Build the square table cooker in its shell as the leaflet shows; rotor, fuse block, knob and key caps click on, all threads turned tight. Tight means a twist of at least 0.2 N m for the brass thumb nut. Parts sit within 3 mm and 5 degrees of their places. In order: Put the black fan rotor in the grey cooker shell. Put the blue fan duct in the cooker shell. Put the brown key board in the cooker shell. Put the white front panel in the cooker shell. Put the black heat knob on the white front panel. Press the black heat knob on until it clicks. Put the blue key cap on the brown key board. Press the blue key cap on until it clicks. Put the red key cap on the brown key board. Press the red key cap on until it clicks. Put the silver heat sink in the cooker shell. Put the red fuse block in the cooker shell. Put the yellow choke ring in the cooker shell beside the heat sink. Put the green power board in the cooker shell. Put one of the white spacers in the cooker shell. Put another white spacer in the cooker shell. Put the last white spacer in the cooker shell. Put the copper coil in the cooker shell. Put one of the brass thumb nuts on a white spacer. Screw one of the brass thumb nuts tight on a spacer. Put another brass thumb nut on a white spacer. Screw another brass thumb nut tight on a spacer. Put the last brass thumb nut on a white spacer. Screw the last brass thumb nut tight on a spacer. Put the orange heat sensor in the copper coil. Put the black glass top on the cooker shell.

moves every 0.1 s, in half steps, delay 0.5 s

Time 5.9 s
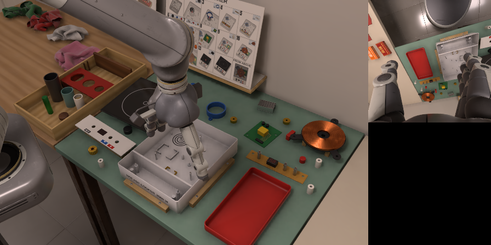C543 R486662406500600500447500585152t500408676i530590678m500590678r470590678e402541401

hold
R507500514
R516500534501498498500
R529502562503494497500
R541500585504490493500
R548502601505488491500
R550500608508488491500
R553500611508486491500
R553502611509486489500
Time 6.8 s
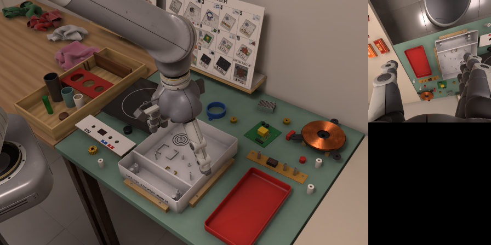C543 R489662411501600501446500584152t500408676i530590678m500590678r470590678e404541402

R553502611509484489500
R553500611509484489500
R553500611509486489500
R554502609509486489500
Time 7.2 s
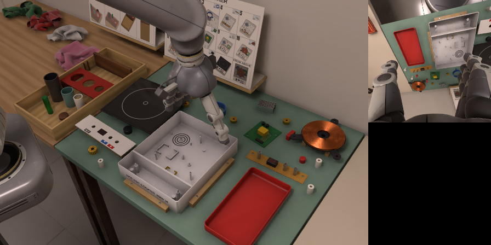C543 R499662434506600505439500579152t500408676i530590678m500590678r470590678e411544407

R551502604511488491500
R547500593509490492500
R536500572505492494500
R524500546504496495500
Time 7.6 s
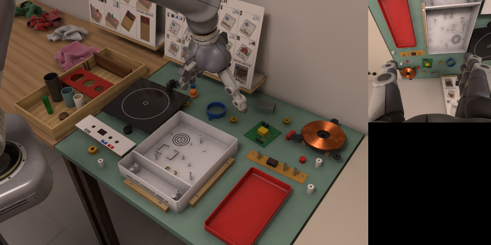C543 R511663459512599512430500571152t500408676i530590678m500590678r470590678e421549413

R512498523
hold
R501500498
hold
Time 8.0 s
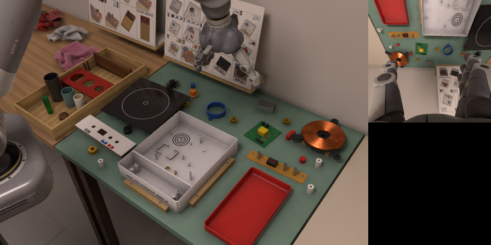C543 R521663481515597518424500565152t500408676i530590678m500590678r470590678e431556421

hold
hold
hold
Ri500503499r500503499
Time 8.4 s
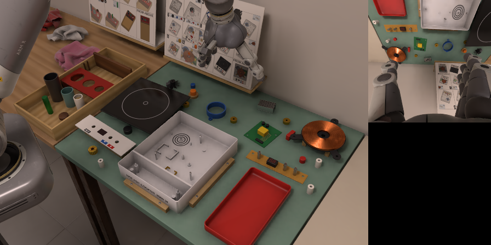C543 R523663486516597520423500564152t500408676i530590678m500590678r470590678e434559424

Ri500513494r500513494
Ri500520490r500520490
Ri500528483r500528483
Ri500522485r500522485
Ri500512491r500512491
Ri500506495r500506495
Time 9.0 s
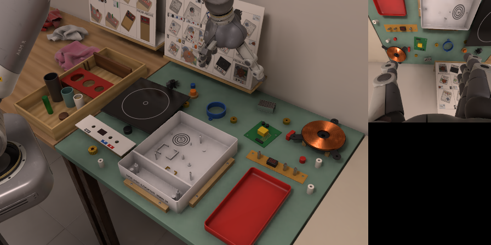C543 R523663486517597520423500564152t500408676i530591678m500590678r470591678e434559424

Ri500503497r500503497
Rt500501500m500499500
R484492500500496500500t500509500i500502498m500491500r500502498
R460482500500492500500t500512500m500488500
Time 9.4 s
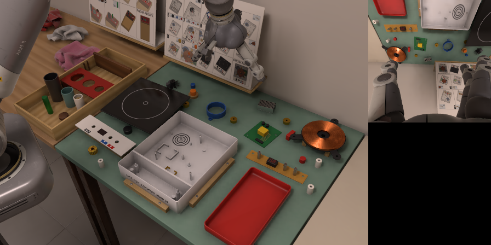C543 R523663486517597520423500564152t500407676i530619662m500590678r470619662e434559424

R430468498500484500500t500511500m500489500
R402458498500474500500t500509499m500490499
R385454496500468500500t500507499m500490499
R374456497499464502500t500507499m500496499
R378464498499464502500t500507500m500496500
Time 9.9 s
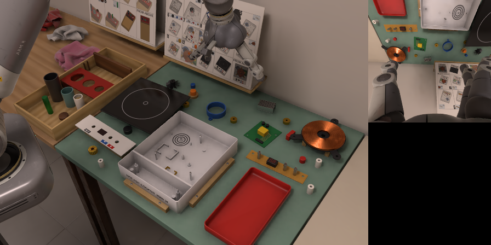C543 R521662486516597520422500563149t500412677i530621660m500584679r470621660e431557423

R386474498500470503500t500500501i500502498m500492501r500502498
R409482499499478504500t500510503i500499500m500475501r500499500
R440488499499486504500t500502500i500503497m500501500r500503497
R470496501t500509500i500503497m500493500r500503497
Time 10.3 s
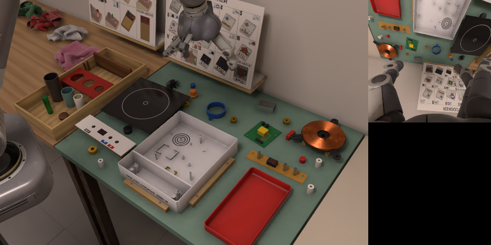C543 R499653485513596523411501545123t500424676i530622660m500570678r470622660e414546414

R489500501t500499498i500506494m500513499r500506494
R497500500i500503497r500503497
hold
Ri500503497r500503497
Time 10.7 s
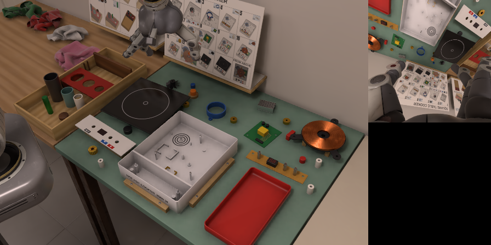C543 R478648484508596525404501528111t500427677i530620661m500561679r470620661e402541410

Ri500503497r500503497
Ri500503497r500503497
hold
Ri500505496r500505496
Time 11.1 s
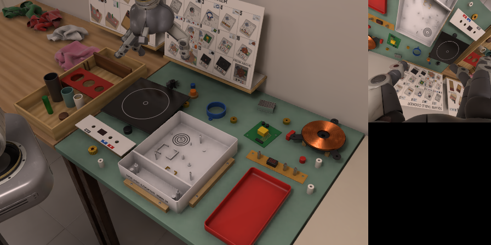C543 R474647484506597525403500525112t500431676i530618662m500566678r470618662e400541409

Ri500506495r500506495 B502500494
B508500479
Ri500505496r500505496 B516499461
R507502498500500500500i500505496r500505496 B520499450
Ri500505496r500505496 B519499452
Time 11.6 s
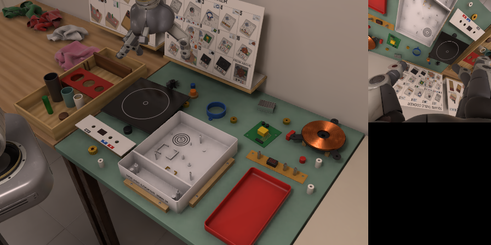C543 R474647484506597525403500525114t500430676i530616665m500568678r470616665e400541409

Ri500504496r500503497 B515499463
B508500480
Ri500503497r500502498
R495498503i500505496
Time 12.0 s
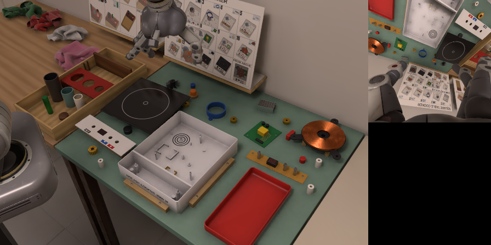C543 R489647475509597524406500535115t500430676i530620661m500568678r470621660e406540408

hold
Ri500503497
R503502500
hold
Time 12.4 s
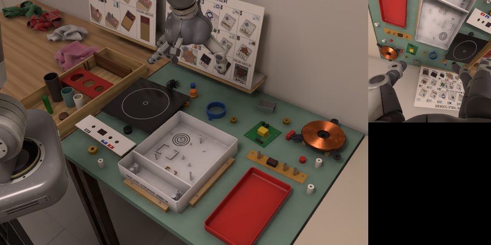C543 R498647468510597524409500542115t500430676i530621660m500568678r470624658e411541408

hold
R496506520t500502500m500498500
R489516543499500502500t500510500m500490500
R484534565497502503500t500512500m500488500
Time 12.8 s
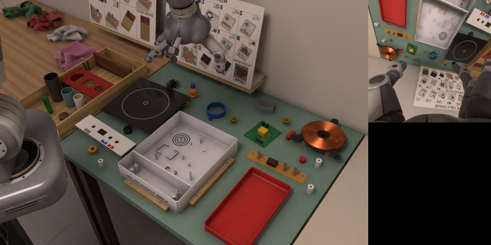C543 R497647469511597523409500542115t500430676i530625657m500568678r470624657e411540408

R481552581497502503500m500488500
R479562590497504503500t500506500m500488500
R478564591496504505500t500504500m500488497
R478564591496504505500t500505500m500488493
R478566591496504505500t500508500m500488487
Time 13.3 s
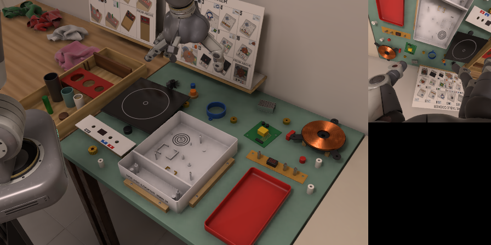C543 R496650475510597523409499542105t500435676i530625657m500563678r470625657e415542410

R478566591496504505500t500509499m500487485
R479566590498504506500t500512492m500489489
R479566590498504506500t500512488m500490495
R479566590496504507500t500513484m500492499
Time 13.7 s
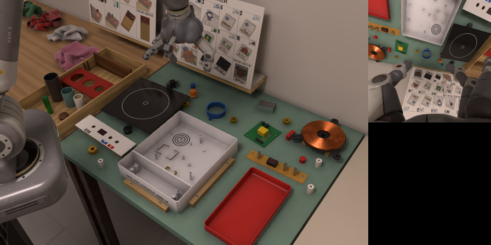C543 R491662492507598520410498544085t500442676i530625657m500550677r470625657e424546418

R479566590495504506500t500511488
R480568591496504505500t500508493
R478566591498504506500t500506498
R479566590498504506500t500505500
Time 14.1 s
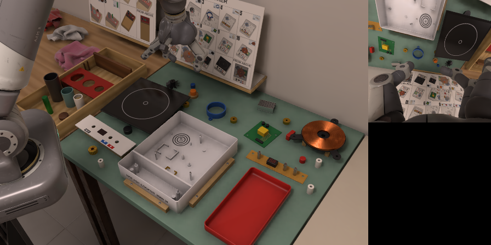C543 R485678515503599515412495548055t500454672i530625657m500532661r470625657e437559437

R480568588498504506500t500505501
R480570588499504504500t500501500i500498502m500493497r500498502
R480570588499502504500t500502500i500500501m500500499r500501500
R481572584499502504500m500501500
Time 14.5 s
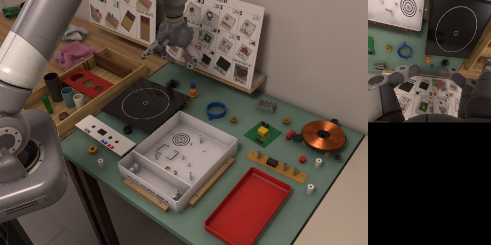C543 R480694535498599511414492551035t500467657i530625657m500525660r470625657e442575455

R483576572499504504500
R486572559m500502501
R493556536502500501500i500501499
R500538516
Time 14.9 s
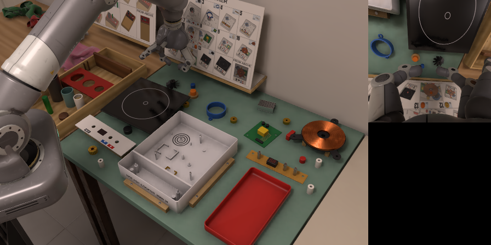C543 R475707552493599508416490554029t500472658i530625657m500524660r470624657e443591468

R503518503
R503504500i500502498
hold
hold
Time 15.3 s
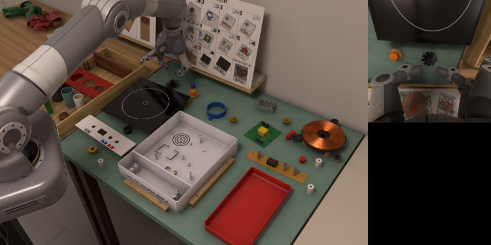C543 R471723568490599506418488556029t500472658i530623658m500524660r470624657e440617481

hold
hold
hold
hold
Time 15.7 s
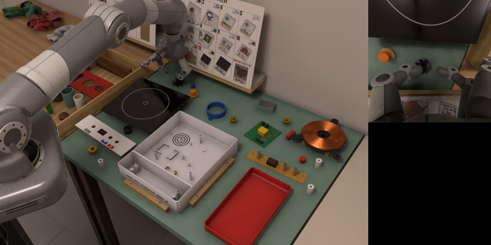C543 R471729570490599506418488555029t500472658i530623658m500525660r470624657e440623482

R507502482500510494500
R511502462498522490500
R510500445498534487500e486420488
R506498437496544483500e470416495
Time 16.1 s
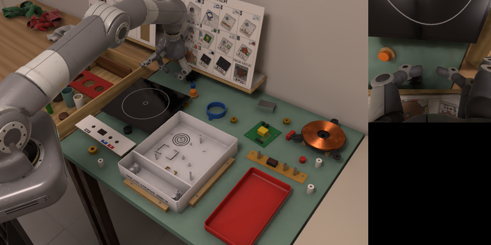C543 R471729570490599507418488555029t500472658i530623659m500525660r470624657e440623482

R502498439493550478500e456430502
R495496444490550478500e446450511
R492498451487550481500e438472521
R489496457486550483500
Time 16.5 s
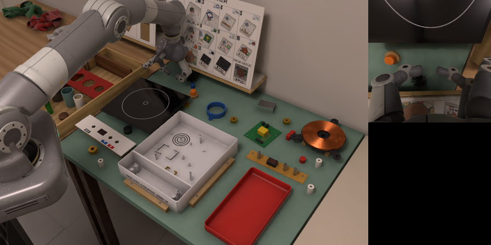C543 R473729565495600507424492565029t500472658i530623659m500525660r470624657e439612480

R490498463483550483500
R496500471482548484500
R508508491483542489500
R516512509485532493500
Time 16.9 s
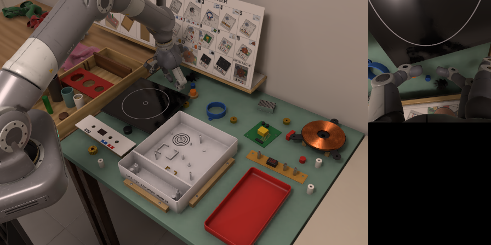C543 R474729553510599502449504586029t500472658i530623659m500525660r470624658e432601481

R518512516490516497500
R517506514497504497500
R510502506
hold
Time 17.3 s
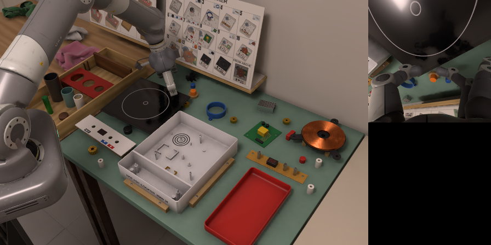C543 R473728544520597485487518598029t500472658i530623659m500525660r470624658e420601486

hold
hold
hold
R490498502501510508500
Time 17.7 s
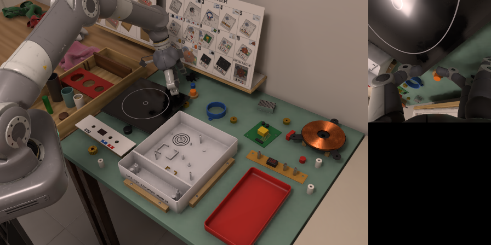C543 R477730547521595475503525597029t500472658i530623659m500525660r470624658e420614490

R483498504501522517500
R482500506502526523500
R479500509503528524500
R481500510505528522500
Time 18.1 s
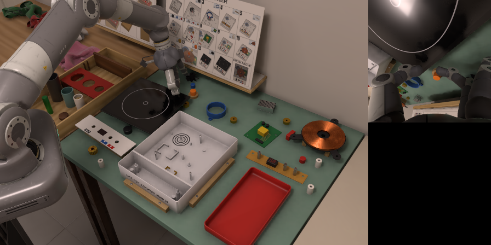C543 R477730547521595476503524597029t500472658i530623659m500525660r470624658e420614490

R480500512505528522500
R481498513506528524500
R483498514509530523500
R486498514509530521500
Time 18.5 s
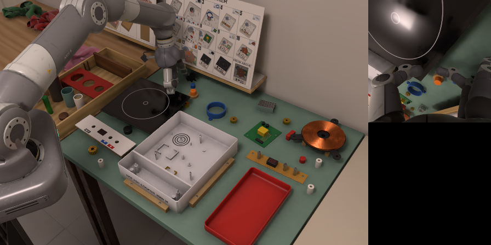C543 R472730548502597475517525595029t500472658i530623659m500525660r470624658e427619489

R486500514509528521500
R490504515510524519500
R493504515508520515500
R496508507505512510500
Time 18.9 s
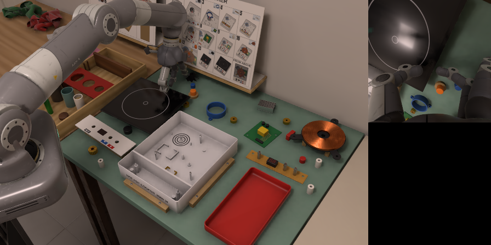C543 R467730551481596481534525591029t500472658i530623659m500525660r470624658e434625486

R497512503
Rr500498501
R501506498r500498501
Rr500498502
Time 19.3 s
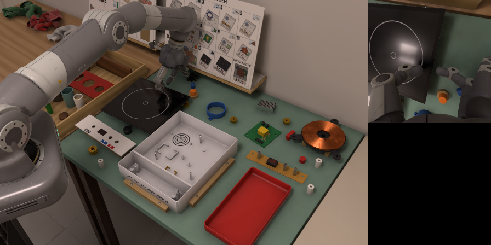C543 R464730555466593491547525585029t500472658i530623659m500525660r470624658e439628483

R498504496r500497503
hold
R492502494498502506500r500499500
R485500493497506510500r500500499
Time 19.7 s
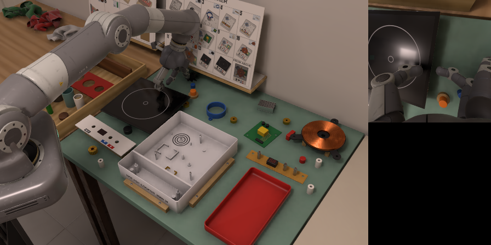C543 R464731555464593494548524584029t500472658i530623659m500525660r470623658e440629483

R478496492495508512500r500501498
R474492491492508512500r500502497
R472488489490506512500r500500499
R473488485489502509500
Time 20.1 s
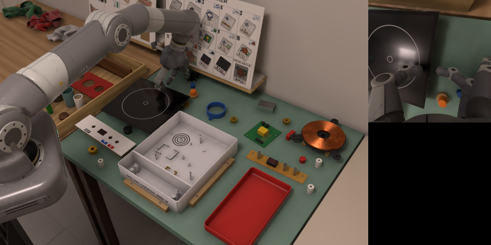C543 R464731556464593495548523584029t500472658i530623659m500525660r470623659e440628483

R473492482491498508500r500499501
R473494479491496508500
R475496476492494506500
R477498475493492505500r500498502
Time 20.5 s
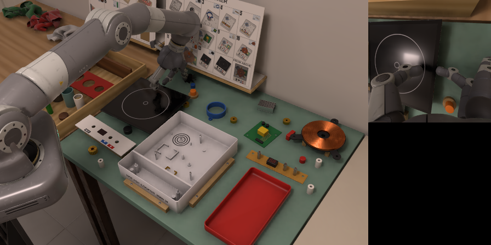C543 R459729554457590494552531580029t500472658i530623659m500525660r470625656e440627483

R480500475496488505500r500497503
R484502473497486503500r500496504
R487502478497490503500
R489502485497494503500r500498502
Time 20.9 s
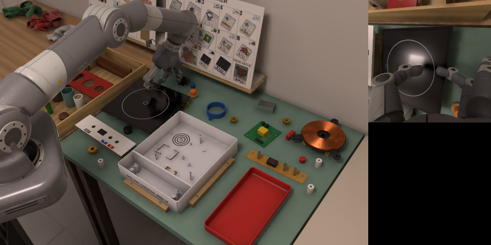C543 R453727550454588488549536579029t500472658i530623659m500525660r470626655e439623483

R494502492
R497502495497498500500
Rr500498503
Rr500497503
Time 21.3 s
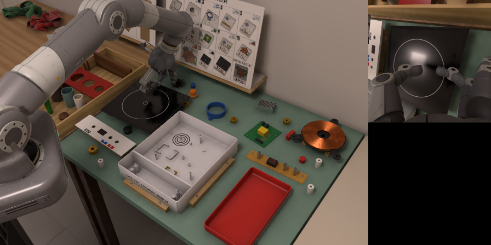C543 R450727545454587484542537583029t500472658i530623659m500525660r470626655e438618483

R500502500497500503500
Rr500496504
Rr500495504
R498502499r500495504
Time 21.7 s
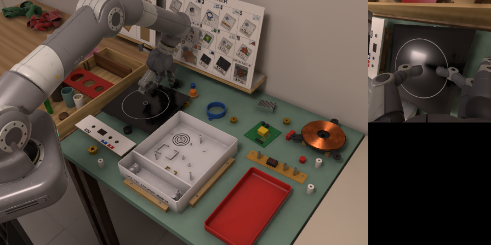C543 R449727544455587483541537583029t500472658i530623659m500525660r470627654e437616483

R498498499r500495504
R500482500500494500500r500495505
R503466505501484496500r500495505
R516462519506466490500r500501500
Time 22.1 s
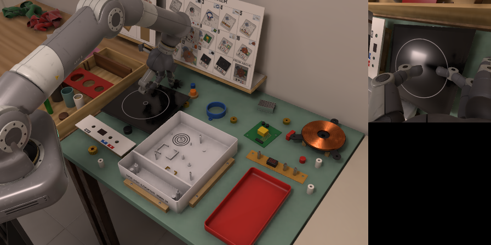C543 R449727544454587483541537583029t500472658i530623659m500525660r470626656e437616483

R528472532513448485500r500503498
R534488537517440483500
R533500539520438483500r500502498
R533506536521438484500
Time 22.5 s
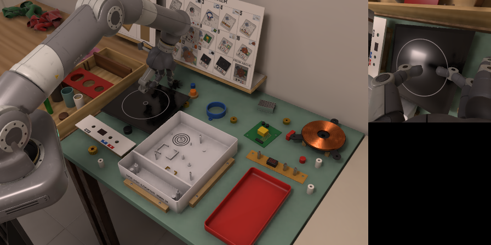C543 R450725544456588482538537585029t500472658i530623659m500525660r470622659e437615482

R531506534524438487500
R531506532526438491500
R534506531526438494500
R537506534528438495500
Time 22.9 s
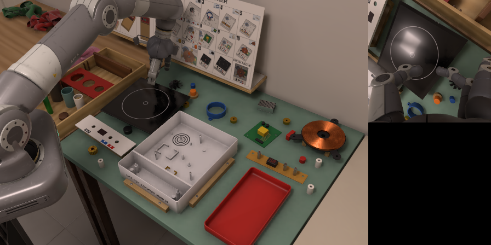C543 R457720552477595479499522598029t500472658i530623659m500525660r470624658e432616486

R538510535528440498500
R535518535526444504500
R534526531522452505500
R526526525514470502500
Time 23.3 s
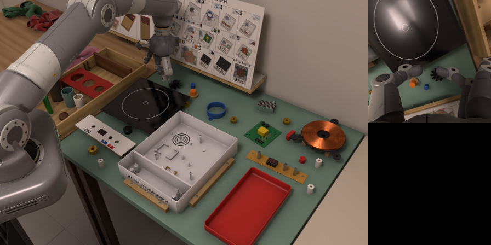C543 R464722560491599490454505588029t500472658i530623659m500525660r470625657e433614485

R515520516507488501500
R506512508
hold
hold
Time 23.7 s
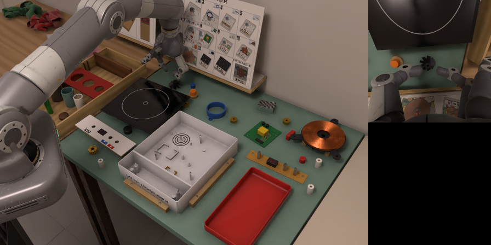C543 R471725567491600503423491564029t500472658i530623659m500525660r470625657e438617483

hold
hold
hold
R500524497
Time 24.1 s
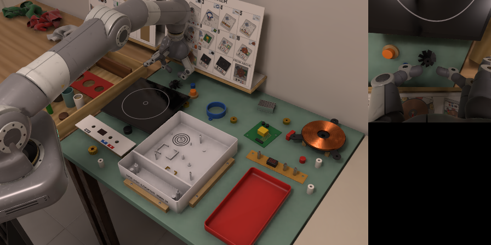C543 R474729570490599506418488555029t500472658i530623659m500525660r470625657e440626482

R497546497500502500500
R498550499
R500538500
R500522497
R500506500
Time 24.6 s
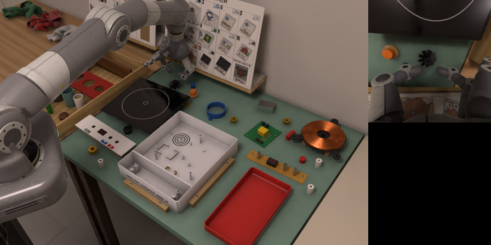C543 R474729570490599507418488556029t500472658i530623659m500525660r470625657e440625482

hold
R500500500
Rt500504500i500502498m500496500
Rt500507500m500493500
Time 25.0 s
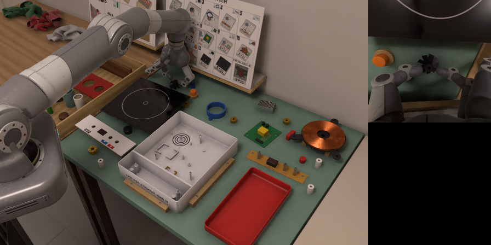C543 R474738570490599507418488556029t500472658i530623659m500525660r470625657e440633483

Rt500502500i500501499m500497499r500498501
Rt500501500i500502498m500497500r500500499
Rt500503500m500495500r500501499
Ri500503497r500502499
Rt500501500m500501500
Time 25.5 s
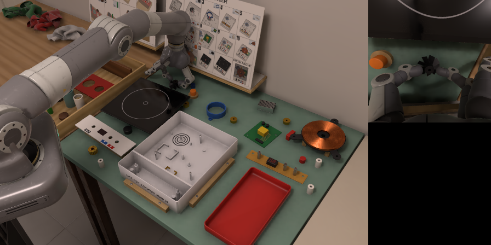C543 R474739570490599507418488556026t500474658i530622659m500523660r470625657e440633483

Rt500500499i500503497m500498498r500498502
Rt500502498i500499500m500494497r500495504
Rt500504498i500495504m500491496r500492507
Rt500504498i500493505m500493497r500492506
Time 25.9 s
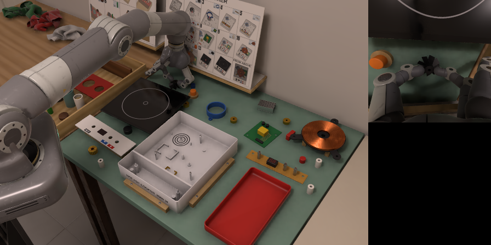C543 R474739570490599507418488556019t500477658i530621660m500519660r470625656e440633483

Rt500505498i500494504m500493497r500492506
Ri500497502r500492506
Ri500499500r500492505
Rm500493497r500492505
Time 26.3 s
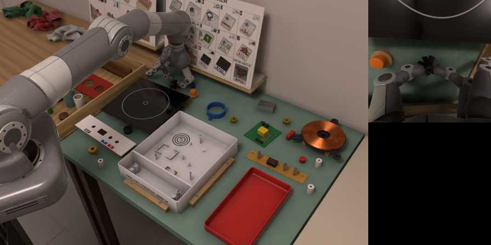C543 R474739570490599507418488556018t500477658i530620661m500518660r470623658e440633483

Rr500492505
Rr500492505
Ri500502499r500505497
Rr500505497
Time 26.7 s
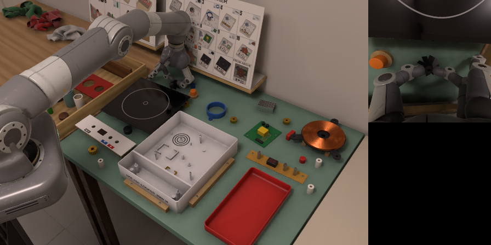C543 R474739570490599507418488556016t500478658i530606671m500517659r470613667e440633483

hold
Rr500505496
Ri500502499r500505496
Ri500502499r500505496
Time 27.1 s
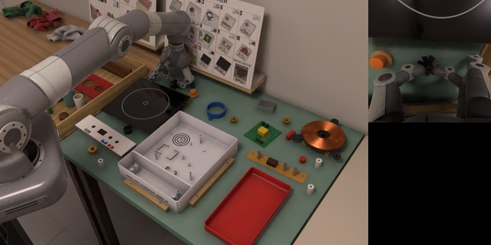C543 R474739570490599507418488556016t500478658i530602674m500517659r470604672e440633483

Rr500505496
Ri500502499r500505496
hold
hold
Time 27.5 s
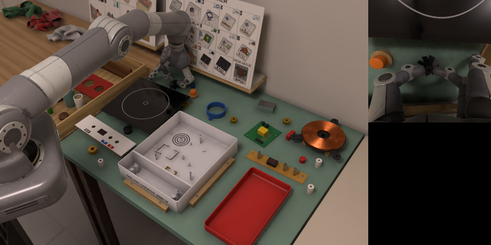C543 R474739570490599507418488556016t500478658i530604673m500517659r470610668e440633483

R501472498
R500444494500502500500
R501422480501508498500
R501418462500514500500
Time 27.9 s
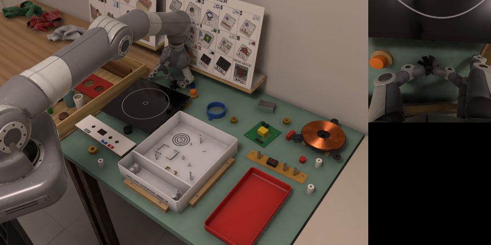C543 R474739570490599507418488556016t500478658i530606672m500517659r470615664e440633483

R504430446499524502500
R506456429499538502500
R505474417499546502500
R505484405499556502500
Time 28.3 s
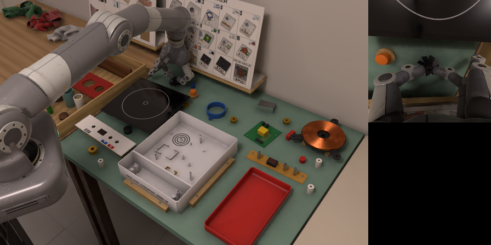C543 R474731569490599507419488558016t500478658i530605672m500517660r470617662e441620481

R506494392499568502500
R508498383499578502500
R507500380499582502500
R507500380499582502500
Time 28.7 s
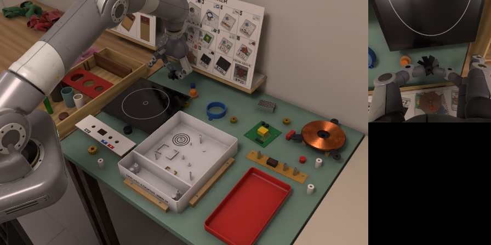C543 R475718556492599510435488575016t500478658i530605672m500517660r470617662e443596472

R507500380499580502500
R507504380497576500500
R507512380497570500500
R506532397499554502500
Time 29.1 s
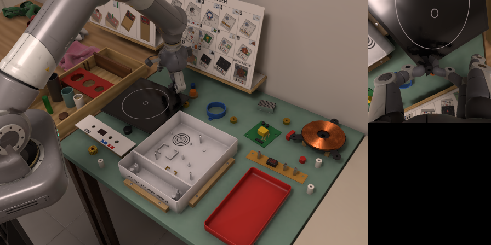C543 R477717532498599513484487598016t500478658i530605672m500517660r470617662e439578461

R505556417499536502500
R503560447497518500500
R501548480
R500528497
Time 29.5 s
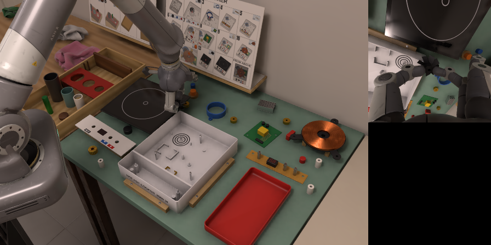C543 R479717508505599512537487592016t500478658i530605672m500517660r470617662e435570456

hold
R499500502500500500500
hold
R500500500
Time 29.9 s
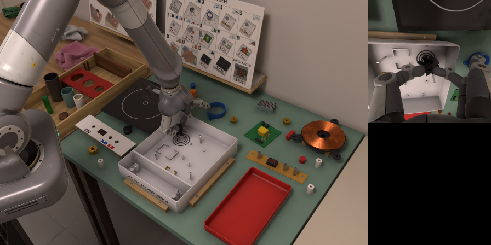C543 R480729489507599510563488577016t500478658i530605672m500517660r470617662e441573454

hold
hold
hold
R500502500
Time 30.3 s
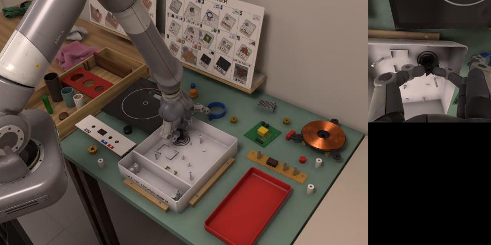C543 R480731489508599510563488577016t500478658i530605672m500517660r470617662e441574455

R502504501501500498500
R502512501
R498518499
R500522500
R500520500
hold
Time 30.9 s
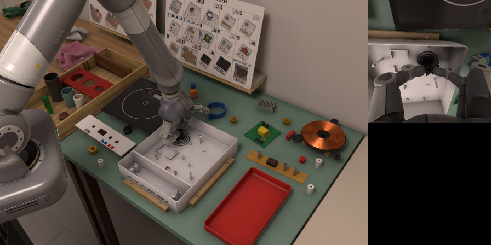C543 R480731489508599509563488577016t500478658i530605672m500517660r470617662e441574455

R498504499i500502499r500503498
Ri500502499
Ri500502499r500503498
Ri500502499r500503498
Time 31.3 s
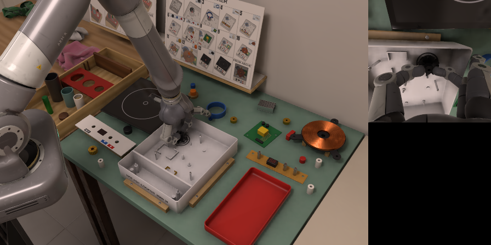C543 R481736490508599510563487577016t500478658i530605672m500517660r470617662e444577456

R500508500i500502499r500503498
R500516500i500502499r500503497
R500520500
R500524500
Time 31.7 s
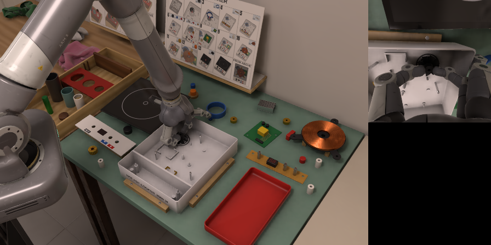C543 R480736490508599510563487577016t500478657i530608670m500517660r470621660e444577456

R500524500i500502499
Ri500502499r500500501
Ri500502499r500499501
Ri500502499r500500501
R502518501t500502500i500502498m500494499r500502498
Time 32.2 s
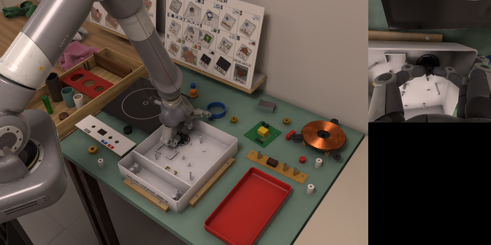C543 R480737489508599510563487577016t500478656i530610669m500518658r470624658e444578457

R502510501
R502502501
R500494500
R501488498i500502498
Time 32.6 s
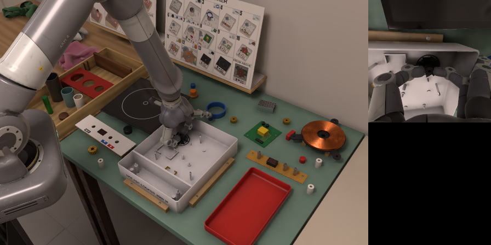C543 R480738489508599510563487577017t500478655i530613667m500518658r470625657e445579457

R500488497i500502498
Ri500502498
Rt500503499i500502498m500496499
Ri500502499
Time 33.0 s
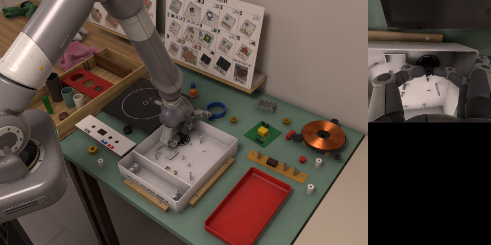C543 R480737490508599510563487577017t500477656i530612667m500518659r470626655e444578457

hold
R500502500
hold
hold
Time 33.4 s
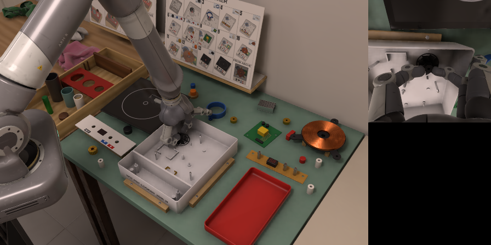C543 R481736489508599510563487577015t500478656i530608670m500516659r470626655e443577456

R500500500t500501499m500498499
Rt500499500i500499500m500499500
Rt500498500m500502500
Rt500497500m500503500
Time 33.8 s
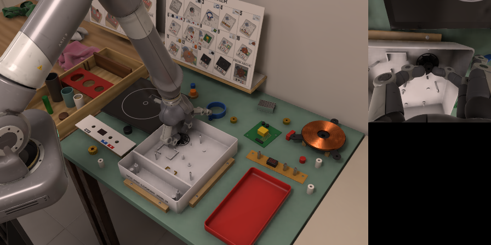C543 R480735489508599510563487577015t500478656i530609670m500516659r470626655e443577456

R500498500t500496500i500502499m500505500
R498494499t500494500i500509494m500508500
R498470499t500496501i500519486r500499501
R500450500i500511492
R502464501i500506495
R500488500t500500501i500505496m500501501r500499501
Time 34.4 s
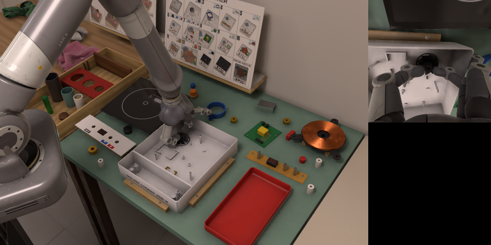C543 R481735490508599510563487577019t500476656i530605672m500518659r470626655e443577456

hold
Ri500505496
R500500500i500503497m500501501
Rt500493508i500498502m500508507r500495505
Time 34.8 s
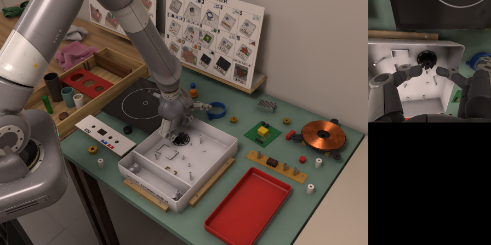C543 R480728489508599510563487577030t500472657i530617663m500525659r470626656e440571454

Rt500476517i500487509m500527517r500484512
Rt500453520i500483511m500549518r500474517
Rt500448512i500477513m500554510r500471517
Ri500481509
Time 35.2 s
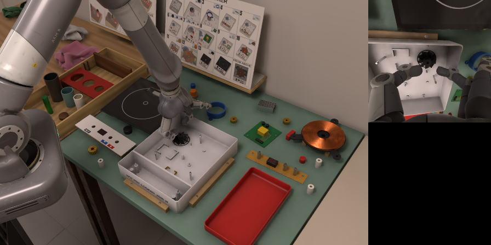C543 R480728489508599510563487577031t500472658i530621661m500526660r470625656e440571454

Rt500479498m500532496
Rt500488497m500533491
Ri500498501m500537489
R512496513500500500500t500501498i500494500m500527490r500495500
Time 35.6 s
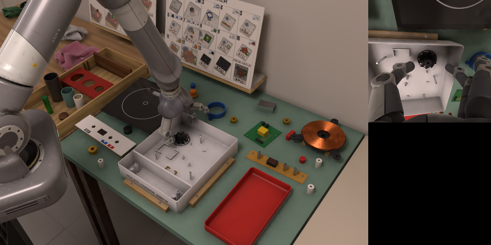C543 R479728488508599510563487577103t500432679i530603672m500558682r470601673e440571453

R517476520500504500500t500511499i500487500m500514492r500487500e479492509
R526452528500512500500i500487500m500513492e465482510
R547442550499528502500t500511499i500504500m500511494r500504500e464492524
R568452571496542505500t500510500m500508496e473522548
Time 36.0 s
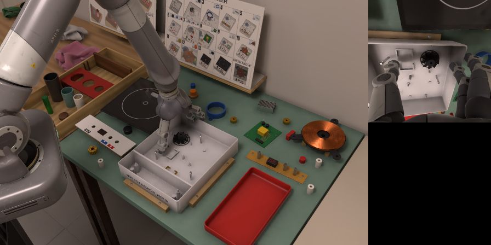C543 R479728488508599510563487577131t500409677i530591677m500564686r470592678e440571453

R576476583494554508500t500509500m500494498e487552565
R579488586495562506500t500509500m500496500
R576500580496560507500t500509500m500496500
R571510577498556506500m500497500
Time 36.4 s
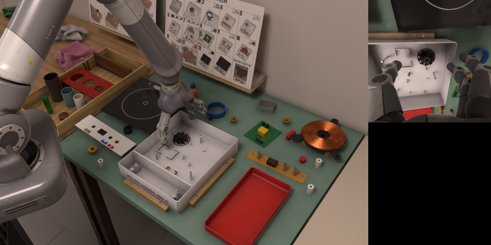C543 R484719493508599509571488569124t500420676i530580678m500566680r470581678e434569456

R565528569499550504500
R556548561502542504500
R539554538503530503500
R518544516503514500500t500502500
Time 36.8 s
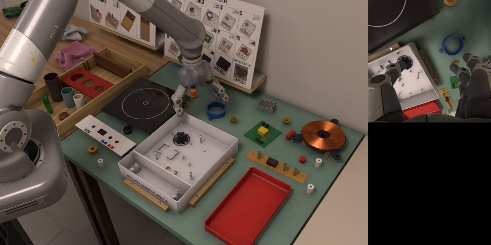C543 R499716509505600502593495537110t500429676i530589678m500563678r470590678e433579467

R505524504t500494500i500499500
R500508500i500497501m500498501r500498501
Rt500496500i500495500m500500501r500495500
Rt500505500i500488500m500501500r500489500
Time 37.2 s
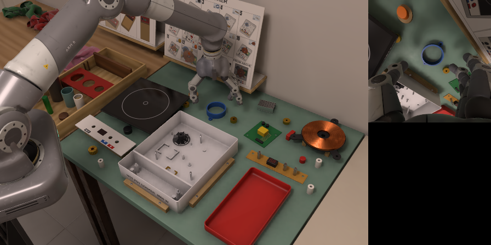C543 R512724524500600499600500501103t500434676i530589678m500560678r470590678e440602476

Rm500501499r500490499
R500498500500500500500i500489499r500490499
Ri500489500r500490500
Rt500503500i500488500r500489500
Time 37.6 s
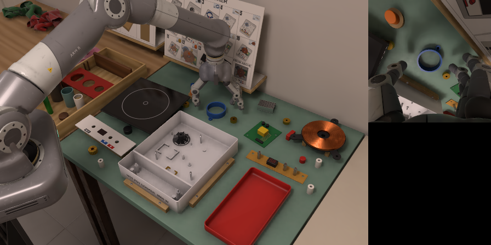C543 R513729525500600500600500497106t500430676i530586679m500559679r470587679e442609477

Rt500503499i500489500r500489500
Rt500498500i500495500r500490500
Rt500499500i500496500r500496500
Rt500500499r500496500
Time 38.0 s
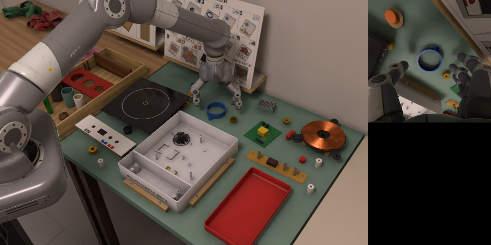C543 R513729525500600500600500497102t500435676i530571678m500560678r470573678e442609477

Rt500503500
Rt500501500m500498501r500499500
R500510500t500503500i500497500m500496500r500497500
R500528500500502500500t500510500i500489500m500488500r500489500
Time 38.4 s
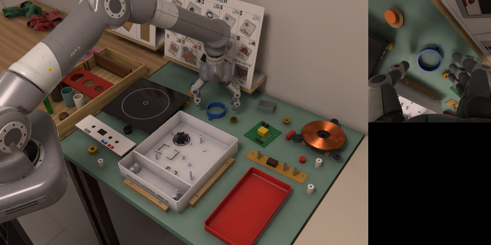C543 R513729525500600500600500498101t500436676i530562678m500560678r470562678e442609477

R498536499t500512500i500488500m500488500r500488500
R498532499t500510500i500488500m500488500r500488500
R500520500t500507500i500495500m500495500r500495500
Rt500506500i500495500m500496500r500495500
Rt500504500i500496500r500496500
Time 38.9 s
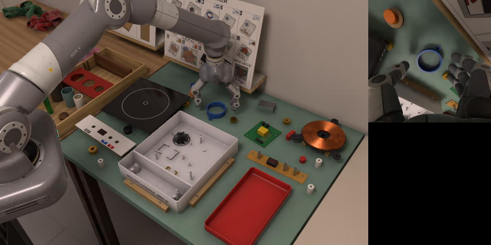C543 R513731525500600500600500497093t500439676i530557678m500555678r470557678e443611478

Rt500505500m500498500
Rt500502500i500499500r500499500
Rt500508499i500497500m500495500r500497500
Rt500513498i500495499m500492499r500494499
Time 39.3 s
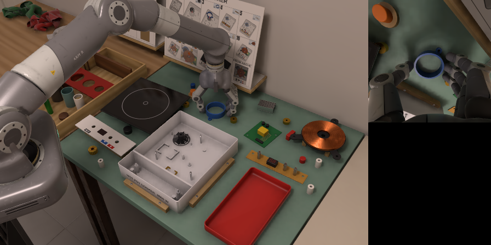C543 R513736525500600500600500497074t500449676i530547678m500545678r470547678e444614478

Rt500514498i500494499m500491499r500494499
Rt500514498i500493499m500487499r500493499
R500486500t500508499i500497500m500489499r500497500
R498464499t500504499i500499500m500490499r500500501
R495436493500504500500t500503499i500501500m500491499r500502500
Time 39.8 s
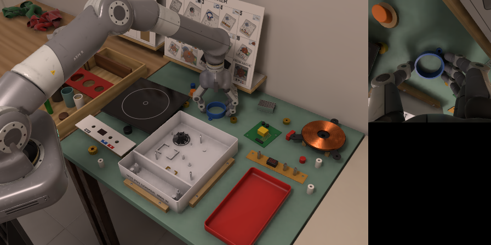C543 R513736525500600500600500497069t500454676i530542678m500545678r470542678e444614478

R484414481500510500500t500502500i500502500m500492499r500502500
R471414470500530500500t500502500r500502500
R458434457499558502500t500501500r500502500
R453458450499574502500i500502500m500494499
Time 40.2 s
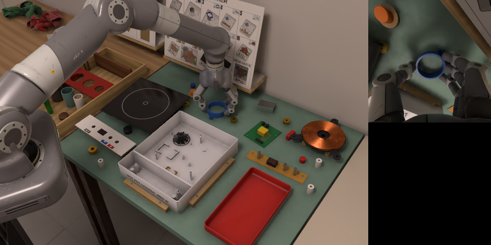C543 R513732525500600500600500497068t500456676i530538677m500547678r470537678e443611478

R452478449499580502500m500494500e441456508
R451490450499582502500e443470512
R451498450499580502500t500504500i500500501m500492500e448476511
R453502450499580502500t500505500i500499500m500492499r500499500e451480511
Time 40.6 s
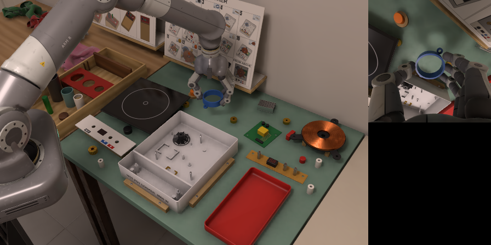C543 R507715518501600501596500472069t500454676i530539677m500546678r470539678e435593475

R453504450499580502500i500498500e451486511
R452510449499578502500m500493499e451492511
R447522445499578502500m500494499
R452540449499566502500t500504499i500501500
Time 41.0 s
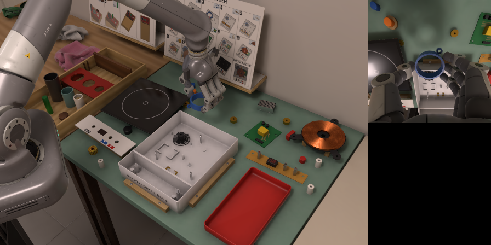C543 R496712507501600501562500421069t500453676i530541678m500545679r470540678e422585477

R463564460499542502500t500503500r500501500
R477568475497518500500m500495499
R492552488498506499500t500502500
R497530497t500503499m500494499
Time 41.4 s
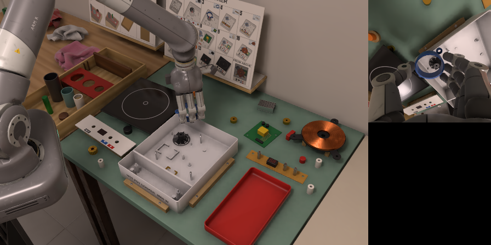C543 R486715495500600501504501400069t500453676i530539678m500545678r470540678e412582479

Rt500505499i500499500m500493499r500499500
Rt500506499m500492499
Rt500507499
Rt500506500m500493500
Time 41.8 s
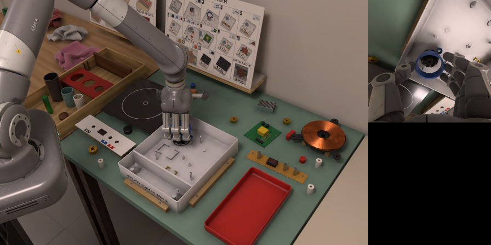C543 R480728489500600500483500401069t500453676i530540678m500545678r470540678e411588482

Rt500505500
Rt500503500m500494499
R500500500i500501500m500494499r500501500
Rt500502500
R502502501
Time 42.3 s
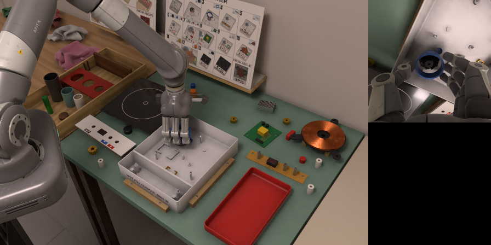C543 R480729489500600500484500401069t500453676i530539678m500545678r470540678e412589483

R502504501497498500500
R502510501t500504499m500493499
R500516503t500505499i500499500r500499500
R500518500t500506499
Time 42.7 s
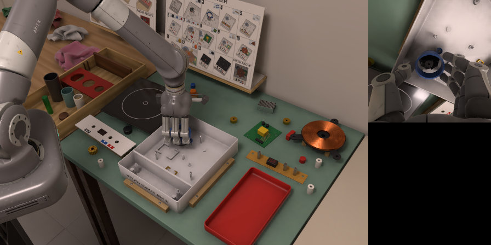C543 R480729489500600500484500401069t500453676i530539678m500545678r470540678e412589483

R500520500
R500516500t500505500
Rt500504500m500494500
Rt500502500i500501500r500501500
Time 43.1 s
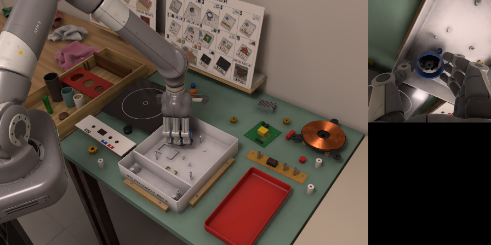C543 R480731489500600499485499401069t500453676i530540678m500545678r470540678e412591484

Rm500494500
hold
Rt500501500m500497500
R502500501t500501500i500499500m500500501r500499500
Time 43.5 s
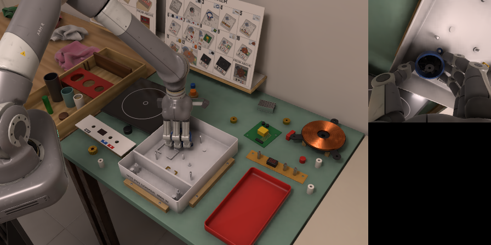C543 R480735489500600499485499401069t500453676i530539678m500545678r470540678e413593484

Rt500498500i500501500m500502500r500501500
Rt500497500i500503500m500503500r500503500
R502498501t500495500i500505500m500504499r500505500
R502496501t500491500i500511500m500507500r500511500
R502478501t500490499m500504499
R502448501t500490499m500502500
R500430500t500492499
R498432499t500499500
R500454500t500503500
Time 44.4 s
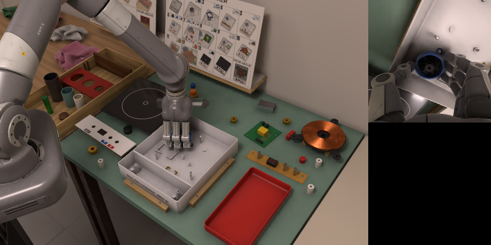C543 R480734489500600499485499401075t500451676i530543678m500549678r470543678e413592484

R502480501t500504501
hold
hold
Rt500501500
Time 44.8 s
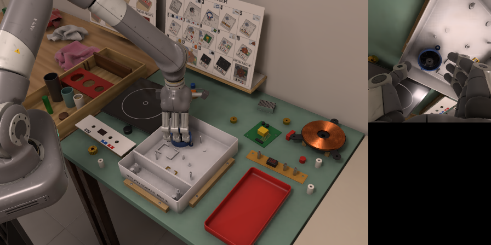C543 R480723489500600499485499401087t500442675i530551678m500552678r470551678e410586482

Rt500499501i500505501m500502501r500505501
Rt500489503i500520501m500511502r500520501
Rt500478503i500549494m500525502r500549494
Rt500468500i500557486m500528500r500556486
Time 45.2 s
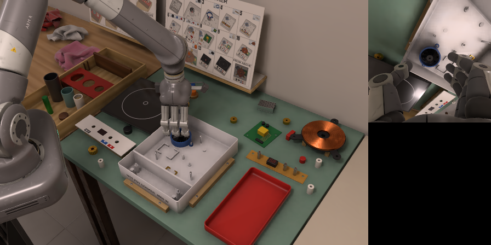C543 R480719490500600499485499401084t500445676i530551678m500552678r470551678e408583480

Rt500471497m500527497r500550480
Rt500482497i500524487m500516497r500528484
Rt500491498i500512491r500514490
Ri500510492r500505495
Ri500507494m500501500
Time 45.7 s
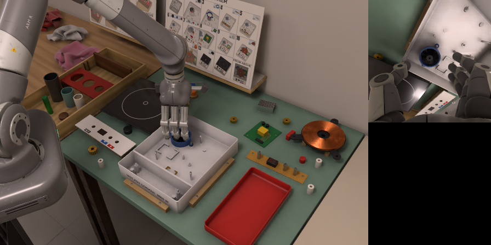C543 R480719489500600499485499401105t500436679i530573679m500564681r470573679e408583480

R510492495r500503497
R527478486500496500500
R555472473500484500500r500505496
R586478460500472500500r500505496
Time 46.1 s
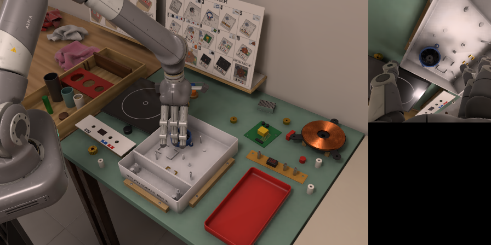C543 R480719489500600499485499401152t500409676i530618663m500590678r470623659e408583480

R605486453499464502500r500503498
R609492449497456500500
R611496447498452499500
R611498447500450500500
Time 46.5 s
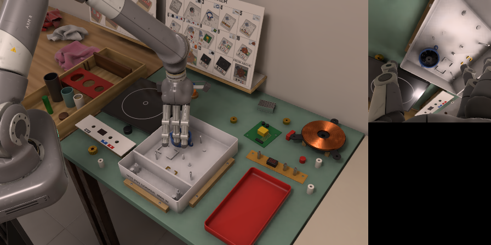C543 R483717488500600499486499401152t500407676i530624657m500591678r470622660e410582479

R614500447498450499500
R612504448500450497500e580534458
R609506449500450497500
R609512449500452497500
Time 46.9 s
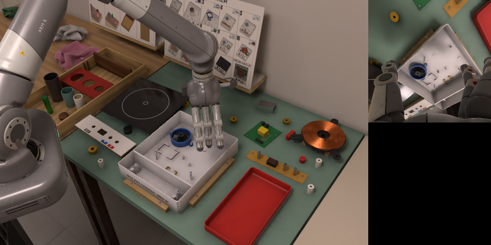C543 R505713479500600497514497401152t500407676i530624657m500591678r470624657e427583473

R604524452500458497500
R592542457500466497500
R566548469500476497500
R532546488501488498500
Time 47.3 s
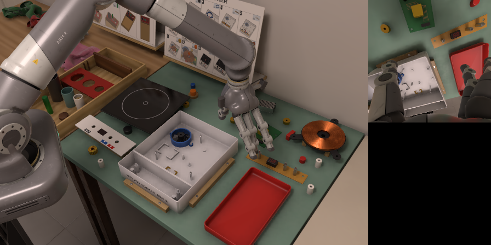C543 R533713466502600497555496417152t500407676i530624657m500591678r470625657e451592461

R508532499501496498500
hold
R499502502500500497500
hold
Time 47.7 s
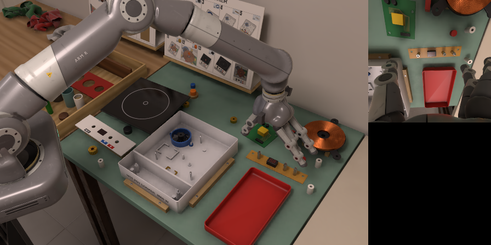C543 R555720456503600496578495437152t500407676i530624657m500591678r470625656e467606451

hold
hold
R497522500t500509500m500491500
R497540500501500498500t500512500m500488500
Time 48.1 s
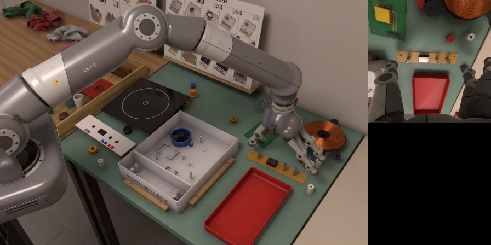C543 R557726455503600497580495440152t500407676i530624657m500591678r470625656e468609450

R497544500m500488500
R499532502t500509499m500489500
R498518499t500507499m500496500
Rt500502501m500497501r500499501
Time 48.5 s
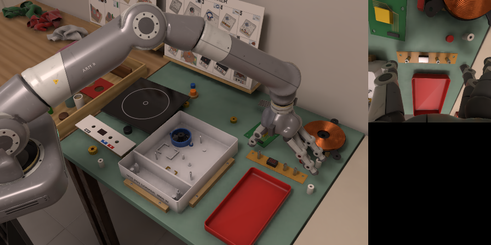C543 R557726455504600497580495440152t500407676i530624657m500590678r470625656e468610450

Rt500503503i500497503m500487503r500495504
Rt500509504i500494505m500476504r500493506
Rt500513504i500493506m500474503r500492506
R499502502t500517503i500492506m500475502r500492506
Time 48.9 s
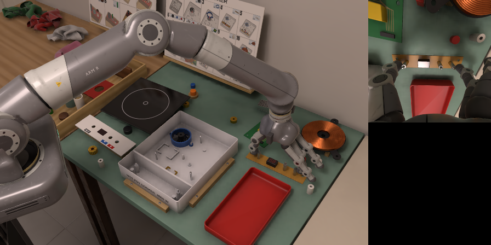C543 R557734455504600497580495440135t500420676i530624657m500577678r470625656e470614450

Ri500492506r500492506
Ri500492506r500492505
Ri500506495r500506496
Rt500515502i500508494
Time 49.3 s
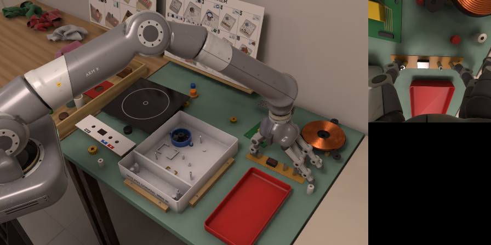C543 R557734455505600497580495440133t500418677i530621660m500574679r470620661e470614450

hold
Ri500506495m500474502r500508493
Ri500506495
Rr500506495
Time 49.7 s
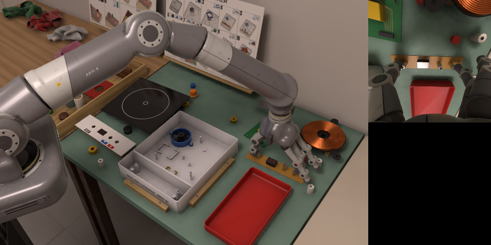C543 R557734455505600497580495440132t500420677i530612667m500575679r470610667e469614450

hold
hold
hold
hold
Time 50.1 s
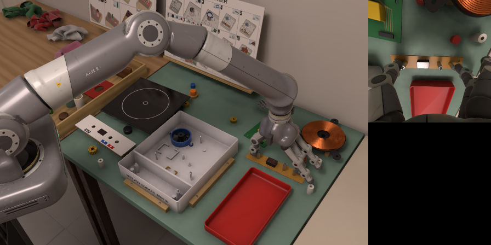C543 R557734455505600497580494440132t500419677i530622659m500575679r470622659e469614450

R500474500
R494444500
R475418495500502500500
R450408491
R423420489
R400442485e432404515
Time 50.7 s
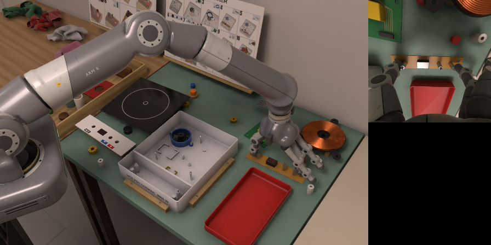C543 R556734455505600497580495440132t500419676i530626656m500574679r470626655e469612451

R386464482499502502500
R381480483
R379492481499502504500
R381496483
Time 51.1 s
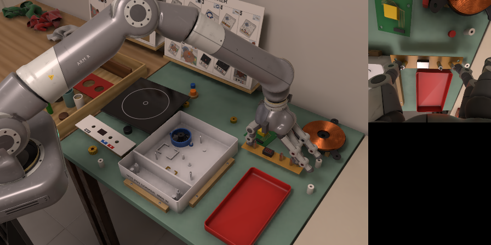C543 R549716454506600498580494440132t500419676i530626656m500574679r470626655e459592452

R381500483
R379500481499502502500
R379502481
R379504481
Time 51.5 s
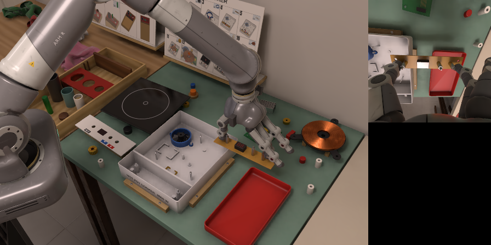C543 R527710450506600498579494439132t500419676i530626656m500574679r470626655e447577453

R379508481500502503500
R384514482
R392526485
R409538486499502502500
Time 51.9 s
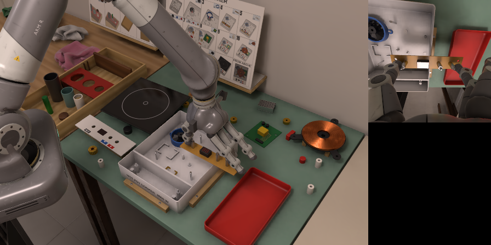C543 R501709446505600497578494438132t500419676i530626656m500574679r470626655e434564450

R445542490
R477536496
R496520499
R500506500
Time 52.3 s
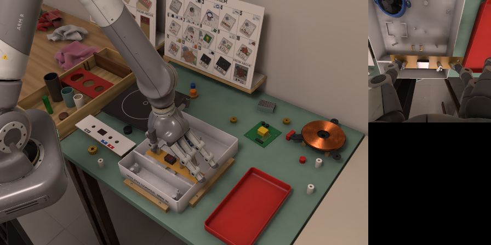C543 R474711442505600498578495437132t500419676i530626656m500574679r470626655e423555445

hold
hold
hold
R501500498499498502500
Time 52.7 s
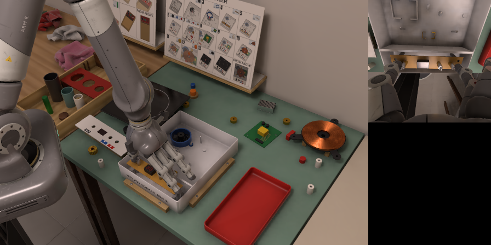C543 R461720439505600497577494436132t500419676i530626656m500574679r470626655e427556443

R501504498
R501510498
R501516498
R500518500
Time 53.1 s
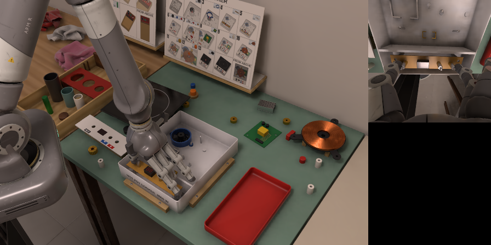C543 R461720439504600497577495436132t500419676i530626656m500574679r470626655e428557443

R502516501
R500508500
hold
hold
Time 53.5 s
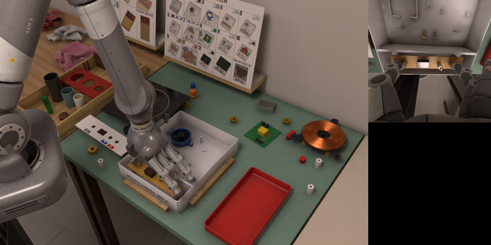C543 R461722439504600496578495437132t500419676i530626656m500574679r470626655e430558444

Rt500508502m500487502
R500500500t500499500m500500501
Rt500498500m500501500
Rt500497500m500502500
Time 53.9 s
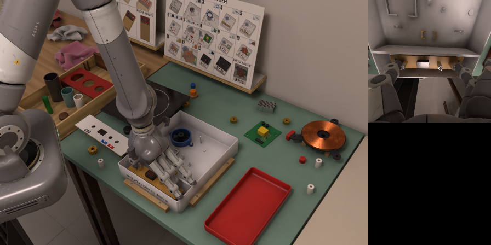C543 R461724439504600496578495437132t500419676i530626656m500574679r470626655e433560443

Rt500496500m500503500
R500494500t500496500m500505500
R500474500t500498500r500499501
R500458500i500499501m500503500
R499458502t500501500
R500468500r500499501
R501482498
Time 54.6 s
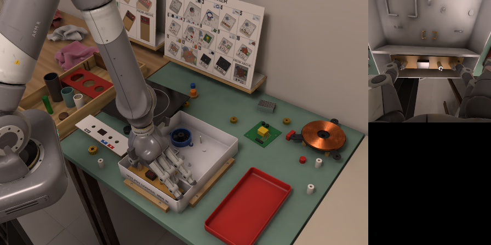C543 R461724439504600496578495437141t500415676i530626656m500579679r470626655e433560443

hold
hold
hold
R487492521500494500500t500504500m500497500
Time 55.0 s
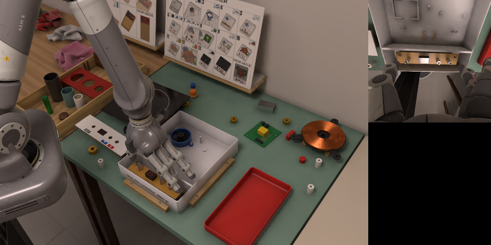C543 R461716439504600497578495437146t500414676i530625657m500583678r470626656e424555443

R471486543500484500500t500512500m500489500
R452488569500464500500m500489500
R439496587500442500500t500509499m500490499
R429500592500428500500t500506499m500490499
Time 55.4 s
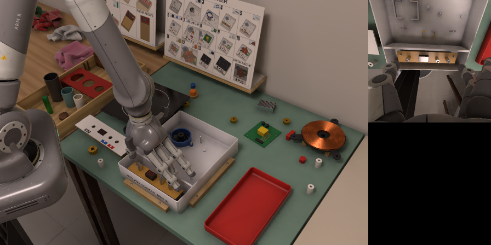C543 R461715439504600496578495437145t500415676i530625657m500583678r470625657e422554443

R419502589500420500500t500505500m500489500
R416502581500416500500t500506500m500489500
R415504575502416501500t500507500m500494500
R418508577502416501500t500509500m500496500
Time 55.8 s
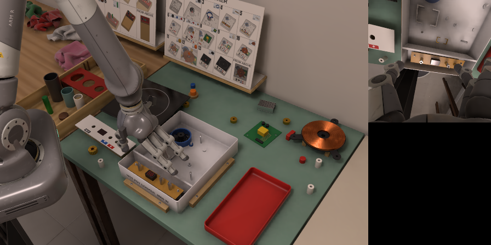C543 R451713453505600498592495461122t500426676i530625657m500571678r470625657e411552446

R423512584502420501500t500504500
R426522584502430501500t500501500i500498502m500492500r500499501
R435530573502444501500t500500499i500499500m500499500r500499500
R461534546502466501500t500504500m500501500
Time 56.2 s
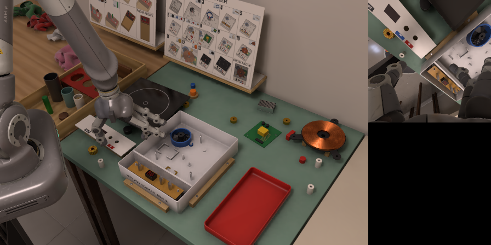C543 R433713472506600500597494524104t500432676i530625657m500559678r470625657e402552449

R483532520502486501500t500505500i500501499r500501499
R496520505i500503497r500503497
Ri500503497r500503497
Ri500505496r500505496
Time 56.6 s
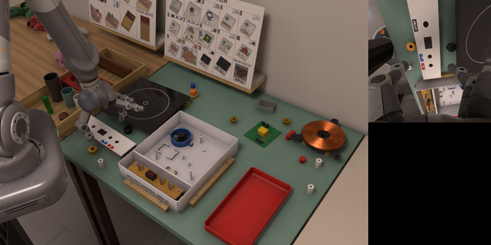C543 R416718489505600503570494571096t500435676i530624657m500554678r470624658e396556457

Ri500503497r500503497
hold
Ri500504496r500504496
Ri500503497
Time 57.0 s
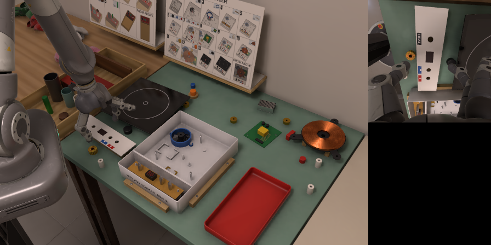C543 R414723492504600504565495576095t500439676i530621660m500557678r470621660e396560462

Ri500503497r500505496
R500502500t500504500i500505496m500496500
R500518500t500511500m500488500
R500532500500500503500t500511500m500488500
R500534500t500509500m500488500
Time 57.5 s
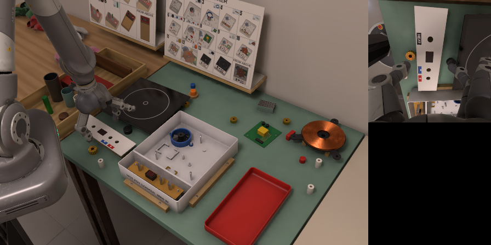C543 R414723492504600504566494575094t500440676i530620661m500557678r470620661e397560461

R501526498t500511500m500495500
R500514497t500509500m500495500
Rt500500499m500500499
R500500500t500503499i500501499m500490498r500499501
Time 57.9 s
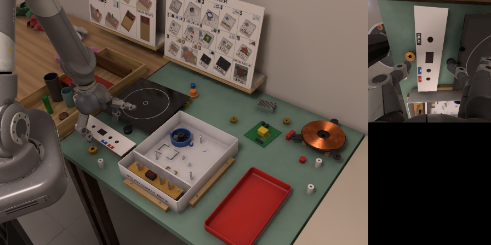C543 R414725492504600504566495575082t500446676i530622660m500551678r470624657e400562464

Rt500508499i500497503m500481497r500495504
R500500500t500514498i500493506m500475495r500493506
Rt500515498i500490508m500478496r500493506
Rt500517497i500491507m500477495r500492506
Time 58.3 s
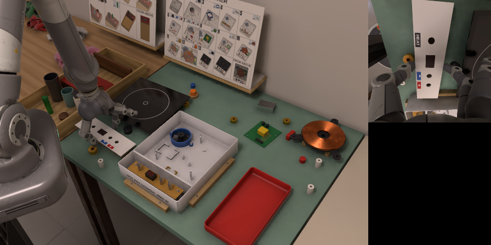C543 R414730492503600504566495575067t500454676i530623659m500544678r470625657e402565467

Ri500492505r500492506
R500496500i500495503r500492506
R503476497i500495503r500492505
R508454491i500492505
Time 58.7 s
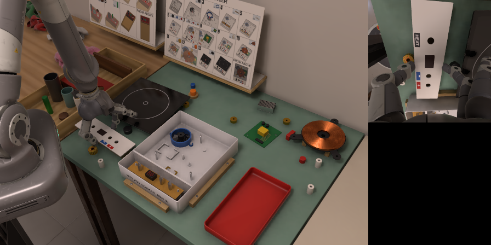C543 R414730492503600504566495575064t500453676i530619662m500541677r470619662e402565467

R526442470
R547442445r500495503
R562456430500498500500i500497501r500494503e526460435
R570472423e538474443
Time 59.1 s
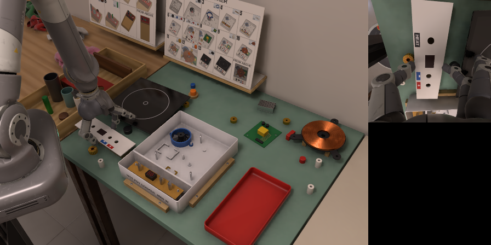C543 R414729492503600504566495575064t500454676i530609669m500541677r470611668e402565467

R579484428i500498501e553484450
R588492433498498499500i500496502r500496501e560494457
R590498432
R586500426r500496502
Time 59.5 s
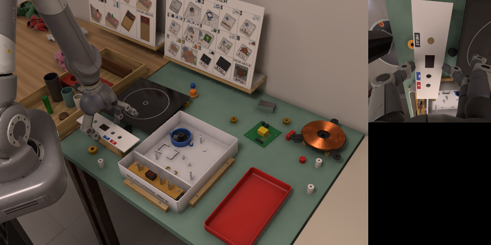C543 R421717483503600505565495575064t500454675i530602674m500541677r470604672e403555455

R577502421
R569504416
R553508413498498499500
R534512416
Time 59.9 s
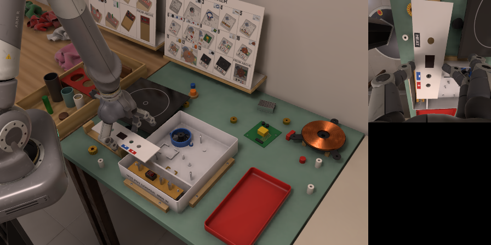C543 R442714466503600505564494577064t500454675i530597675m500541677r470596675e418551440

R518518442
R508520472
R502512491
hold
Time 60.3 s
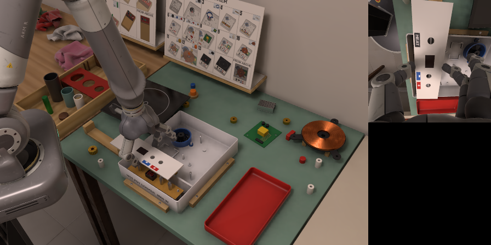C543 R458715448503600505563495577064t500454675i530597676m500541677r470595677e431552428

hold
R500500500
hold
hold
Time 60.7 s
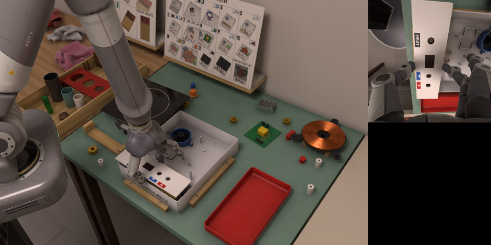C543 R460719439503600504563495577064t500454675i530596676m500541677r470594677e437554424

hold
R501502498502500501500
R503506500500500503500
R503512500
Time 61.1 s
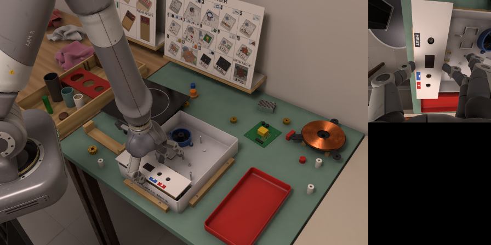C543 R460719439503600504563495577064t500454675i530596676m500541677r470594677e437554424

R502516501
R500518500
R498516499
R500508500
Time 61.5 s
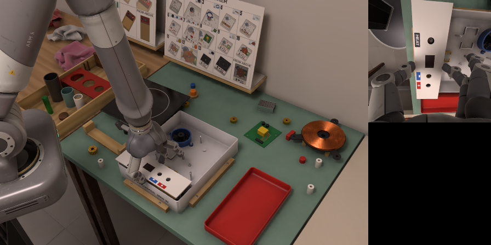C543 R461719439503600505563495577064t500454675i530596676m500541677r470594677e438554424

R498504499
hold
hold
Rt500508499m500488498
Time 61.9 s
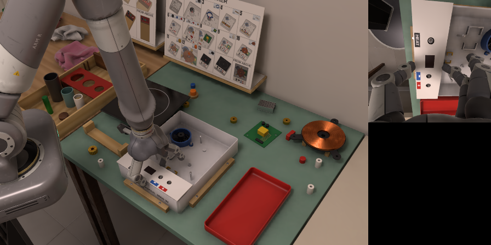C543 R461723439502600504563495577064t500454675i530596676m500541677r470594677e442557425

R498502499t500500501m500499500
Rt500498500m500501500
Rt500497500m500502500
R500500500t500496499m500503500
R500496500t500494500i500508496m500507501r500509496
R500478506t500497500i500517490m500508501r500517491
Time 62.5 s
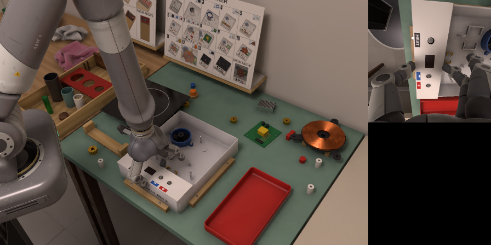C543 R461723439503600505563495577066t500453676i530596676m500542677r470594677e442557425

R497462516500498503500i500517490m500505500r500517490
R481460544498488506500i500515490m500502500r500515490
R462470573494478510500i500513490r500513490
R449484588490470515500i500510492r500512491
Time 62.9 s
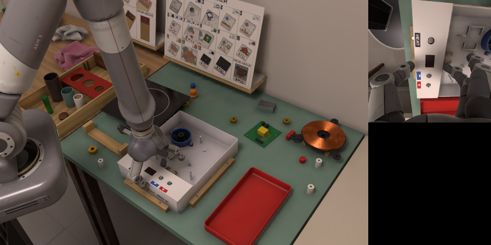C543 R461723439502600504563495577072t500450675i530597676m500545677r470595677e442557425

R439496587489464517500
R423500571487462518500i500503497
R410502557486460517500r500502498
R401508545484462515500i500501499
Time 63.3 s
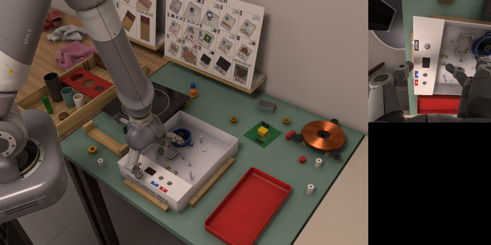C543 R458716446499600503558498581080t500447676i530616664m500551678r470614665e434553426

R404520536484464513500i500504496e473526566
R425542533485470511500e485542576
R450558534489478509500i500504497
R476552525495488506500
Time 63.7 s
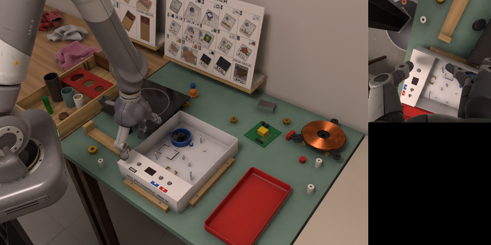C543 R439714464486599489529514595080t500447676i530622659m500551678r470624658e426555441

R494536513i500502498
R499516504
R499504502501500498500
R500500500
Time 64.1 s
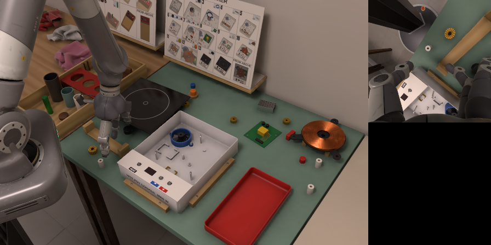C543 R422723472483595474505527596080t500447676i530623659m500551678r470625657e422564458

hold
hold
hold
R499504502
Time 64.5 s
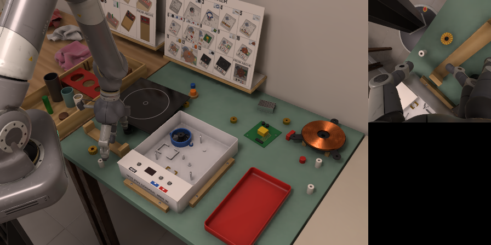C543 R421728473482595474503527596080t500447676i530625657m500551678r470625657e424568462

R499510504
R500510503
R500506500
R499504492
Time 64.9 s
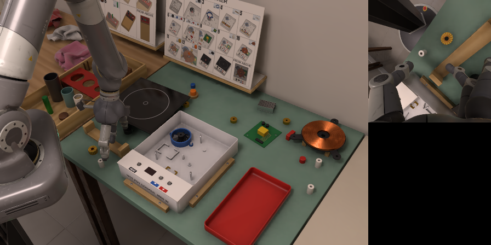C543 R421728473483595474503527596080t500447676i530625657m500551678r470625657e423568462

R500502484
R502500476
R502500470
R500500469r500498502
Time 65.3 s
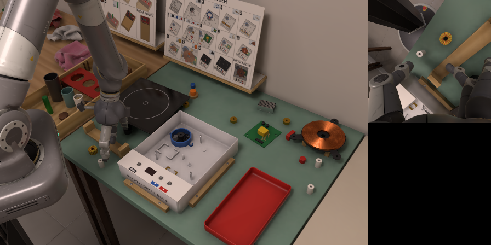C543 R421729474483595474503527596080t500447676i530625657m500551678r470625657e424570463

R501500472
R501500477
R501500483
R499500489
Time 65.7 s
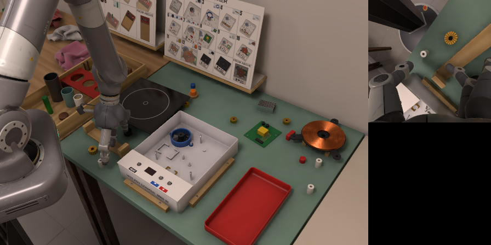C543 R421730470483595474503527596080t500447676i530625657m500551678r470626656e425569462

Rr500498502
hold
hold
Rr500500499
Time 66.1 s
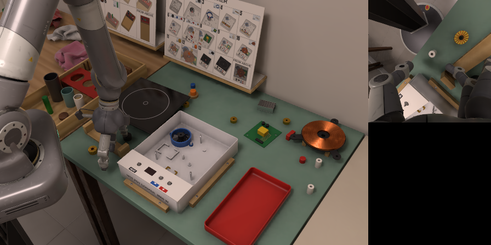C543 R421730464483595474503527596080t500447676i530625657m500551678r470625656e426568460

Rr500500499
R500502500r500499500
Rr500498502
R502498501500498500500t500504500m500496500r500499501
R504482511503492500500t500512500m500488500r500500501
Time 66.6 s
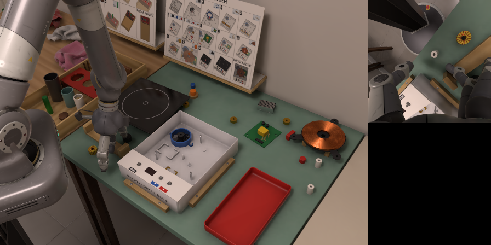C543 R421730463483595474503527596080t500447676i530625657m500551678r470625657e426568460

R507470522504482498500t500507500m500493500
R513472540511460496500t500508499i500497502m500489498r500498502
R519482555518438494500t500502500i500499500m500497500r500499500
R520492559520428496500t500507500i500499501m500490499r500499501
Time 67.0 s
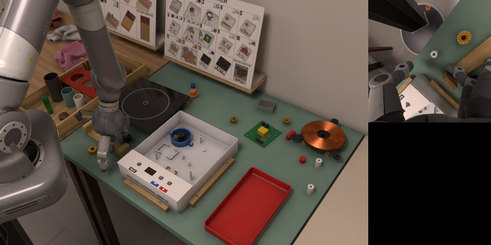C543 R421730464483595474503527596080t500447676i530625657m500551678r470625656e426568460

R520496557523426498500t500518497i500497503m500475494r500495504
R521500555524426502500t500504500i500501500m500494500r500501500
R521502555523428504500t500497501m500508502
R523510556520432507500i500502498r500504497
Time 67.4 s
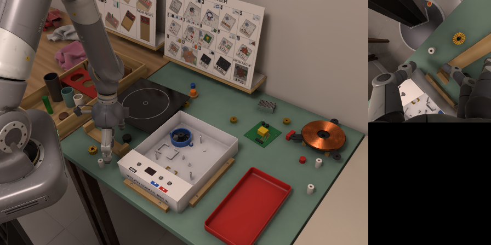C543 R423725469489597477487522597063t500455676i530624657m500542678r470625657e422564457

R521516555519440508500t500495501i500501499
R516522537513464506500m500503500
R507524516506486502500i500503497
R500516506502496501500
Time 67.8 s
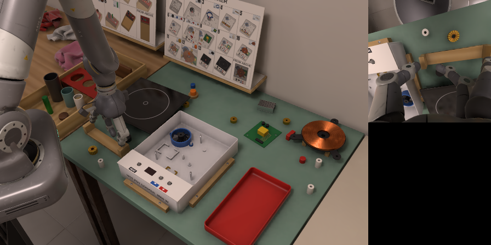C543 R428724484499600492431505572037t500466675i530623658m500526676r470622659e424563455

hold
hold
hold
hold
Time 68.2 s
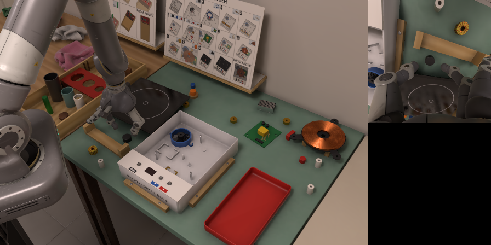C543 R432728494495600502409495542056t500460676i530623659m500538678r470624658e435568454

hold
hold
R499518502t500509500i500503498m500492500
R496534502t500512500m500488500
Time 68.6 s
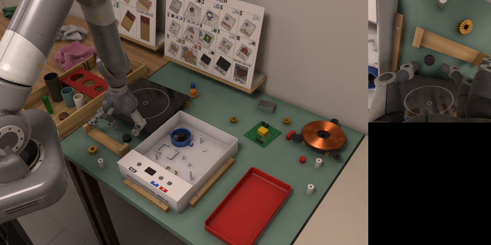C543 R432729494495600502409494541056t500460676i530622659m500538678r470623658e435569455

R496536502498500499500t500512500m500488500
R500526500t500512500m500488500
R500514497t500503499m500497499r500501499
R501504498t500507498i500496504m500490497r500499501
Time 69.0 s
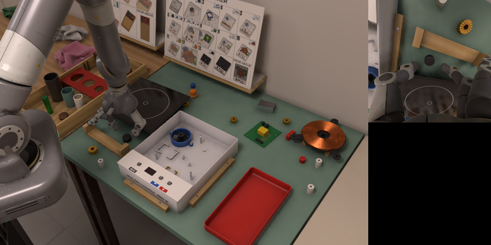C543 R432731494495600502409494541053t500461676i530623659m500537678r470623658e435570456

Rt500511496i500493506m500482494r500495504
Rt500514495i500493506m500478492r500492507
Ri500492506m500480493r500491507
Rt500514496i500492506m500480493r500492506
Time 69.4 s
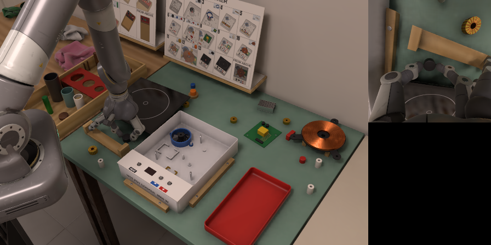C543 R432737495495600502409495541029t500473676i530624657m500525678r470623658e435574460

Ri500492506r500492506
Ri500492505r500492505
R500496500i500492505
R500478500i500492505r500498501
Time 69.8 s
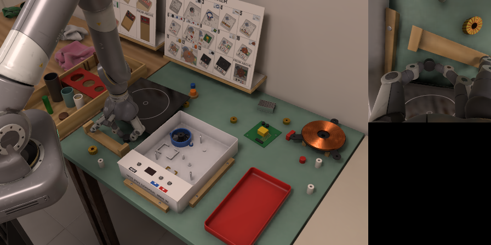C543 R432737495495600502409495541026t500474675i530618662m500523677r470617663e435574461

R501454496i500492505r500496502
R504428483i500494503r500495503
R512414468
R521420444r500496502
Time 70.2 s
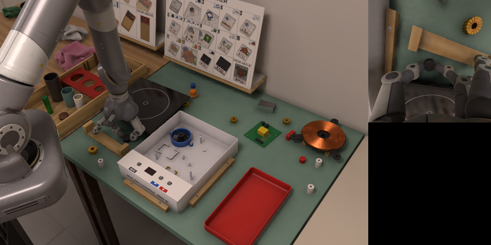C543 R432737494495600502409495541026t500475675i530608669m500523677r470607671e435574461

R528436424i500497501
R532456409
R536470402i500496501r500498501
R537482398
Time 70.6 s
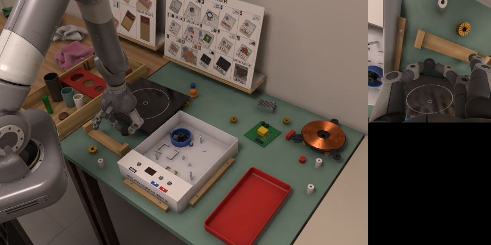C543 R433722491496600502409495541025t500475675i530599675m500523677r470602674e433563448

R537492398
R535506406
R528516421
R517524452
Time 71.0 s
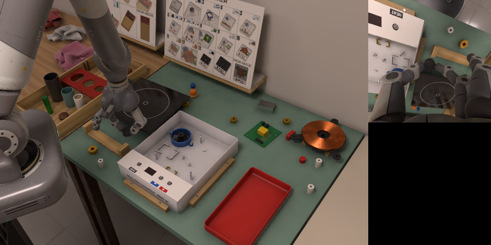C543 R439712475496600502409495541025t500475675i530596676m500523677r470599675e433555433

R508526481
R503518497
R500504500
hold
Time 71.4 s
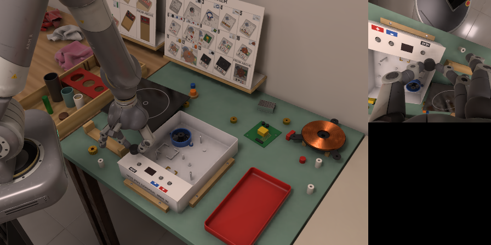C543 R448712452495600502409494541025t500475675i530594676m500523677r470598675e436551416

hold
hold
R500502503
R500504503
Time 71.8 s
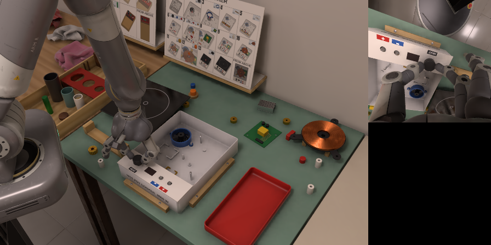C543 R449716449495600502409495541025t500475675i530594676m500523677r470598675e439553417

R502508501
R500512500
R500512500
R500512500
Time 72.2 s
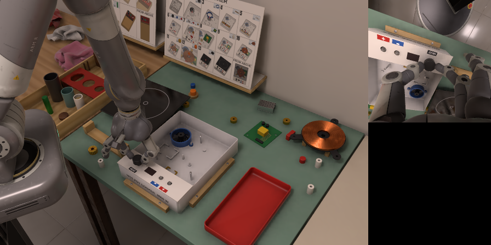C543 R449716449495600502409495541025t500475675i530594676m500523677r470598675e438553418

hold
hold
hold
hold
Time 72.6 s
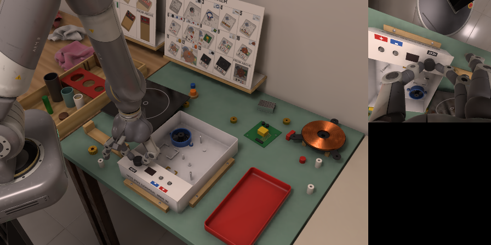C543 R449718449495600502409495541025t500475675i530594676m500523677r470598675e440555420

Rt500507498m500489497
Rt500501500m500499500
R500498500t500498500m500501500
Rt500497500m500502500
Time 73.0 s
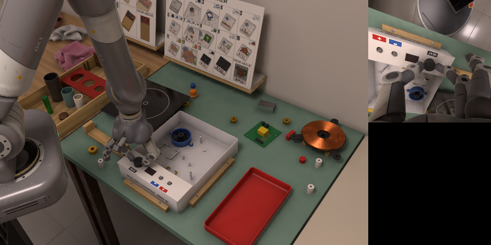C543 R449719450495600502409495541025t500475675i530594676m500523677r470598675e441555421

Rt500496500m500503500
R500496500t500494500i500509496m500505500r500508496
R500482500i500519490r500516491
R503472497r500516490
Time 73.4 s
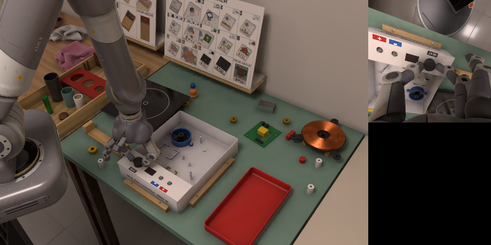C543 R449719450495600502409495541028t500474676i530594676m500525678r470598675e440555421

R526480485502500501500i500516489r500512492
R546494476502500504500i500513490r500509493e522506458
R537508481i500511492r500509493
R512518495r500508493
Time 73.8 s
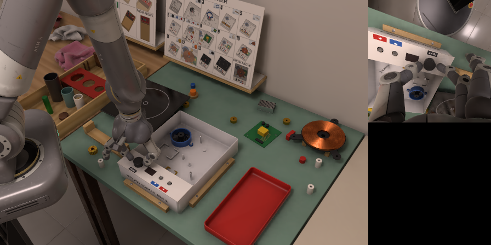C543 R449717450495600502409495541038t500468676i530602672m500530678r470605672e439554419

R499524502i500503497
R499524502r500503497
R503522500i500501499m500503502r500503497
Ri500503497m500504504
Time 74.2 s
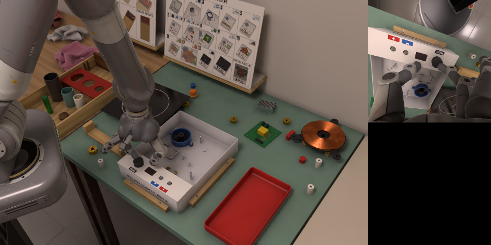C543 R456715446493600503409493541041t500467676i530621660m500531678r470619662e442554412

R503518500i500503497m500504505r500504496
Ri500505496m500505506
R503514503t500498500i500503497m500507506
R509502518498502496500m500508507
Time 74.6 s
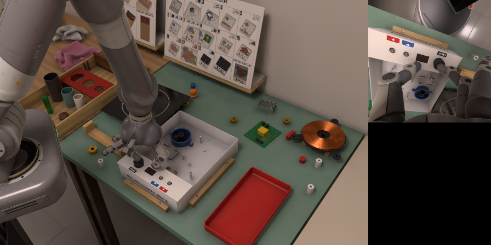C543 R455717446493600503409492540038t500467676i530621661m500528674r470622660e444556413

R516490540500502494500i500504496m500510507
R524488573504500493500i500503497
R528488600505500491500m500503501
R532490611506500492500m500497497
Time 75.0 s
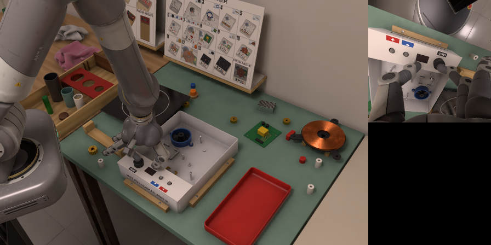C543 R455717446492600503409491541038t500467676i530622660m500528675r470622660e445556412

R533494612508500494500i500503497m500496497
R534498611511500493500m500497497
R536500612512500492500i500503497
R535500614511502491500i500503497
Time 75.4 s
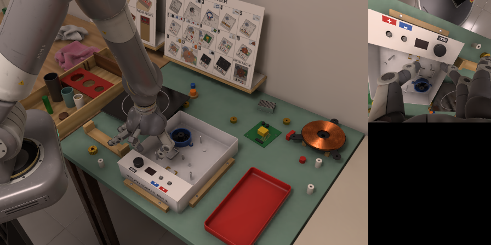C543 R459715458494600505409493541049t500465676i530620661m500537682r470622660e444557415

R533500612512502492500i500503497
R534500611512500492500
R536500609512500492500
R534502611512500492500
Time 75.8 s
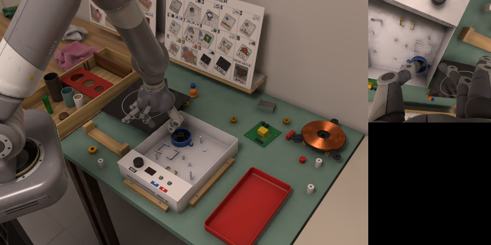C543 R467714483499599511409495541045t500465676i530618663m500533678r470622660e446561426

R536504612512500492500i500506495
R536506612512500492500
R537510611511502491500
R536518609511502491500i500505496
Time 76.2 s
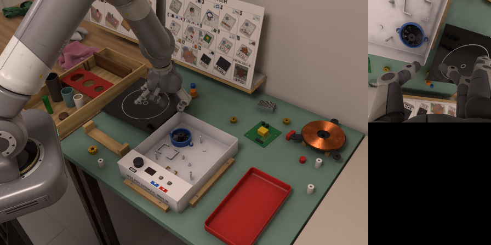C543 R474714509505598519409496541045t500465676i530616665m500533678r470622660e448567437

R535528606512500492500i500505496
R534544592511500493500i500505496
R530556573508500494500i500504496
R521552547
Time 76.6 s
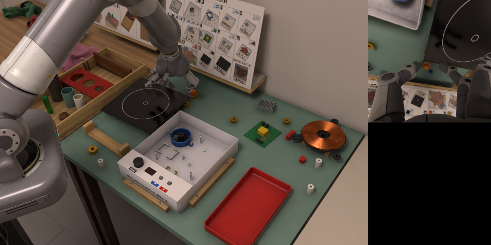C543 R481715534509596526409498541045t500465676i530618663m500533678r470622660e450577449

R510538522i500503497
R506518505
Ri500503497
Ri500504496
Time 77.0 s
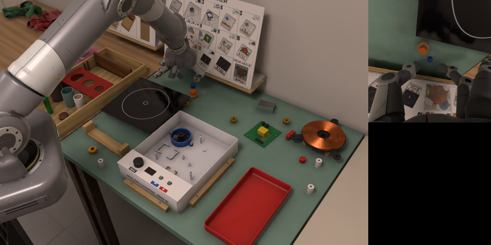C543 R489725558514593533409499541045t500465676i530623659m500533678r470622660e452597465

hold
hold
hold
R502516507t500504500i500504497m500496500r500503497
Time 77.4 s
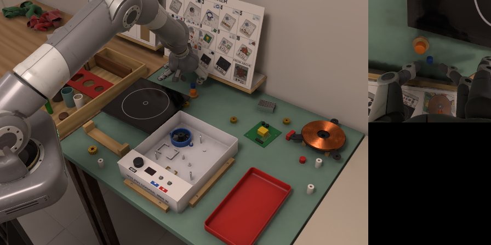C543 R490730562515593534409500541045t500465676i530622660m500533678r470622660e452603467

R504532511501500498500t500512500m500489500
R505536512t500512500m500489500
R504524511t500512500m500489500
R502512504t500511500m500489500
Rt500504499i500499501m500495499r500503497
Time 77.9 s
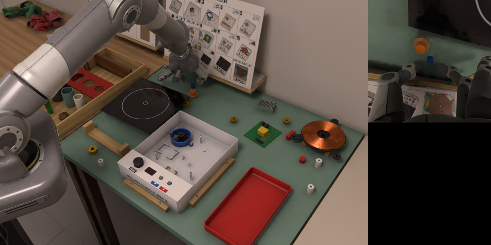C543 R490731562515593534409500541044t500465676i530622660m500532678r470622660e452604468

Rt500508497i500494505m500488495r500499500
Rt500513494i500493506m500481491r500496503
Rt500509496i500493506m500486494r500494505
Rt500505498i500492506m500493498r500495504
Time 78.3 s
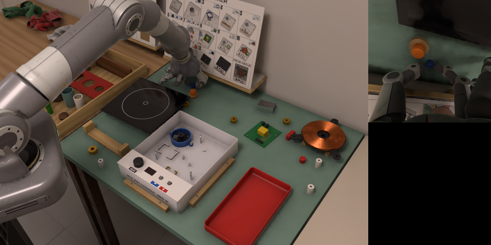C543 R491737564516593534409500541020t500477676i530625657m500521678r470621660e452609470

Ri500492506r500496503
Ri500492506
R498496499i500492505r500497502
R495476490500504500500i500492505m500492497
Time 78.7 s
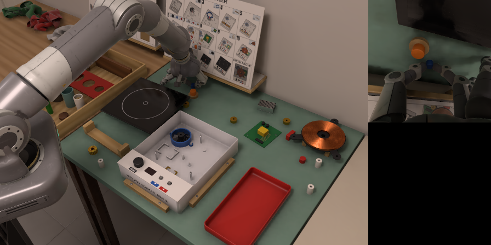C543 R491737564516593534409500541013t500481675i530619662m500517677r470615665e452610470

R491450477500510500500
R482428453500520500500i500494503r500499500
R476422430500530500500m500491496r500499501e445390485
R473432411499536502500t500507498i500496502m500489496r500497501e428392486
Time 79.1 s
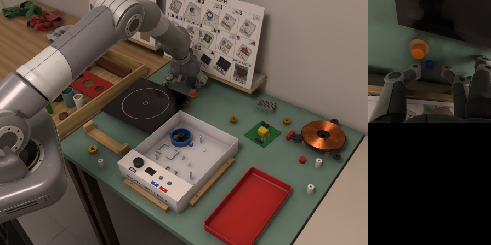C543 R491737564516593534409500541014t500480675i530609669m500518678r470610669e452609470

R475448397499542502500t500508497i500496502m500487495r500496502e421404488
R476462390499546502500t500510496i500496502m500485494r500497502
R474474386497550500500t500511496m500483493r500495503
R474484383497552500500t500513495i500498501m500481492
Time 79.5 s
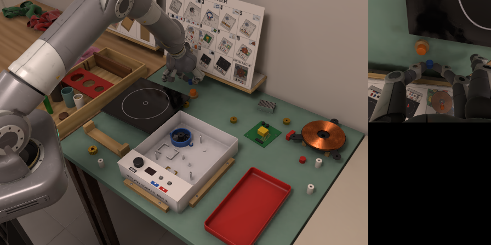C543 R488723554521592532416500554014t500480675i530601674m500517677r470607670e444590467

R474490383497552500500i500498501r500499501
R478492381497554500500m500480492r500499500
R478494381497556500500r500501499
R476494383497556500500i500499500r500503498
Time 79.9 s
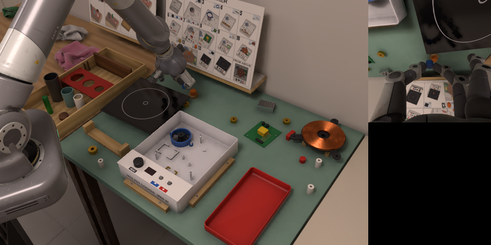C543 R483714533529592526435499576013t500481675i530597675m500517677r470605672e432575464

R476494383497554500500r500499500
R476494383497554500500
R478496381497554500500
R478496384497552500500r500497501
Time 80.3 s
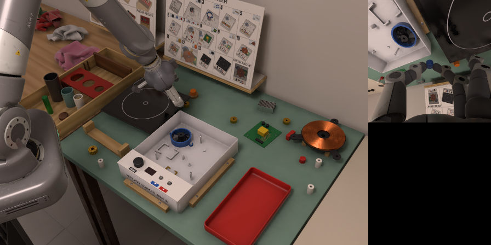C543 R478712507536593512471498596013t500481675i530596676m500517677r470601674e414566464

R478496381497550500500r500496501
R478498381497546500500
R479502382497542500500r500497501
R481512389497536500500
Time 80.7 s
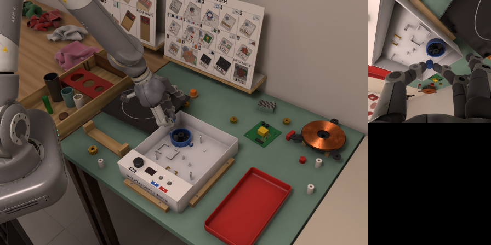C543 R473710477537593495517498599013t500481675i530595676m500517677r470600674e401560462

R484520402499530502500
R488528437499520502500
R493530471t500511496i500499500m500483493
R498518490498502499500t500509497m500486495
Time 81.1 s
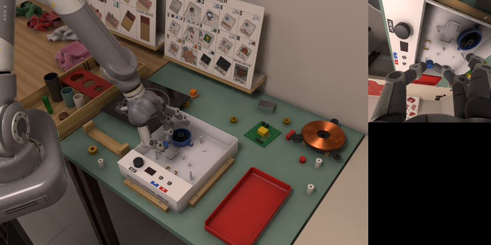C543 R469710454533593484547499588013t500481675i530595676m500517677r470595676e399558459

Rt500505498m500492497r500499501
R500500500500500500500
R500500500
hold
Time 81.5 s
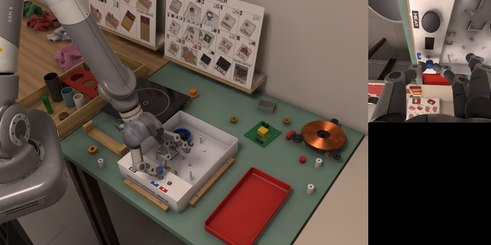C543 R466715436529593477563499578013t500481675i530595676m500517677r470594676e405560460

hold
hold
R502502501499500502500
R503504503
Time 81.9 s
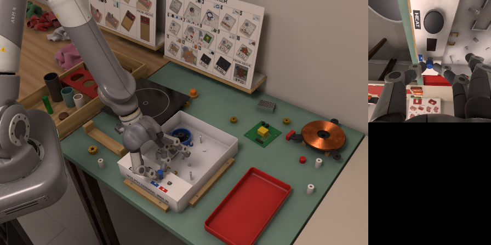C543 R466716435529593477563499577014t500481675i530594676m500517677r470594677e406562462

R502508501
R500510500
R500512500
R500512500
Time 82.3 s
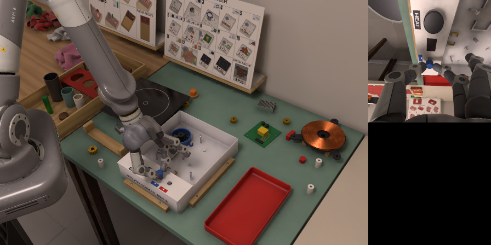C543 R466716435529593476563500577014t500481675i530594676m500517677r470594677e406562462

R500508500
hold
Rt500506498i500501500m500491497r500501499
Rt500508498m500488496
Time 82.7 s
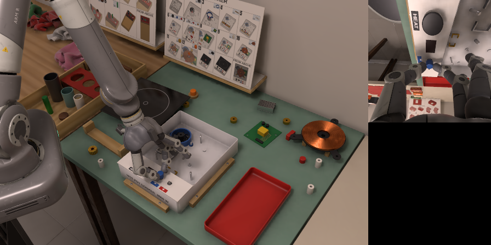C543 R466718435529593476563501577014t500481675i530594676m500517677r470594677e407563463

Rt500506498m500490497
R500500500t500502499i500499500m500497499r500500501
Rt500499500m500501500r500499501
Rt500498500m500502500
Rt500497500m500503500r500499500
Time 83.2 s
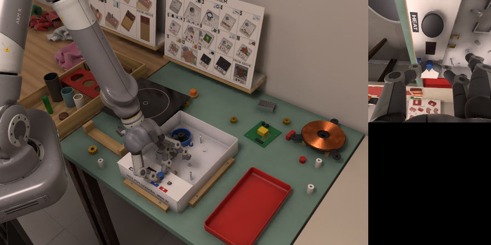C543 R466719435529593476563500577014t500480675i530594676m500517677r470594677e408564465

R500498500t500496500m500504500
R500494500t500495500i500514493m500505500r500515492
R500480497i500517491r500520489
R500468497i500521488r500521488
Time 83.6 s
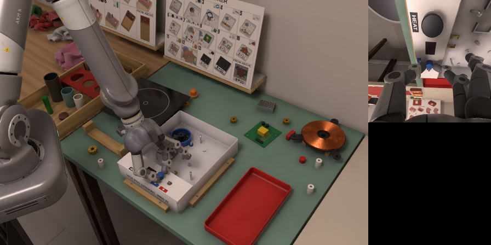C543 R466719436529593476563500577016t500479676i530594676m500518677r470594677e408564464

R497478495505500507500i500515490r500517488
R494492492510500513500i500512491r500512491
R498498490511500515500i500509493r500508493
R498500490512500513500e553476435
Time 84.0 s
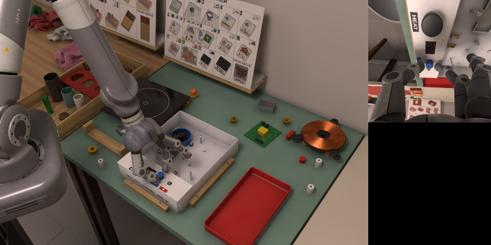C543 R466717435529593476563500577026t500474676i530604671m500523677r470605671e407563463

R495498490514502514500i500504497e553478432
R496498489513502516500e552480426
R498498490514500514500e548484425
R496498489514500514500e541488427
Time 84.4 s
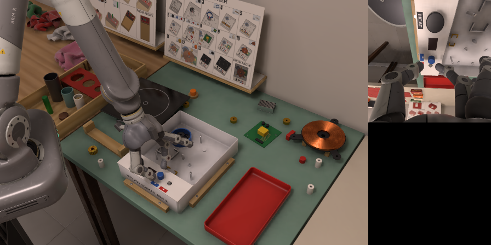C543 R465714434522596481563501578028t500473676i530621660m500524678r470622659e414556451

R495498490512500513500e538492430
R497500492512500513500e536496433
R498500490512500513500
R498508496
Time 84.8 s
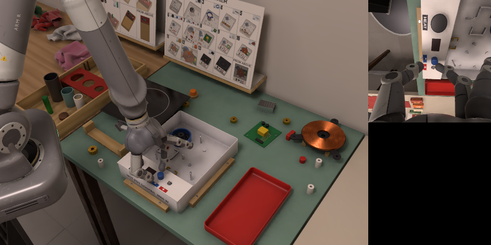C543 R464714432513599489563501577028t500473676i530625657m500524678r470624657e422553441

R500516500
R499524502
R500524500m500501501
R497522495m500504503
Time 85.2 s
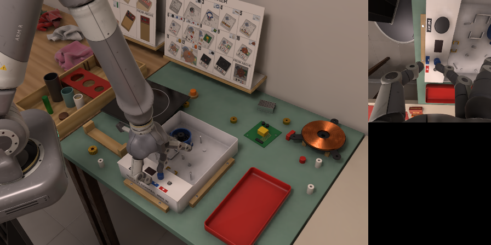C543 R463714430501600499563500578028t500473676i530625657m500524678r470624657e432551423

Rm500505505
R495520496m500506506
Rm500507507
R495514493m500508507
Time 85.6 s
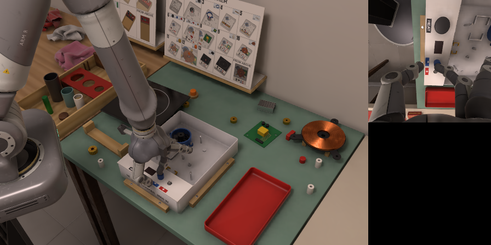C543 R463716431501600501563499578025t500473676i530625657m500521675r470624657e435552422

R495490493m500510508
R495468496496502505500m500510507
R500458500
R500462500m500498498
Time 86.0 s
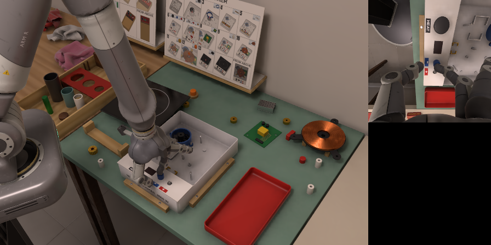C543 R463717431502600502563497578024t500473676i530625657m500521674r470624657e436553421

R500478500m500495496
R500494500
hold
hold
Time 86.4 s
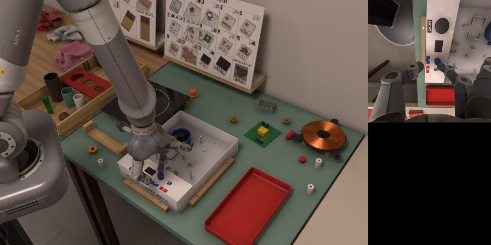C543 R463711430501600501564499577034t500473676i530625657m500530682r470624657e429549420

B501500502
B508500512
B518500529
B526501543
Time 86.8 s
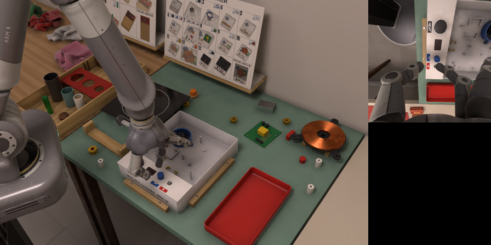C543 R463708430500600500564500577029t500473676i530625657m500525678r470624657e426547419

B529501548
R499500502 B527501541
B518500528
B507500512
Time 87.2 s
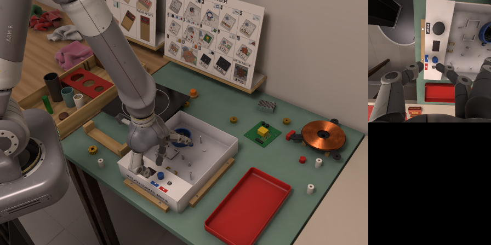C543 R463708433500600500561499579029t500473676i530625657m500525678r470624657e427547421

R498498496
hold
hold
R504500501t500498500m500501500 B500500500
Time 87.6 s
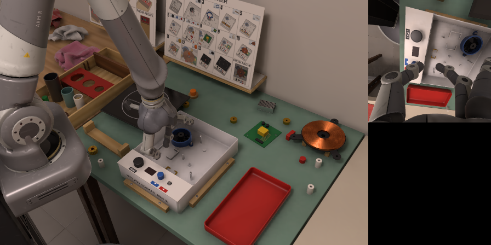C543 R469708452500600500550500587029t500473676i530625657m500525678r470624657e434547435

R521494500500506500500t500492500m500507500
R546492502500514500500
R577498505500532500500
R600508506500552500500
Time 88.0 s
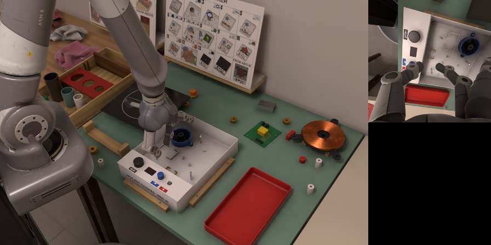C543 R469708452500600500549500587029t500473676i530625657m500525678r470624657e434547435

R610512507501566498500m500501500
R613514507501574498500
R608514506501578498500
R604514507501580496500
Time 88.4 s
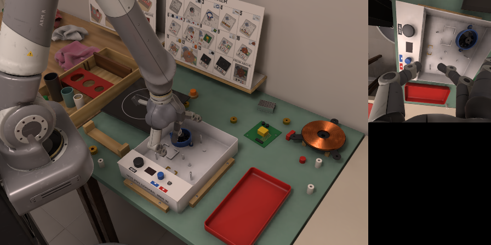C543 R479707452500600500561500580042t500467676i530625657m500531678r470624657e438549436

R601514507501580496500
R600514506500580497500
R598514505500580497500
R597514506498578496500
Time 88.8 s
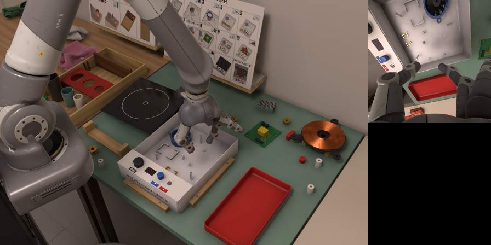C543 R500709454500600500591500542044t500466676i530625657m500532678r470624657e447555442

R597514506498578496500
R599516508500580494500
R604518507500580494500
R605518506500578497500
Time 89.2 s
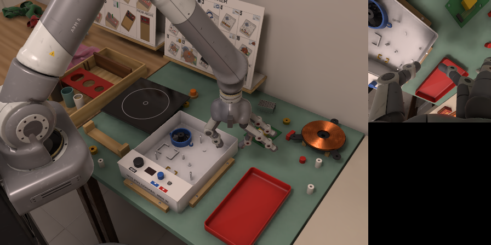C543 R523713455501600499598499481044t500465676i530625657m500532678r470624657e456567452

R603520506500572497500
R598524505500566497500
R588528504500556497500
R576532504500544497500
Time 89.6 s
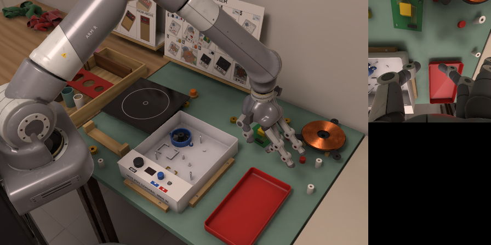C543 R545716457502600497568497427044t500465676i530625657m500532678r470624657e465583461

R562534501500534497500
R540534500500520497500
R517530499501508498500
R506516500503504497500
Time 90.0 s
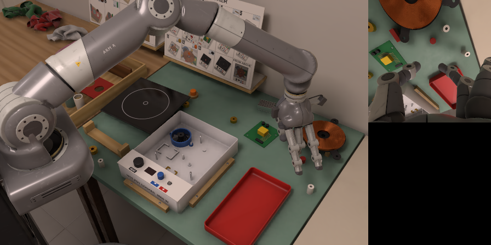C543 R567721459500600495520495402044t500465676i530625657m500532678r470624657e477606464

hold
hold
hold
hold
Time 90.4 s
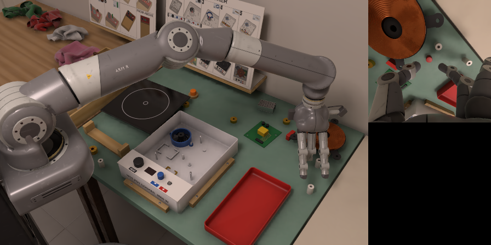C543 R578729460499600494497494400044t500465676i530625657m500532678r470624657e486628456

R498516499500498500500t500505500m500495500
R498534499t500512500m500488500
R500536497m500488500
R501526498t500512500m500488500
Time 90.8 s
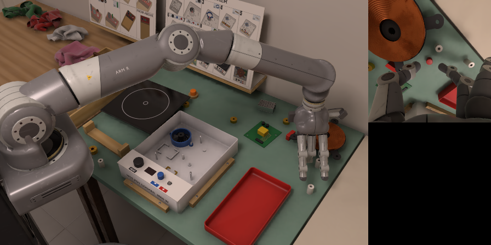C543 R579730460500600495496495400044t500465676i530625657m500532678r470624657e486627456

R500512500t500505500m500497500
Rt500504499i500499501m500493498r500498501
Rt500508497i500495504m500486495r500493506
Rt500514495i500492507m500478491r500492506
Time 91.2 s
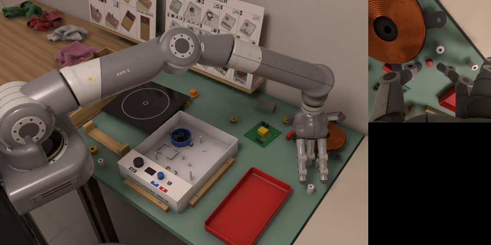C543 R579735460499600495497495400026t500474676i530625657m500523678r470624657e487631455

Rt500514495i500492507r500492506
Ri500492506r500492506
Ri500492506r500492505
Ri500492505r500492505
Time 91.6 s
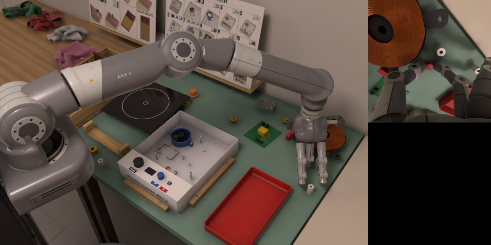C543 R579737460500600495497495400016t500479676i530624657m500518678r470623658e487632455

R498496499i500492505r500492505
R494472498i500493504r500492504
R487448497i500493504r500493504
R465442491i500493504r500493504e472430536
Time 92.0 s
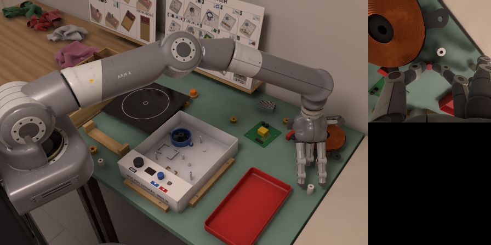C543 R579737460500600495497495400013t500480675i530613667m500516677r470612667e487632455

R444448486
R429454482i500496502r500494503
R414462477
R403472472
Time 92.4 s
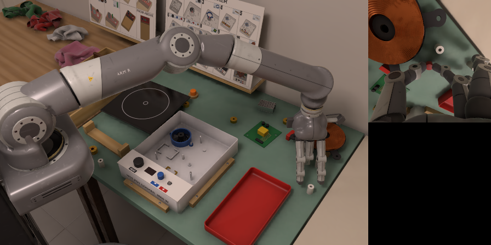C543 R578733459500600495497495400013t500480675i530605671m500516677r470603671e486629456

R391478473i500498501
R384482470
R381486467
R381488467
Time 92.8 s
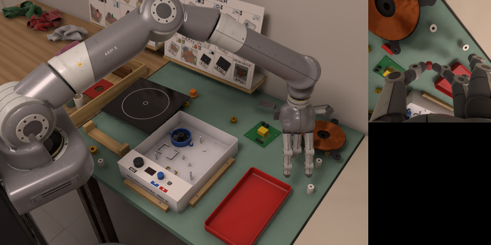C543 R565722455501600496497496400013t500480675i530599675m500516677r470597675e478611464

R380488468
R380488468e442442498
R381490467
R381490467
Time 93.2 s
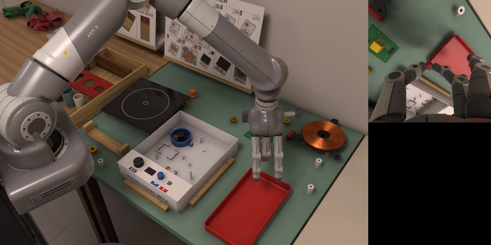C543 R540717449501600496497496400013t500480675i530597676m500516677r470595676e464591469

R381490467
R383492468
R387498469
R396504471
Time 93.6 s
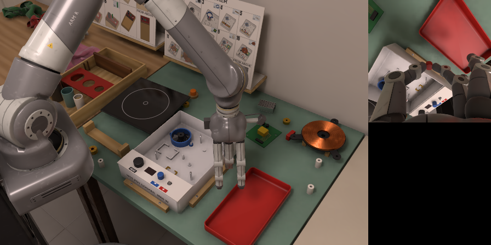C543 R511714440501600495497495400013t500480675i530597676m500516677r470595676e448572467

R425512480
R458518488
R484514494
R496506499
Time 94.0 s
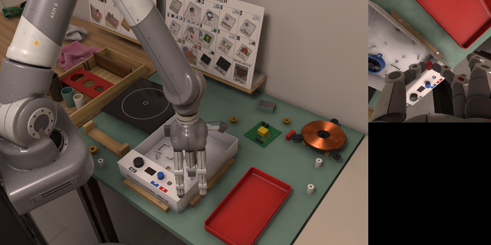C543 R488712434501600495497495400013t500480675i530597676m500516677r470595676e439562461

hold
hold
hold
hold
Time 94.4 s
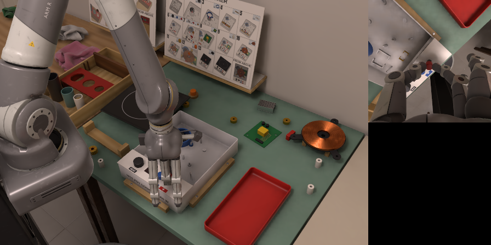C543 R473715429500600495497495400013t500480675i530597676m500516677r470595676e437557455

R501502498
R504506498
R504510498
R500512500
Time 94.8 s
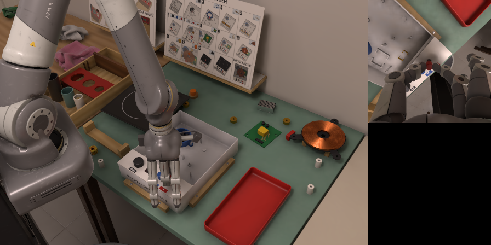C543 R473715429500600495497495400013t500480675i530597676m500516677r470595676e437557455

R499512502
R500512500
hold
hold
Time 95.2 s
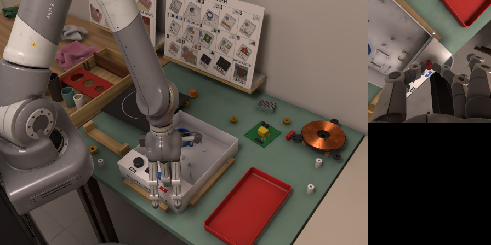C543 R474717429500600495497495400013t500480675i530597676m500516677r470595676e439558455

hold
Rt500510496m500486494
R500500500t500504499m500495499
Rt500499500m500501500
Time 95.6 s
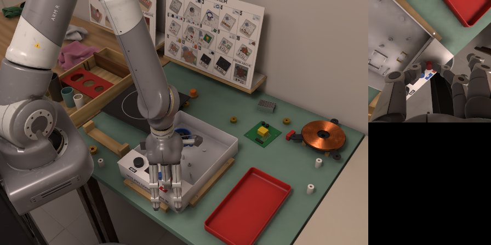C543 R474719429500600495497495400013t500480675i530597676m500516677r470595676e441559455

Rt500498500m500502500
R500498500t500496500m500503500
R500494500t500496500m500504500
R500482500t500494500i500513492m500506500r500514493
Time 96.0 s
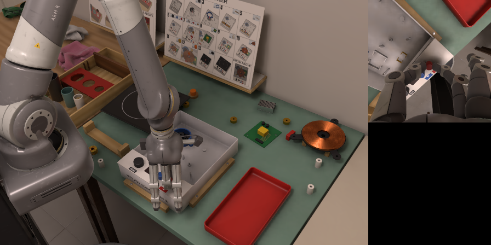C543 R474719429500600495497495400013t500480675i530597676m500516677r470595676e441559455

R500472503t500496500i500520488r500517491
R501480524497500500500i500520487r500520488
R501494543i500515489r500516489
R500508534497500500500i500509492r500513490
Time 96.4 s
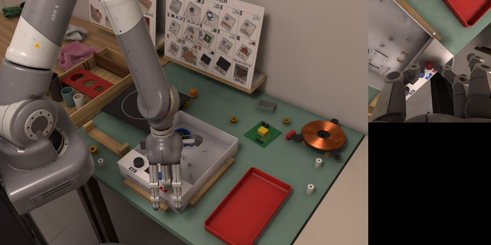C543 R474718429500600495497495400020t500477676i530597676m500520678r470595676e441559455

R498518512i500506495
R500524500i500504497
R501524498r500502498
R502522501m500503503
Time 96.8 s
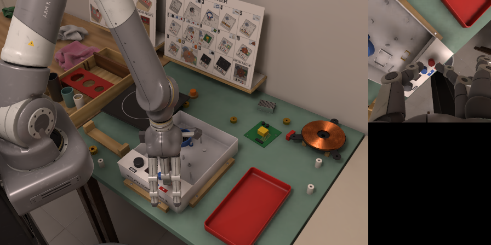C543 R474714434500600494497494400028t500473676i530618663m500524678r470616664e433557459

Rm500505505r500501499
Ri500501499m500506507
R502516507m500508507
R502512507m500509508
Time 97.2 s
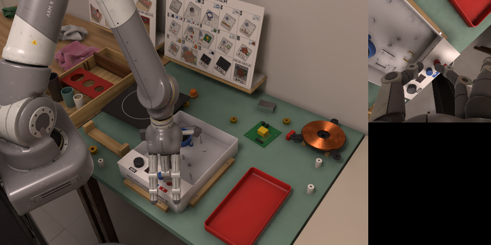C543 R473717435500600492497492400026t500473676i530625657m500522674r470624658e435560462

R502498507i500502498m500510509
R502480504m500511508
R501458498m500510506
R501442498m500501500
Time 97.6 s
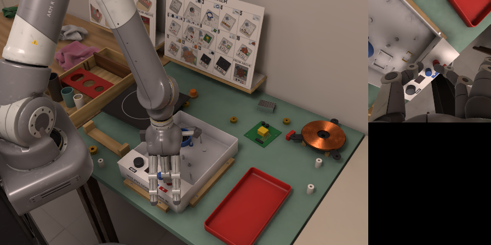C543 R473717435500600491497491400024t500473676i530623658m500520673r470624657e435560462

R499450502m500495497
R499470502m500494496
R500486500
hold
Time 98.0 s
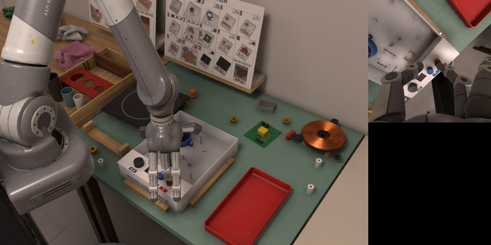C543 R474714436500600492497492400034t500473676i530623659m500530682r470624657e432559462

hold
hold
B500500499
B497500491
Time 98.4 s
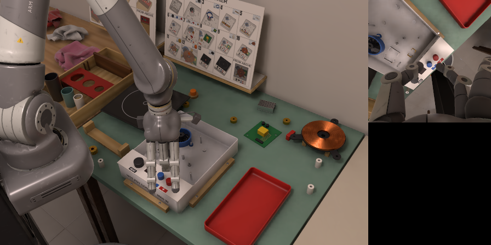C543 R474705436500600493497493400030t500473676i530623659m500526679r470624657e423553457

B492500475
R500500497 B488500458
B484501446
R501500498 B482501438
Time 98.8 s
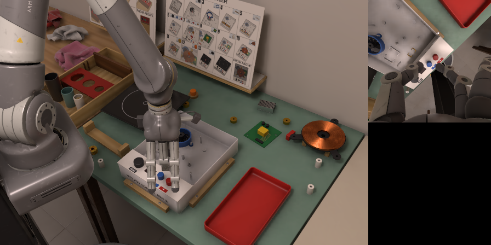C543 R473704436500600493497493400029t500473676i530623659m500525678r470624657e422553457

B481501436
B481501439
R500500500 B484501446
B488501458
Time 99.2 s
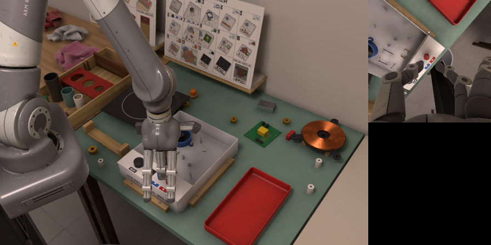C543 R473705425499600493488493401029t500473676i530623659m500525678r470624657e423553453

B492500475
B498500491
R500500503 B508500496
B521500493
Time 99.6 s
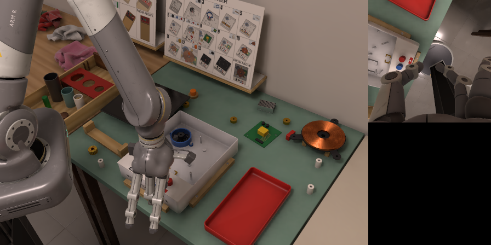C543 R468704403498600494468493406029t500473676i530623659m500525678r470624657e425553439

B533500487
B543500483
B551499479
B558499476
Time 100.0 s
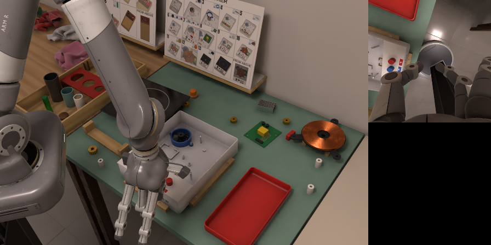C543 R467704399498600494463494407029t500473676i530623659m500525678r470624657e427553437

B562499476
B562499475
R498500499 B559499476
B555499478
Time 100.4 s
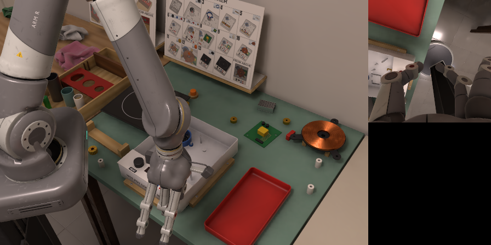C543 R485704397498600494458493409029t500473676i530623659m500525678r470624657e447553437

B548499481
B538499485
B526499490
B514500495
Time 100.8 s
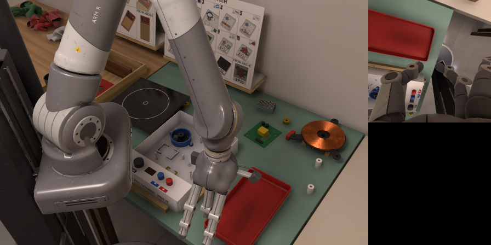C543 R512705394497600494452493413029t500473676i530623659m500525678r470624657e476553437

hold
hold
hold
R502500501
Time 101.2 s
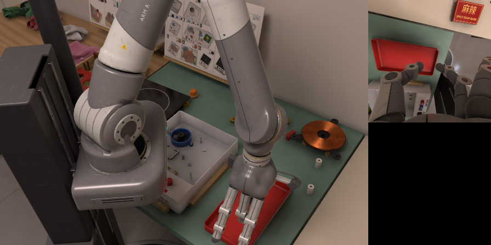C543 R529705390496600494448493415029t500473676i530623659m500525678r470624657e495553435

hold
hold
hold
hold
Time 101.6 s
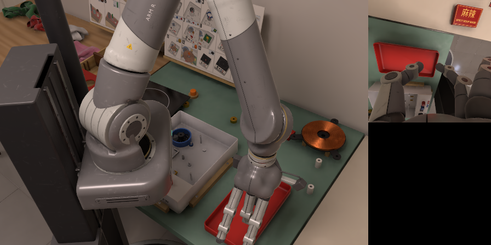C543 R529704390497600494447493415029t500473676i530623659m500525678r470624657e496553435

R506494524t500496501m500504500
R511492552t500487501m500513500
R518498584500498503500t500485500m500515500
R523506606502498504500
R525510616502498504500
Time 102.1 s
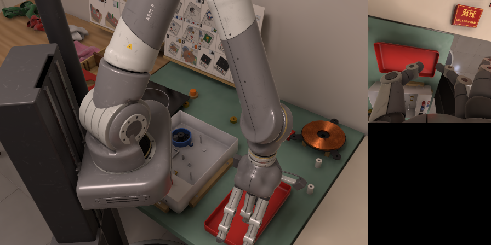C543 R530704390497600494447493415029t500473676i530623659m500525678r470624657e496553435

R525514619503498505500
R525516619503498505500
R526516617503498505500
R526514617505498504500
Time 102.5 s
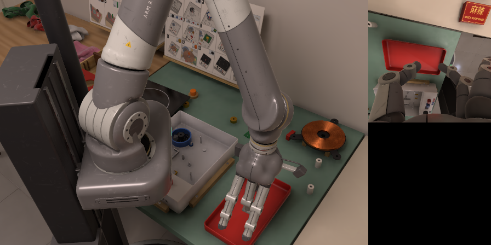C543 R532704401496600494448493415048t500464676i530623659m500535679r470624657e492553442

R526514617505498504500
R526516617505496507500
R526516617505496507500
R526516617505498504500
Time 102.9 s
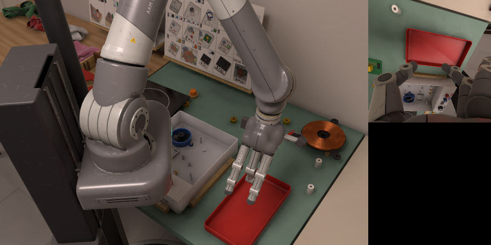C543 R538707431491599495449491414060t500458676i530623659m500541678r470624657e486562460

R526516617505498504500
R528516616505498507500
R529516617505498507500
R528516616505496504500
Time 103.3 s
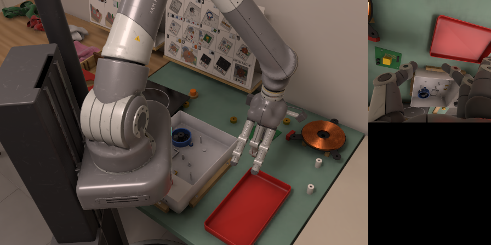C543 R543710457487599496452490413060t500457676i530623659m500541678r470624657e485571470

R528518616505498504500
R528522616505498504500
R529526614505498504500e524574528
R525534606
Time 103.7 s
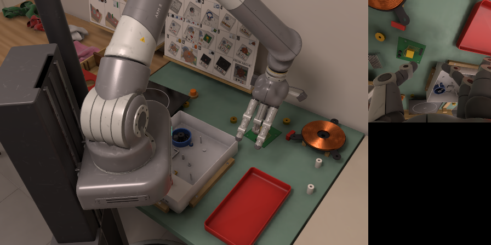C543 R548714484482598498453490412060t500457676i530623659m500541678r470624657e487582479

R523540590503500503500
R516540558
R510536525
R505504504500500500500
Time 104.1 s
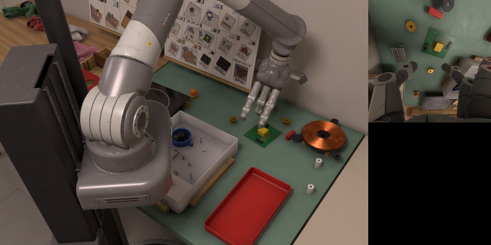C543 R553718510478598499456489411060t500457676i530623659m500541678r470624657e492597486

hold
hold
hold
hold
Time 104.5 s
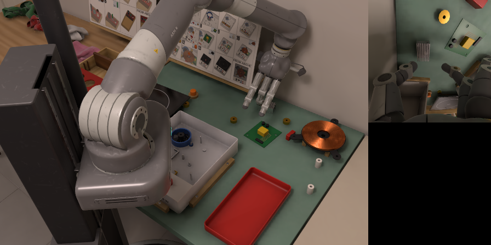C543 R555723524476597498456488411060t500457676i530623659m500541678r470624657e495607488

R505510504504510495500
R508520506508520491500
R506524502508524488500
R503526503509526487500
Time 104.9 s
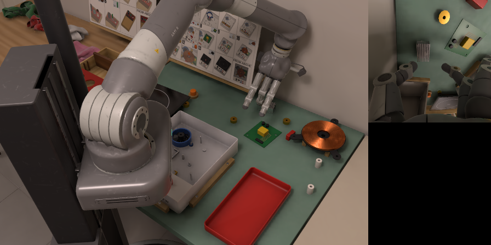C543 R556724524476597498456488411060t500457676i530623659m500541678r470624657e495607488

R502532501506520490500
R502536501504510493500
R503532500503504497500
R501520498
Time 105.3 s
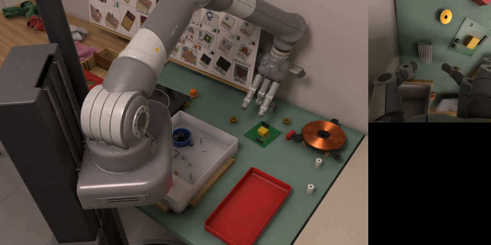C543 R557727525481598504447493415060t500457676i530623659m500541678r470624657e493606489

R501508498
hold
R499500502
hold
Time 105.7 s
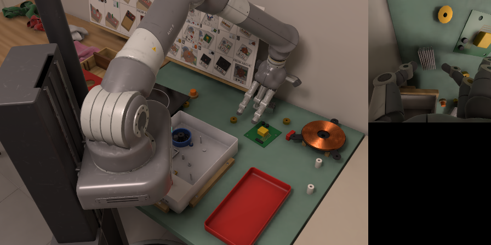C543 R557734526488599510437500422060t500457676i530623659m500541678r470624657e491608490

R498500499
R497500492
R493498486
R490498478499496502500
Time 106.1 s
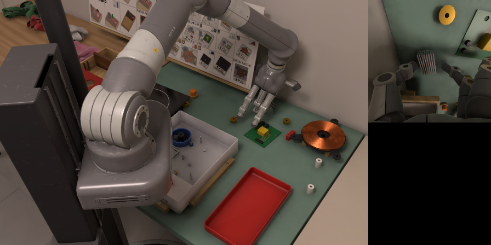C543 R558736526488599510437500423060t500457676i530623659m500541678r470624657e492609490

R489500472500492503500
R492500469499486504500
R493498468499482507500
R495498469499480507500
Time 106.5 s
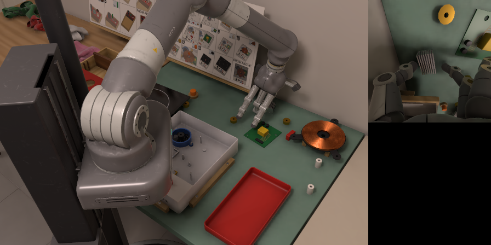C543 R557736525488599510437500423060t500457676i530623659m500541678r470624657e492609490

R493498471498480506500
R494498476498486506500
R497498485499492504500
hold
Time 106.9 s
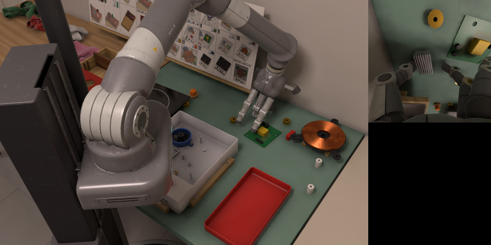C543 R555736520486599509442499419060t500457676i530623659m500541678r470624657e492606489

R498500499
hold
hold
hold
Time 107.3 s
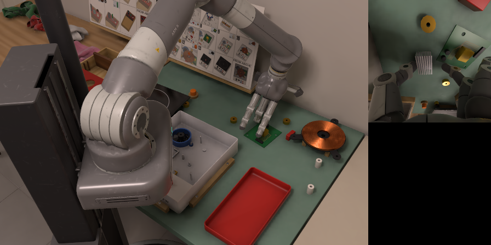C543 R554736513480598506454495411060t500457676i530623659m500541678r470624657e496604486

hold
hold
hold
R501500511496494502500t500508500i500502498m500491500
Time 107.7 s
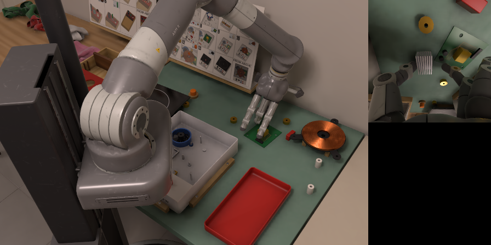C543 R553736513479598505455495411060t500457676i530623659m500541678r470624657e496604486

R500500521492488503500t500512500m500487500
R496500520493490502500t500512500m500487500
R492500512496494502500t500512500m500487500
R495498503t500507500m500494500
Rt500501500m500498499
R501500498500500500500t500510497i500501499m500483494r500497503
Rt500520492i500498502m500467485r500493506
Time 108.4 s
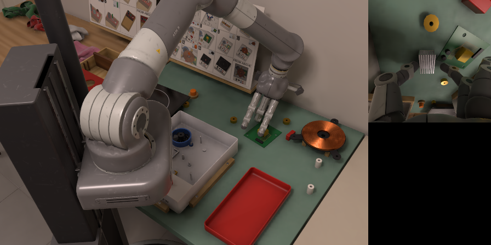C543 R553736516477597500460491409044t500464676i530622659m500532679r470624657e496608488

R500500500t500529487i500494505m500456477r500493506
Ri500492506m500458478r500492506
Rt500529488i500492506m500457478r500492506
Ri500494504r500492506
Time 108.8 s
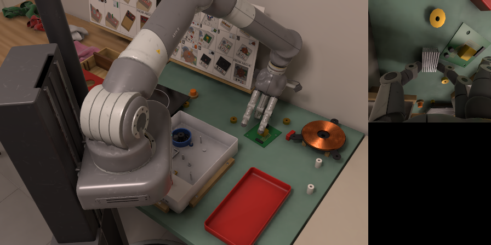C543 R552736517477597499462490408033t500470676i530622659m500527679r470624657e496608488

Ri500506495r500508493
Ri500506495r500514489
Ri500507495
Ri500507495
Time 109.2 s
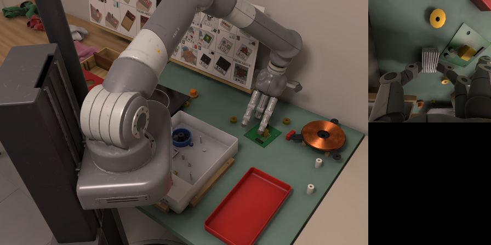C543 R552736517477597499462490408029t500472675i530615665m500524678r470617663e496608488

hold
Ri500506495
Ri500506495
hold
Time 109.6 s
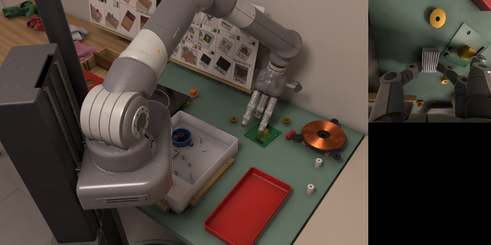C543 R552736517477597499462490408029t500472675i530609670m500524678r470623659e496608488

hold
hold
R499474489
R498448472
R495434441
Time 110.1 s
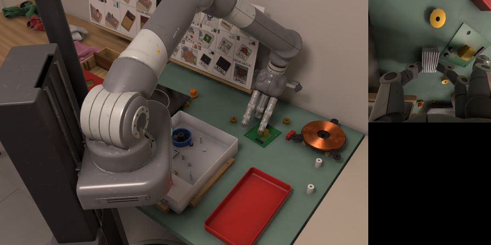C543 R552736517477597499462490408029t500472675i530614666m500524678r470626656e496608488

R489434412
R489438396e485424469
R488444390
R487450392
R489456399
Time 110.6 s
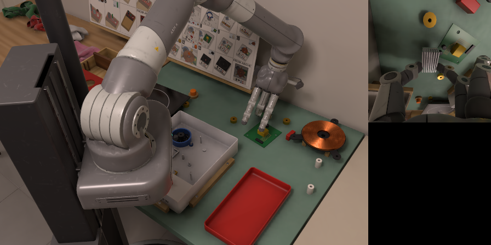C543 R552728512477597499462490408029t500472675i530615666m500524678r470626656e494603487

R492468423
R495482451
R498492477
hold
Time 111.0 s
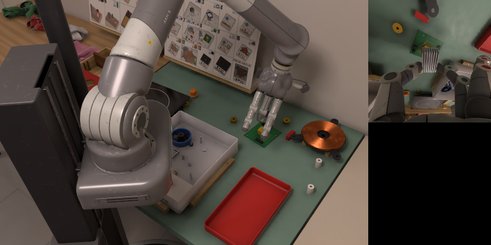C543 R550714486478597500462491408029t500472675i530615665m500524678r470626656e491582477

hold
R500500500
B500500501
B500500507
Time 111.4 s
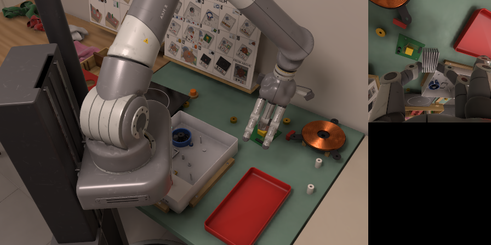C543 R548709474477597499462490408029t500472675i530615665m500524678r470626656e491576472

B500500520
B500500535
R497500503 B500500548
R497500503498498499500 B500500558
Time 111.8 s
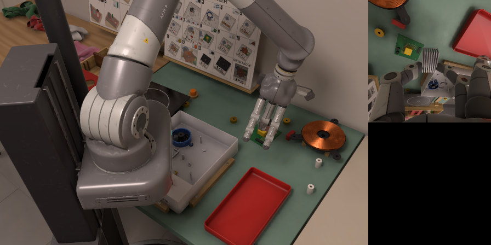C543 R549709474477597499462490408029t500472675i530615665m500524678r470626656e491576472

B500500565
B500500570
R498498499 B500500571
B500500569
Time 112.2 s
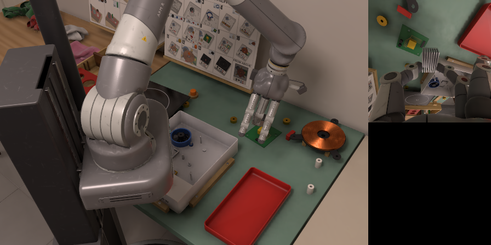C543 R541709485477597496471490405029t500472675i530615665m500524678r470626656e484576477

B500500565
B500500557
B500500547
R503500500 B500500534
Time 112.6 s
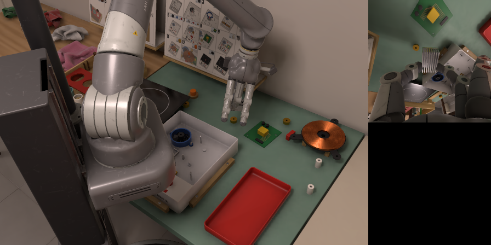C543 R522709505479597491493489401029t500472675i530615665m500524678r470626656e467576485

B500500520
R504498498502502501500 B498500509
B490500512
B478500527
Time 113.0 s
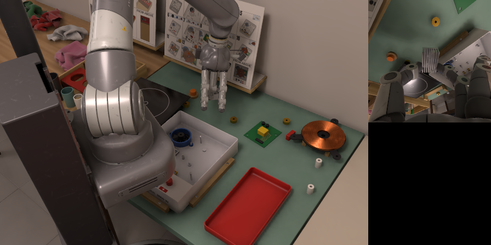C543 R502709518481597487510489401029t500472675i530615665m500524678r470626656e452576489

R491498498 B466499544
R490498499 B456498558
B450497564
B449497565
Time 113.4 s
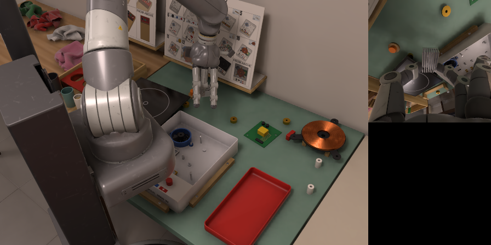C543 R498709520481597487514490402029t500472675i530615665m500524678r470626656e449576489

B452497560
B459498552
B469499539
B481499523
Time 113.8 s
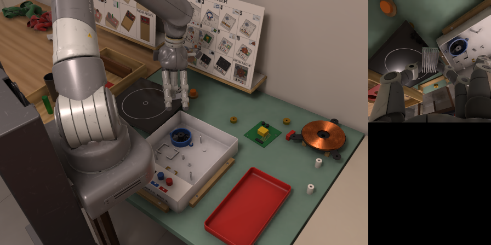C543 R466709518483597485528490405029t500472675i530615665m500524678r470626656e428576481

R506500502
hold
R506502502
hold
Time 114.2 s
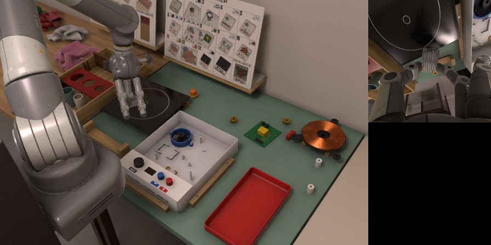C543 R430709508486597482544490411029t500472675i530615665m500524678r470626656e396576465

R497498497
hold
hold
R511482491500496500500
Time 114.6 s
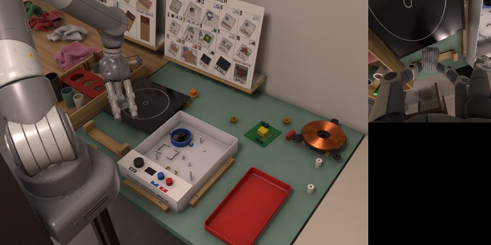C543 R425709507487597482546490412029t500472675i530615665m500524678r470626656e390575461

R524470481500488500500
R545482465500462497500
R563502454498436496500
R563512451498426493500
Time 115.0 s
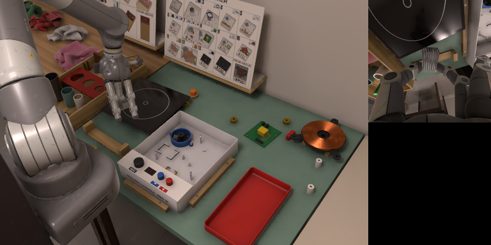C543 R425709507486597482546490412029t500472675i530615665m500524678r470626656e390575461

R559514453498422493500
R553514456501420493500
R551514459501420493500
R550514456501420493500
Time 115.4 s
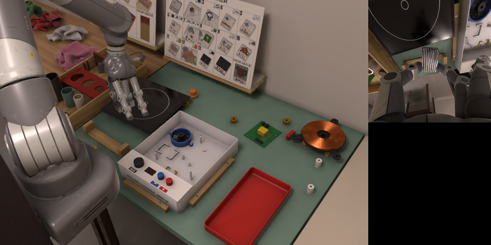C543 R433706501492598479564489424029t500472675i530615665m500524678r470626656e393572459

R550514456504420493500
R553514456505422494500
R553514456504424495500
R547518461505434497500
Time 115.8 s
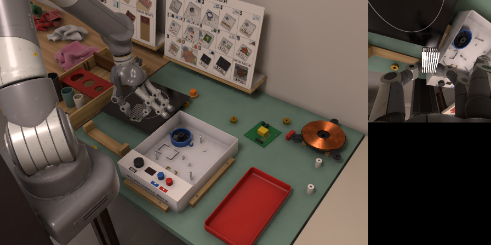C543 R448709490511597481597485481029t500472675i530615665m500524678r470626656e399566455

R541520464505446497500e560488491
R539522467504452498500e566494496
R535542472503460500500e579512512
R529566478503468500500
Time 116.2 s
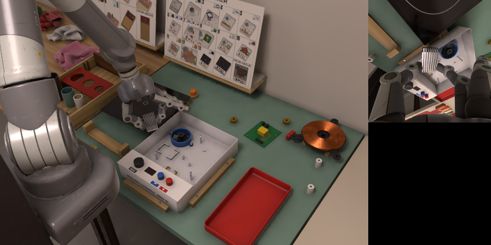C543 R459712482522597492592481534029t500472675i530615665m500524678r470626656e405562452

R517566486503482500500
R507546495502494501500
R498524499
R498508499
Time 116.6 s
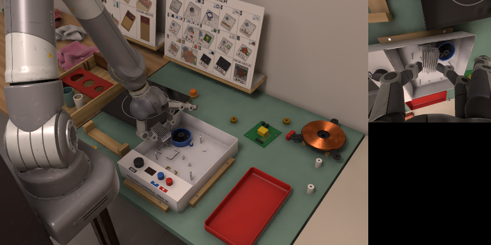C543 R469719474524597506567478571029t500472675i530615665m500524678r470626656e424560451

hold
hold
hold
Ri500506495
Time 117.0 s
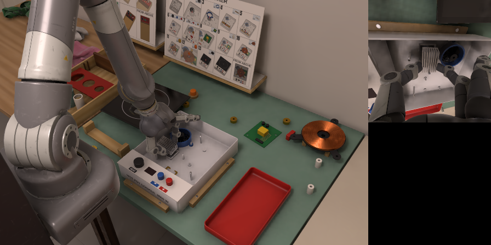C543 R471730473523597509561478576029t500472675i530615665m500524678r470626656e433567458

hold
Ri500506495
Ri500506495
Ri500506495
Ri500506495
Ri500506495
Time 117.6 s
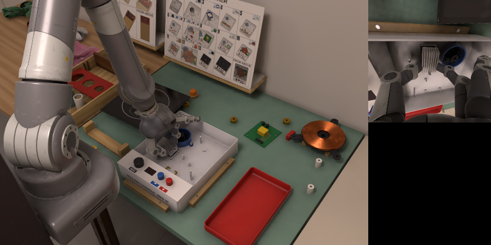C543 R471730473523597509561478576029t500472675i530616664m500524678r470626656e434567458

R500500500
hold
hold
R500506500
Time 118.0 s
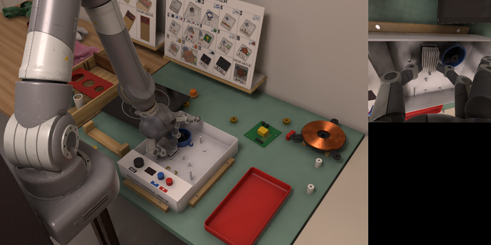C543 R471730473523597509561478576029t500472675i530622659m500524678r470626656e434567458

R500512500503498500500
R501508496
R502502488497500500500
R501502496486500501500
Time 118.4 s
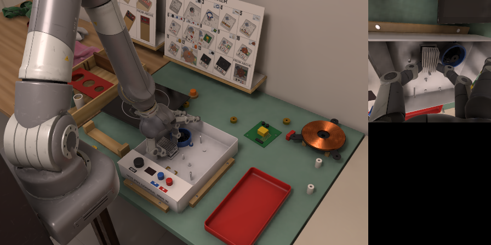C543 R471731473523597509561478576029t500472675i530626656m500524678r470626656e434567458

R502504504477500502500
R501504508480500502500
R501504508487500500500
hold
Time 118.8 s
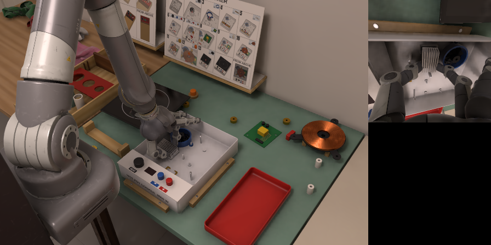C543 R471732472523597510561477576029t500472675i530626655m500524678r470626656e435569459

hold
hold
R500500500499500502500t500515495m500477491
R500498500t500499500m500499500
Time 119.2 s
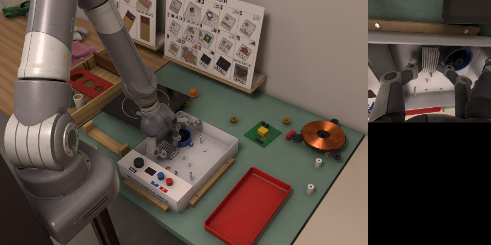C543 R471733473522597497561488578029t500472675i530626655m500524678r470626656e429571462

Rt500498500m500501500
Rt500498500m500502500
R500498500t500497500m500503500
R500494500t500495500m500506500
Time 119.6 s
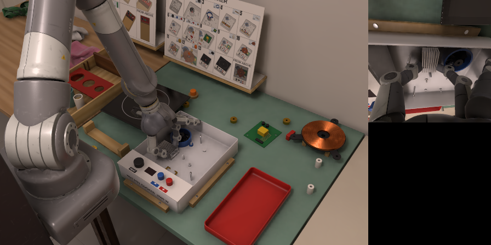C543 R471733473522597496561489579029t500472675i530626655m500524678r470626656e427572463

R500478500t500494500i500499501m500507500r500499501
R500464500t500497500m500505500
R500472500m500503500
Ri500499501
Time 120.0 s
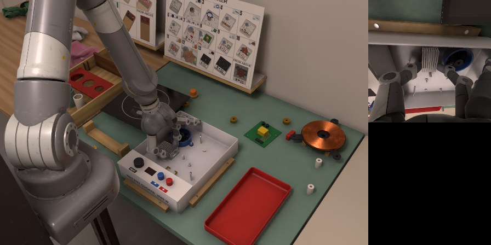C543 R471733473522597495561490579035t500469675i530626655m500527678r470626656e428572463

hold
hold
R508476499t500495500m500505500
R521454503t500493500m500507500
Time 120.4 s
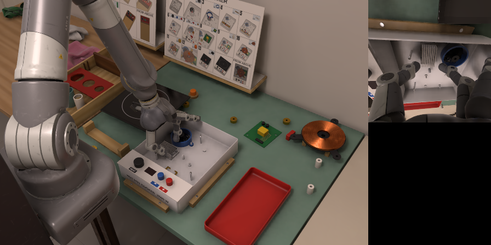C543 R471728473522597496561490579046t500464676i530626656m500533678r470626656e426568460

R556452508
R589460516497502500500
R611472521494504500500
R617484520
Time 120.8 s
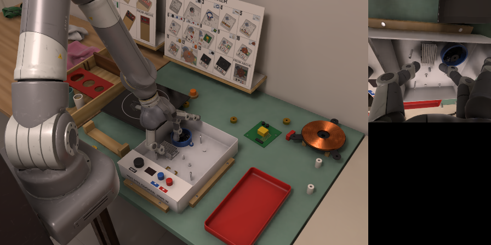C543 R472726473522597495561490579048t500464676i530625657m500534678r470625657e426566458

R616492518497504500500
R616496518497504500500
R617500520497504500500
R617500520496504499500
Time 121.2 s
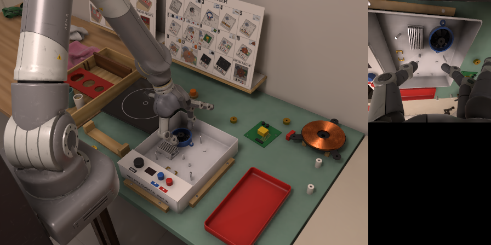C543 R489717477522597493562492578059t500458675i530625657m500540678r470625656e434563454

R615500519496504499500
R615500519497504500500
R615502519497504500500
R618506519497504500500
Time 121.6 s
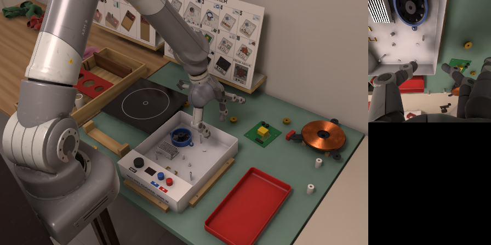C543 R515716481520597490564495576059t500458675i530625657m500540678r470625656e449570456

R616514518498502499500
R613520515498502499500
R600534509498502499500
R583548505500502497500
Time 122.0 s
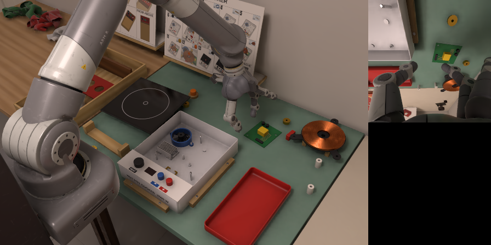C543 R541716486519597485567498574059t500458675i530625657m500540678r470625656e464583458

R550548500
R523536498
R507518498
hold
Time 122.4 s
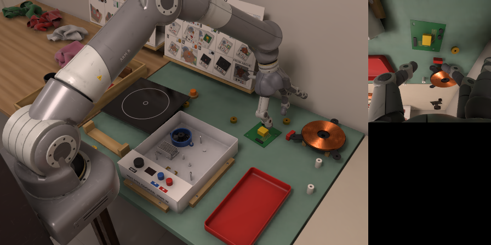C543 R566721489518597482569501573059t500458675i530625657m500540678r470625656e480603458

R500500500500500500500
hold
hold
hold
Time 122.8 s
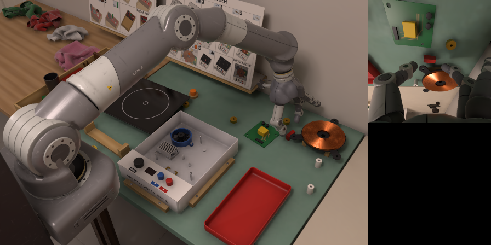C543 R573729489518597482569500572059t500458675i530625657m500540678r470625657e485614457

R500516497501498498500t500508500m500492500
R501534496501496498500t500511500m500488500
R502536494500496500500t500511500m500488500
R504524495t500511500m500488500
R503512497t500501500m500499500r500499500
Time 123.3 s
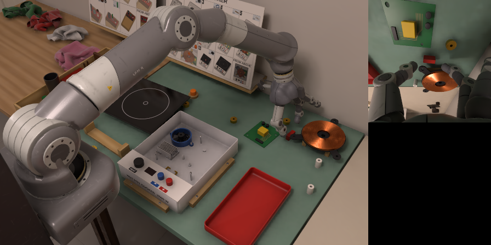C543 R573729489518597482569500572059t500458675i530625657m500540678r470625657e485614457

Rt500507498i500497502m500488496r500498502
Rt500517494i500495505m500473489r500495504
Rt500527489i500493506m500459480r500493506
Rt500528489i500492506r500493506
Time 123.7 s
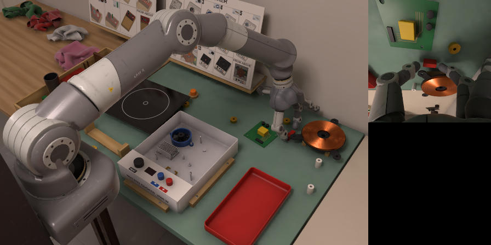C543 R573735488519597483567500574039t500467676i530625657m500529678r470625656e486618457

Rt500528489i500492506m500460481r500492506
Ri500492506r500492506
Ri500492505m500460480r500492506
R497494500i500492505r500492505
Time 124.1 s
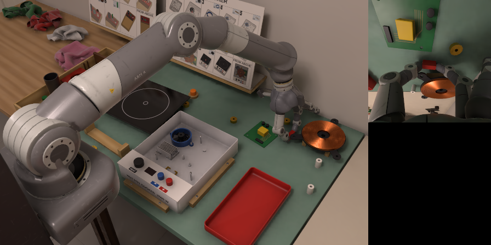C543 R573736488519597483567500574030t500471675i530621660m500524677r470622659e487618457

R495474503498504499500i500492505r500492505
R485450508498508499500i500492505r500495503
R461430506500518497500i500492504r500494503
R434422497498526496500
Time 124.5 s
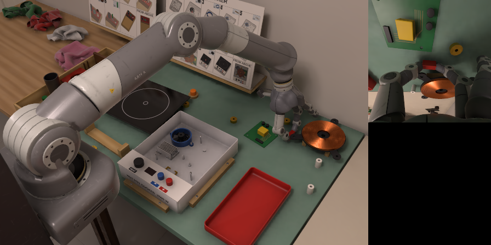C543 R573736488519597483567500574029t500472675i530612667m500524677r470612667e487618457

R412434486495532496500
R400454475495538496500i500496501r500496502
R394472467495542496500
R389482463493544496500r500496502
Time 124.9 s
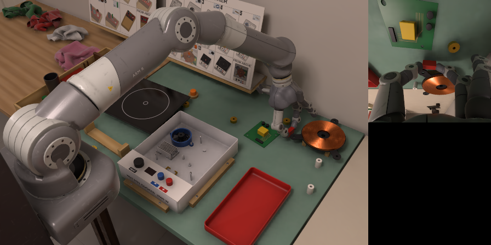C543 R571728488519596482571499571029t500472675i530602673m500524677r470605672e482609459

R388492462493546496500
R388498462493548496500
R390500459491548498500
R390502459491550498500
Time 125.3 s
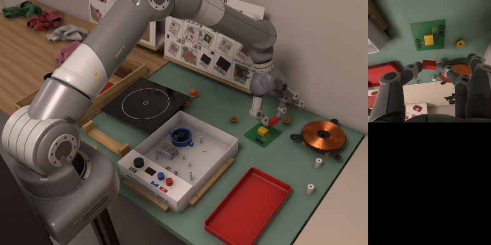C543 R551716484518595476587496550029t500472675i530596676m500524677r470599675e465591463

R392502460490550499500
R390502459490548499500
R390506459490546499500
R390510459492544501500e451494508
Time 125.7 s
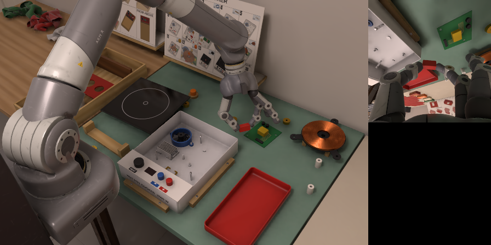C543 R529714476513594468597494522029t500472675i530594676m500524677r470596676e453585465

R393520459492540501500
R398532463493538502500
R417550468493534502500
R439564477495526503500
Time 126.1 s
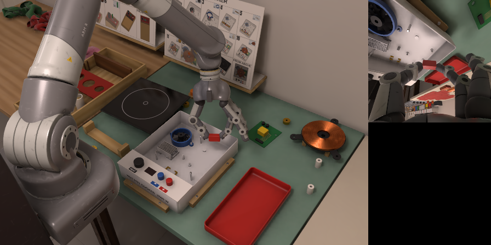C543 R502714466500592460598492481029t500472675i530594676m500524677r470596676e437580467

R466560487497516503500
R490542494499508502500
R498520499
hold
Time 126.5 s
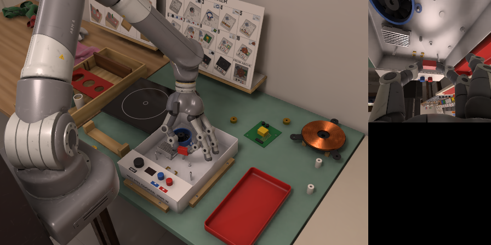C543 R479720457487589457587490453029t500472675i530594676m500524677r470596676e430581470

hold
hold
hold
R503506500500502497500
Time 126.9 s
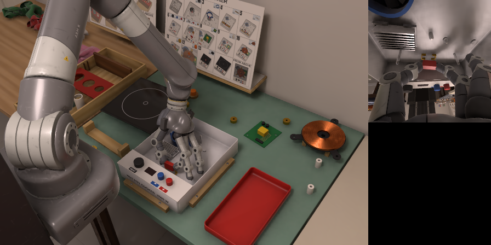C543 R473730454482588456582489444029t500472675i530594676m500524677r470596676e431587473

R504510501500504497500
R502506507
R498502512504500498500
R497502503522500495500
R498504493538500493500
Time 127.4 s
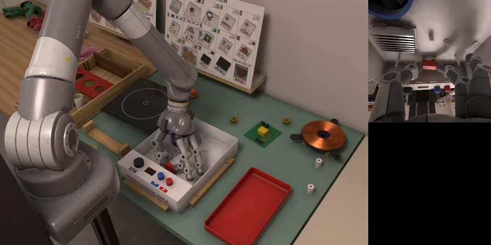C543 R473732454482588457582489443029t500472675i530594676m500524677r470596676e432588474

R498506490534500494500
R501506493520500496500
R501504496
R501502498503500500500
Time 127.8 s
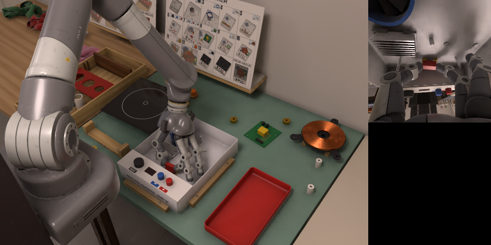C543 R473733456483590459581490442029t500473675i530594676m500525677r470596676e432589474

hold
hold
R500506500
R501512498
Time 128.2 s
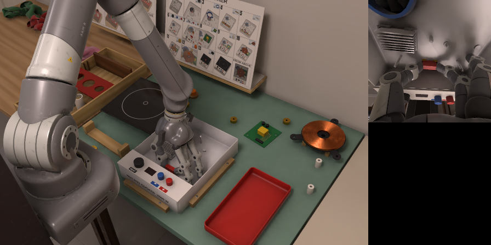C543 R473734454486597478581499441029t500473675i530594676m500525677r470596676e439578466

R501516498
R501518498
hold
hold
R503508500
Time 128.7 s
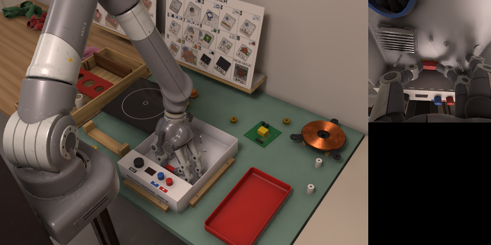C543 R473734454486597479581499441029t500473675i530594676m500525677r470596676e441578465

R501502498
R501496498
R501492498
hold
hold
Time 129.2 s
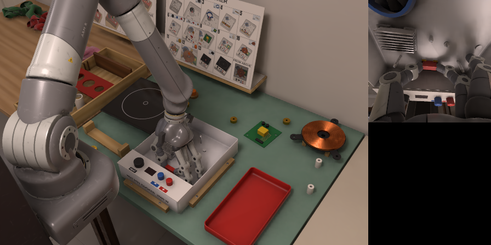C543 R473735454485597479581499441029t500472674i530594676m500524677r470596676e441578465

hold
hold
hold
R500498500t500514495m500478492
R500500500t500500499m500499500
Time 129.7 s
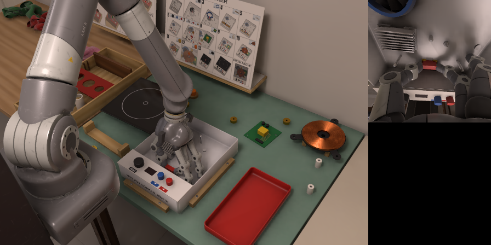C543 R473734454486597479581499441030t500472675i530594676m500525677r470596676e440578465

Rt500498500m500501500
Rt500498500m500502500
R500498500t500497500m500503500
R500494500t500492500i500509496m500509500r500508496
R500474500t500490500i500519490m500510500r500517490
R496452502501502498500t500493501i500518490r500517490
R475432508503504497500t500497501i500516489r500516489
R452424519505508497500i500513491r500514489
R426442531505510497500i500510493
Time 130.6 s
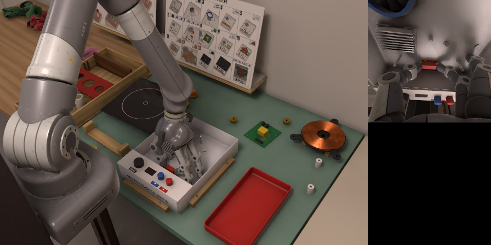C543 R473734454486597479581499441037t500468675i530594676m500528678r470596676e440577465

R407468539507510495500i500506495r500507495
R397488544505512494500i500502498
R396496542507514495500i500502498r500501499
R396500542508514494500
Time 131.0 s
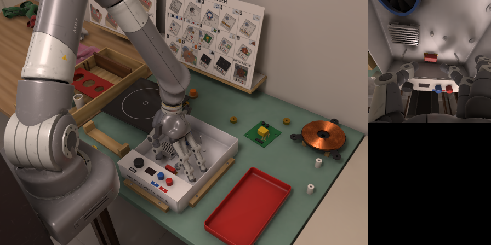C543 R469722455487597481579499439054t500460676i530615664m500537678r470616664e430565457

R396500542509512492500r500502498
R394500541508512494500
R395502540508512494500
R397508541508512494500
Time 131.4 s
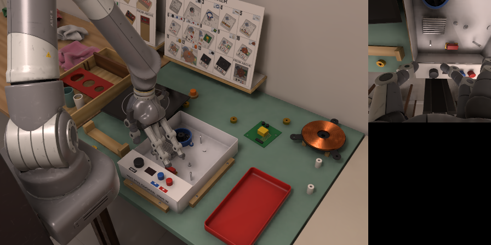C543 R448715464490599487573499432054t500460676i530623658m500537678r470625657e414559450

R401520539508512494500
R422544530505510494500
R445562521504506495500e456548533
R472556511504504498500e483538535
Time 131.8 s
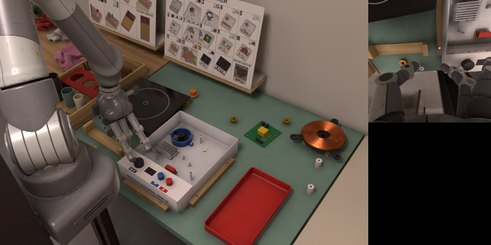C543 R425715473495600494566499425054t500460676i530624657m500537678r470623659e397558445

R493538502
R503518500
hold
hold
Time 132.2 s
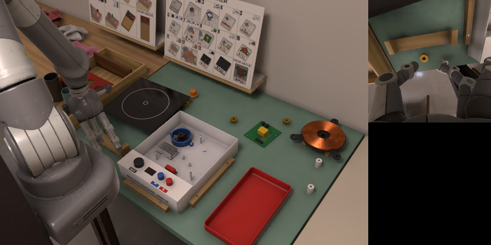C543 R407721480499600498560499420054t500460676i530624657m500537678r470623658e385562445

hold
hold
R500516500t500504500m500497500r500501498
R497534500t500512500m500489500
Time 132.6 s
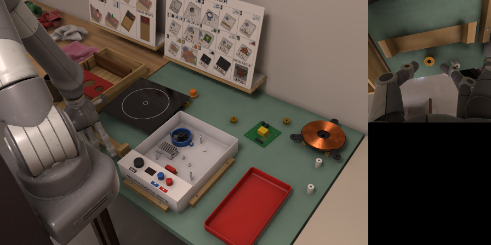C543 R403730481500600500558500419054t500460676i530624657m500537678r470623658e383569451

R500534500t500512500
R500524500t500512500m500489500
R500512500t500511500m500489500
R500504500t500504499i500499501m500495499r500505496
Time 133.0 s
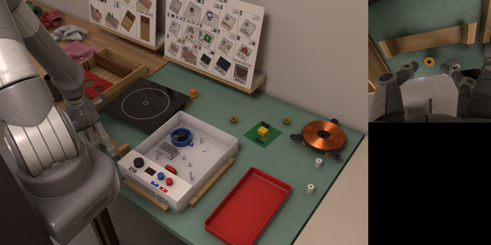C543 R403730481500600500558500419054t500460676i530624657m500537678r470623658e383569451

Rt500508497i500494505m500488496r500502499
Rt500512495i500493506m500480492r500497502
Rt500513495i500492506m500480492r500492506
Rt500514495i500492506m500479492r500492506
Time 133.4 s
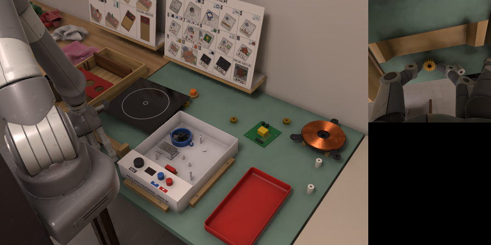C543 R403737481500600500559500419032t500472676i530624657m500527678r470619662e385573457

Ri500492506r500492506
Ri500492505r500492505
R500494500500498500500i500492505r500492505
R501472498500496500500i500492505r500492505
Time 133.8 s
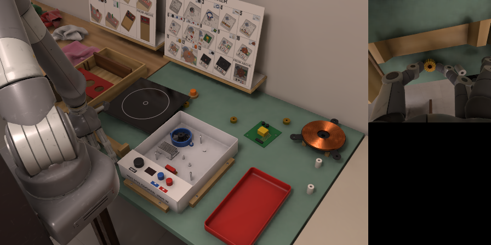C543 R403737481500600500558500419025t500475675i530620661m500524677r470620661e386574457

R507446498500492500500i500492505r500492504
R526422494500480500500i500492505r500494503
R550412490500468500500
R581426485500460500500i500496502r500495502
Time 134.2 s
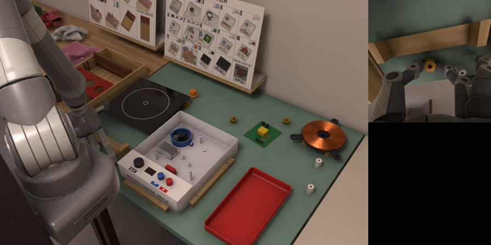C543 R403737481500600500559500419024t500476675i530609669m500523677r470608669e386573457

R603446480498454499500
R613466478497450500500
R617482476497448500500
R614492477498448499500
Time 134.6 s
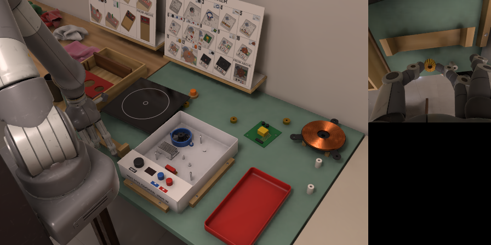C543 R406726481500600501565500424024t500476675i530601674m500523677r470600674e385565449

R610498478501450498500i500499500m500479492
R606502480500452500500
R603504480498454499500
R602510479498456499500i500498500
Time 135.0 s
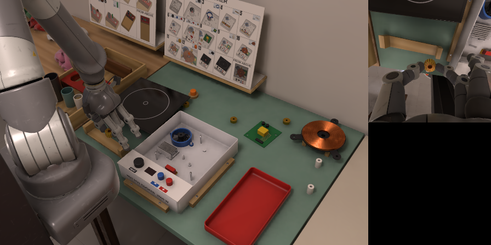C543 R426713477500600500587501451024t500476675i530597676m500523677r470596676e402555442

R601518481501460498500
R595532481501462498500
R584552482500466500500
R563562488500472500500
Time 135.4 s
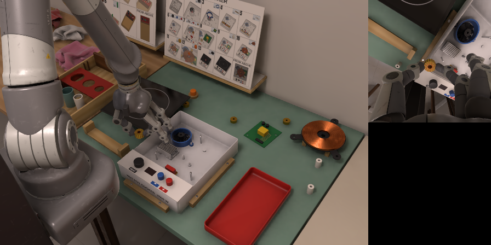C543 R451712473499600500599501489024t500476675i530596676m500523677r470595676e422554443

R532554493501482498500
R510538498
hold
R497502500500500500500
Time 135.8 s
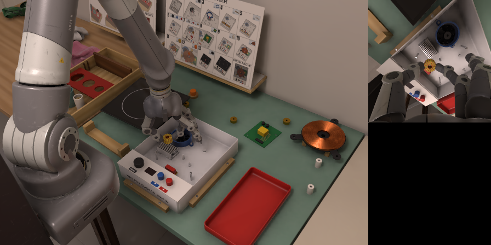C543 R473717469500600500598500521024t500476675i530594676m500523677r470595676e441558444

hold
R500500500
hold
hold
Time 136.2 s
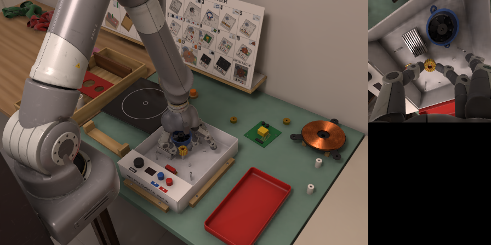C543 R482729467500600500594500535024t500476675i530594676m500523677r470595676e455566448

R498504499
R500508497
R500512497
R500514497
R500516500
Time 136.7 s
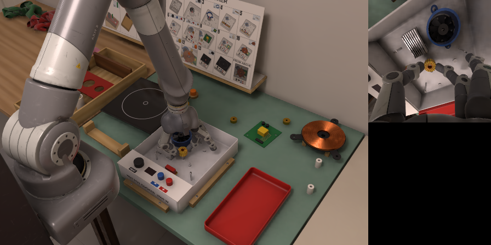C543 R482729467500600500594500535024t500476675i530594676m500523677r470595676e455567449

R500516500
R500516500
R500516500
hold
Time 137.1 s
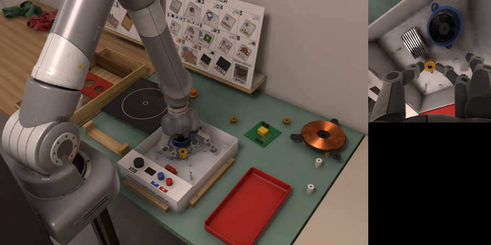C543 R482731466500600500594500535024t500476675i530594676m500523677r470595676e456568449

R500502500
hold
hold
R500500500t500510497m500484495
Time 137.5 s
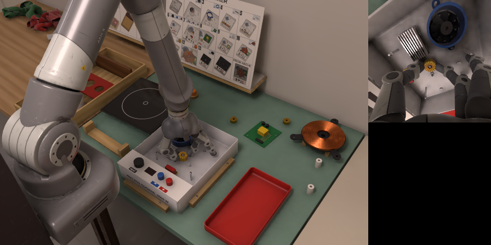C543 R482735467499600500594501535024t500476675i530594676m500523677r470595676e459571451

Rt500503499m500494499
Rt500499500m500501500
R500500500t500498500m500502500
R500498500t500497500m500503500
R500494500t500496500m500504500
R500476500t500496500i500504498r500504498
R500458500t500496500i500514493r500514493
R500458500i500517491r500520489
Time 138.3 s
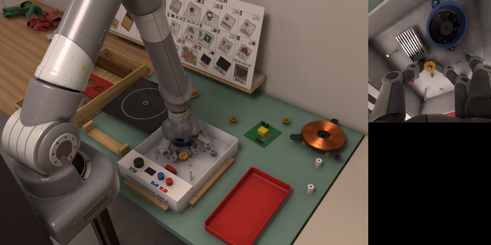C543 R482735467500600500594500535027t500474675i530594676m500525678r470595676e459571451

R500466500t500498500i500520488m500501500r500519488
R500482500r500514490
Ri500511492r500510492
Ri500508493r500507494
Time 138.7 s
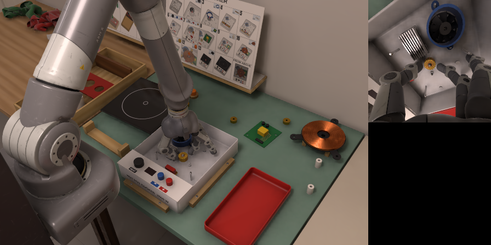C543 R482730467500600500594500535036t500470676i530598674m500529678r470600674e456567449

Ri500506495
R503496500t500503500i500504497m500498500
R509476502500498500500t500503499i500501500m500495499r500501499
R520456507500496500500t500502500i500501500m500498500r500502498
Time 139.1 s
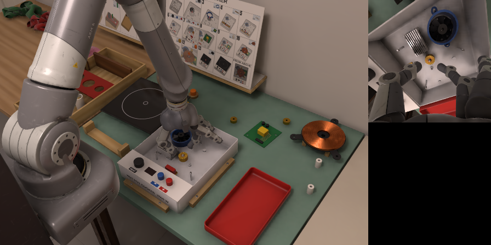C543 R482726467500600500594500535038t500468676i530618662m500529678r470621660e453564447

R550452519500492497500t500504499i500498502m500494499r500501499
R583460529501488496500t500500501i500500499m500501501r500503497
R602474537501486496500t500504499i500499500m500494498r500501498
R609486538501484496500t500499501i500502498m500502501r500504496
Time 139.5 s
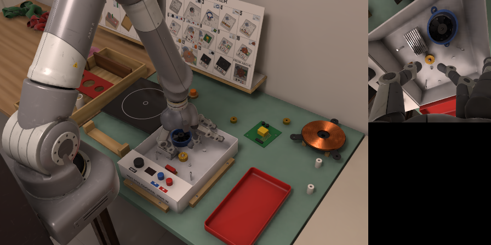C543 R483724467500600500593500536035t500470675i530625657m500528677r470622659e452563446

R611492539503482497500i500503497m500502501
R611498539504482495500i500503497r500505496e549540513
R609502538502482494500i500505496r500505496e548544515
R608506540502480494500e553548509
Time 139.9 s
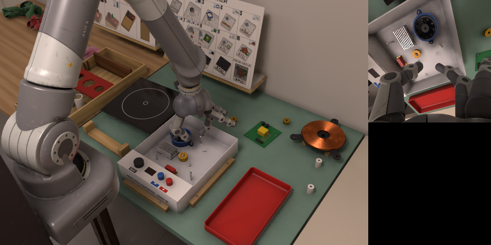C543 R499715473502600501590498544030t500472675i530621660m500525677r470621660e453562444

R608512540505482494500i500505496r500501499e560556507
R605522537505484494500i500504496r500501499
R591540532504486495500i500502498
R572556527505490497500
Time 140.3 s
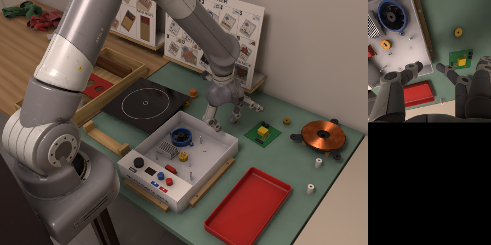C543 R521714481504600503584495554032t500471676i530619662m500526678r470623659e461568446

R542552515503494497500
R515538505503496497500
R499520502
hold
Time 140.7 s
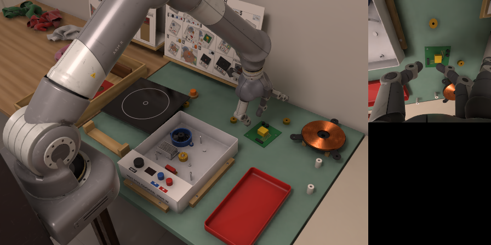C543 R544718490506600505575492565032t500471676i530624658m500526678r470623658e474581449

hold
R500500500
hold
hold
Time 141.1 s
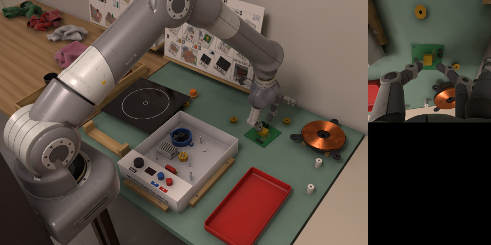C543 R552728493507600507572490569033t500471676i530625657m500526678r470623658e483594450

R497518500500502500500
R497534500
R497536500500502500500
R500526500
R500514500
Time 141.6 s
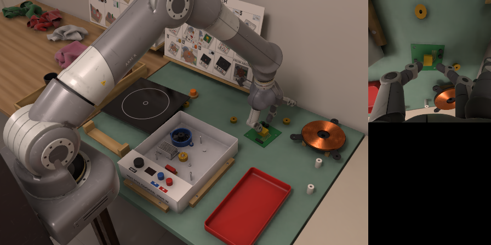C543 R552728493508599507572489569033t500471676i530625657m500526678r470623658e483594450

hold
hold
Rt500504500m500496500
Rt500505500m500495500
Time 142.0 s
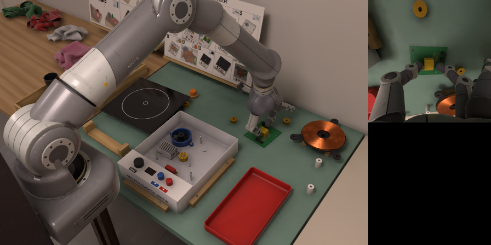C543 R551735493508599507573490567033t500471676i530625657m500526678r470623658e484598451

Rt500505500m500495500
Rt500505500m500495500
Rt500499500m500498500
Rt500505498i500498502m500492497r500500499
Rt500510496i500493506m500484493r500496503
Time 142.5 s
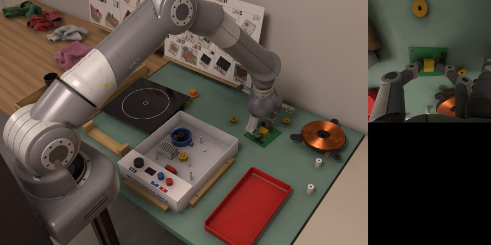C543 R551736493508599507573490568029t500473676i530625657m500525678r470623658e484599451

Rt500515494m500478490r500493506
Ri500492506m500479492r500493506
Ri500492506r500494504
Ri500492506r500495504
Ri500492505r500495503
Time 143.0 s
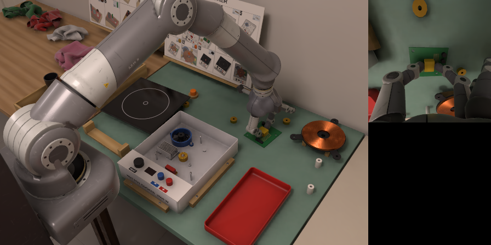C543 R551736493508599507573490568022t500475676i530624658m500521678r470621660e484599451

Ri500492505r500494504
Ri500492505
Ri500492505r500495503
Ri500508495r500503498
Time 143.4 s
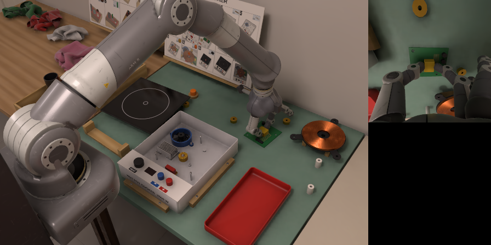C543 R551736493508599507573490568020t500476675i530614666m500520677r470611668e484599451

Ri500509495r500508495
hold
Ri500508495r500506495
Ri500503497r500503498
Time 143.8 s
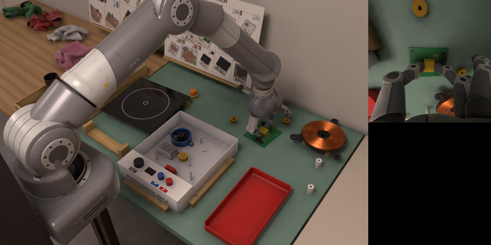C543 R551736493508599507573490568020t500476675i530605672m500520677r470605672e484599451

Ri500503497r500504497
Ri500503497r500507495
Ri500504497r500503497
hold
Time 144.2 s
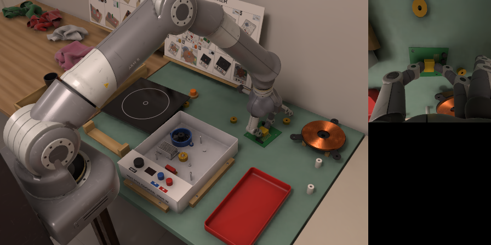C543 R551736493508599507573489568020t500476675i530613667m500520677r470612667e484599451

hold
R498474499
R495446496500498500500
R482422490
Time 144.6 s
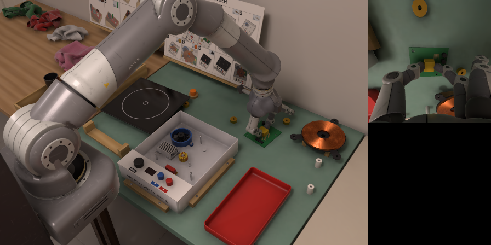C543 R551736493508599507573489568020t500476675i530612668m500520677r470617663e484599451

R464412480500496500500
R442422466500494500500
R421442451499494502500
R409466443499494502500
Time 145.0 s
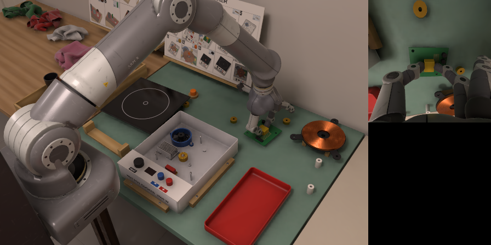C543 R551730492508599507573489568020t500476675i530614666m500520677r470618662e483594450

R405482442499494502500
R402496443497494503500
R402506443499494502500
R405518442499494502500
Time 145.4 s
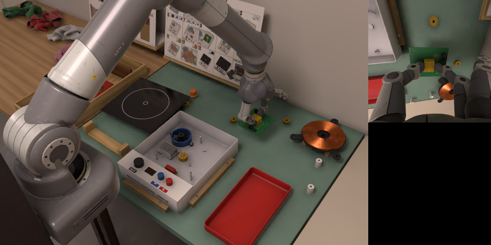C543 R539714485508599508570488571020t500477675i530614666m500520677r470618662e473575443

R410532445499494502500
R428552457499496502500
R449566470497496503500
R475558484
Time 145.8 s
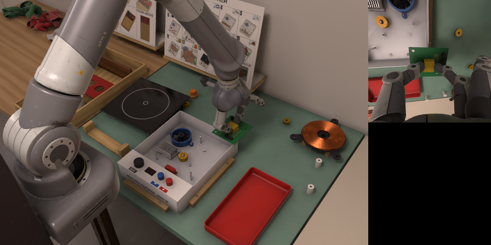C543 R520712474508599508567489574020t500477675i530614666m500520677r470618662e466565437

R491540495
R500518500
hold
Ri500503497r500507494
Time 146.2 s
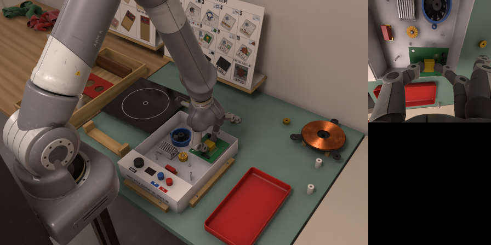C543 R503721463507599508564489576020t500476675i530614666m500520677r470618662e464561433

hold
hold
Ri500507495r500503497
hold
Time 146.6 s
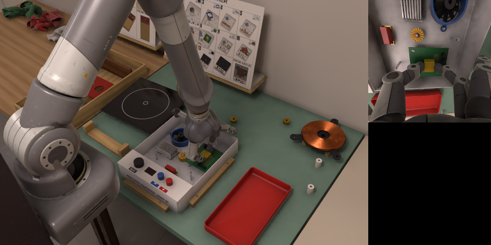C543 R500728461506600508563490577020t500476675i530614666m500520677r470618662e470566436

hold
Ri500507494
Rr500500501
R500500500501500498500i500504497
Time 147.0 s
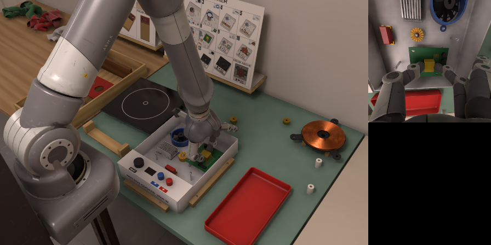C543 R500728461506599508563490577020t500477675i530614666m500520677r470625656e470566436

hold
hold
hold
R500502500500500503500
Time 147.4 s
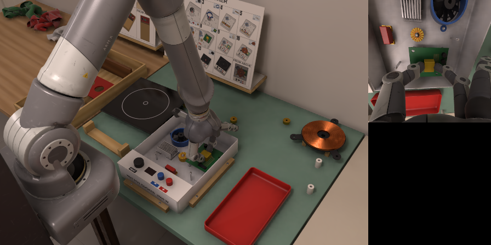C543 R500728461506600508563490577020t500477675i530620661m500520677r470626655e470566436

R502506501500500506500
R502512501
R500516500
R498516499
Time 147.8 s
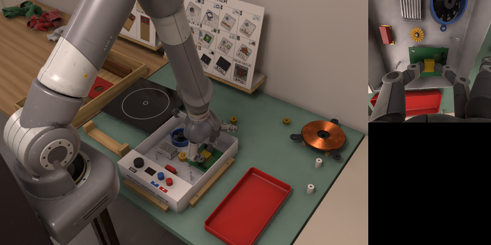C543 R501728461507599508563489577020t500476675i530622659m500520677r470626656e470566436

R500512500
R500508500
hold
R500500500i500497503m500488496r500501499
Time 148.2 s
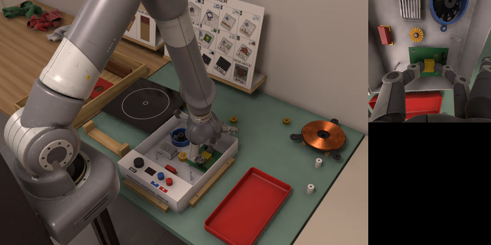C543 R501731461504600508564491577020t500476675i530622659m500520677r470626656e473569436

hold
Rt500510496i500498502m500490497
Rt500503499i500501500m500496499r500499500
R500500500t500499500i500502498m500500499r500499501
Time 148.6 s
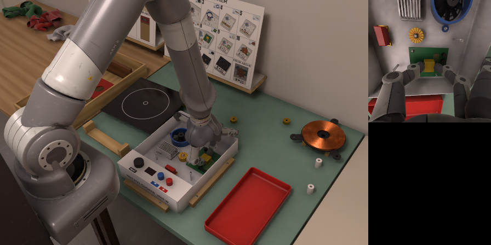C543 R500733462505600508564491577020t500476675i530623658m500520677r470626656e474570436

Rt500498500i500501499m500501499
Rt500497500i500501499m500503500
R500498500t500496500i500499500m500504500
R500494500t500495500i500499501m500505500
R500478500i500498501m500504500
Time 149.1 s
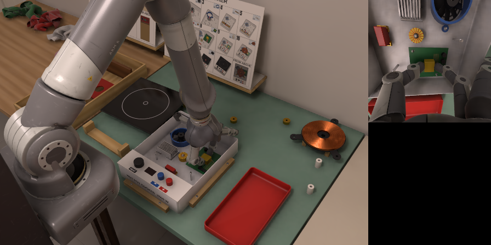C543 R500733461505600509564490577022t500476675i530624658m500521678r470625656e474570436

R498464499t500498500i500499501
R500472500i500503497
hold
Ri500502498
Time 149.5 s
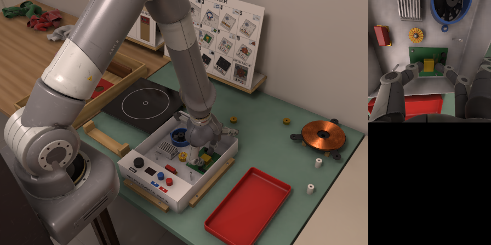C543 R501732462505600509564490577029t500472675i530623659m500525678r470625656e474570436

Ri500504496
R498494499t500497500m500504500
R493472499
R483452501499498502500
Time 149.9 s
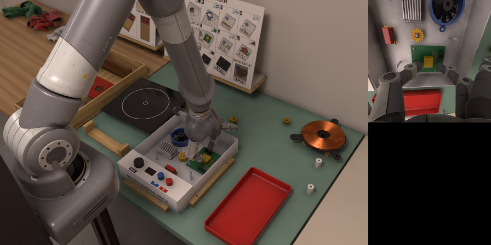C543 R501727462505600508564491577035t500470676i530622659m500527678r470625656e470565434

R449442501497494500500
R412446504497490500500
R391462507496486502500
R381480507496484502500
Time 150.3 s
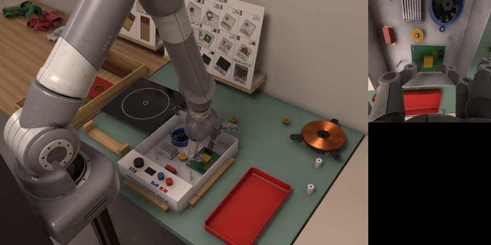C543 R500725462504600508563491577039t500468676i530622660m500530678r470625656e468564433

R379492507496484502500
R380496508495484503500
R382498521495482503500
R386500535496482502500
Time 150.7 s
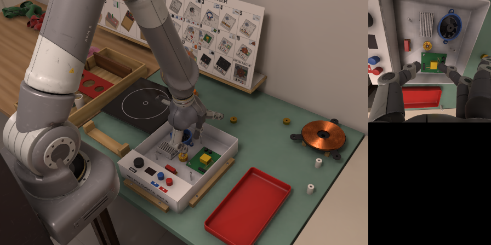C543 R486714462504600507559492580041t500467676i530622660m500531678r470625656e457555431

R384504535497484503500
R380508527497484503500
R382516512496484502500
R386526498496486502500
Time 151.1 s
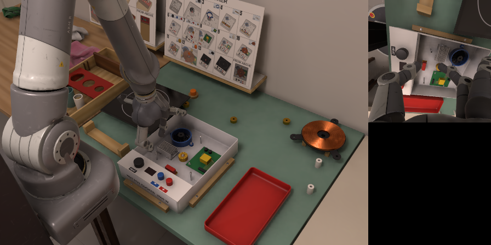C543 R456712464502600504547495588041t500467676i530622660m500531678r470625656e436550434

R406540481499490502500
R431550470500492503500
R461548478500494503500
R487540491
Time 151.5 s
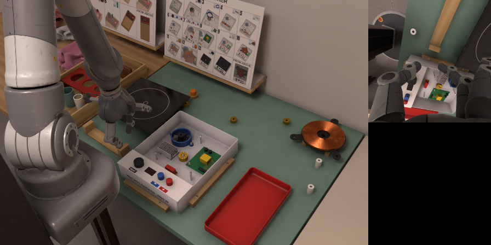C543 R430714470501600501535498594041t500467676i530622660m500531678r470625656e420551439

R498522499
hold
hold
R500500500
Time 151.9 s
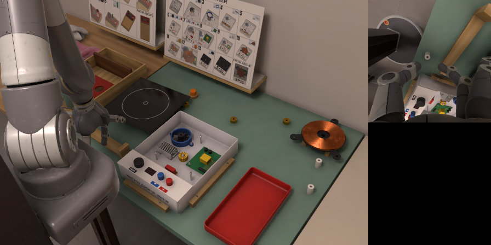C543 R414723465501600500530500596042t500467676i530622660m500531678r470625656e413555445

hold
hold
hold
R500518500t500508500i500503497m500492500
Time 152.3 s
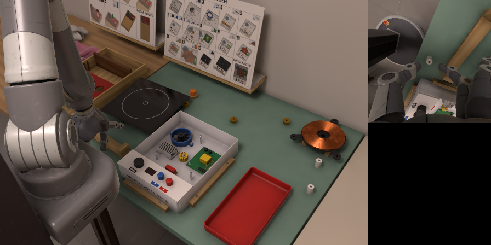C543 R414727465500600500529500596042t500467676i530622660m500531678r470625656e413560451

R499534502t500511500m500489500
R499534502497500500500t500511500m500489500
R500526500t500511500m500488500
R500514497t500501500m500498500r500499501
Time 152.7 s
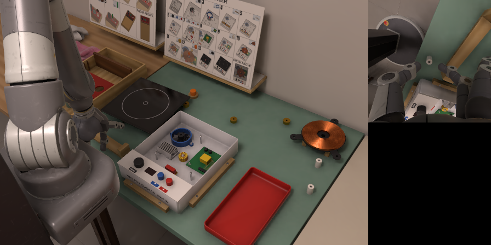C543 R414727465500600500529500596042t500467676i530622660m500531678r470625656e414560451

Rt500506498i500502499m500491497r500497503
Rt500510496i500498502m500484493r500494506
Rt500514495i500494505m500479491r500492507
Ri500492506m500481492r500492507
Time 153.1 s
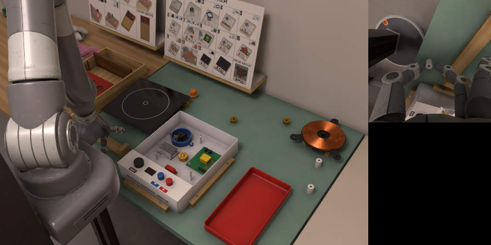C543 R414733465500600499529501596021t500476676i530621660m500521678r470625656e414565457

Rt500513495i500492506r500492506
Ri500493505m500481492r500492506
Ri500492505r500493505
R500494500i500492505r500493505
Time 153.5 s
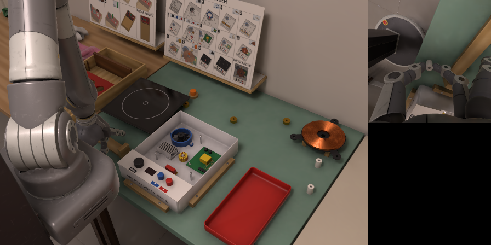C543 R413734465500600499529501596012t500480675i530620662m500516677r470620661e415567459

R500472500500506500500i500494504r500496503
R502448504500512500500i500494503r500498501
R507430516500524500500
R517422530500538500500
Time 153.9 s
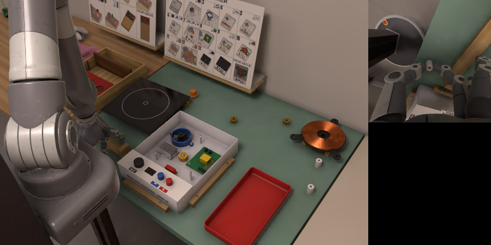C543 R413734465500600499529501596012t500481675i530611668m500516677r470612668e415567459

R546424526500554500500i500496502r500504497e483452428
R576432512500566500500i500495502
R599460501500576500500
R616488494498580499500
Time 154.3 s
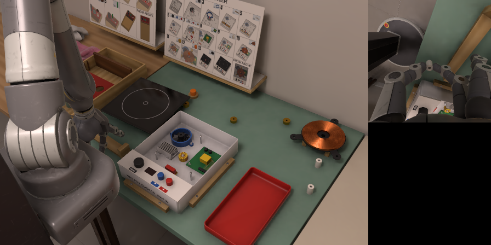C543 R414724466500600500539500592012t500481675i530601674m500516677r470604673e413558448

R621500493498578499500i500498501
R619506493498574499500
R603528490498562499500
R580548489500550497500
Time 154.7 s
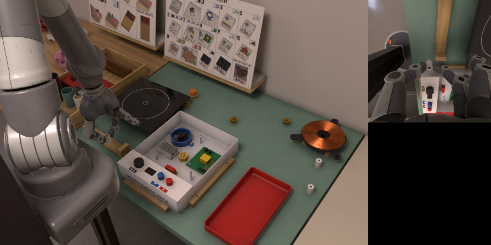C543 R429710470499600501578500563012t500481675i530596676m500516677r470602674e414549436

R545550494500532497500
R515538497501514498500
R501520498
hold
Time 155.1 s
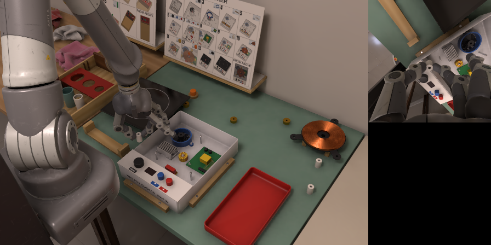C543 R454713468499600500599501512012t500481675i530595676m500516677r470602674e424553442

R499500502
hold
hold
hold
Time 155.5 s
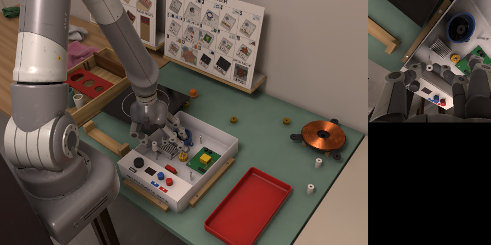C543 R460721467499600500600501496012t500481675i530594677m500516677r470602674e432559449

R500502500500500497500
R499506502
R497514503
R500520500
R501514498
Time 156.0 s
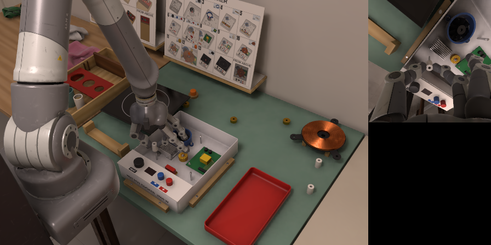C543 R460721468500600500600500497012t500481675i530594677m500516677r470602674e432559449

hold
hold
R499500502
hold
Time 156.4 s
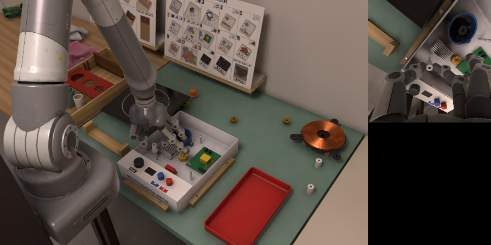C543 R460723468501600500600499497012t500481675i530594677m500516677r470602674e432560451

hold
R500514500
R500530500
R500538500
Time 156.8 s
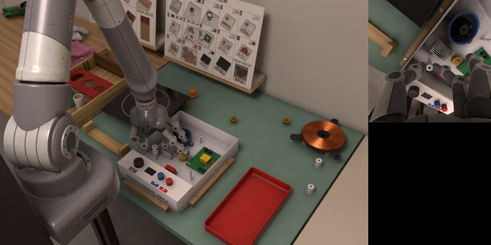C543 R460725468501600500600499497011t500481675i530594677m500516677r470602674e434561451

R500534500
R500520500
hold
hold
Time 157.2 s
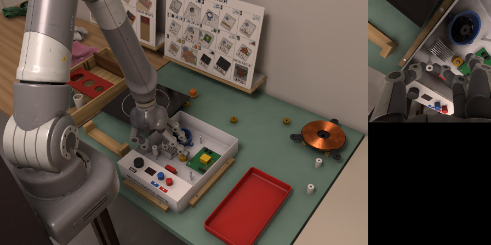C543 R460728468501600500600499497011t500481675i530594677m500516677r470602674e436564453

Rt500509497m500486495r500505497
R499500502t500503499m500495498r500502499
Rt500499500m500501500r500501500
Rt500498500m500502500r500499501
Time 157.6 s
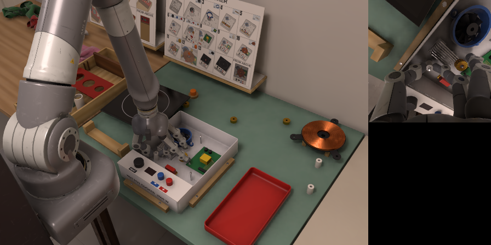C543 R460733468501600500600499497011t500481675i530594677m500516677r470602674e442567455

R499498502t500496500m500503500
R499492502t500496500m500503500
R499470502t500495500i500506497m500503500r500504498
R497450500
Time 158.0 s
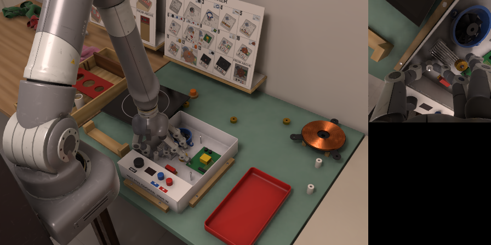C543 R460733468500600500600500497012t500481675i530594677m500517677r470603673e442567455

R498462499i500516492m500502500r500513491
Rt500498501i500519489m500502501r500514490
Ri500516489m500502501r500515489
Rr500511491
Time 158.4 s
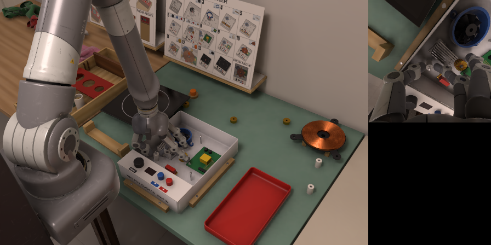C543 R460731468500600500600500497019t500478675i530594677m500520677r470600675e441566455

R501496498t500496500i500505496m500505500r500508494
R512478495500498500500t500492500i500506495m500508500
R532462490500494500500m500508500
R565462476500486500500i500505496m500505500r500501499
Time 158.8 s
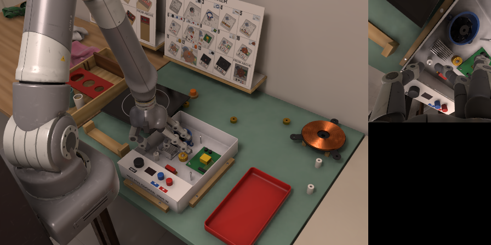C543 R460725468501600500600499497025t500475676i530615665m500523678r470616664e434561451

R595472465500478500500i500505496
R613484463499472502500
R617492458499470502500i500505495r500502498
R616496460500468500500
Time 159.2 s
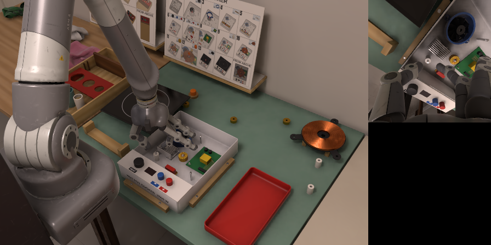C543 R463720467501600500600499499038t500469676i530617663m500529678r470623658e433559448

R616498460500466500500i500503497e569516480
R616500460498464499500i500505496r500503497
R615500461498462499500
R614500458500462500500i500504496
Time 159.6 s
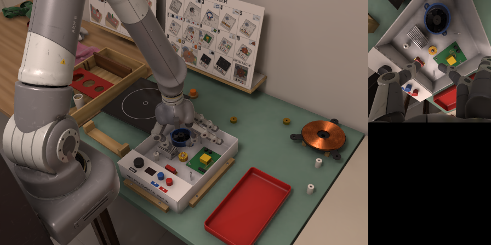C543 R487716459500600500598500520042t500466676i530622660m500531678r470623659e447558442

R616500460501462498500i500501499
R616500460501464498500
R615500461500464500500
R615500461500464500500
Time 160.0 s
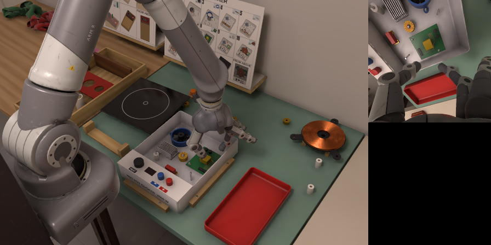C543 R513716451500600500589500546042t500466676i530624658m500532678r470623659e463562437

R616502460501466498500
R614506458501468498500
R613514460500470497500
R604528465500474497500
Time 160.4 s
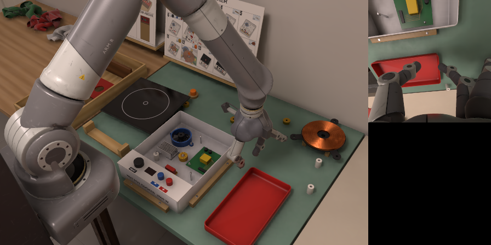C543 R539716442499600500571501570042t500466676i530625657m500532678r470623659e479569429

R590538469501480498500
R555542481501488498500
R522538493
R502520501500498497500
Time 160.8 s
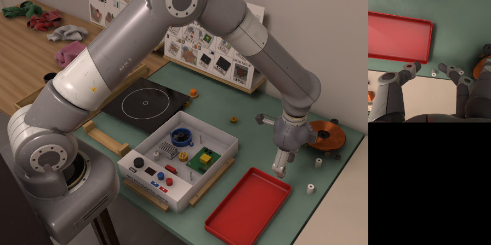C543 R561717434499600500553501585042t500466676i530625657m500532678r470623659e490578423

R497504503
R499500502
hold
hold
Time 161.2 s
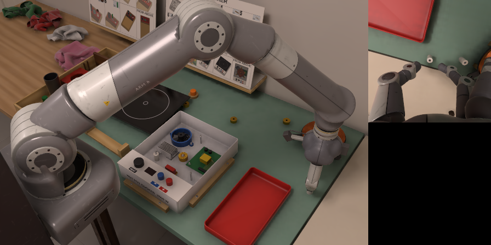C543 R578725429499600500541501591042t500466676i530625657m500532678r470623659e502593417

hold
hold
R497518500t500504500m500495500r500502498
R496534502t500512500m500488500
R497536500m500488500
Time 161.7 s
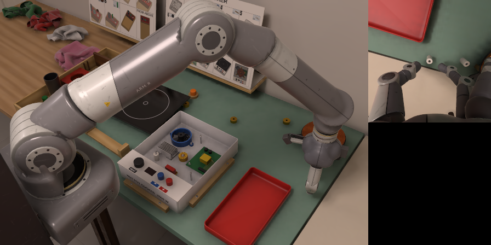C543 R578727429500600500541500591042t500466676i530625657m500532678r470623659e503595417

R500526500501500498500t500512500m500487500
R498514499t500502500m500498499
Rt500505498i500497502m500492497r500502498
Rt500510496i500494505m500485494r500498501
Rt500515494i500493506m500478491r500495504
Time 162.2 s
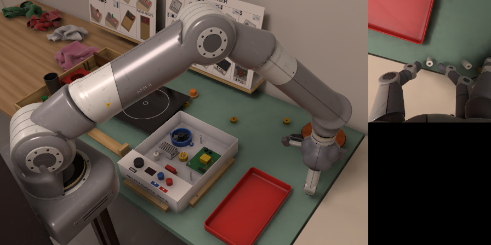C543 R577732429500600500541501591029t500472676i530625657m500525678r470622660e504598418

R500500500t500514495i500492506r500493505
Ri500492506r500495504
Ri500492506r500496502
Ri500492505r500499501
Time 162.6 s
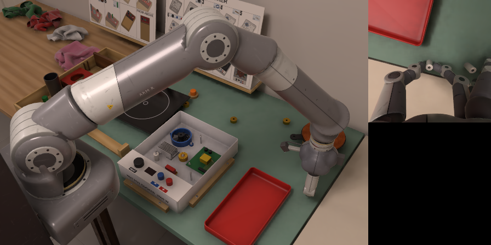C543 R577734429500600500541500591014t500479675i530623658m500516677r470621660e505599417

R500496500i500492505
R499474502i500492505r500495503
R494450500500498500500i500492505r500497502
R478428505500492500500i500492504e469440502
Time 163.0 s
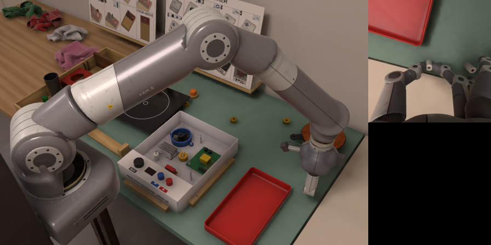C543 R577734429500600500541500591011t500481675i530614665m500515677r470610669e505599417

R455416509500486500500i500494503r500498501e456422505
R429426513499482502500i500496502r500499500
R408444516499480502500i500496502r500499500
R397464520500478503500r500498501
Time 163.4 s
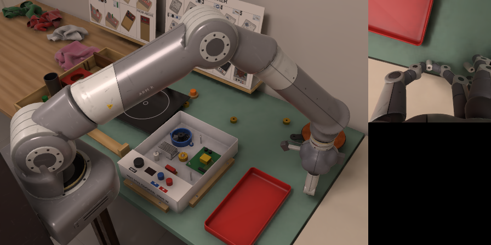C543 R577731429500600500541500591011t500481675i530605671m500515677r470606671e503595417

R390478522500478503500r500495502
R388490520499476502500
R387496522499476502500r500496502
R390498522499476502500r500495502
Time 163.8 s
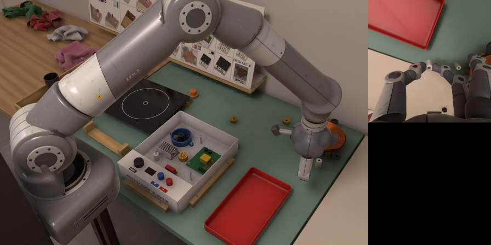C543 R565715431501600500530499595011t500481675i530597675m500515677r470604672e491576417

R390500522499476502500
R388502520499476502500
R388504520500478503500
R390510522500480503500
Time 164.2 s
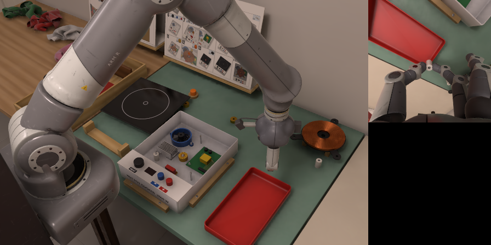C543 R540710435501600501512499599011t500481675i530595676m500515677r470600674e478563417

R392516521499480502500
R404528518499482502500
R419538515500486500500
R451540508502492501500
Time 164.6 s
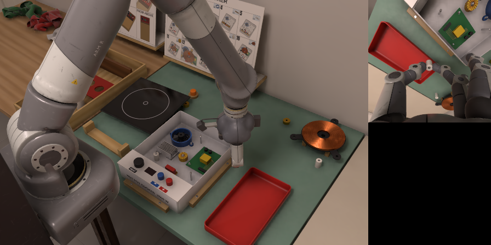C543 R519710439501600500496500600011t500481675i530595676m500515677r470595676e470557418

R482532503
R497518500
hold
R500500500
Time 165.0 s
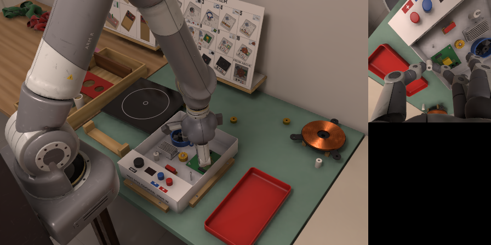C543 R493715444501600500480500598011t500481675i530595676m500515677r470595676e462555424

hold
hold
R501504498
R498508499503500500500
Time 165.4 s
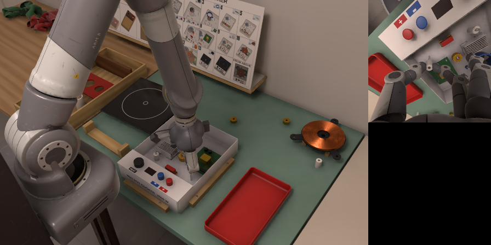C543 R488721444500600500478500597011t500481675i530595676m500515677r470595676e465557426

R498516499
R498520499
R500514500
hold
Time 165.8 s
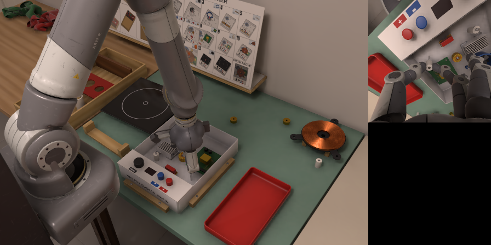C543 R488721444500600500478500597011t500481675i530595676m500515677r470595676e466558426

hold
hold
R500516500
R500532500
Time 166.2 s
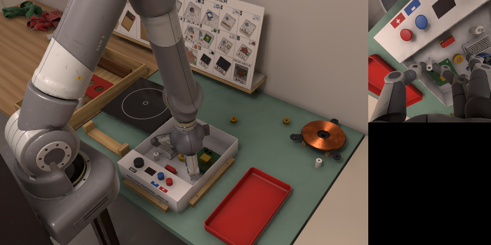C543 R488725444500600502478498597011t500481675i530595676m500515677r470595676e469560427

R502538501
R502532501
R498518499
R498506499
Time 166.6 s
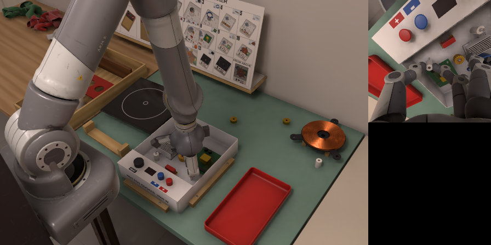C543 R488725444500600502478498597011t500481675i530595676m500515677r470595676e469560427

hold
hold
R500500500t500506498m500490496
R500498500t500499500m500499500
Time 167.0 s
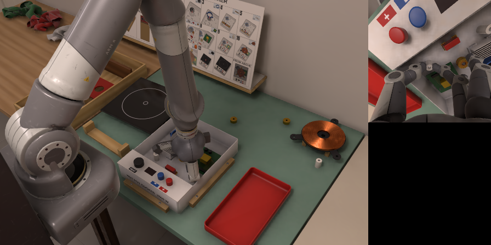C543 R488732444500600502478498597011t500481675i530595676m500515677r470595676e474566431

Rt500498500m500501500
Rt500497500m500502500
R501498498t500497500m500503500
R501492498t500496500m500503500
R501470498
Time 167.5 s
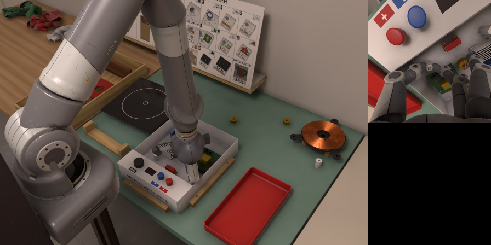C543 R488733444500600502478499597011t500481675i530595676m500515677r470595676e474567431

R500452500i500502499m500502500r500502499
R498464499i500516492m500503500r500514492
R500488500i500520488m500503500r500517491
Rt500499501i500520486m500503501r500516490
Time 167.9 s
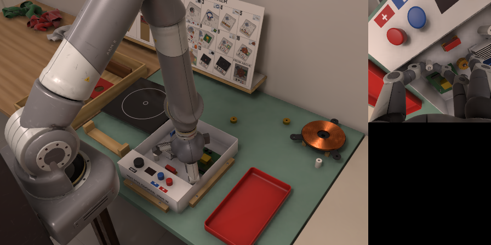C543 R488733444500600501478499597016t500478675i530595676m500518677r470595676e474566431

Ri500511491r500514491
R500496500t500495501i500510492m500506501r500512491
R507476501500496500500t500492500m500508500r500510493
R523456501500494500500i500506495
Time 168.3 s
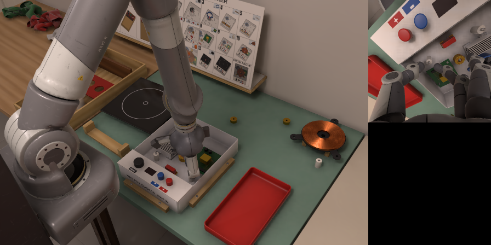C543 R488725444500600502478498597022t500475675i530599675m500521677r470599674e469560427

R557452504499488502500i500505496r500503498e488480471
R590460508499480502500i500505496e511496475
R610474510499476502500e534512476
R617486508500474500500i500505496e547524482
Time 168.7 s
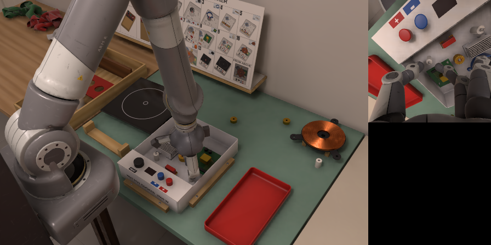C543 R488725444500600502478498597027t500474676i530614666m500524678r470619662e469560426

R618494509500470500500
R617496510500468500500
R617500510500468497500
R618500509500468497500
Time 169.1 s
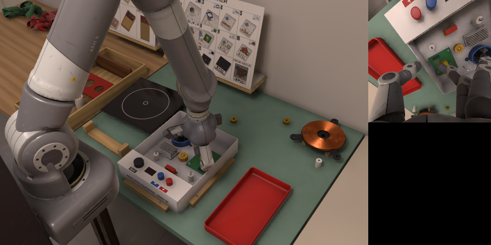C543 R503714446500600501466499594041t500467676i530621661m500531678r470624658e469557419

R617500510501466498500
R617500510501466498500
R617504510500468497500
R616506509500470497500
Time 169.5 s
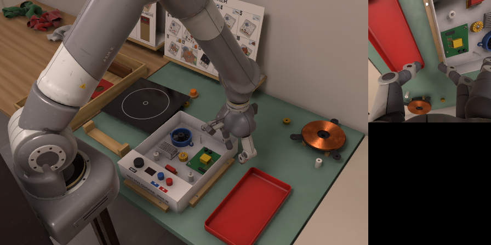C543 R530713448499600501444499583042t500467676i530624657m500531678r470624657e482566416

R610512510500472497500
R606518509500476497500
R597534509500478497500
R584550509501480496500
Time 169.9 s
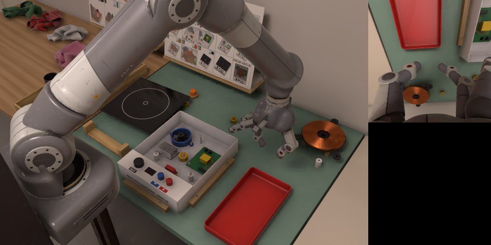C543 R556713451499600500425499566042t500467676i530624657m500531678r470624657e495579414

R553552506501488496500
R520540504501496498500
R503522503500498497500
hold
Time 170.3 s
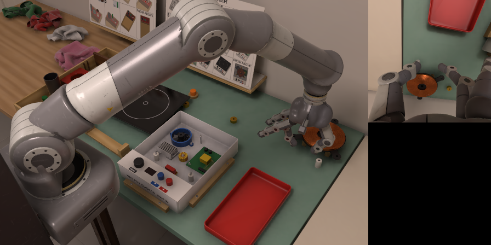C543 R577716452499600500414499551042t500467676i530624657m500531678r470624657e503594415

hold
hold
R500500500
hold
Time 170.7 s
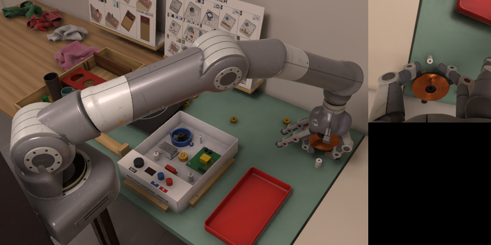C543 R590726454499600500409499542042t500467676i530624657m500531678r470624657e509614417

hold
R499518502t500502500m500497500
R497534500503500500500t500511500m500489500
R497536500t500512500m500488500
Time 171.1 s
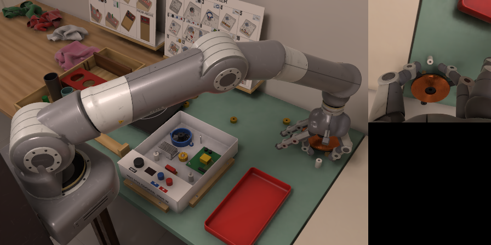C543 R590727454500600500409500541042t500467676i530624657m500531678r470624657e509613417

R498526499t500512500m500488500
R499514502t500508500
Rt500504499i500499501m500493498r500499501
Rt500508497i500495504m500486495r500493506
Rt500513495i500493506m500479491
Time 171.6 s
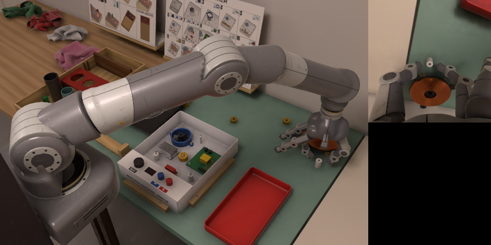C543 R589733454500600501409500541027t500474676i530624657m500523678r470624657e510617417

Rt500513495i500493506m500480491r500492506
Rt500514494i500492506m500480491r500492506
Ri500492506r500492506
Ri500492506r500492505
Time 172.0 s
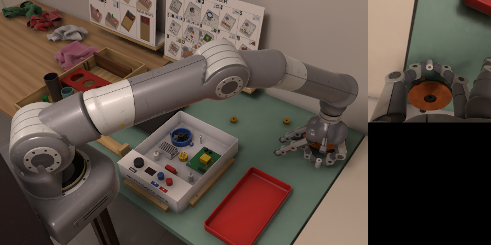C543 R589734454500600501409500541013t500480676i530623658m500516678r470623658e510618417

R500496500t500513495i500492505r500492505
R500474500500502500500i500493504r500492505
R493450502500504500500i500497502r500492505
R471428509500510500500i500495503r500492504
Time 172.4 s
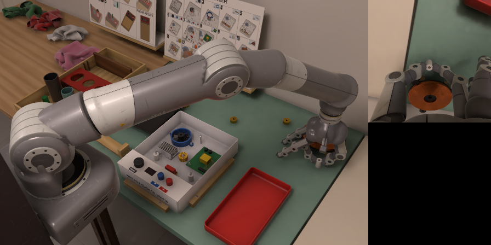C543 R589734454500600501409500541011t500481675i530615665m500515677r470614665e510618417

R443422520499518502500
R419434528499522502500i500497501r500496502
R401456534499524502500i500498501r500496502
R394474535499524502500i500498501
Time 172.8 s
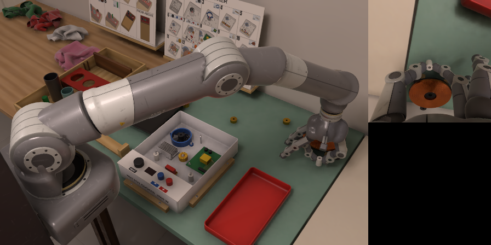C543 R589729454500600501410500543011t500481675i530606671m500515677r470603672e509613417

R392486537499526502500i500496502
R391494539499528502500
R388498539500530503500
R389498537500528503500
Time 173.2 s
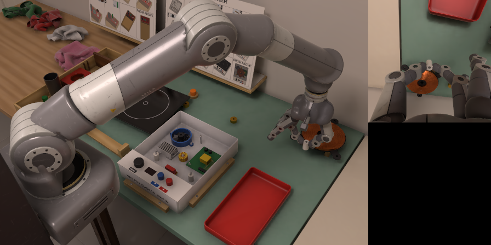C543 R575716459501600501416500554011t500481675i530601674m500515677r470597675e503596417

R391498536499528502500e444460539
R391500539499528502500i500498500e442466540
R391502539499526502500e443470536
R392506537500524503500i500498501e446476536
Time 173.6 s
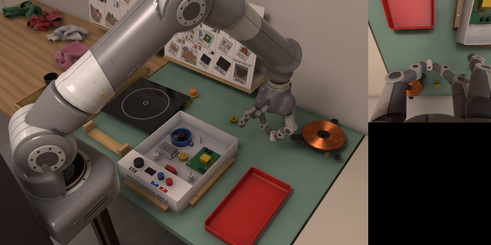C543 R551713467501600500429500571011t500481675i530598675m500515677r470595677e492580422

R392510537500522503500e447480534
R399516535499520502500e453488536
R413524531500516500500
R445530519500508500500
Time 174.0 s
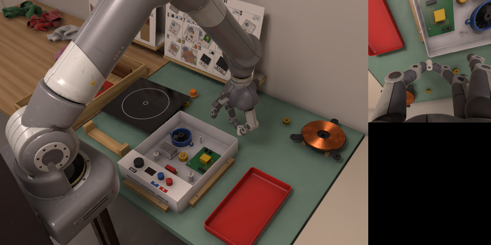C543 R523713476501600500449500586011t500481675i530596676m500515677r470595677e476569432

R475530508500504503500
R495518503
R500504500500500500500
hold
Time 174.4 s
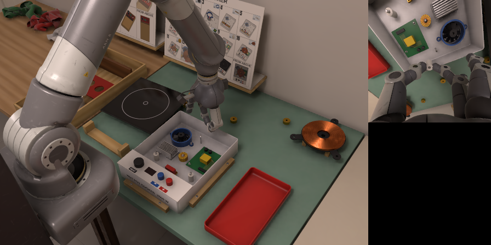C543 R503716482500600500462500592011t500481675i530595676m500515677r470595677e467566438

hold
hold
R501504498503500500500
R500508497504500498500
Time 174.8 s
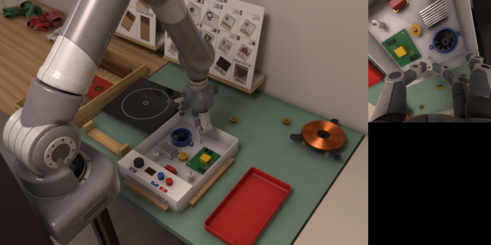C543 R497721484500600500465500594011t500481675i530595676m500515677r470595677e465568443

R498514499
R498520499
R500514500
R500504500
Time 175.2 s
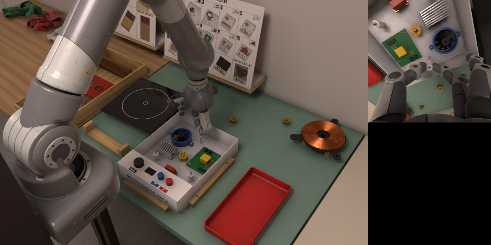C543 R497721484500600501465499594011t500481675i530595676m500515677r470595677e465568443

hold
hold
R500516500
R500532500
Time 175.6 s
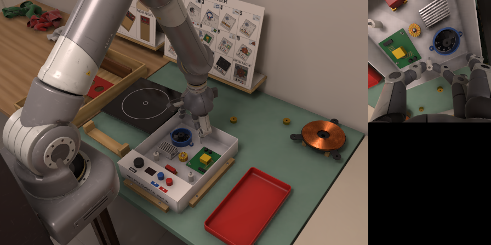C543 R497725484500600502465499594011t500481675i530595676m500515677r470595677e466569444

R500538500
R500534500
R500518500
hold
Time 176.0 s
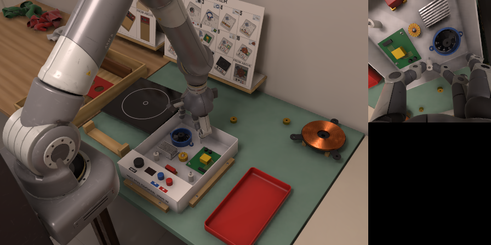C543 R497725484501600502465498594011t500481675i530595676m500515677r470595677e466570444

hold
hold
Rt500507498m500489496
Rt500501500m500499500
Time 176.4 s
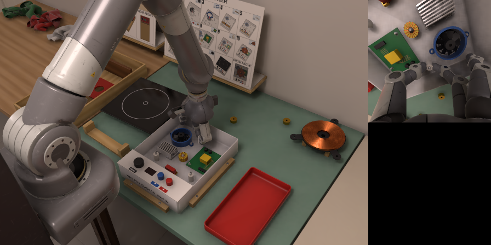C543 R497733484500600502465499594011t500481675i530595676m500515677r470595677e470575447

R500498500t500499500m500501500
Rt500497500m500502500
R500498500t500496499m500503499
R500492500t500494500i500508496m500506500r500509496
R500470500i500517491r500517491
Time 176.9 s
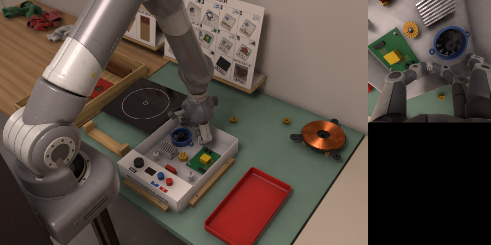C543 R497733484500600502465499594011t500481675i530595676m500515677r470595677e469575447

R500446497t500497501i500521487r500518489
R500426497i500518487r500514491
R499420502i500515488r500512491
R499432502r500511491
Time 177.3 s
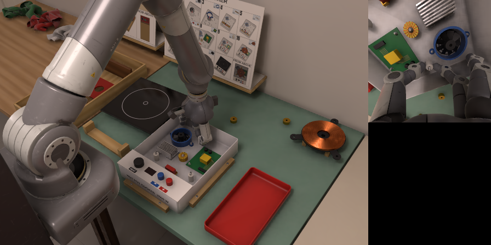C543 R497732484500600502465499594017t500478675i530595676m500518678r470595677e469575447

R500452500i500508493r500506495
R500476500r500505496
Ri500505496r500505496
Ri500503497
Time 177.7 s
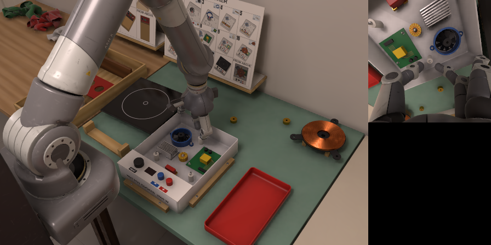C543 R497719484501600502465498594026t500474676i530614666m500523678r470615665e464565440

hold
Ri500505496 B501500500
Ri500503497r500501499 B509500500
B524500501
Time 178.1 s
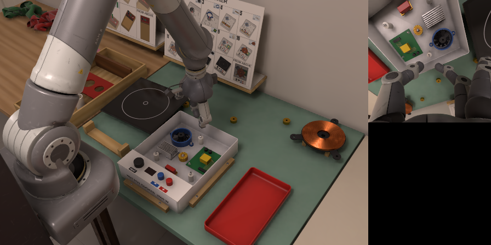C543 R497710484501600502465498594027t500474676i530619662m500523678r470621660e461561437

R505502504i500505496 B537500506
Ri500505496 B542501510
Ri500508493 B536501509
Ri500504496 B522501507
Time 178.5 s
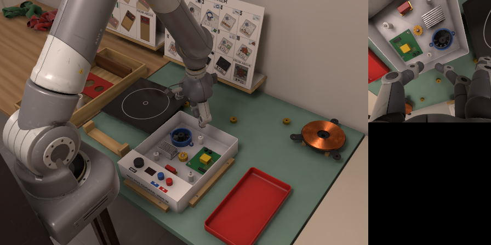C543 R497710484500600502465499594027t500474676i530619662m500523678r470624657e461561437

hold
hold
hold
hold
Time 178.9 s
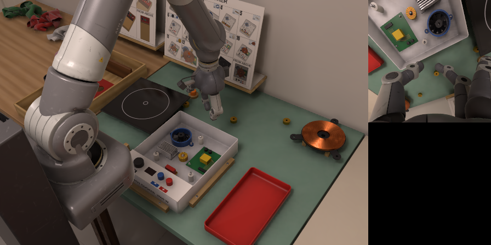C543 R508711494500600502466498594027t500474676i530621661m500523678r470625657e471561447

hold
hold
hold
hold
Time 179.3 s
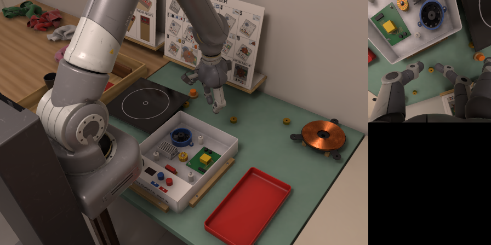C543 R509710500501600502464499593027t500474676i530625657m500523678r470625657e473561452

R520486496t500497500m500504500 B500500500
R540472490500498500500t500489500m500512500
R574476481502496501500t500481500m500520500
R600490475502494501500t500475500m500525500
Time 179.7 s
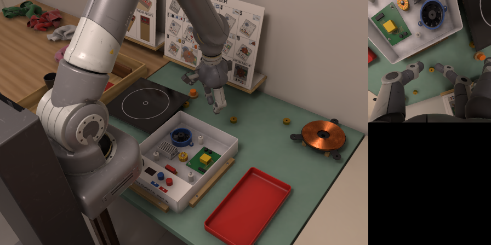C543 R509710499500600502465499594027t500474676i530625657m500523678r470625657e474561452

R616498472500492500500t500472500m500527500
R616500472500492500500t500471500m500527500
R614504471502490501500t500471499m500528499
R616506472502490501500t500470499m500527499
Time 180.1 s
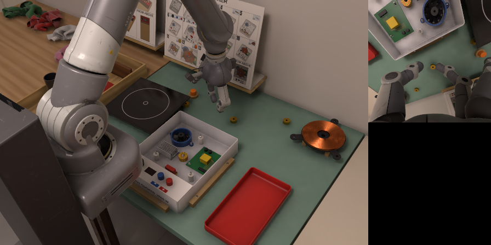C543 R516707498500600502464498593039t500468676i530625657m500530678r470625657e477561449

R618506472503490500500t500474500m500522500
R616506472503490500500t500482499m500515500
R613510473501490498500t500492499
R616514472501490498500
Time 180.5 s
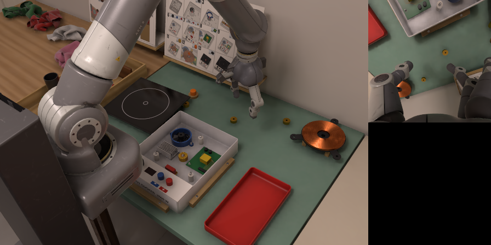C543 R541706492499600502458498591102t500438677i530625657m500563679r470625657e490568444

R616522472500492500500
R610532473502492501500
R592550478501492498500
R572562483503494497500
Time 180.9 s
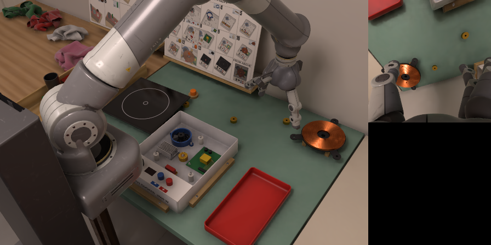C543 R564707487498600504451496587152t500410677i530625657m500589678r470625657e501577441

R541556492
R515540497
R502520501500500497500
hold
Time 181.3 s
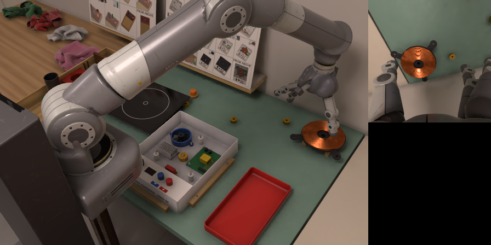C543 R589712481496600504445495583152t500408676i530625657m500591678r470625657e514597438

hold
hold
hold
R499516502t500508500m500491500
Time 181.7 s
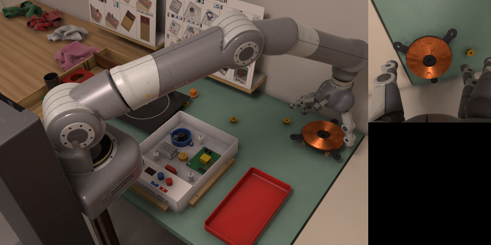C543 R599724479496600505443494582152t500408676i530625657m500591678r470625657e520614438

R497534503t500512500m500488500
R497536503t500511499m500490499
R499526502t500509499m500490499
R500512500t500508499m500496499
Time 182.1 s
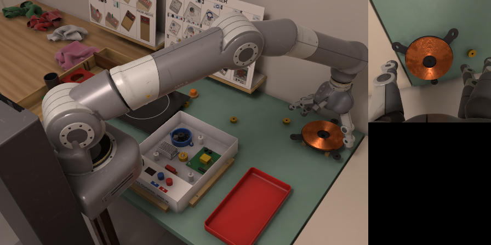C543 R599724479497600504443495582152t500408676i530625657m500591678r470625657e520614438

Rt500495500m500495500
Rt500499501i500499501m500495501r500499501
Rt500506503i500495505m500485503r500495504
Rt500515504i500493506m500476503r500493506
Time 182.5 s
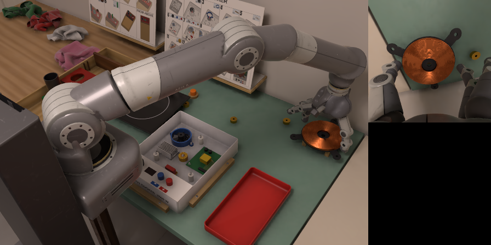C543 R599731480497600504443495582136t500419676i530625657m500579678r470625657e521619439

Rt500516503i500493506m500476502r500493506
Rt500517502i500492506m500473501r500492506
Ri500492506r500492506
R498498499i500492506r500492506
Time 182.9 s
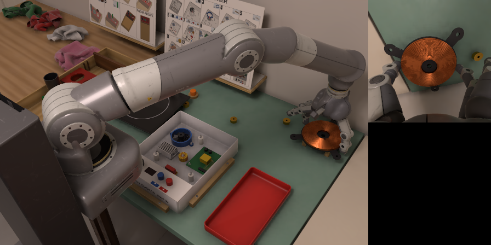C543 R599732480497600504443495582135t500417676i530625657m500575678r470625657e521619439

R497476497i500492505r500492505
R490450499i500492505r500492505
R467434498i500493504r500493504
R439434495i500493504r500493504
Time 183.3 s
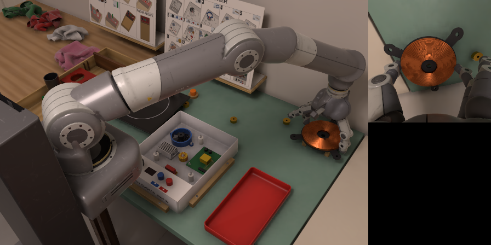C543 R599731480497600505443494582130t500420677i530617663m500573678r470617664e521619439

R420446492
R404460492i500495502r500495502
R392476492
R384484491i500497501r500497501
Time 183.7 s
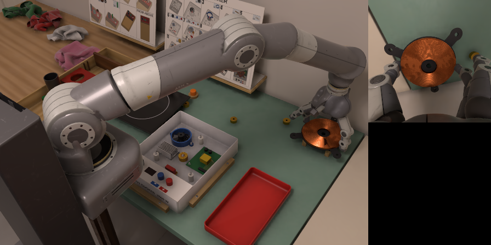C543 R598727479497600505443494582130t500420676i530607670m500573678r470606671e520614438

R380490490499498502500i500496502r500496501e448428503
R381494488
R381496488
R380498490
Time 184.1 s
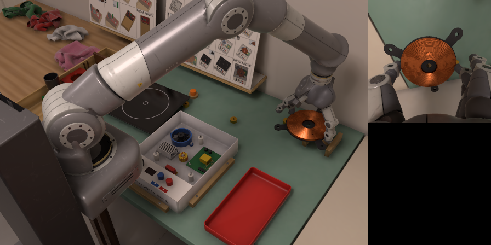C543 R578715477498600505443495582130t500420676i530599675m500572678r470599675e509585434

R380498490
R380498490
R380498490
R381498488
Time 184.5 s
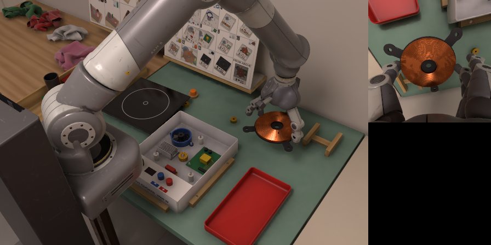C543 R552714475498600505442495581130t500419676i530595676m500572678r470594676e497570434

R381502488
R381508488
R386516489
R396528490
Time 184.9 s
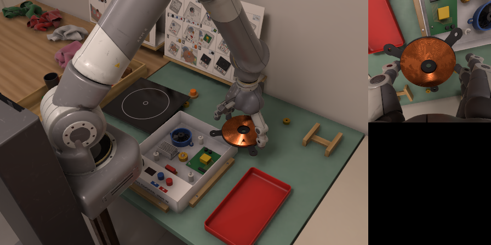C543 R525714472498600505442495581130t500419676i530594677m500572678r470594676e486560434

R417536492
R454538495
R486530498
hold
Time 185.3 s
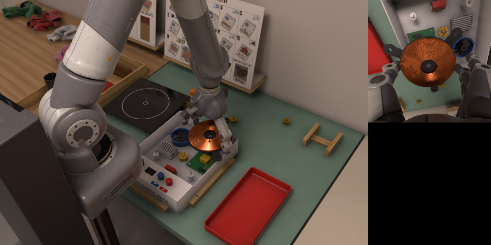C543 R498716469498600504442495581130t500419676i530594677m500572678r470594676e476555438

R500500500
hold
hold
hold
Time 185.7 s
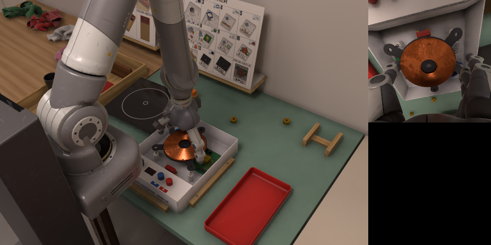C543 R484723467498600504442495581130t500419676i530594677m500572678r470594676e475558445

R500498500499498504500
R500500503499498507500
R502508501
R502516501
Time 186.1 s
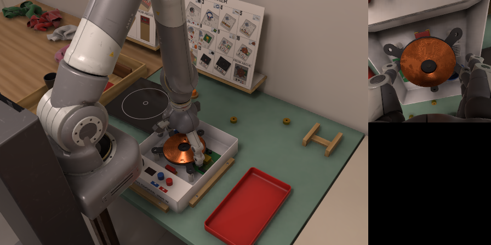C543 R484725467497600504442495581130t500419676i530594677m500572678r470594676e476559446

R499520502
R498518499
R498510499
hold
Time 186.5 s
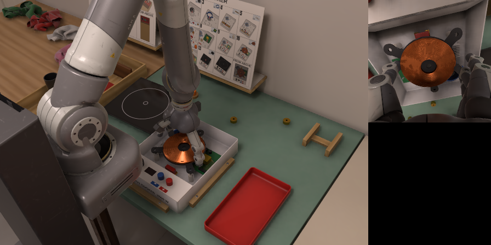C543 R483725468494600504442494581130t500419676i530594677m500572678r470594676e479560445

R500498500m500475501
hold
R500500500t500513503m500481502
Rt500504501m500494501
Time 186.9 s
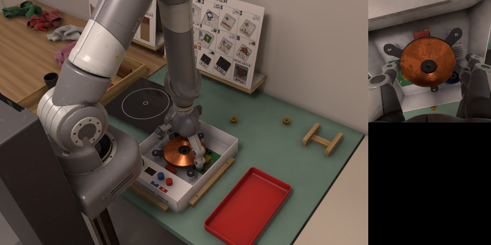C543 R484730468494600504442493581130t500419676i530594677m500572678r470594676e482564448

R500498500t500499500m500501500
Rt500498500m500502500
Rt500497500m500503500
R500498500t500496500m500504500
R500492500t500496501i500515492m500508500r500513493
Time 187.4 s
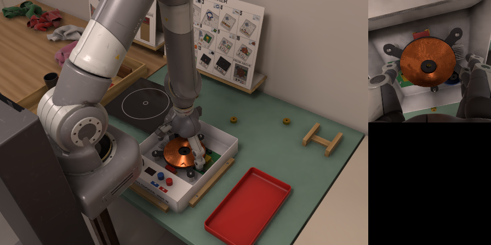C543 R483730468494600504442493581131t500418675i530594677m500573678r470594676e482564448

R500470500t500499501i500522487r500517491
R500450500t500502501i500523486r500522487
R498462499t500502500i500515490
Ri500512490r500511493
Rr500508494
Rr500506495
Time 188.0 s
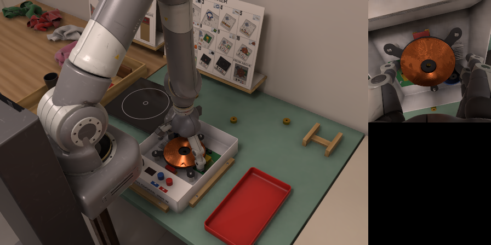C543 R484729468494600504442493581142t500413675i530597675m500578678r470596675e481563448

R502496501t500503500i500503498m500496500
R512484510t500511500m500488500
R526472525t500512500m500488500
R548474546498496499500m500489500
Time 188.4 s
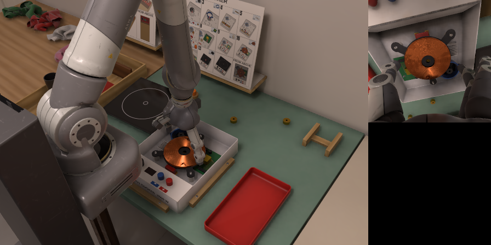C543 R483722468494600504442493581145t500415676i530619662m500583678r470619662e477558443

R569482564498494499500t500506500m500489500e504512520
R580492576498494499500t500505500m500488500e514522530
R581496577498494496500t500506500m500488500e520530532
R581498577498494496500t500508500m500488500e523536535
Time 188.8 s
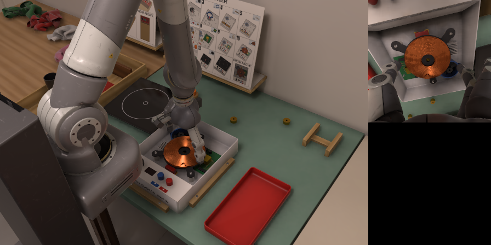C543 R485721469494600504442493581136t500418676i530625656m500578678r470621660e476557442

R581502577498492496500t500509500m500488500e526540538
R581512577500492494500t500509500m500488500
R580522573500494494500t500509500m500488500
R569538561500494494500t500509499m500488500
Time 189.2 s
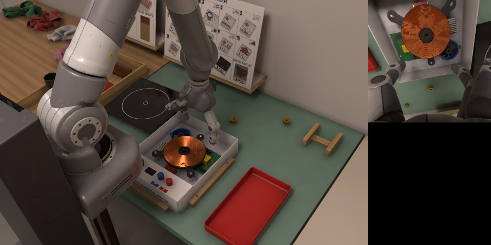C543 R501717484495600502438495578109t500429676i530625657m500561678r470621660e478561446

R554550548t500509500m500495500
R528548529500498497500t500509500m500495500
R509538511t500511500m500496500
R500520500t500511500
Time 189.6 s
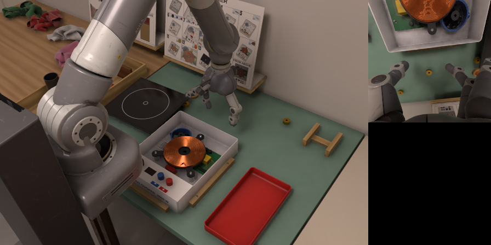C543 R516718499497600501434498575089t500437676i530625657m500549678r470621660e483568453

Rt500512500
Rt500501499m500496499
Rt500505499i500498502m500489498r500501499
Rt500501500i500500499m500499500r500504497
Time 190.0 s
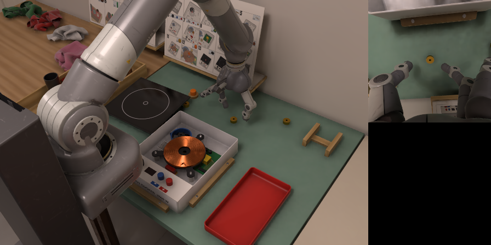C543 R528727510499600499432500573070t500446676i530625657m500539678r470621660e490582461

Rt500508499i500499501m500494499r500502498
Rt500504500i500502498m500506501r500504496
Ri500504496
R500502500t500503501i500503497m500497501
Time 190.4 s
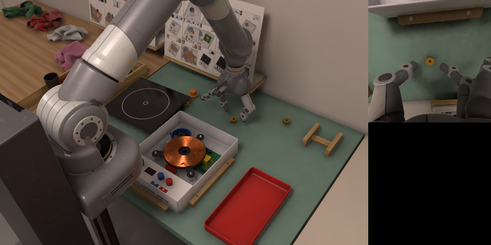C543 R528730510500600500432500573055t500458676i530625657m500535678r470621660e490583462

R497518500t500511500i500502498m500489500
R497534500501498498500t500512500m500488500
R497534500t500512500m500488500
R500526500t500512500m500495500
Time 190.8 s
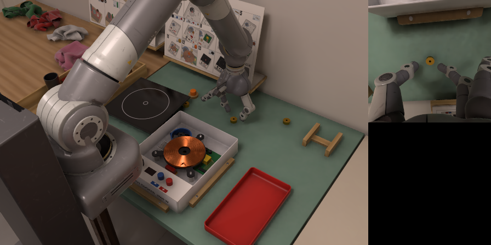C543 R528730510500600500432500573045t500462675i530622659m500530677r470623658e490583462

R500514500t500505500m500495500
Rt500501499m500496498
Rt500505497i500500499m500486495r500495504
Rt500511495i500496503m500479491r500493506
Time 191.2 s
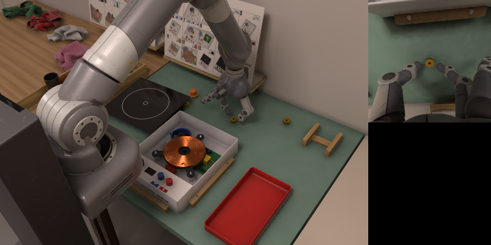C543 R528735510500600500431500573029t500471676i530622659m500523678r470625657e492587464

Rt500514495i500493506m500478491r500493506
Ri500494505r500492506
Ri500495503r500492506
Ri500495503r500492506
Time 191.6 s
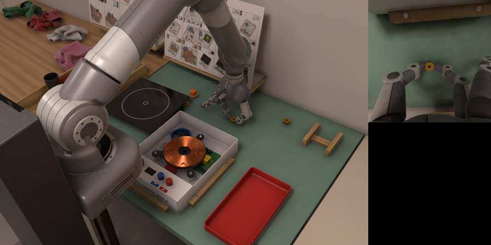C543 R528737511501600500431500573021t500476676i530622660m500520678r470625657e492588464

R500494500i500497502r500492505
R500474500500498500500r500492505
R497450497500494500500r500492505
R485424487500484500500i500503498r500492505
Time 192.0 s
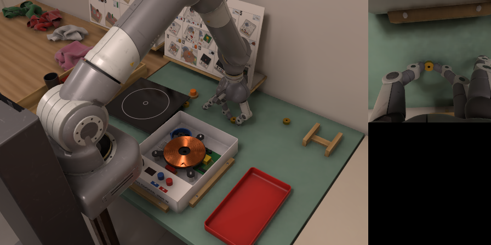C543 R528737511501600500431500573019t500476675i530613667m500518677r470616664e492588464

R468412473499476502500r500492504
R447426455499468502500
R427452438499464502500
R416478429499464502500r500497501
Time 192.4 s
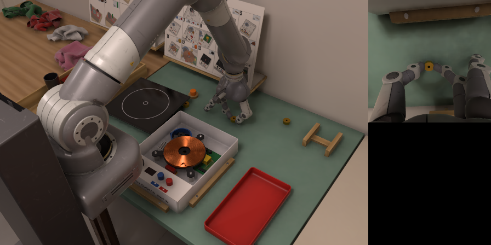C543 R528733511501600500430500572019t500476675i530605672m500518677r470606671e491584462

R413498429499466502500
R421516433499470502500
R430528443499476502500
R459534465499484502500
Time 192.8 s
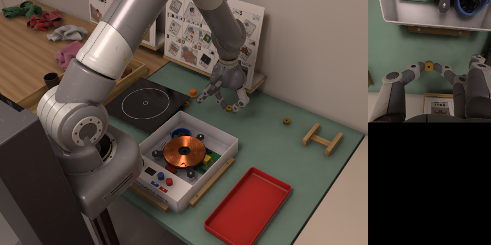C543 R519717503501600501417500556019t500476675i530605672m500518677r470597675e484567451

R483532486
R497520497
R500506500500500500500
hold
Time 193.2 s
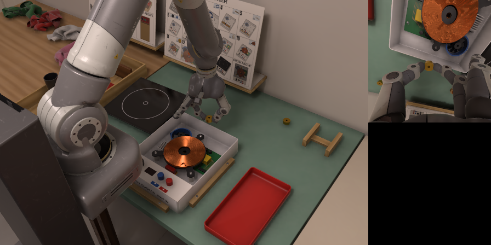C543 R501718487500600501406500534019t500476675i530605672m500518677r470595676e479561447

hold
hold
R500502500
R497504500
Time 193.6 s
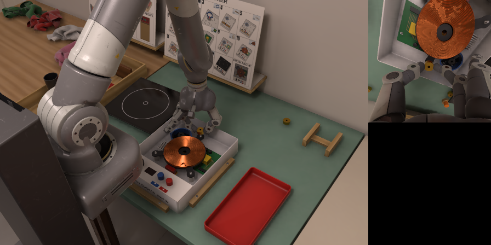C543 R497723484500600500404500529019t500476675i530605672m500518677r470595676e480563449

R499510502
R500512500
R500512500501500498500
R500512500
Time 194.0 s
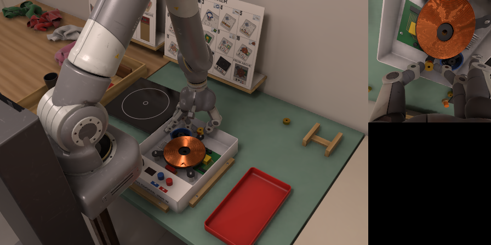C543 R497723484500600500404500529019t500476675i530605672m500518677r470595676e480563449

R500508500
hold
hold
Rt500510496i500502499m500484494
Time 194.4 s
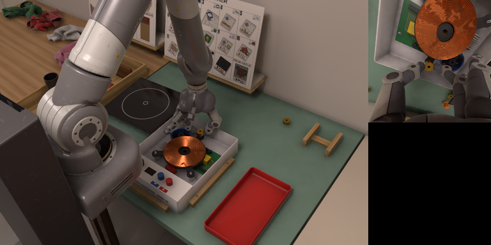C543 R497725484500600500404500529019t500476675i530605672m500518677r470595676e481564450

R500500500t500503499i500501500m500495498
Rt500499500m500501500
Rt500498500m500502500
R500498500t500497500m500503500
R500496500t500497500m500503500
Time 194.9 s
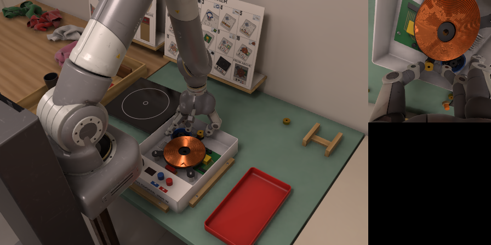C543 R497727484501600501404500529019t500476675i530605672m500518677r470595676e481565452

R501490498500500503500i500502499m500503500r500502499
R501484498t500499500i500509494m500504500r500513493
R504480498500500506500i500512492r500517491
R503482500500500506500i500508494r500517490
R503490500i500510492r500515490
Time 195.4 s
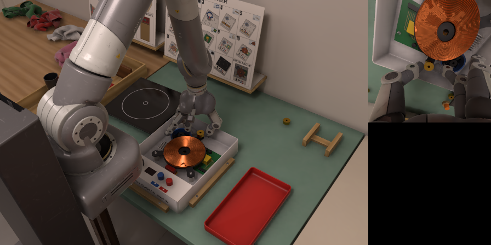C543 R497726484501600501404500529025t500473675i530605672m500521678r470595676e481565451

Ri500509492r500513490
Ri500509492r500510492
R500500500i500508493
Rt500507501i500503497m500496501r500505496
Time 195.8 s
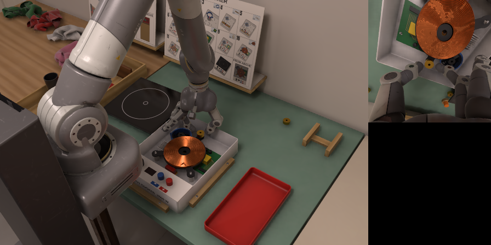C543 R497723484498600501404497529030t500472675i530613667m500525678r470608669e482563447

Ri500503497
Rt500507501i500503497m500496501
Rt500505500i500503497m500495500
Ri500503497m500495499
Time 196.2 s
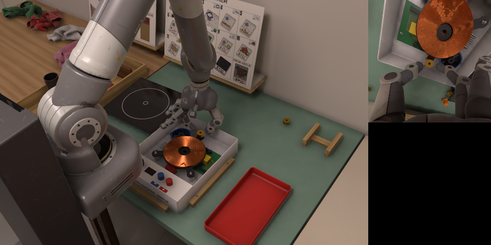C543 R497722484497600501404497529030t500472675i530618663m500525678r470623659e483563446

Ri500503497
Ri500503497
Ri500503497
Rm500499500
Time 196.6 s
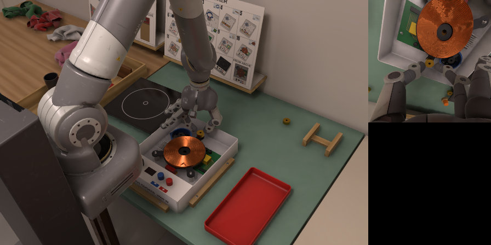C543 R497722484497600501404497529020t500478676i530618663m500522679r470627655e483563446

Ri500504497
Ri500504497
hold
Ri500503497
R500502500i500503497
R500510500
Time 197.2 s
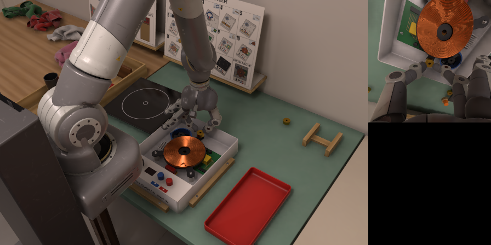C543 R497722484497600501404497529013t500481676i530614666m500517678r470627655e483563446

R500518500500508500500i500503497
R500514500500546500500i500503497
R500506500500586500500t500501500
R500506500500604500500i500504497m500500501e470498529
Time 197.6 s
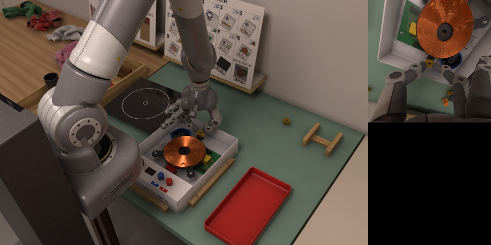C543 R497722484497600501404497529013t500481676i530616664m500517678r470627655e483563446

R498504499500608500500t500502499i500504497m500499501
R498504499500610500500t500503499m500497501
R498506499500610500500i500503497
R499506502500608500500t500503499i500503497
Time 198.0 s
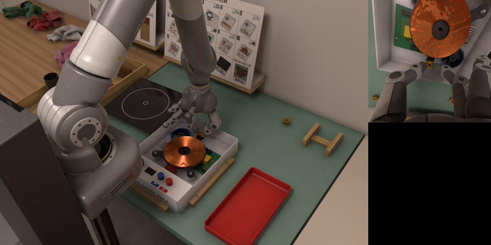C543 R497724484497600502414497551013t500481676i530614666m500517677r470627655e483564448

R498506499499608502500
R498506499499608502500
R497506500500608500500
R497508500500608500500e451512545
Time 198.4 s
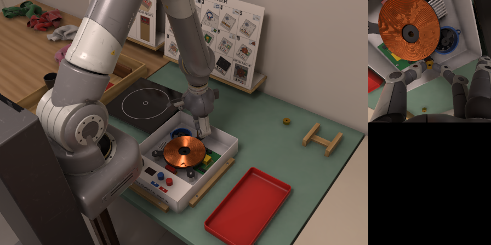C543 R497724484500600504491496599012t500481676i530617663m500516678r470627655e474563454

R497508500499608502500e449516548
R497506500499608502500e451518545
R497508500499608502500
R497508500499608502500
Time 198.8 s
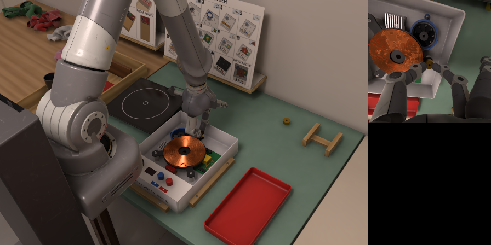C543 R497724484503600504567496574011t500481676i530620661m500515678r470627655e466563461

R497508500499608502500
R497508500499608502500
R499508502500608500500
R497508503500608500500
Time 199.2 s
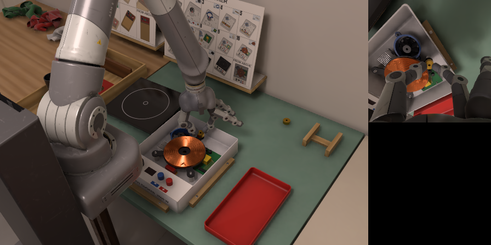C543 R497724484503600501600497500011t500482676i530620661m500516678r470627655e454566470

R497508503499600502500
R497508503499562502500
R497508503500522500500
hold
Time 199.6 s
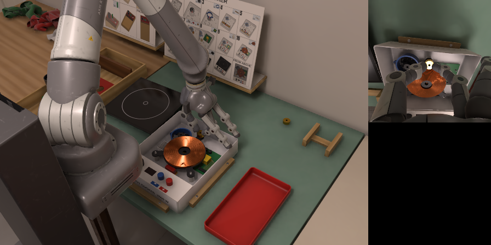C543 R498724484503600498567497426011t500482676i530620661m500516678r470627655e443572478

hold
R499496502502498501500
R497488500502492501500
R497490500500454500500t500499500i500506495m500501499
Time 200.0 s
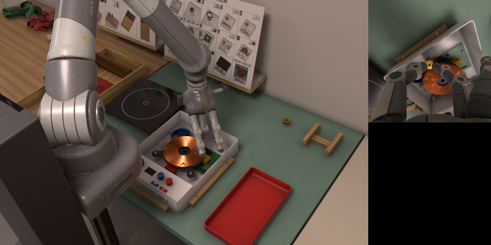C543 R498724484501600496524496403011t500482675i530620661m500516678r470627655e436577483

R499494502500414500500
R500498500500398500500t500498501
R500500497500394500500i500502498
R500500497500394500500
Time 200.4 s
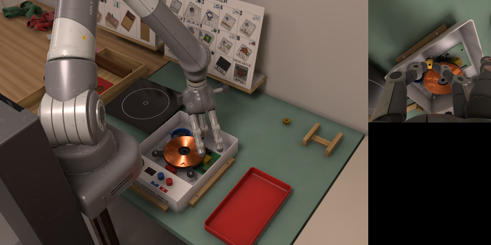C543 R497723484501600497525496403009t500483675i530620661m500515679r470627655e436576482

R500498500500394500500
R500498500500394500500
R500500497499396502500
R500500497499396502500
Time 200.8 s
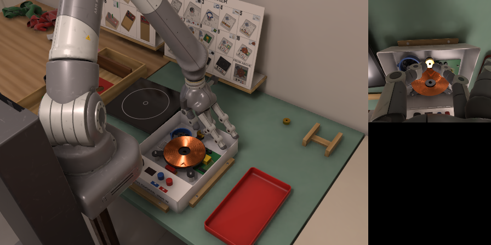C543 R497722484503600498584496447012t500482676i530626656m500517678r470627655e445568475

R501500498502396501500
R501500498502396501500
R501500498500396500500
R502500501500396500500
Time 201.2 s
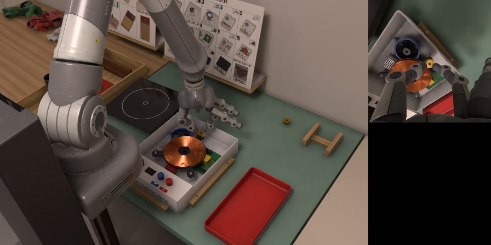C543 R497722484504600501599496516012t500481676i530626655m500517678r470627655e453564468

R502500501500396500500
R503500500500396500500e529500475
R501500498500396500500
R500500500500396500500
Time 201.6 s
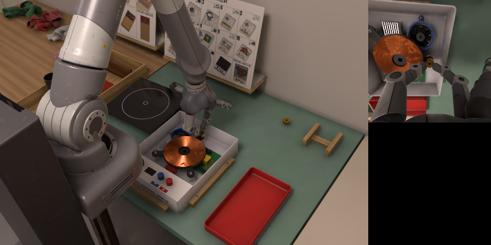C543 R497722484502600503546496589012t500481676i530626655m500517678r470627655e467562458

R501500498499396502500
R503500500499396502500
R502500501500396500500
R499500502500396500500
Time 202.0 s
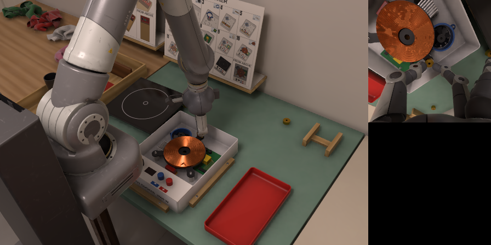C543 R497722484499600504466496594012t500481676i530626655m500517678r470627655e474562452

R499500502500396500500
R502500501500396500500
R502502501500404500500e519508487
R500512500500442500500
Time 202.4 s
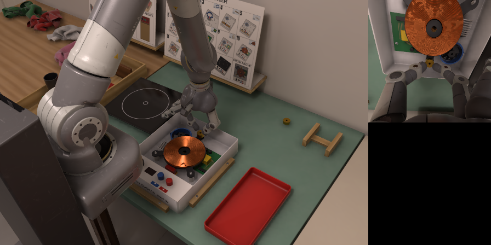C543 R498722484497600501408497539012t500481676i530626655m500517678r470627655e481563447

R497520500500490500500
R500514500500544500500
R500504500500588500500m500500501
R498506499500606500500m500498501
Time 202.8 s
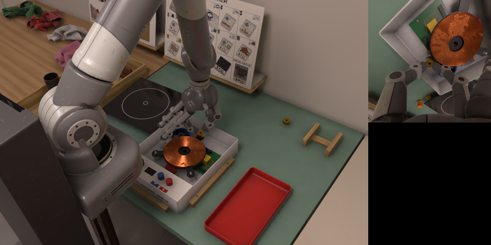C543 R498722484497600499405497470013t500481676i530626655m500517678r470627655e486564443

R500506500500608500500m500496501
R500504500500608500500t500501499
R500506500500608500500
R500506500500608500500t500502499m500498501
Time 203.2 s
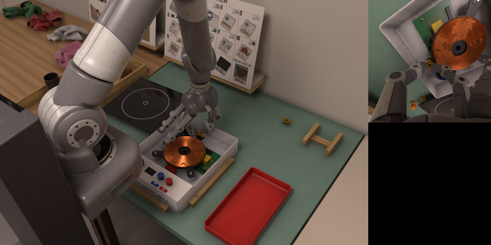C543 R498724484497600499403496476013t500481676i530626655m500517677r470627655e487566444

R500506497500608500500
R500506497500608500500
R500506497500608500500e462502539
R498508499498608499500t500501500m500503499
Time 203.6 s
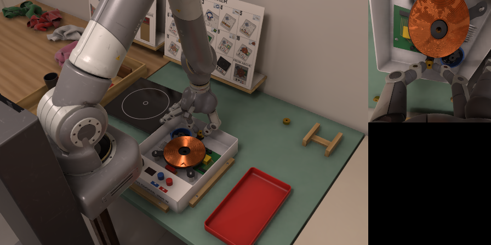C543 R497724484497600502417496555012t500480676i530626655m500516678r470627655e482564448

R498508499497610500500t500502500m500504499
R498506499499608502500
R500506500500608500500t500503501m500504501
R499504502500608500500t500502501m500502502
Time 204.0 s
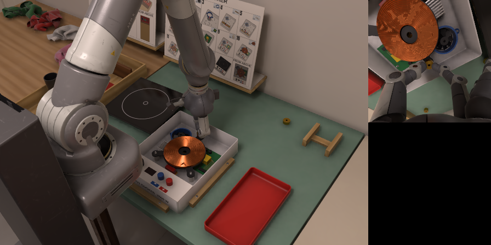C543 R497724484499600504494496600011t500481676i530626655m500515678r470627655e473563455

R497504503500608500500t500501501m500497501
R500506503498608499500
R500506503498608499500t500497499m500495499
R500506503500608500500t500496499m500494499
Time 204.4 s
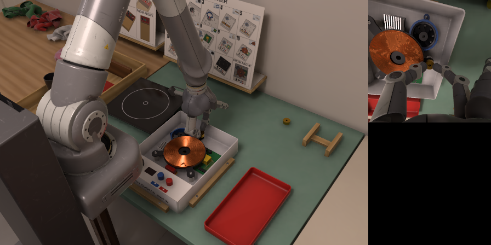C543 R497725484502600503561497579013t500482676i530626655m500518677r470627655e467563461

R500506503500608500500t500495499m500493499
R500504503500608500500
R497504503500608500500m500494499
R497506503500608500500t500502500
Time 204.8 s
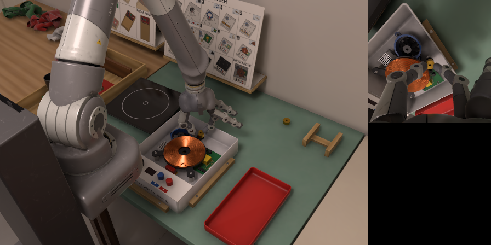C543 R497725484503600500600497508013t500483676i530626655m500519679r470627655e456566469

R497506503500600500500t500504501m500496499
R497504503500562500500t500505501
Rt500506501
Rt500507501
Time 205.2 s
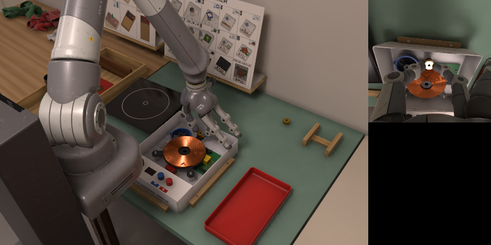C543 R498725484502600498566497425016t500478675i530626655m500517678r470627655e443573479

Rt500507500
R499504502t500507498
R497496500t500506496
R498488499500494500500
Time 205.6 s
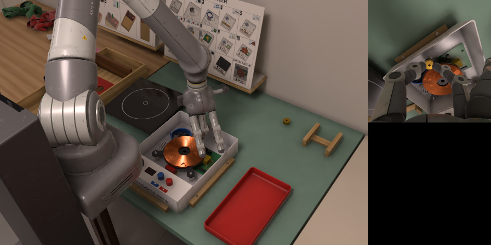C543 R497725484501600496525496403014t500480677i530626655m500517678r470627655e437577483

R500490500500456500500t500497499
R500494500500416500500
R500498500500398500500
R500500500500394500500t500498501
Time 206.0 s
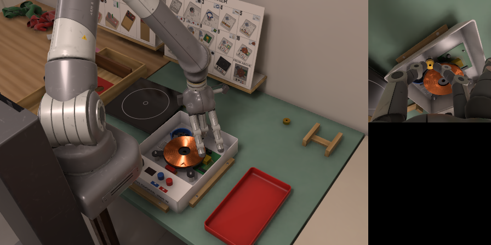C543 R497724484501600497525497403010t500484677i530626655m500517679r470627655e436577483

R498500499500394500500
R500498497500396500500
R501498498502396501500
R501500498502396501500
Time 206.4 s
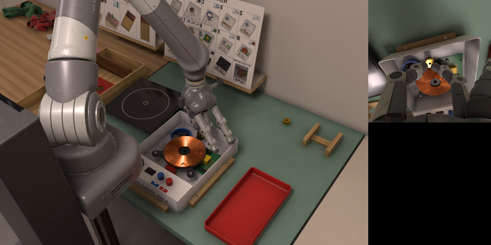C543 R497723484503600497572496430008t500482675i530626655m500513678r470627655e442571477

R501500498500396500500
R500500497500396500500e540490468
R498500499500394500500
R501500498500394500500
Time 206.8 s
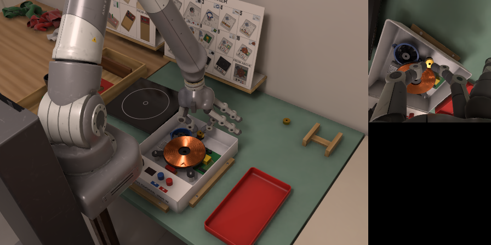C543 R497723484504600500600496506008t500481676i530626655m500513678r470627655e454565469

R503498500500396500500
R503498500500396500500
R500500500500396500500
R500502500499396502500
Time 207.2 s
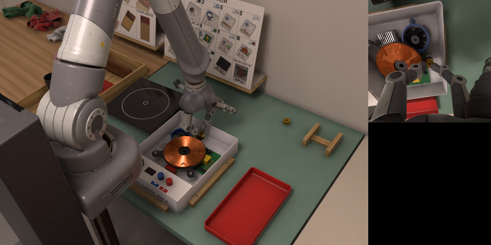C543 R497723484503600503571496570008t500481676i530626655m500513678r470627655e461563463

R503500500499396502500
R503500500500396500500
R502500501500398500500
R500500500500398500500
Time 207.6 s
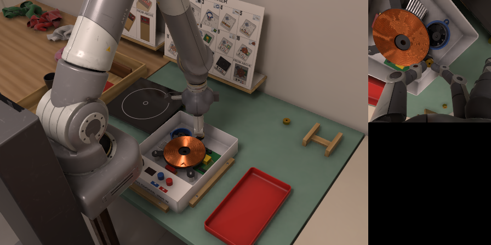C543 R497722484500600504496496600008t500481676i530626655m500513678r470627655e470561456

R500500500500396500500e524506481
R500500500500396500500
R500500503500396500500
R502502501500402500500
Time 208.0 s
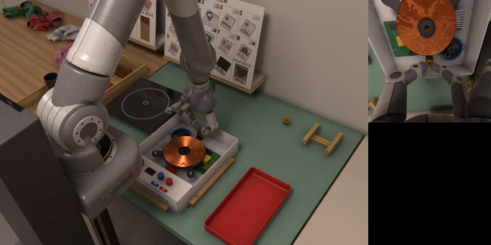C543 R497722484497600502418497557008t500481676i530626655m500513678r470627655e480563449

R500512500500442500500
R500522500500490500500
R499516502500544500500
R502514501500588500500
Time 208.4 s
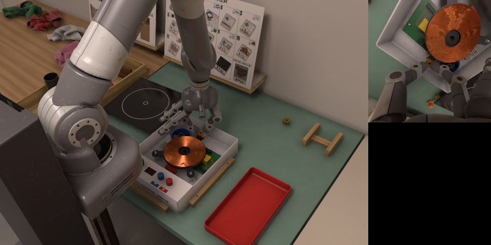C543 R497722484497600499402497479008t500481676i530626655m500513678r470627655e485564444

R503512503500606500500
R504512501501610498500m500501502e470498532
R503512500501610498500
R503512500500608500500t500499500
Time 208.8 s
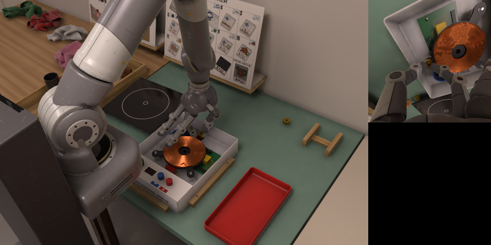C543 R497724484497600499406496467007t500481676i530626655m500511675r470627655e487566444

R503512500500608500500
R501512498498610499500t500500499
R501512498498610499500
R501512498500608500500
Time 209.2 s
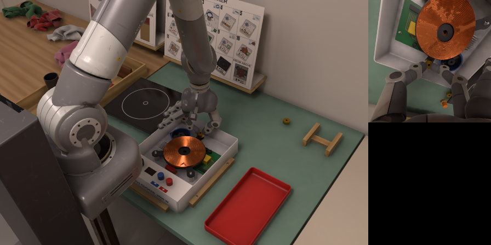C543 R497724484497600502411496546007t500481676i530626655m500511675r470627655e481564449

R501512496500608500500
R498512496499608502500
R498512496497608500500
R497512497497610500500e454514548
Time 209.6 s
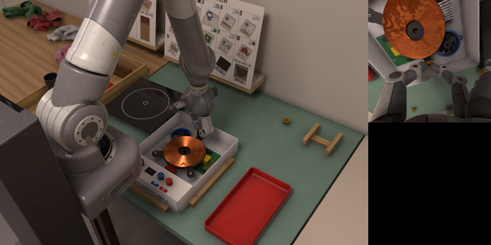C543 R497724484499600504474496596007t500480675i530626655m500510675r470627655e475563454

R497512497499610502500e454516548
R497512497499608502500t500501501
R496512499499608502500t500502502
R496512499499608502500t500503502
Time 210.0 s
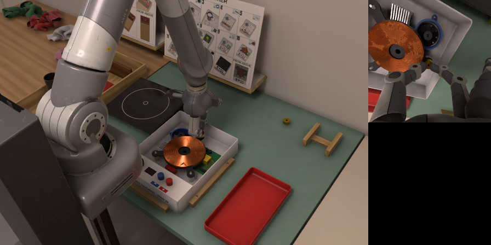C543 R497724484502600504544495590007t500480675i530626655m500510675r470627655e470563458

R496512499499608502500
R496514502499608502500
R496514502499608502500t500500499
R499514502500608500500
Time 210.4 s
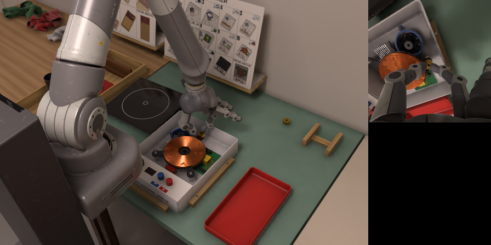C543 R498724484504600502596496529007t500481676i530626655m500511675r470627655e459565466

R499514502500610500500
R497514503500602500500
R497512503500562500500t500498499
R497512503502522501500t500497499
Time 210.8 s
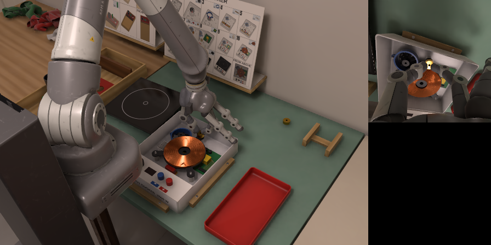C543 R497724484503600499586497450006t500483677i530626655m500512676r470627655e447569475

R497512503502504501500
Rt500497500
R498510506t500499501
R498500506t500501501
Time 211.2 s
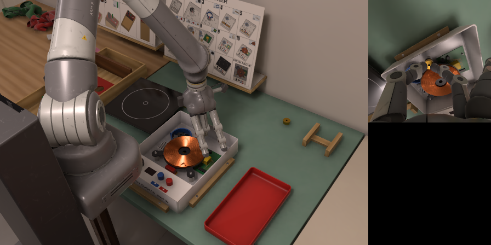C543 R498724484502600496528496404006t500482676i530626655m500512675r470627655e437576483

R496490505502494501500
R497492503502456501500t500502500
R500494500500416500500
R501498498500398500500
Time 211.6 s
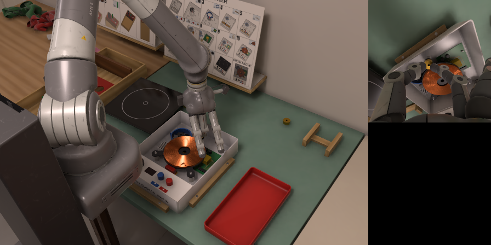C543 R498724484501600496525496403008t500479675i530626655m500511675r470627655e436577483

R500500500500394500500e545468465
R498500499500394500500
R500498497500396500500
R501498498502396501500
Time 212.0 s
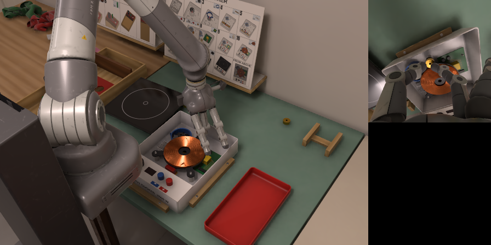C543 R497723484502600497548496412009t500481676i530626655m500512677r470627655e437575481

R501500498502396501500
R501500498500396500500
R498500499500396500500
R500500500500396500500
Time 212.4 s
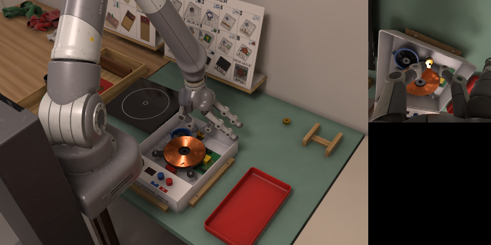C543 R497723484504600499599496485009t500481676i530626655m500512677r470627655e450566471

R501500498500394500500e539496470
R501500498500396500500
R501500498500396500500
R503500500500396500500
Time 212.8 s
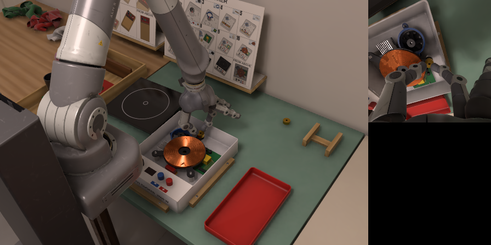C543 R497723484503600502578496562009t500481676i530626655m500512677r470627655e461563463

R503500500499396502500
R502500501499396502500
R502500501500396500500
R502500501500396500500
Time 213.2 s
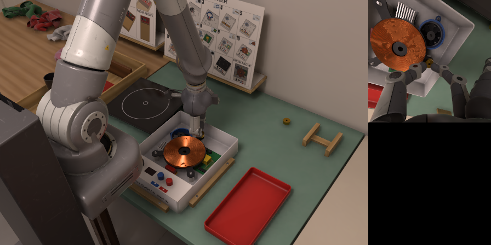C543 R497723484501600504507496600009t500481676i530626655m500512677r470627655e470562456

R500500500500396500500e527506481
R500500500500396500500
R500502500500396500500
R500502500500396500500
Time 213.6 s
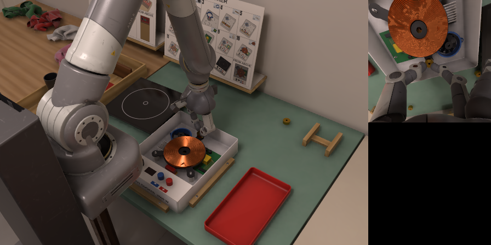C543 R497723484498600503439497580009t500481676i530626655m500512677r470627655e476562452

R502502501500404500500
R500510503500442500500
R499520502500490500500
R500516500500544500500
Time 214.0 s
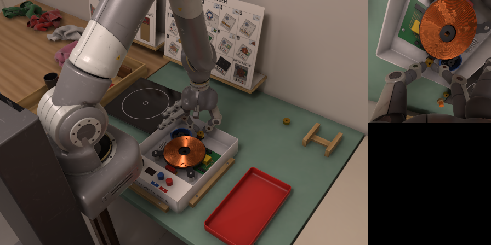C543 R497723484497600500400497499009t500481676i530626655m500512677r470627655e484564446

R502514501500588500500m500500501e479500527
R503512500500606500500t500501500e473498532
R503512500500608500500m500501502
R503512500500610500500t500502500
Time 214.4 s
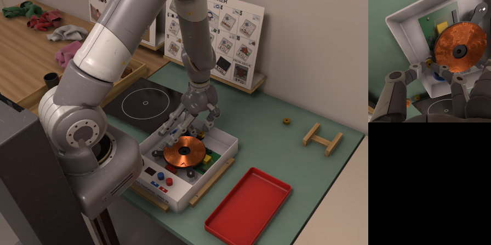C543 R497724484497600498411496455008t500481676i530626655m500512676r470627655e488566444

R501512498500610500500
R501512498498610499500t500503500
R501512498498608499500t500503499
R500512497500608500500
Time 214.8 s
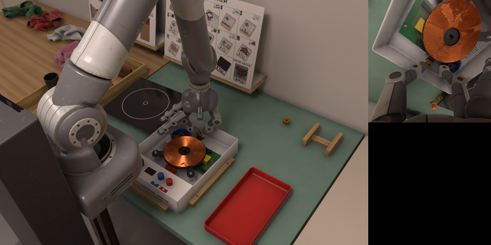C543 R497724484496600501404496526007t500481676i530626655m500511675r470627655e483565448

R500512497500610500500
R498512499498608499500
R498512499497608500500
R498512499499608502500e461512540
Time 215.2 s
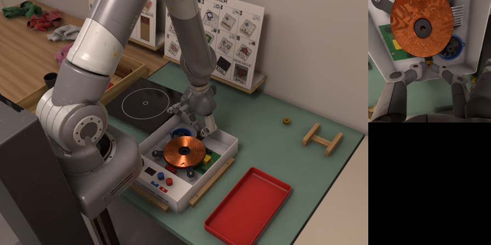C543 R497724484498600503454496589006t500481676i530626655m500511675r470627655e477563453

R497512500500610500500
R497512500500610500500
R497512500499608502500
R497512500499608502500
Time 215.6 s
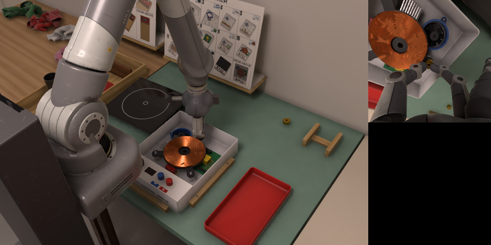C543 R497724484501600504524496597006t500482676i530626655m500510675r470627655e471563457

R496512502499608502500
R496512502500608500500
R497512503500608500500t500499500
R497512503499608502500t500498501
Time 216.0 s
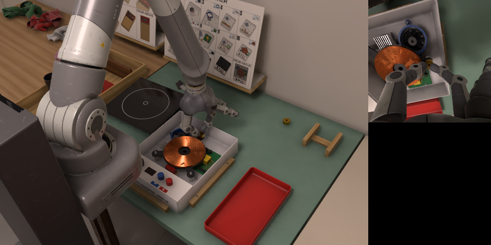C543 R498725484503600502592496538005t500482676i530626655m500510675r470627655e459565467

R497512503499608502500t500497501
R497512503500608500500t500496501
R499512504500602500500
R499512504502564501500e477532527
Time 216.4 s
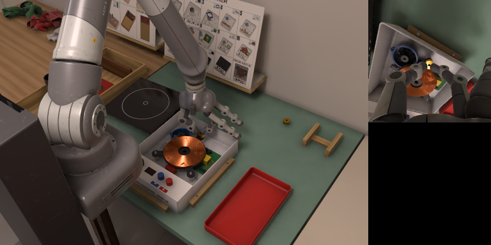C543 R497725484504600500595496468005t500482676i530626655m500511675r470627655e450568473

Re494516513
Rt500504499
Rt500507498
R498510506t500509498
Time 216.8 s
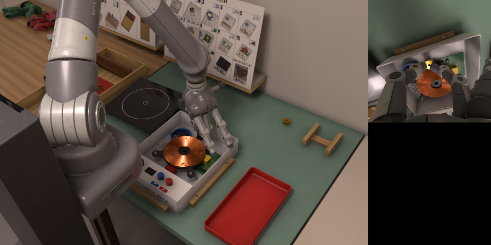C543 R498725484502600497542496409007t500480676i530626655m500510675r470627655e439575481

R498500506t500509498
R497490503500496500500
R499492502500458500500t500501500
R500494500503414500500t500496501
R501498498502398501500t500494502
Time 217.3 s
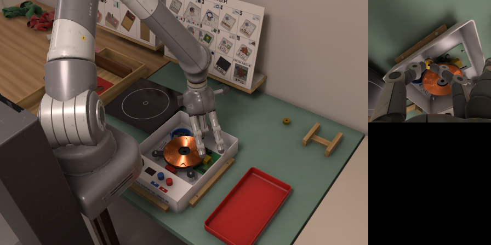C543 R498725484501600496525496403006t500481676i530626655m500511675r470627655e435578484

R501498498500396500500t500495501
R498500499500394500500
R498500499500394500500t500498500
R501500498500396500500
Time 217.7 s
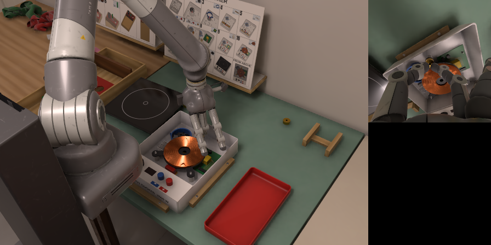C543 R497723484502600497547496412001t500488675i530626655m500512677r470627655e438574480

R500500500500396500500
R500500500500396500500
R501498498500396500500
R503500497502394501500
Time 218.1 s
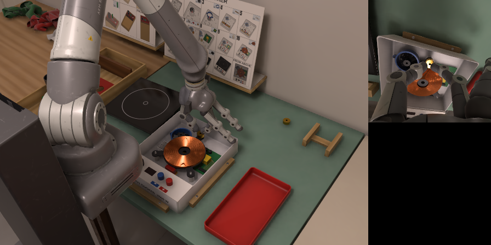C543 R497723484503600499597497475007t500482676i530626655m500512677r470627655e450567472

R501500498502396501500
R501500498500396500500
R500500500500396500500
R500500500500396500500
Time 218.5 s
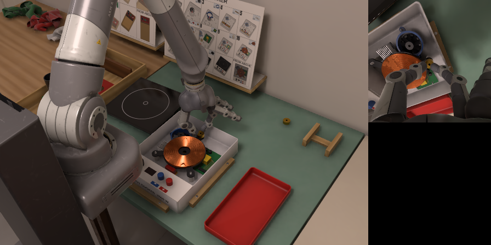C543 R497723484504600502584496554007t500482676i530626655m500512677r470627655e460563464

R503500500500396500500e529502478
R503500500500396500500
R500500500500396500500
R502500501500396500500
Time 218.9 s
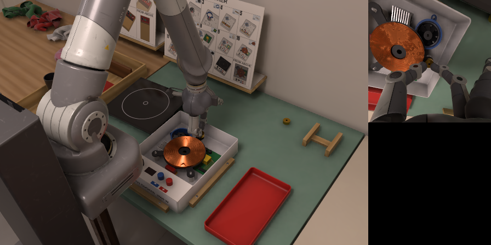C543 R497723484501600504517496598007t500481676i530626655m500512677r470627655e470562456

R502500501500396500500
R500500500500396500500
R500502500500396500500
R500502500498396499500
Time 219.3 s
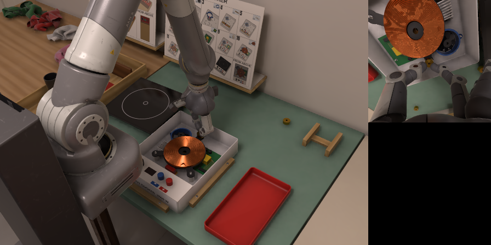C543 R497723484498600503439496579007t500481676i530626655m500512677r470627655e477562451

R502502501498404499500e516508490
R500510503500442500500
R500520500500490500500
R500516500500544500500
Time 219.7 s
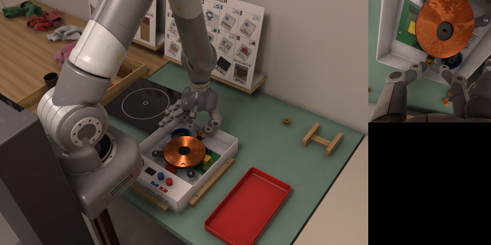C543 R497723484497600501402497520007t500481676i530626655m500512677r470627655e482563447

R503514500500588500500m500500501
R503512500500606500500
R501512498500610500500
R501512498500610500500
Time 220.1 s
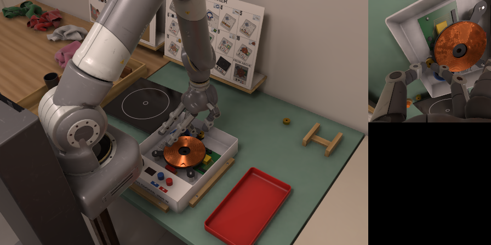C543 R497724484497600498411497455007t500481676i530626655m500511676r470627655e487566445

R501512498500608500500e471500533
R501512498500608500500t500501500
R500512497498608499500
R500512497500608500500
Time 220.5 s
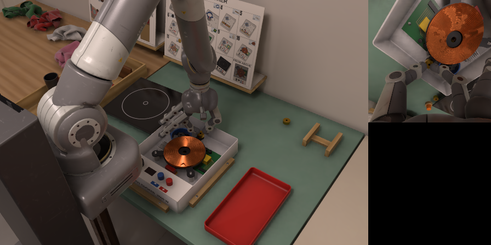C543 R497725484496600501401496517006t500481676i530626655m500510674r470627655e483565448

R498512499500610500500
R498512499499610502500
R498512499499608502500
R497512500500608500500
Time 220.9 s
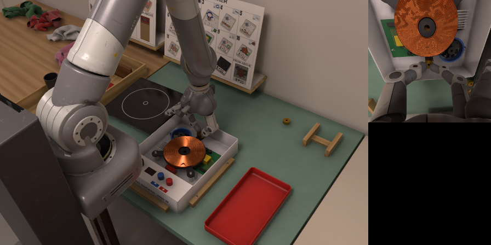C543 R497725484498600503445496584006t500481676i530626655m500510674r470627655e476564454

R496512499500608500500
R496512499499608502500
R496512502499608502500e449520551
R496512502499608502500e445524553
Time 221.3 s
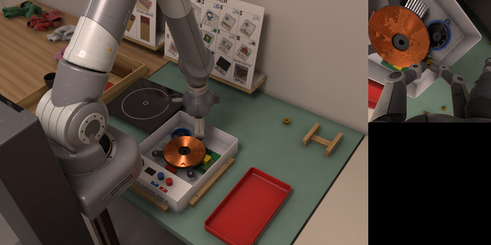C543 R498725484500600504515496599006t500481676i530626655m500510674r470627655e471563458

R495512503500610500500e449528548
R497512503500608500500e448530545
R497512503499608502500e448536545
R499512504499608502500
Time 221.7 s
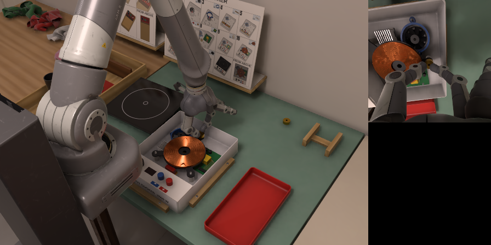C543 R498725484503600502588496548006t500481676i530626655m500510674r470627655e459565467

R499512504500608500500
R499512504500608500500
R499512504500602500500
R499512504500562500500
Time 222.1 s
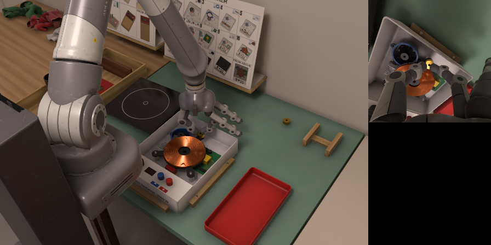C543 R497725484503600499595497468006t500481676i530626655m500510674r470627655e446570476

R499512504502522501500
hold
hold
R499500504
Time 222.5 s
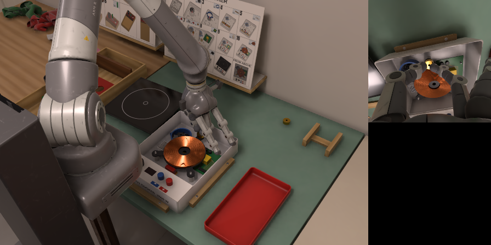C543 R497725484502600497542496409006t500481676i530626655m500510674r470627655e436578484

R499490504500494500500
R499490502501456498500
R498494499501414498500
R501498498500398500500
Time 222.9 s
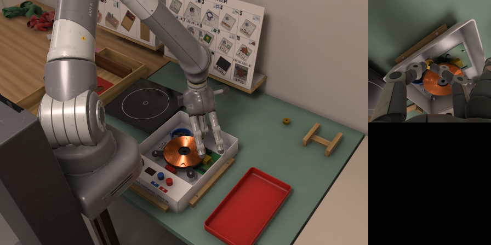C543 R498725484501600497524497403006t500481676i530626655m500510674r470627655e435579484

R500500500500396500500t500499500
R498500499500394500500
R500498497500394500500
R501498498500396500500
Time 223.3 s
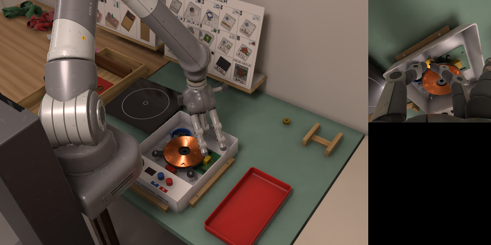C543 R497723484502600497548497412006t500482676i530626655m500511676r470627655e438574480

R500500500500396500500
R501500498500394500500
R501500498500396500500
R501500498500396500500
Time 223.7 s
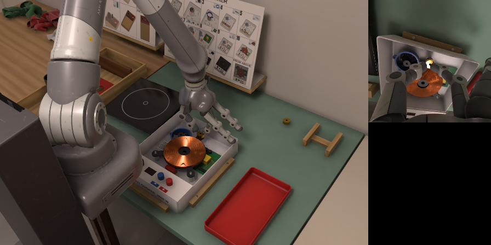C543 R497724484504600499594496465007t500481676i530626655m500511676r470627655e447569474

R501500498499396502500
R501500498499396502500e539498473
R501500498500396500500
R500500500500396500500
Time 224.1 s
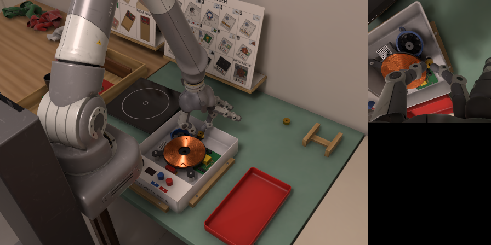C543 R497723484504600502584496554007t500481676i530626655m500511676r470627655e461563464

R502500501500396500500
R503500500500396500500
R501500498499396502500
R500500500499396502500e528506479
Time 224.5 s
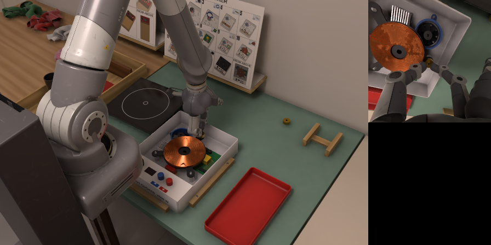C543 R497723484501600503527497596007t500481676i530626655m500511676r470627655e468562459

R502502501500396500500
R502502501500396500500
R502500501500396500500
R500500500500396500500
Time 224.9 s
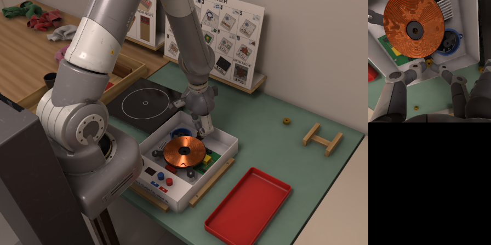C543 R497723484499600503448497585007t500481676i530626655m500511676r470627655e475562453

R499502502500404500500e522508487
R499514502500442500500
R499524502500490500500
R500518500500546500500
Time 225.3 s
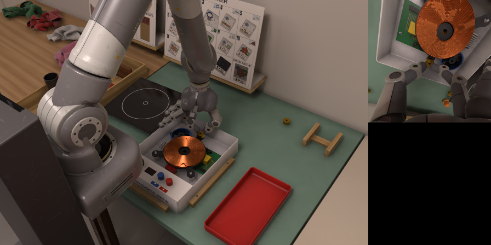C543 R498723484497600500401497510007t500481676i530626655m500511676r470627655e483564447

R503514500500590500500t500501500
R503514500500608500500t500502500
R503514500500612500500t500503500
R501514498500612500500e473502532
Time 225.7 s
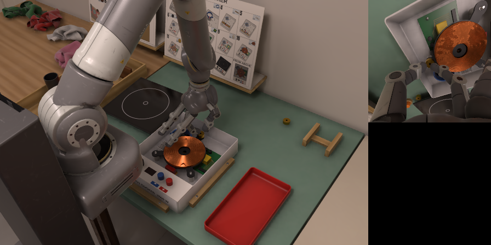C543 R497725484497600499411497455007t500481676i530626655m500511676r470627655e487566445

R500514500500612500500t500504500e471502533
R500514500500612500500e473504532
R500514500500612500500
R498514499500612500500
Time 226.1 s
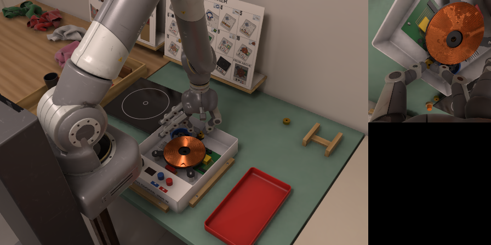C543 R497725484497600500400497508006t500481676i530626655m500510674r470627655e484565448

R497514500500612500500t500500499
R497514500500612500500t500499499
R499514502500612500500
R497514500499612502500t500500499
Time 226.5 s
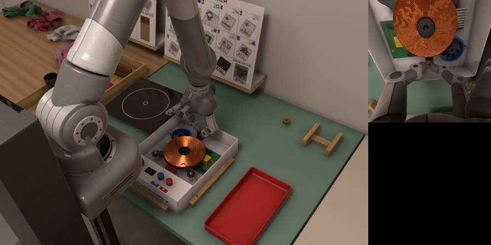C543 R497725484498600503440496580006t500481676i530626655m500510674r470627655e477564453

R497512500499612502500t500501499
R497512500500612500500t500503500
R498512499500612500500e453520546
R498512499500612500500e447526550
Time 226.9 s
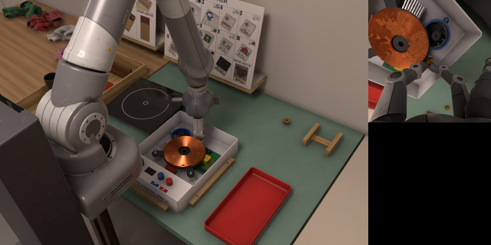C543 R497725484501600504521496598005t500481676i530626655m500509674r470627655e470564459

R500512500500602500500
R500512500500564500500t500501500
R500512500500524500500
Rt500501501
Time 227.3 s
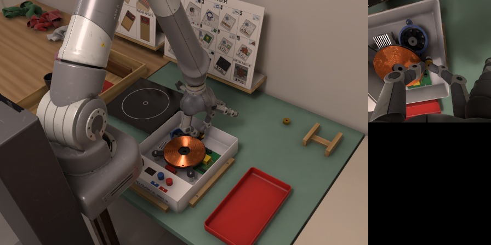C543 R497725484503600502587496549004t500480675i530626655m500507673r470627655e460565466

hold
R498510499t500501500m500503502
R498504499m500501501
R498498499498502499500t500499499m500501500
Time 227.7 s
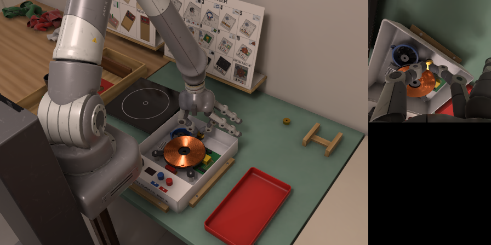C543 R497725485504600500598496482003t500481676i530626655m500507673r470627655e450569474

R501498498497502495500t500497500m500502500
R501500498498502490500t500495500m500503500
R500502500499500492500t500495500m500504500
Rt500490500i500499501m500512503r500499501
Rt500493500m500513504
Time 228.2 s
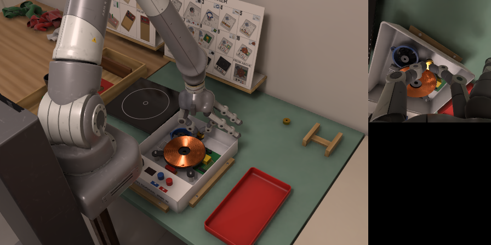C543 R497725484504600500598496481003t500482676i530626655m500508674r470627655e449569474

Rm500513504
Ri500499501r500499501
hold
hold
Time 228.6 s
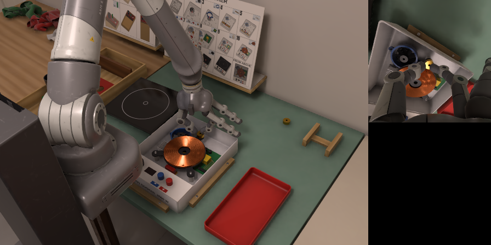C543 R497725484509600499598491481010t500478676i530626655m500511673r470627655e446569475

Rm500502500
Rt500505500m500496500
R500508500t500513500m500488500
R500514500
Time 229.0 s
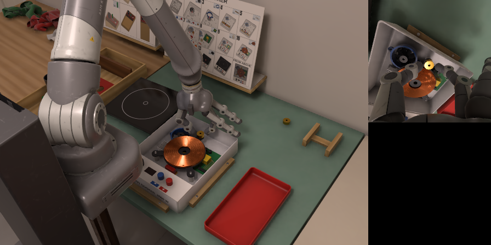C543 R497725484509600499598491481031t500471676i530625656m500525678r470625656e446569475

R502514501t500503499m500496499
R500510500t500511495i500495504m500483492r500497503
Rt500521490i500493506m500467483r500494506
Rt500528486i500493506m500458476r500491508
Ri500492506m500459477r500491508
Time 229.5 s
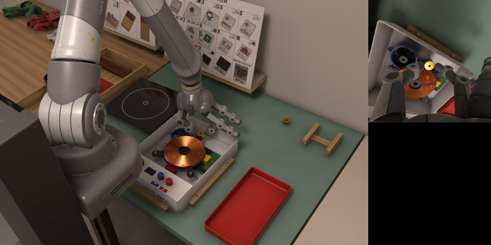C543 R497727484509600499598491481019t500478677i530625657m500520679r470625657e447570475

Ri500492506r500491507
Ri500492506r500492505
Ri500492505r500495504
Ri500492505r500497502
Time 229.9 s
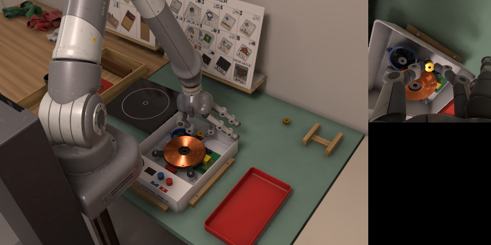C543 R497728484509600499598491481017t500479675i530619662m500519677r470620661e448570476

Ri500492505r500494504
Ri500492505m500458477r500496503
hold
Ri500509494r500506495
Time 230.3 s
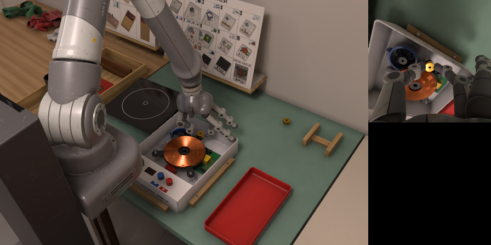C543 R497728484509600499598491481017t500479675i530611668m500520677r470610669e448570476

Ri500516490r500508494
Ri500516489r500510493
Ri500514489r500515489
R503502500t500526488i500506495r500515488
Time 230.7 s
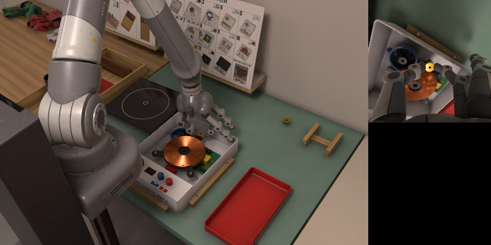C543 R497728484509600499598491481017t500479675i530601674m500520677r470606671e448570476

Rr500514489
Ri500506495r500506494
Ri500506495r500506495
hold
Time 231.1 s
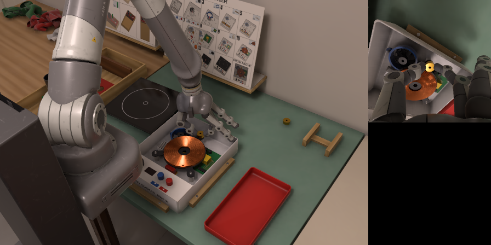C543 R497728484509600499598491481017t500480675i530615665m500520677r470610669e448570476

hold
R503502500500532500500
R502502501500566500500
R502502501500576500500
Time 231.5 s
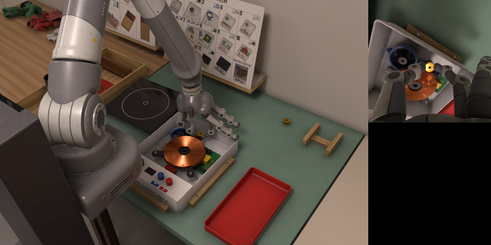C543 R497728484509600499598491481017t500479675i530621661m500519677r470622660e448570476

R502502501500576500500
R500502500500576500500
R500502500500570500500
R500502500500546500500
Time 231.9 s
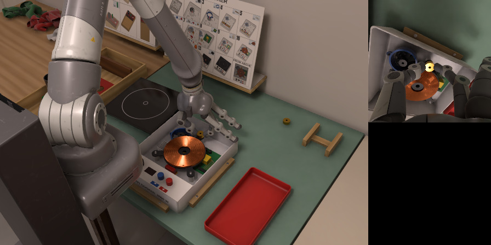C543 R497728484508600497593491465017t500479675i530623659m500519677r470624658e446571477

hold
hold
hold
R500502500500536500500
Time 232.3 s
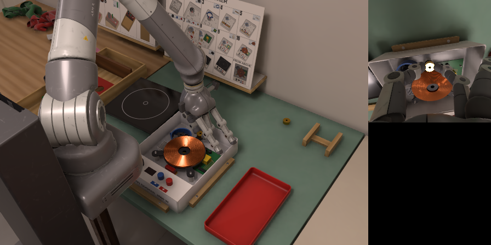C543 R497728484505600493559491420017t500479675i530623659m500520677r470624657e436578484

R500502500500566500500
R500502500500550500500
hold
hold
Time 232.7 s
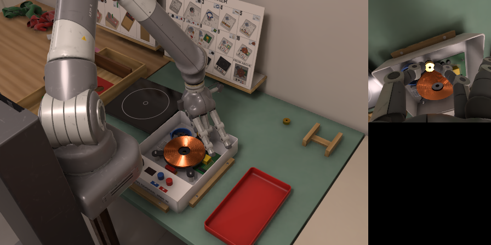C543 R497728484505600493549491413017t500479675i530623659m500520677r470624657e434581486

hold
hold
R500500500t500514495i500502498m500477491
Rt500499500i500501500m500499500r500501500
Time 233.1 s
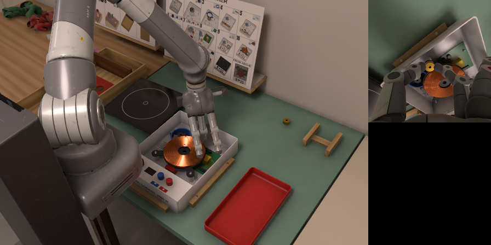C543 R497728484502600492520491402017t500479675i530623658m500520677r470624657e431584488

R500500500t500499500m500501500
Rt500498500m500502500
R500500500t500497500i500501499m500503500r500501500
R500494500t500492500i500502498m500507500
R501470498t500485500i500503497m500514500
R510448495500496500500t500488500m500511500
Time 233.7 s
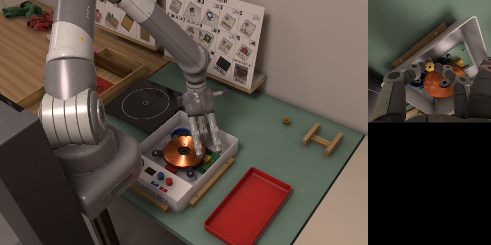C543 R497728484502600492520491402020t500478675i530622659m500521678r470624658e431584488

R540448484502468501500i500505496e522462474
R569462477502438501500e562462471
R583482486502422501500
R582494499502416501500i500501499
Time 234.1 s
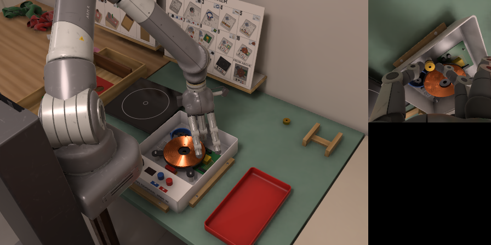C543 R497727484502600492519491402027t500474675i530621660m500525678r470625657e430584488

R576498507502414501500
R572500511502412501500
R569500514502414501500
R566498515502414501500
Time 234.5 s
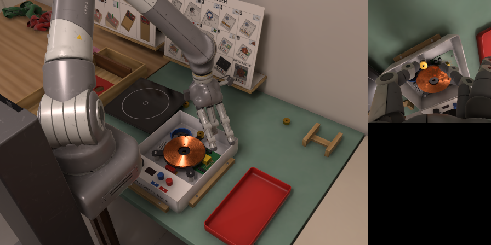C543 R508716481504600494549493413050t500463676i530624657m500536678r470624657e441574481

R564498515502414501500
R562498516502416501500
R563500519500414503500
R563500522499414502500e558520478
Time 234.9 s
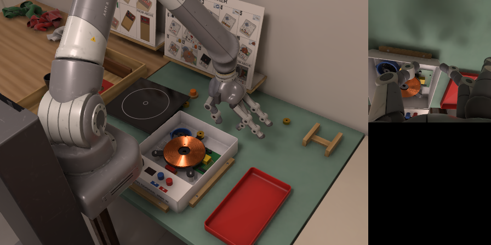C543 R525716484505600498593494464050t500463676i530625657m500536678r470624657e459573474

R561500523500414500500e554524480
R562500526500414500500
R565500529499414502500
R566500533499416502500
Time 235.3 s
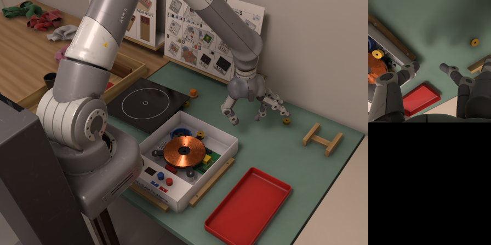C543 R539716488504600501595496530050t500463676i530625657m500536678r470624657e475574467

R571504537500416500500
R571512540498418499500
R567536539498430499500
R558560534500448500500
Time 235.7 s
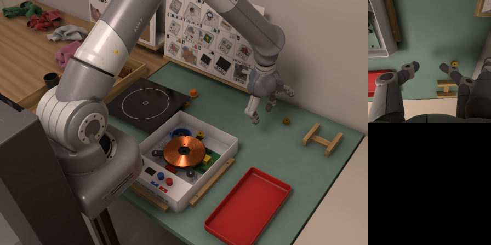C543 R553716493501600502555498583050t500463676i530625657m500536678r470624657e487581463

R534560519501474498500
R510544506
R500520503r500501499
R500508503
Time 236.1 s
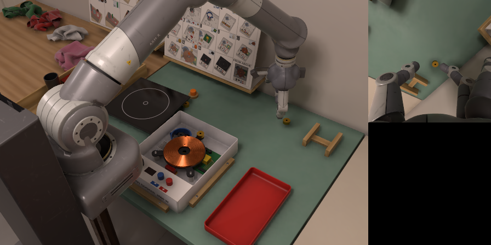C543 R568718502500600500494500600050t500463676i530625657m500536678r470624657e500596461

Rr500502498
hold
hold
R497516500497504500500t500508500m500491500r500502499
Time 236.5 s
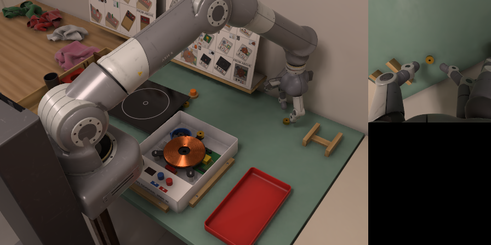C543 R575729505500600500476500597050t500463676i530625657m500536678r470624658e504606462

R497534500t500511500m500488500
R497538500t500511500m500488500
R499526502t500511500m500488500
R499512502t500510500m500495500
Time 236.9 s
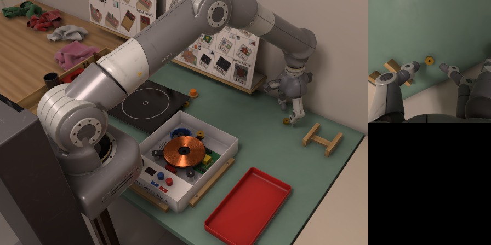C543 R575730505500600501476499597050t500463676i530625657m500536678r470623658e504606462

Rt500504501m500494500
R500502500499502502500t500501499m500495498
Rt500505497i500496504m500486495r500496503
R500502500t500511495i500493506m500479491r500493506
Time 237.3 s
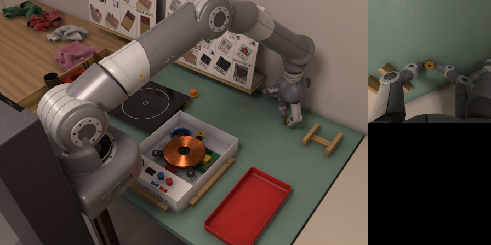C543 R574736505500600500477500597029t500472676i530625657m500524678r470624657e505610463

Rt500513495i500493506m500478491r500493506
Rt500509497i500492506m500486495r500492506
Rt500505498i500492506m500492497r500492506
R498496499i500492506r500492506
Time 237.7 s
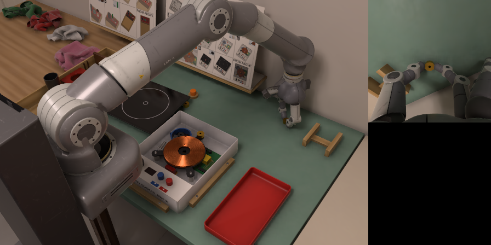C543 R574737505500600500477500597021t500476676i530625657m500520678r470624657e505611463

R494474498i500492505r500492505
R487448494i500492505r500492505
R467424483t500506498i500493504m500490496r500493504e470418495
R448414472i500493504r500493504
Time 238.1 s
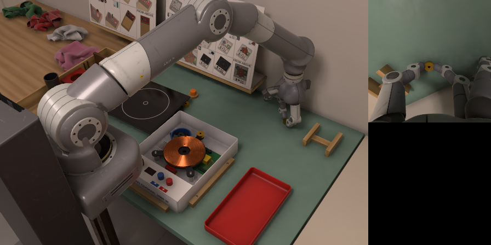C543 R574737505500600500478500597019t500477675i530616664m500519678r470615665e505611463

R440416465i500494503
R439426464t500508498i500495503m500488496r500495502
R452448473t500509497i500496502m500486495
R469468484t500511497i500497501m500484494r500497501
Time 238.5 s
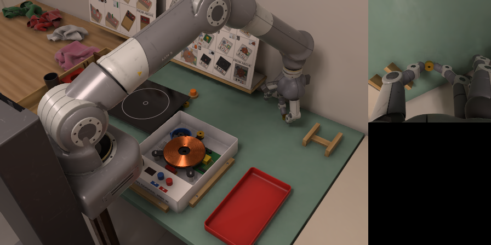C543 R572729504500600500478500598020t500476675i530606671m500519678r470606671e504605462

R485486493t500512496m500482493r500496501
Rt500510496i500498501m500484494
Rt500506498i500497501m500490497r500497501
R500500500t500505498m500492497
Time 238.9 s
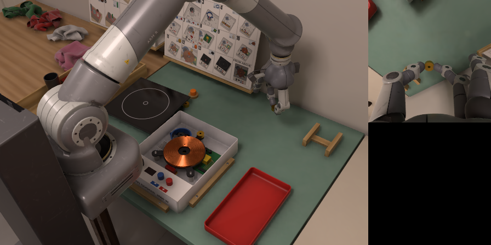C543 R558711496501600500478500597019t500476675i530599675m500519678r470598675e492580457

B499500500
Rm500491497 B490500500
Rr500501500 B476500500
B462500500
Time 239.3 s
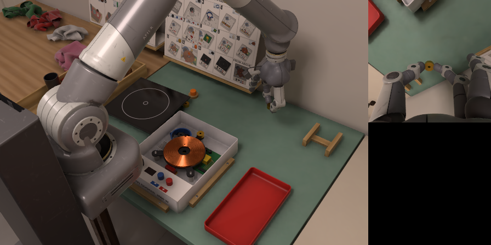C543 R556709495500600500478500598019t500477675i530596676m500519678r470594676e491578456

B454500500
B456500500
B465500500
B480500500
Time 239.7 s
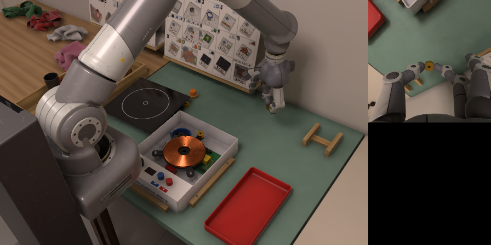C543 R555710493499600499478501597020t500476675i530594677m500519678r470594676e490578455

hold
hold
hold
hold
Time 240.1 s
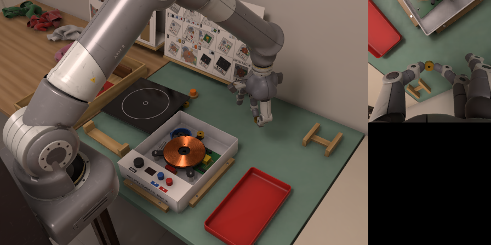C543 R543709478500600500478500598020t500476675i530594677m500519678r470595676e479578441

hold
hold
hold
hold
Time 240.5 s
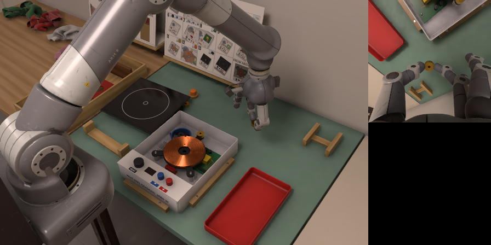C543 R541710476500600499478500598020t500476675i530594677m500519678r470595676e475578437

R482494490500498500500
R461490478500494500500
R439494464500486500500
R421502454500476500500
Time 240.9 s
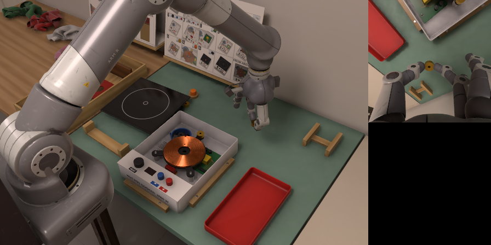C543 R541709476500600499478500598020t500476675i530594677m500519678r470595676e475578437

R411508448500468500500t500506498i500501500m500490497
R408512445500464500500t500508498m500488496
R408514445499462502500t500509497m500486495
R408516448499462502500t500511497m500484494
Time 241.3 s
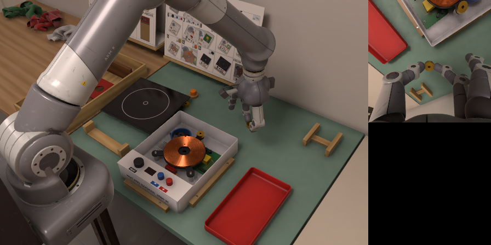C543 R535708472500600500474500597020t500476675i530594677m500519678r470595676e473574435

R408518448500464500500t500512496m500481493
R409524446500464500500t500513495m500479491
R420532453499470502500
R435538463499478502500m500480492
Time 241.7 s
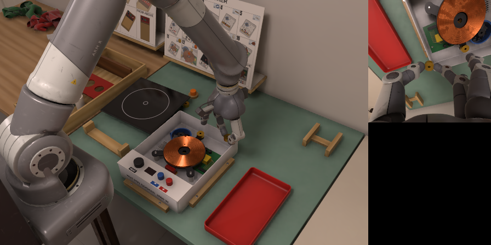C543 R516710460500600500451500587019t500477675i530595676m500519678r470595676e467563428

R461536478499486502500
R482530490t500511496m500482493
R495516496t500512496m500480492
Rt500508497i500499500m500486495r500499500
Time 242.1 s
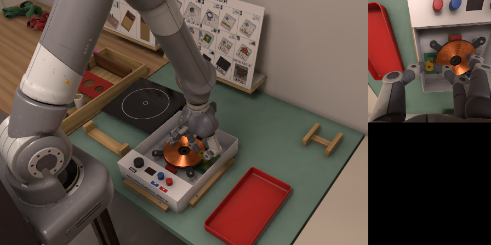C543 R496715448501600500428501570019t500477675i530595676m500519678r470595676e462557422

Rt500505498m500492497
hold
R502500501
Rm500491497
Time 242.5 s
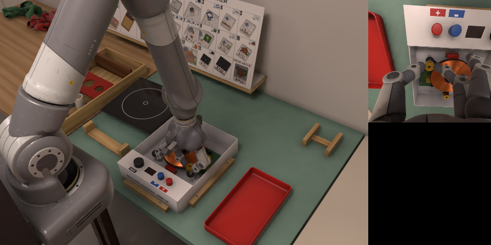C543 R488723444500600500423500563019t500477675i530595676m500519678r470595676e464559423

hold
hold
R500504500
R500506503
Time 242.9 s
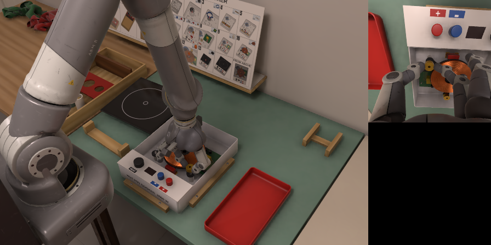C543 R488723444500600500423500564020t500477675i530594677m500520678r470594676e464560424

R500510503
R500512500
R500514500
R500512500
R500506500
R500502500
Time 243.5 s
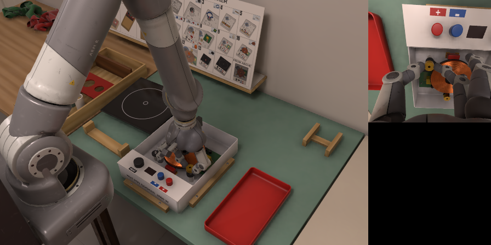C543 R488724444500600500423500564020t500477675i530594677m500520678r470594676e465561425

Rt500507498i500501500m500489496r500501500
Rt500508497m500487495
Rt500507498m500489496
Rt500502499i500499500m500496499r500499500
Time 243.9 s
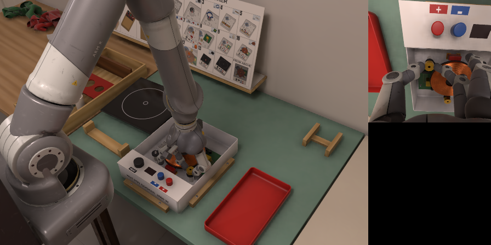C543 R488726444500600499423500564020t500477675i530594677m500519678r470594676e467563426

R500500500t500499500m500501500
Rt500498500m500502500
Rt500497500m500503500
R500500500t500497500m500503500
R500496500t500497500i500502499m500503500r500502499
R501488498502500501500t500499500i500514493m500503500r500513494
R501484498503500503500i500517491r500520489
R503482497505500504500i500520488m500502500r500522487
R501484498t500499500i500518488r500518488
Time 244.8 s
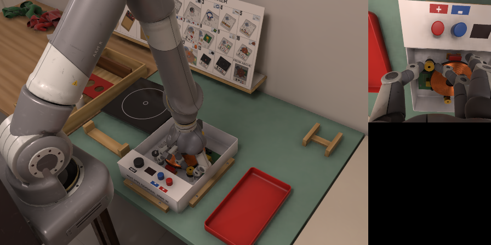C543 R488727444500600500423500564025t500474675i530594676m500522678r470594676e467563426

R501490498r500511492
Rt500499501i500508493r500506495
hold
R500500500i500503497r500504497
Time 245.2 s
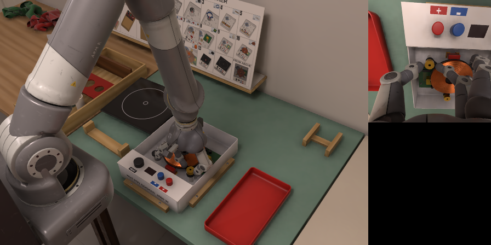C543 R488723444498600502423498564030t500472675i530610668m500525678r470612667e467560421

Rt500508500i500503497m500496501r500503497
Rt500508500i500503497r500503497
Rt500508500i500503497m500496501r500503497
Rt500505500i500503497m500494500
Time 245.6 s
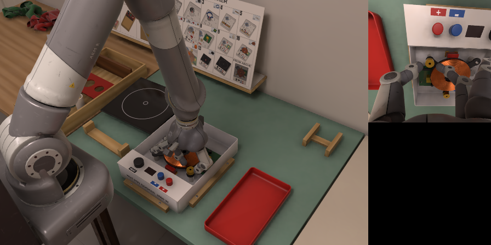C543 R489722444498600502423497564032t500471676i530621661m500526678r470621660e467559420

Ri500503497m500494499
hold
Ri500503497
Ri500503497
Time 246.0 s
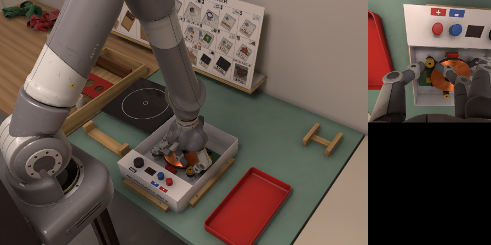C543 R489722444498600502423497564021t500478676i530619662m500523679r470625657e467559420

Ri500503497
Ri500503497
Ri500504497
Ri500504497
Ri500503497
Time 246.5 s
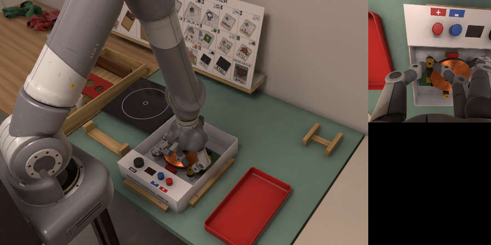C543 R489722444498600502423497564013t500481676i530616664m500517678r470626655e467559420

R500502500i500503497
R500510500502500501500i500503497
R500518500502508501500i500508494
R500514500500548500500i500507494
R500506500500592500500i500506495
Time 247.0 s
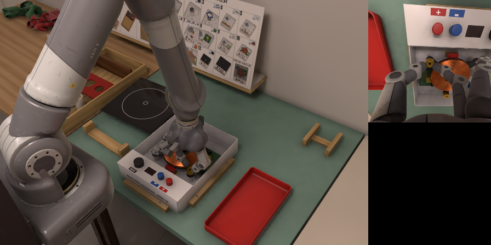C543 R489722444498600502423497564013t500481676i530617664m500517678r470626655e467559420

R499506502500610500500t500501500m500499501e478502532
R500504500500614500500m500498501
R498504499500616500500i500500499m500497501
R498506499500614500500t500502500i500501499m500497501
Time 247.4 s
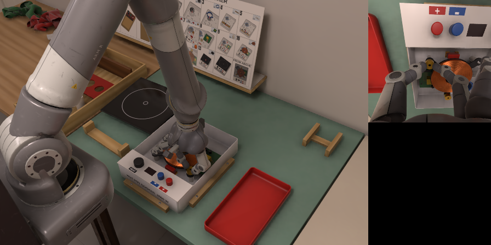C543 R489724444497600503428496569013t500481676i530622659m500517678r470626655e469561420

R500506500500614500500t500503500i500500499
R497506500499614502500
R497506500499614502500
R499508502499614502500e458516559
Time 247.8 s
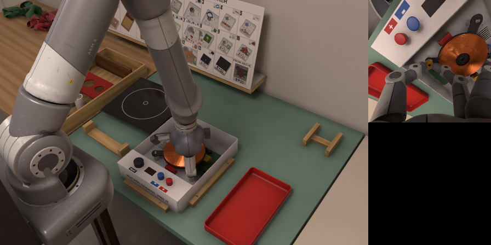C543 R488724444501600504515496599013t500481676i530626656m500516678r470626655e463561427

R497508500500614500500
R499508502498614499500
R499508502499614502500
R499508502499614502500
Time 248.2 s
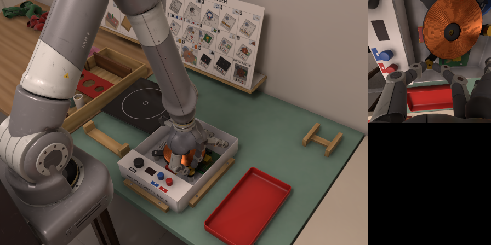C543 R488724444503600503579496561012t500481676i530626655m500516679r470626655e458561433

R499508502500612500500
R499508502500610500500
R499508502499608502500
R500508503499608502500
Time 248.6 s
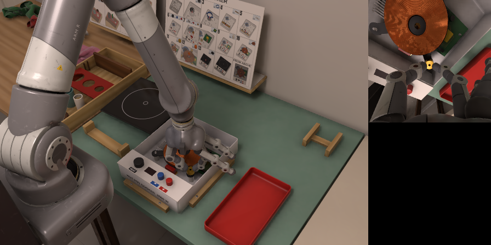C543 R488724444504600500597496478012t500481677i530625655m500516679r470626655e447564444

R499508502500608500500
R500508500500606500500
R502508501500576500500
R499508502500530500500
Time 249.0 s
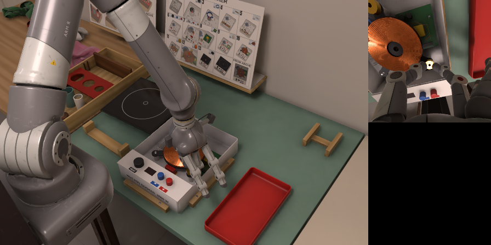C543 R489724444501600497537496407012t500481677i530625655m500516679r470626655e434573458

hold
hold
R499496502
R499488502502492501500
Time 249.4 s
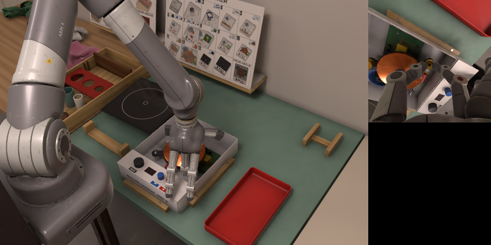C543 R489724444499600496469496405012t500481677i530625655m500516679r470626655e429579464

R500490500502452501500t500499499i500497503m500501499
R500496500500408500500m500504499e518468473
R500498500500390500500m500502499
R497500500500386500500t500499500i500500501
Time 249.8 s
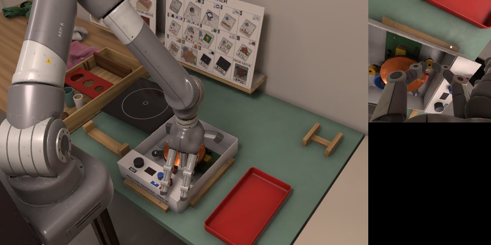C543 R489724444499600496463496407012t500481677i530625655m500516679r470626655e427580465

R498500499500386500500i500501500
R498498499500388500500i500502498
R498498499500388500500i500502498
R500500497502386501500i500503497
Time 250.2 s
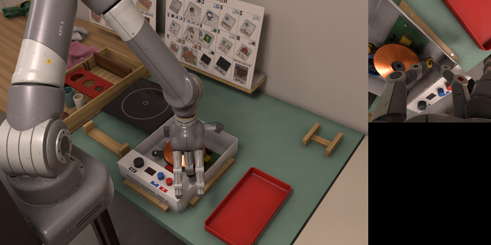C543 R488722444500600496511496401012t500482676i530623658m500517678r470626655e429575461

R501500498502386501500i500503497
R501500498500388500500i500503497
R498500499500388500500i500503497
R500500500500388500500i500503497
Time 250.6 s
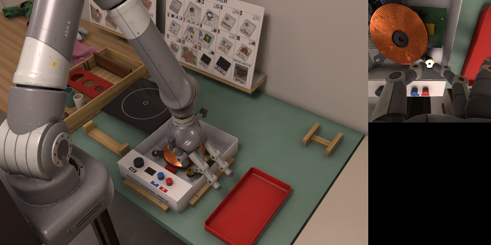C543 R488722444503600498584496445013t500481676i530624658m500517678r470626655e438567451

R503500497500388500500
R501498498499388502500i500503497
R500498500499388502500e529498469
R500500500502388501500
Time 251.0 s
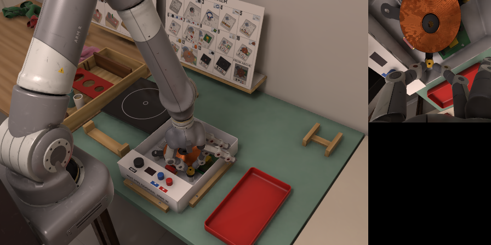C543 R488722444504600501591496541013t500481676i530623658m500517678r470626655e452560436

R501502498502388501500
R504500498500388500500e522502477
R502500501500388500500
R499500502500388500500
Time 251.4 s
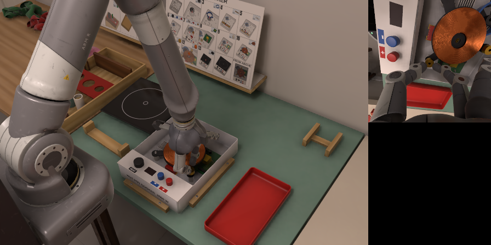C543 R488722444501600503526497597013t500481676i530624658m500517678r470626655e460559428

R501500498500388500500
R503500500500388500500
R502500501500388500500
R500502503500396500500
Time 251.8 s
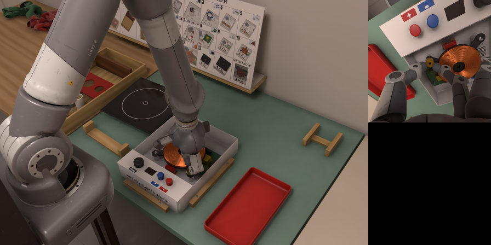C543 R489722444499600503451497587013t500481676i530624658m500517678r470626655e465559423

R500512500500438500500
R498520499500488500500
R500514500500548500500e492506525
R500506500500596500500m500500501e483500530
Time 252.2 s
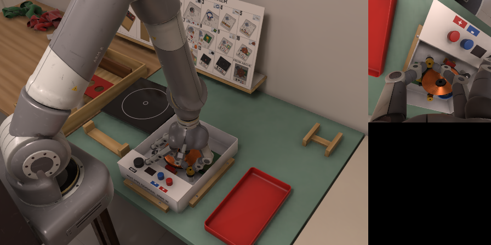C543 R489722444497600501402497517013t500481676i530624658m500517678r470626655e470560417

R500506500498614499500t500500501m500498501
R500506500498616499500m500497501
R500506500500616500500t500501501m500496501
R501508498500618500500
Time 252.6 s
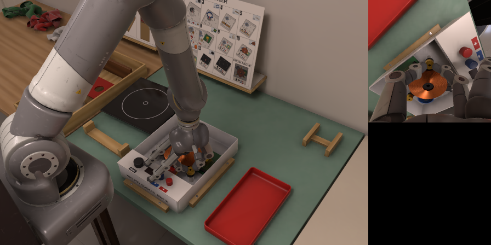C543 R489724444496600500401496485012t500481676i530624658m500516677r470626655e474562415

R501508498500618500500t500502500m500498501
R500508500500616500500
R500510500498616499500
R498510499498616499500
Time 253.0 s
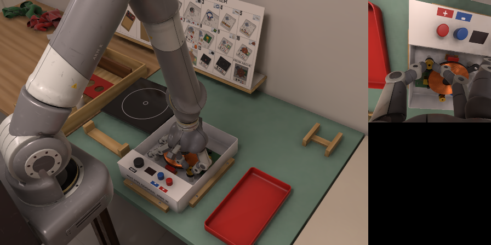C543 R488724444497600502423497564012t500481676i530624658m500516677r470626655e469561421

R498510499500616500500
R500510497500616500500e470512545
R498510499499616502500e462514554
R497510500499618502500
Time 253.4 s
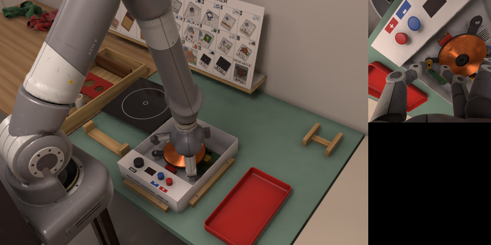C543 R488724444500600504512496599011t500481677i530624658m500515678r470626655e463560427

R498510499499618502500
R498510499499616502500
R499510502499616502500
R499510502500616500500
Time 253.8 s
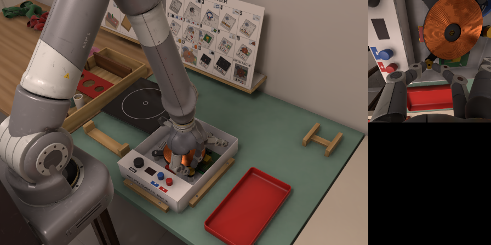C543 R488724444503600503578496563011t500481677i530624658m500515678r470626655e458561432

R499510502498614499500
R499510502499610502500
R499510502499610502500
R499510502500610500500
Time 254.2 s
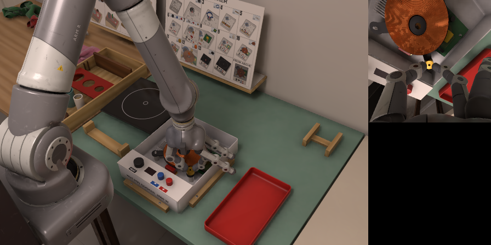C543 R489724444503600500598497479011t500481677i530624658m500516678r470626655e448564444

R499510502500610500500
R500510503500610500500
R500510503501578498500
R500510503501532498500
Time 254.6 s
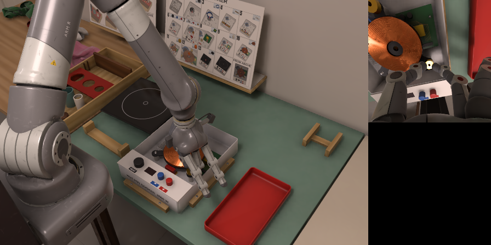C543 R489724444501600496538496408011t500481677i530624658m500515678r470626655e435572457

R500510503
hold
hold
R500502503
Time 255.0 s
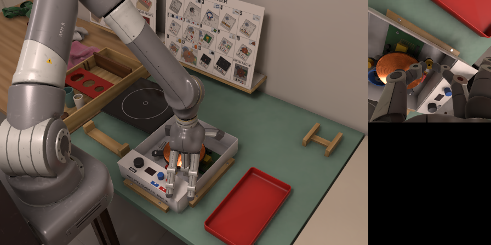C543 R489724444499600496470496405011t500481677i530624658m500515678r470626655e429579463

R500492503502500501500
R499490502502468501500t500500499m500501499
R499494502501420498500m500503499e515470476
R500498500501392498500m500503499
R500500500500386500500m500501500
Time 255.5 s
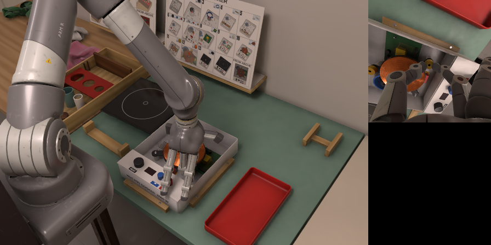C543 R489724444499600496464496407011t500481677i530624658m500515678r470626655e428580464

R500498500500386500500
R498498499500388500500
R498500499500388500500
R498500499500386500500
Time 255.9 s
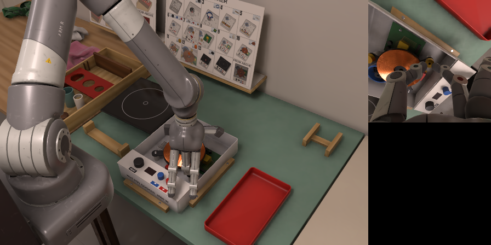C543 R488723444500600496493496400011t500482676i530624658m500516678r470626655e429576461

R500500497500388500500
R501500498500388500500
R501500498499388502500
R501500498499388502500
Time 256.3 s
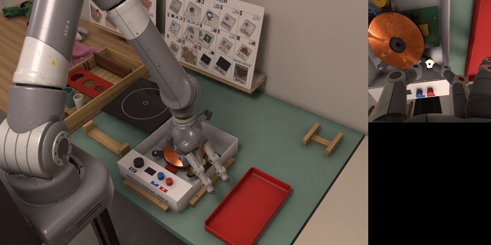C543 R488723444503600498573496432012t500481676i530624658m500517678r470626655e438567452

R500498500502388501500
R500498497502388501500
R501500498500388500500
R502502501500388500500
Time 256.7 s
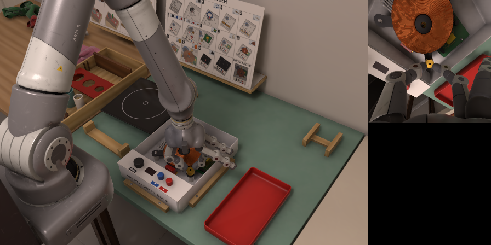C543 R488723444504600500599496513012t500481676i530624658m500517678r470626655e450562440

R502500501500388500500
R501500498500388500500
R501500498500388500500e519504477
R503500500499388502500
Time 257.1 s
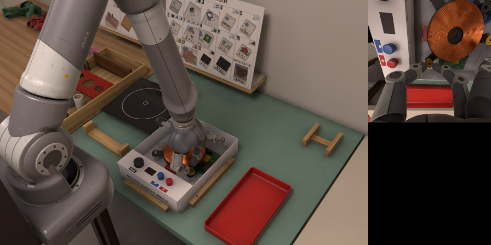C543 R488722444502600503543496590012t500481676i530624658m500517678r470626655e460559428

R500500500499388502500
R500500500500388500500
R502500501500388500500
R502500501500390500500
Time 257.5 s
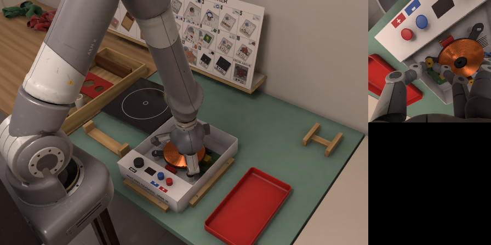C543 R488723444499600503467497594012t500481676i530624658m500517678r470626655e465559423

R500508500500424500500
R500518500500472500500
R499516502500530500500
R500508500500584500500
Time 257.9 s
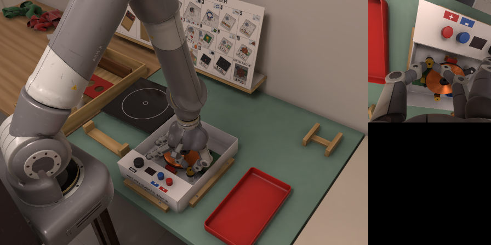C543 R489722444497600501403497524012t500481676i530624658m500517678r470626655e471561416

R500508500500610500500e483500530
R500508500500616500500
R500508500501618498500t500500501
R501508498500618497500t500501501
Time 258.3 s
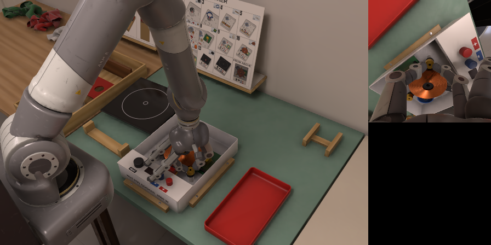C543 R489724444496600499402496481012t500481676i530624658m500516677r470626655e473562416

R501508498498616499500
R500508500500616500500t500501501
R500508500500616500500
R500508500500616500500t500500499
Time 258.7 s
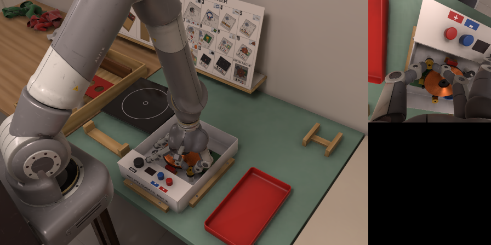C543 R488725444497600502419496559012t500481676i530624658m500516677r470626655e469561421

R500508500500616500500
R500508500500616500500t500499498e471508546
R500508500500616500500e464512551
R500508500499618502500e463514553
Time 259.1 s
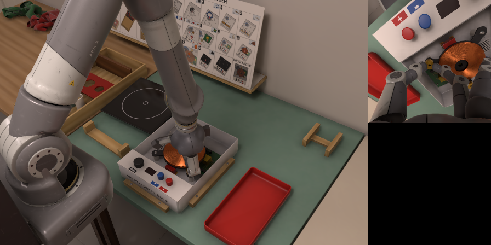C543 R488724444500600504495496600012t500481677i530624658m500516677r470626655e464561426

R500508500499616502500e459518554
R500508500497616500500t500501501e455522559
R497508500497616500500t500502502e451526561
R497508500500616500500t500505502e450530562
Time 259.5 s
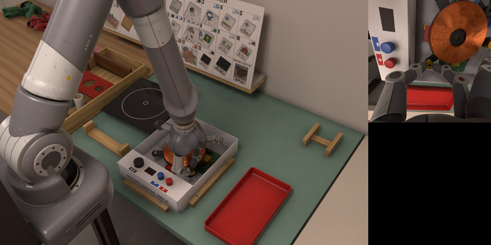C543 R488725444503600503574496568012t500481675i530624658m500516677r470626655e457561434

R497508500500614500500e451534558
R500508500500612500500t500504501e456538555
R500508500500612500500t500502500e459540552
R500510500499612502500t500500499e463542547
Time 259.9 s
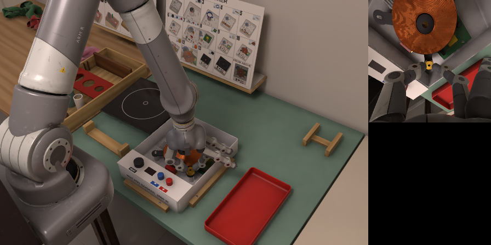C543 R489725444503600499599497486012t500480675i530624658m500516676r470626655e446565446

R501510498499610502500
R500510500500610500500t500497498
R500508500500590500500t500497498
R499508502500546500500t500496498
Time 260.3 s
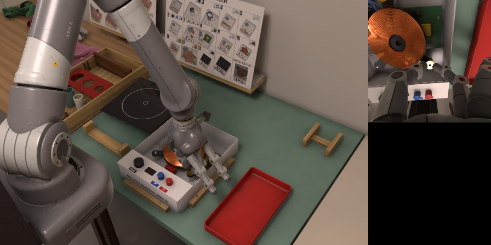C543 R488724445502600498553497415011t500483677i530624658m500517677r470626655e435572457

hold
Rt500499500
Rt500501501
R499502504t500502502m500501501
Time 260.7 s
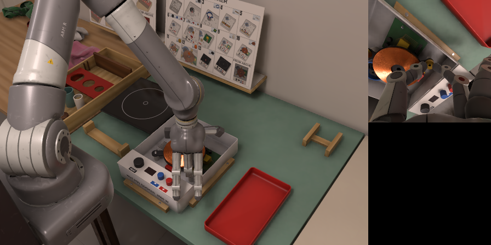C543 R489725444499600497482497402012t500482676i530624658m500517677r470626655e430578463

R499492504t500503502
R500486503501478498500t500505502
R500490500501432498500t500503501
R500498500500400500500t500501500
R500500500500388500500t500499499
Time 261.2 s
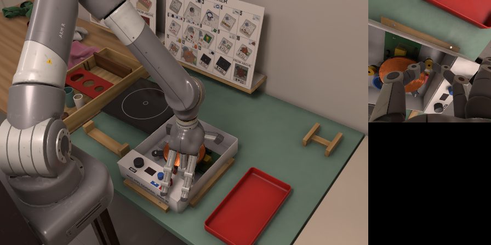C543 R489725444499600496463496407014t500479675i530624658m500515676r470626655e428580465

R500498500500386500500
R498498499500386500500
R498500499500388500500
R498500499500388500500i500503497
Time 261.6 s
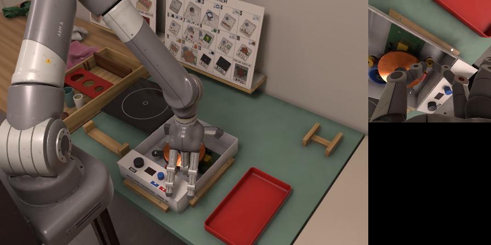C543 R488723444500600496498496400011t500483677i530624658m500516677r470626655e431574460

R500500497499386502500
R501500498499386502500
R500500500502388501500
R501500498502388501500
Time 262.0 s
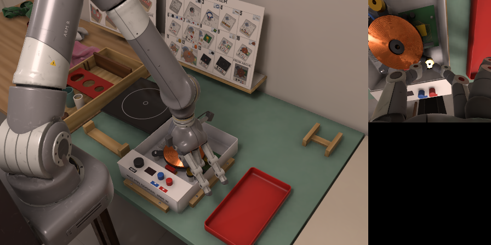C543 R488723444503600498576496435012t500482676i530624658m500516677r470626655e441566449

R503498497500388500500
R501500498500388500500
R500500500500388500500
R501500498500388500500
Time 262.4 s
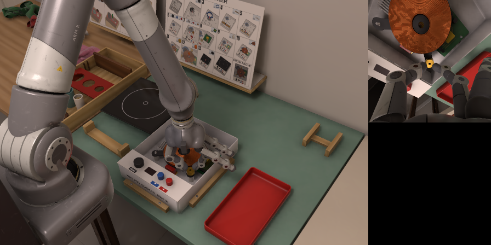C543 R488723444504600500598496518012t500482676i530624658m500516677r470626655e452561438

R501500498499388502500e526500472
R502500501499388502500
R502500501502388501500
R501500498502388501500e524502475
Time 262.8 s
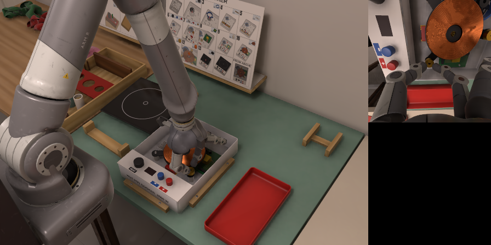C543 R488723444502600503558497582012t500482676i530624658m500516677r470626655e458560430

R501500498500388500500
R500500503500388500500
R500500503500390500500
R500500500500388500500
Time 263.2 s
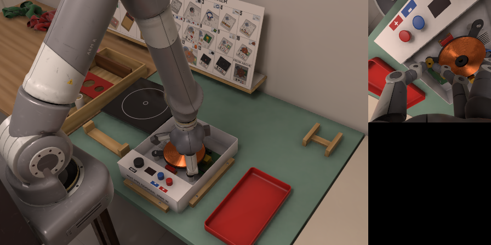C543 R489723444499600503473497596012t500482676i530624658m500516677r470626655e464560423

R500506500500410500500
R500516500500456500500
R500518500500512500500
R500510500500570500500
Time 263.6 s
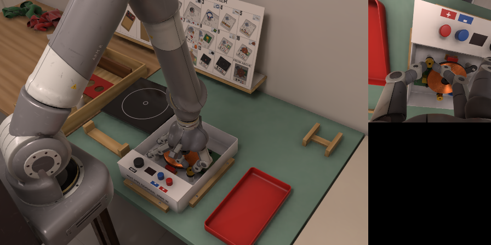C543 R489723444497600501405496530012t500482676i530624658m500516677r470626655e471561417

R500508500500606500500t500499500
R500506500500616500500
R500506500500618500500
R500506500498618499500
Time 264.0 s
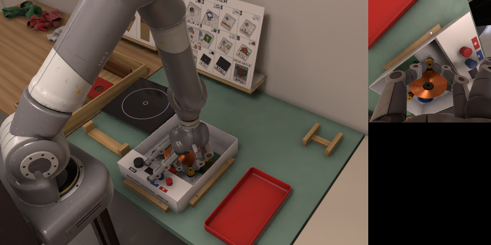C543 R489724444496600499403496477012t500482676i530624658m500516677r470626655e474562415

R500506500498616499500
R500506500500616500500t500500501e478502532
R500506500500616500500
R500506500500616500500
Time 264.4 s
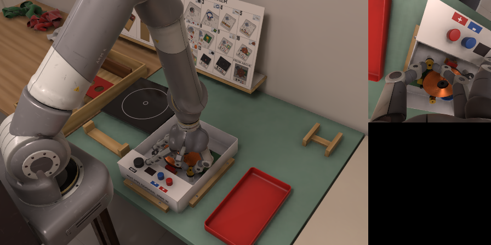C543 R489725444496600502410496543012t500481676i530624658m500516677r470626655e471562419

R500508500500618500500
R500508500500616500500t500501500
R500506500498616499500t500501499
R499508502498616499500
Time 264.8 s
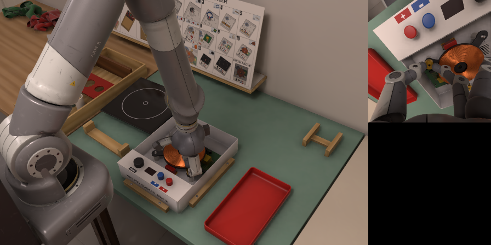C543 R488725444499600504488496599012t500481676i530624658m500516676r470626655e465561426

R499508502500616500500t500501499
R500506500500618500500e454520558
R500508500500618500500t500502500
R499508502500616500500
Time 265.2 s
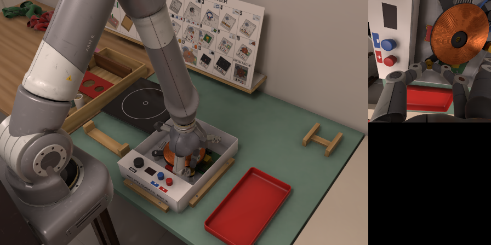C543 R488725444502600503560496580012t500481676i530624658m500516676r470626655e461561431

R500506503500614500500
R502506501499614502500
R502508501500612500500
R502508501500610500500
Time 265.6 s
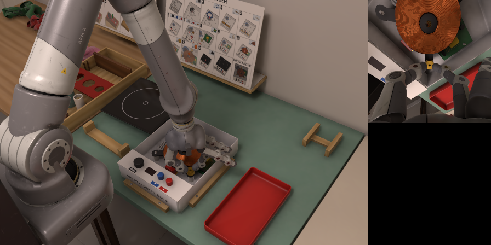C543 R488725444503600500600497503012t500481675i530624658m500516676r470626655e451563441

R502508501500610500500e460544547
R502508501500610500500e464546545
R500506503500600500500t500499500
R502508501500560500500
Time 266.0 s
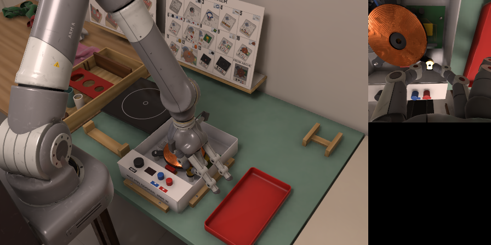C543 R488725444502600497566497425012t500482676i530624658m500516676r470626655e440569453

Rt500499501
R500506503
hold
R500504503
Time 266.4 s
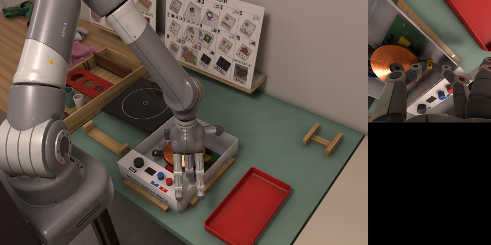C543 R489725444500600496489496401012t500482676i530624658m500516677r470626655e431578462

R499496502
R499488502500492500500
R500488500500448500500t500501499
R500494500501406498500t500501499
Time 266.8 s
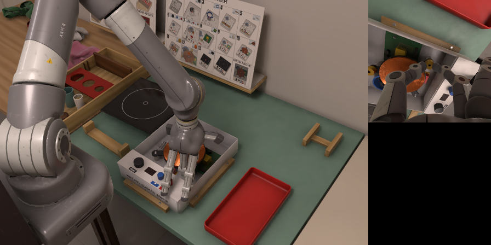C543 R489725444499600496464496407012t500481676i530624658m500516676r470626655e429580465

R500500500501390498500
R500500500500388500500
R500498500500386500500
R500498500500386500500
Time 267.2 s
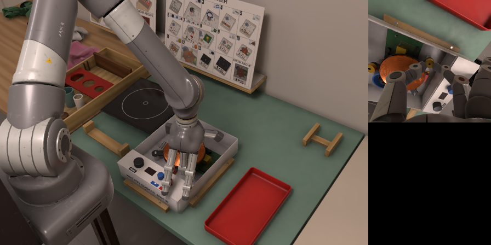C543 R488723444499600496472496404013t500481677i530624658m500517677r470626655e428579464

R498500499500388500500
R498500499499388502500
R500500497499386502500
R501500498502388501500
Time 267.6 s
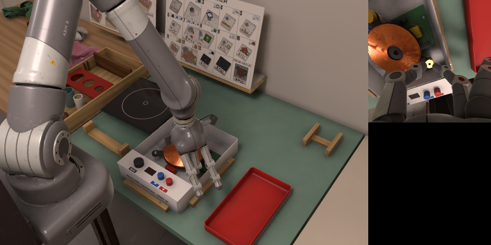C543 R488723444502600497554496416012t500482676i530624658m500517677r470626655e435570456

R501498498502388501500
R501498498500388500500
R500500500500388500500
R500500500500388500500
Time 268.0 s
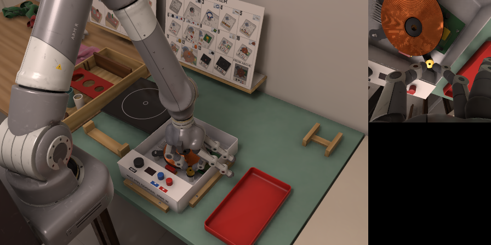C543 R488723444504600499600496501012t500482676i530624658m500516677r470626655e448563442

R501500498500388500500
R501500498499388502500
R503500500499388502500
R503500500502388501500e525502474
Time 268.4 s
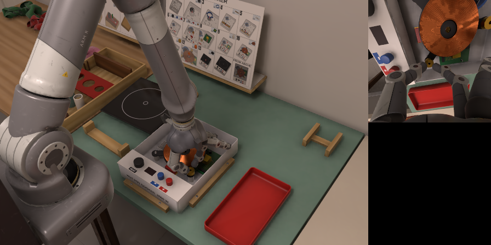C543 R488723444503600502571496570012t500482676i530624658m500516677r470626655e456560433

R501500498502388501500
R500500500500388500500
R500500503500388500500
R500500503500388500500
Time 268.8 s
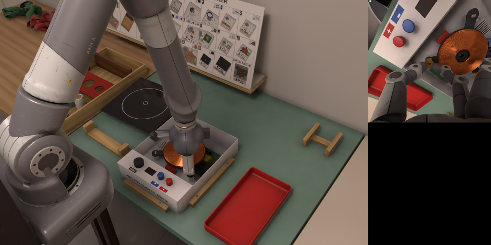C543 R489723444500600503491497600012t500482676i530624658m500516677r470626655e463560425

R500502500500388500500
R500504500500398500500
R500512500500442500500
R500518500500494500500
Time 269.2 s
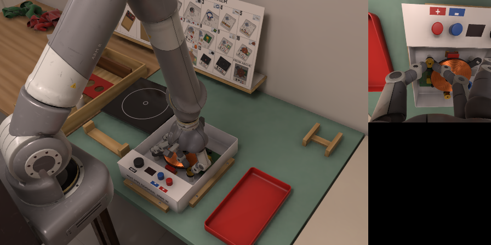C543 R489723444497600502417497556012t500482676i530624658m500516677r470626655e468560420

R500512500500554500500
R500508500500598500500
R500508500500614500500t500499501
R500508500498618499500
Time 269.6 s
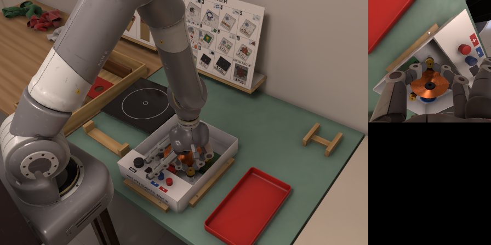C543 R489724444497600499402497480012t500482676i530624658m500516677r470626655e473562415

R500508500498618499500
R500508500500616500500t500500501
R501508498500616500500
R501508498500616500500e476504535
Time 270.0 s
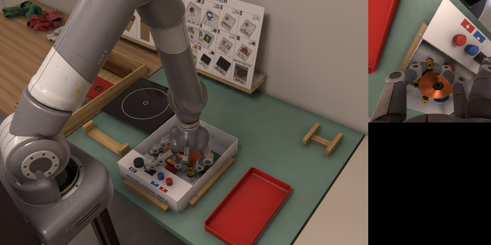C543 R489725444496600502407496537012t500481676i530624658m500516676r470626655e472562418

R500508500500616500500e475504536
R499508502498618499500e477506536
R500508500498618499500e476506537
R500508500500616500500e472508542
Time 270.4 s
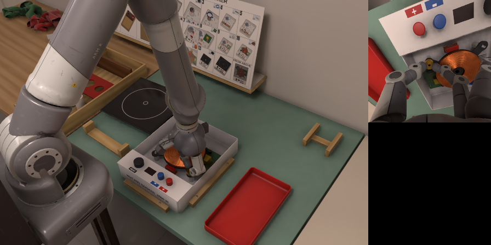C543 R488725444499600503470496595012t500481676i530624658m500516676r470626655e467561423

R499508502500616500500
R499508502500616500500
R499508502500616500500
R500508503500616500500
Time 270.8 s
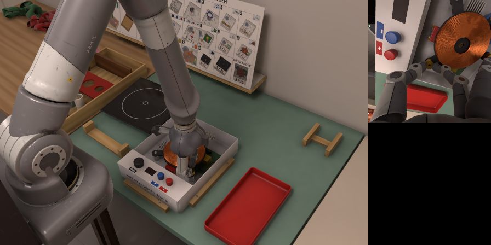C543 R488725444502600503546497589012t500481676i530624658m500516676r470626655e462561429

R500508503498616499500
R500508503498616499500
R500508503500614500500
R502508501500612500500
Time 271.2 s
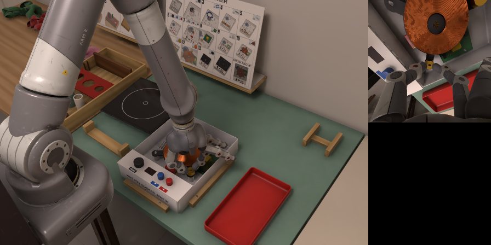C543 R488725444503600501599497510012t500481676i530624658m500516677r470626655e452563440

R502510501500612500500
R502508501500612500500
R502508501500610500500
R502510501500608500500
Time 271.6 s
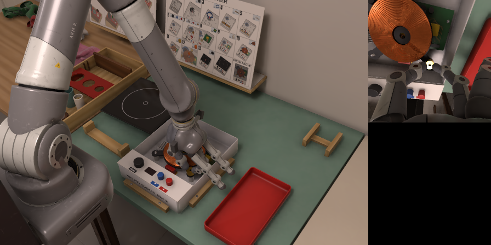C543 R488725444503600498578496438012t500481676i530624658m500516677r470626655e443567450

R502508501500574500500
R500508503500528500500
hold
hold
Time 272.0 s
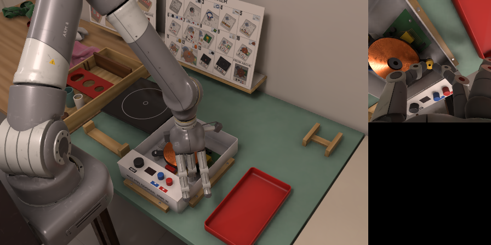C543 R489725444500600496505496400012t500481676i530624658m500516677r470626655e434574459

R499498502
R499490502501494498500
R500490500501452498500t500500499
R500494500500408500500
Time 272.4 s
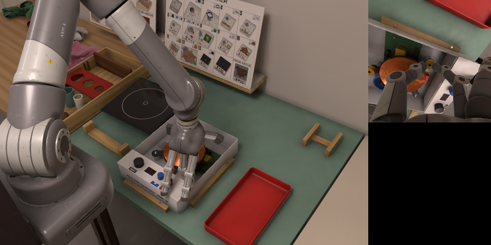C543 R489725444498600496463496407012t500481676i530624658m500516677r470626655e430580464

R500498500500390500500
R500500500500386500500
R500498500500388500500
R500498500500388500500
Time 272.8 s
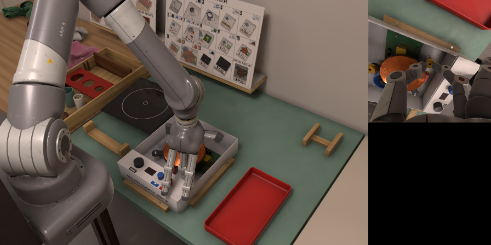C543 R488724444499600497480497402012t500481677i530624658m500517677r470626655e430577462

R498500499500386500500e543472453
R500500497500388500500
R500500497500388500500
R501500498500388500500
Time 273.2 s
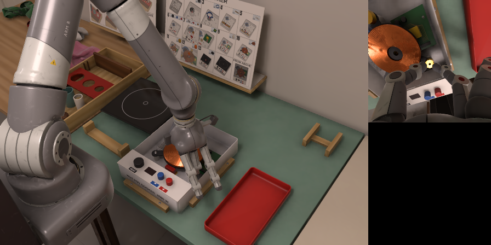C543 R488724444502600497553496415012t500481676i530624658m500516677r470626655e436570455

R501500498502388501500
R500500500500386503500
R501498498499388502500
R501500498500388500500
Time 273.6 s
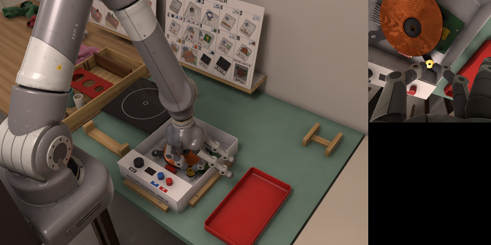C543 R488724444504600500600496498012t500481676i530624658m500516677r470626655e449563442

R501500498500388500500
R501500498500388500500
R502500501502388501500
R502500501500388500500
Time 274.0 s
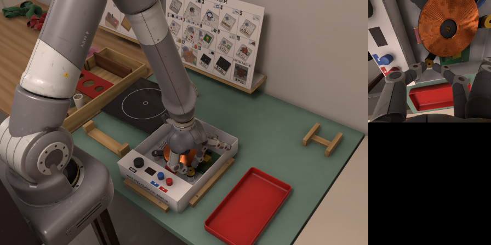C543 R488723444502600502573497569012t500481676i530624658m500516677r470626655e456561433

R501500498500388500500e518502482
R500500500499388502500
R500500500499388502500
R502500501500388500500
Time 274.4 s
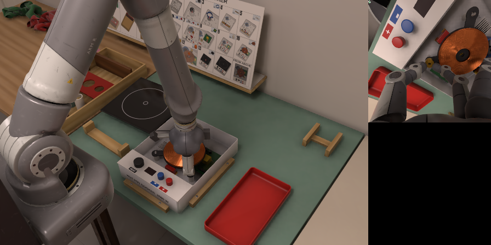C543 R489723444500600504482496598012t500481676i530624658m500516677r470626655e465560423

R502500501500388500500
R500502500500396500500
R500512500500438500500
R500522500500488500500
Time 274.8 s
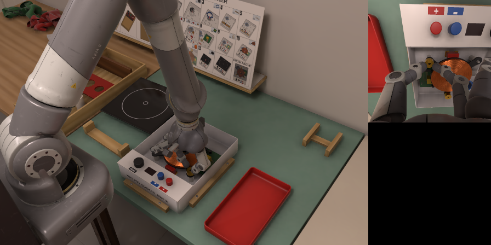C543 R489723444497600501412497548012t500481676i530624658m500516677r470626655e470561419

R500516500500546500500
R502512501500590500500
R502512501500608500500t500501501
R502510501501612498500
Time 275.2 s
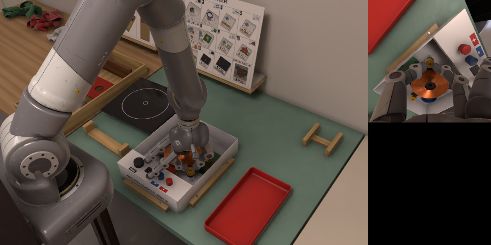C543 R489724444497600499402497481012t500481676i530624658m500516677r470626655e473562415

R500510500500612497500t500502501
R500510500498610499500
R502510501500610500500t500503500
R500510500500612500500e481504531
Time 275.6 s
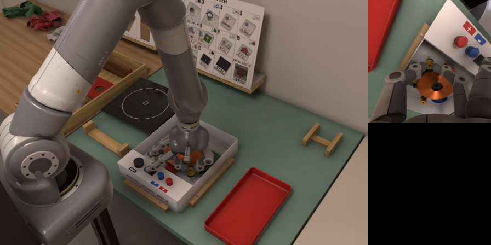C543 R489725444496600501405496532012t500481676i530624658m500516676r470626655e473563418

R500510500500610500500e477504536
R499510502500602500500e481506534
R502510501498564499500e492506522
R502510501498524499500e501506511
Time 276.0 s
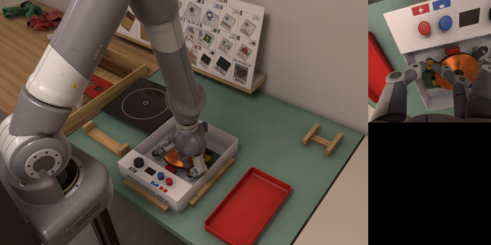C543 R488725444498600503451497587013t500480677i530624658m500516676r470626655e469562422

R502508501500506500500e503506505
hold
hold
R502500501t500501499i500502498
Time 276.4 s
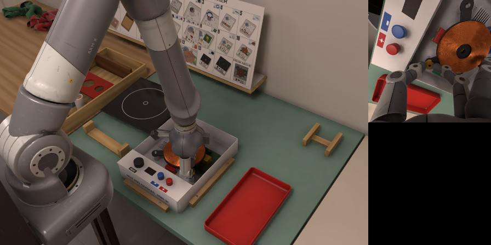C543 R488725444501600504525496597014t500480677i530624658m500517677r470626655e464562427

R502496501i500501499
R500500500504502498500t500499500i500501500m500501500
R500502500511502496500t500498500m500503499
Rt500496500i500501499m500504499
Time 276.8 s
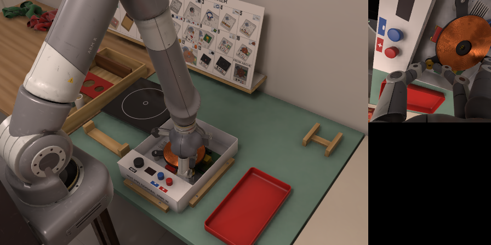C543 R488726444501600503529496596014t500480677i530624658m500517677r470626655e463562428

Rt500495500m500505500
Rt500489499m500508501r500499501
Rt500493499m500506501
Rt500496499m500504501
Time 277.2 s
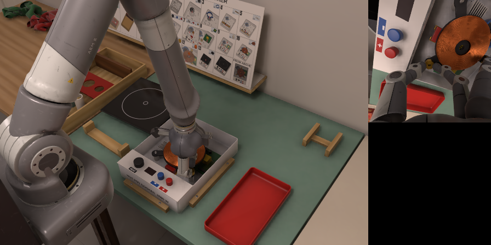C543 R488725444502600506529494595015t500479677i530624658m500517677r470626655e464561427

Rr500499501
hold
hold
R500508500t500505500m500496500
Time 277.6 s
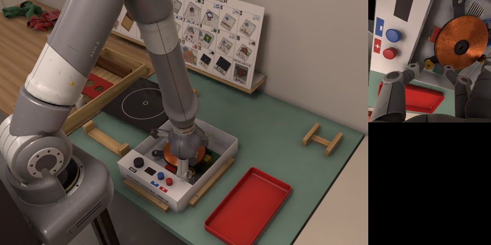C543 R488725444503600508530492595029t500472677i530625657m500524677r470626656e466561423

R500514500t500512500m500489500
R500514500t500512500m500489500
R501508498t500502500m500499500
Rt500507497i500498502m500489495r500497503
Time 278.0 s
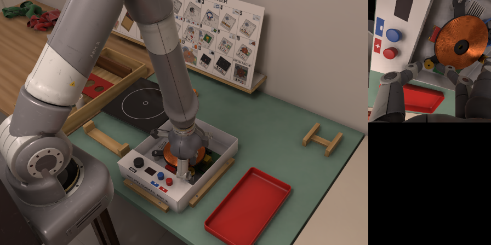C543 R488725444503600508530492595033t500470676i530625657m500526678r470625657e467561423

Rt500517492i500494505m500472486r500493506
R502502501t500527486i500493506m500459476r500493506
Ri500493506m500460478r500492506
Rt500527487i500492506m500459478r500492506
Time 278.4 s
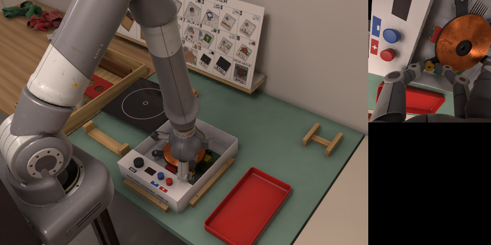C543 R488728444502600508530492595020t500477677i530625657m500521679r470625657e469563423

Ri500492506r500492506
Ri500492506r500492505
Ri500492505r500492505
Ri500495503r500492505
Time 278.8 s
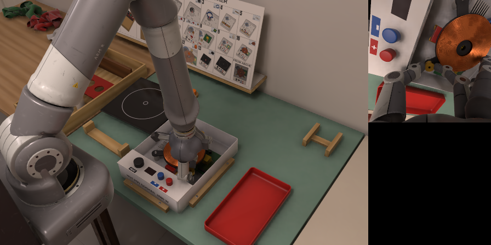C543 R488728444502600508530492595017t500479675i530619662m500519677r470619662e469563423

Rr500492505
Ri500509493r500509494
Ri500515489r500516489
Ri500515489
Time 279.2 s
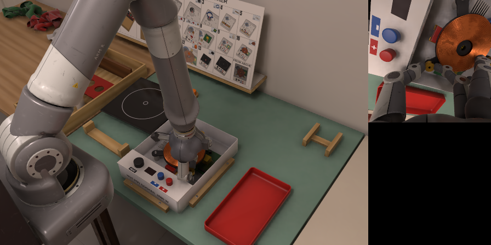C543 R488728444502600508530492595017t500479675i530610669m500519677r470609669e469563423

Ri500513489r500514489
Rr500510491
Rr500507494
hold
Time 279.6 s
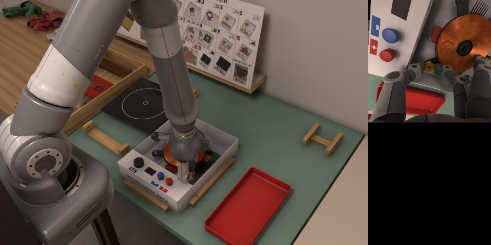C543 R488728444502600508530492595017t500479675i530610668m500519677r470607670e469563423

hold
hold
hold
R500500503500532500500
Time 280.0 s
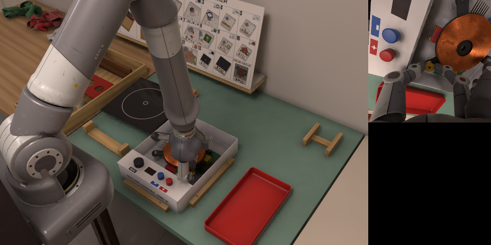C543 R488728444502600508530492595017t500479675i530625656m500519677r470625656e469563423

R500500503500564500500
R500498503501574498500
R499500502501576498500
R499500502501576498500
R497500503501578498500
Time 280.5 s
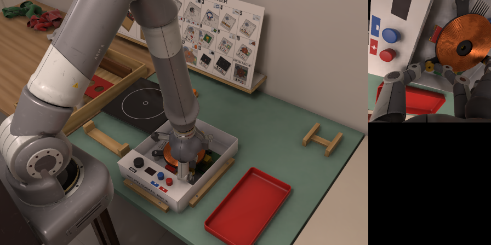C543 R488728444503600508533492594017t500479675i530626655m500519677r470626655e469563423

R500500503501578498500
R500500503501572498500
R500500503498546499500
R502500501500518500500
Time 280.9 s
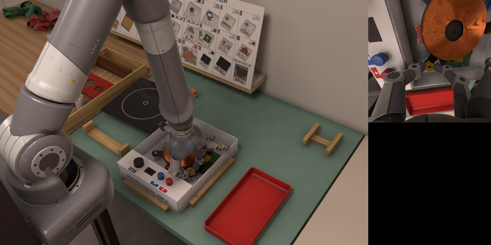C543 R488728444506600505578492563017t500479675i530626655m500519677r470626655e465563429

hold
hold
R502500501
hold
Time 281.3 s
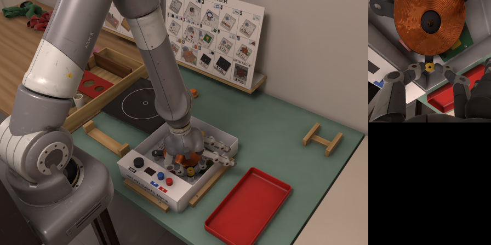C543 R488728444508600501599492514018t500479675i530626655m500520677r470626655e456564438

hold
Rt500514495m500477491
R502498501t500501500m500499500
Rt500499500m500501500
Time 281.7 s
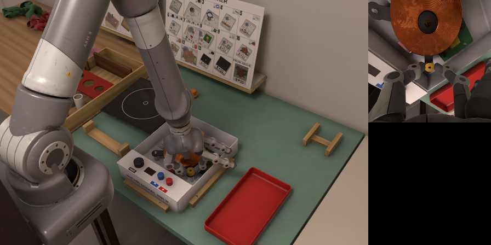C543 R488728444508600501599492513018t500478675i530626655m500520677r470626655e457564438

Rt500498500m500503500
R501498498t500497499m500503499
R500494500t500493500m500508500
R501476508500498500500t500482499i500499501m500516500r500499501
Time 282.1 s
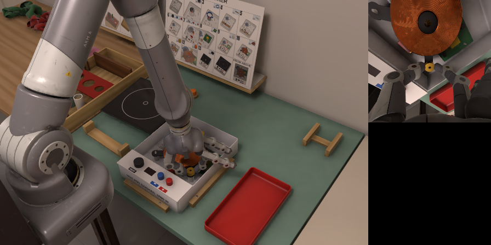C543 R488728444508600501599492513020t500477676i530626655m500520678r470626655e456564438

R503458521500492500500t500479500m500519501
R507454556503470503500t500485500m500514500r500499501e443484514
R514462588506444505500t500493500i500499501e471494509
R520476603508428506500
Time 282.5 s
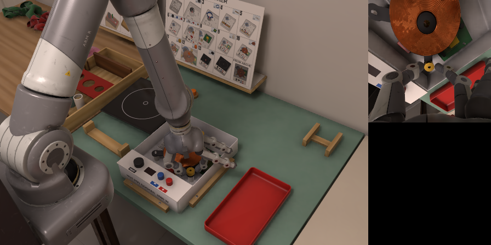C543 R488727444508600501599491512026t500474676i530626655m500523678r470626655e456564438

R521488605506422508500
R519494601505420510500
R517498601507418511500
R518500599505418512500
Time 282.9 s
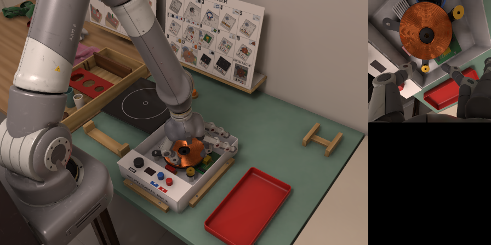C543 R489719453507600505596492528063t500456676i530625656m500542678r470625656e446560440

R519502598502420513500
R518504602500422513500
R517506604498424512500e534576547
R515508600499434510500e525582550
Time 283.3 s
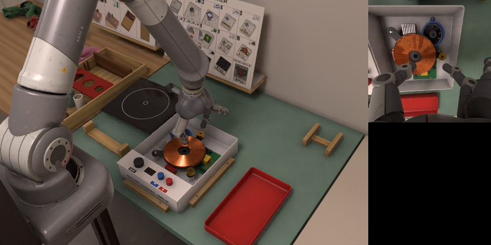C543 R493716477495599509563496578065t500455676i530625657m500543678r470625656e449563442

R512512594499444507500
R507514575499460504500
R505516549500478503500
R502510525502490501500
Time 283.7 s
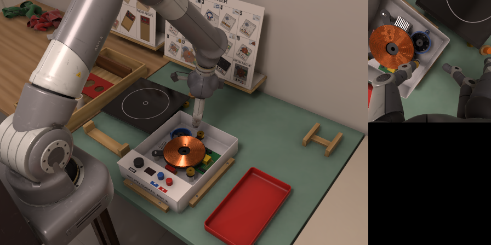C543 R496716499481598502505499600065t500455676i530625657m500543678r470625656e459575449

hold
hold
R500500500
hold
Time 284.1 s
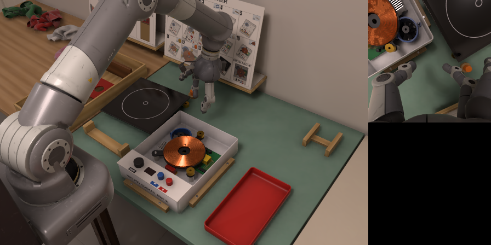C543 R498720518477597491466501594065t500455676i530625657m500543678r470625656e464596460

hold
hold
R488502524t500497500m500502500
R473504550500502500500
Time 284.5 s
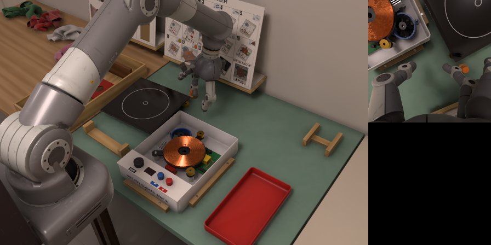C543 R498720519477597492465500594065t500455676i530625657m500543678r470625656e464597461

R460514568498504499500m500502500
R455520572500504500500
R462524554500504500500
R476520535
R487512515
hold
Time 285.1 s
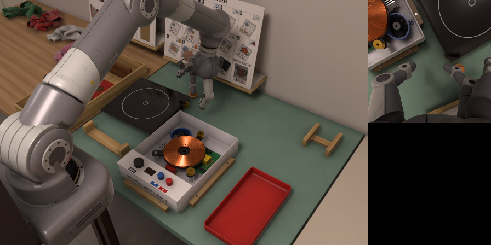C543 R496721524477597492465500594068t500453676i530624657m500544678r470625657e462600463

hold
hold
hold
R500516500500504500500
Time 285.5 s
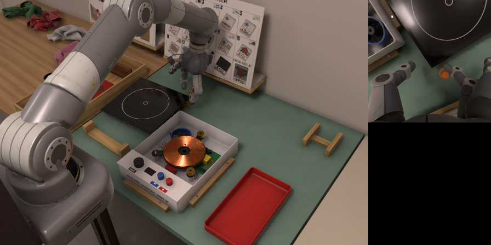C543 R487726537477597491468501595070t500452676i530624657m500545678r470625656e458610469

R500532500502508501500
R498540499502514501500
R496538499501520498500
R493534496501514498500
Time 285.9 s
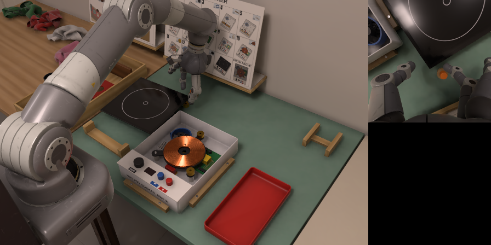C543 R487726537477597492468501595070t500452676i530624657m500545678r470625657e458610469

R493524496502506501500
R497512497
hold
R500498500501500498500
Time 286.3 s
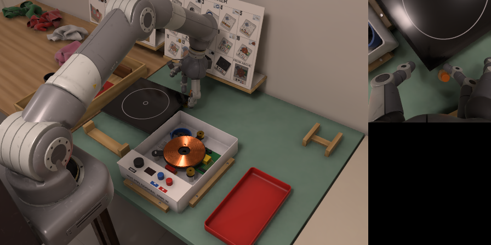C543 R487733537476597494476500597070t500452676i530624657m500545678r470625657e459613469

hold
hold
Rt500504500m500496500
Rt500512500m500488500
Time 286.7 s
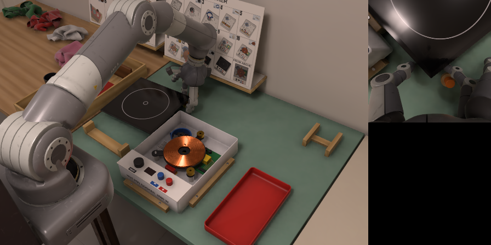C543 R485737536476597496481500598070t500452676i530624657m500545678r470625657e459614470

R500500500m500488500
Rt500512500m500488500
Rt500512500m500488500
Rt500512500m500488500
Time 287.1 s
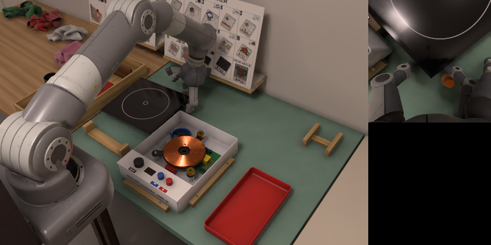C543 R485737536476597496481499598070t500452676i530624657m500545678r470625657e459614469

Rt500512500m500488500
Rt500512500m500495500
Rt500505500m500495500
Rt500501499m500495498r500499501
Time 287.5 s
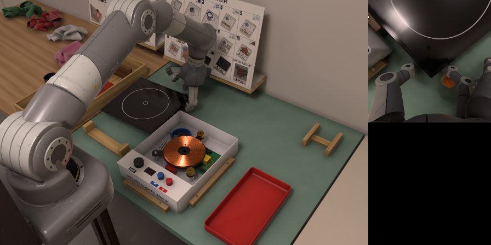C543 R485737536476597496481499598045t500464676i530624657m500532678r470625657e459614469

Rt500505498i500497503m500485495r500496503
Rt500511495i500494505m500478491r500493506
Rt500509497i500493506m500484494r500492506
Rt500506498i500492506m500492497r500492506
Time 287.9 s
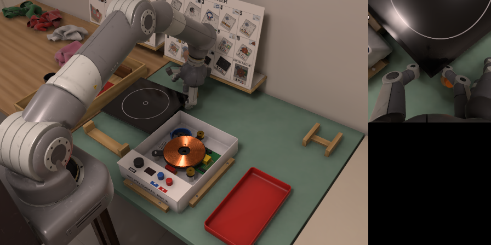C543 R485737536476597496481499598023t500476676i530624657m500522679r470625657e459614470

Rt500505498i500492506r500492506
Ri500492506r500492505
Ri500492505m500491497r500492505
Ri500492505r500492505
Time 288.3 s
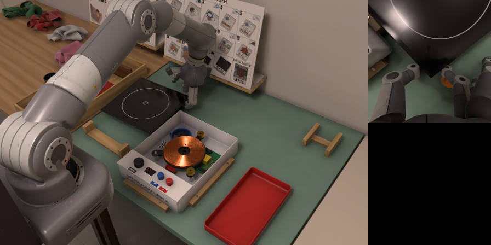C543 R485737536476597496481499598020t500476676i530621660m500519678r470620661e459614470

Ri500492505r500492505
Ri500492505r500492505
Ri500492504r500492504
Ri500492504
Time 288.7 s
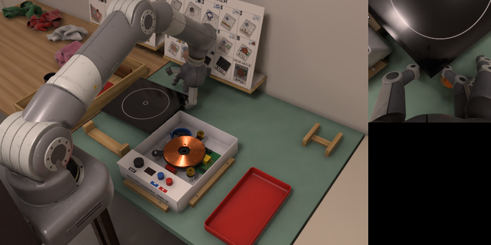C543 R485737536476597496481499598021t500476675i530610668m500519678r470609669e459614470

hold
Ri500496502r500497501
hold
Rt500506498m500490496
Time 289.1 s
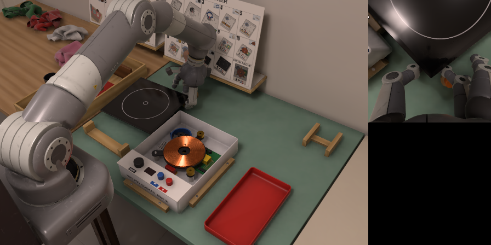C543 R485737536476597496481499598021t500476675i530601673m500519678r470600674e459614470

Rt500508498m500488496
Rt500509497m500485494
Rm500486495
Rt500510497m500485495
hold
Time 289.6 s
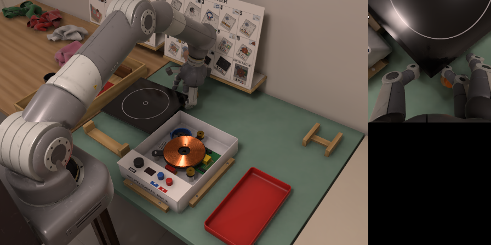C543 R485737536476597496481499598021t500476675i530595676m500519678r470596676e459614469

hold
Ri500509495r500509495
hold
Rt500509497i500509495m500485494r500509495
Ri500509495r500509495
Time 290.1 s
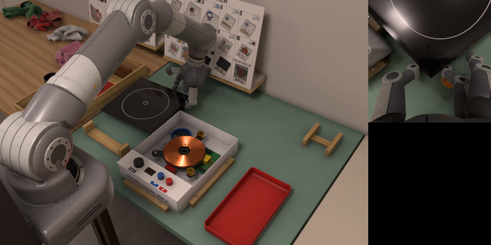C543 R485737536476597496481499598020t500476675i530595676m500519678r470595676e459614469

Ri500509495r500509495
Ri500509494r500509494
Ri500508494r500508494
Ri500508494r500508494
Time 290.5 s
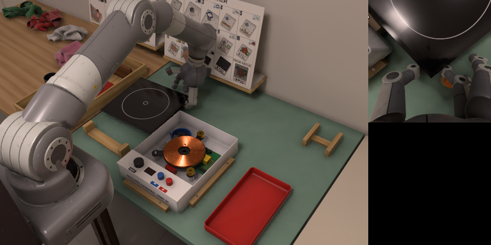C543 R485737536476597496481499598020t500476675i530602672m500519678r470603672e459614469

hold
hold
R515498492
R533496483
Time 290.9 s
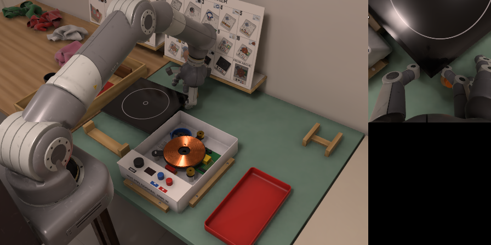C543 R485737536476597496481499598020t500476675i530612667m500519678r470613666e459614469

R544492477
R543488474500496500500
R537476471500490500500
R529468472500486500500
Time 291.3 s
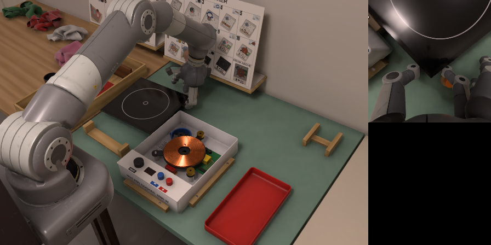C543 R486737536476597496481499598020t500476675i530618662m500519678r470619661e460614469

R522470477498488499500
R513478485497492500500
R506490492
hold
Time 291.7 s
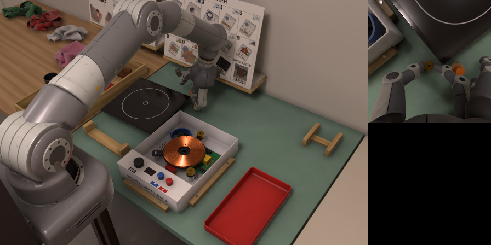C543 R495735531476597496479499598020t500476675i530618662m500519678r470619661e464613467

R501500498500500500500
hold
hold
Ri500504497r500504497
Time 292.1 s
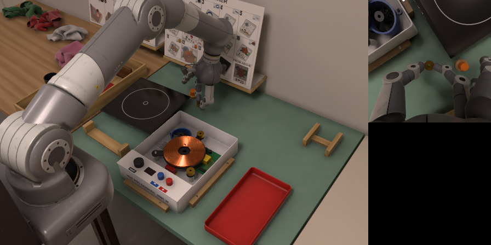C543 R499729527477597493471500596020t500476675i530618662m500519678r470619661e466609464

hold
Ri500504496r500504497
Ri500504497r500504497
Rr500503497
hold
Ri500501499
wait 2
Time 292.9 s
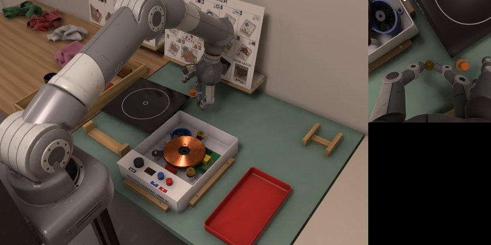C543 R499729527477597493471500596020t500476675i530622659m500519678r470623658e466609464

R497476497
R492454488
R477444465500498500500e477426483
R458448438
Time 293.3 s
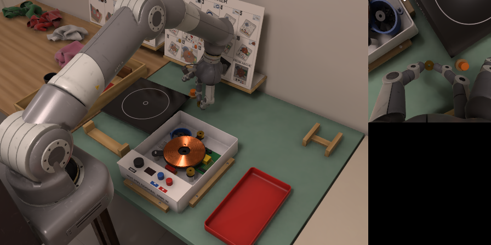C543 R499729527477597493471500596020t500476675i530625656m500519678r470626656e466609464

R446460422500498500500
R441476413500496500500
R439488408
R437494410497496500500
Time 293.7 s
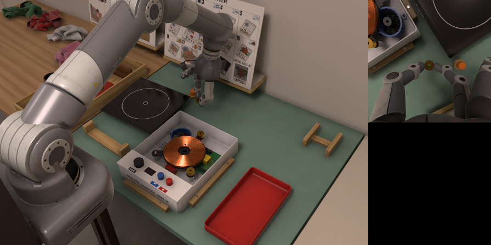C543 R498723524477597494471499596020t500476675i530625657m500519678r470626655e465604463

R437498410
R437500410497496503500
R439504408497496503500e478458471
R440510410
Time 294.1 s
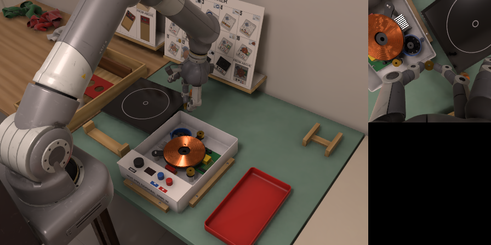C543 R486715507478597494469499595020t500476675i530625657m500519678r470626655e459582455

R444518418497498500500
R453526431
R473530458500498500500
R489528482
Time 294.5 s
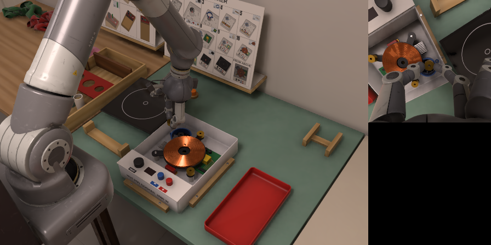C543 R471716483477597493466499594020t500476675i530625657m500519678r470626655e452567444

R497516495
hold
hold
hold
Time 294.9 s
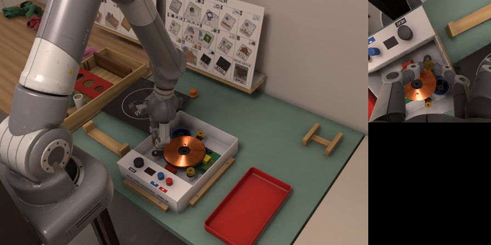C543 R461720469478597492465500594020t500476675i530625657m500519678r470626655e451563441

hold
R502502501
R502504501
R502508501
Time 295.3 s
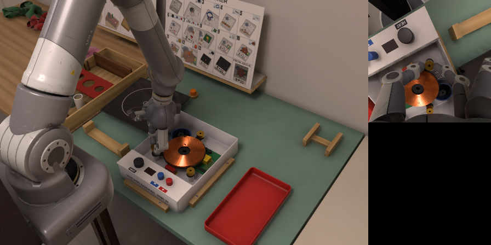C543 R461723468478597492465500594020t500476675i530625657m500519678r470626655e453565442

R500512500
R500514500
R500512500
R500508500
R500502500
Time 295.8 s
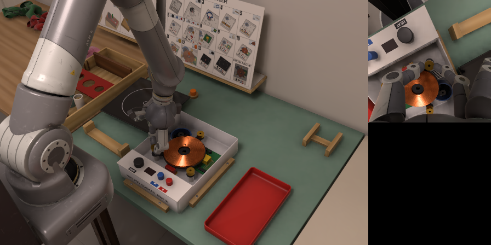C543 R461723468478597492465500594020t500476675i530625657m500519678r470626655e453565442

hold
hold
Rt500507498m500489496
R500500500t500502499i500501499m500496499
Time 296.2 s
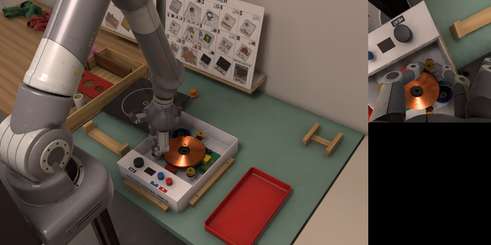C543 R461726468477597492465500594020t500476675i530625657m500519678r470626655e455568444

Rt500499500i500501500m500501500
R500500500t500498500m500502500
R500498500t500497500m500503500
R498496499t500497500m500503500
R497490497506500490500
R495484496512500476500t500499500m500503500r500500501
R492480494515500470500m500503500r500499501
R492482494513500472500
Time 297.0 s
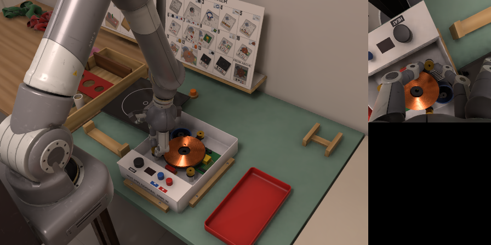C543 R461726468478597492465500594023t500474676i530624657m500521678r470626655e455567444

R497490497509500484500r500499501
hold
hold
Rt500507501i500501499m500496501r500501499
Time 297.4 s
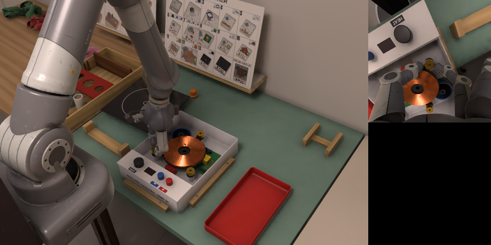C543 R461724468486599496465498594029t500472676i530625657m500524678r470626655e450563442

hold
Rt500508500m500495500
Rm500494499
Rm500494499
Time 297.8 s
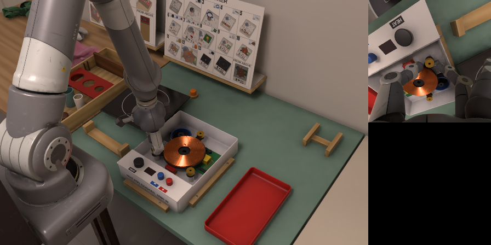C543 R460722467498600503465496593031t500472676i530625657m500526678r470625656e443559440

Rt500502500
hold
hold
hold
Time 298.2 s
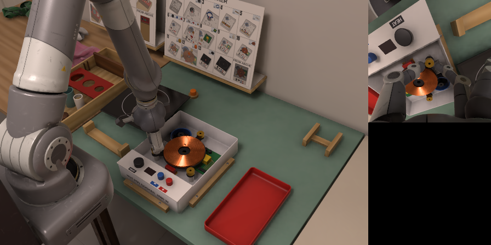C543 R460722467498600503464496593022t500478676i530626656m500522679r470626655e443559440

R500510500
R500520500500508500500
R500514500500548500500
R498506499500592500500
R500506500500610500500t500501499
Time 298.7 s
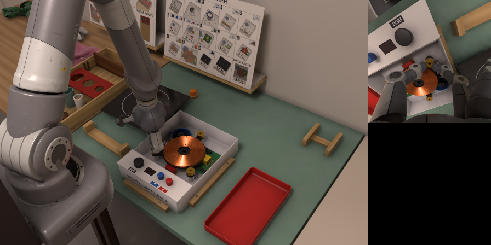C543 R460722467498600503464496593013t500481676i530626656m500516678r470626655e443559440

R500506500498612499500t500502499e451510529
R500506500498612499500m500499501
R497506500500612500500t500503499e443514533
R498506499500612500500m500499501
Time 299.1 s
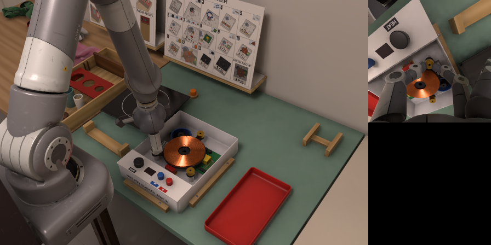C543 R460724467499600504489496599012t500481676i530626656m500516677r470626655e442560443

R500508500500614500500
R499508502499612502500
R499508502499612502500
R499508502499612502500
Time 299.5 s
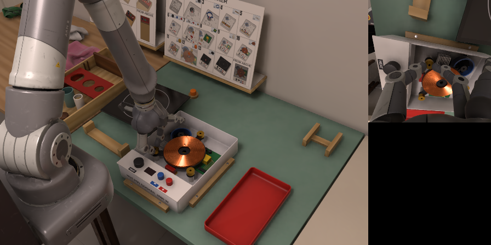C543 R460724468503600503568496573011t500481676i530626656m500515677r470626655e430562448

R497508500500604500500
R497508500500564500500
hold
R497508500499502502500
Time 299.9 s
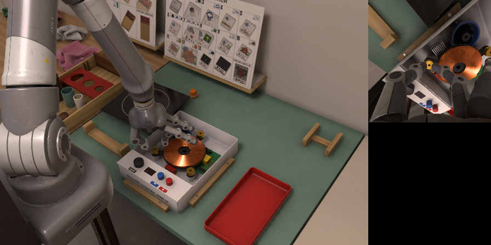C543 R460724468503600500600497495010t500482675i530626656m500515677r470626655e416566455

hold
hold
R497496500
R497488500500494500500
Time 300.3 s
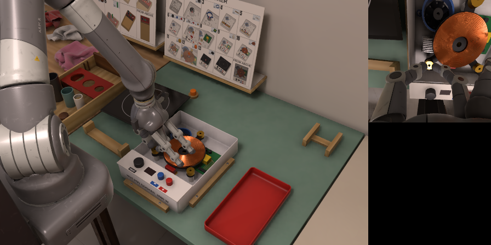C543 R460724468503600498579496438010t500482675i530626656m500515677r470626655e408570458

R498488499500454500500t500499501m500501500
R498494499500410500500t500498501e542472475
R501498498500394500500
R501500498499390502500
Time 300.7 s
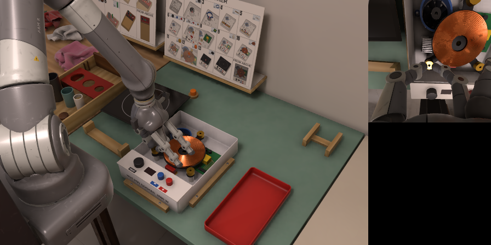C543 R460724468503600498579496439010t500482675i530626656m500515677r470626655e408571458

R500500500499390502500
R501500498502392501500
R501498498502392501500
R501498498500392500500
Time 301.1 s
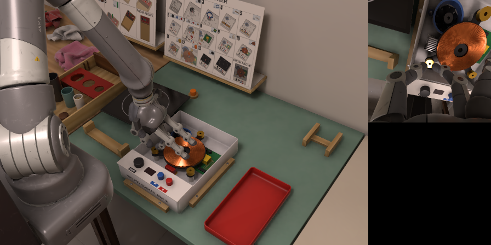C543 R460722468504600499598496481011t500482676i530626656m500516678r470626655e415565453

R501500498500392500500
R501500498500392500500
R501500498500392500500
R500500500499392502500e534500484
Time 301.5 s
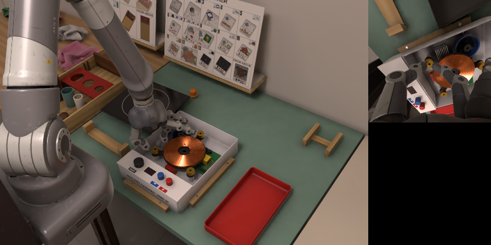C543 R460722468503600502585496552011t500482676i530626656m500516678r470626655e426561448

R502500501499392502500
R502500501500392500500
R503500500500392500500
R501500498500392500500
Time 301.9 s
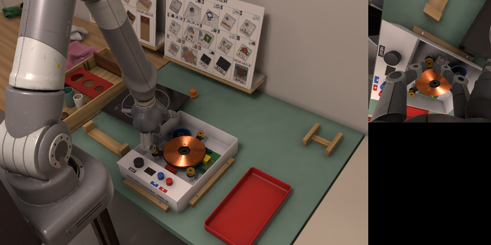C543 R460722467501600504506496600011t500481676i530626656m500516678r470626655e440559441

R500502500500392500500
R502502501500400500500e522506493
R502510501500440500500
R499518502500490500500
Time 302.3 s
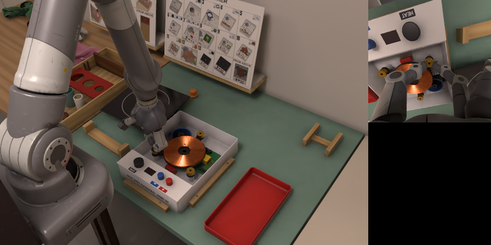C543 R460722468498600503436497577011t500481676i530626656m500516678r470626655e446559439

R499514502500546500500
R501508498500590500500m500502502
R501506498500610500500m500501502
R500506500500614500500
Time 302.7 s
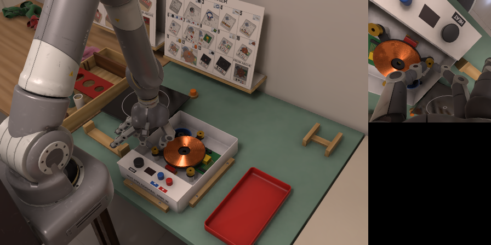C543 R460722468497600500400497505011t500481676i530626656m500516678r470626655e452560436

R500508500500612500500
R501508498498612499500t500501500
R501508498498612499500m500503502
R500508500500614500500t500502500m500504502e460506526
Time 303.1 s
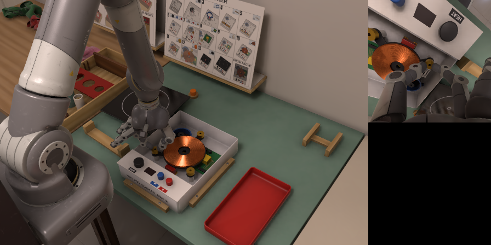C543 R460724468497600502409496541011t500481676i530626656m500515677r470626655e450561439

R500508500500614500500e457508529
R498508499498612499500
R500508500498610499500
R499508502500612500500
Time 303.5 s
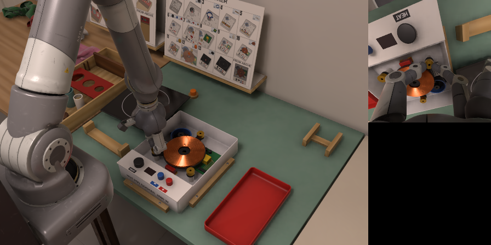C543 R460724468498600503461496592011t500481676i530626656m500514677r470626655e445561441

R499508502500612500500
R499508502499612502500t500500499m500503502
R500508503499612502500
R500508503500612500500
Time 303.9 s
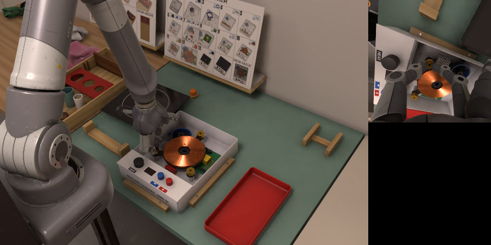C543 R460724468502600504544496590010t500481676i530626656m500515677r470626655e435561446

R500508500500612500500m500502502e433536535
R499508502500604500500
R499508502500564500500
R499508502500522500500
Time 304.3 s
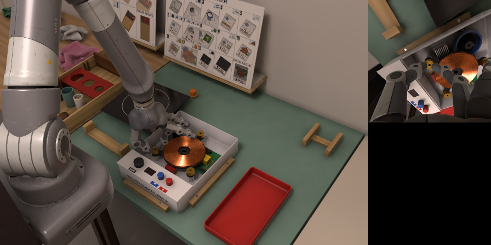C543 R460724468503600501597497526011t500481676i530626656m500515677r470626655e423564451

Rt500500501
hold
R499506502t500501502m500503502
R499496502
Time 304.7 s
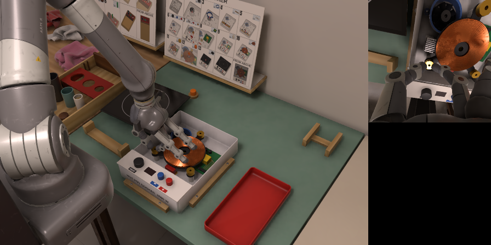C543 R460724468503600498581496442011t500481675i530626656m500515677r470626655e407571458

R499488502502494501500t500502501m500504502
R500490500500454500500
R500494497500412500500t500500499m500501500
R501498498500394500500m500499500
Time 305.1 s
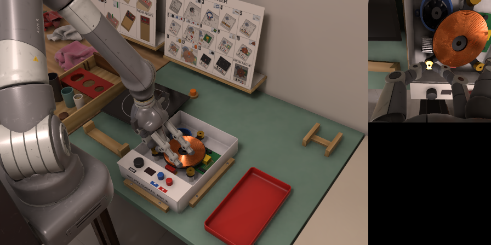C543 R460724468503600498579496439011t500481676i530626656m500515677r470626655e407571458

R501500498500392500500
R498500499500390500500
R501498498500390500500
R501498498499392502500
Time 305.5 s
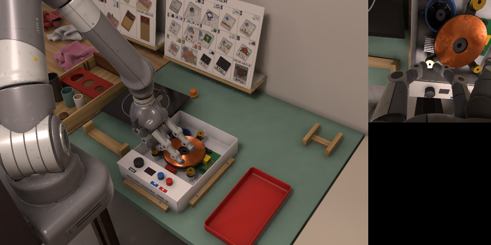C543 R460723468504600498588496452012t500482677i530626656m500518679r470626655e408569456

R501500498499392502500
R501500498500392500500
R503500500500392500500
R501500498500392500500
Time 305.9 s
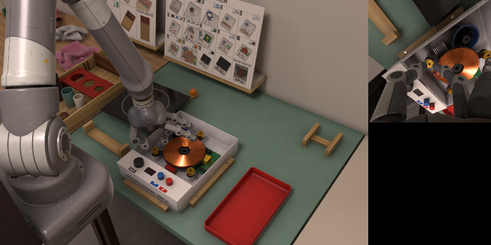C543 R460723468504600501594496534012t500482676i530626656m500517679r470626655e423562450

R500500500500394500500e537500481
R502500501499392502500
R502500501499392502500
R503500500500392500500
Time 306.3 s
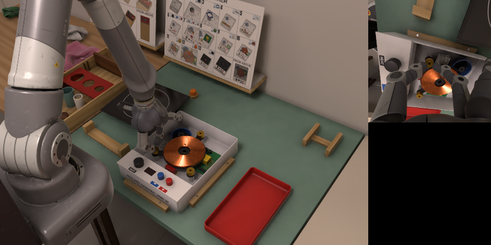C543 R460722468502600503536496593012t500482676i530626656m500517679r470626655e435560444

R501500498500392500500e526502488
R500500500500392500500
R500502503500400500500
R502512501500440500500
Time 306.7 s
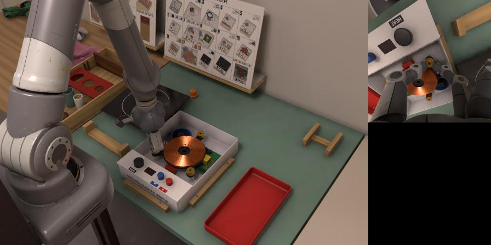C543 R460722468498600503445497583012t500482676i530626656m500517679r470626655e446559439

R500518500500490500500
R497514500500546500500
R500508500500592500500t500499499
R503508500500610500500m500501501
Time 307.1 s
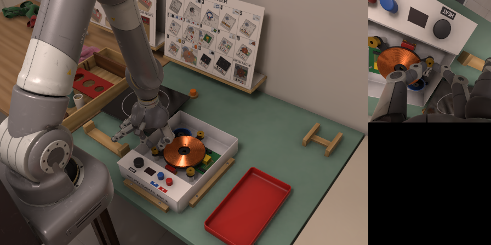C543 R460722468497600501401497514012t500482676i530626656m500517679r470626655e452560436

R501508498500612500500
R501508498500614500500
R500508500500614500500t500501499e464504524
R500506500498612499500t500502500e460504526
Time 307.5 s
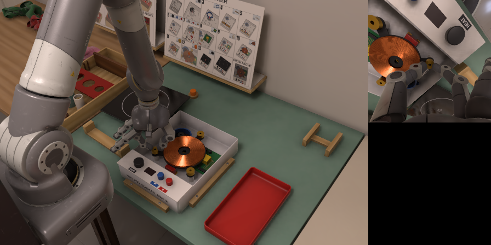C543 R460724468497600501402497521011t500481676i530626656m500515677r470626655e451561438

R500506500498612499500
R500508500500612500500e460508526
R498508499500612500500e453510531
R498506499500612500500
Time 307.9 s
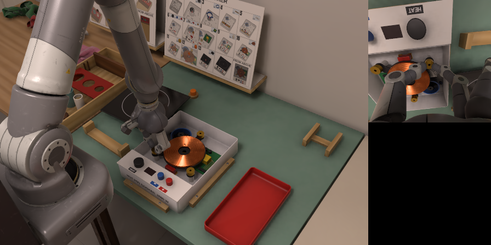C543 R460724468498600503442496582012t500480676i530626656m500515677r470626655e447561440

R499508502499612502500t500502500
R499508502499612502500
R499508502498612499500t500502501
R497508503498612499500
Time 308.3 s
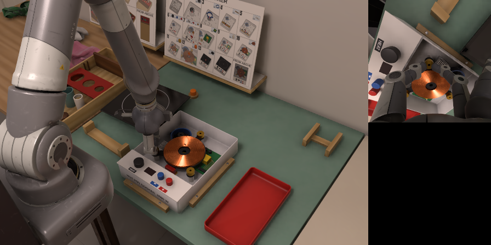C543 R460724468501600504534496594011t500481676i530626656m500515677r470626655e436561446

R499508504500612500500t500503500
R500508503500612500500
R502508504500604500500
R502508504500564500500
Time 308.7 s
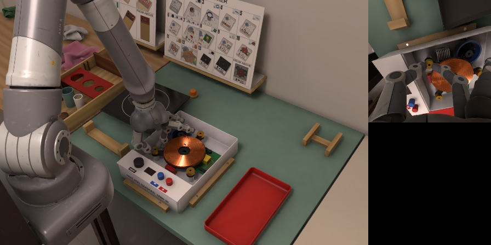C543 R460724467503600502593497536011t500481676i530626656m500515677r470626655e423564452

R500508503500524500500
hold
hold
R502498501
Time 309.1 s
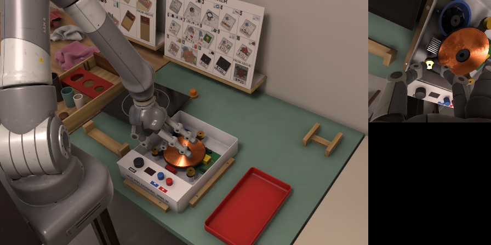C543 R460724468503600498589497454011t500482677i530626656m500516677r470626655e409570458

R502488501501492498500
R502490501501454498500t500498499e516480485
R500494500502412501500e542472478
R501498498500394500500t500498500
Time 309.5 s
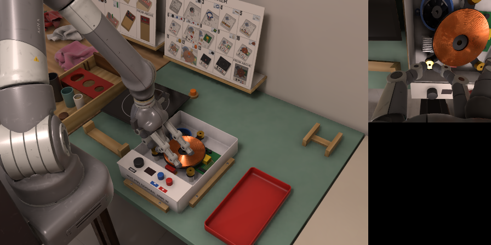C543 R460724468503600497579496438011t500482676i530626656m500516677r470626655e407571458

R501500498500390500500
R498500499500392500500
R501498498500392500500
R501498498500392500500
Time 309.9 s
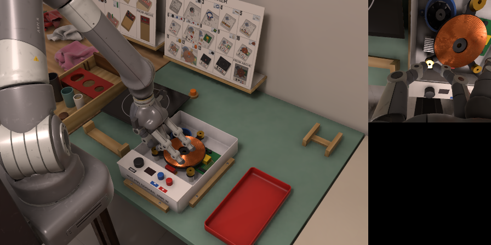C543 R460723468504600499592496460011t500483676i530626656m500517678r470626655e411567455

R501500498499392502500
R501500498499392502500
R503500500500392500500
R501500498500392500500
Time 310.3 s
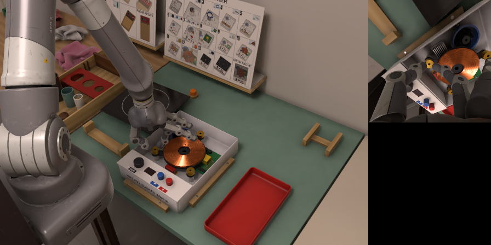C543 R460723468504600501594496533012t500481676i530626656m500517678r470626655e422563450

R500500500500392500500
R502500501500392500500
R502500501499392502500
R502500501499392502500e529504488
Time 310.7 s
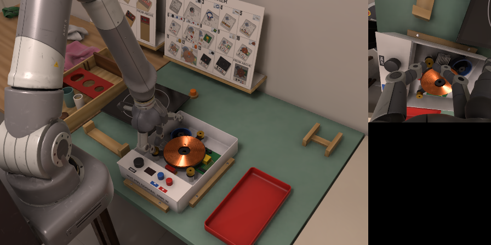C543 R460723468501600503527497596012t500481676i530626656m500517678r470626655e437560443

R503500500500392500500
R500500500500392500500
R500502500500400500500
R502512501500440500500
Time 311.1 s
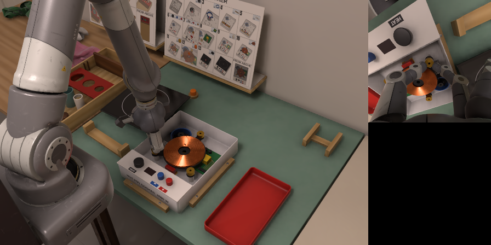C543 R460723468499600503445497583012t500481676i530626656m500517678r470626655e446559439

R502518501500490500500
R500514500500548500500
R501512498500592500500
R501512498500610500500
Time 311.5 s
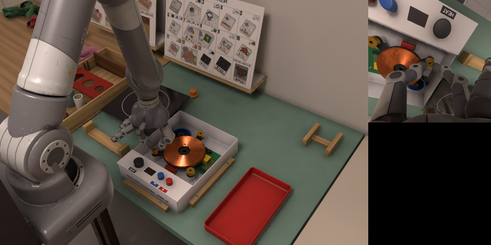C543 R460722468497600501403497523012t500481676i530626656m500517678r470626655e451560437

R501512498500614500500
R501510498498614499500e464504527
R501510498498612499500t500501499m500502502e458506530
R500510500498612499500
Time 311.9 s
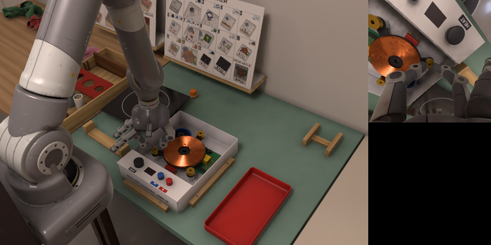C543 R460724468496600501401496511011t500481676i530626656m500515676r470626655e453561437

R500510497498614499500
R500510497498614499500t500502499
R498510499499612502500
R498510499499612502500
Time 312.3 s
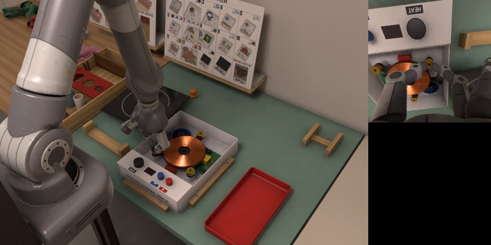C543 R460724468497600503442496582010t500481676i530626656m500514676r470626655e447561440

R498510499497612500500
R497510500497614500500
R497512500500614500500
R498512499500612500500e434530538
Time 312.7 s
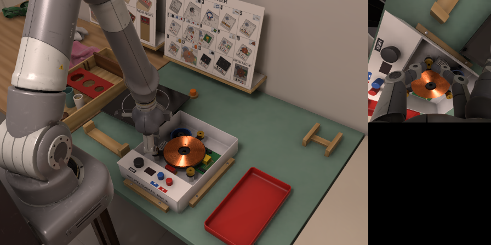C543 R460724468501600504524496597009t500481675i530626656m500513676r470626655e438561444

R498510499499612502500t500498502
R497510500499612502500
R497510500499606502500t500497503
R497510500500566500500
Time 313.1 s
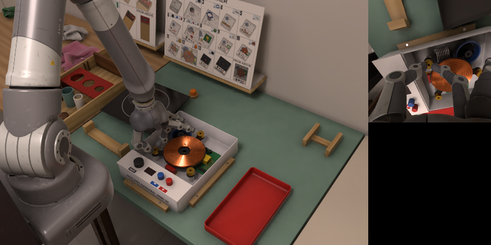C543 R460724468503600502593496536008t500482675i530626656m500514675r470626655e423564451

Rt500499501
Rt500501499
hold
hold
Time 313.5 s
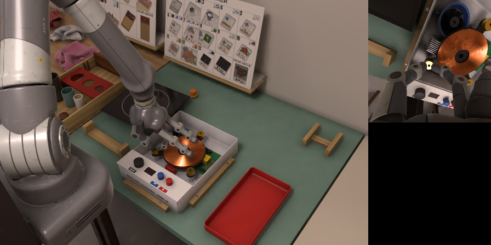C543 R460724468503600499593496464010t500481676i530626656m500514676r470626655e411569456

R496500502
R497492500500496503500
R498492499500456503500t500501499
R501494498500412500500
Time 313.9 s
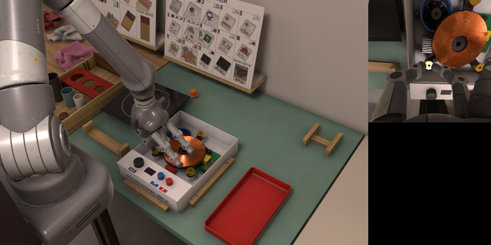C543 R460724468504600498579496439011t500480677i530626656m500514676r470626655e407571458

R503498500500394500500
R500500500500392500500
R498500499500392500500
R500498497500390500500
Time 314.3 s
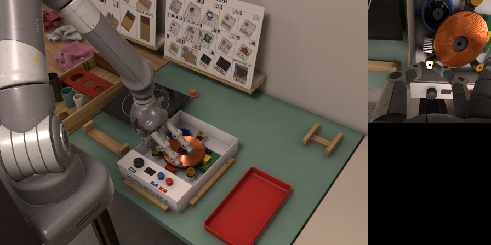C543 R460723468503600498583496445013t500480677i530626656m500516678r470626655e409569456

R503498500502390501500
R503500500502392501500e555490476
R501500498500392500500
R500500500500392500500
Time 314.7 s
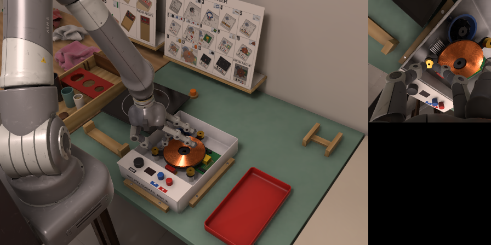C543 R460723468504600500599496512012t500481676i530626656m500516678r470626655e419564452

R501500498499394502500
R503500500500392500500
R502500501500392500500
R502500501500392500500
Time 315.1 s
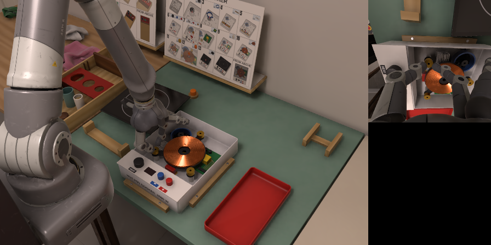C543 R460723468502600503546496589012t500481676i530626656m500516678r470626655e434560445

R503500500500392500500
R501500498500392500500
R500500500500392500500
R500502503500400500500
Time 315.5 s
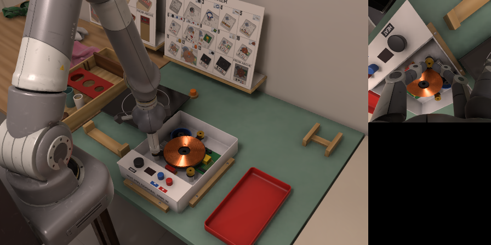C543 R460723468499600504464496593012t500481676i530626656m500516678r470626655e444560440

R502512501500440500500
R500520500500490500500
R498514499500546500500
R501512498500592500500m500501501
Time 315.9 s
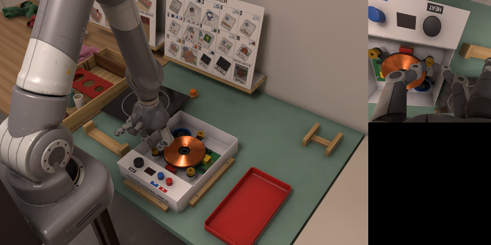C543 R460723468497600502406497534012t500481676i530626656m500516678r470626655e451560437

R503512500500610500500
R503510500498614499500e467504527
R501510498498614499500e463504529
R501510498498614499500e465504525
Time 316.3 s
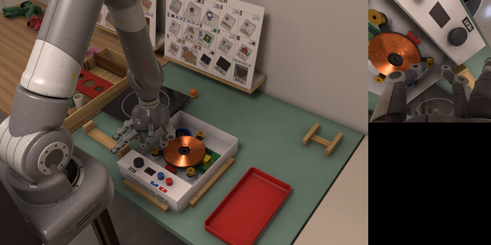C543 R460724468496600501400496503010t500481676i530626656m500514676r470626655e453561437

R501510498498612499500t500501501e466506524
R500510497500612500500e465506525
R498510499500612500500e461508527
R498510499498614499500e457510529
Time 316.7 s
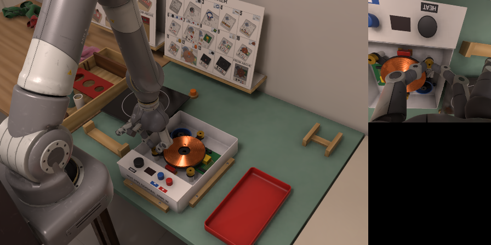C543 R460724468497600503434496575010t500481676i530626656m500514675r470626655e447561441

R497510500498612499500e452514532
R499510502500612500500t500500499e446518536
R499510502499612502500t500500498e442522537
R497510503499612502500
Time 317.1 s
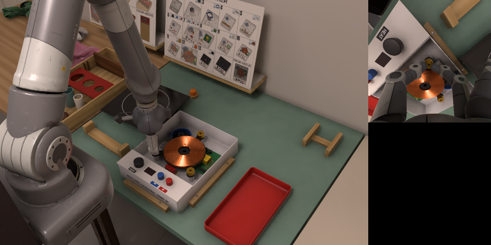C543 R460724468500600504513496599009t500481676i530626656m500513675r470626655e438561445

R497510503500612500500t500500498
R497510503500612500500t500501499
R500506503500612500500t500501500
R500506503500606500500t500501502
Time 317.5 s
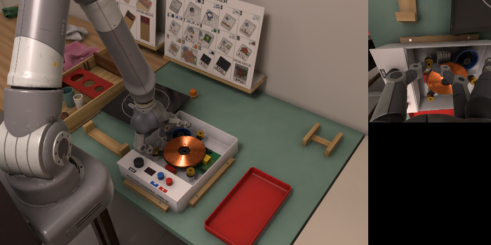C543 R460724468503600503583496555009t500481676i530626656m500513675r470626655e426563450

R500506503500566500500t500503502
Rt500504502e482516511
R500508503500504500500t500503502
Rt500501501
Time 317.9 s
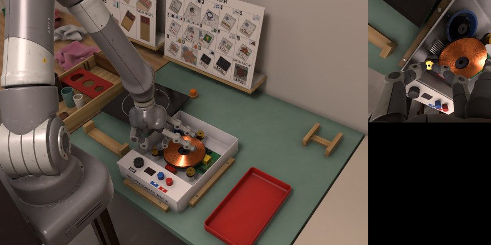C543 R460725468503600499596497474011t500481674i530626656m500515676r470626655e412569457

hold
R502506501
R502498501
R503490500500494500500
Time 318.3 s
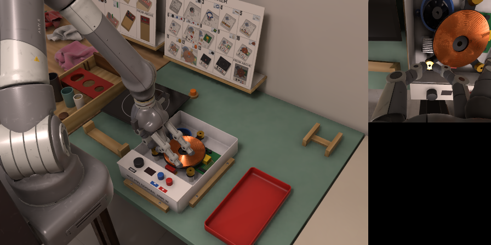C543 R460725468503600498579497439010t500483676i530626656m500516676r470626655e407572459

R501490498500456500500t500496498
R501494498500412500500
R500498500500394500500t500498499
R500500500500392500500
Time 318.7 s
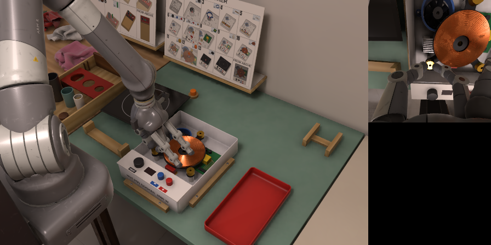C543 R460725468503600498579497439010t500484677i530626656m500517677r470626655e406572459

R500500497500390500500
R501500498500390500500
R501498498502392501500
R501500498502392501500
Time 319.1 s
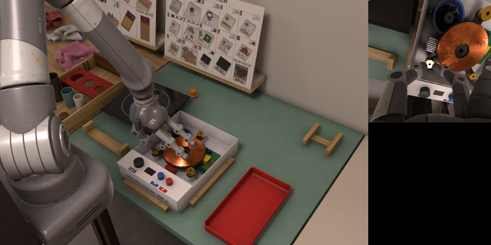C543 R460723468503600499598497481012t500481675i530626656m500516677r470626655e415566454

R503500500500392500500
R501500498500392500500
R500500500500392500500
R503500500500392500500
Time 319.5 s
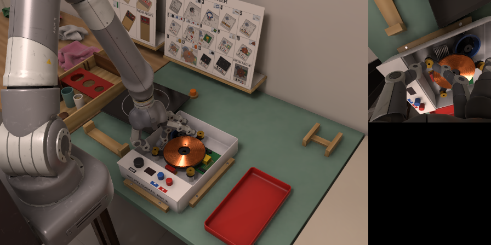C543 R460723468503600502579496561012t500481676i530626656m500516677r470626655e429561447

R503500500499392502500e530500486
R502500501499392502500
R500500500500392500500
R500500500500394500500
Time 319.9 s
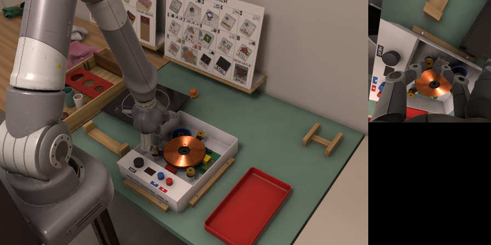C543 R460723468501600504516496599012t500481676i530626656m500516677r470626655e438560443

R502500501500392500500
R502502501500400500500
R500510500500440500500
R500518500500488500500
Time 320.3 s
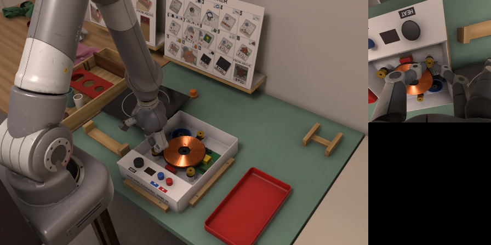C543 R460723468498600502428497570012t500481676i530626656m500516677r470626655e447560439

R499514502500546500500
R503512500500592500500
R503510500500610500500
R503510500500614500500
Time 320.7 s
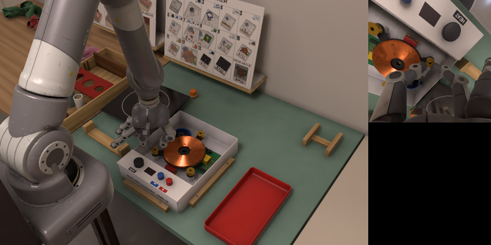C543 R460723468497600500400497500012t500481676i530626656m500516677r470626655e453561437

R501510498498614499500t500501501e464504527
R501510498498614499500m500502502e460504529
R500510500498612499500t500502501
R498510499498612499500t500503500
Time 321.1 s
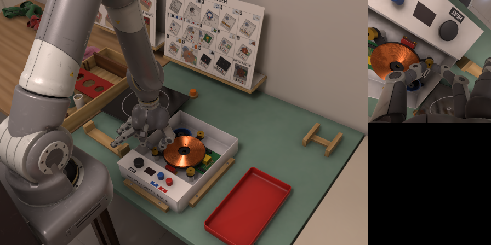C543 R460725468496600501409496540010t500481676i530626656m500514675r470626655e451561439

R498510499498612499500t500503499
R497510500500612500500
R499510502500612500500
R497510503500612500500
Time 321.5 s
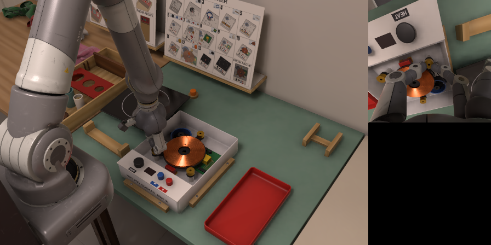C543 R460725468498600504461496592009t500481676i530626656m500513675r470626655e445561442

R497510503500612500500e437522541
R499510504500612500500e430526543
R498510506498612499500e434530538
R498510506500612500500e436534535
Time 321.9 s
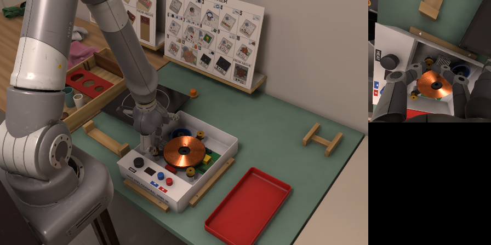C543 R460725468502600503553496585009t500481676i530626656m500514675r470626655e433562447

R500510506500612500500t500499500
R500510506500604500500
R500510506500566500500t500498499
R500510506502524501500
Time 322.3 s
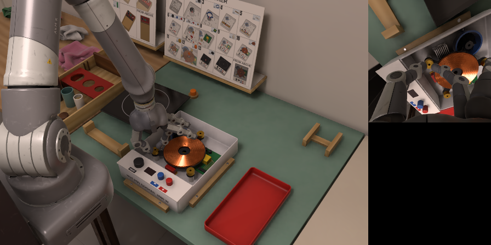C543 R460725467504600501599496516009t500482676i530626656m500514675r470626655e418566454

hold
hold
R499498504
R499490504500494500500
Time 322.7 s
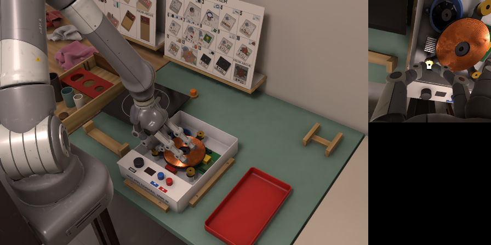C543 R460725467503600498585496447010t500481676i530626656m500514675r470626655e408571458

R500492503501454498500t500501501
R502494501503412500500
R501498498500394500500
R501500498500392500500
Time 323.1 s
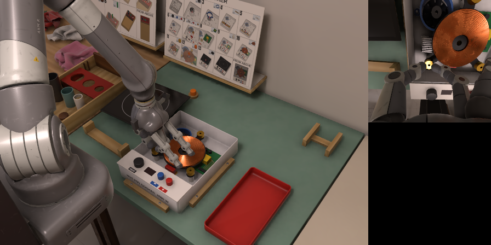C543 R460725468503600498579496439011t500480675i530626656m500514674r470626655e407572459

R500500497500390500500
R501498498500390500500
R501498498499392502500
R501500498499392502500
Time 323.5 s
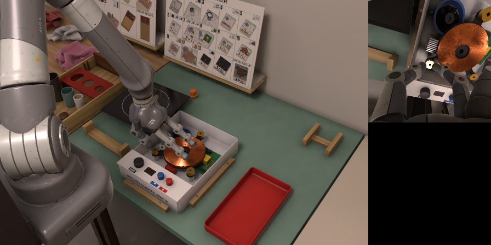C543 R460723468504600500598496480012t500480676i530626656m500516677r470626655e415566454

R502500501500392500500
R503500500500392500500
R501500498500392500500e541498480
R500500500500392500500
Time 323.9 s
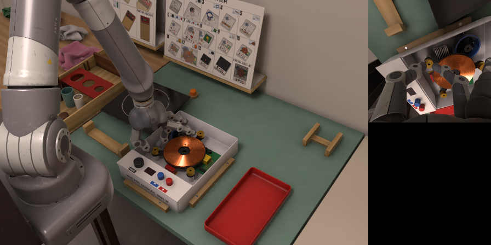C543 R460723468504600502585496553012t500481676i530626656m500516677r470626655e426562449

R500500500499392502500
R503500500499392502500
R503500500500392500500
R500500500500394500500e527502486
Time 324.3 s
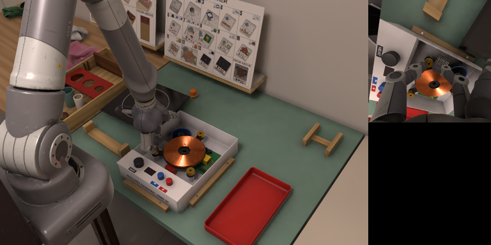C543 R460723468501600503505497600012t500481676i530626656m500516677r470626655e440560443

R500500500500394500500
R502502501500400500500
R502512501500438500500
R500520500500490500500
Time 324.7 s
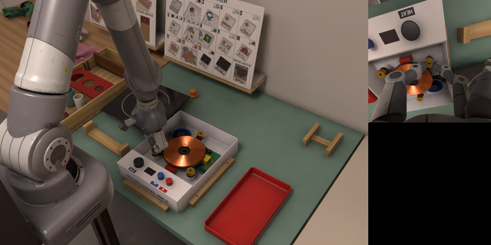C543 R460723468498600502428497569012t500481676i530626656m500516677r470626655e448560439

R497514500500546500500
R503510500500592500500m500501501e478504520
R503510500500610500500t500501500
R500510500500614500500t500502499
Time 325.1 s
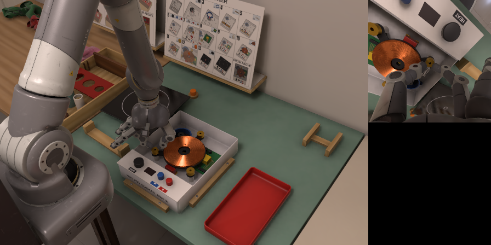C543 R461724468497600500400497499012t500481676i530626656m500516677r470626655e453561437

R500510500500614500500
R500510500500612500500t500503499
R500508500498612499500
R500508500498612499500t500504499
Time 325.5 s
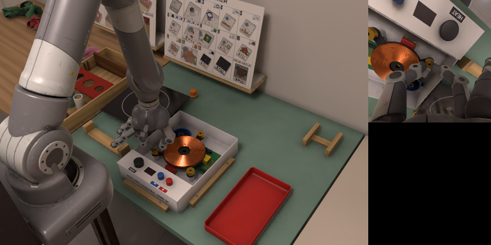C543 R460725468497600501405496531010t500481676i530626656m500514675r470626655e451562439

R499510502500612500500
R499510502500614500500e456510531
R497510503500614500500e445514534
R497510503500612500500e445516534
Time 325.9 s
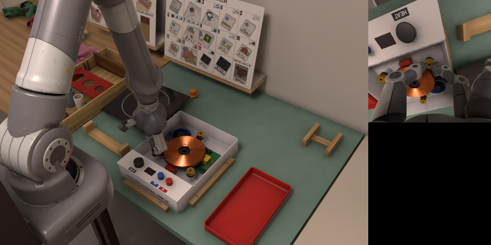C543 R460725468499600504471496596010t500480676i530626656m500513674r470626655e443561443

R497510503500612500500e440520536
R498510506500612500500e438524536
R499510507500612500500e435530536
R500510506500612500500e435534536
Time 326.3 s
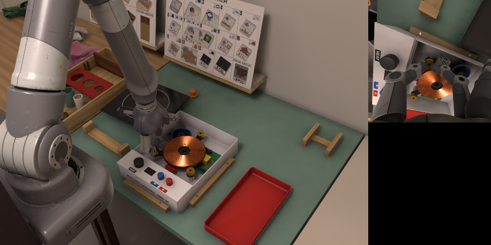C543 R460725467502600503553496585009t500481676i530626656m500513674r470626655e433562448

R500510506500612500500e439536535
R500510506500604500500
R500508506500564500500
R502508504500522500500t500498501
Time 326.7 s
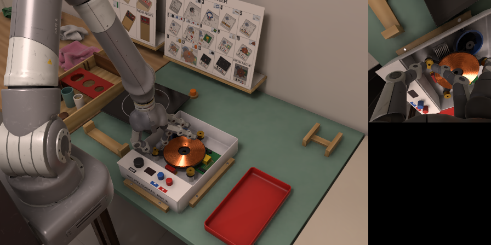C543 R460725468503600501599497516008t500482676i530626656m500513674r470626655e418566454

Rt500497501
Rt500495502
Rt500495501
R500498503t500496501
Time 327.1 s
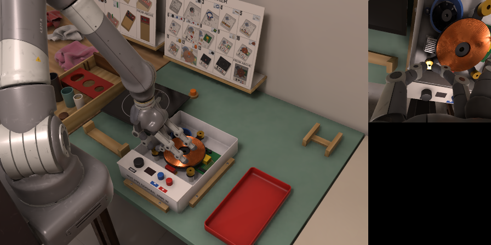C543 R460725468503600498581496442008t500483675i530626656m500514674r470626655e407572459

R500490503500494500500
R502490501500456500500t500502500
R500494500502412501500t500503499
R501498498502394501500
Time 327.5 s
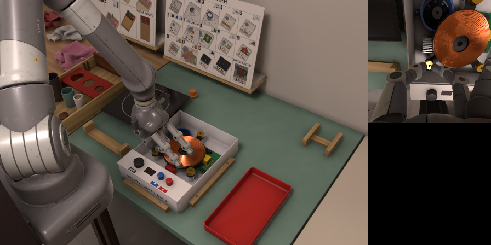C543 R460725468503600498579496439010t500480676i530626656m500513674r470626655e407572459

R501500498501392498500
R498500499500392500500
R498498499500390500500t500501500
R501498498500390500500
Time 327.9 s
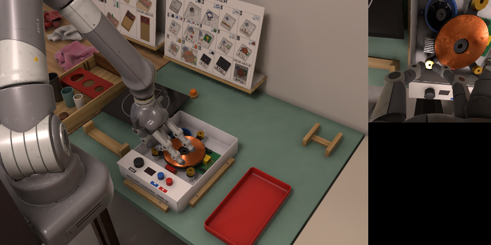C543 R460724468503600498592496461014t500478677i530626656m500515676r470626655e412568456

R503500497500392500500
R501500498500392500500
R503500500499392502500
R503500500499392502500e538498483
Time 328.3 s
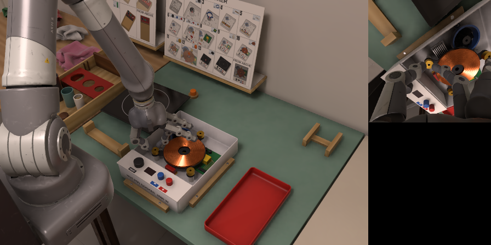C543 R460724468503600501594496533012t500480676i530626656m500515676r470626655e423563451

R502500501500392500500
R500500500500392500500
R502500501500392500500
R502500501500394500500
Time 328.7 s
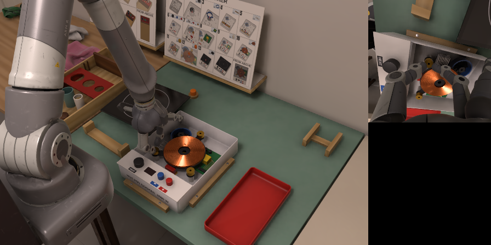C543 R460723468502600503526496596011t500481676i530626656m500515676r470626655e438560444

R500500500499392502500
R500500500499392502500
R502502501500400500500e522506493
R502514501500440500500
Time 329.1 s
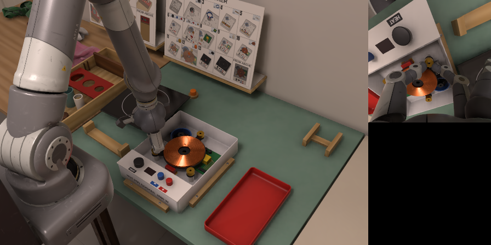C543 R460723468499600503444497583011t500481676i530626656m500515676r470626655e446560440

R500524500500490500500
R498518499500546500500
R501514498500590500500
R501514498500608500500t500501500
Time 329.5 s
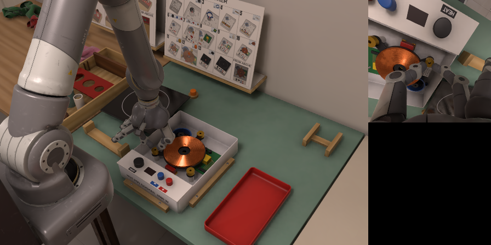C543 R460723468497600500401497514011t500481676i530626656m500515676r470626655e452561437

R501512498500612500500
R501512498498612499500t500502500
R498512499498612499500t500503499
R498512499500612500500t500504499e467508527
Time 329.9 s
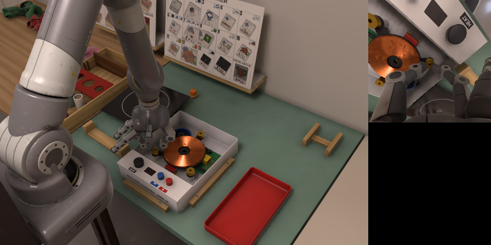C543 R460725468496600501401496511010t500481676i530626656m500514674r470626655e453562439

R498512499500612500500e465510528
R497512500498612499500
R497512503500604500500
R497512503500564500500
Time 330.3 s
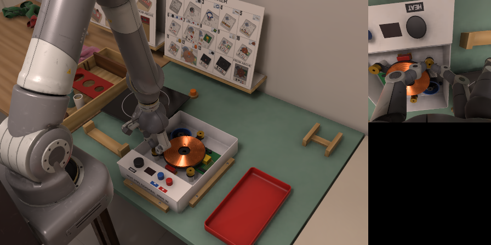C543 R460725468498600503450496587009t500480676i530626656m500513673r470626655e446562442

hold
hold
R500504503t500501500m500502502
R500498503t500501500m500501501
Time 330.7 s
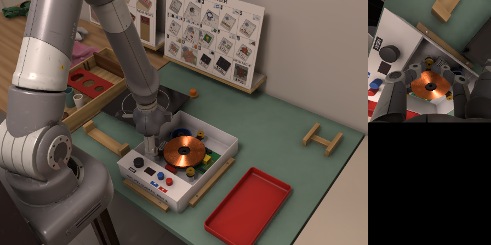C543 R460725468501600504522496597009t500480676i530626656m500513673r470626655e439562445

R499500504505504497500t500499500m500501500
R500502503510504495500t500497500m500502499
R502502501508502497500t500496500m500503500
Rt500495500m500505500
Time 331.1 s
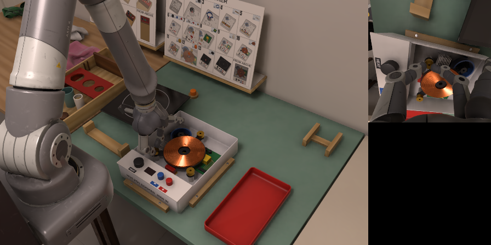C543 R460725468502600503548496588009t500481676i530626656m500513674r470626655e435562447

Rt500490500m500508502r500499501
Rt500490500i500499501m500508503
Rt500491500m500508503
Rt500498500r500499501
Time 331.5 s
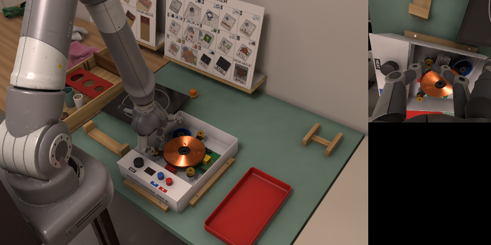C543 R460725468504600507548492587012t500479676i530626656m500514674r470626655e440561444

Rt500501500m500504502
Rt500503500m500502501
Rt500504500m500498501
R500508500t500512500m500488500
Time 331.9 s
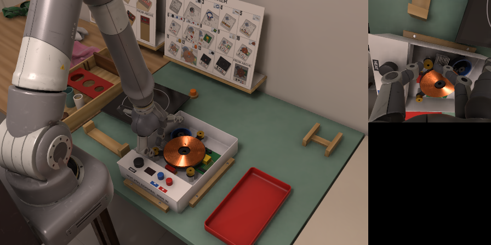C543 R460725468504600508548491587026t500471676i530626656m500521675r470626656e440561444

R500514500t500512500
R500514500t500509500m500493500
R502508501t500506497i500497502m500491496r500498502
R502506504t500516492i500494505m500474486r500493506
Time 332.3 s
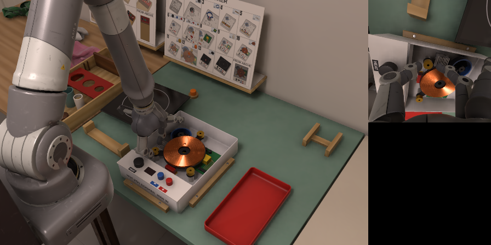C543 R460725468504600508549491587033t500470676i530625657m500526678r470625657e441561443

Rt500526487i500493506m500460476r500493506
Rt500527487i500492506m500461477r500492506
Rt500529487i500492506m500460478r500492506
Rt500528487i500492506r500492506
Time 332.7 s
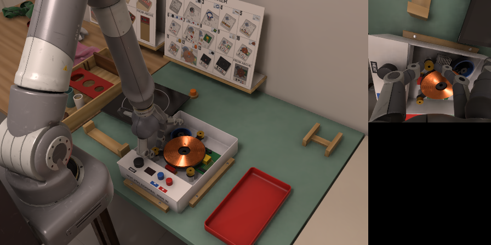C543 R460727468504600508549491587021t500476677i530625657m500520679r470625657e443562444

Ri500492505r500492505
Ri500492505r500492505
Ri500492505r500492505
Ri500492505r500492505
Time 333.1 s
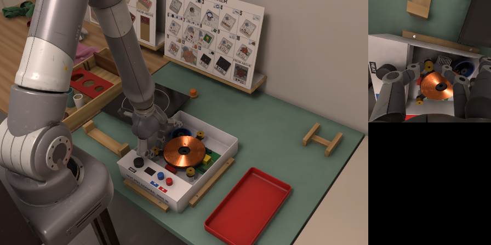C543 R460728468504600508548491587018t500477675i530617663m500518677r470615664e443563445

Rr500492505
Ri500507495r500510494
Ri500515488r500516489
Ri500515487r500516489
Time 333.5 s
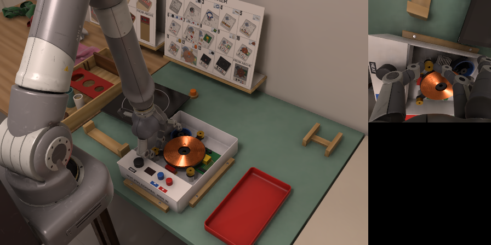C543 R460728468504600508548491587018t500477675i530615665m500518677r470607670e444563444

Ri500510490r500513490
Ri500502498r500512490
Ri500503497
Ri500503497
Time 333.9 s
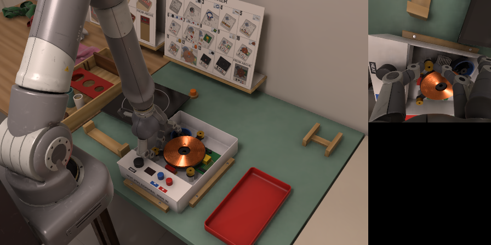C543 R460728468504600508549491587018t500477675i530621660m500518677r470610669e444563444

Ri500501499
hold
hold
R500502503500532500500
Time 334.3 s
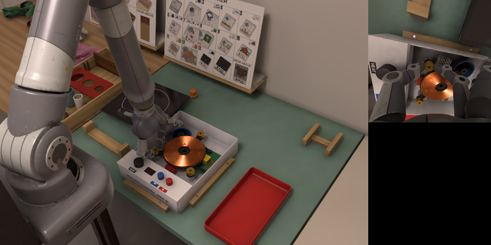C543 R460728468504600508548491587018t500477675i530627654m500518677r470624657e443563445

R500502503500564500500
R500502503501576498500
R500502503501578498500
R500502503501576498500e419516536
R500502503500576497500e412522538
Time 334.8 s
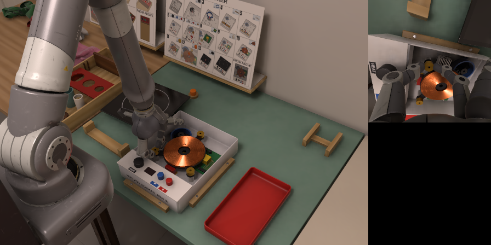C543 R460728468504600507557492582018t500477675i530628654m500518677r470626655e441563446

R500502506498578499500
R502502501500572500500
R501500496501544498500
hold
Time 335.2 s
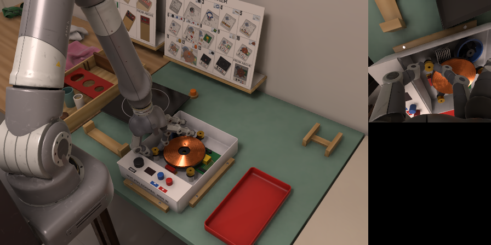C543 R460728468507600504589492545019t500477675i530628654m500519677r470626655e433564450

hold
R501500498
hold
hold
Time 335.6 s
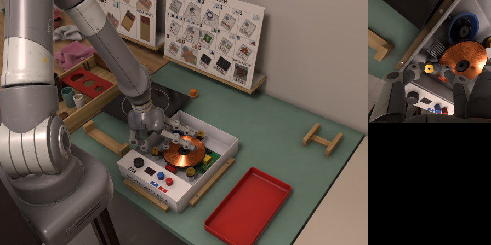C543 R460728469508600500599492494017t500478675i530628654m500518677r470626655e415569457

R501500498500522500500
R501500498500540500500
R501500498500546500500
R501500498500544500500
R498500496497528500500
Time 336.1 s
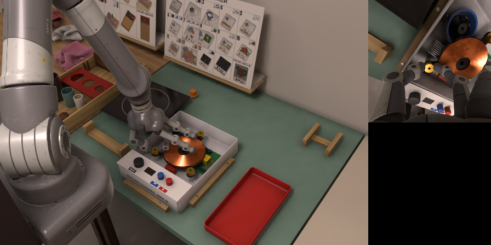C543 R460728468509600500599491492017t500478675i530628654m500518677r470626655e414569457

hold
hold
R498500493500500500500
hold
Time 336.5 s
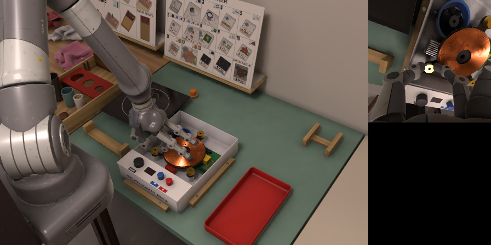C543 R460728469508600498592492461014t500479674i530628654m500517677r470626655e407573460

hold
Rt500519492m500470485
Rt500507498m500489496
Rt500499500m500501500
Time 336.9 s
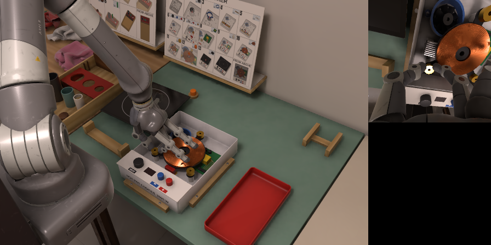C543 R460728469508600496590491458014t500480674i530628654m500517677r470626655e406574460

R497498495t500498500m500502500
Rt500497500m500503500
R497498495t500496500m500504500
R495490496t500493500i500498501m500508500r500499501
R497482497500492500500t500492501i500498502m500508501
R498488499500458500500i500498502m500505501
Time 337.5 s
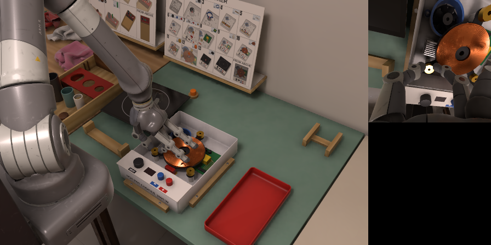C543 R460727469508600497590491457018t500478675i530628654m500519677r470626655e406573460

R501496498500422500500t500499501i500501499r500499501
R503500497500406500500i500500499
R500500497500404500500
R500500497500406500500i500502498
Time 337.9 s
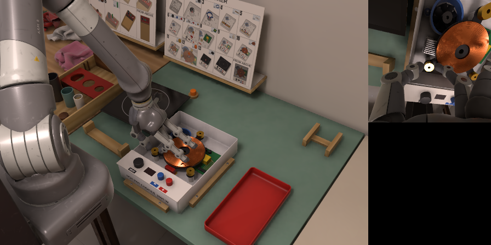C543 R460726468508600497590491458028t500473675i530626656m500524677r470626656e405573459

R500500497500408500500i500503497
R501500498500408500500i500503497
R501500498500410500500i500505496
R500500497500442500500
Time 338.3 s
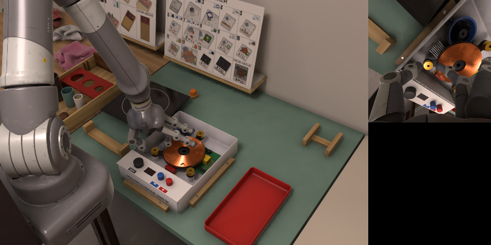C543 R460725468509600502598491516034t500470676i530623659m500527678r470625657e416566454

Ri500505496
R500500500500498503500
Ri500501499
hold
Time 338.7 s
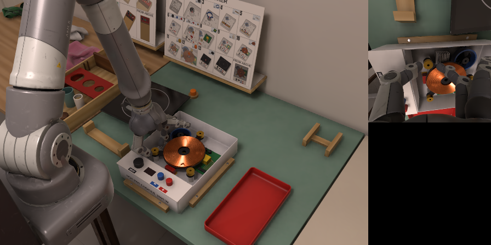C543 R460725468506600507563491577034t500471676i530620661m500527678r470625657e435561446

R498500499500502500500
hold
R500500500
Rt500503500m500496500
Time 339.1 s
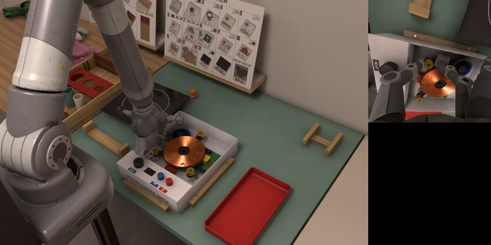C543 R460725468504600508548491587034t500471676i530625657m500527678r470625657e441561443

R498506499t500512500m500488500
R497510497t500512500m500487500
R498510499t500508500m500493500
R500510500t500505497i500498502m500490495r500498502
Rt500515492i500495504m500473486r500493506
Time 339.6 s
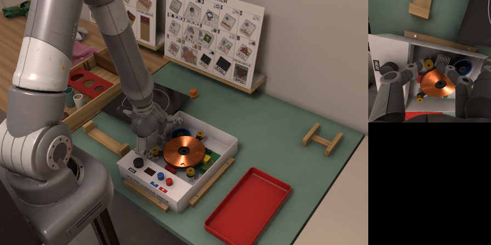C543 R460725467504600508549491587034t500471676i530625657m500527678r470625657e441561443

Rt500525487i500493506m500459476r500493506
Rt500526487i500493506m500459477r500492506
Rt500527488i500492506m500460478r500492506
Rt500526488i500492506r500492506
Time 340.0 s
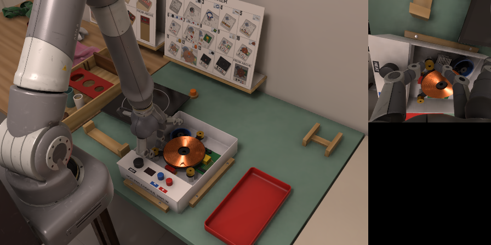C543 R459726467504600508549491587021t500477677i530625657m500521680r470625657e442561443

Ri500492506r500492505
Ri500492505r500492505
Rr500492505
Ri500496503m500460479r500492505
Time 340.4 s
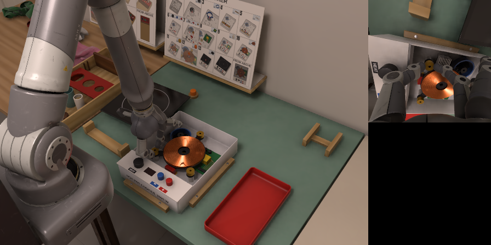C543 R459727467504600508549491587018t500478675i530618663m500519677r470617664e443562444

Ri500492505r500492504
Ri500506496r500507495
Ri500508494r500516490
Ri500506495r500516490
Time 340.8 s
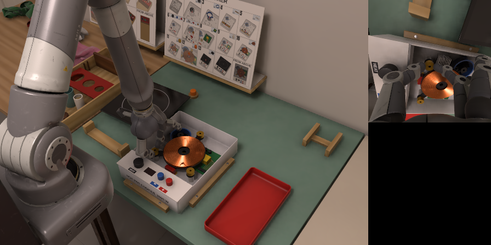C543 R459727467505600508549491587018t500478675i530612668m500519677r470608669e443562443

Ri500506495r500515488
Ri500509492r500512490
Ri500510492
hold
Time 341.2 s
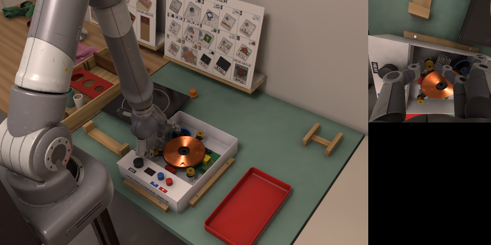C543 R459727467505599509549490587018t500478675i530610669m500519677r470601673e444562443

hold
hold
hold
R500506500499532502500
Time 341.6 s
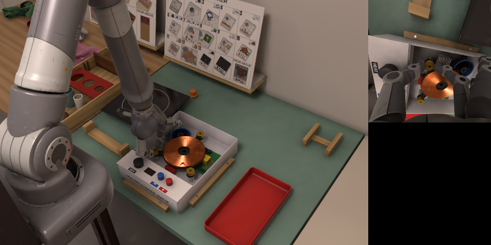C543 R460727467505600508549490587018t500478675i530618662m500519677r470621660e444562443

R500506500499564502500
R497506500498576499500e439510535
R497508500498576499500
R500512500499576502500e426524544
R498514499499572502500e428528544
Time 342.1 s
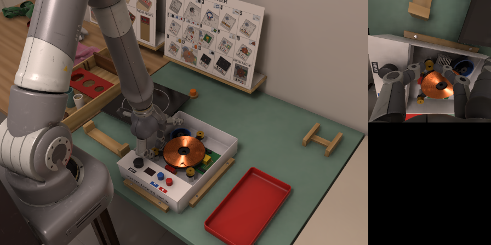C543 R460727467505600508552491585018t500478675i530625656m500519677r470626655e442562444

R498514499498546499500
R498514499498518499500
hold
hold
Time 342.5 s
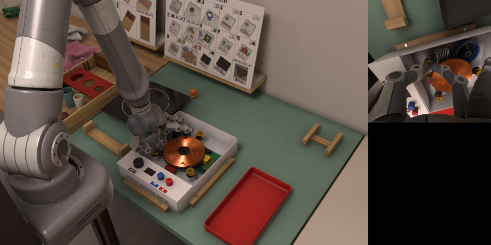C543 R459726467508600505586490550003t500487671i530626656m500514676r470626656e431562448

hold
R498512499t500509496m500481491
R498508499t500499500m500499500
R498504499t500498500m500501500
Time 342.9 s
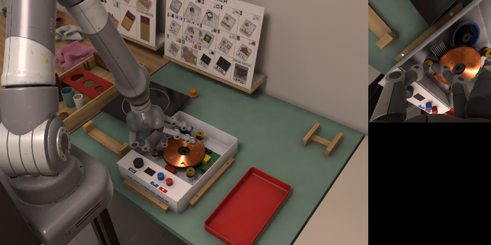C543 R460726467509600502598491518003t500487671i530626656m500514676r470626656e420565453

R498500499t500497500m500503500
R500496497t500496501m500504500
R501492498500496500500t500495501m500504500
R500494500500462500500t500495502m500505501
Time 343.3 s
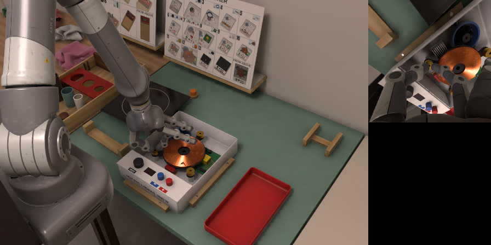C543 R460726467509600502598491518004t500487671i530625656m500514676r470626656e419565453

R500500500500432500500t500493503m500506501r500499501
R503502500500448500500t500492504m500506502
Rt500493503i500499501
Rt500495502
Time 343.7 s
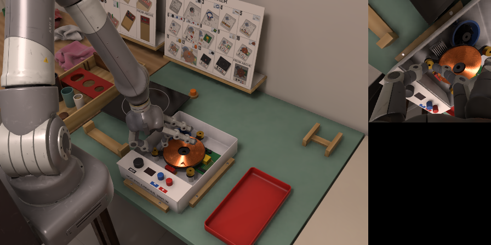C543 R459725467509600502598491519011t500484671i530625656m500518676r470626656e418564453

Rt500496501
R501500498502500501500
hold
R500500500500500500500m500501500
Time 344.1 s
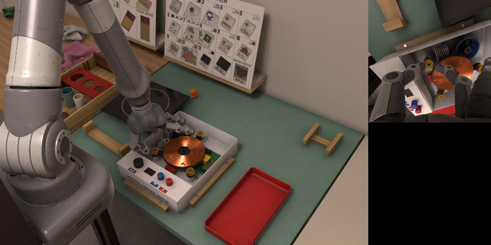C543 R460725467508600504586491551025t500476675i530625656m500524677r470625656e428562449

R499500502
hold
hold
hold
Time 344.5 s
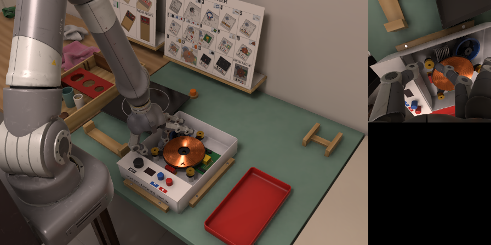C543 R460725467507600505586491551028t500473675i530625657m500524678r470625656e429562448

hold
R501510498t500506500m500493500
R503518500t500511500m500489500
R503514500t500511500m500489500
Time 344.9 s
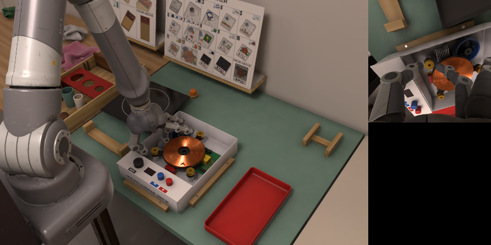C543 R459725467508600505586491551029t500473675i530625657m500525678r470625656e429562448

R500506500t500504498m500494497r500498502
Rt500514494i500496503m500477489r500495504
Rt500523488i500493506m500462478r500493506
Rt500526487i500493506m500459477r500493506
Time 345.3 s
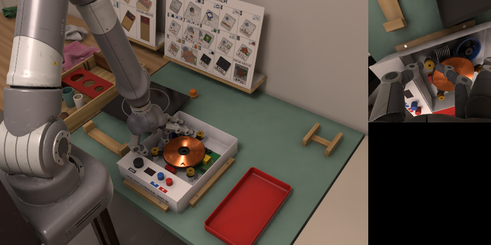C543 R460727467508600505586491551022t500476676i530625657m500521678r470625656e431563449

Rt500527487i500492506m500459477r500492506
Ri500492506r500492506
Rt500526488i500492506r500492506
Ri500492505r500492505
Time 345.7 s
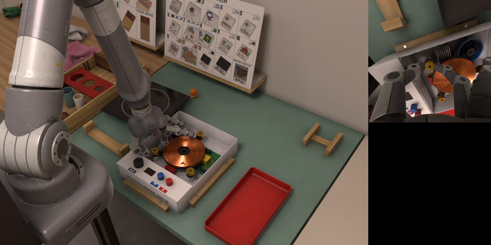C543 R460728467507600505586491551018t500478675i530621660m500520677r470621660e433563449

Ri500492505r500492505
hold
Ri500494503r500494503
Ri500509494r500509494
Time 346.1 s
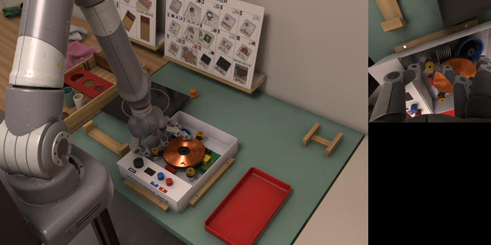C543 R459728467507600505586491550018t500479675i530613667m500520677r470613667e433563449

Ri500516489r500516489
hold
Ri500513489r500514489
Ri500509492r500509492
hold
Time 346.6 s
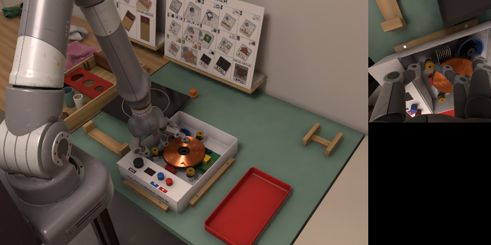C543 R459728467507600505586491550018t500479675i530603673m500520677r470603673e433563449

hold
Rr500504496
hold
hold
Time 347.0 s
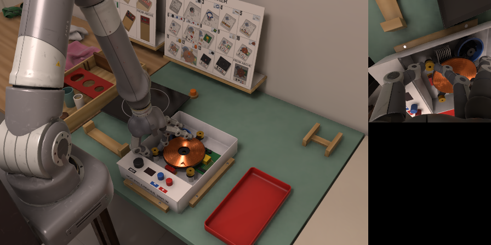C543 R459728467507600505586491550018t500479675i530620661m500520677r470620661e433563449

R502500501500530500500
R502500501500560500500
R500500503500570500500
R502500501500572500500
R503500500498574499500
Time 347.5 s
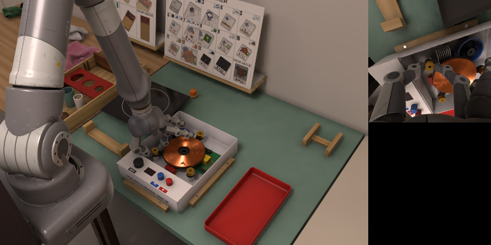C543 R459728467507600505586491550018t500479675i530626656m500520677r470624657e433563449

R502500501500570497500
R502500507501542498500e456520515
hold
R505500507
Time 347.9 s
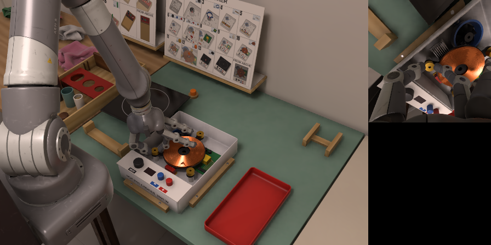C543 R459728467508600501600492503018t500478675i530626656m500520677r470624657e418567455

hold
hold
R503498508501502498500t500514495m500479491r500502498
Rt500499500m500499500r500501500
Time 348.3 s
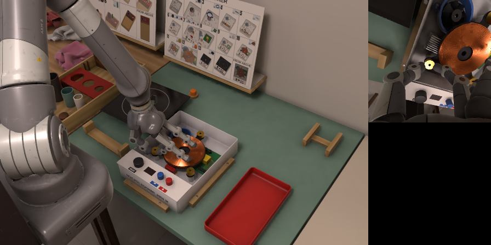C543 R459728466508600497595492471016t500478675i530626656m500518677r470624657e409571459

Rt500498500m500501500
Rt500498500m500502500
R502498504t500498499m500503499r500499501
R500492500t500495500m500506500
R500470497t500494500i500499501m500507500r500501500
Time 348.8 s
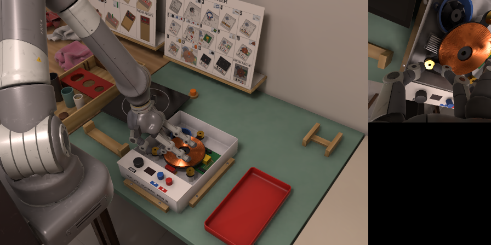C543 R459728466508600497595492470017t500478675i530626656m500518677r470624657e408571459

R500450497m500505501
R498464499t500498501
R500490500
Rm500501500
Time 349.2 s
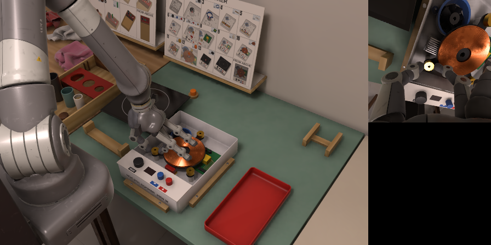C543 R460727467508600498595491470026t500473675i530626656m500522677r470624658e408571458

hold
R500496500500498500500t500496500m500505500
R506484518500490500500t500494500m500507500
R516472540499478502500
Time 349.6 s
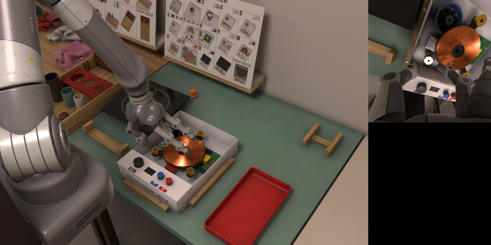C543 R459720467508600498595491470035t500469676i530625657m500527678r470624658e404567454

R530474570499454502500
R539484593499430502500m500501500
R540492597500418503500
R539494593500414503500
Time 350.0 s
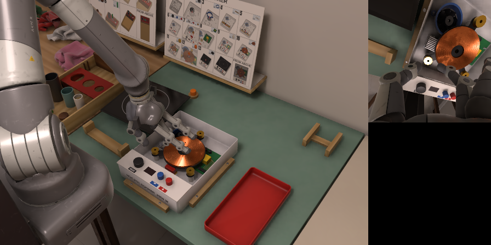C543 R460719468508600498596491472039t500468676i530625657m500530678r470624658e404567454

R538496588500414503500
R534498584500414503500e557520517
R533500581500414503500
R533500581499414502500
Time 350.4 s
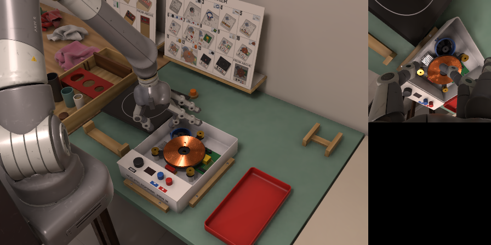C543 R466714485508600500599493513048t500464676i530625657m500535678r470624658e407567454

R533500581499414502500
R533500581499414502500
R533502581500414500500
R534504584500414500500e550554522
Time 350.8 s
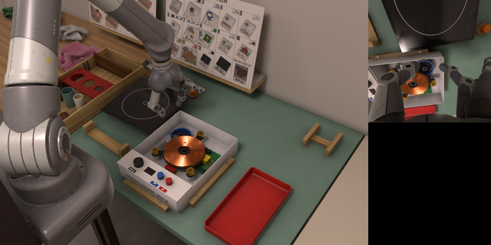C543 R475714507503600503562496578048t500464676i530625657m500535678r470624658e423572459

R535508588500414500500e549570529
R536516591498416499500
R534530584498426499500
R530542576501436498500
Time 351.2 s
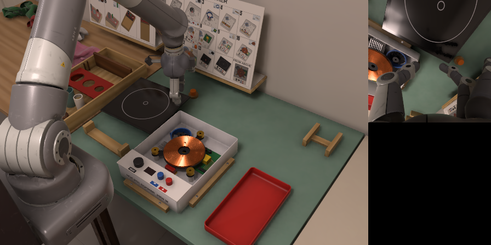C543 R481714523501600502508498600048t500464676i530625657m500535678r470624658e433578463

R521546552503454500500
R510542525501476498500
R502528507501490498500
R499512502503498500500
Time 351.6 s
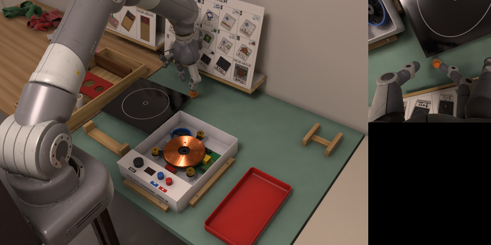C543 R489718544500600499440500580048t500464676i530625657m500535678r470624658e446600470

hold
hold
hold
hold
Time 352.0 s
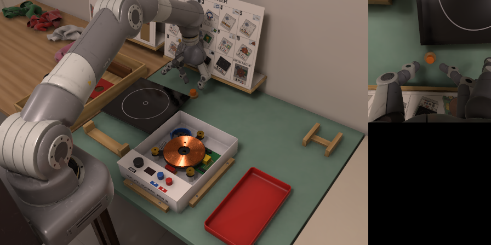C543 R492726551500600499423501564048t500464676i530625657m500535678r470624658e451613473

hold
hold
R498516499t500509500m500492500r500501499
R497532497t500513500m500488500
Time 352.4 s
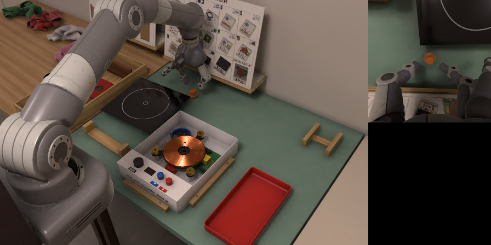C543 R492727552500600500423500564048t500464676i530625657m500535678r470624658e451614473

R497534497t500513500m500488500
R498526499t500513500m500488500
Rt500503499m500497499
R500504500t500507498i500496504m500490497r500499500
Rt500511495i500493506m500483493r500496503
R500500500t500514494i500493506m500479491r500493506
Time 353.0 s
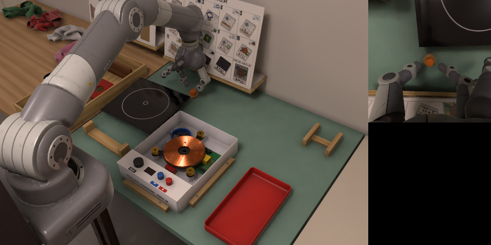C543 R492731551500600500423500564032t500472676i530625657m500526678r470623659e451617474

Ri500492506m500480492r500493505
Rt500513495i500492506m500479492r500495504
Ri500492506r500495503
Ri500492505r500494504
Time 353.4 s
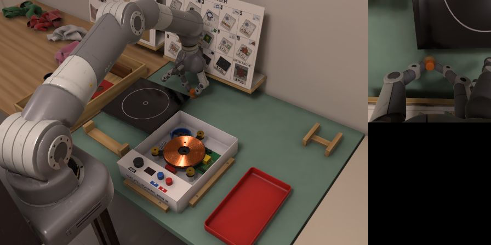C543 R492734551500600500423500564019t500478676i530623658m500520677r470621661e451618474

R500496500i500492505
R500474497i500492505r500494503
R499450492i500492505r500496502
R496430468r500496502
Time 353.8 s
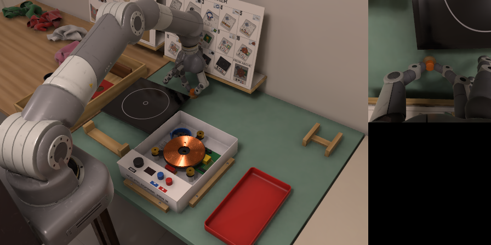C543 R492734551500600500423500564017t500479675i530614666m500520677r470612668e451618474

R492424438r500495502
R492438414
R489460399r500495502e484398454
R488476390r500495502
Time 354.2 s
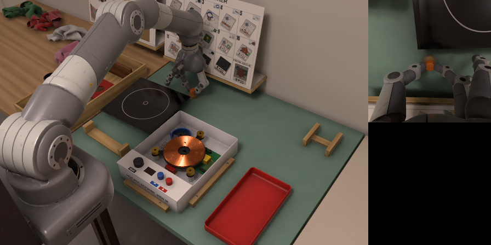C543 R492732551500600500423500564017t500479675i530605671m500520677r470606671e451616474

R488486387
R488494385
R488498385
R488500385
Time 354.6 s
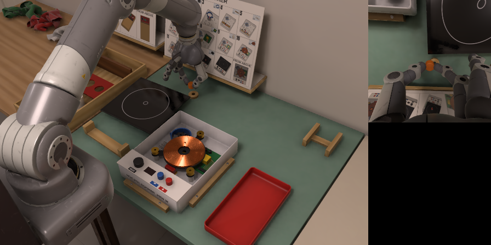C543 R490717539500600501423500564017t500479675i530600675m500520677r470599674e449594467

R488502385
R489506383
R488508385
R487516395
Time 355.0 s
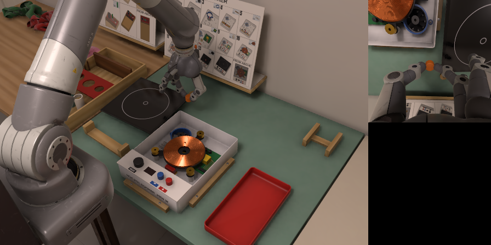C543 R488713514500600501423499564017t500479675i530599675m500520677r470595676e448575455

R488524406e511488478
R494530437e512502495
R498530472e516512506
R499520492e511512509
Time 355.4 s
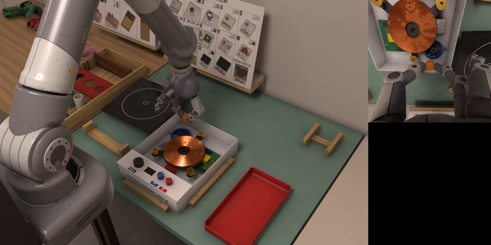C543 R485714485500600501423500564017t500479675i530599675m500520677r470595676e450562441

Re502504504
hold
hold
hold
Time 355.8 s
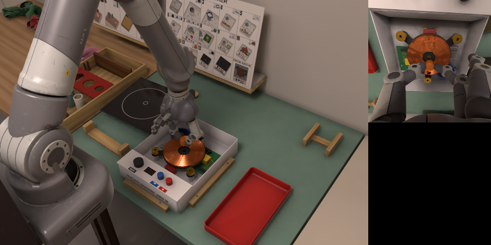C543 R484720468500600501423500564017t500479675i530599675m500520677r470595676e453562438

R500504503
R499506502
R499510502
R500516500
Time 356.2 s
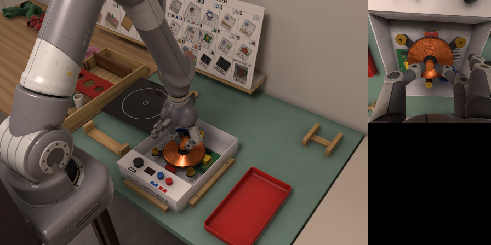C543 R483721467500600500423500564017t500479675i530599675m500520677r470595676e453563438

R501518498
R500516500
hold
R500502500
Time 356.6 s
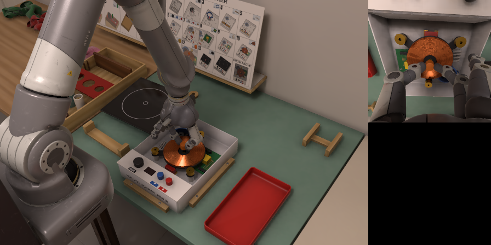C543 R483722467500600500423500564017t500479675i530599675m500520677r470595676e454564439

hold
hold
Rt500510497m500484494
R500498500t500503499m500494498
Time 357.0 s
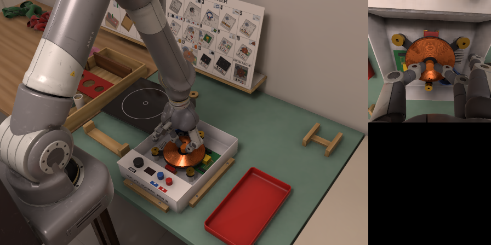C543 R483726467500600500423500564017t500479675i530599675m500520677r470595676e456566441

Rt500499500m500501500
R500498500t500498500m500502500
R500498500t500497500m500503500
R500494500t500496500m500504500
R500478500t500495500i500512492m500504500r500514493
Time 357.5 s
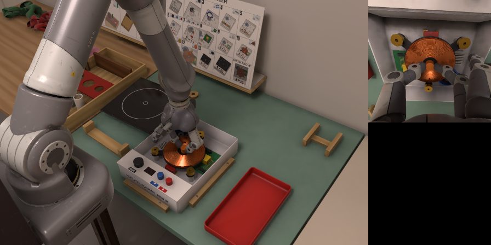C543 R484726467500600500423500564018t500479675i530599675m500520677r470595676e456566441

R498464499i500518488r500517491
R498472499t500497500i500519487r500517490
Ri500514489m500501500r500516489
Ri500509493r500514490
Rr500510492
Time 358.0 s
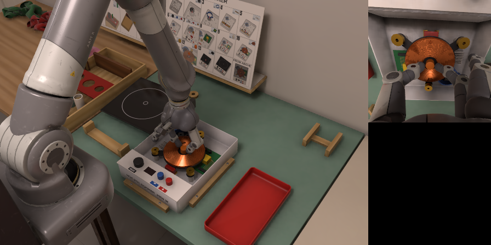C543 R484725468500600500423500564026t500475676i530600675m500524678r470595676e455564440

Rt500499501m500501501
Rt500490504i500496504m500510503r500497502
Rt500470507i500486511m500530506r500486511
Rt500450503i500478515m500544503r500475516
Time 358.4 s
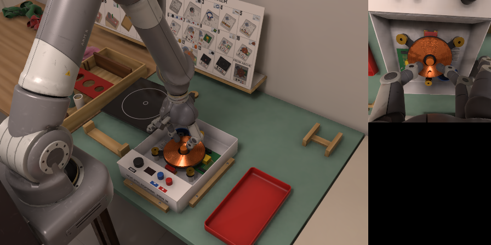C543 R483720467500600500423500564032t500472676i530619662m500526678r470614665e453562438

Rt500446497i500472516m500552497r500472516
Rt500463494
Rt500480495i500488506m500521495r500490505
Rt500489496i500495502
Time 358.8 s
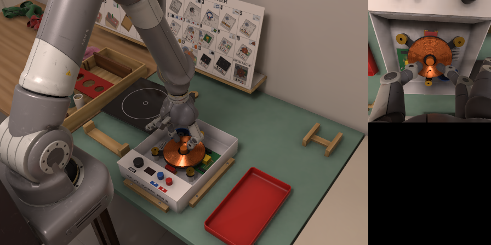C543 R483720467500600500423500564036t500469677i530623658m500529679r470622659e453562438

hold
R499498502t500501498i500495500m500497499r500495500
R497486510500508500500t500511500i500488500m500488500r500488500
R492474522500520500500t500512500i500488500r500489500
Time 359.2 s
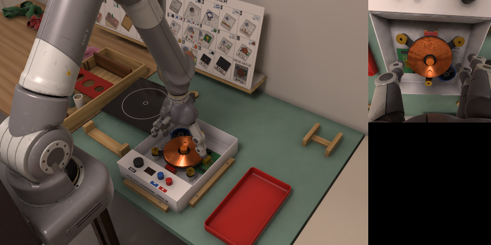C543 R483720467500600500423500564149t500414678i530594677m500586680r470593677e453562438

R486476535502542501500t500511500i500489500m500489500r500489500
R482484545503564503500t500508500i500489500m500489500r500489500
R484490550506574502500t500507500i500489500m500489500r500489500
R483494548506578502500t500506500i500489500m500489500r500489500
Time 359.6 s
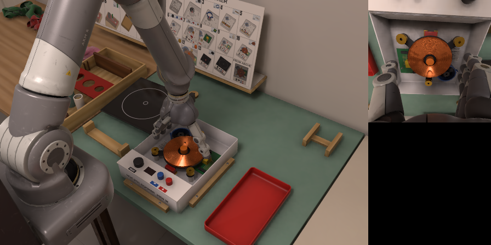C543 R483720468500600500423500564152t500408676i530589678m500589678r470590678e453562438

R482496543506578502500t500506500i500489500m500489500r500489500
R483498541506578500500t500507499i500489500m500489500r500489500
R483498541506580500500t500508499i500489500m500489500r500489500e446510533
R483498541506580500500t500509499i500489500m500489500r500489500
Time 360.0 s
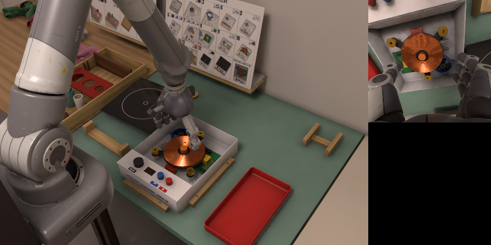C543 R481715475499600501447498585129t500422677i530574678m500574678r470574679e446560440

R485500540505578497500t500510500i500489500m500489500r500489500
R484502537504578495500t500510500i500495500m500495500r500496500
R483500538504578495500t500511500i500495500m500495500r500495500
R485500540504578495500t500511500
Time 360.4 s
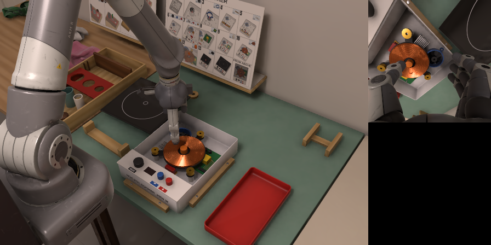C543 R477714485501600506505494600108t500429677i530560678m500560678r470561678e438561445

R485502540504578495500t500510500
R483504541502578494500t500505499i500495499m500495499r500495499e404558539
R482506543501578493500t500502500i500499500m500499500r500499500e401570539
R482508545501580493500t500506500i500497500m500497500r500497500e412578538
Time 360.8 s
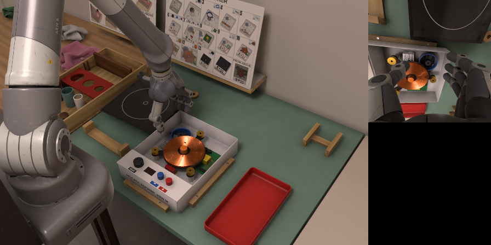C543 R473714495507599507568490572085t500441676i530548678m500548678r470549678e419567455

R485512545501580493500t500502500i500502500m500502500r500501500e428586536
R485518545500578494500e443592533
R485526542498572496500
R487534536498564496500
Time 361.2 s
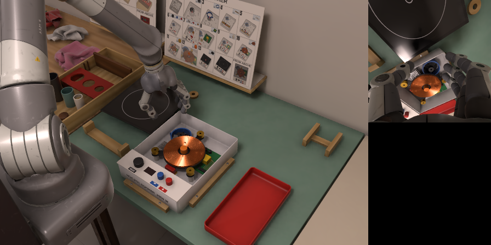C543 R470715502513599504595486527072t500450676i530545678m500545678r470546678e404575461

R493536523500542497500
R498532509501518498500
R500516500500506500500
hold
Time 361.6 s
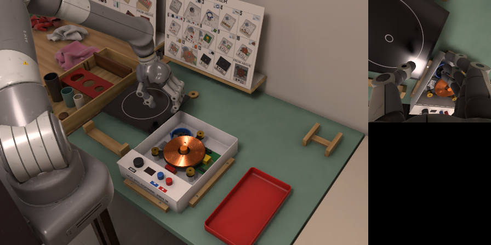C543 R466717512517598494592481467069t500453676i530545678m500545678r470545678e387594469

hold
Rt500512500i500505500m500505500r500505500
Rt500518501
hold
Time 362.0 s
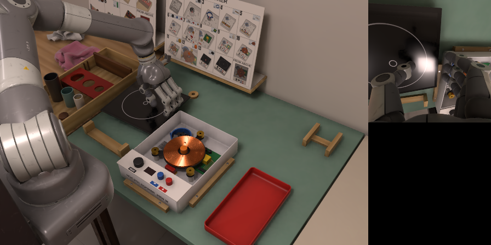C543 R464725518516598487575479438070t500453676i530546678m500546678r470545678e385608474

hold
R500500500r500501500
hold
hold
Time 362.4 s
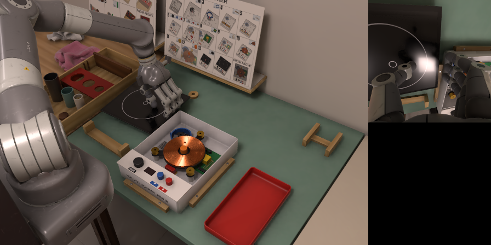C543 R464725518516598487575479438068t500457676i530548678m500548678r470547678e386608474

hold
hold
Rt500520496
Rt500529487
Rt500529487
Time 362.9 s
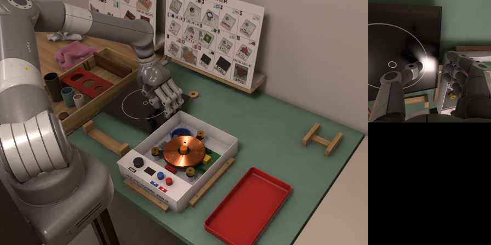C543 R464725518516598486575479438056t500471676i530550678m500550678r470550678e386608474

Rt500525486
Rt500520488
Rt500516491
hold
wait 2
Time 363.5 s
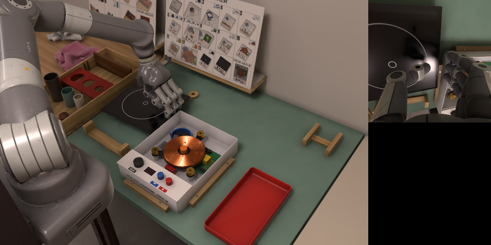C543 R464725518516598486575479438033t500494668i530550678m500550678r470550678e386608474

R516492521508500506500
R533486544514500514500
R551486557520500525500t500500499
R559494558525498529500t500501497
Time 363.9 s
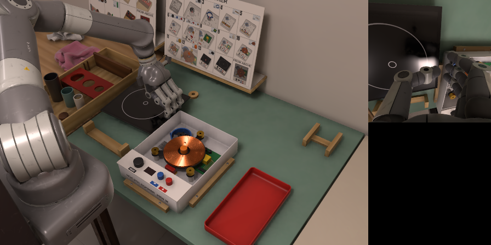C543 R464725518516598486575479438013t500515656i530550678m500550678r470550678e386608474

R547512540522500524500t500501495
R526530522514500514500t500501495
R502532513t500501496
R492520509t500501496
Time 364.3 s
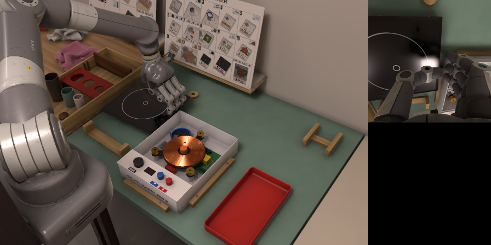C543 R468723524509599493577489437011t500517654i530550678m500550678r470550678e399605476

R487510510e489512504
R485502511t500500496e485510503
R483500514t500500497
R481500516m500499500r500497500
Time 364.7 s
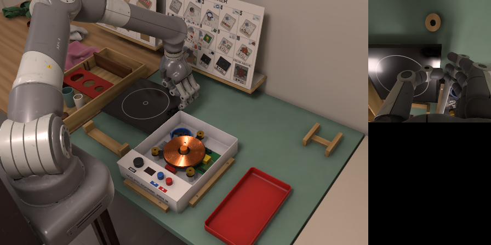C543 R476726532494600505577508437010t500517649i530550678m500551678r470550678e413606478

R483500514m500498500r500494500
R485500511t500500501r500492500
R491500508m500499500r500490500
Rt500500502r500489500
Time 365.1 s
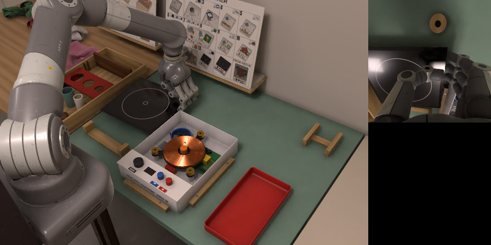C543 R474729535494600505577508437010t500519645i530550678m500551678r470553678e411609479

Rt500500502
hold
Rt500500498r500492499
Rr500493499
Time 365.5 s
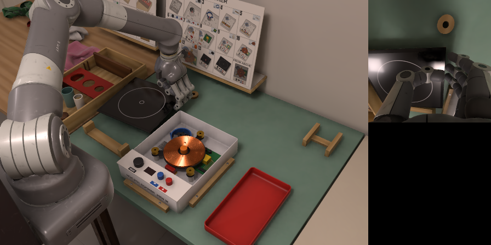C543 R470729537494600506577508437008t500519644i530550678m500550678r470551678e410609479

Rr500494499
hold
R496500499r500495499
R495502485498502499500t500500501r500495499
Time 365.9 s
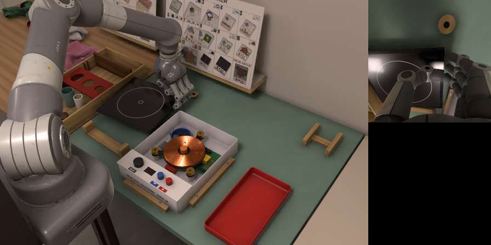C543 R470729537494600505577508437008t500519646i530550678m500550678r470550678e410609479

R490504468497502495500r500496499
R483504459494502492500t500500502r500498500
R477504456491502489500t500500502r500502501
R474506460492500491500t500500502r500503501
R476506466492500494500r500503501
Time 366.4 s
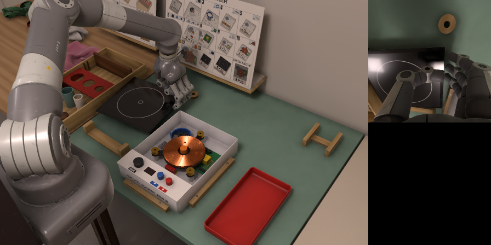C543 R470729536494600505577508437008t500519643i530550678m500550678r470549677e409609479

R480502478t500500498
R479500487
R479500490
R481500492
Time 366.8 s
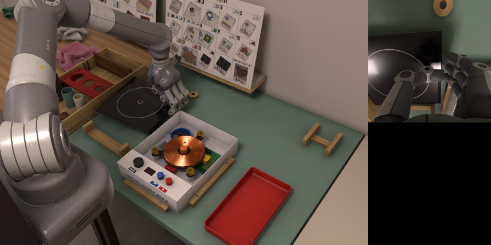C543 R465731527501600500577500436008t500519645i530550678m500550678r470548678e399606477

R481500492
R479500490r500498499
R478500492t500500501r500497499
R478500492t500500502m500501500r500496499
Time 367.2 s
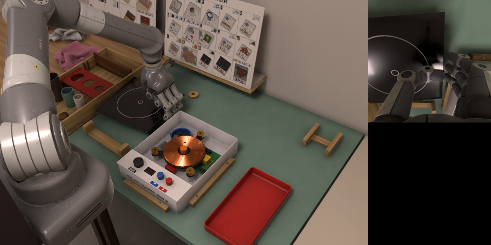C543 R461731523502600498577497436008t500519644i530550678m500550678r470550678e395605476

R481500492t500500502r500495499e478500495
R484500494t500500502r500495499
R490500497r500495500
Rt500500498i500498500m500499500r500496501
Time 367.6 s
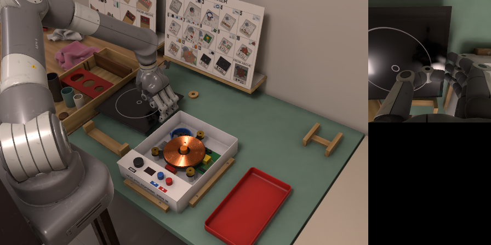C543 R457731521502600498577497436009t500519644i530550678m500550678r470552678e392604474

Rm500498500r500497502
Ri500496500m500499500r500498502
hold
Ri500495501m500498500r500498500
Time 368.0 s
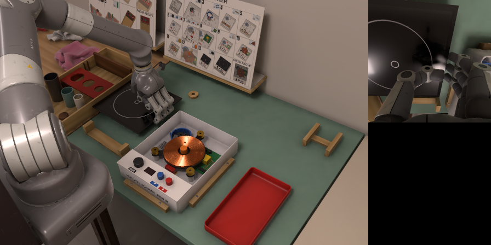C543 R453731520503600498577497436010t500519646i530552678m500551678r470550677e388603473

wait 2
R503502500508502506500
R510504498514502514500
R515504497517502520500
R514506496516502521500t500500503i500502499m500501500r500501499
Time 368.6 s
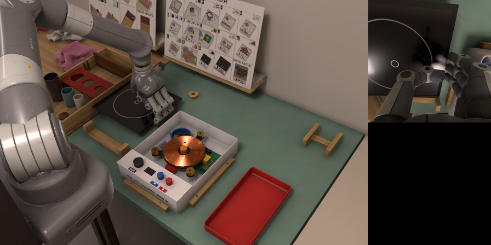C543 R453731519502600498577497436009t500519643i530551679m500551678r470550679e388603473

R506504500519500524500t500500501i500503499m500501500
R497502503523500525500t500500499
R495498506525500526500t500500498
R496498505525500529500t500500499
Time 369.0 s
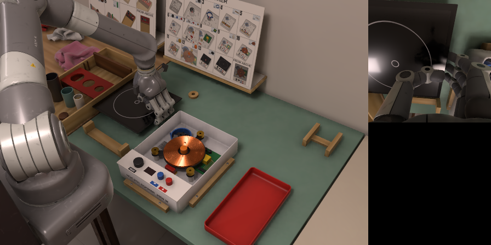C543 R455732519493600506576509436008t500518642i530548679m500550678r470549679e397599473

R496496505525500529500
R497492503524500528500t500500501
R499488502524500528500
R499488502524500528500t500500502e576514491
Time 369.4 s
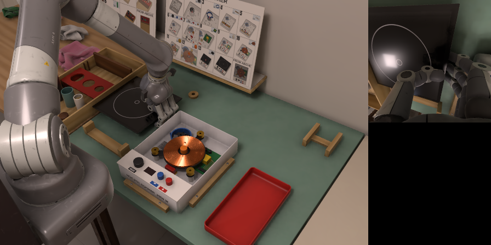C543 R454732520475594522572533439009t500519643i530550678m500550678r470550678e413594473

R499492502520500522500t500500502e558516494
R496494502514500517500t500500503
R498484499513500516500t500500502
R504474495514500514500t500500498
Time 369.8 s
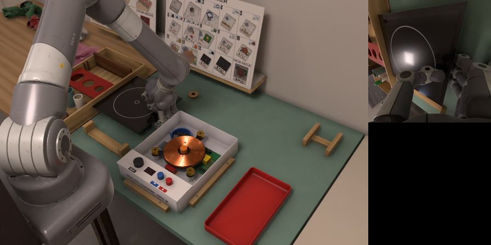C543 R453731522458584536564555446009t500519643i530551678m500550678r470550678e427593472

R507472495512500513500
R507474495510500513500i500499500m500499500r500499500
R507476495510500513500i500498500m500498500
R505476494511498512500r500498500
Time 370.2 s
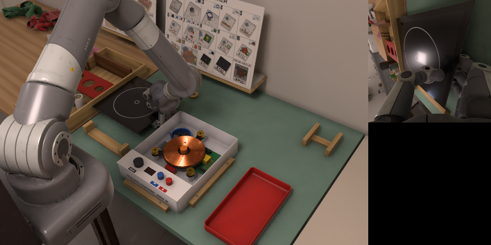C543 R452728522446571546554571454009t500518646i530551678m500551678r470551678e440595471

R506474492515498516500i500497500m500497500
R508474494519500521500t500500501
R505484497516500519500
R500492500513500516500
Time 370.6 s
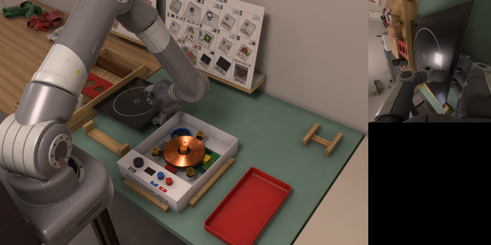C543 R453723522440560552546580461009t500519643i530551678m500551678r470551678e448595468

R496498502511500515500
R495500503512500513500
R493500505511498512500
R492498506509500511500
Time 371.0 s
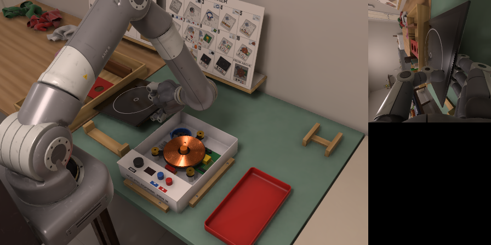C543 R454717521432544559534590472008t500519644i530550678m500550678r470550678e460598463

R495500503506500508500
hold
hold
hold
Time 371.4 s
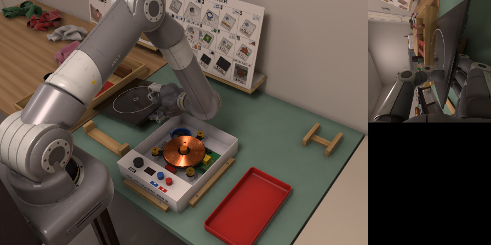C543 R453716521428531562524595480008t500518644i530550678m500550678r470550678e467604462

hold
hold
hold
Rt500500502i500487500m500487500r500487500
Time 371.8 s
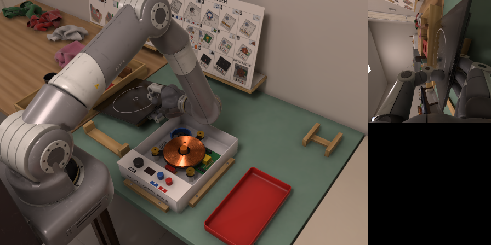C543 R453716522427527562521596482008t500519644i530550678m500550678r470550678e469606461

Rr500488501
Rt500500499
Rt500499497i500493500m500493500
Rt500497498
Rt500497498
Rt500498498
hold
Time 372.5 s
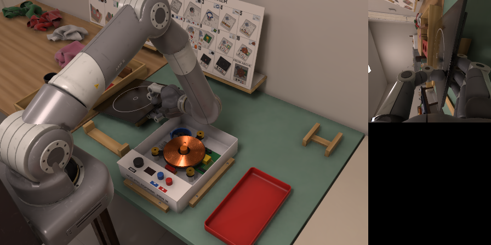C543 R453716522427527562521596482003t500518646i530544678m500544678r470544679e469606461

Rt500508494
Rt500512490
Rt500515487
Rt500515487
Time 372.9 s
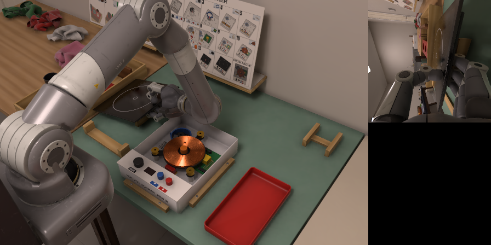C543 R453716522427528562521596482004t500514645i530541679m500541679r470541679e469606461

Rt500513487
R501492498t500507489
R510484495505498504500
R515480492506496505500
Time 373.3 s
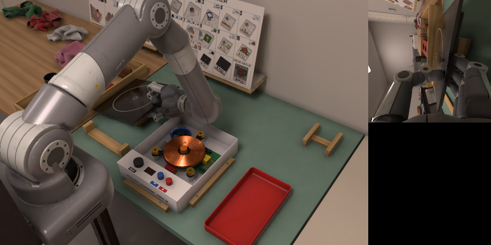C543 R453716522427528562521596482002t500517644i530542679m500542679r470542679e469606461

R513478490506498508500
R506480492508500509500
R504478495509500511500
R505480497511500512500
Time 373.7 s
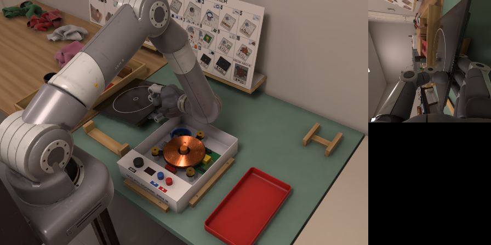C543 R453716522427529562522596482001t500524639i530548679m500548679r470548680e469605461

R507486495513500516500
R506488492513500516500
R505486494514500514500e526530488
R504482495511500512500e519520490
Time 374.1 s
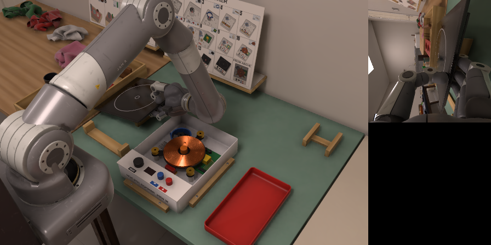C543 R455712520425524562519597485002t500523637i530549679m500549680r470549680e472605459

R500478497508498509500
R501478498
hold
hold
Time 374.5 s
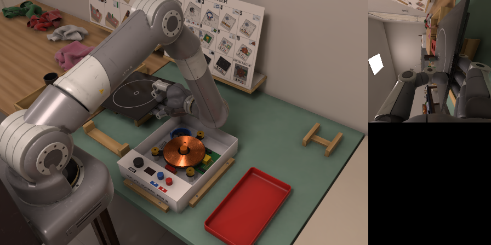C543 R456709519424514563510599491004t500522637i530549680m500549680r470549680e477608456

hold
R498496499503500505500
hold
R500496500505500504500
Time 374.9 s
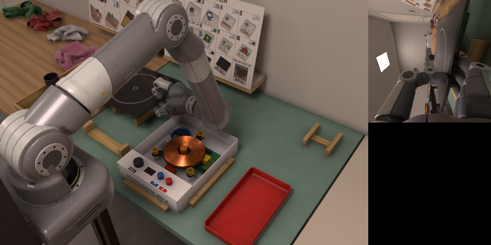C543 R457705519423507563506600496003t500523637i530549679m500549680r470549680e479609454

hold
hold
R506488492
R519476484
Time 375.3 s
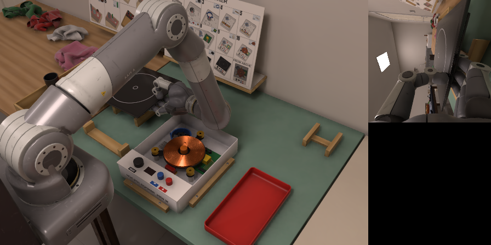C543 R457705519423507563505600496002t500524636i530549679m500549680r470549680e479609454

R535466472
R549464458500500503500
R559474446
R566484435500500503500
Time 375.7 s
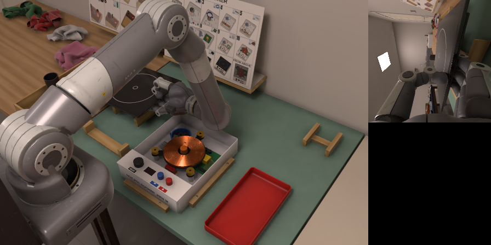C543 R457705519423506563505600497004t500522637i530549679m500549680r470549680e480608453

R564492428500500503500
R561494426502500501500
R555494423500498500500e529500457
R553494422499498502500e526500457
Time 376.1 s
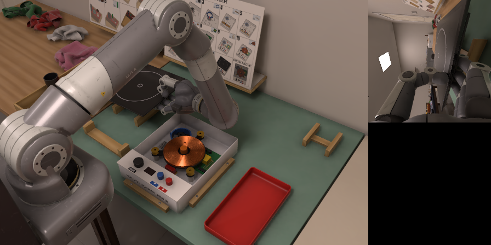C543 R464699513423507563505600495003t500524636i530549680m500549680r470550680e483604449

R552494423500498503500e531502448
R553496419500500503500e532504443
R553496419499500502500e531502439
R552494421
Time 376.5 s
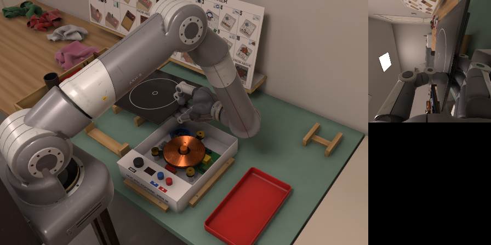C543 R480697495424510564507600493004t500522637i530549679m500549680r470550680e492602436

R552494421502498501500
R550498419499498502500
R551500422
R551504425500500503500
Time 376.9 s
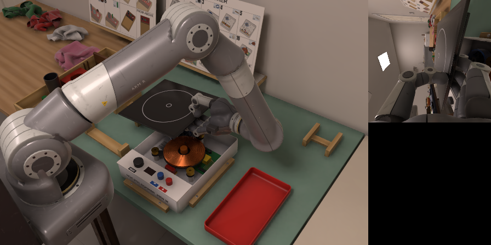C543 R493696478424513563508599489003t500523636i530549680m500549680r470550680e498601425

R544512433
R533522446502500501500
R519526469
R508524488
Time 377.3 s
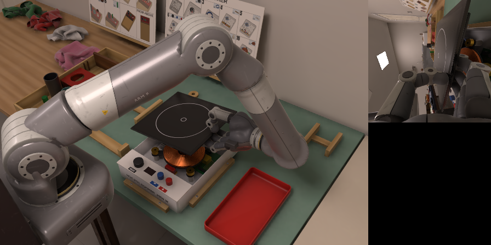C543 R503696462424515563509599487002t500524635i530549680m500550680r470550680e502602415

R501516498
hold
hold
hold
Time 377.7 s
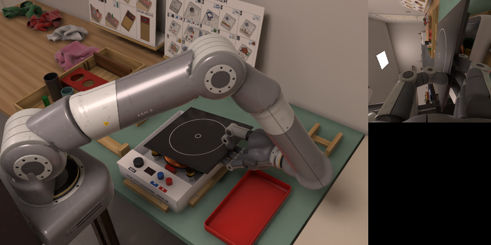C543 R513699448424517562510598486003t500523636i530549680m500549680r470550680e507608404

hold
R497504500
R498512499
R498520499
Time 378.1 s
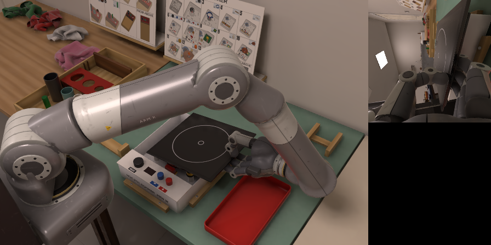C543 R514703446424517562510598486002t500524635i530549680m500550680r470550680e509612403

R500522500e501522508
R500514503e499516510
R502506504e501512498
R501508498507500504500e503518487
R500516494513500503500e507528477
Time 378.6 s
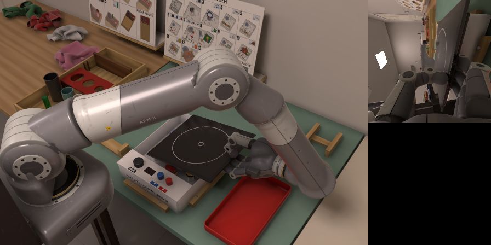C543 R514705446424517562510598486004t500523636i530549680m500549680r470550680e509614403

R498516496508502499500e503516487
R498514496500502497500e499502502
R497512497495500496500e495494509
R497512500497500495500e495492509
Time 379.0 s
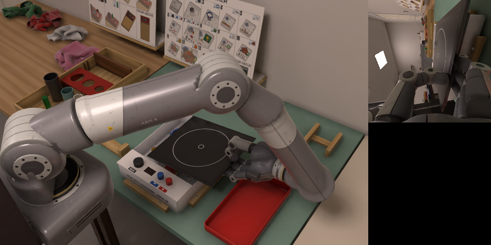C543 R515709446424517562510599486002t500524635i530549679m500549680r470550680e510618404

Re496496507
R500500500500500500500t500489510
Rt500490508
Rt500490507
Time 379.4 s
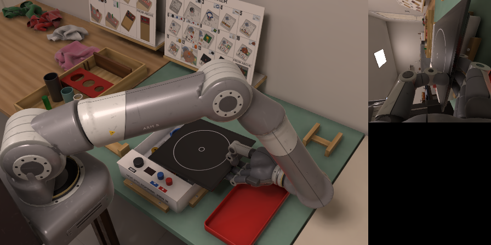C543 R514712445424516563512599489000t500525634i530548679m500548679r470549680e510620403

Rt500490505i500513500m500513500r500512500
Rt500497503i500518500m500518500r500518500
Rt500502503i500518500m500518500r500518500
R498500499498500499500t500505502i500515499m500515499r500513499
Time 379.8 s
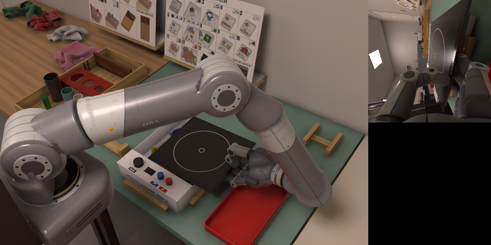C543 R514714445425520563515598487000t500522636i530544679m500544679r470544680e510619405

Rt500505502i500503499m500503499r500502499
Rt500502504i500497499m500497499r500497499
Rt500500507i500494499m500494499r500495499
Rt500501505m500496500
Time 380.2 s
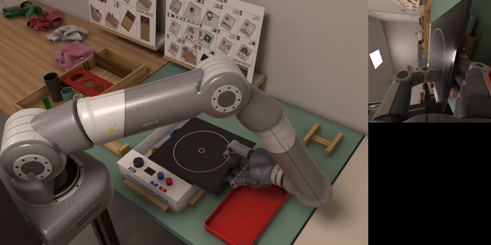C543 R514714445425520563515598487019t500513643i530555679m500555679r470555680e510620405

Rt500499506i500498500
Rr500499500
R500500500
hold
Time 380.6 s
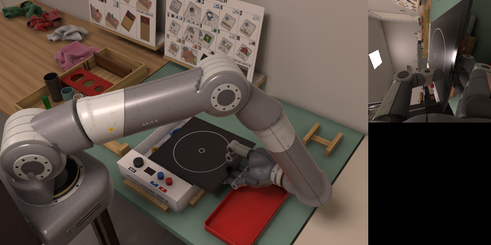C543 R514714445425520563515598486019t500517648i530560678m500560678r470559679e510619405

hold
R496506505492498488500
R496510505484498479500
R505504497481500476500
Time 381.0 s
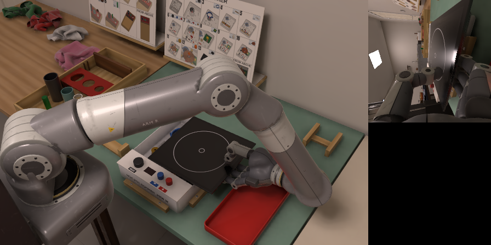C543 R514714445425520563515598486018t500516655i530557678m500557678r470557678e510619405

R519500484481500479500
R531498473487500484500
R535496472492500491500
R529490475
R520482483
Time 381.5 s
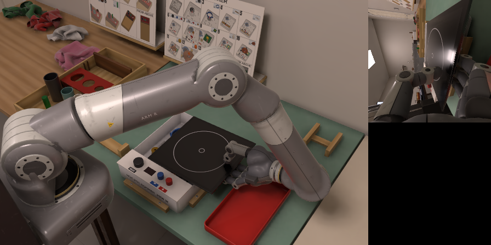C543 R514716446426530561523595481018t500516656i530557678m500557678r470557678e507615410

R508480491
R501482498
R499490502
hold
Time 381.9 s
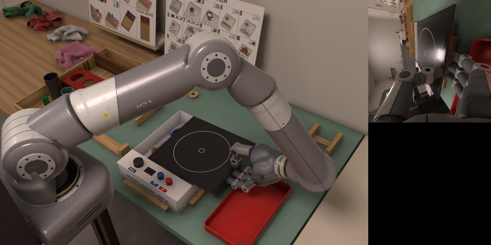C543 R521716440431545557535589472018t500516656i530557678m500557678r470557678e506609412

hold
hold
hold
R491500508
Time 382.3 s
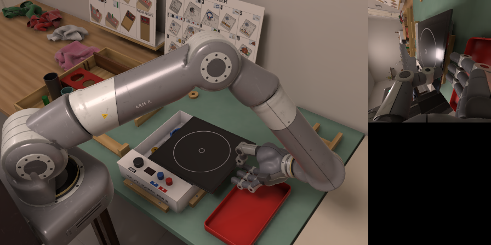C543 R522712439431545557535589472018t500516656i530557678m500557678r470557678e505607411

R481500516
R472500524
R467500527
R463498531m500499500
R464498530i500499500m500498499r500498499
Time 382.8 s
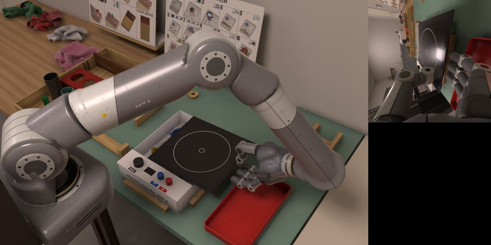C543 R522712439431545557535589472018t500516656i530557678m500557678r470557678e505607411

R472498524i500498500m500497499r500497499
R483498514i500497500m500496499r500496499
R491498508i500498500r500496500
R493502505i500499500r500497501
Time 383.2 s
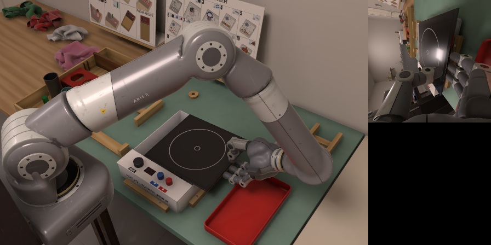C543 R516712444431545557535589471018t500516656i530557678m500557678r470557678e503604415

R497510503
R499516502i500501500m500503501r500504501
R495518503500500500500m500504502r500507501
R491514508m500503501r500509500
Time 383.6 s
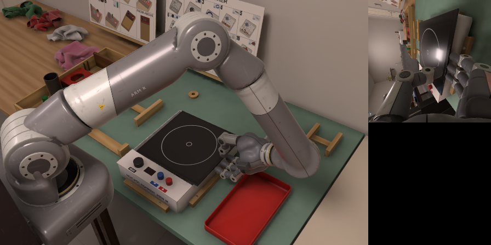C543 R510712448431545557535589472016t500516656i530556678m500555677r470556677e500601419

R493504505m500499500r500503500
R497492500m500499500r500498500
R500486500m500499500r500496500
R500484500i500498500
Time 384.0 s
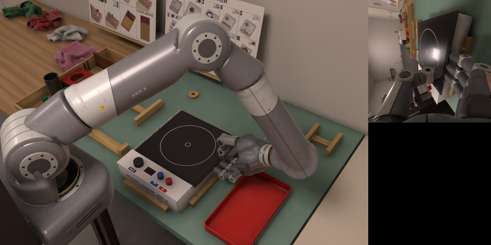C543 R510714449431545557535589471016t500516656i530556678m500556678r470556678e501602419

R499484502i500496500m500496499r500496499
R499486502i500494500m500494499r500494499
R497490503i500492500m500493499r500493499
R495496503i500493500m500493499r500493499
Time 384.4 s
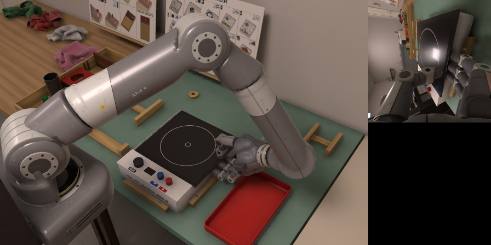C543 R509714450431545557535589471019t500516656i530559678m500559678r470559679e500602420

R495498503
R496498505
hold
hold
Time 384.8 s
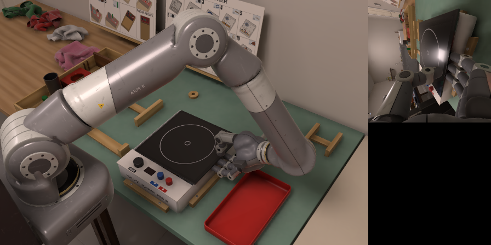C543 R509711450431545557535589471016t500516656i530556678m500556678r470556678e499599420

hold
R506498492i500502500m500502501r500502501
R516492485i500501500m500501500r500500501
R525472480497500495500t500498500i500501500m500501500r500501500
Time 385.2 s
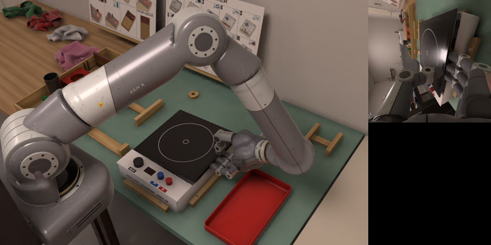C543 R508711451431545557535589471013t500516656i530553678m500553677r470553677e499599420

R529450475492500491500t500478511i500506500m500506500r500506500
R531426473486500486500t500460517i500515500m500514501r500514500
R531412473484500481500t500442518i500521500m500521501r500520500
R521420481486498483500t500451512m500515500
R512442489488498487500t500459505i500506499m500506499r500507500
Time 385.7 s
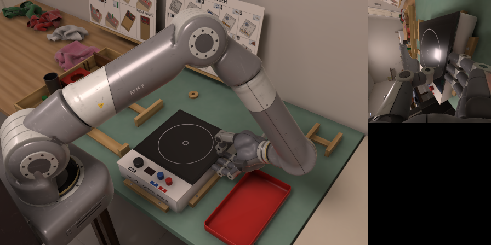C543 R509711449431545557535589471015t500516655i530554678m500554677r470554678e500599419

R505472497t500475501i500498499m500498499r500499500
R503492497498500499500i500495500m500495500r500495500
Ri500494500m500494500r500493500
R500500500t500496500i500494500m500493500r500493500
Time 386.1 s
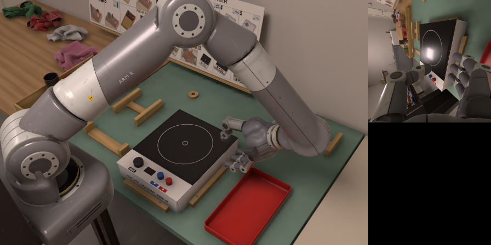C543 R517693443438559552546580462072t500475673i530571679m500570679r470569678e490581418

Ri500493500m500493500r500493500
Ri500493500m500493500r500493500
Ri500493500m500493500r500493500
Ri500493500m500494500r500494500
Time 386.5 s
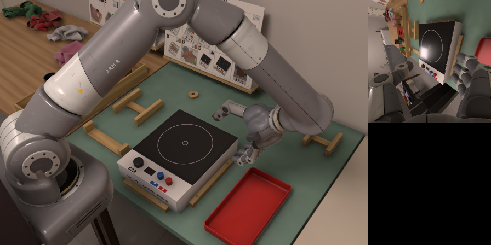C543 R519688442441564549550577459102t500445676i530571678m500570678r470570678e487577418

hold
hold
hold
hold
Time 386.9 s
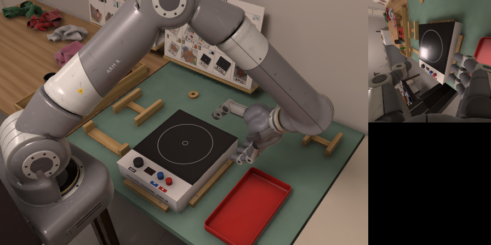C543 R518688442441564549550577459098t500442676i530564678m500563678r470563678e487577418

hold
hold
hold
hold
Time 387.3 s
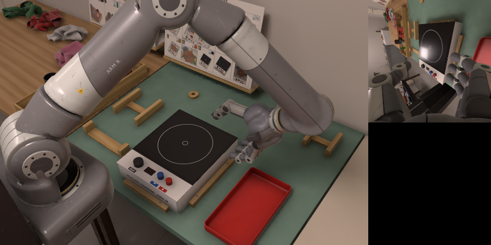C543 R518688442441564549550577459093t500441676i530557678m500557678r470557678e487577418

hold
hold
hold
hold
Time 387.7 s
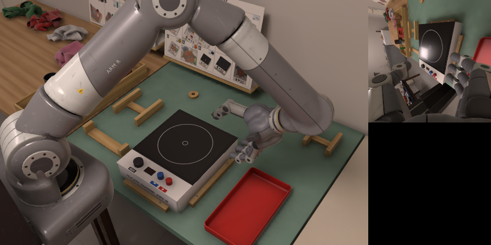C543 R518688442441564549550577459093t500442676i530557678m500557678r470557678e487577418

hold
hold
hold
hold
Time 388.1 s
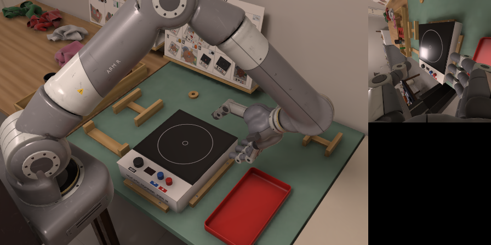C543 R518688442441564549550577459093t500442676i530557678m500557678r470557678e487577418

done
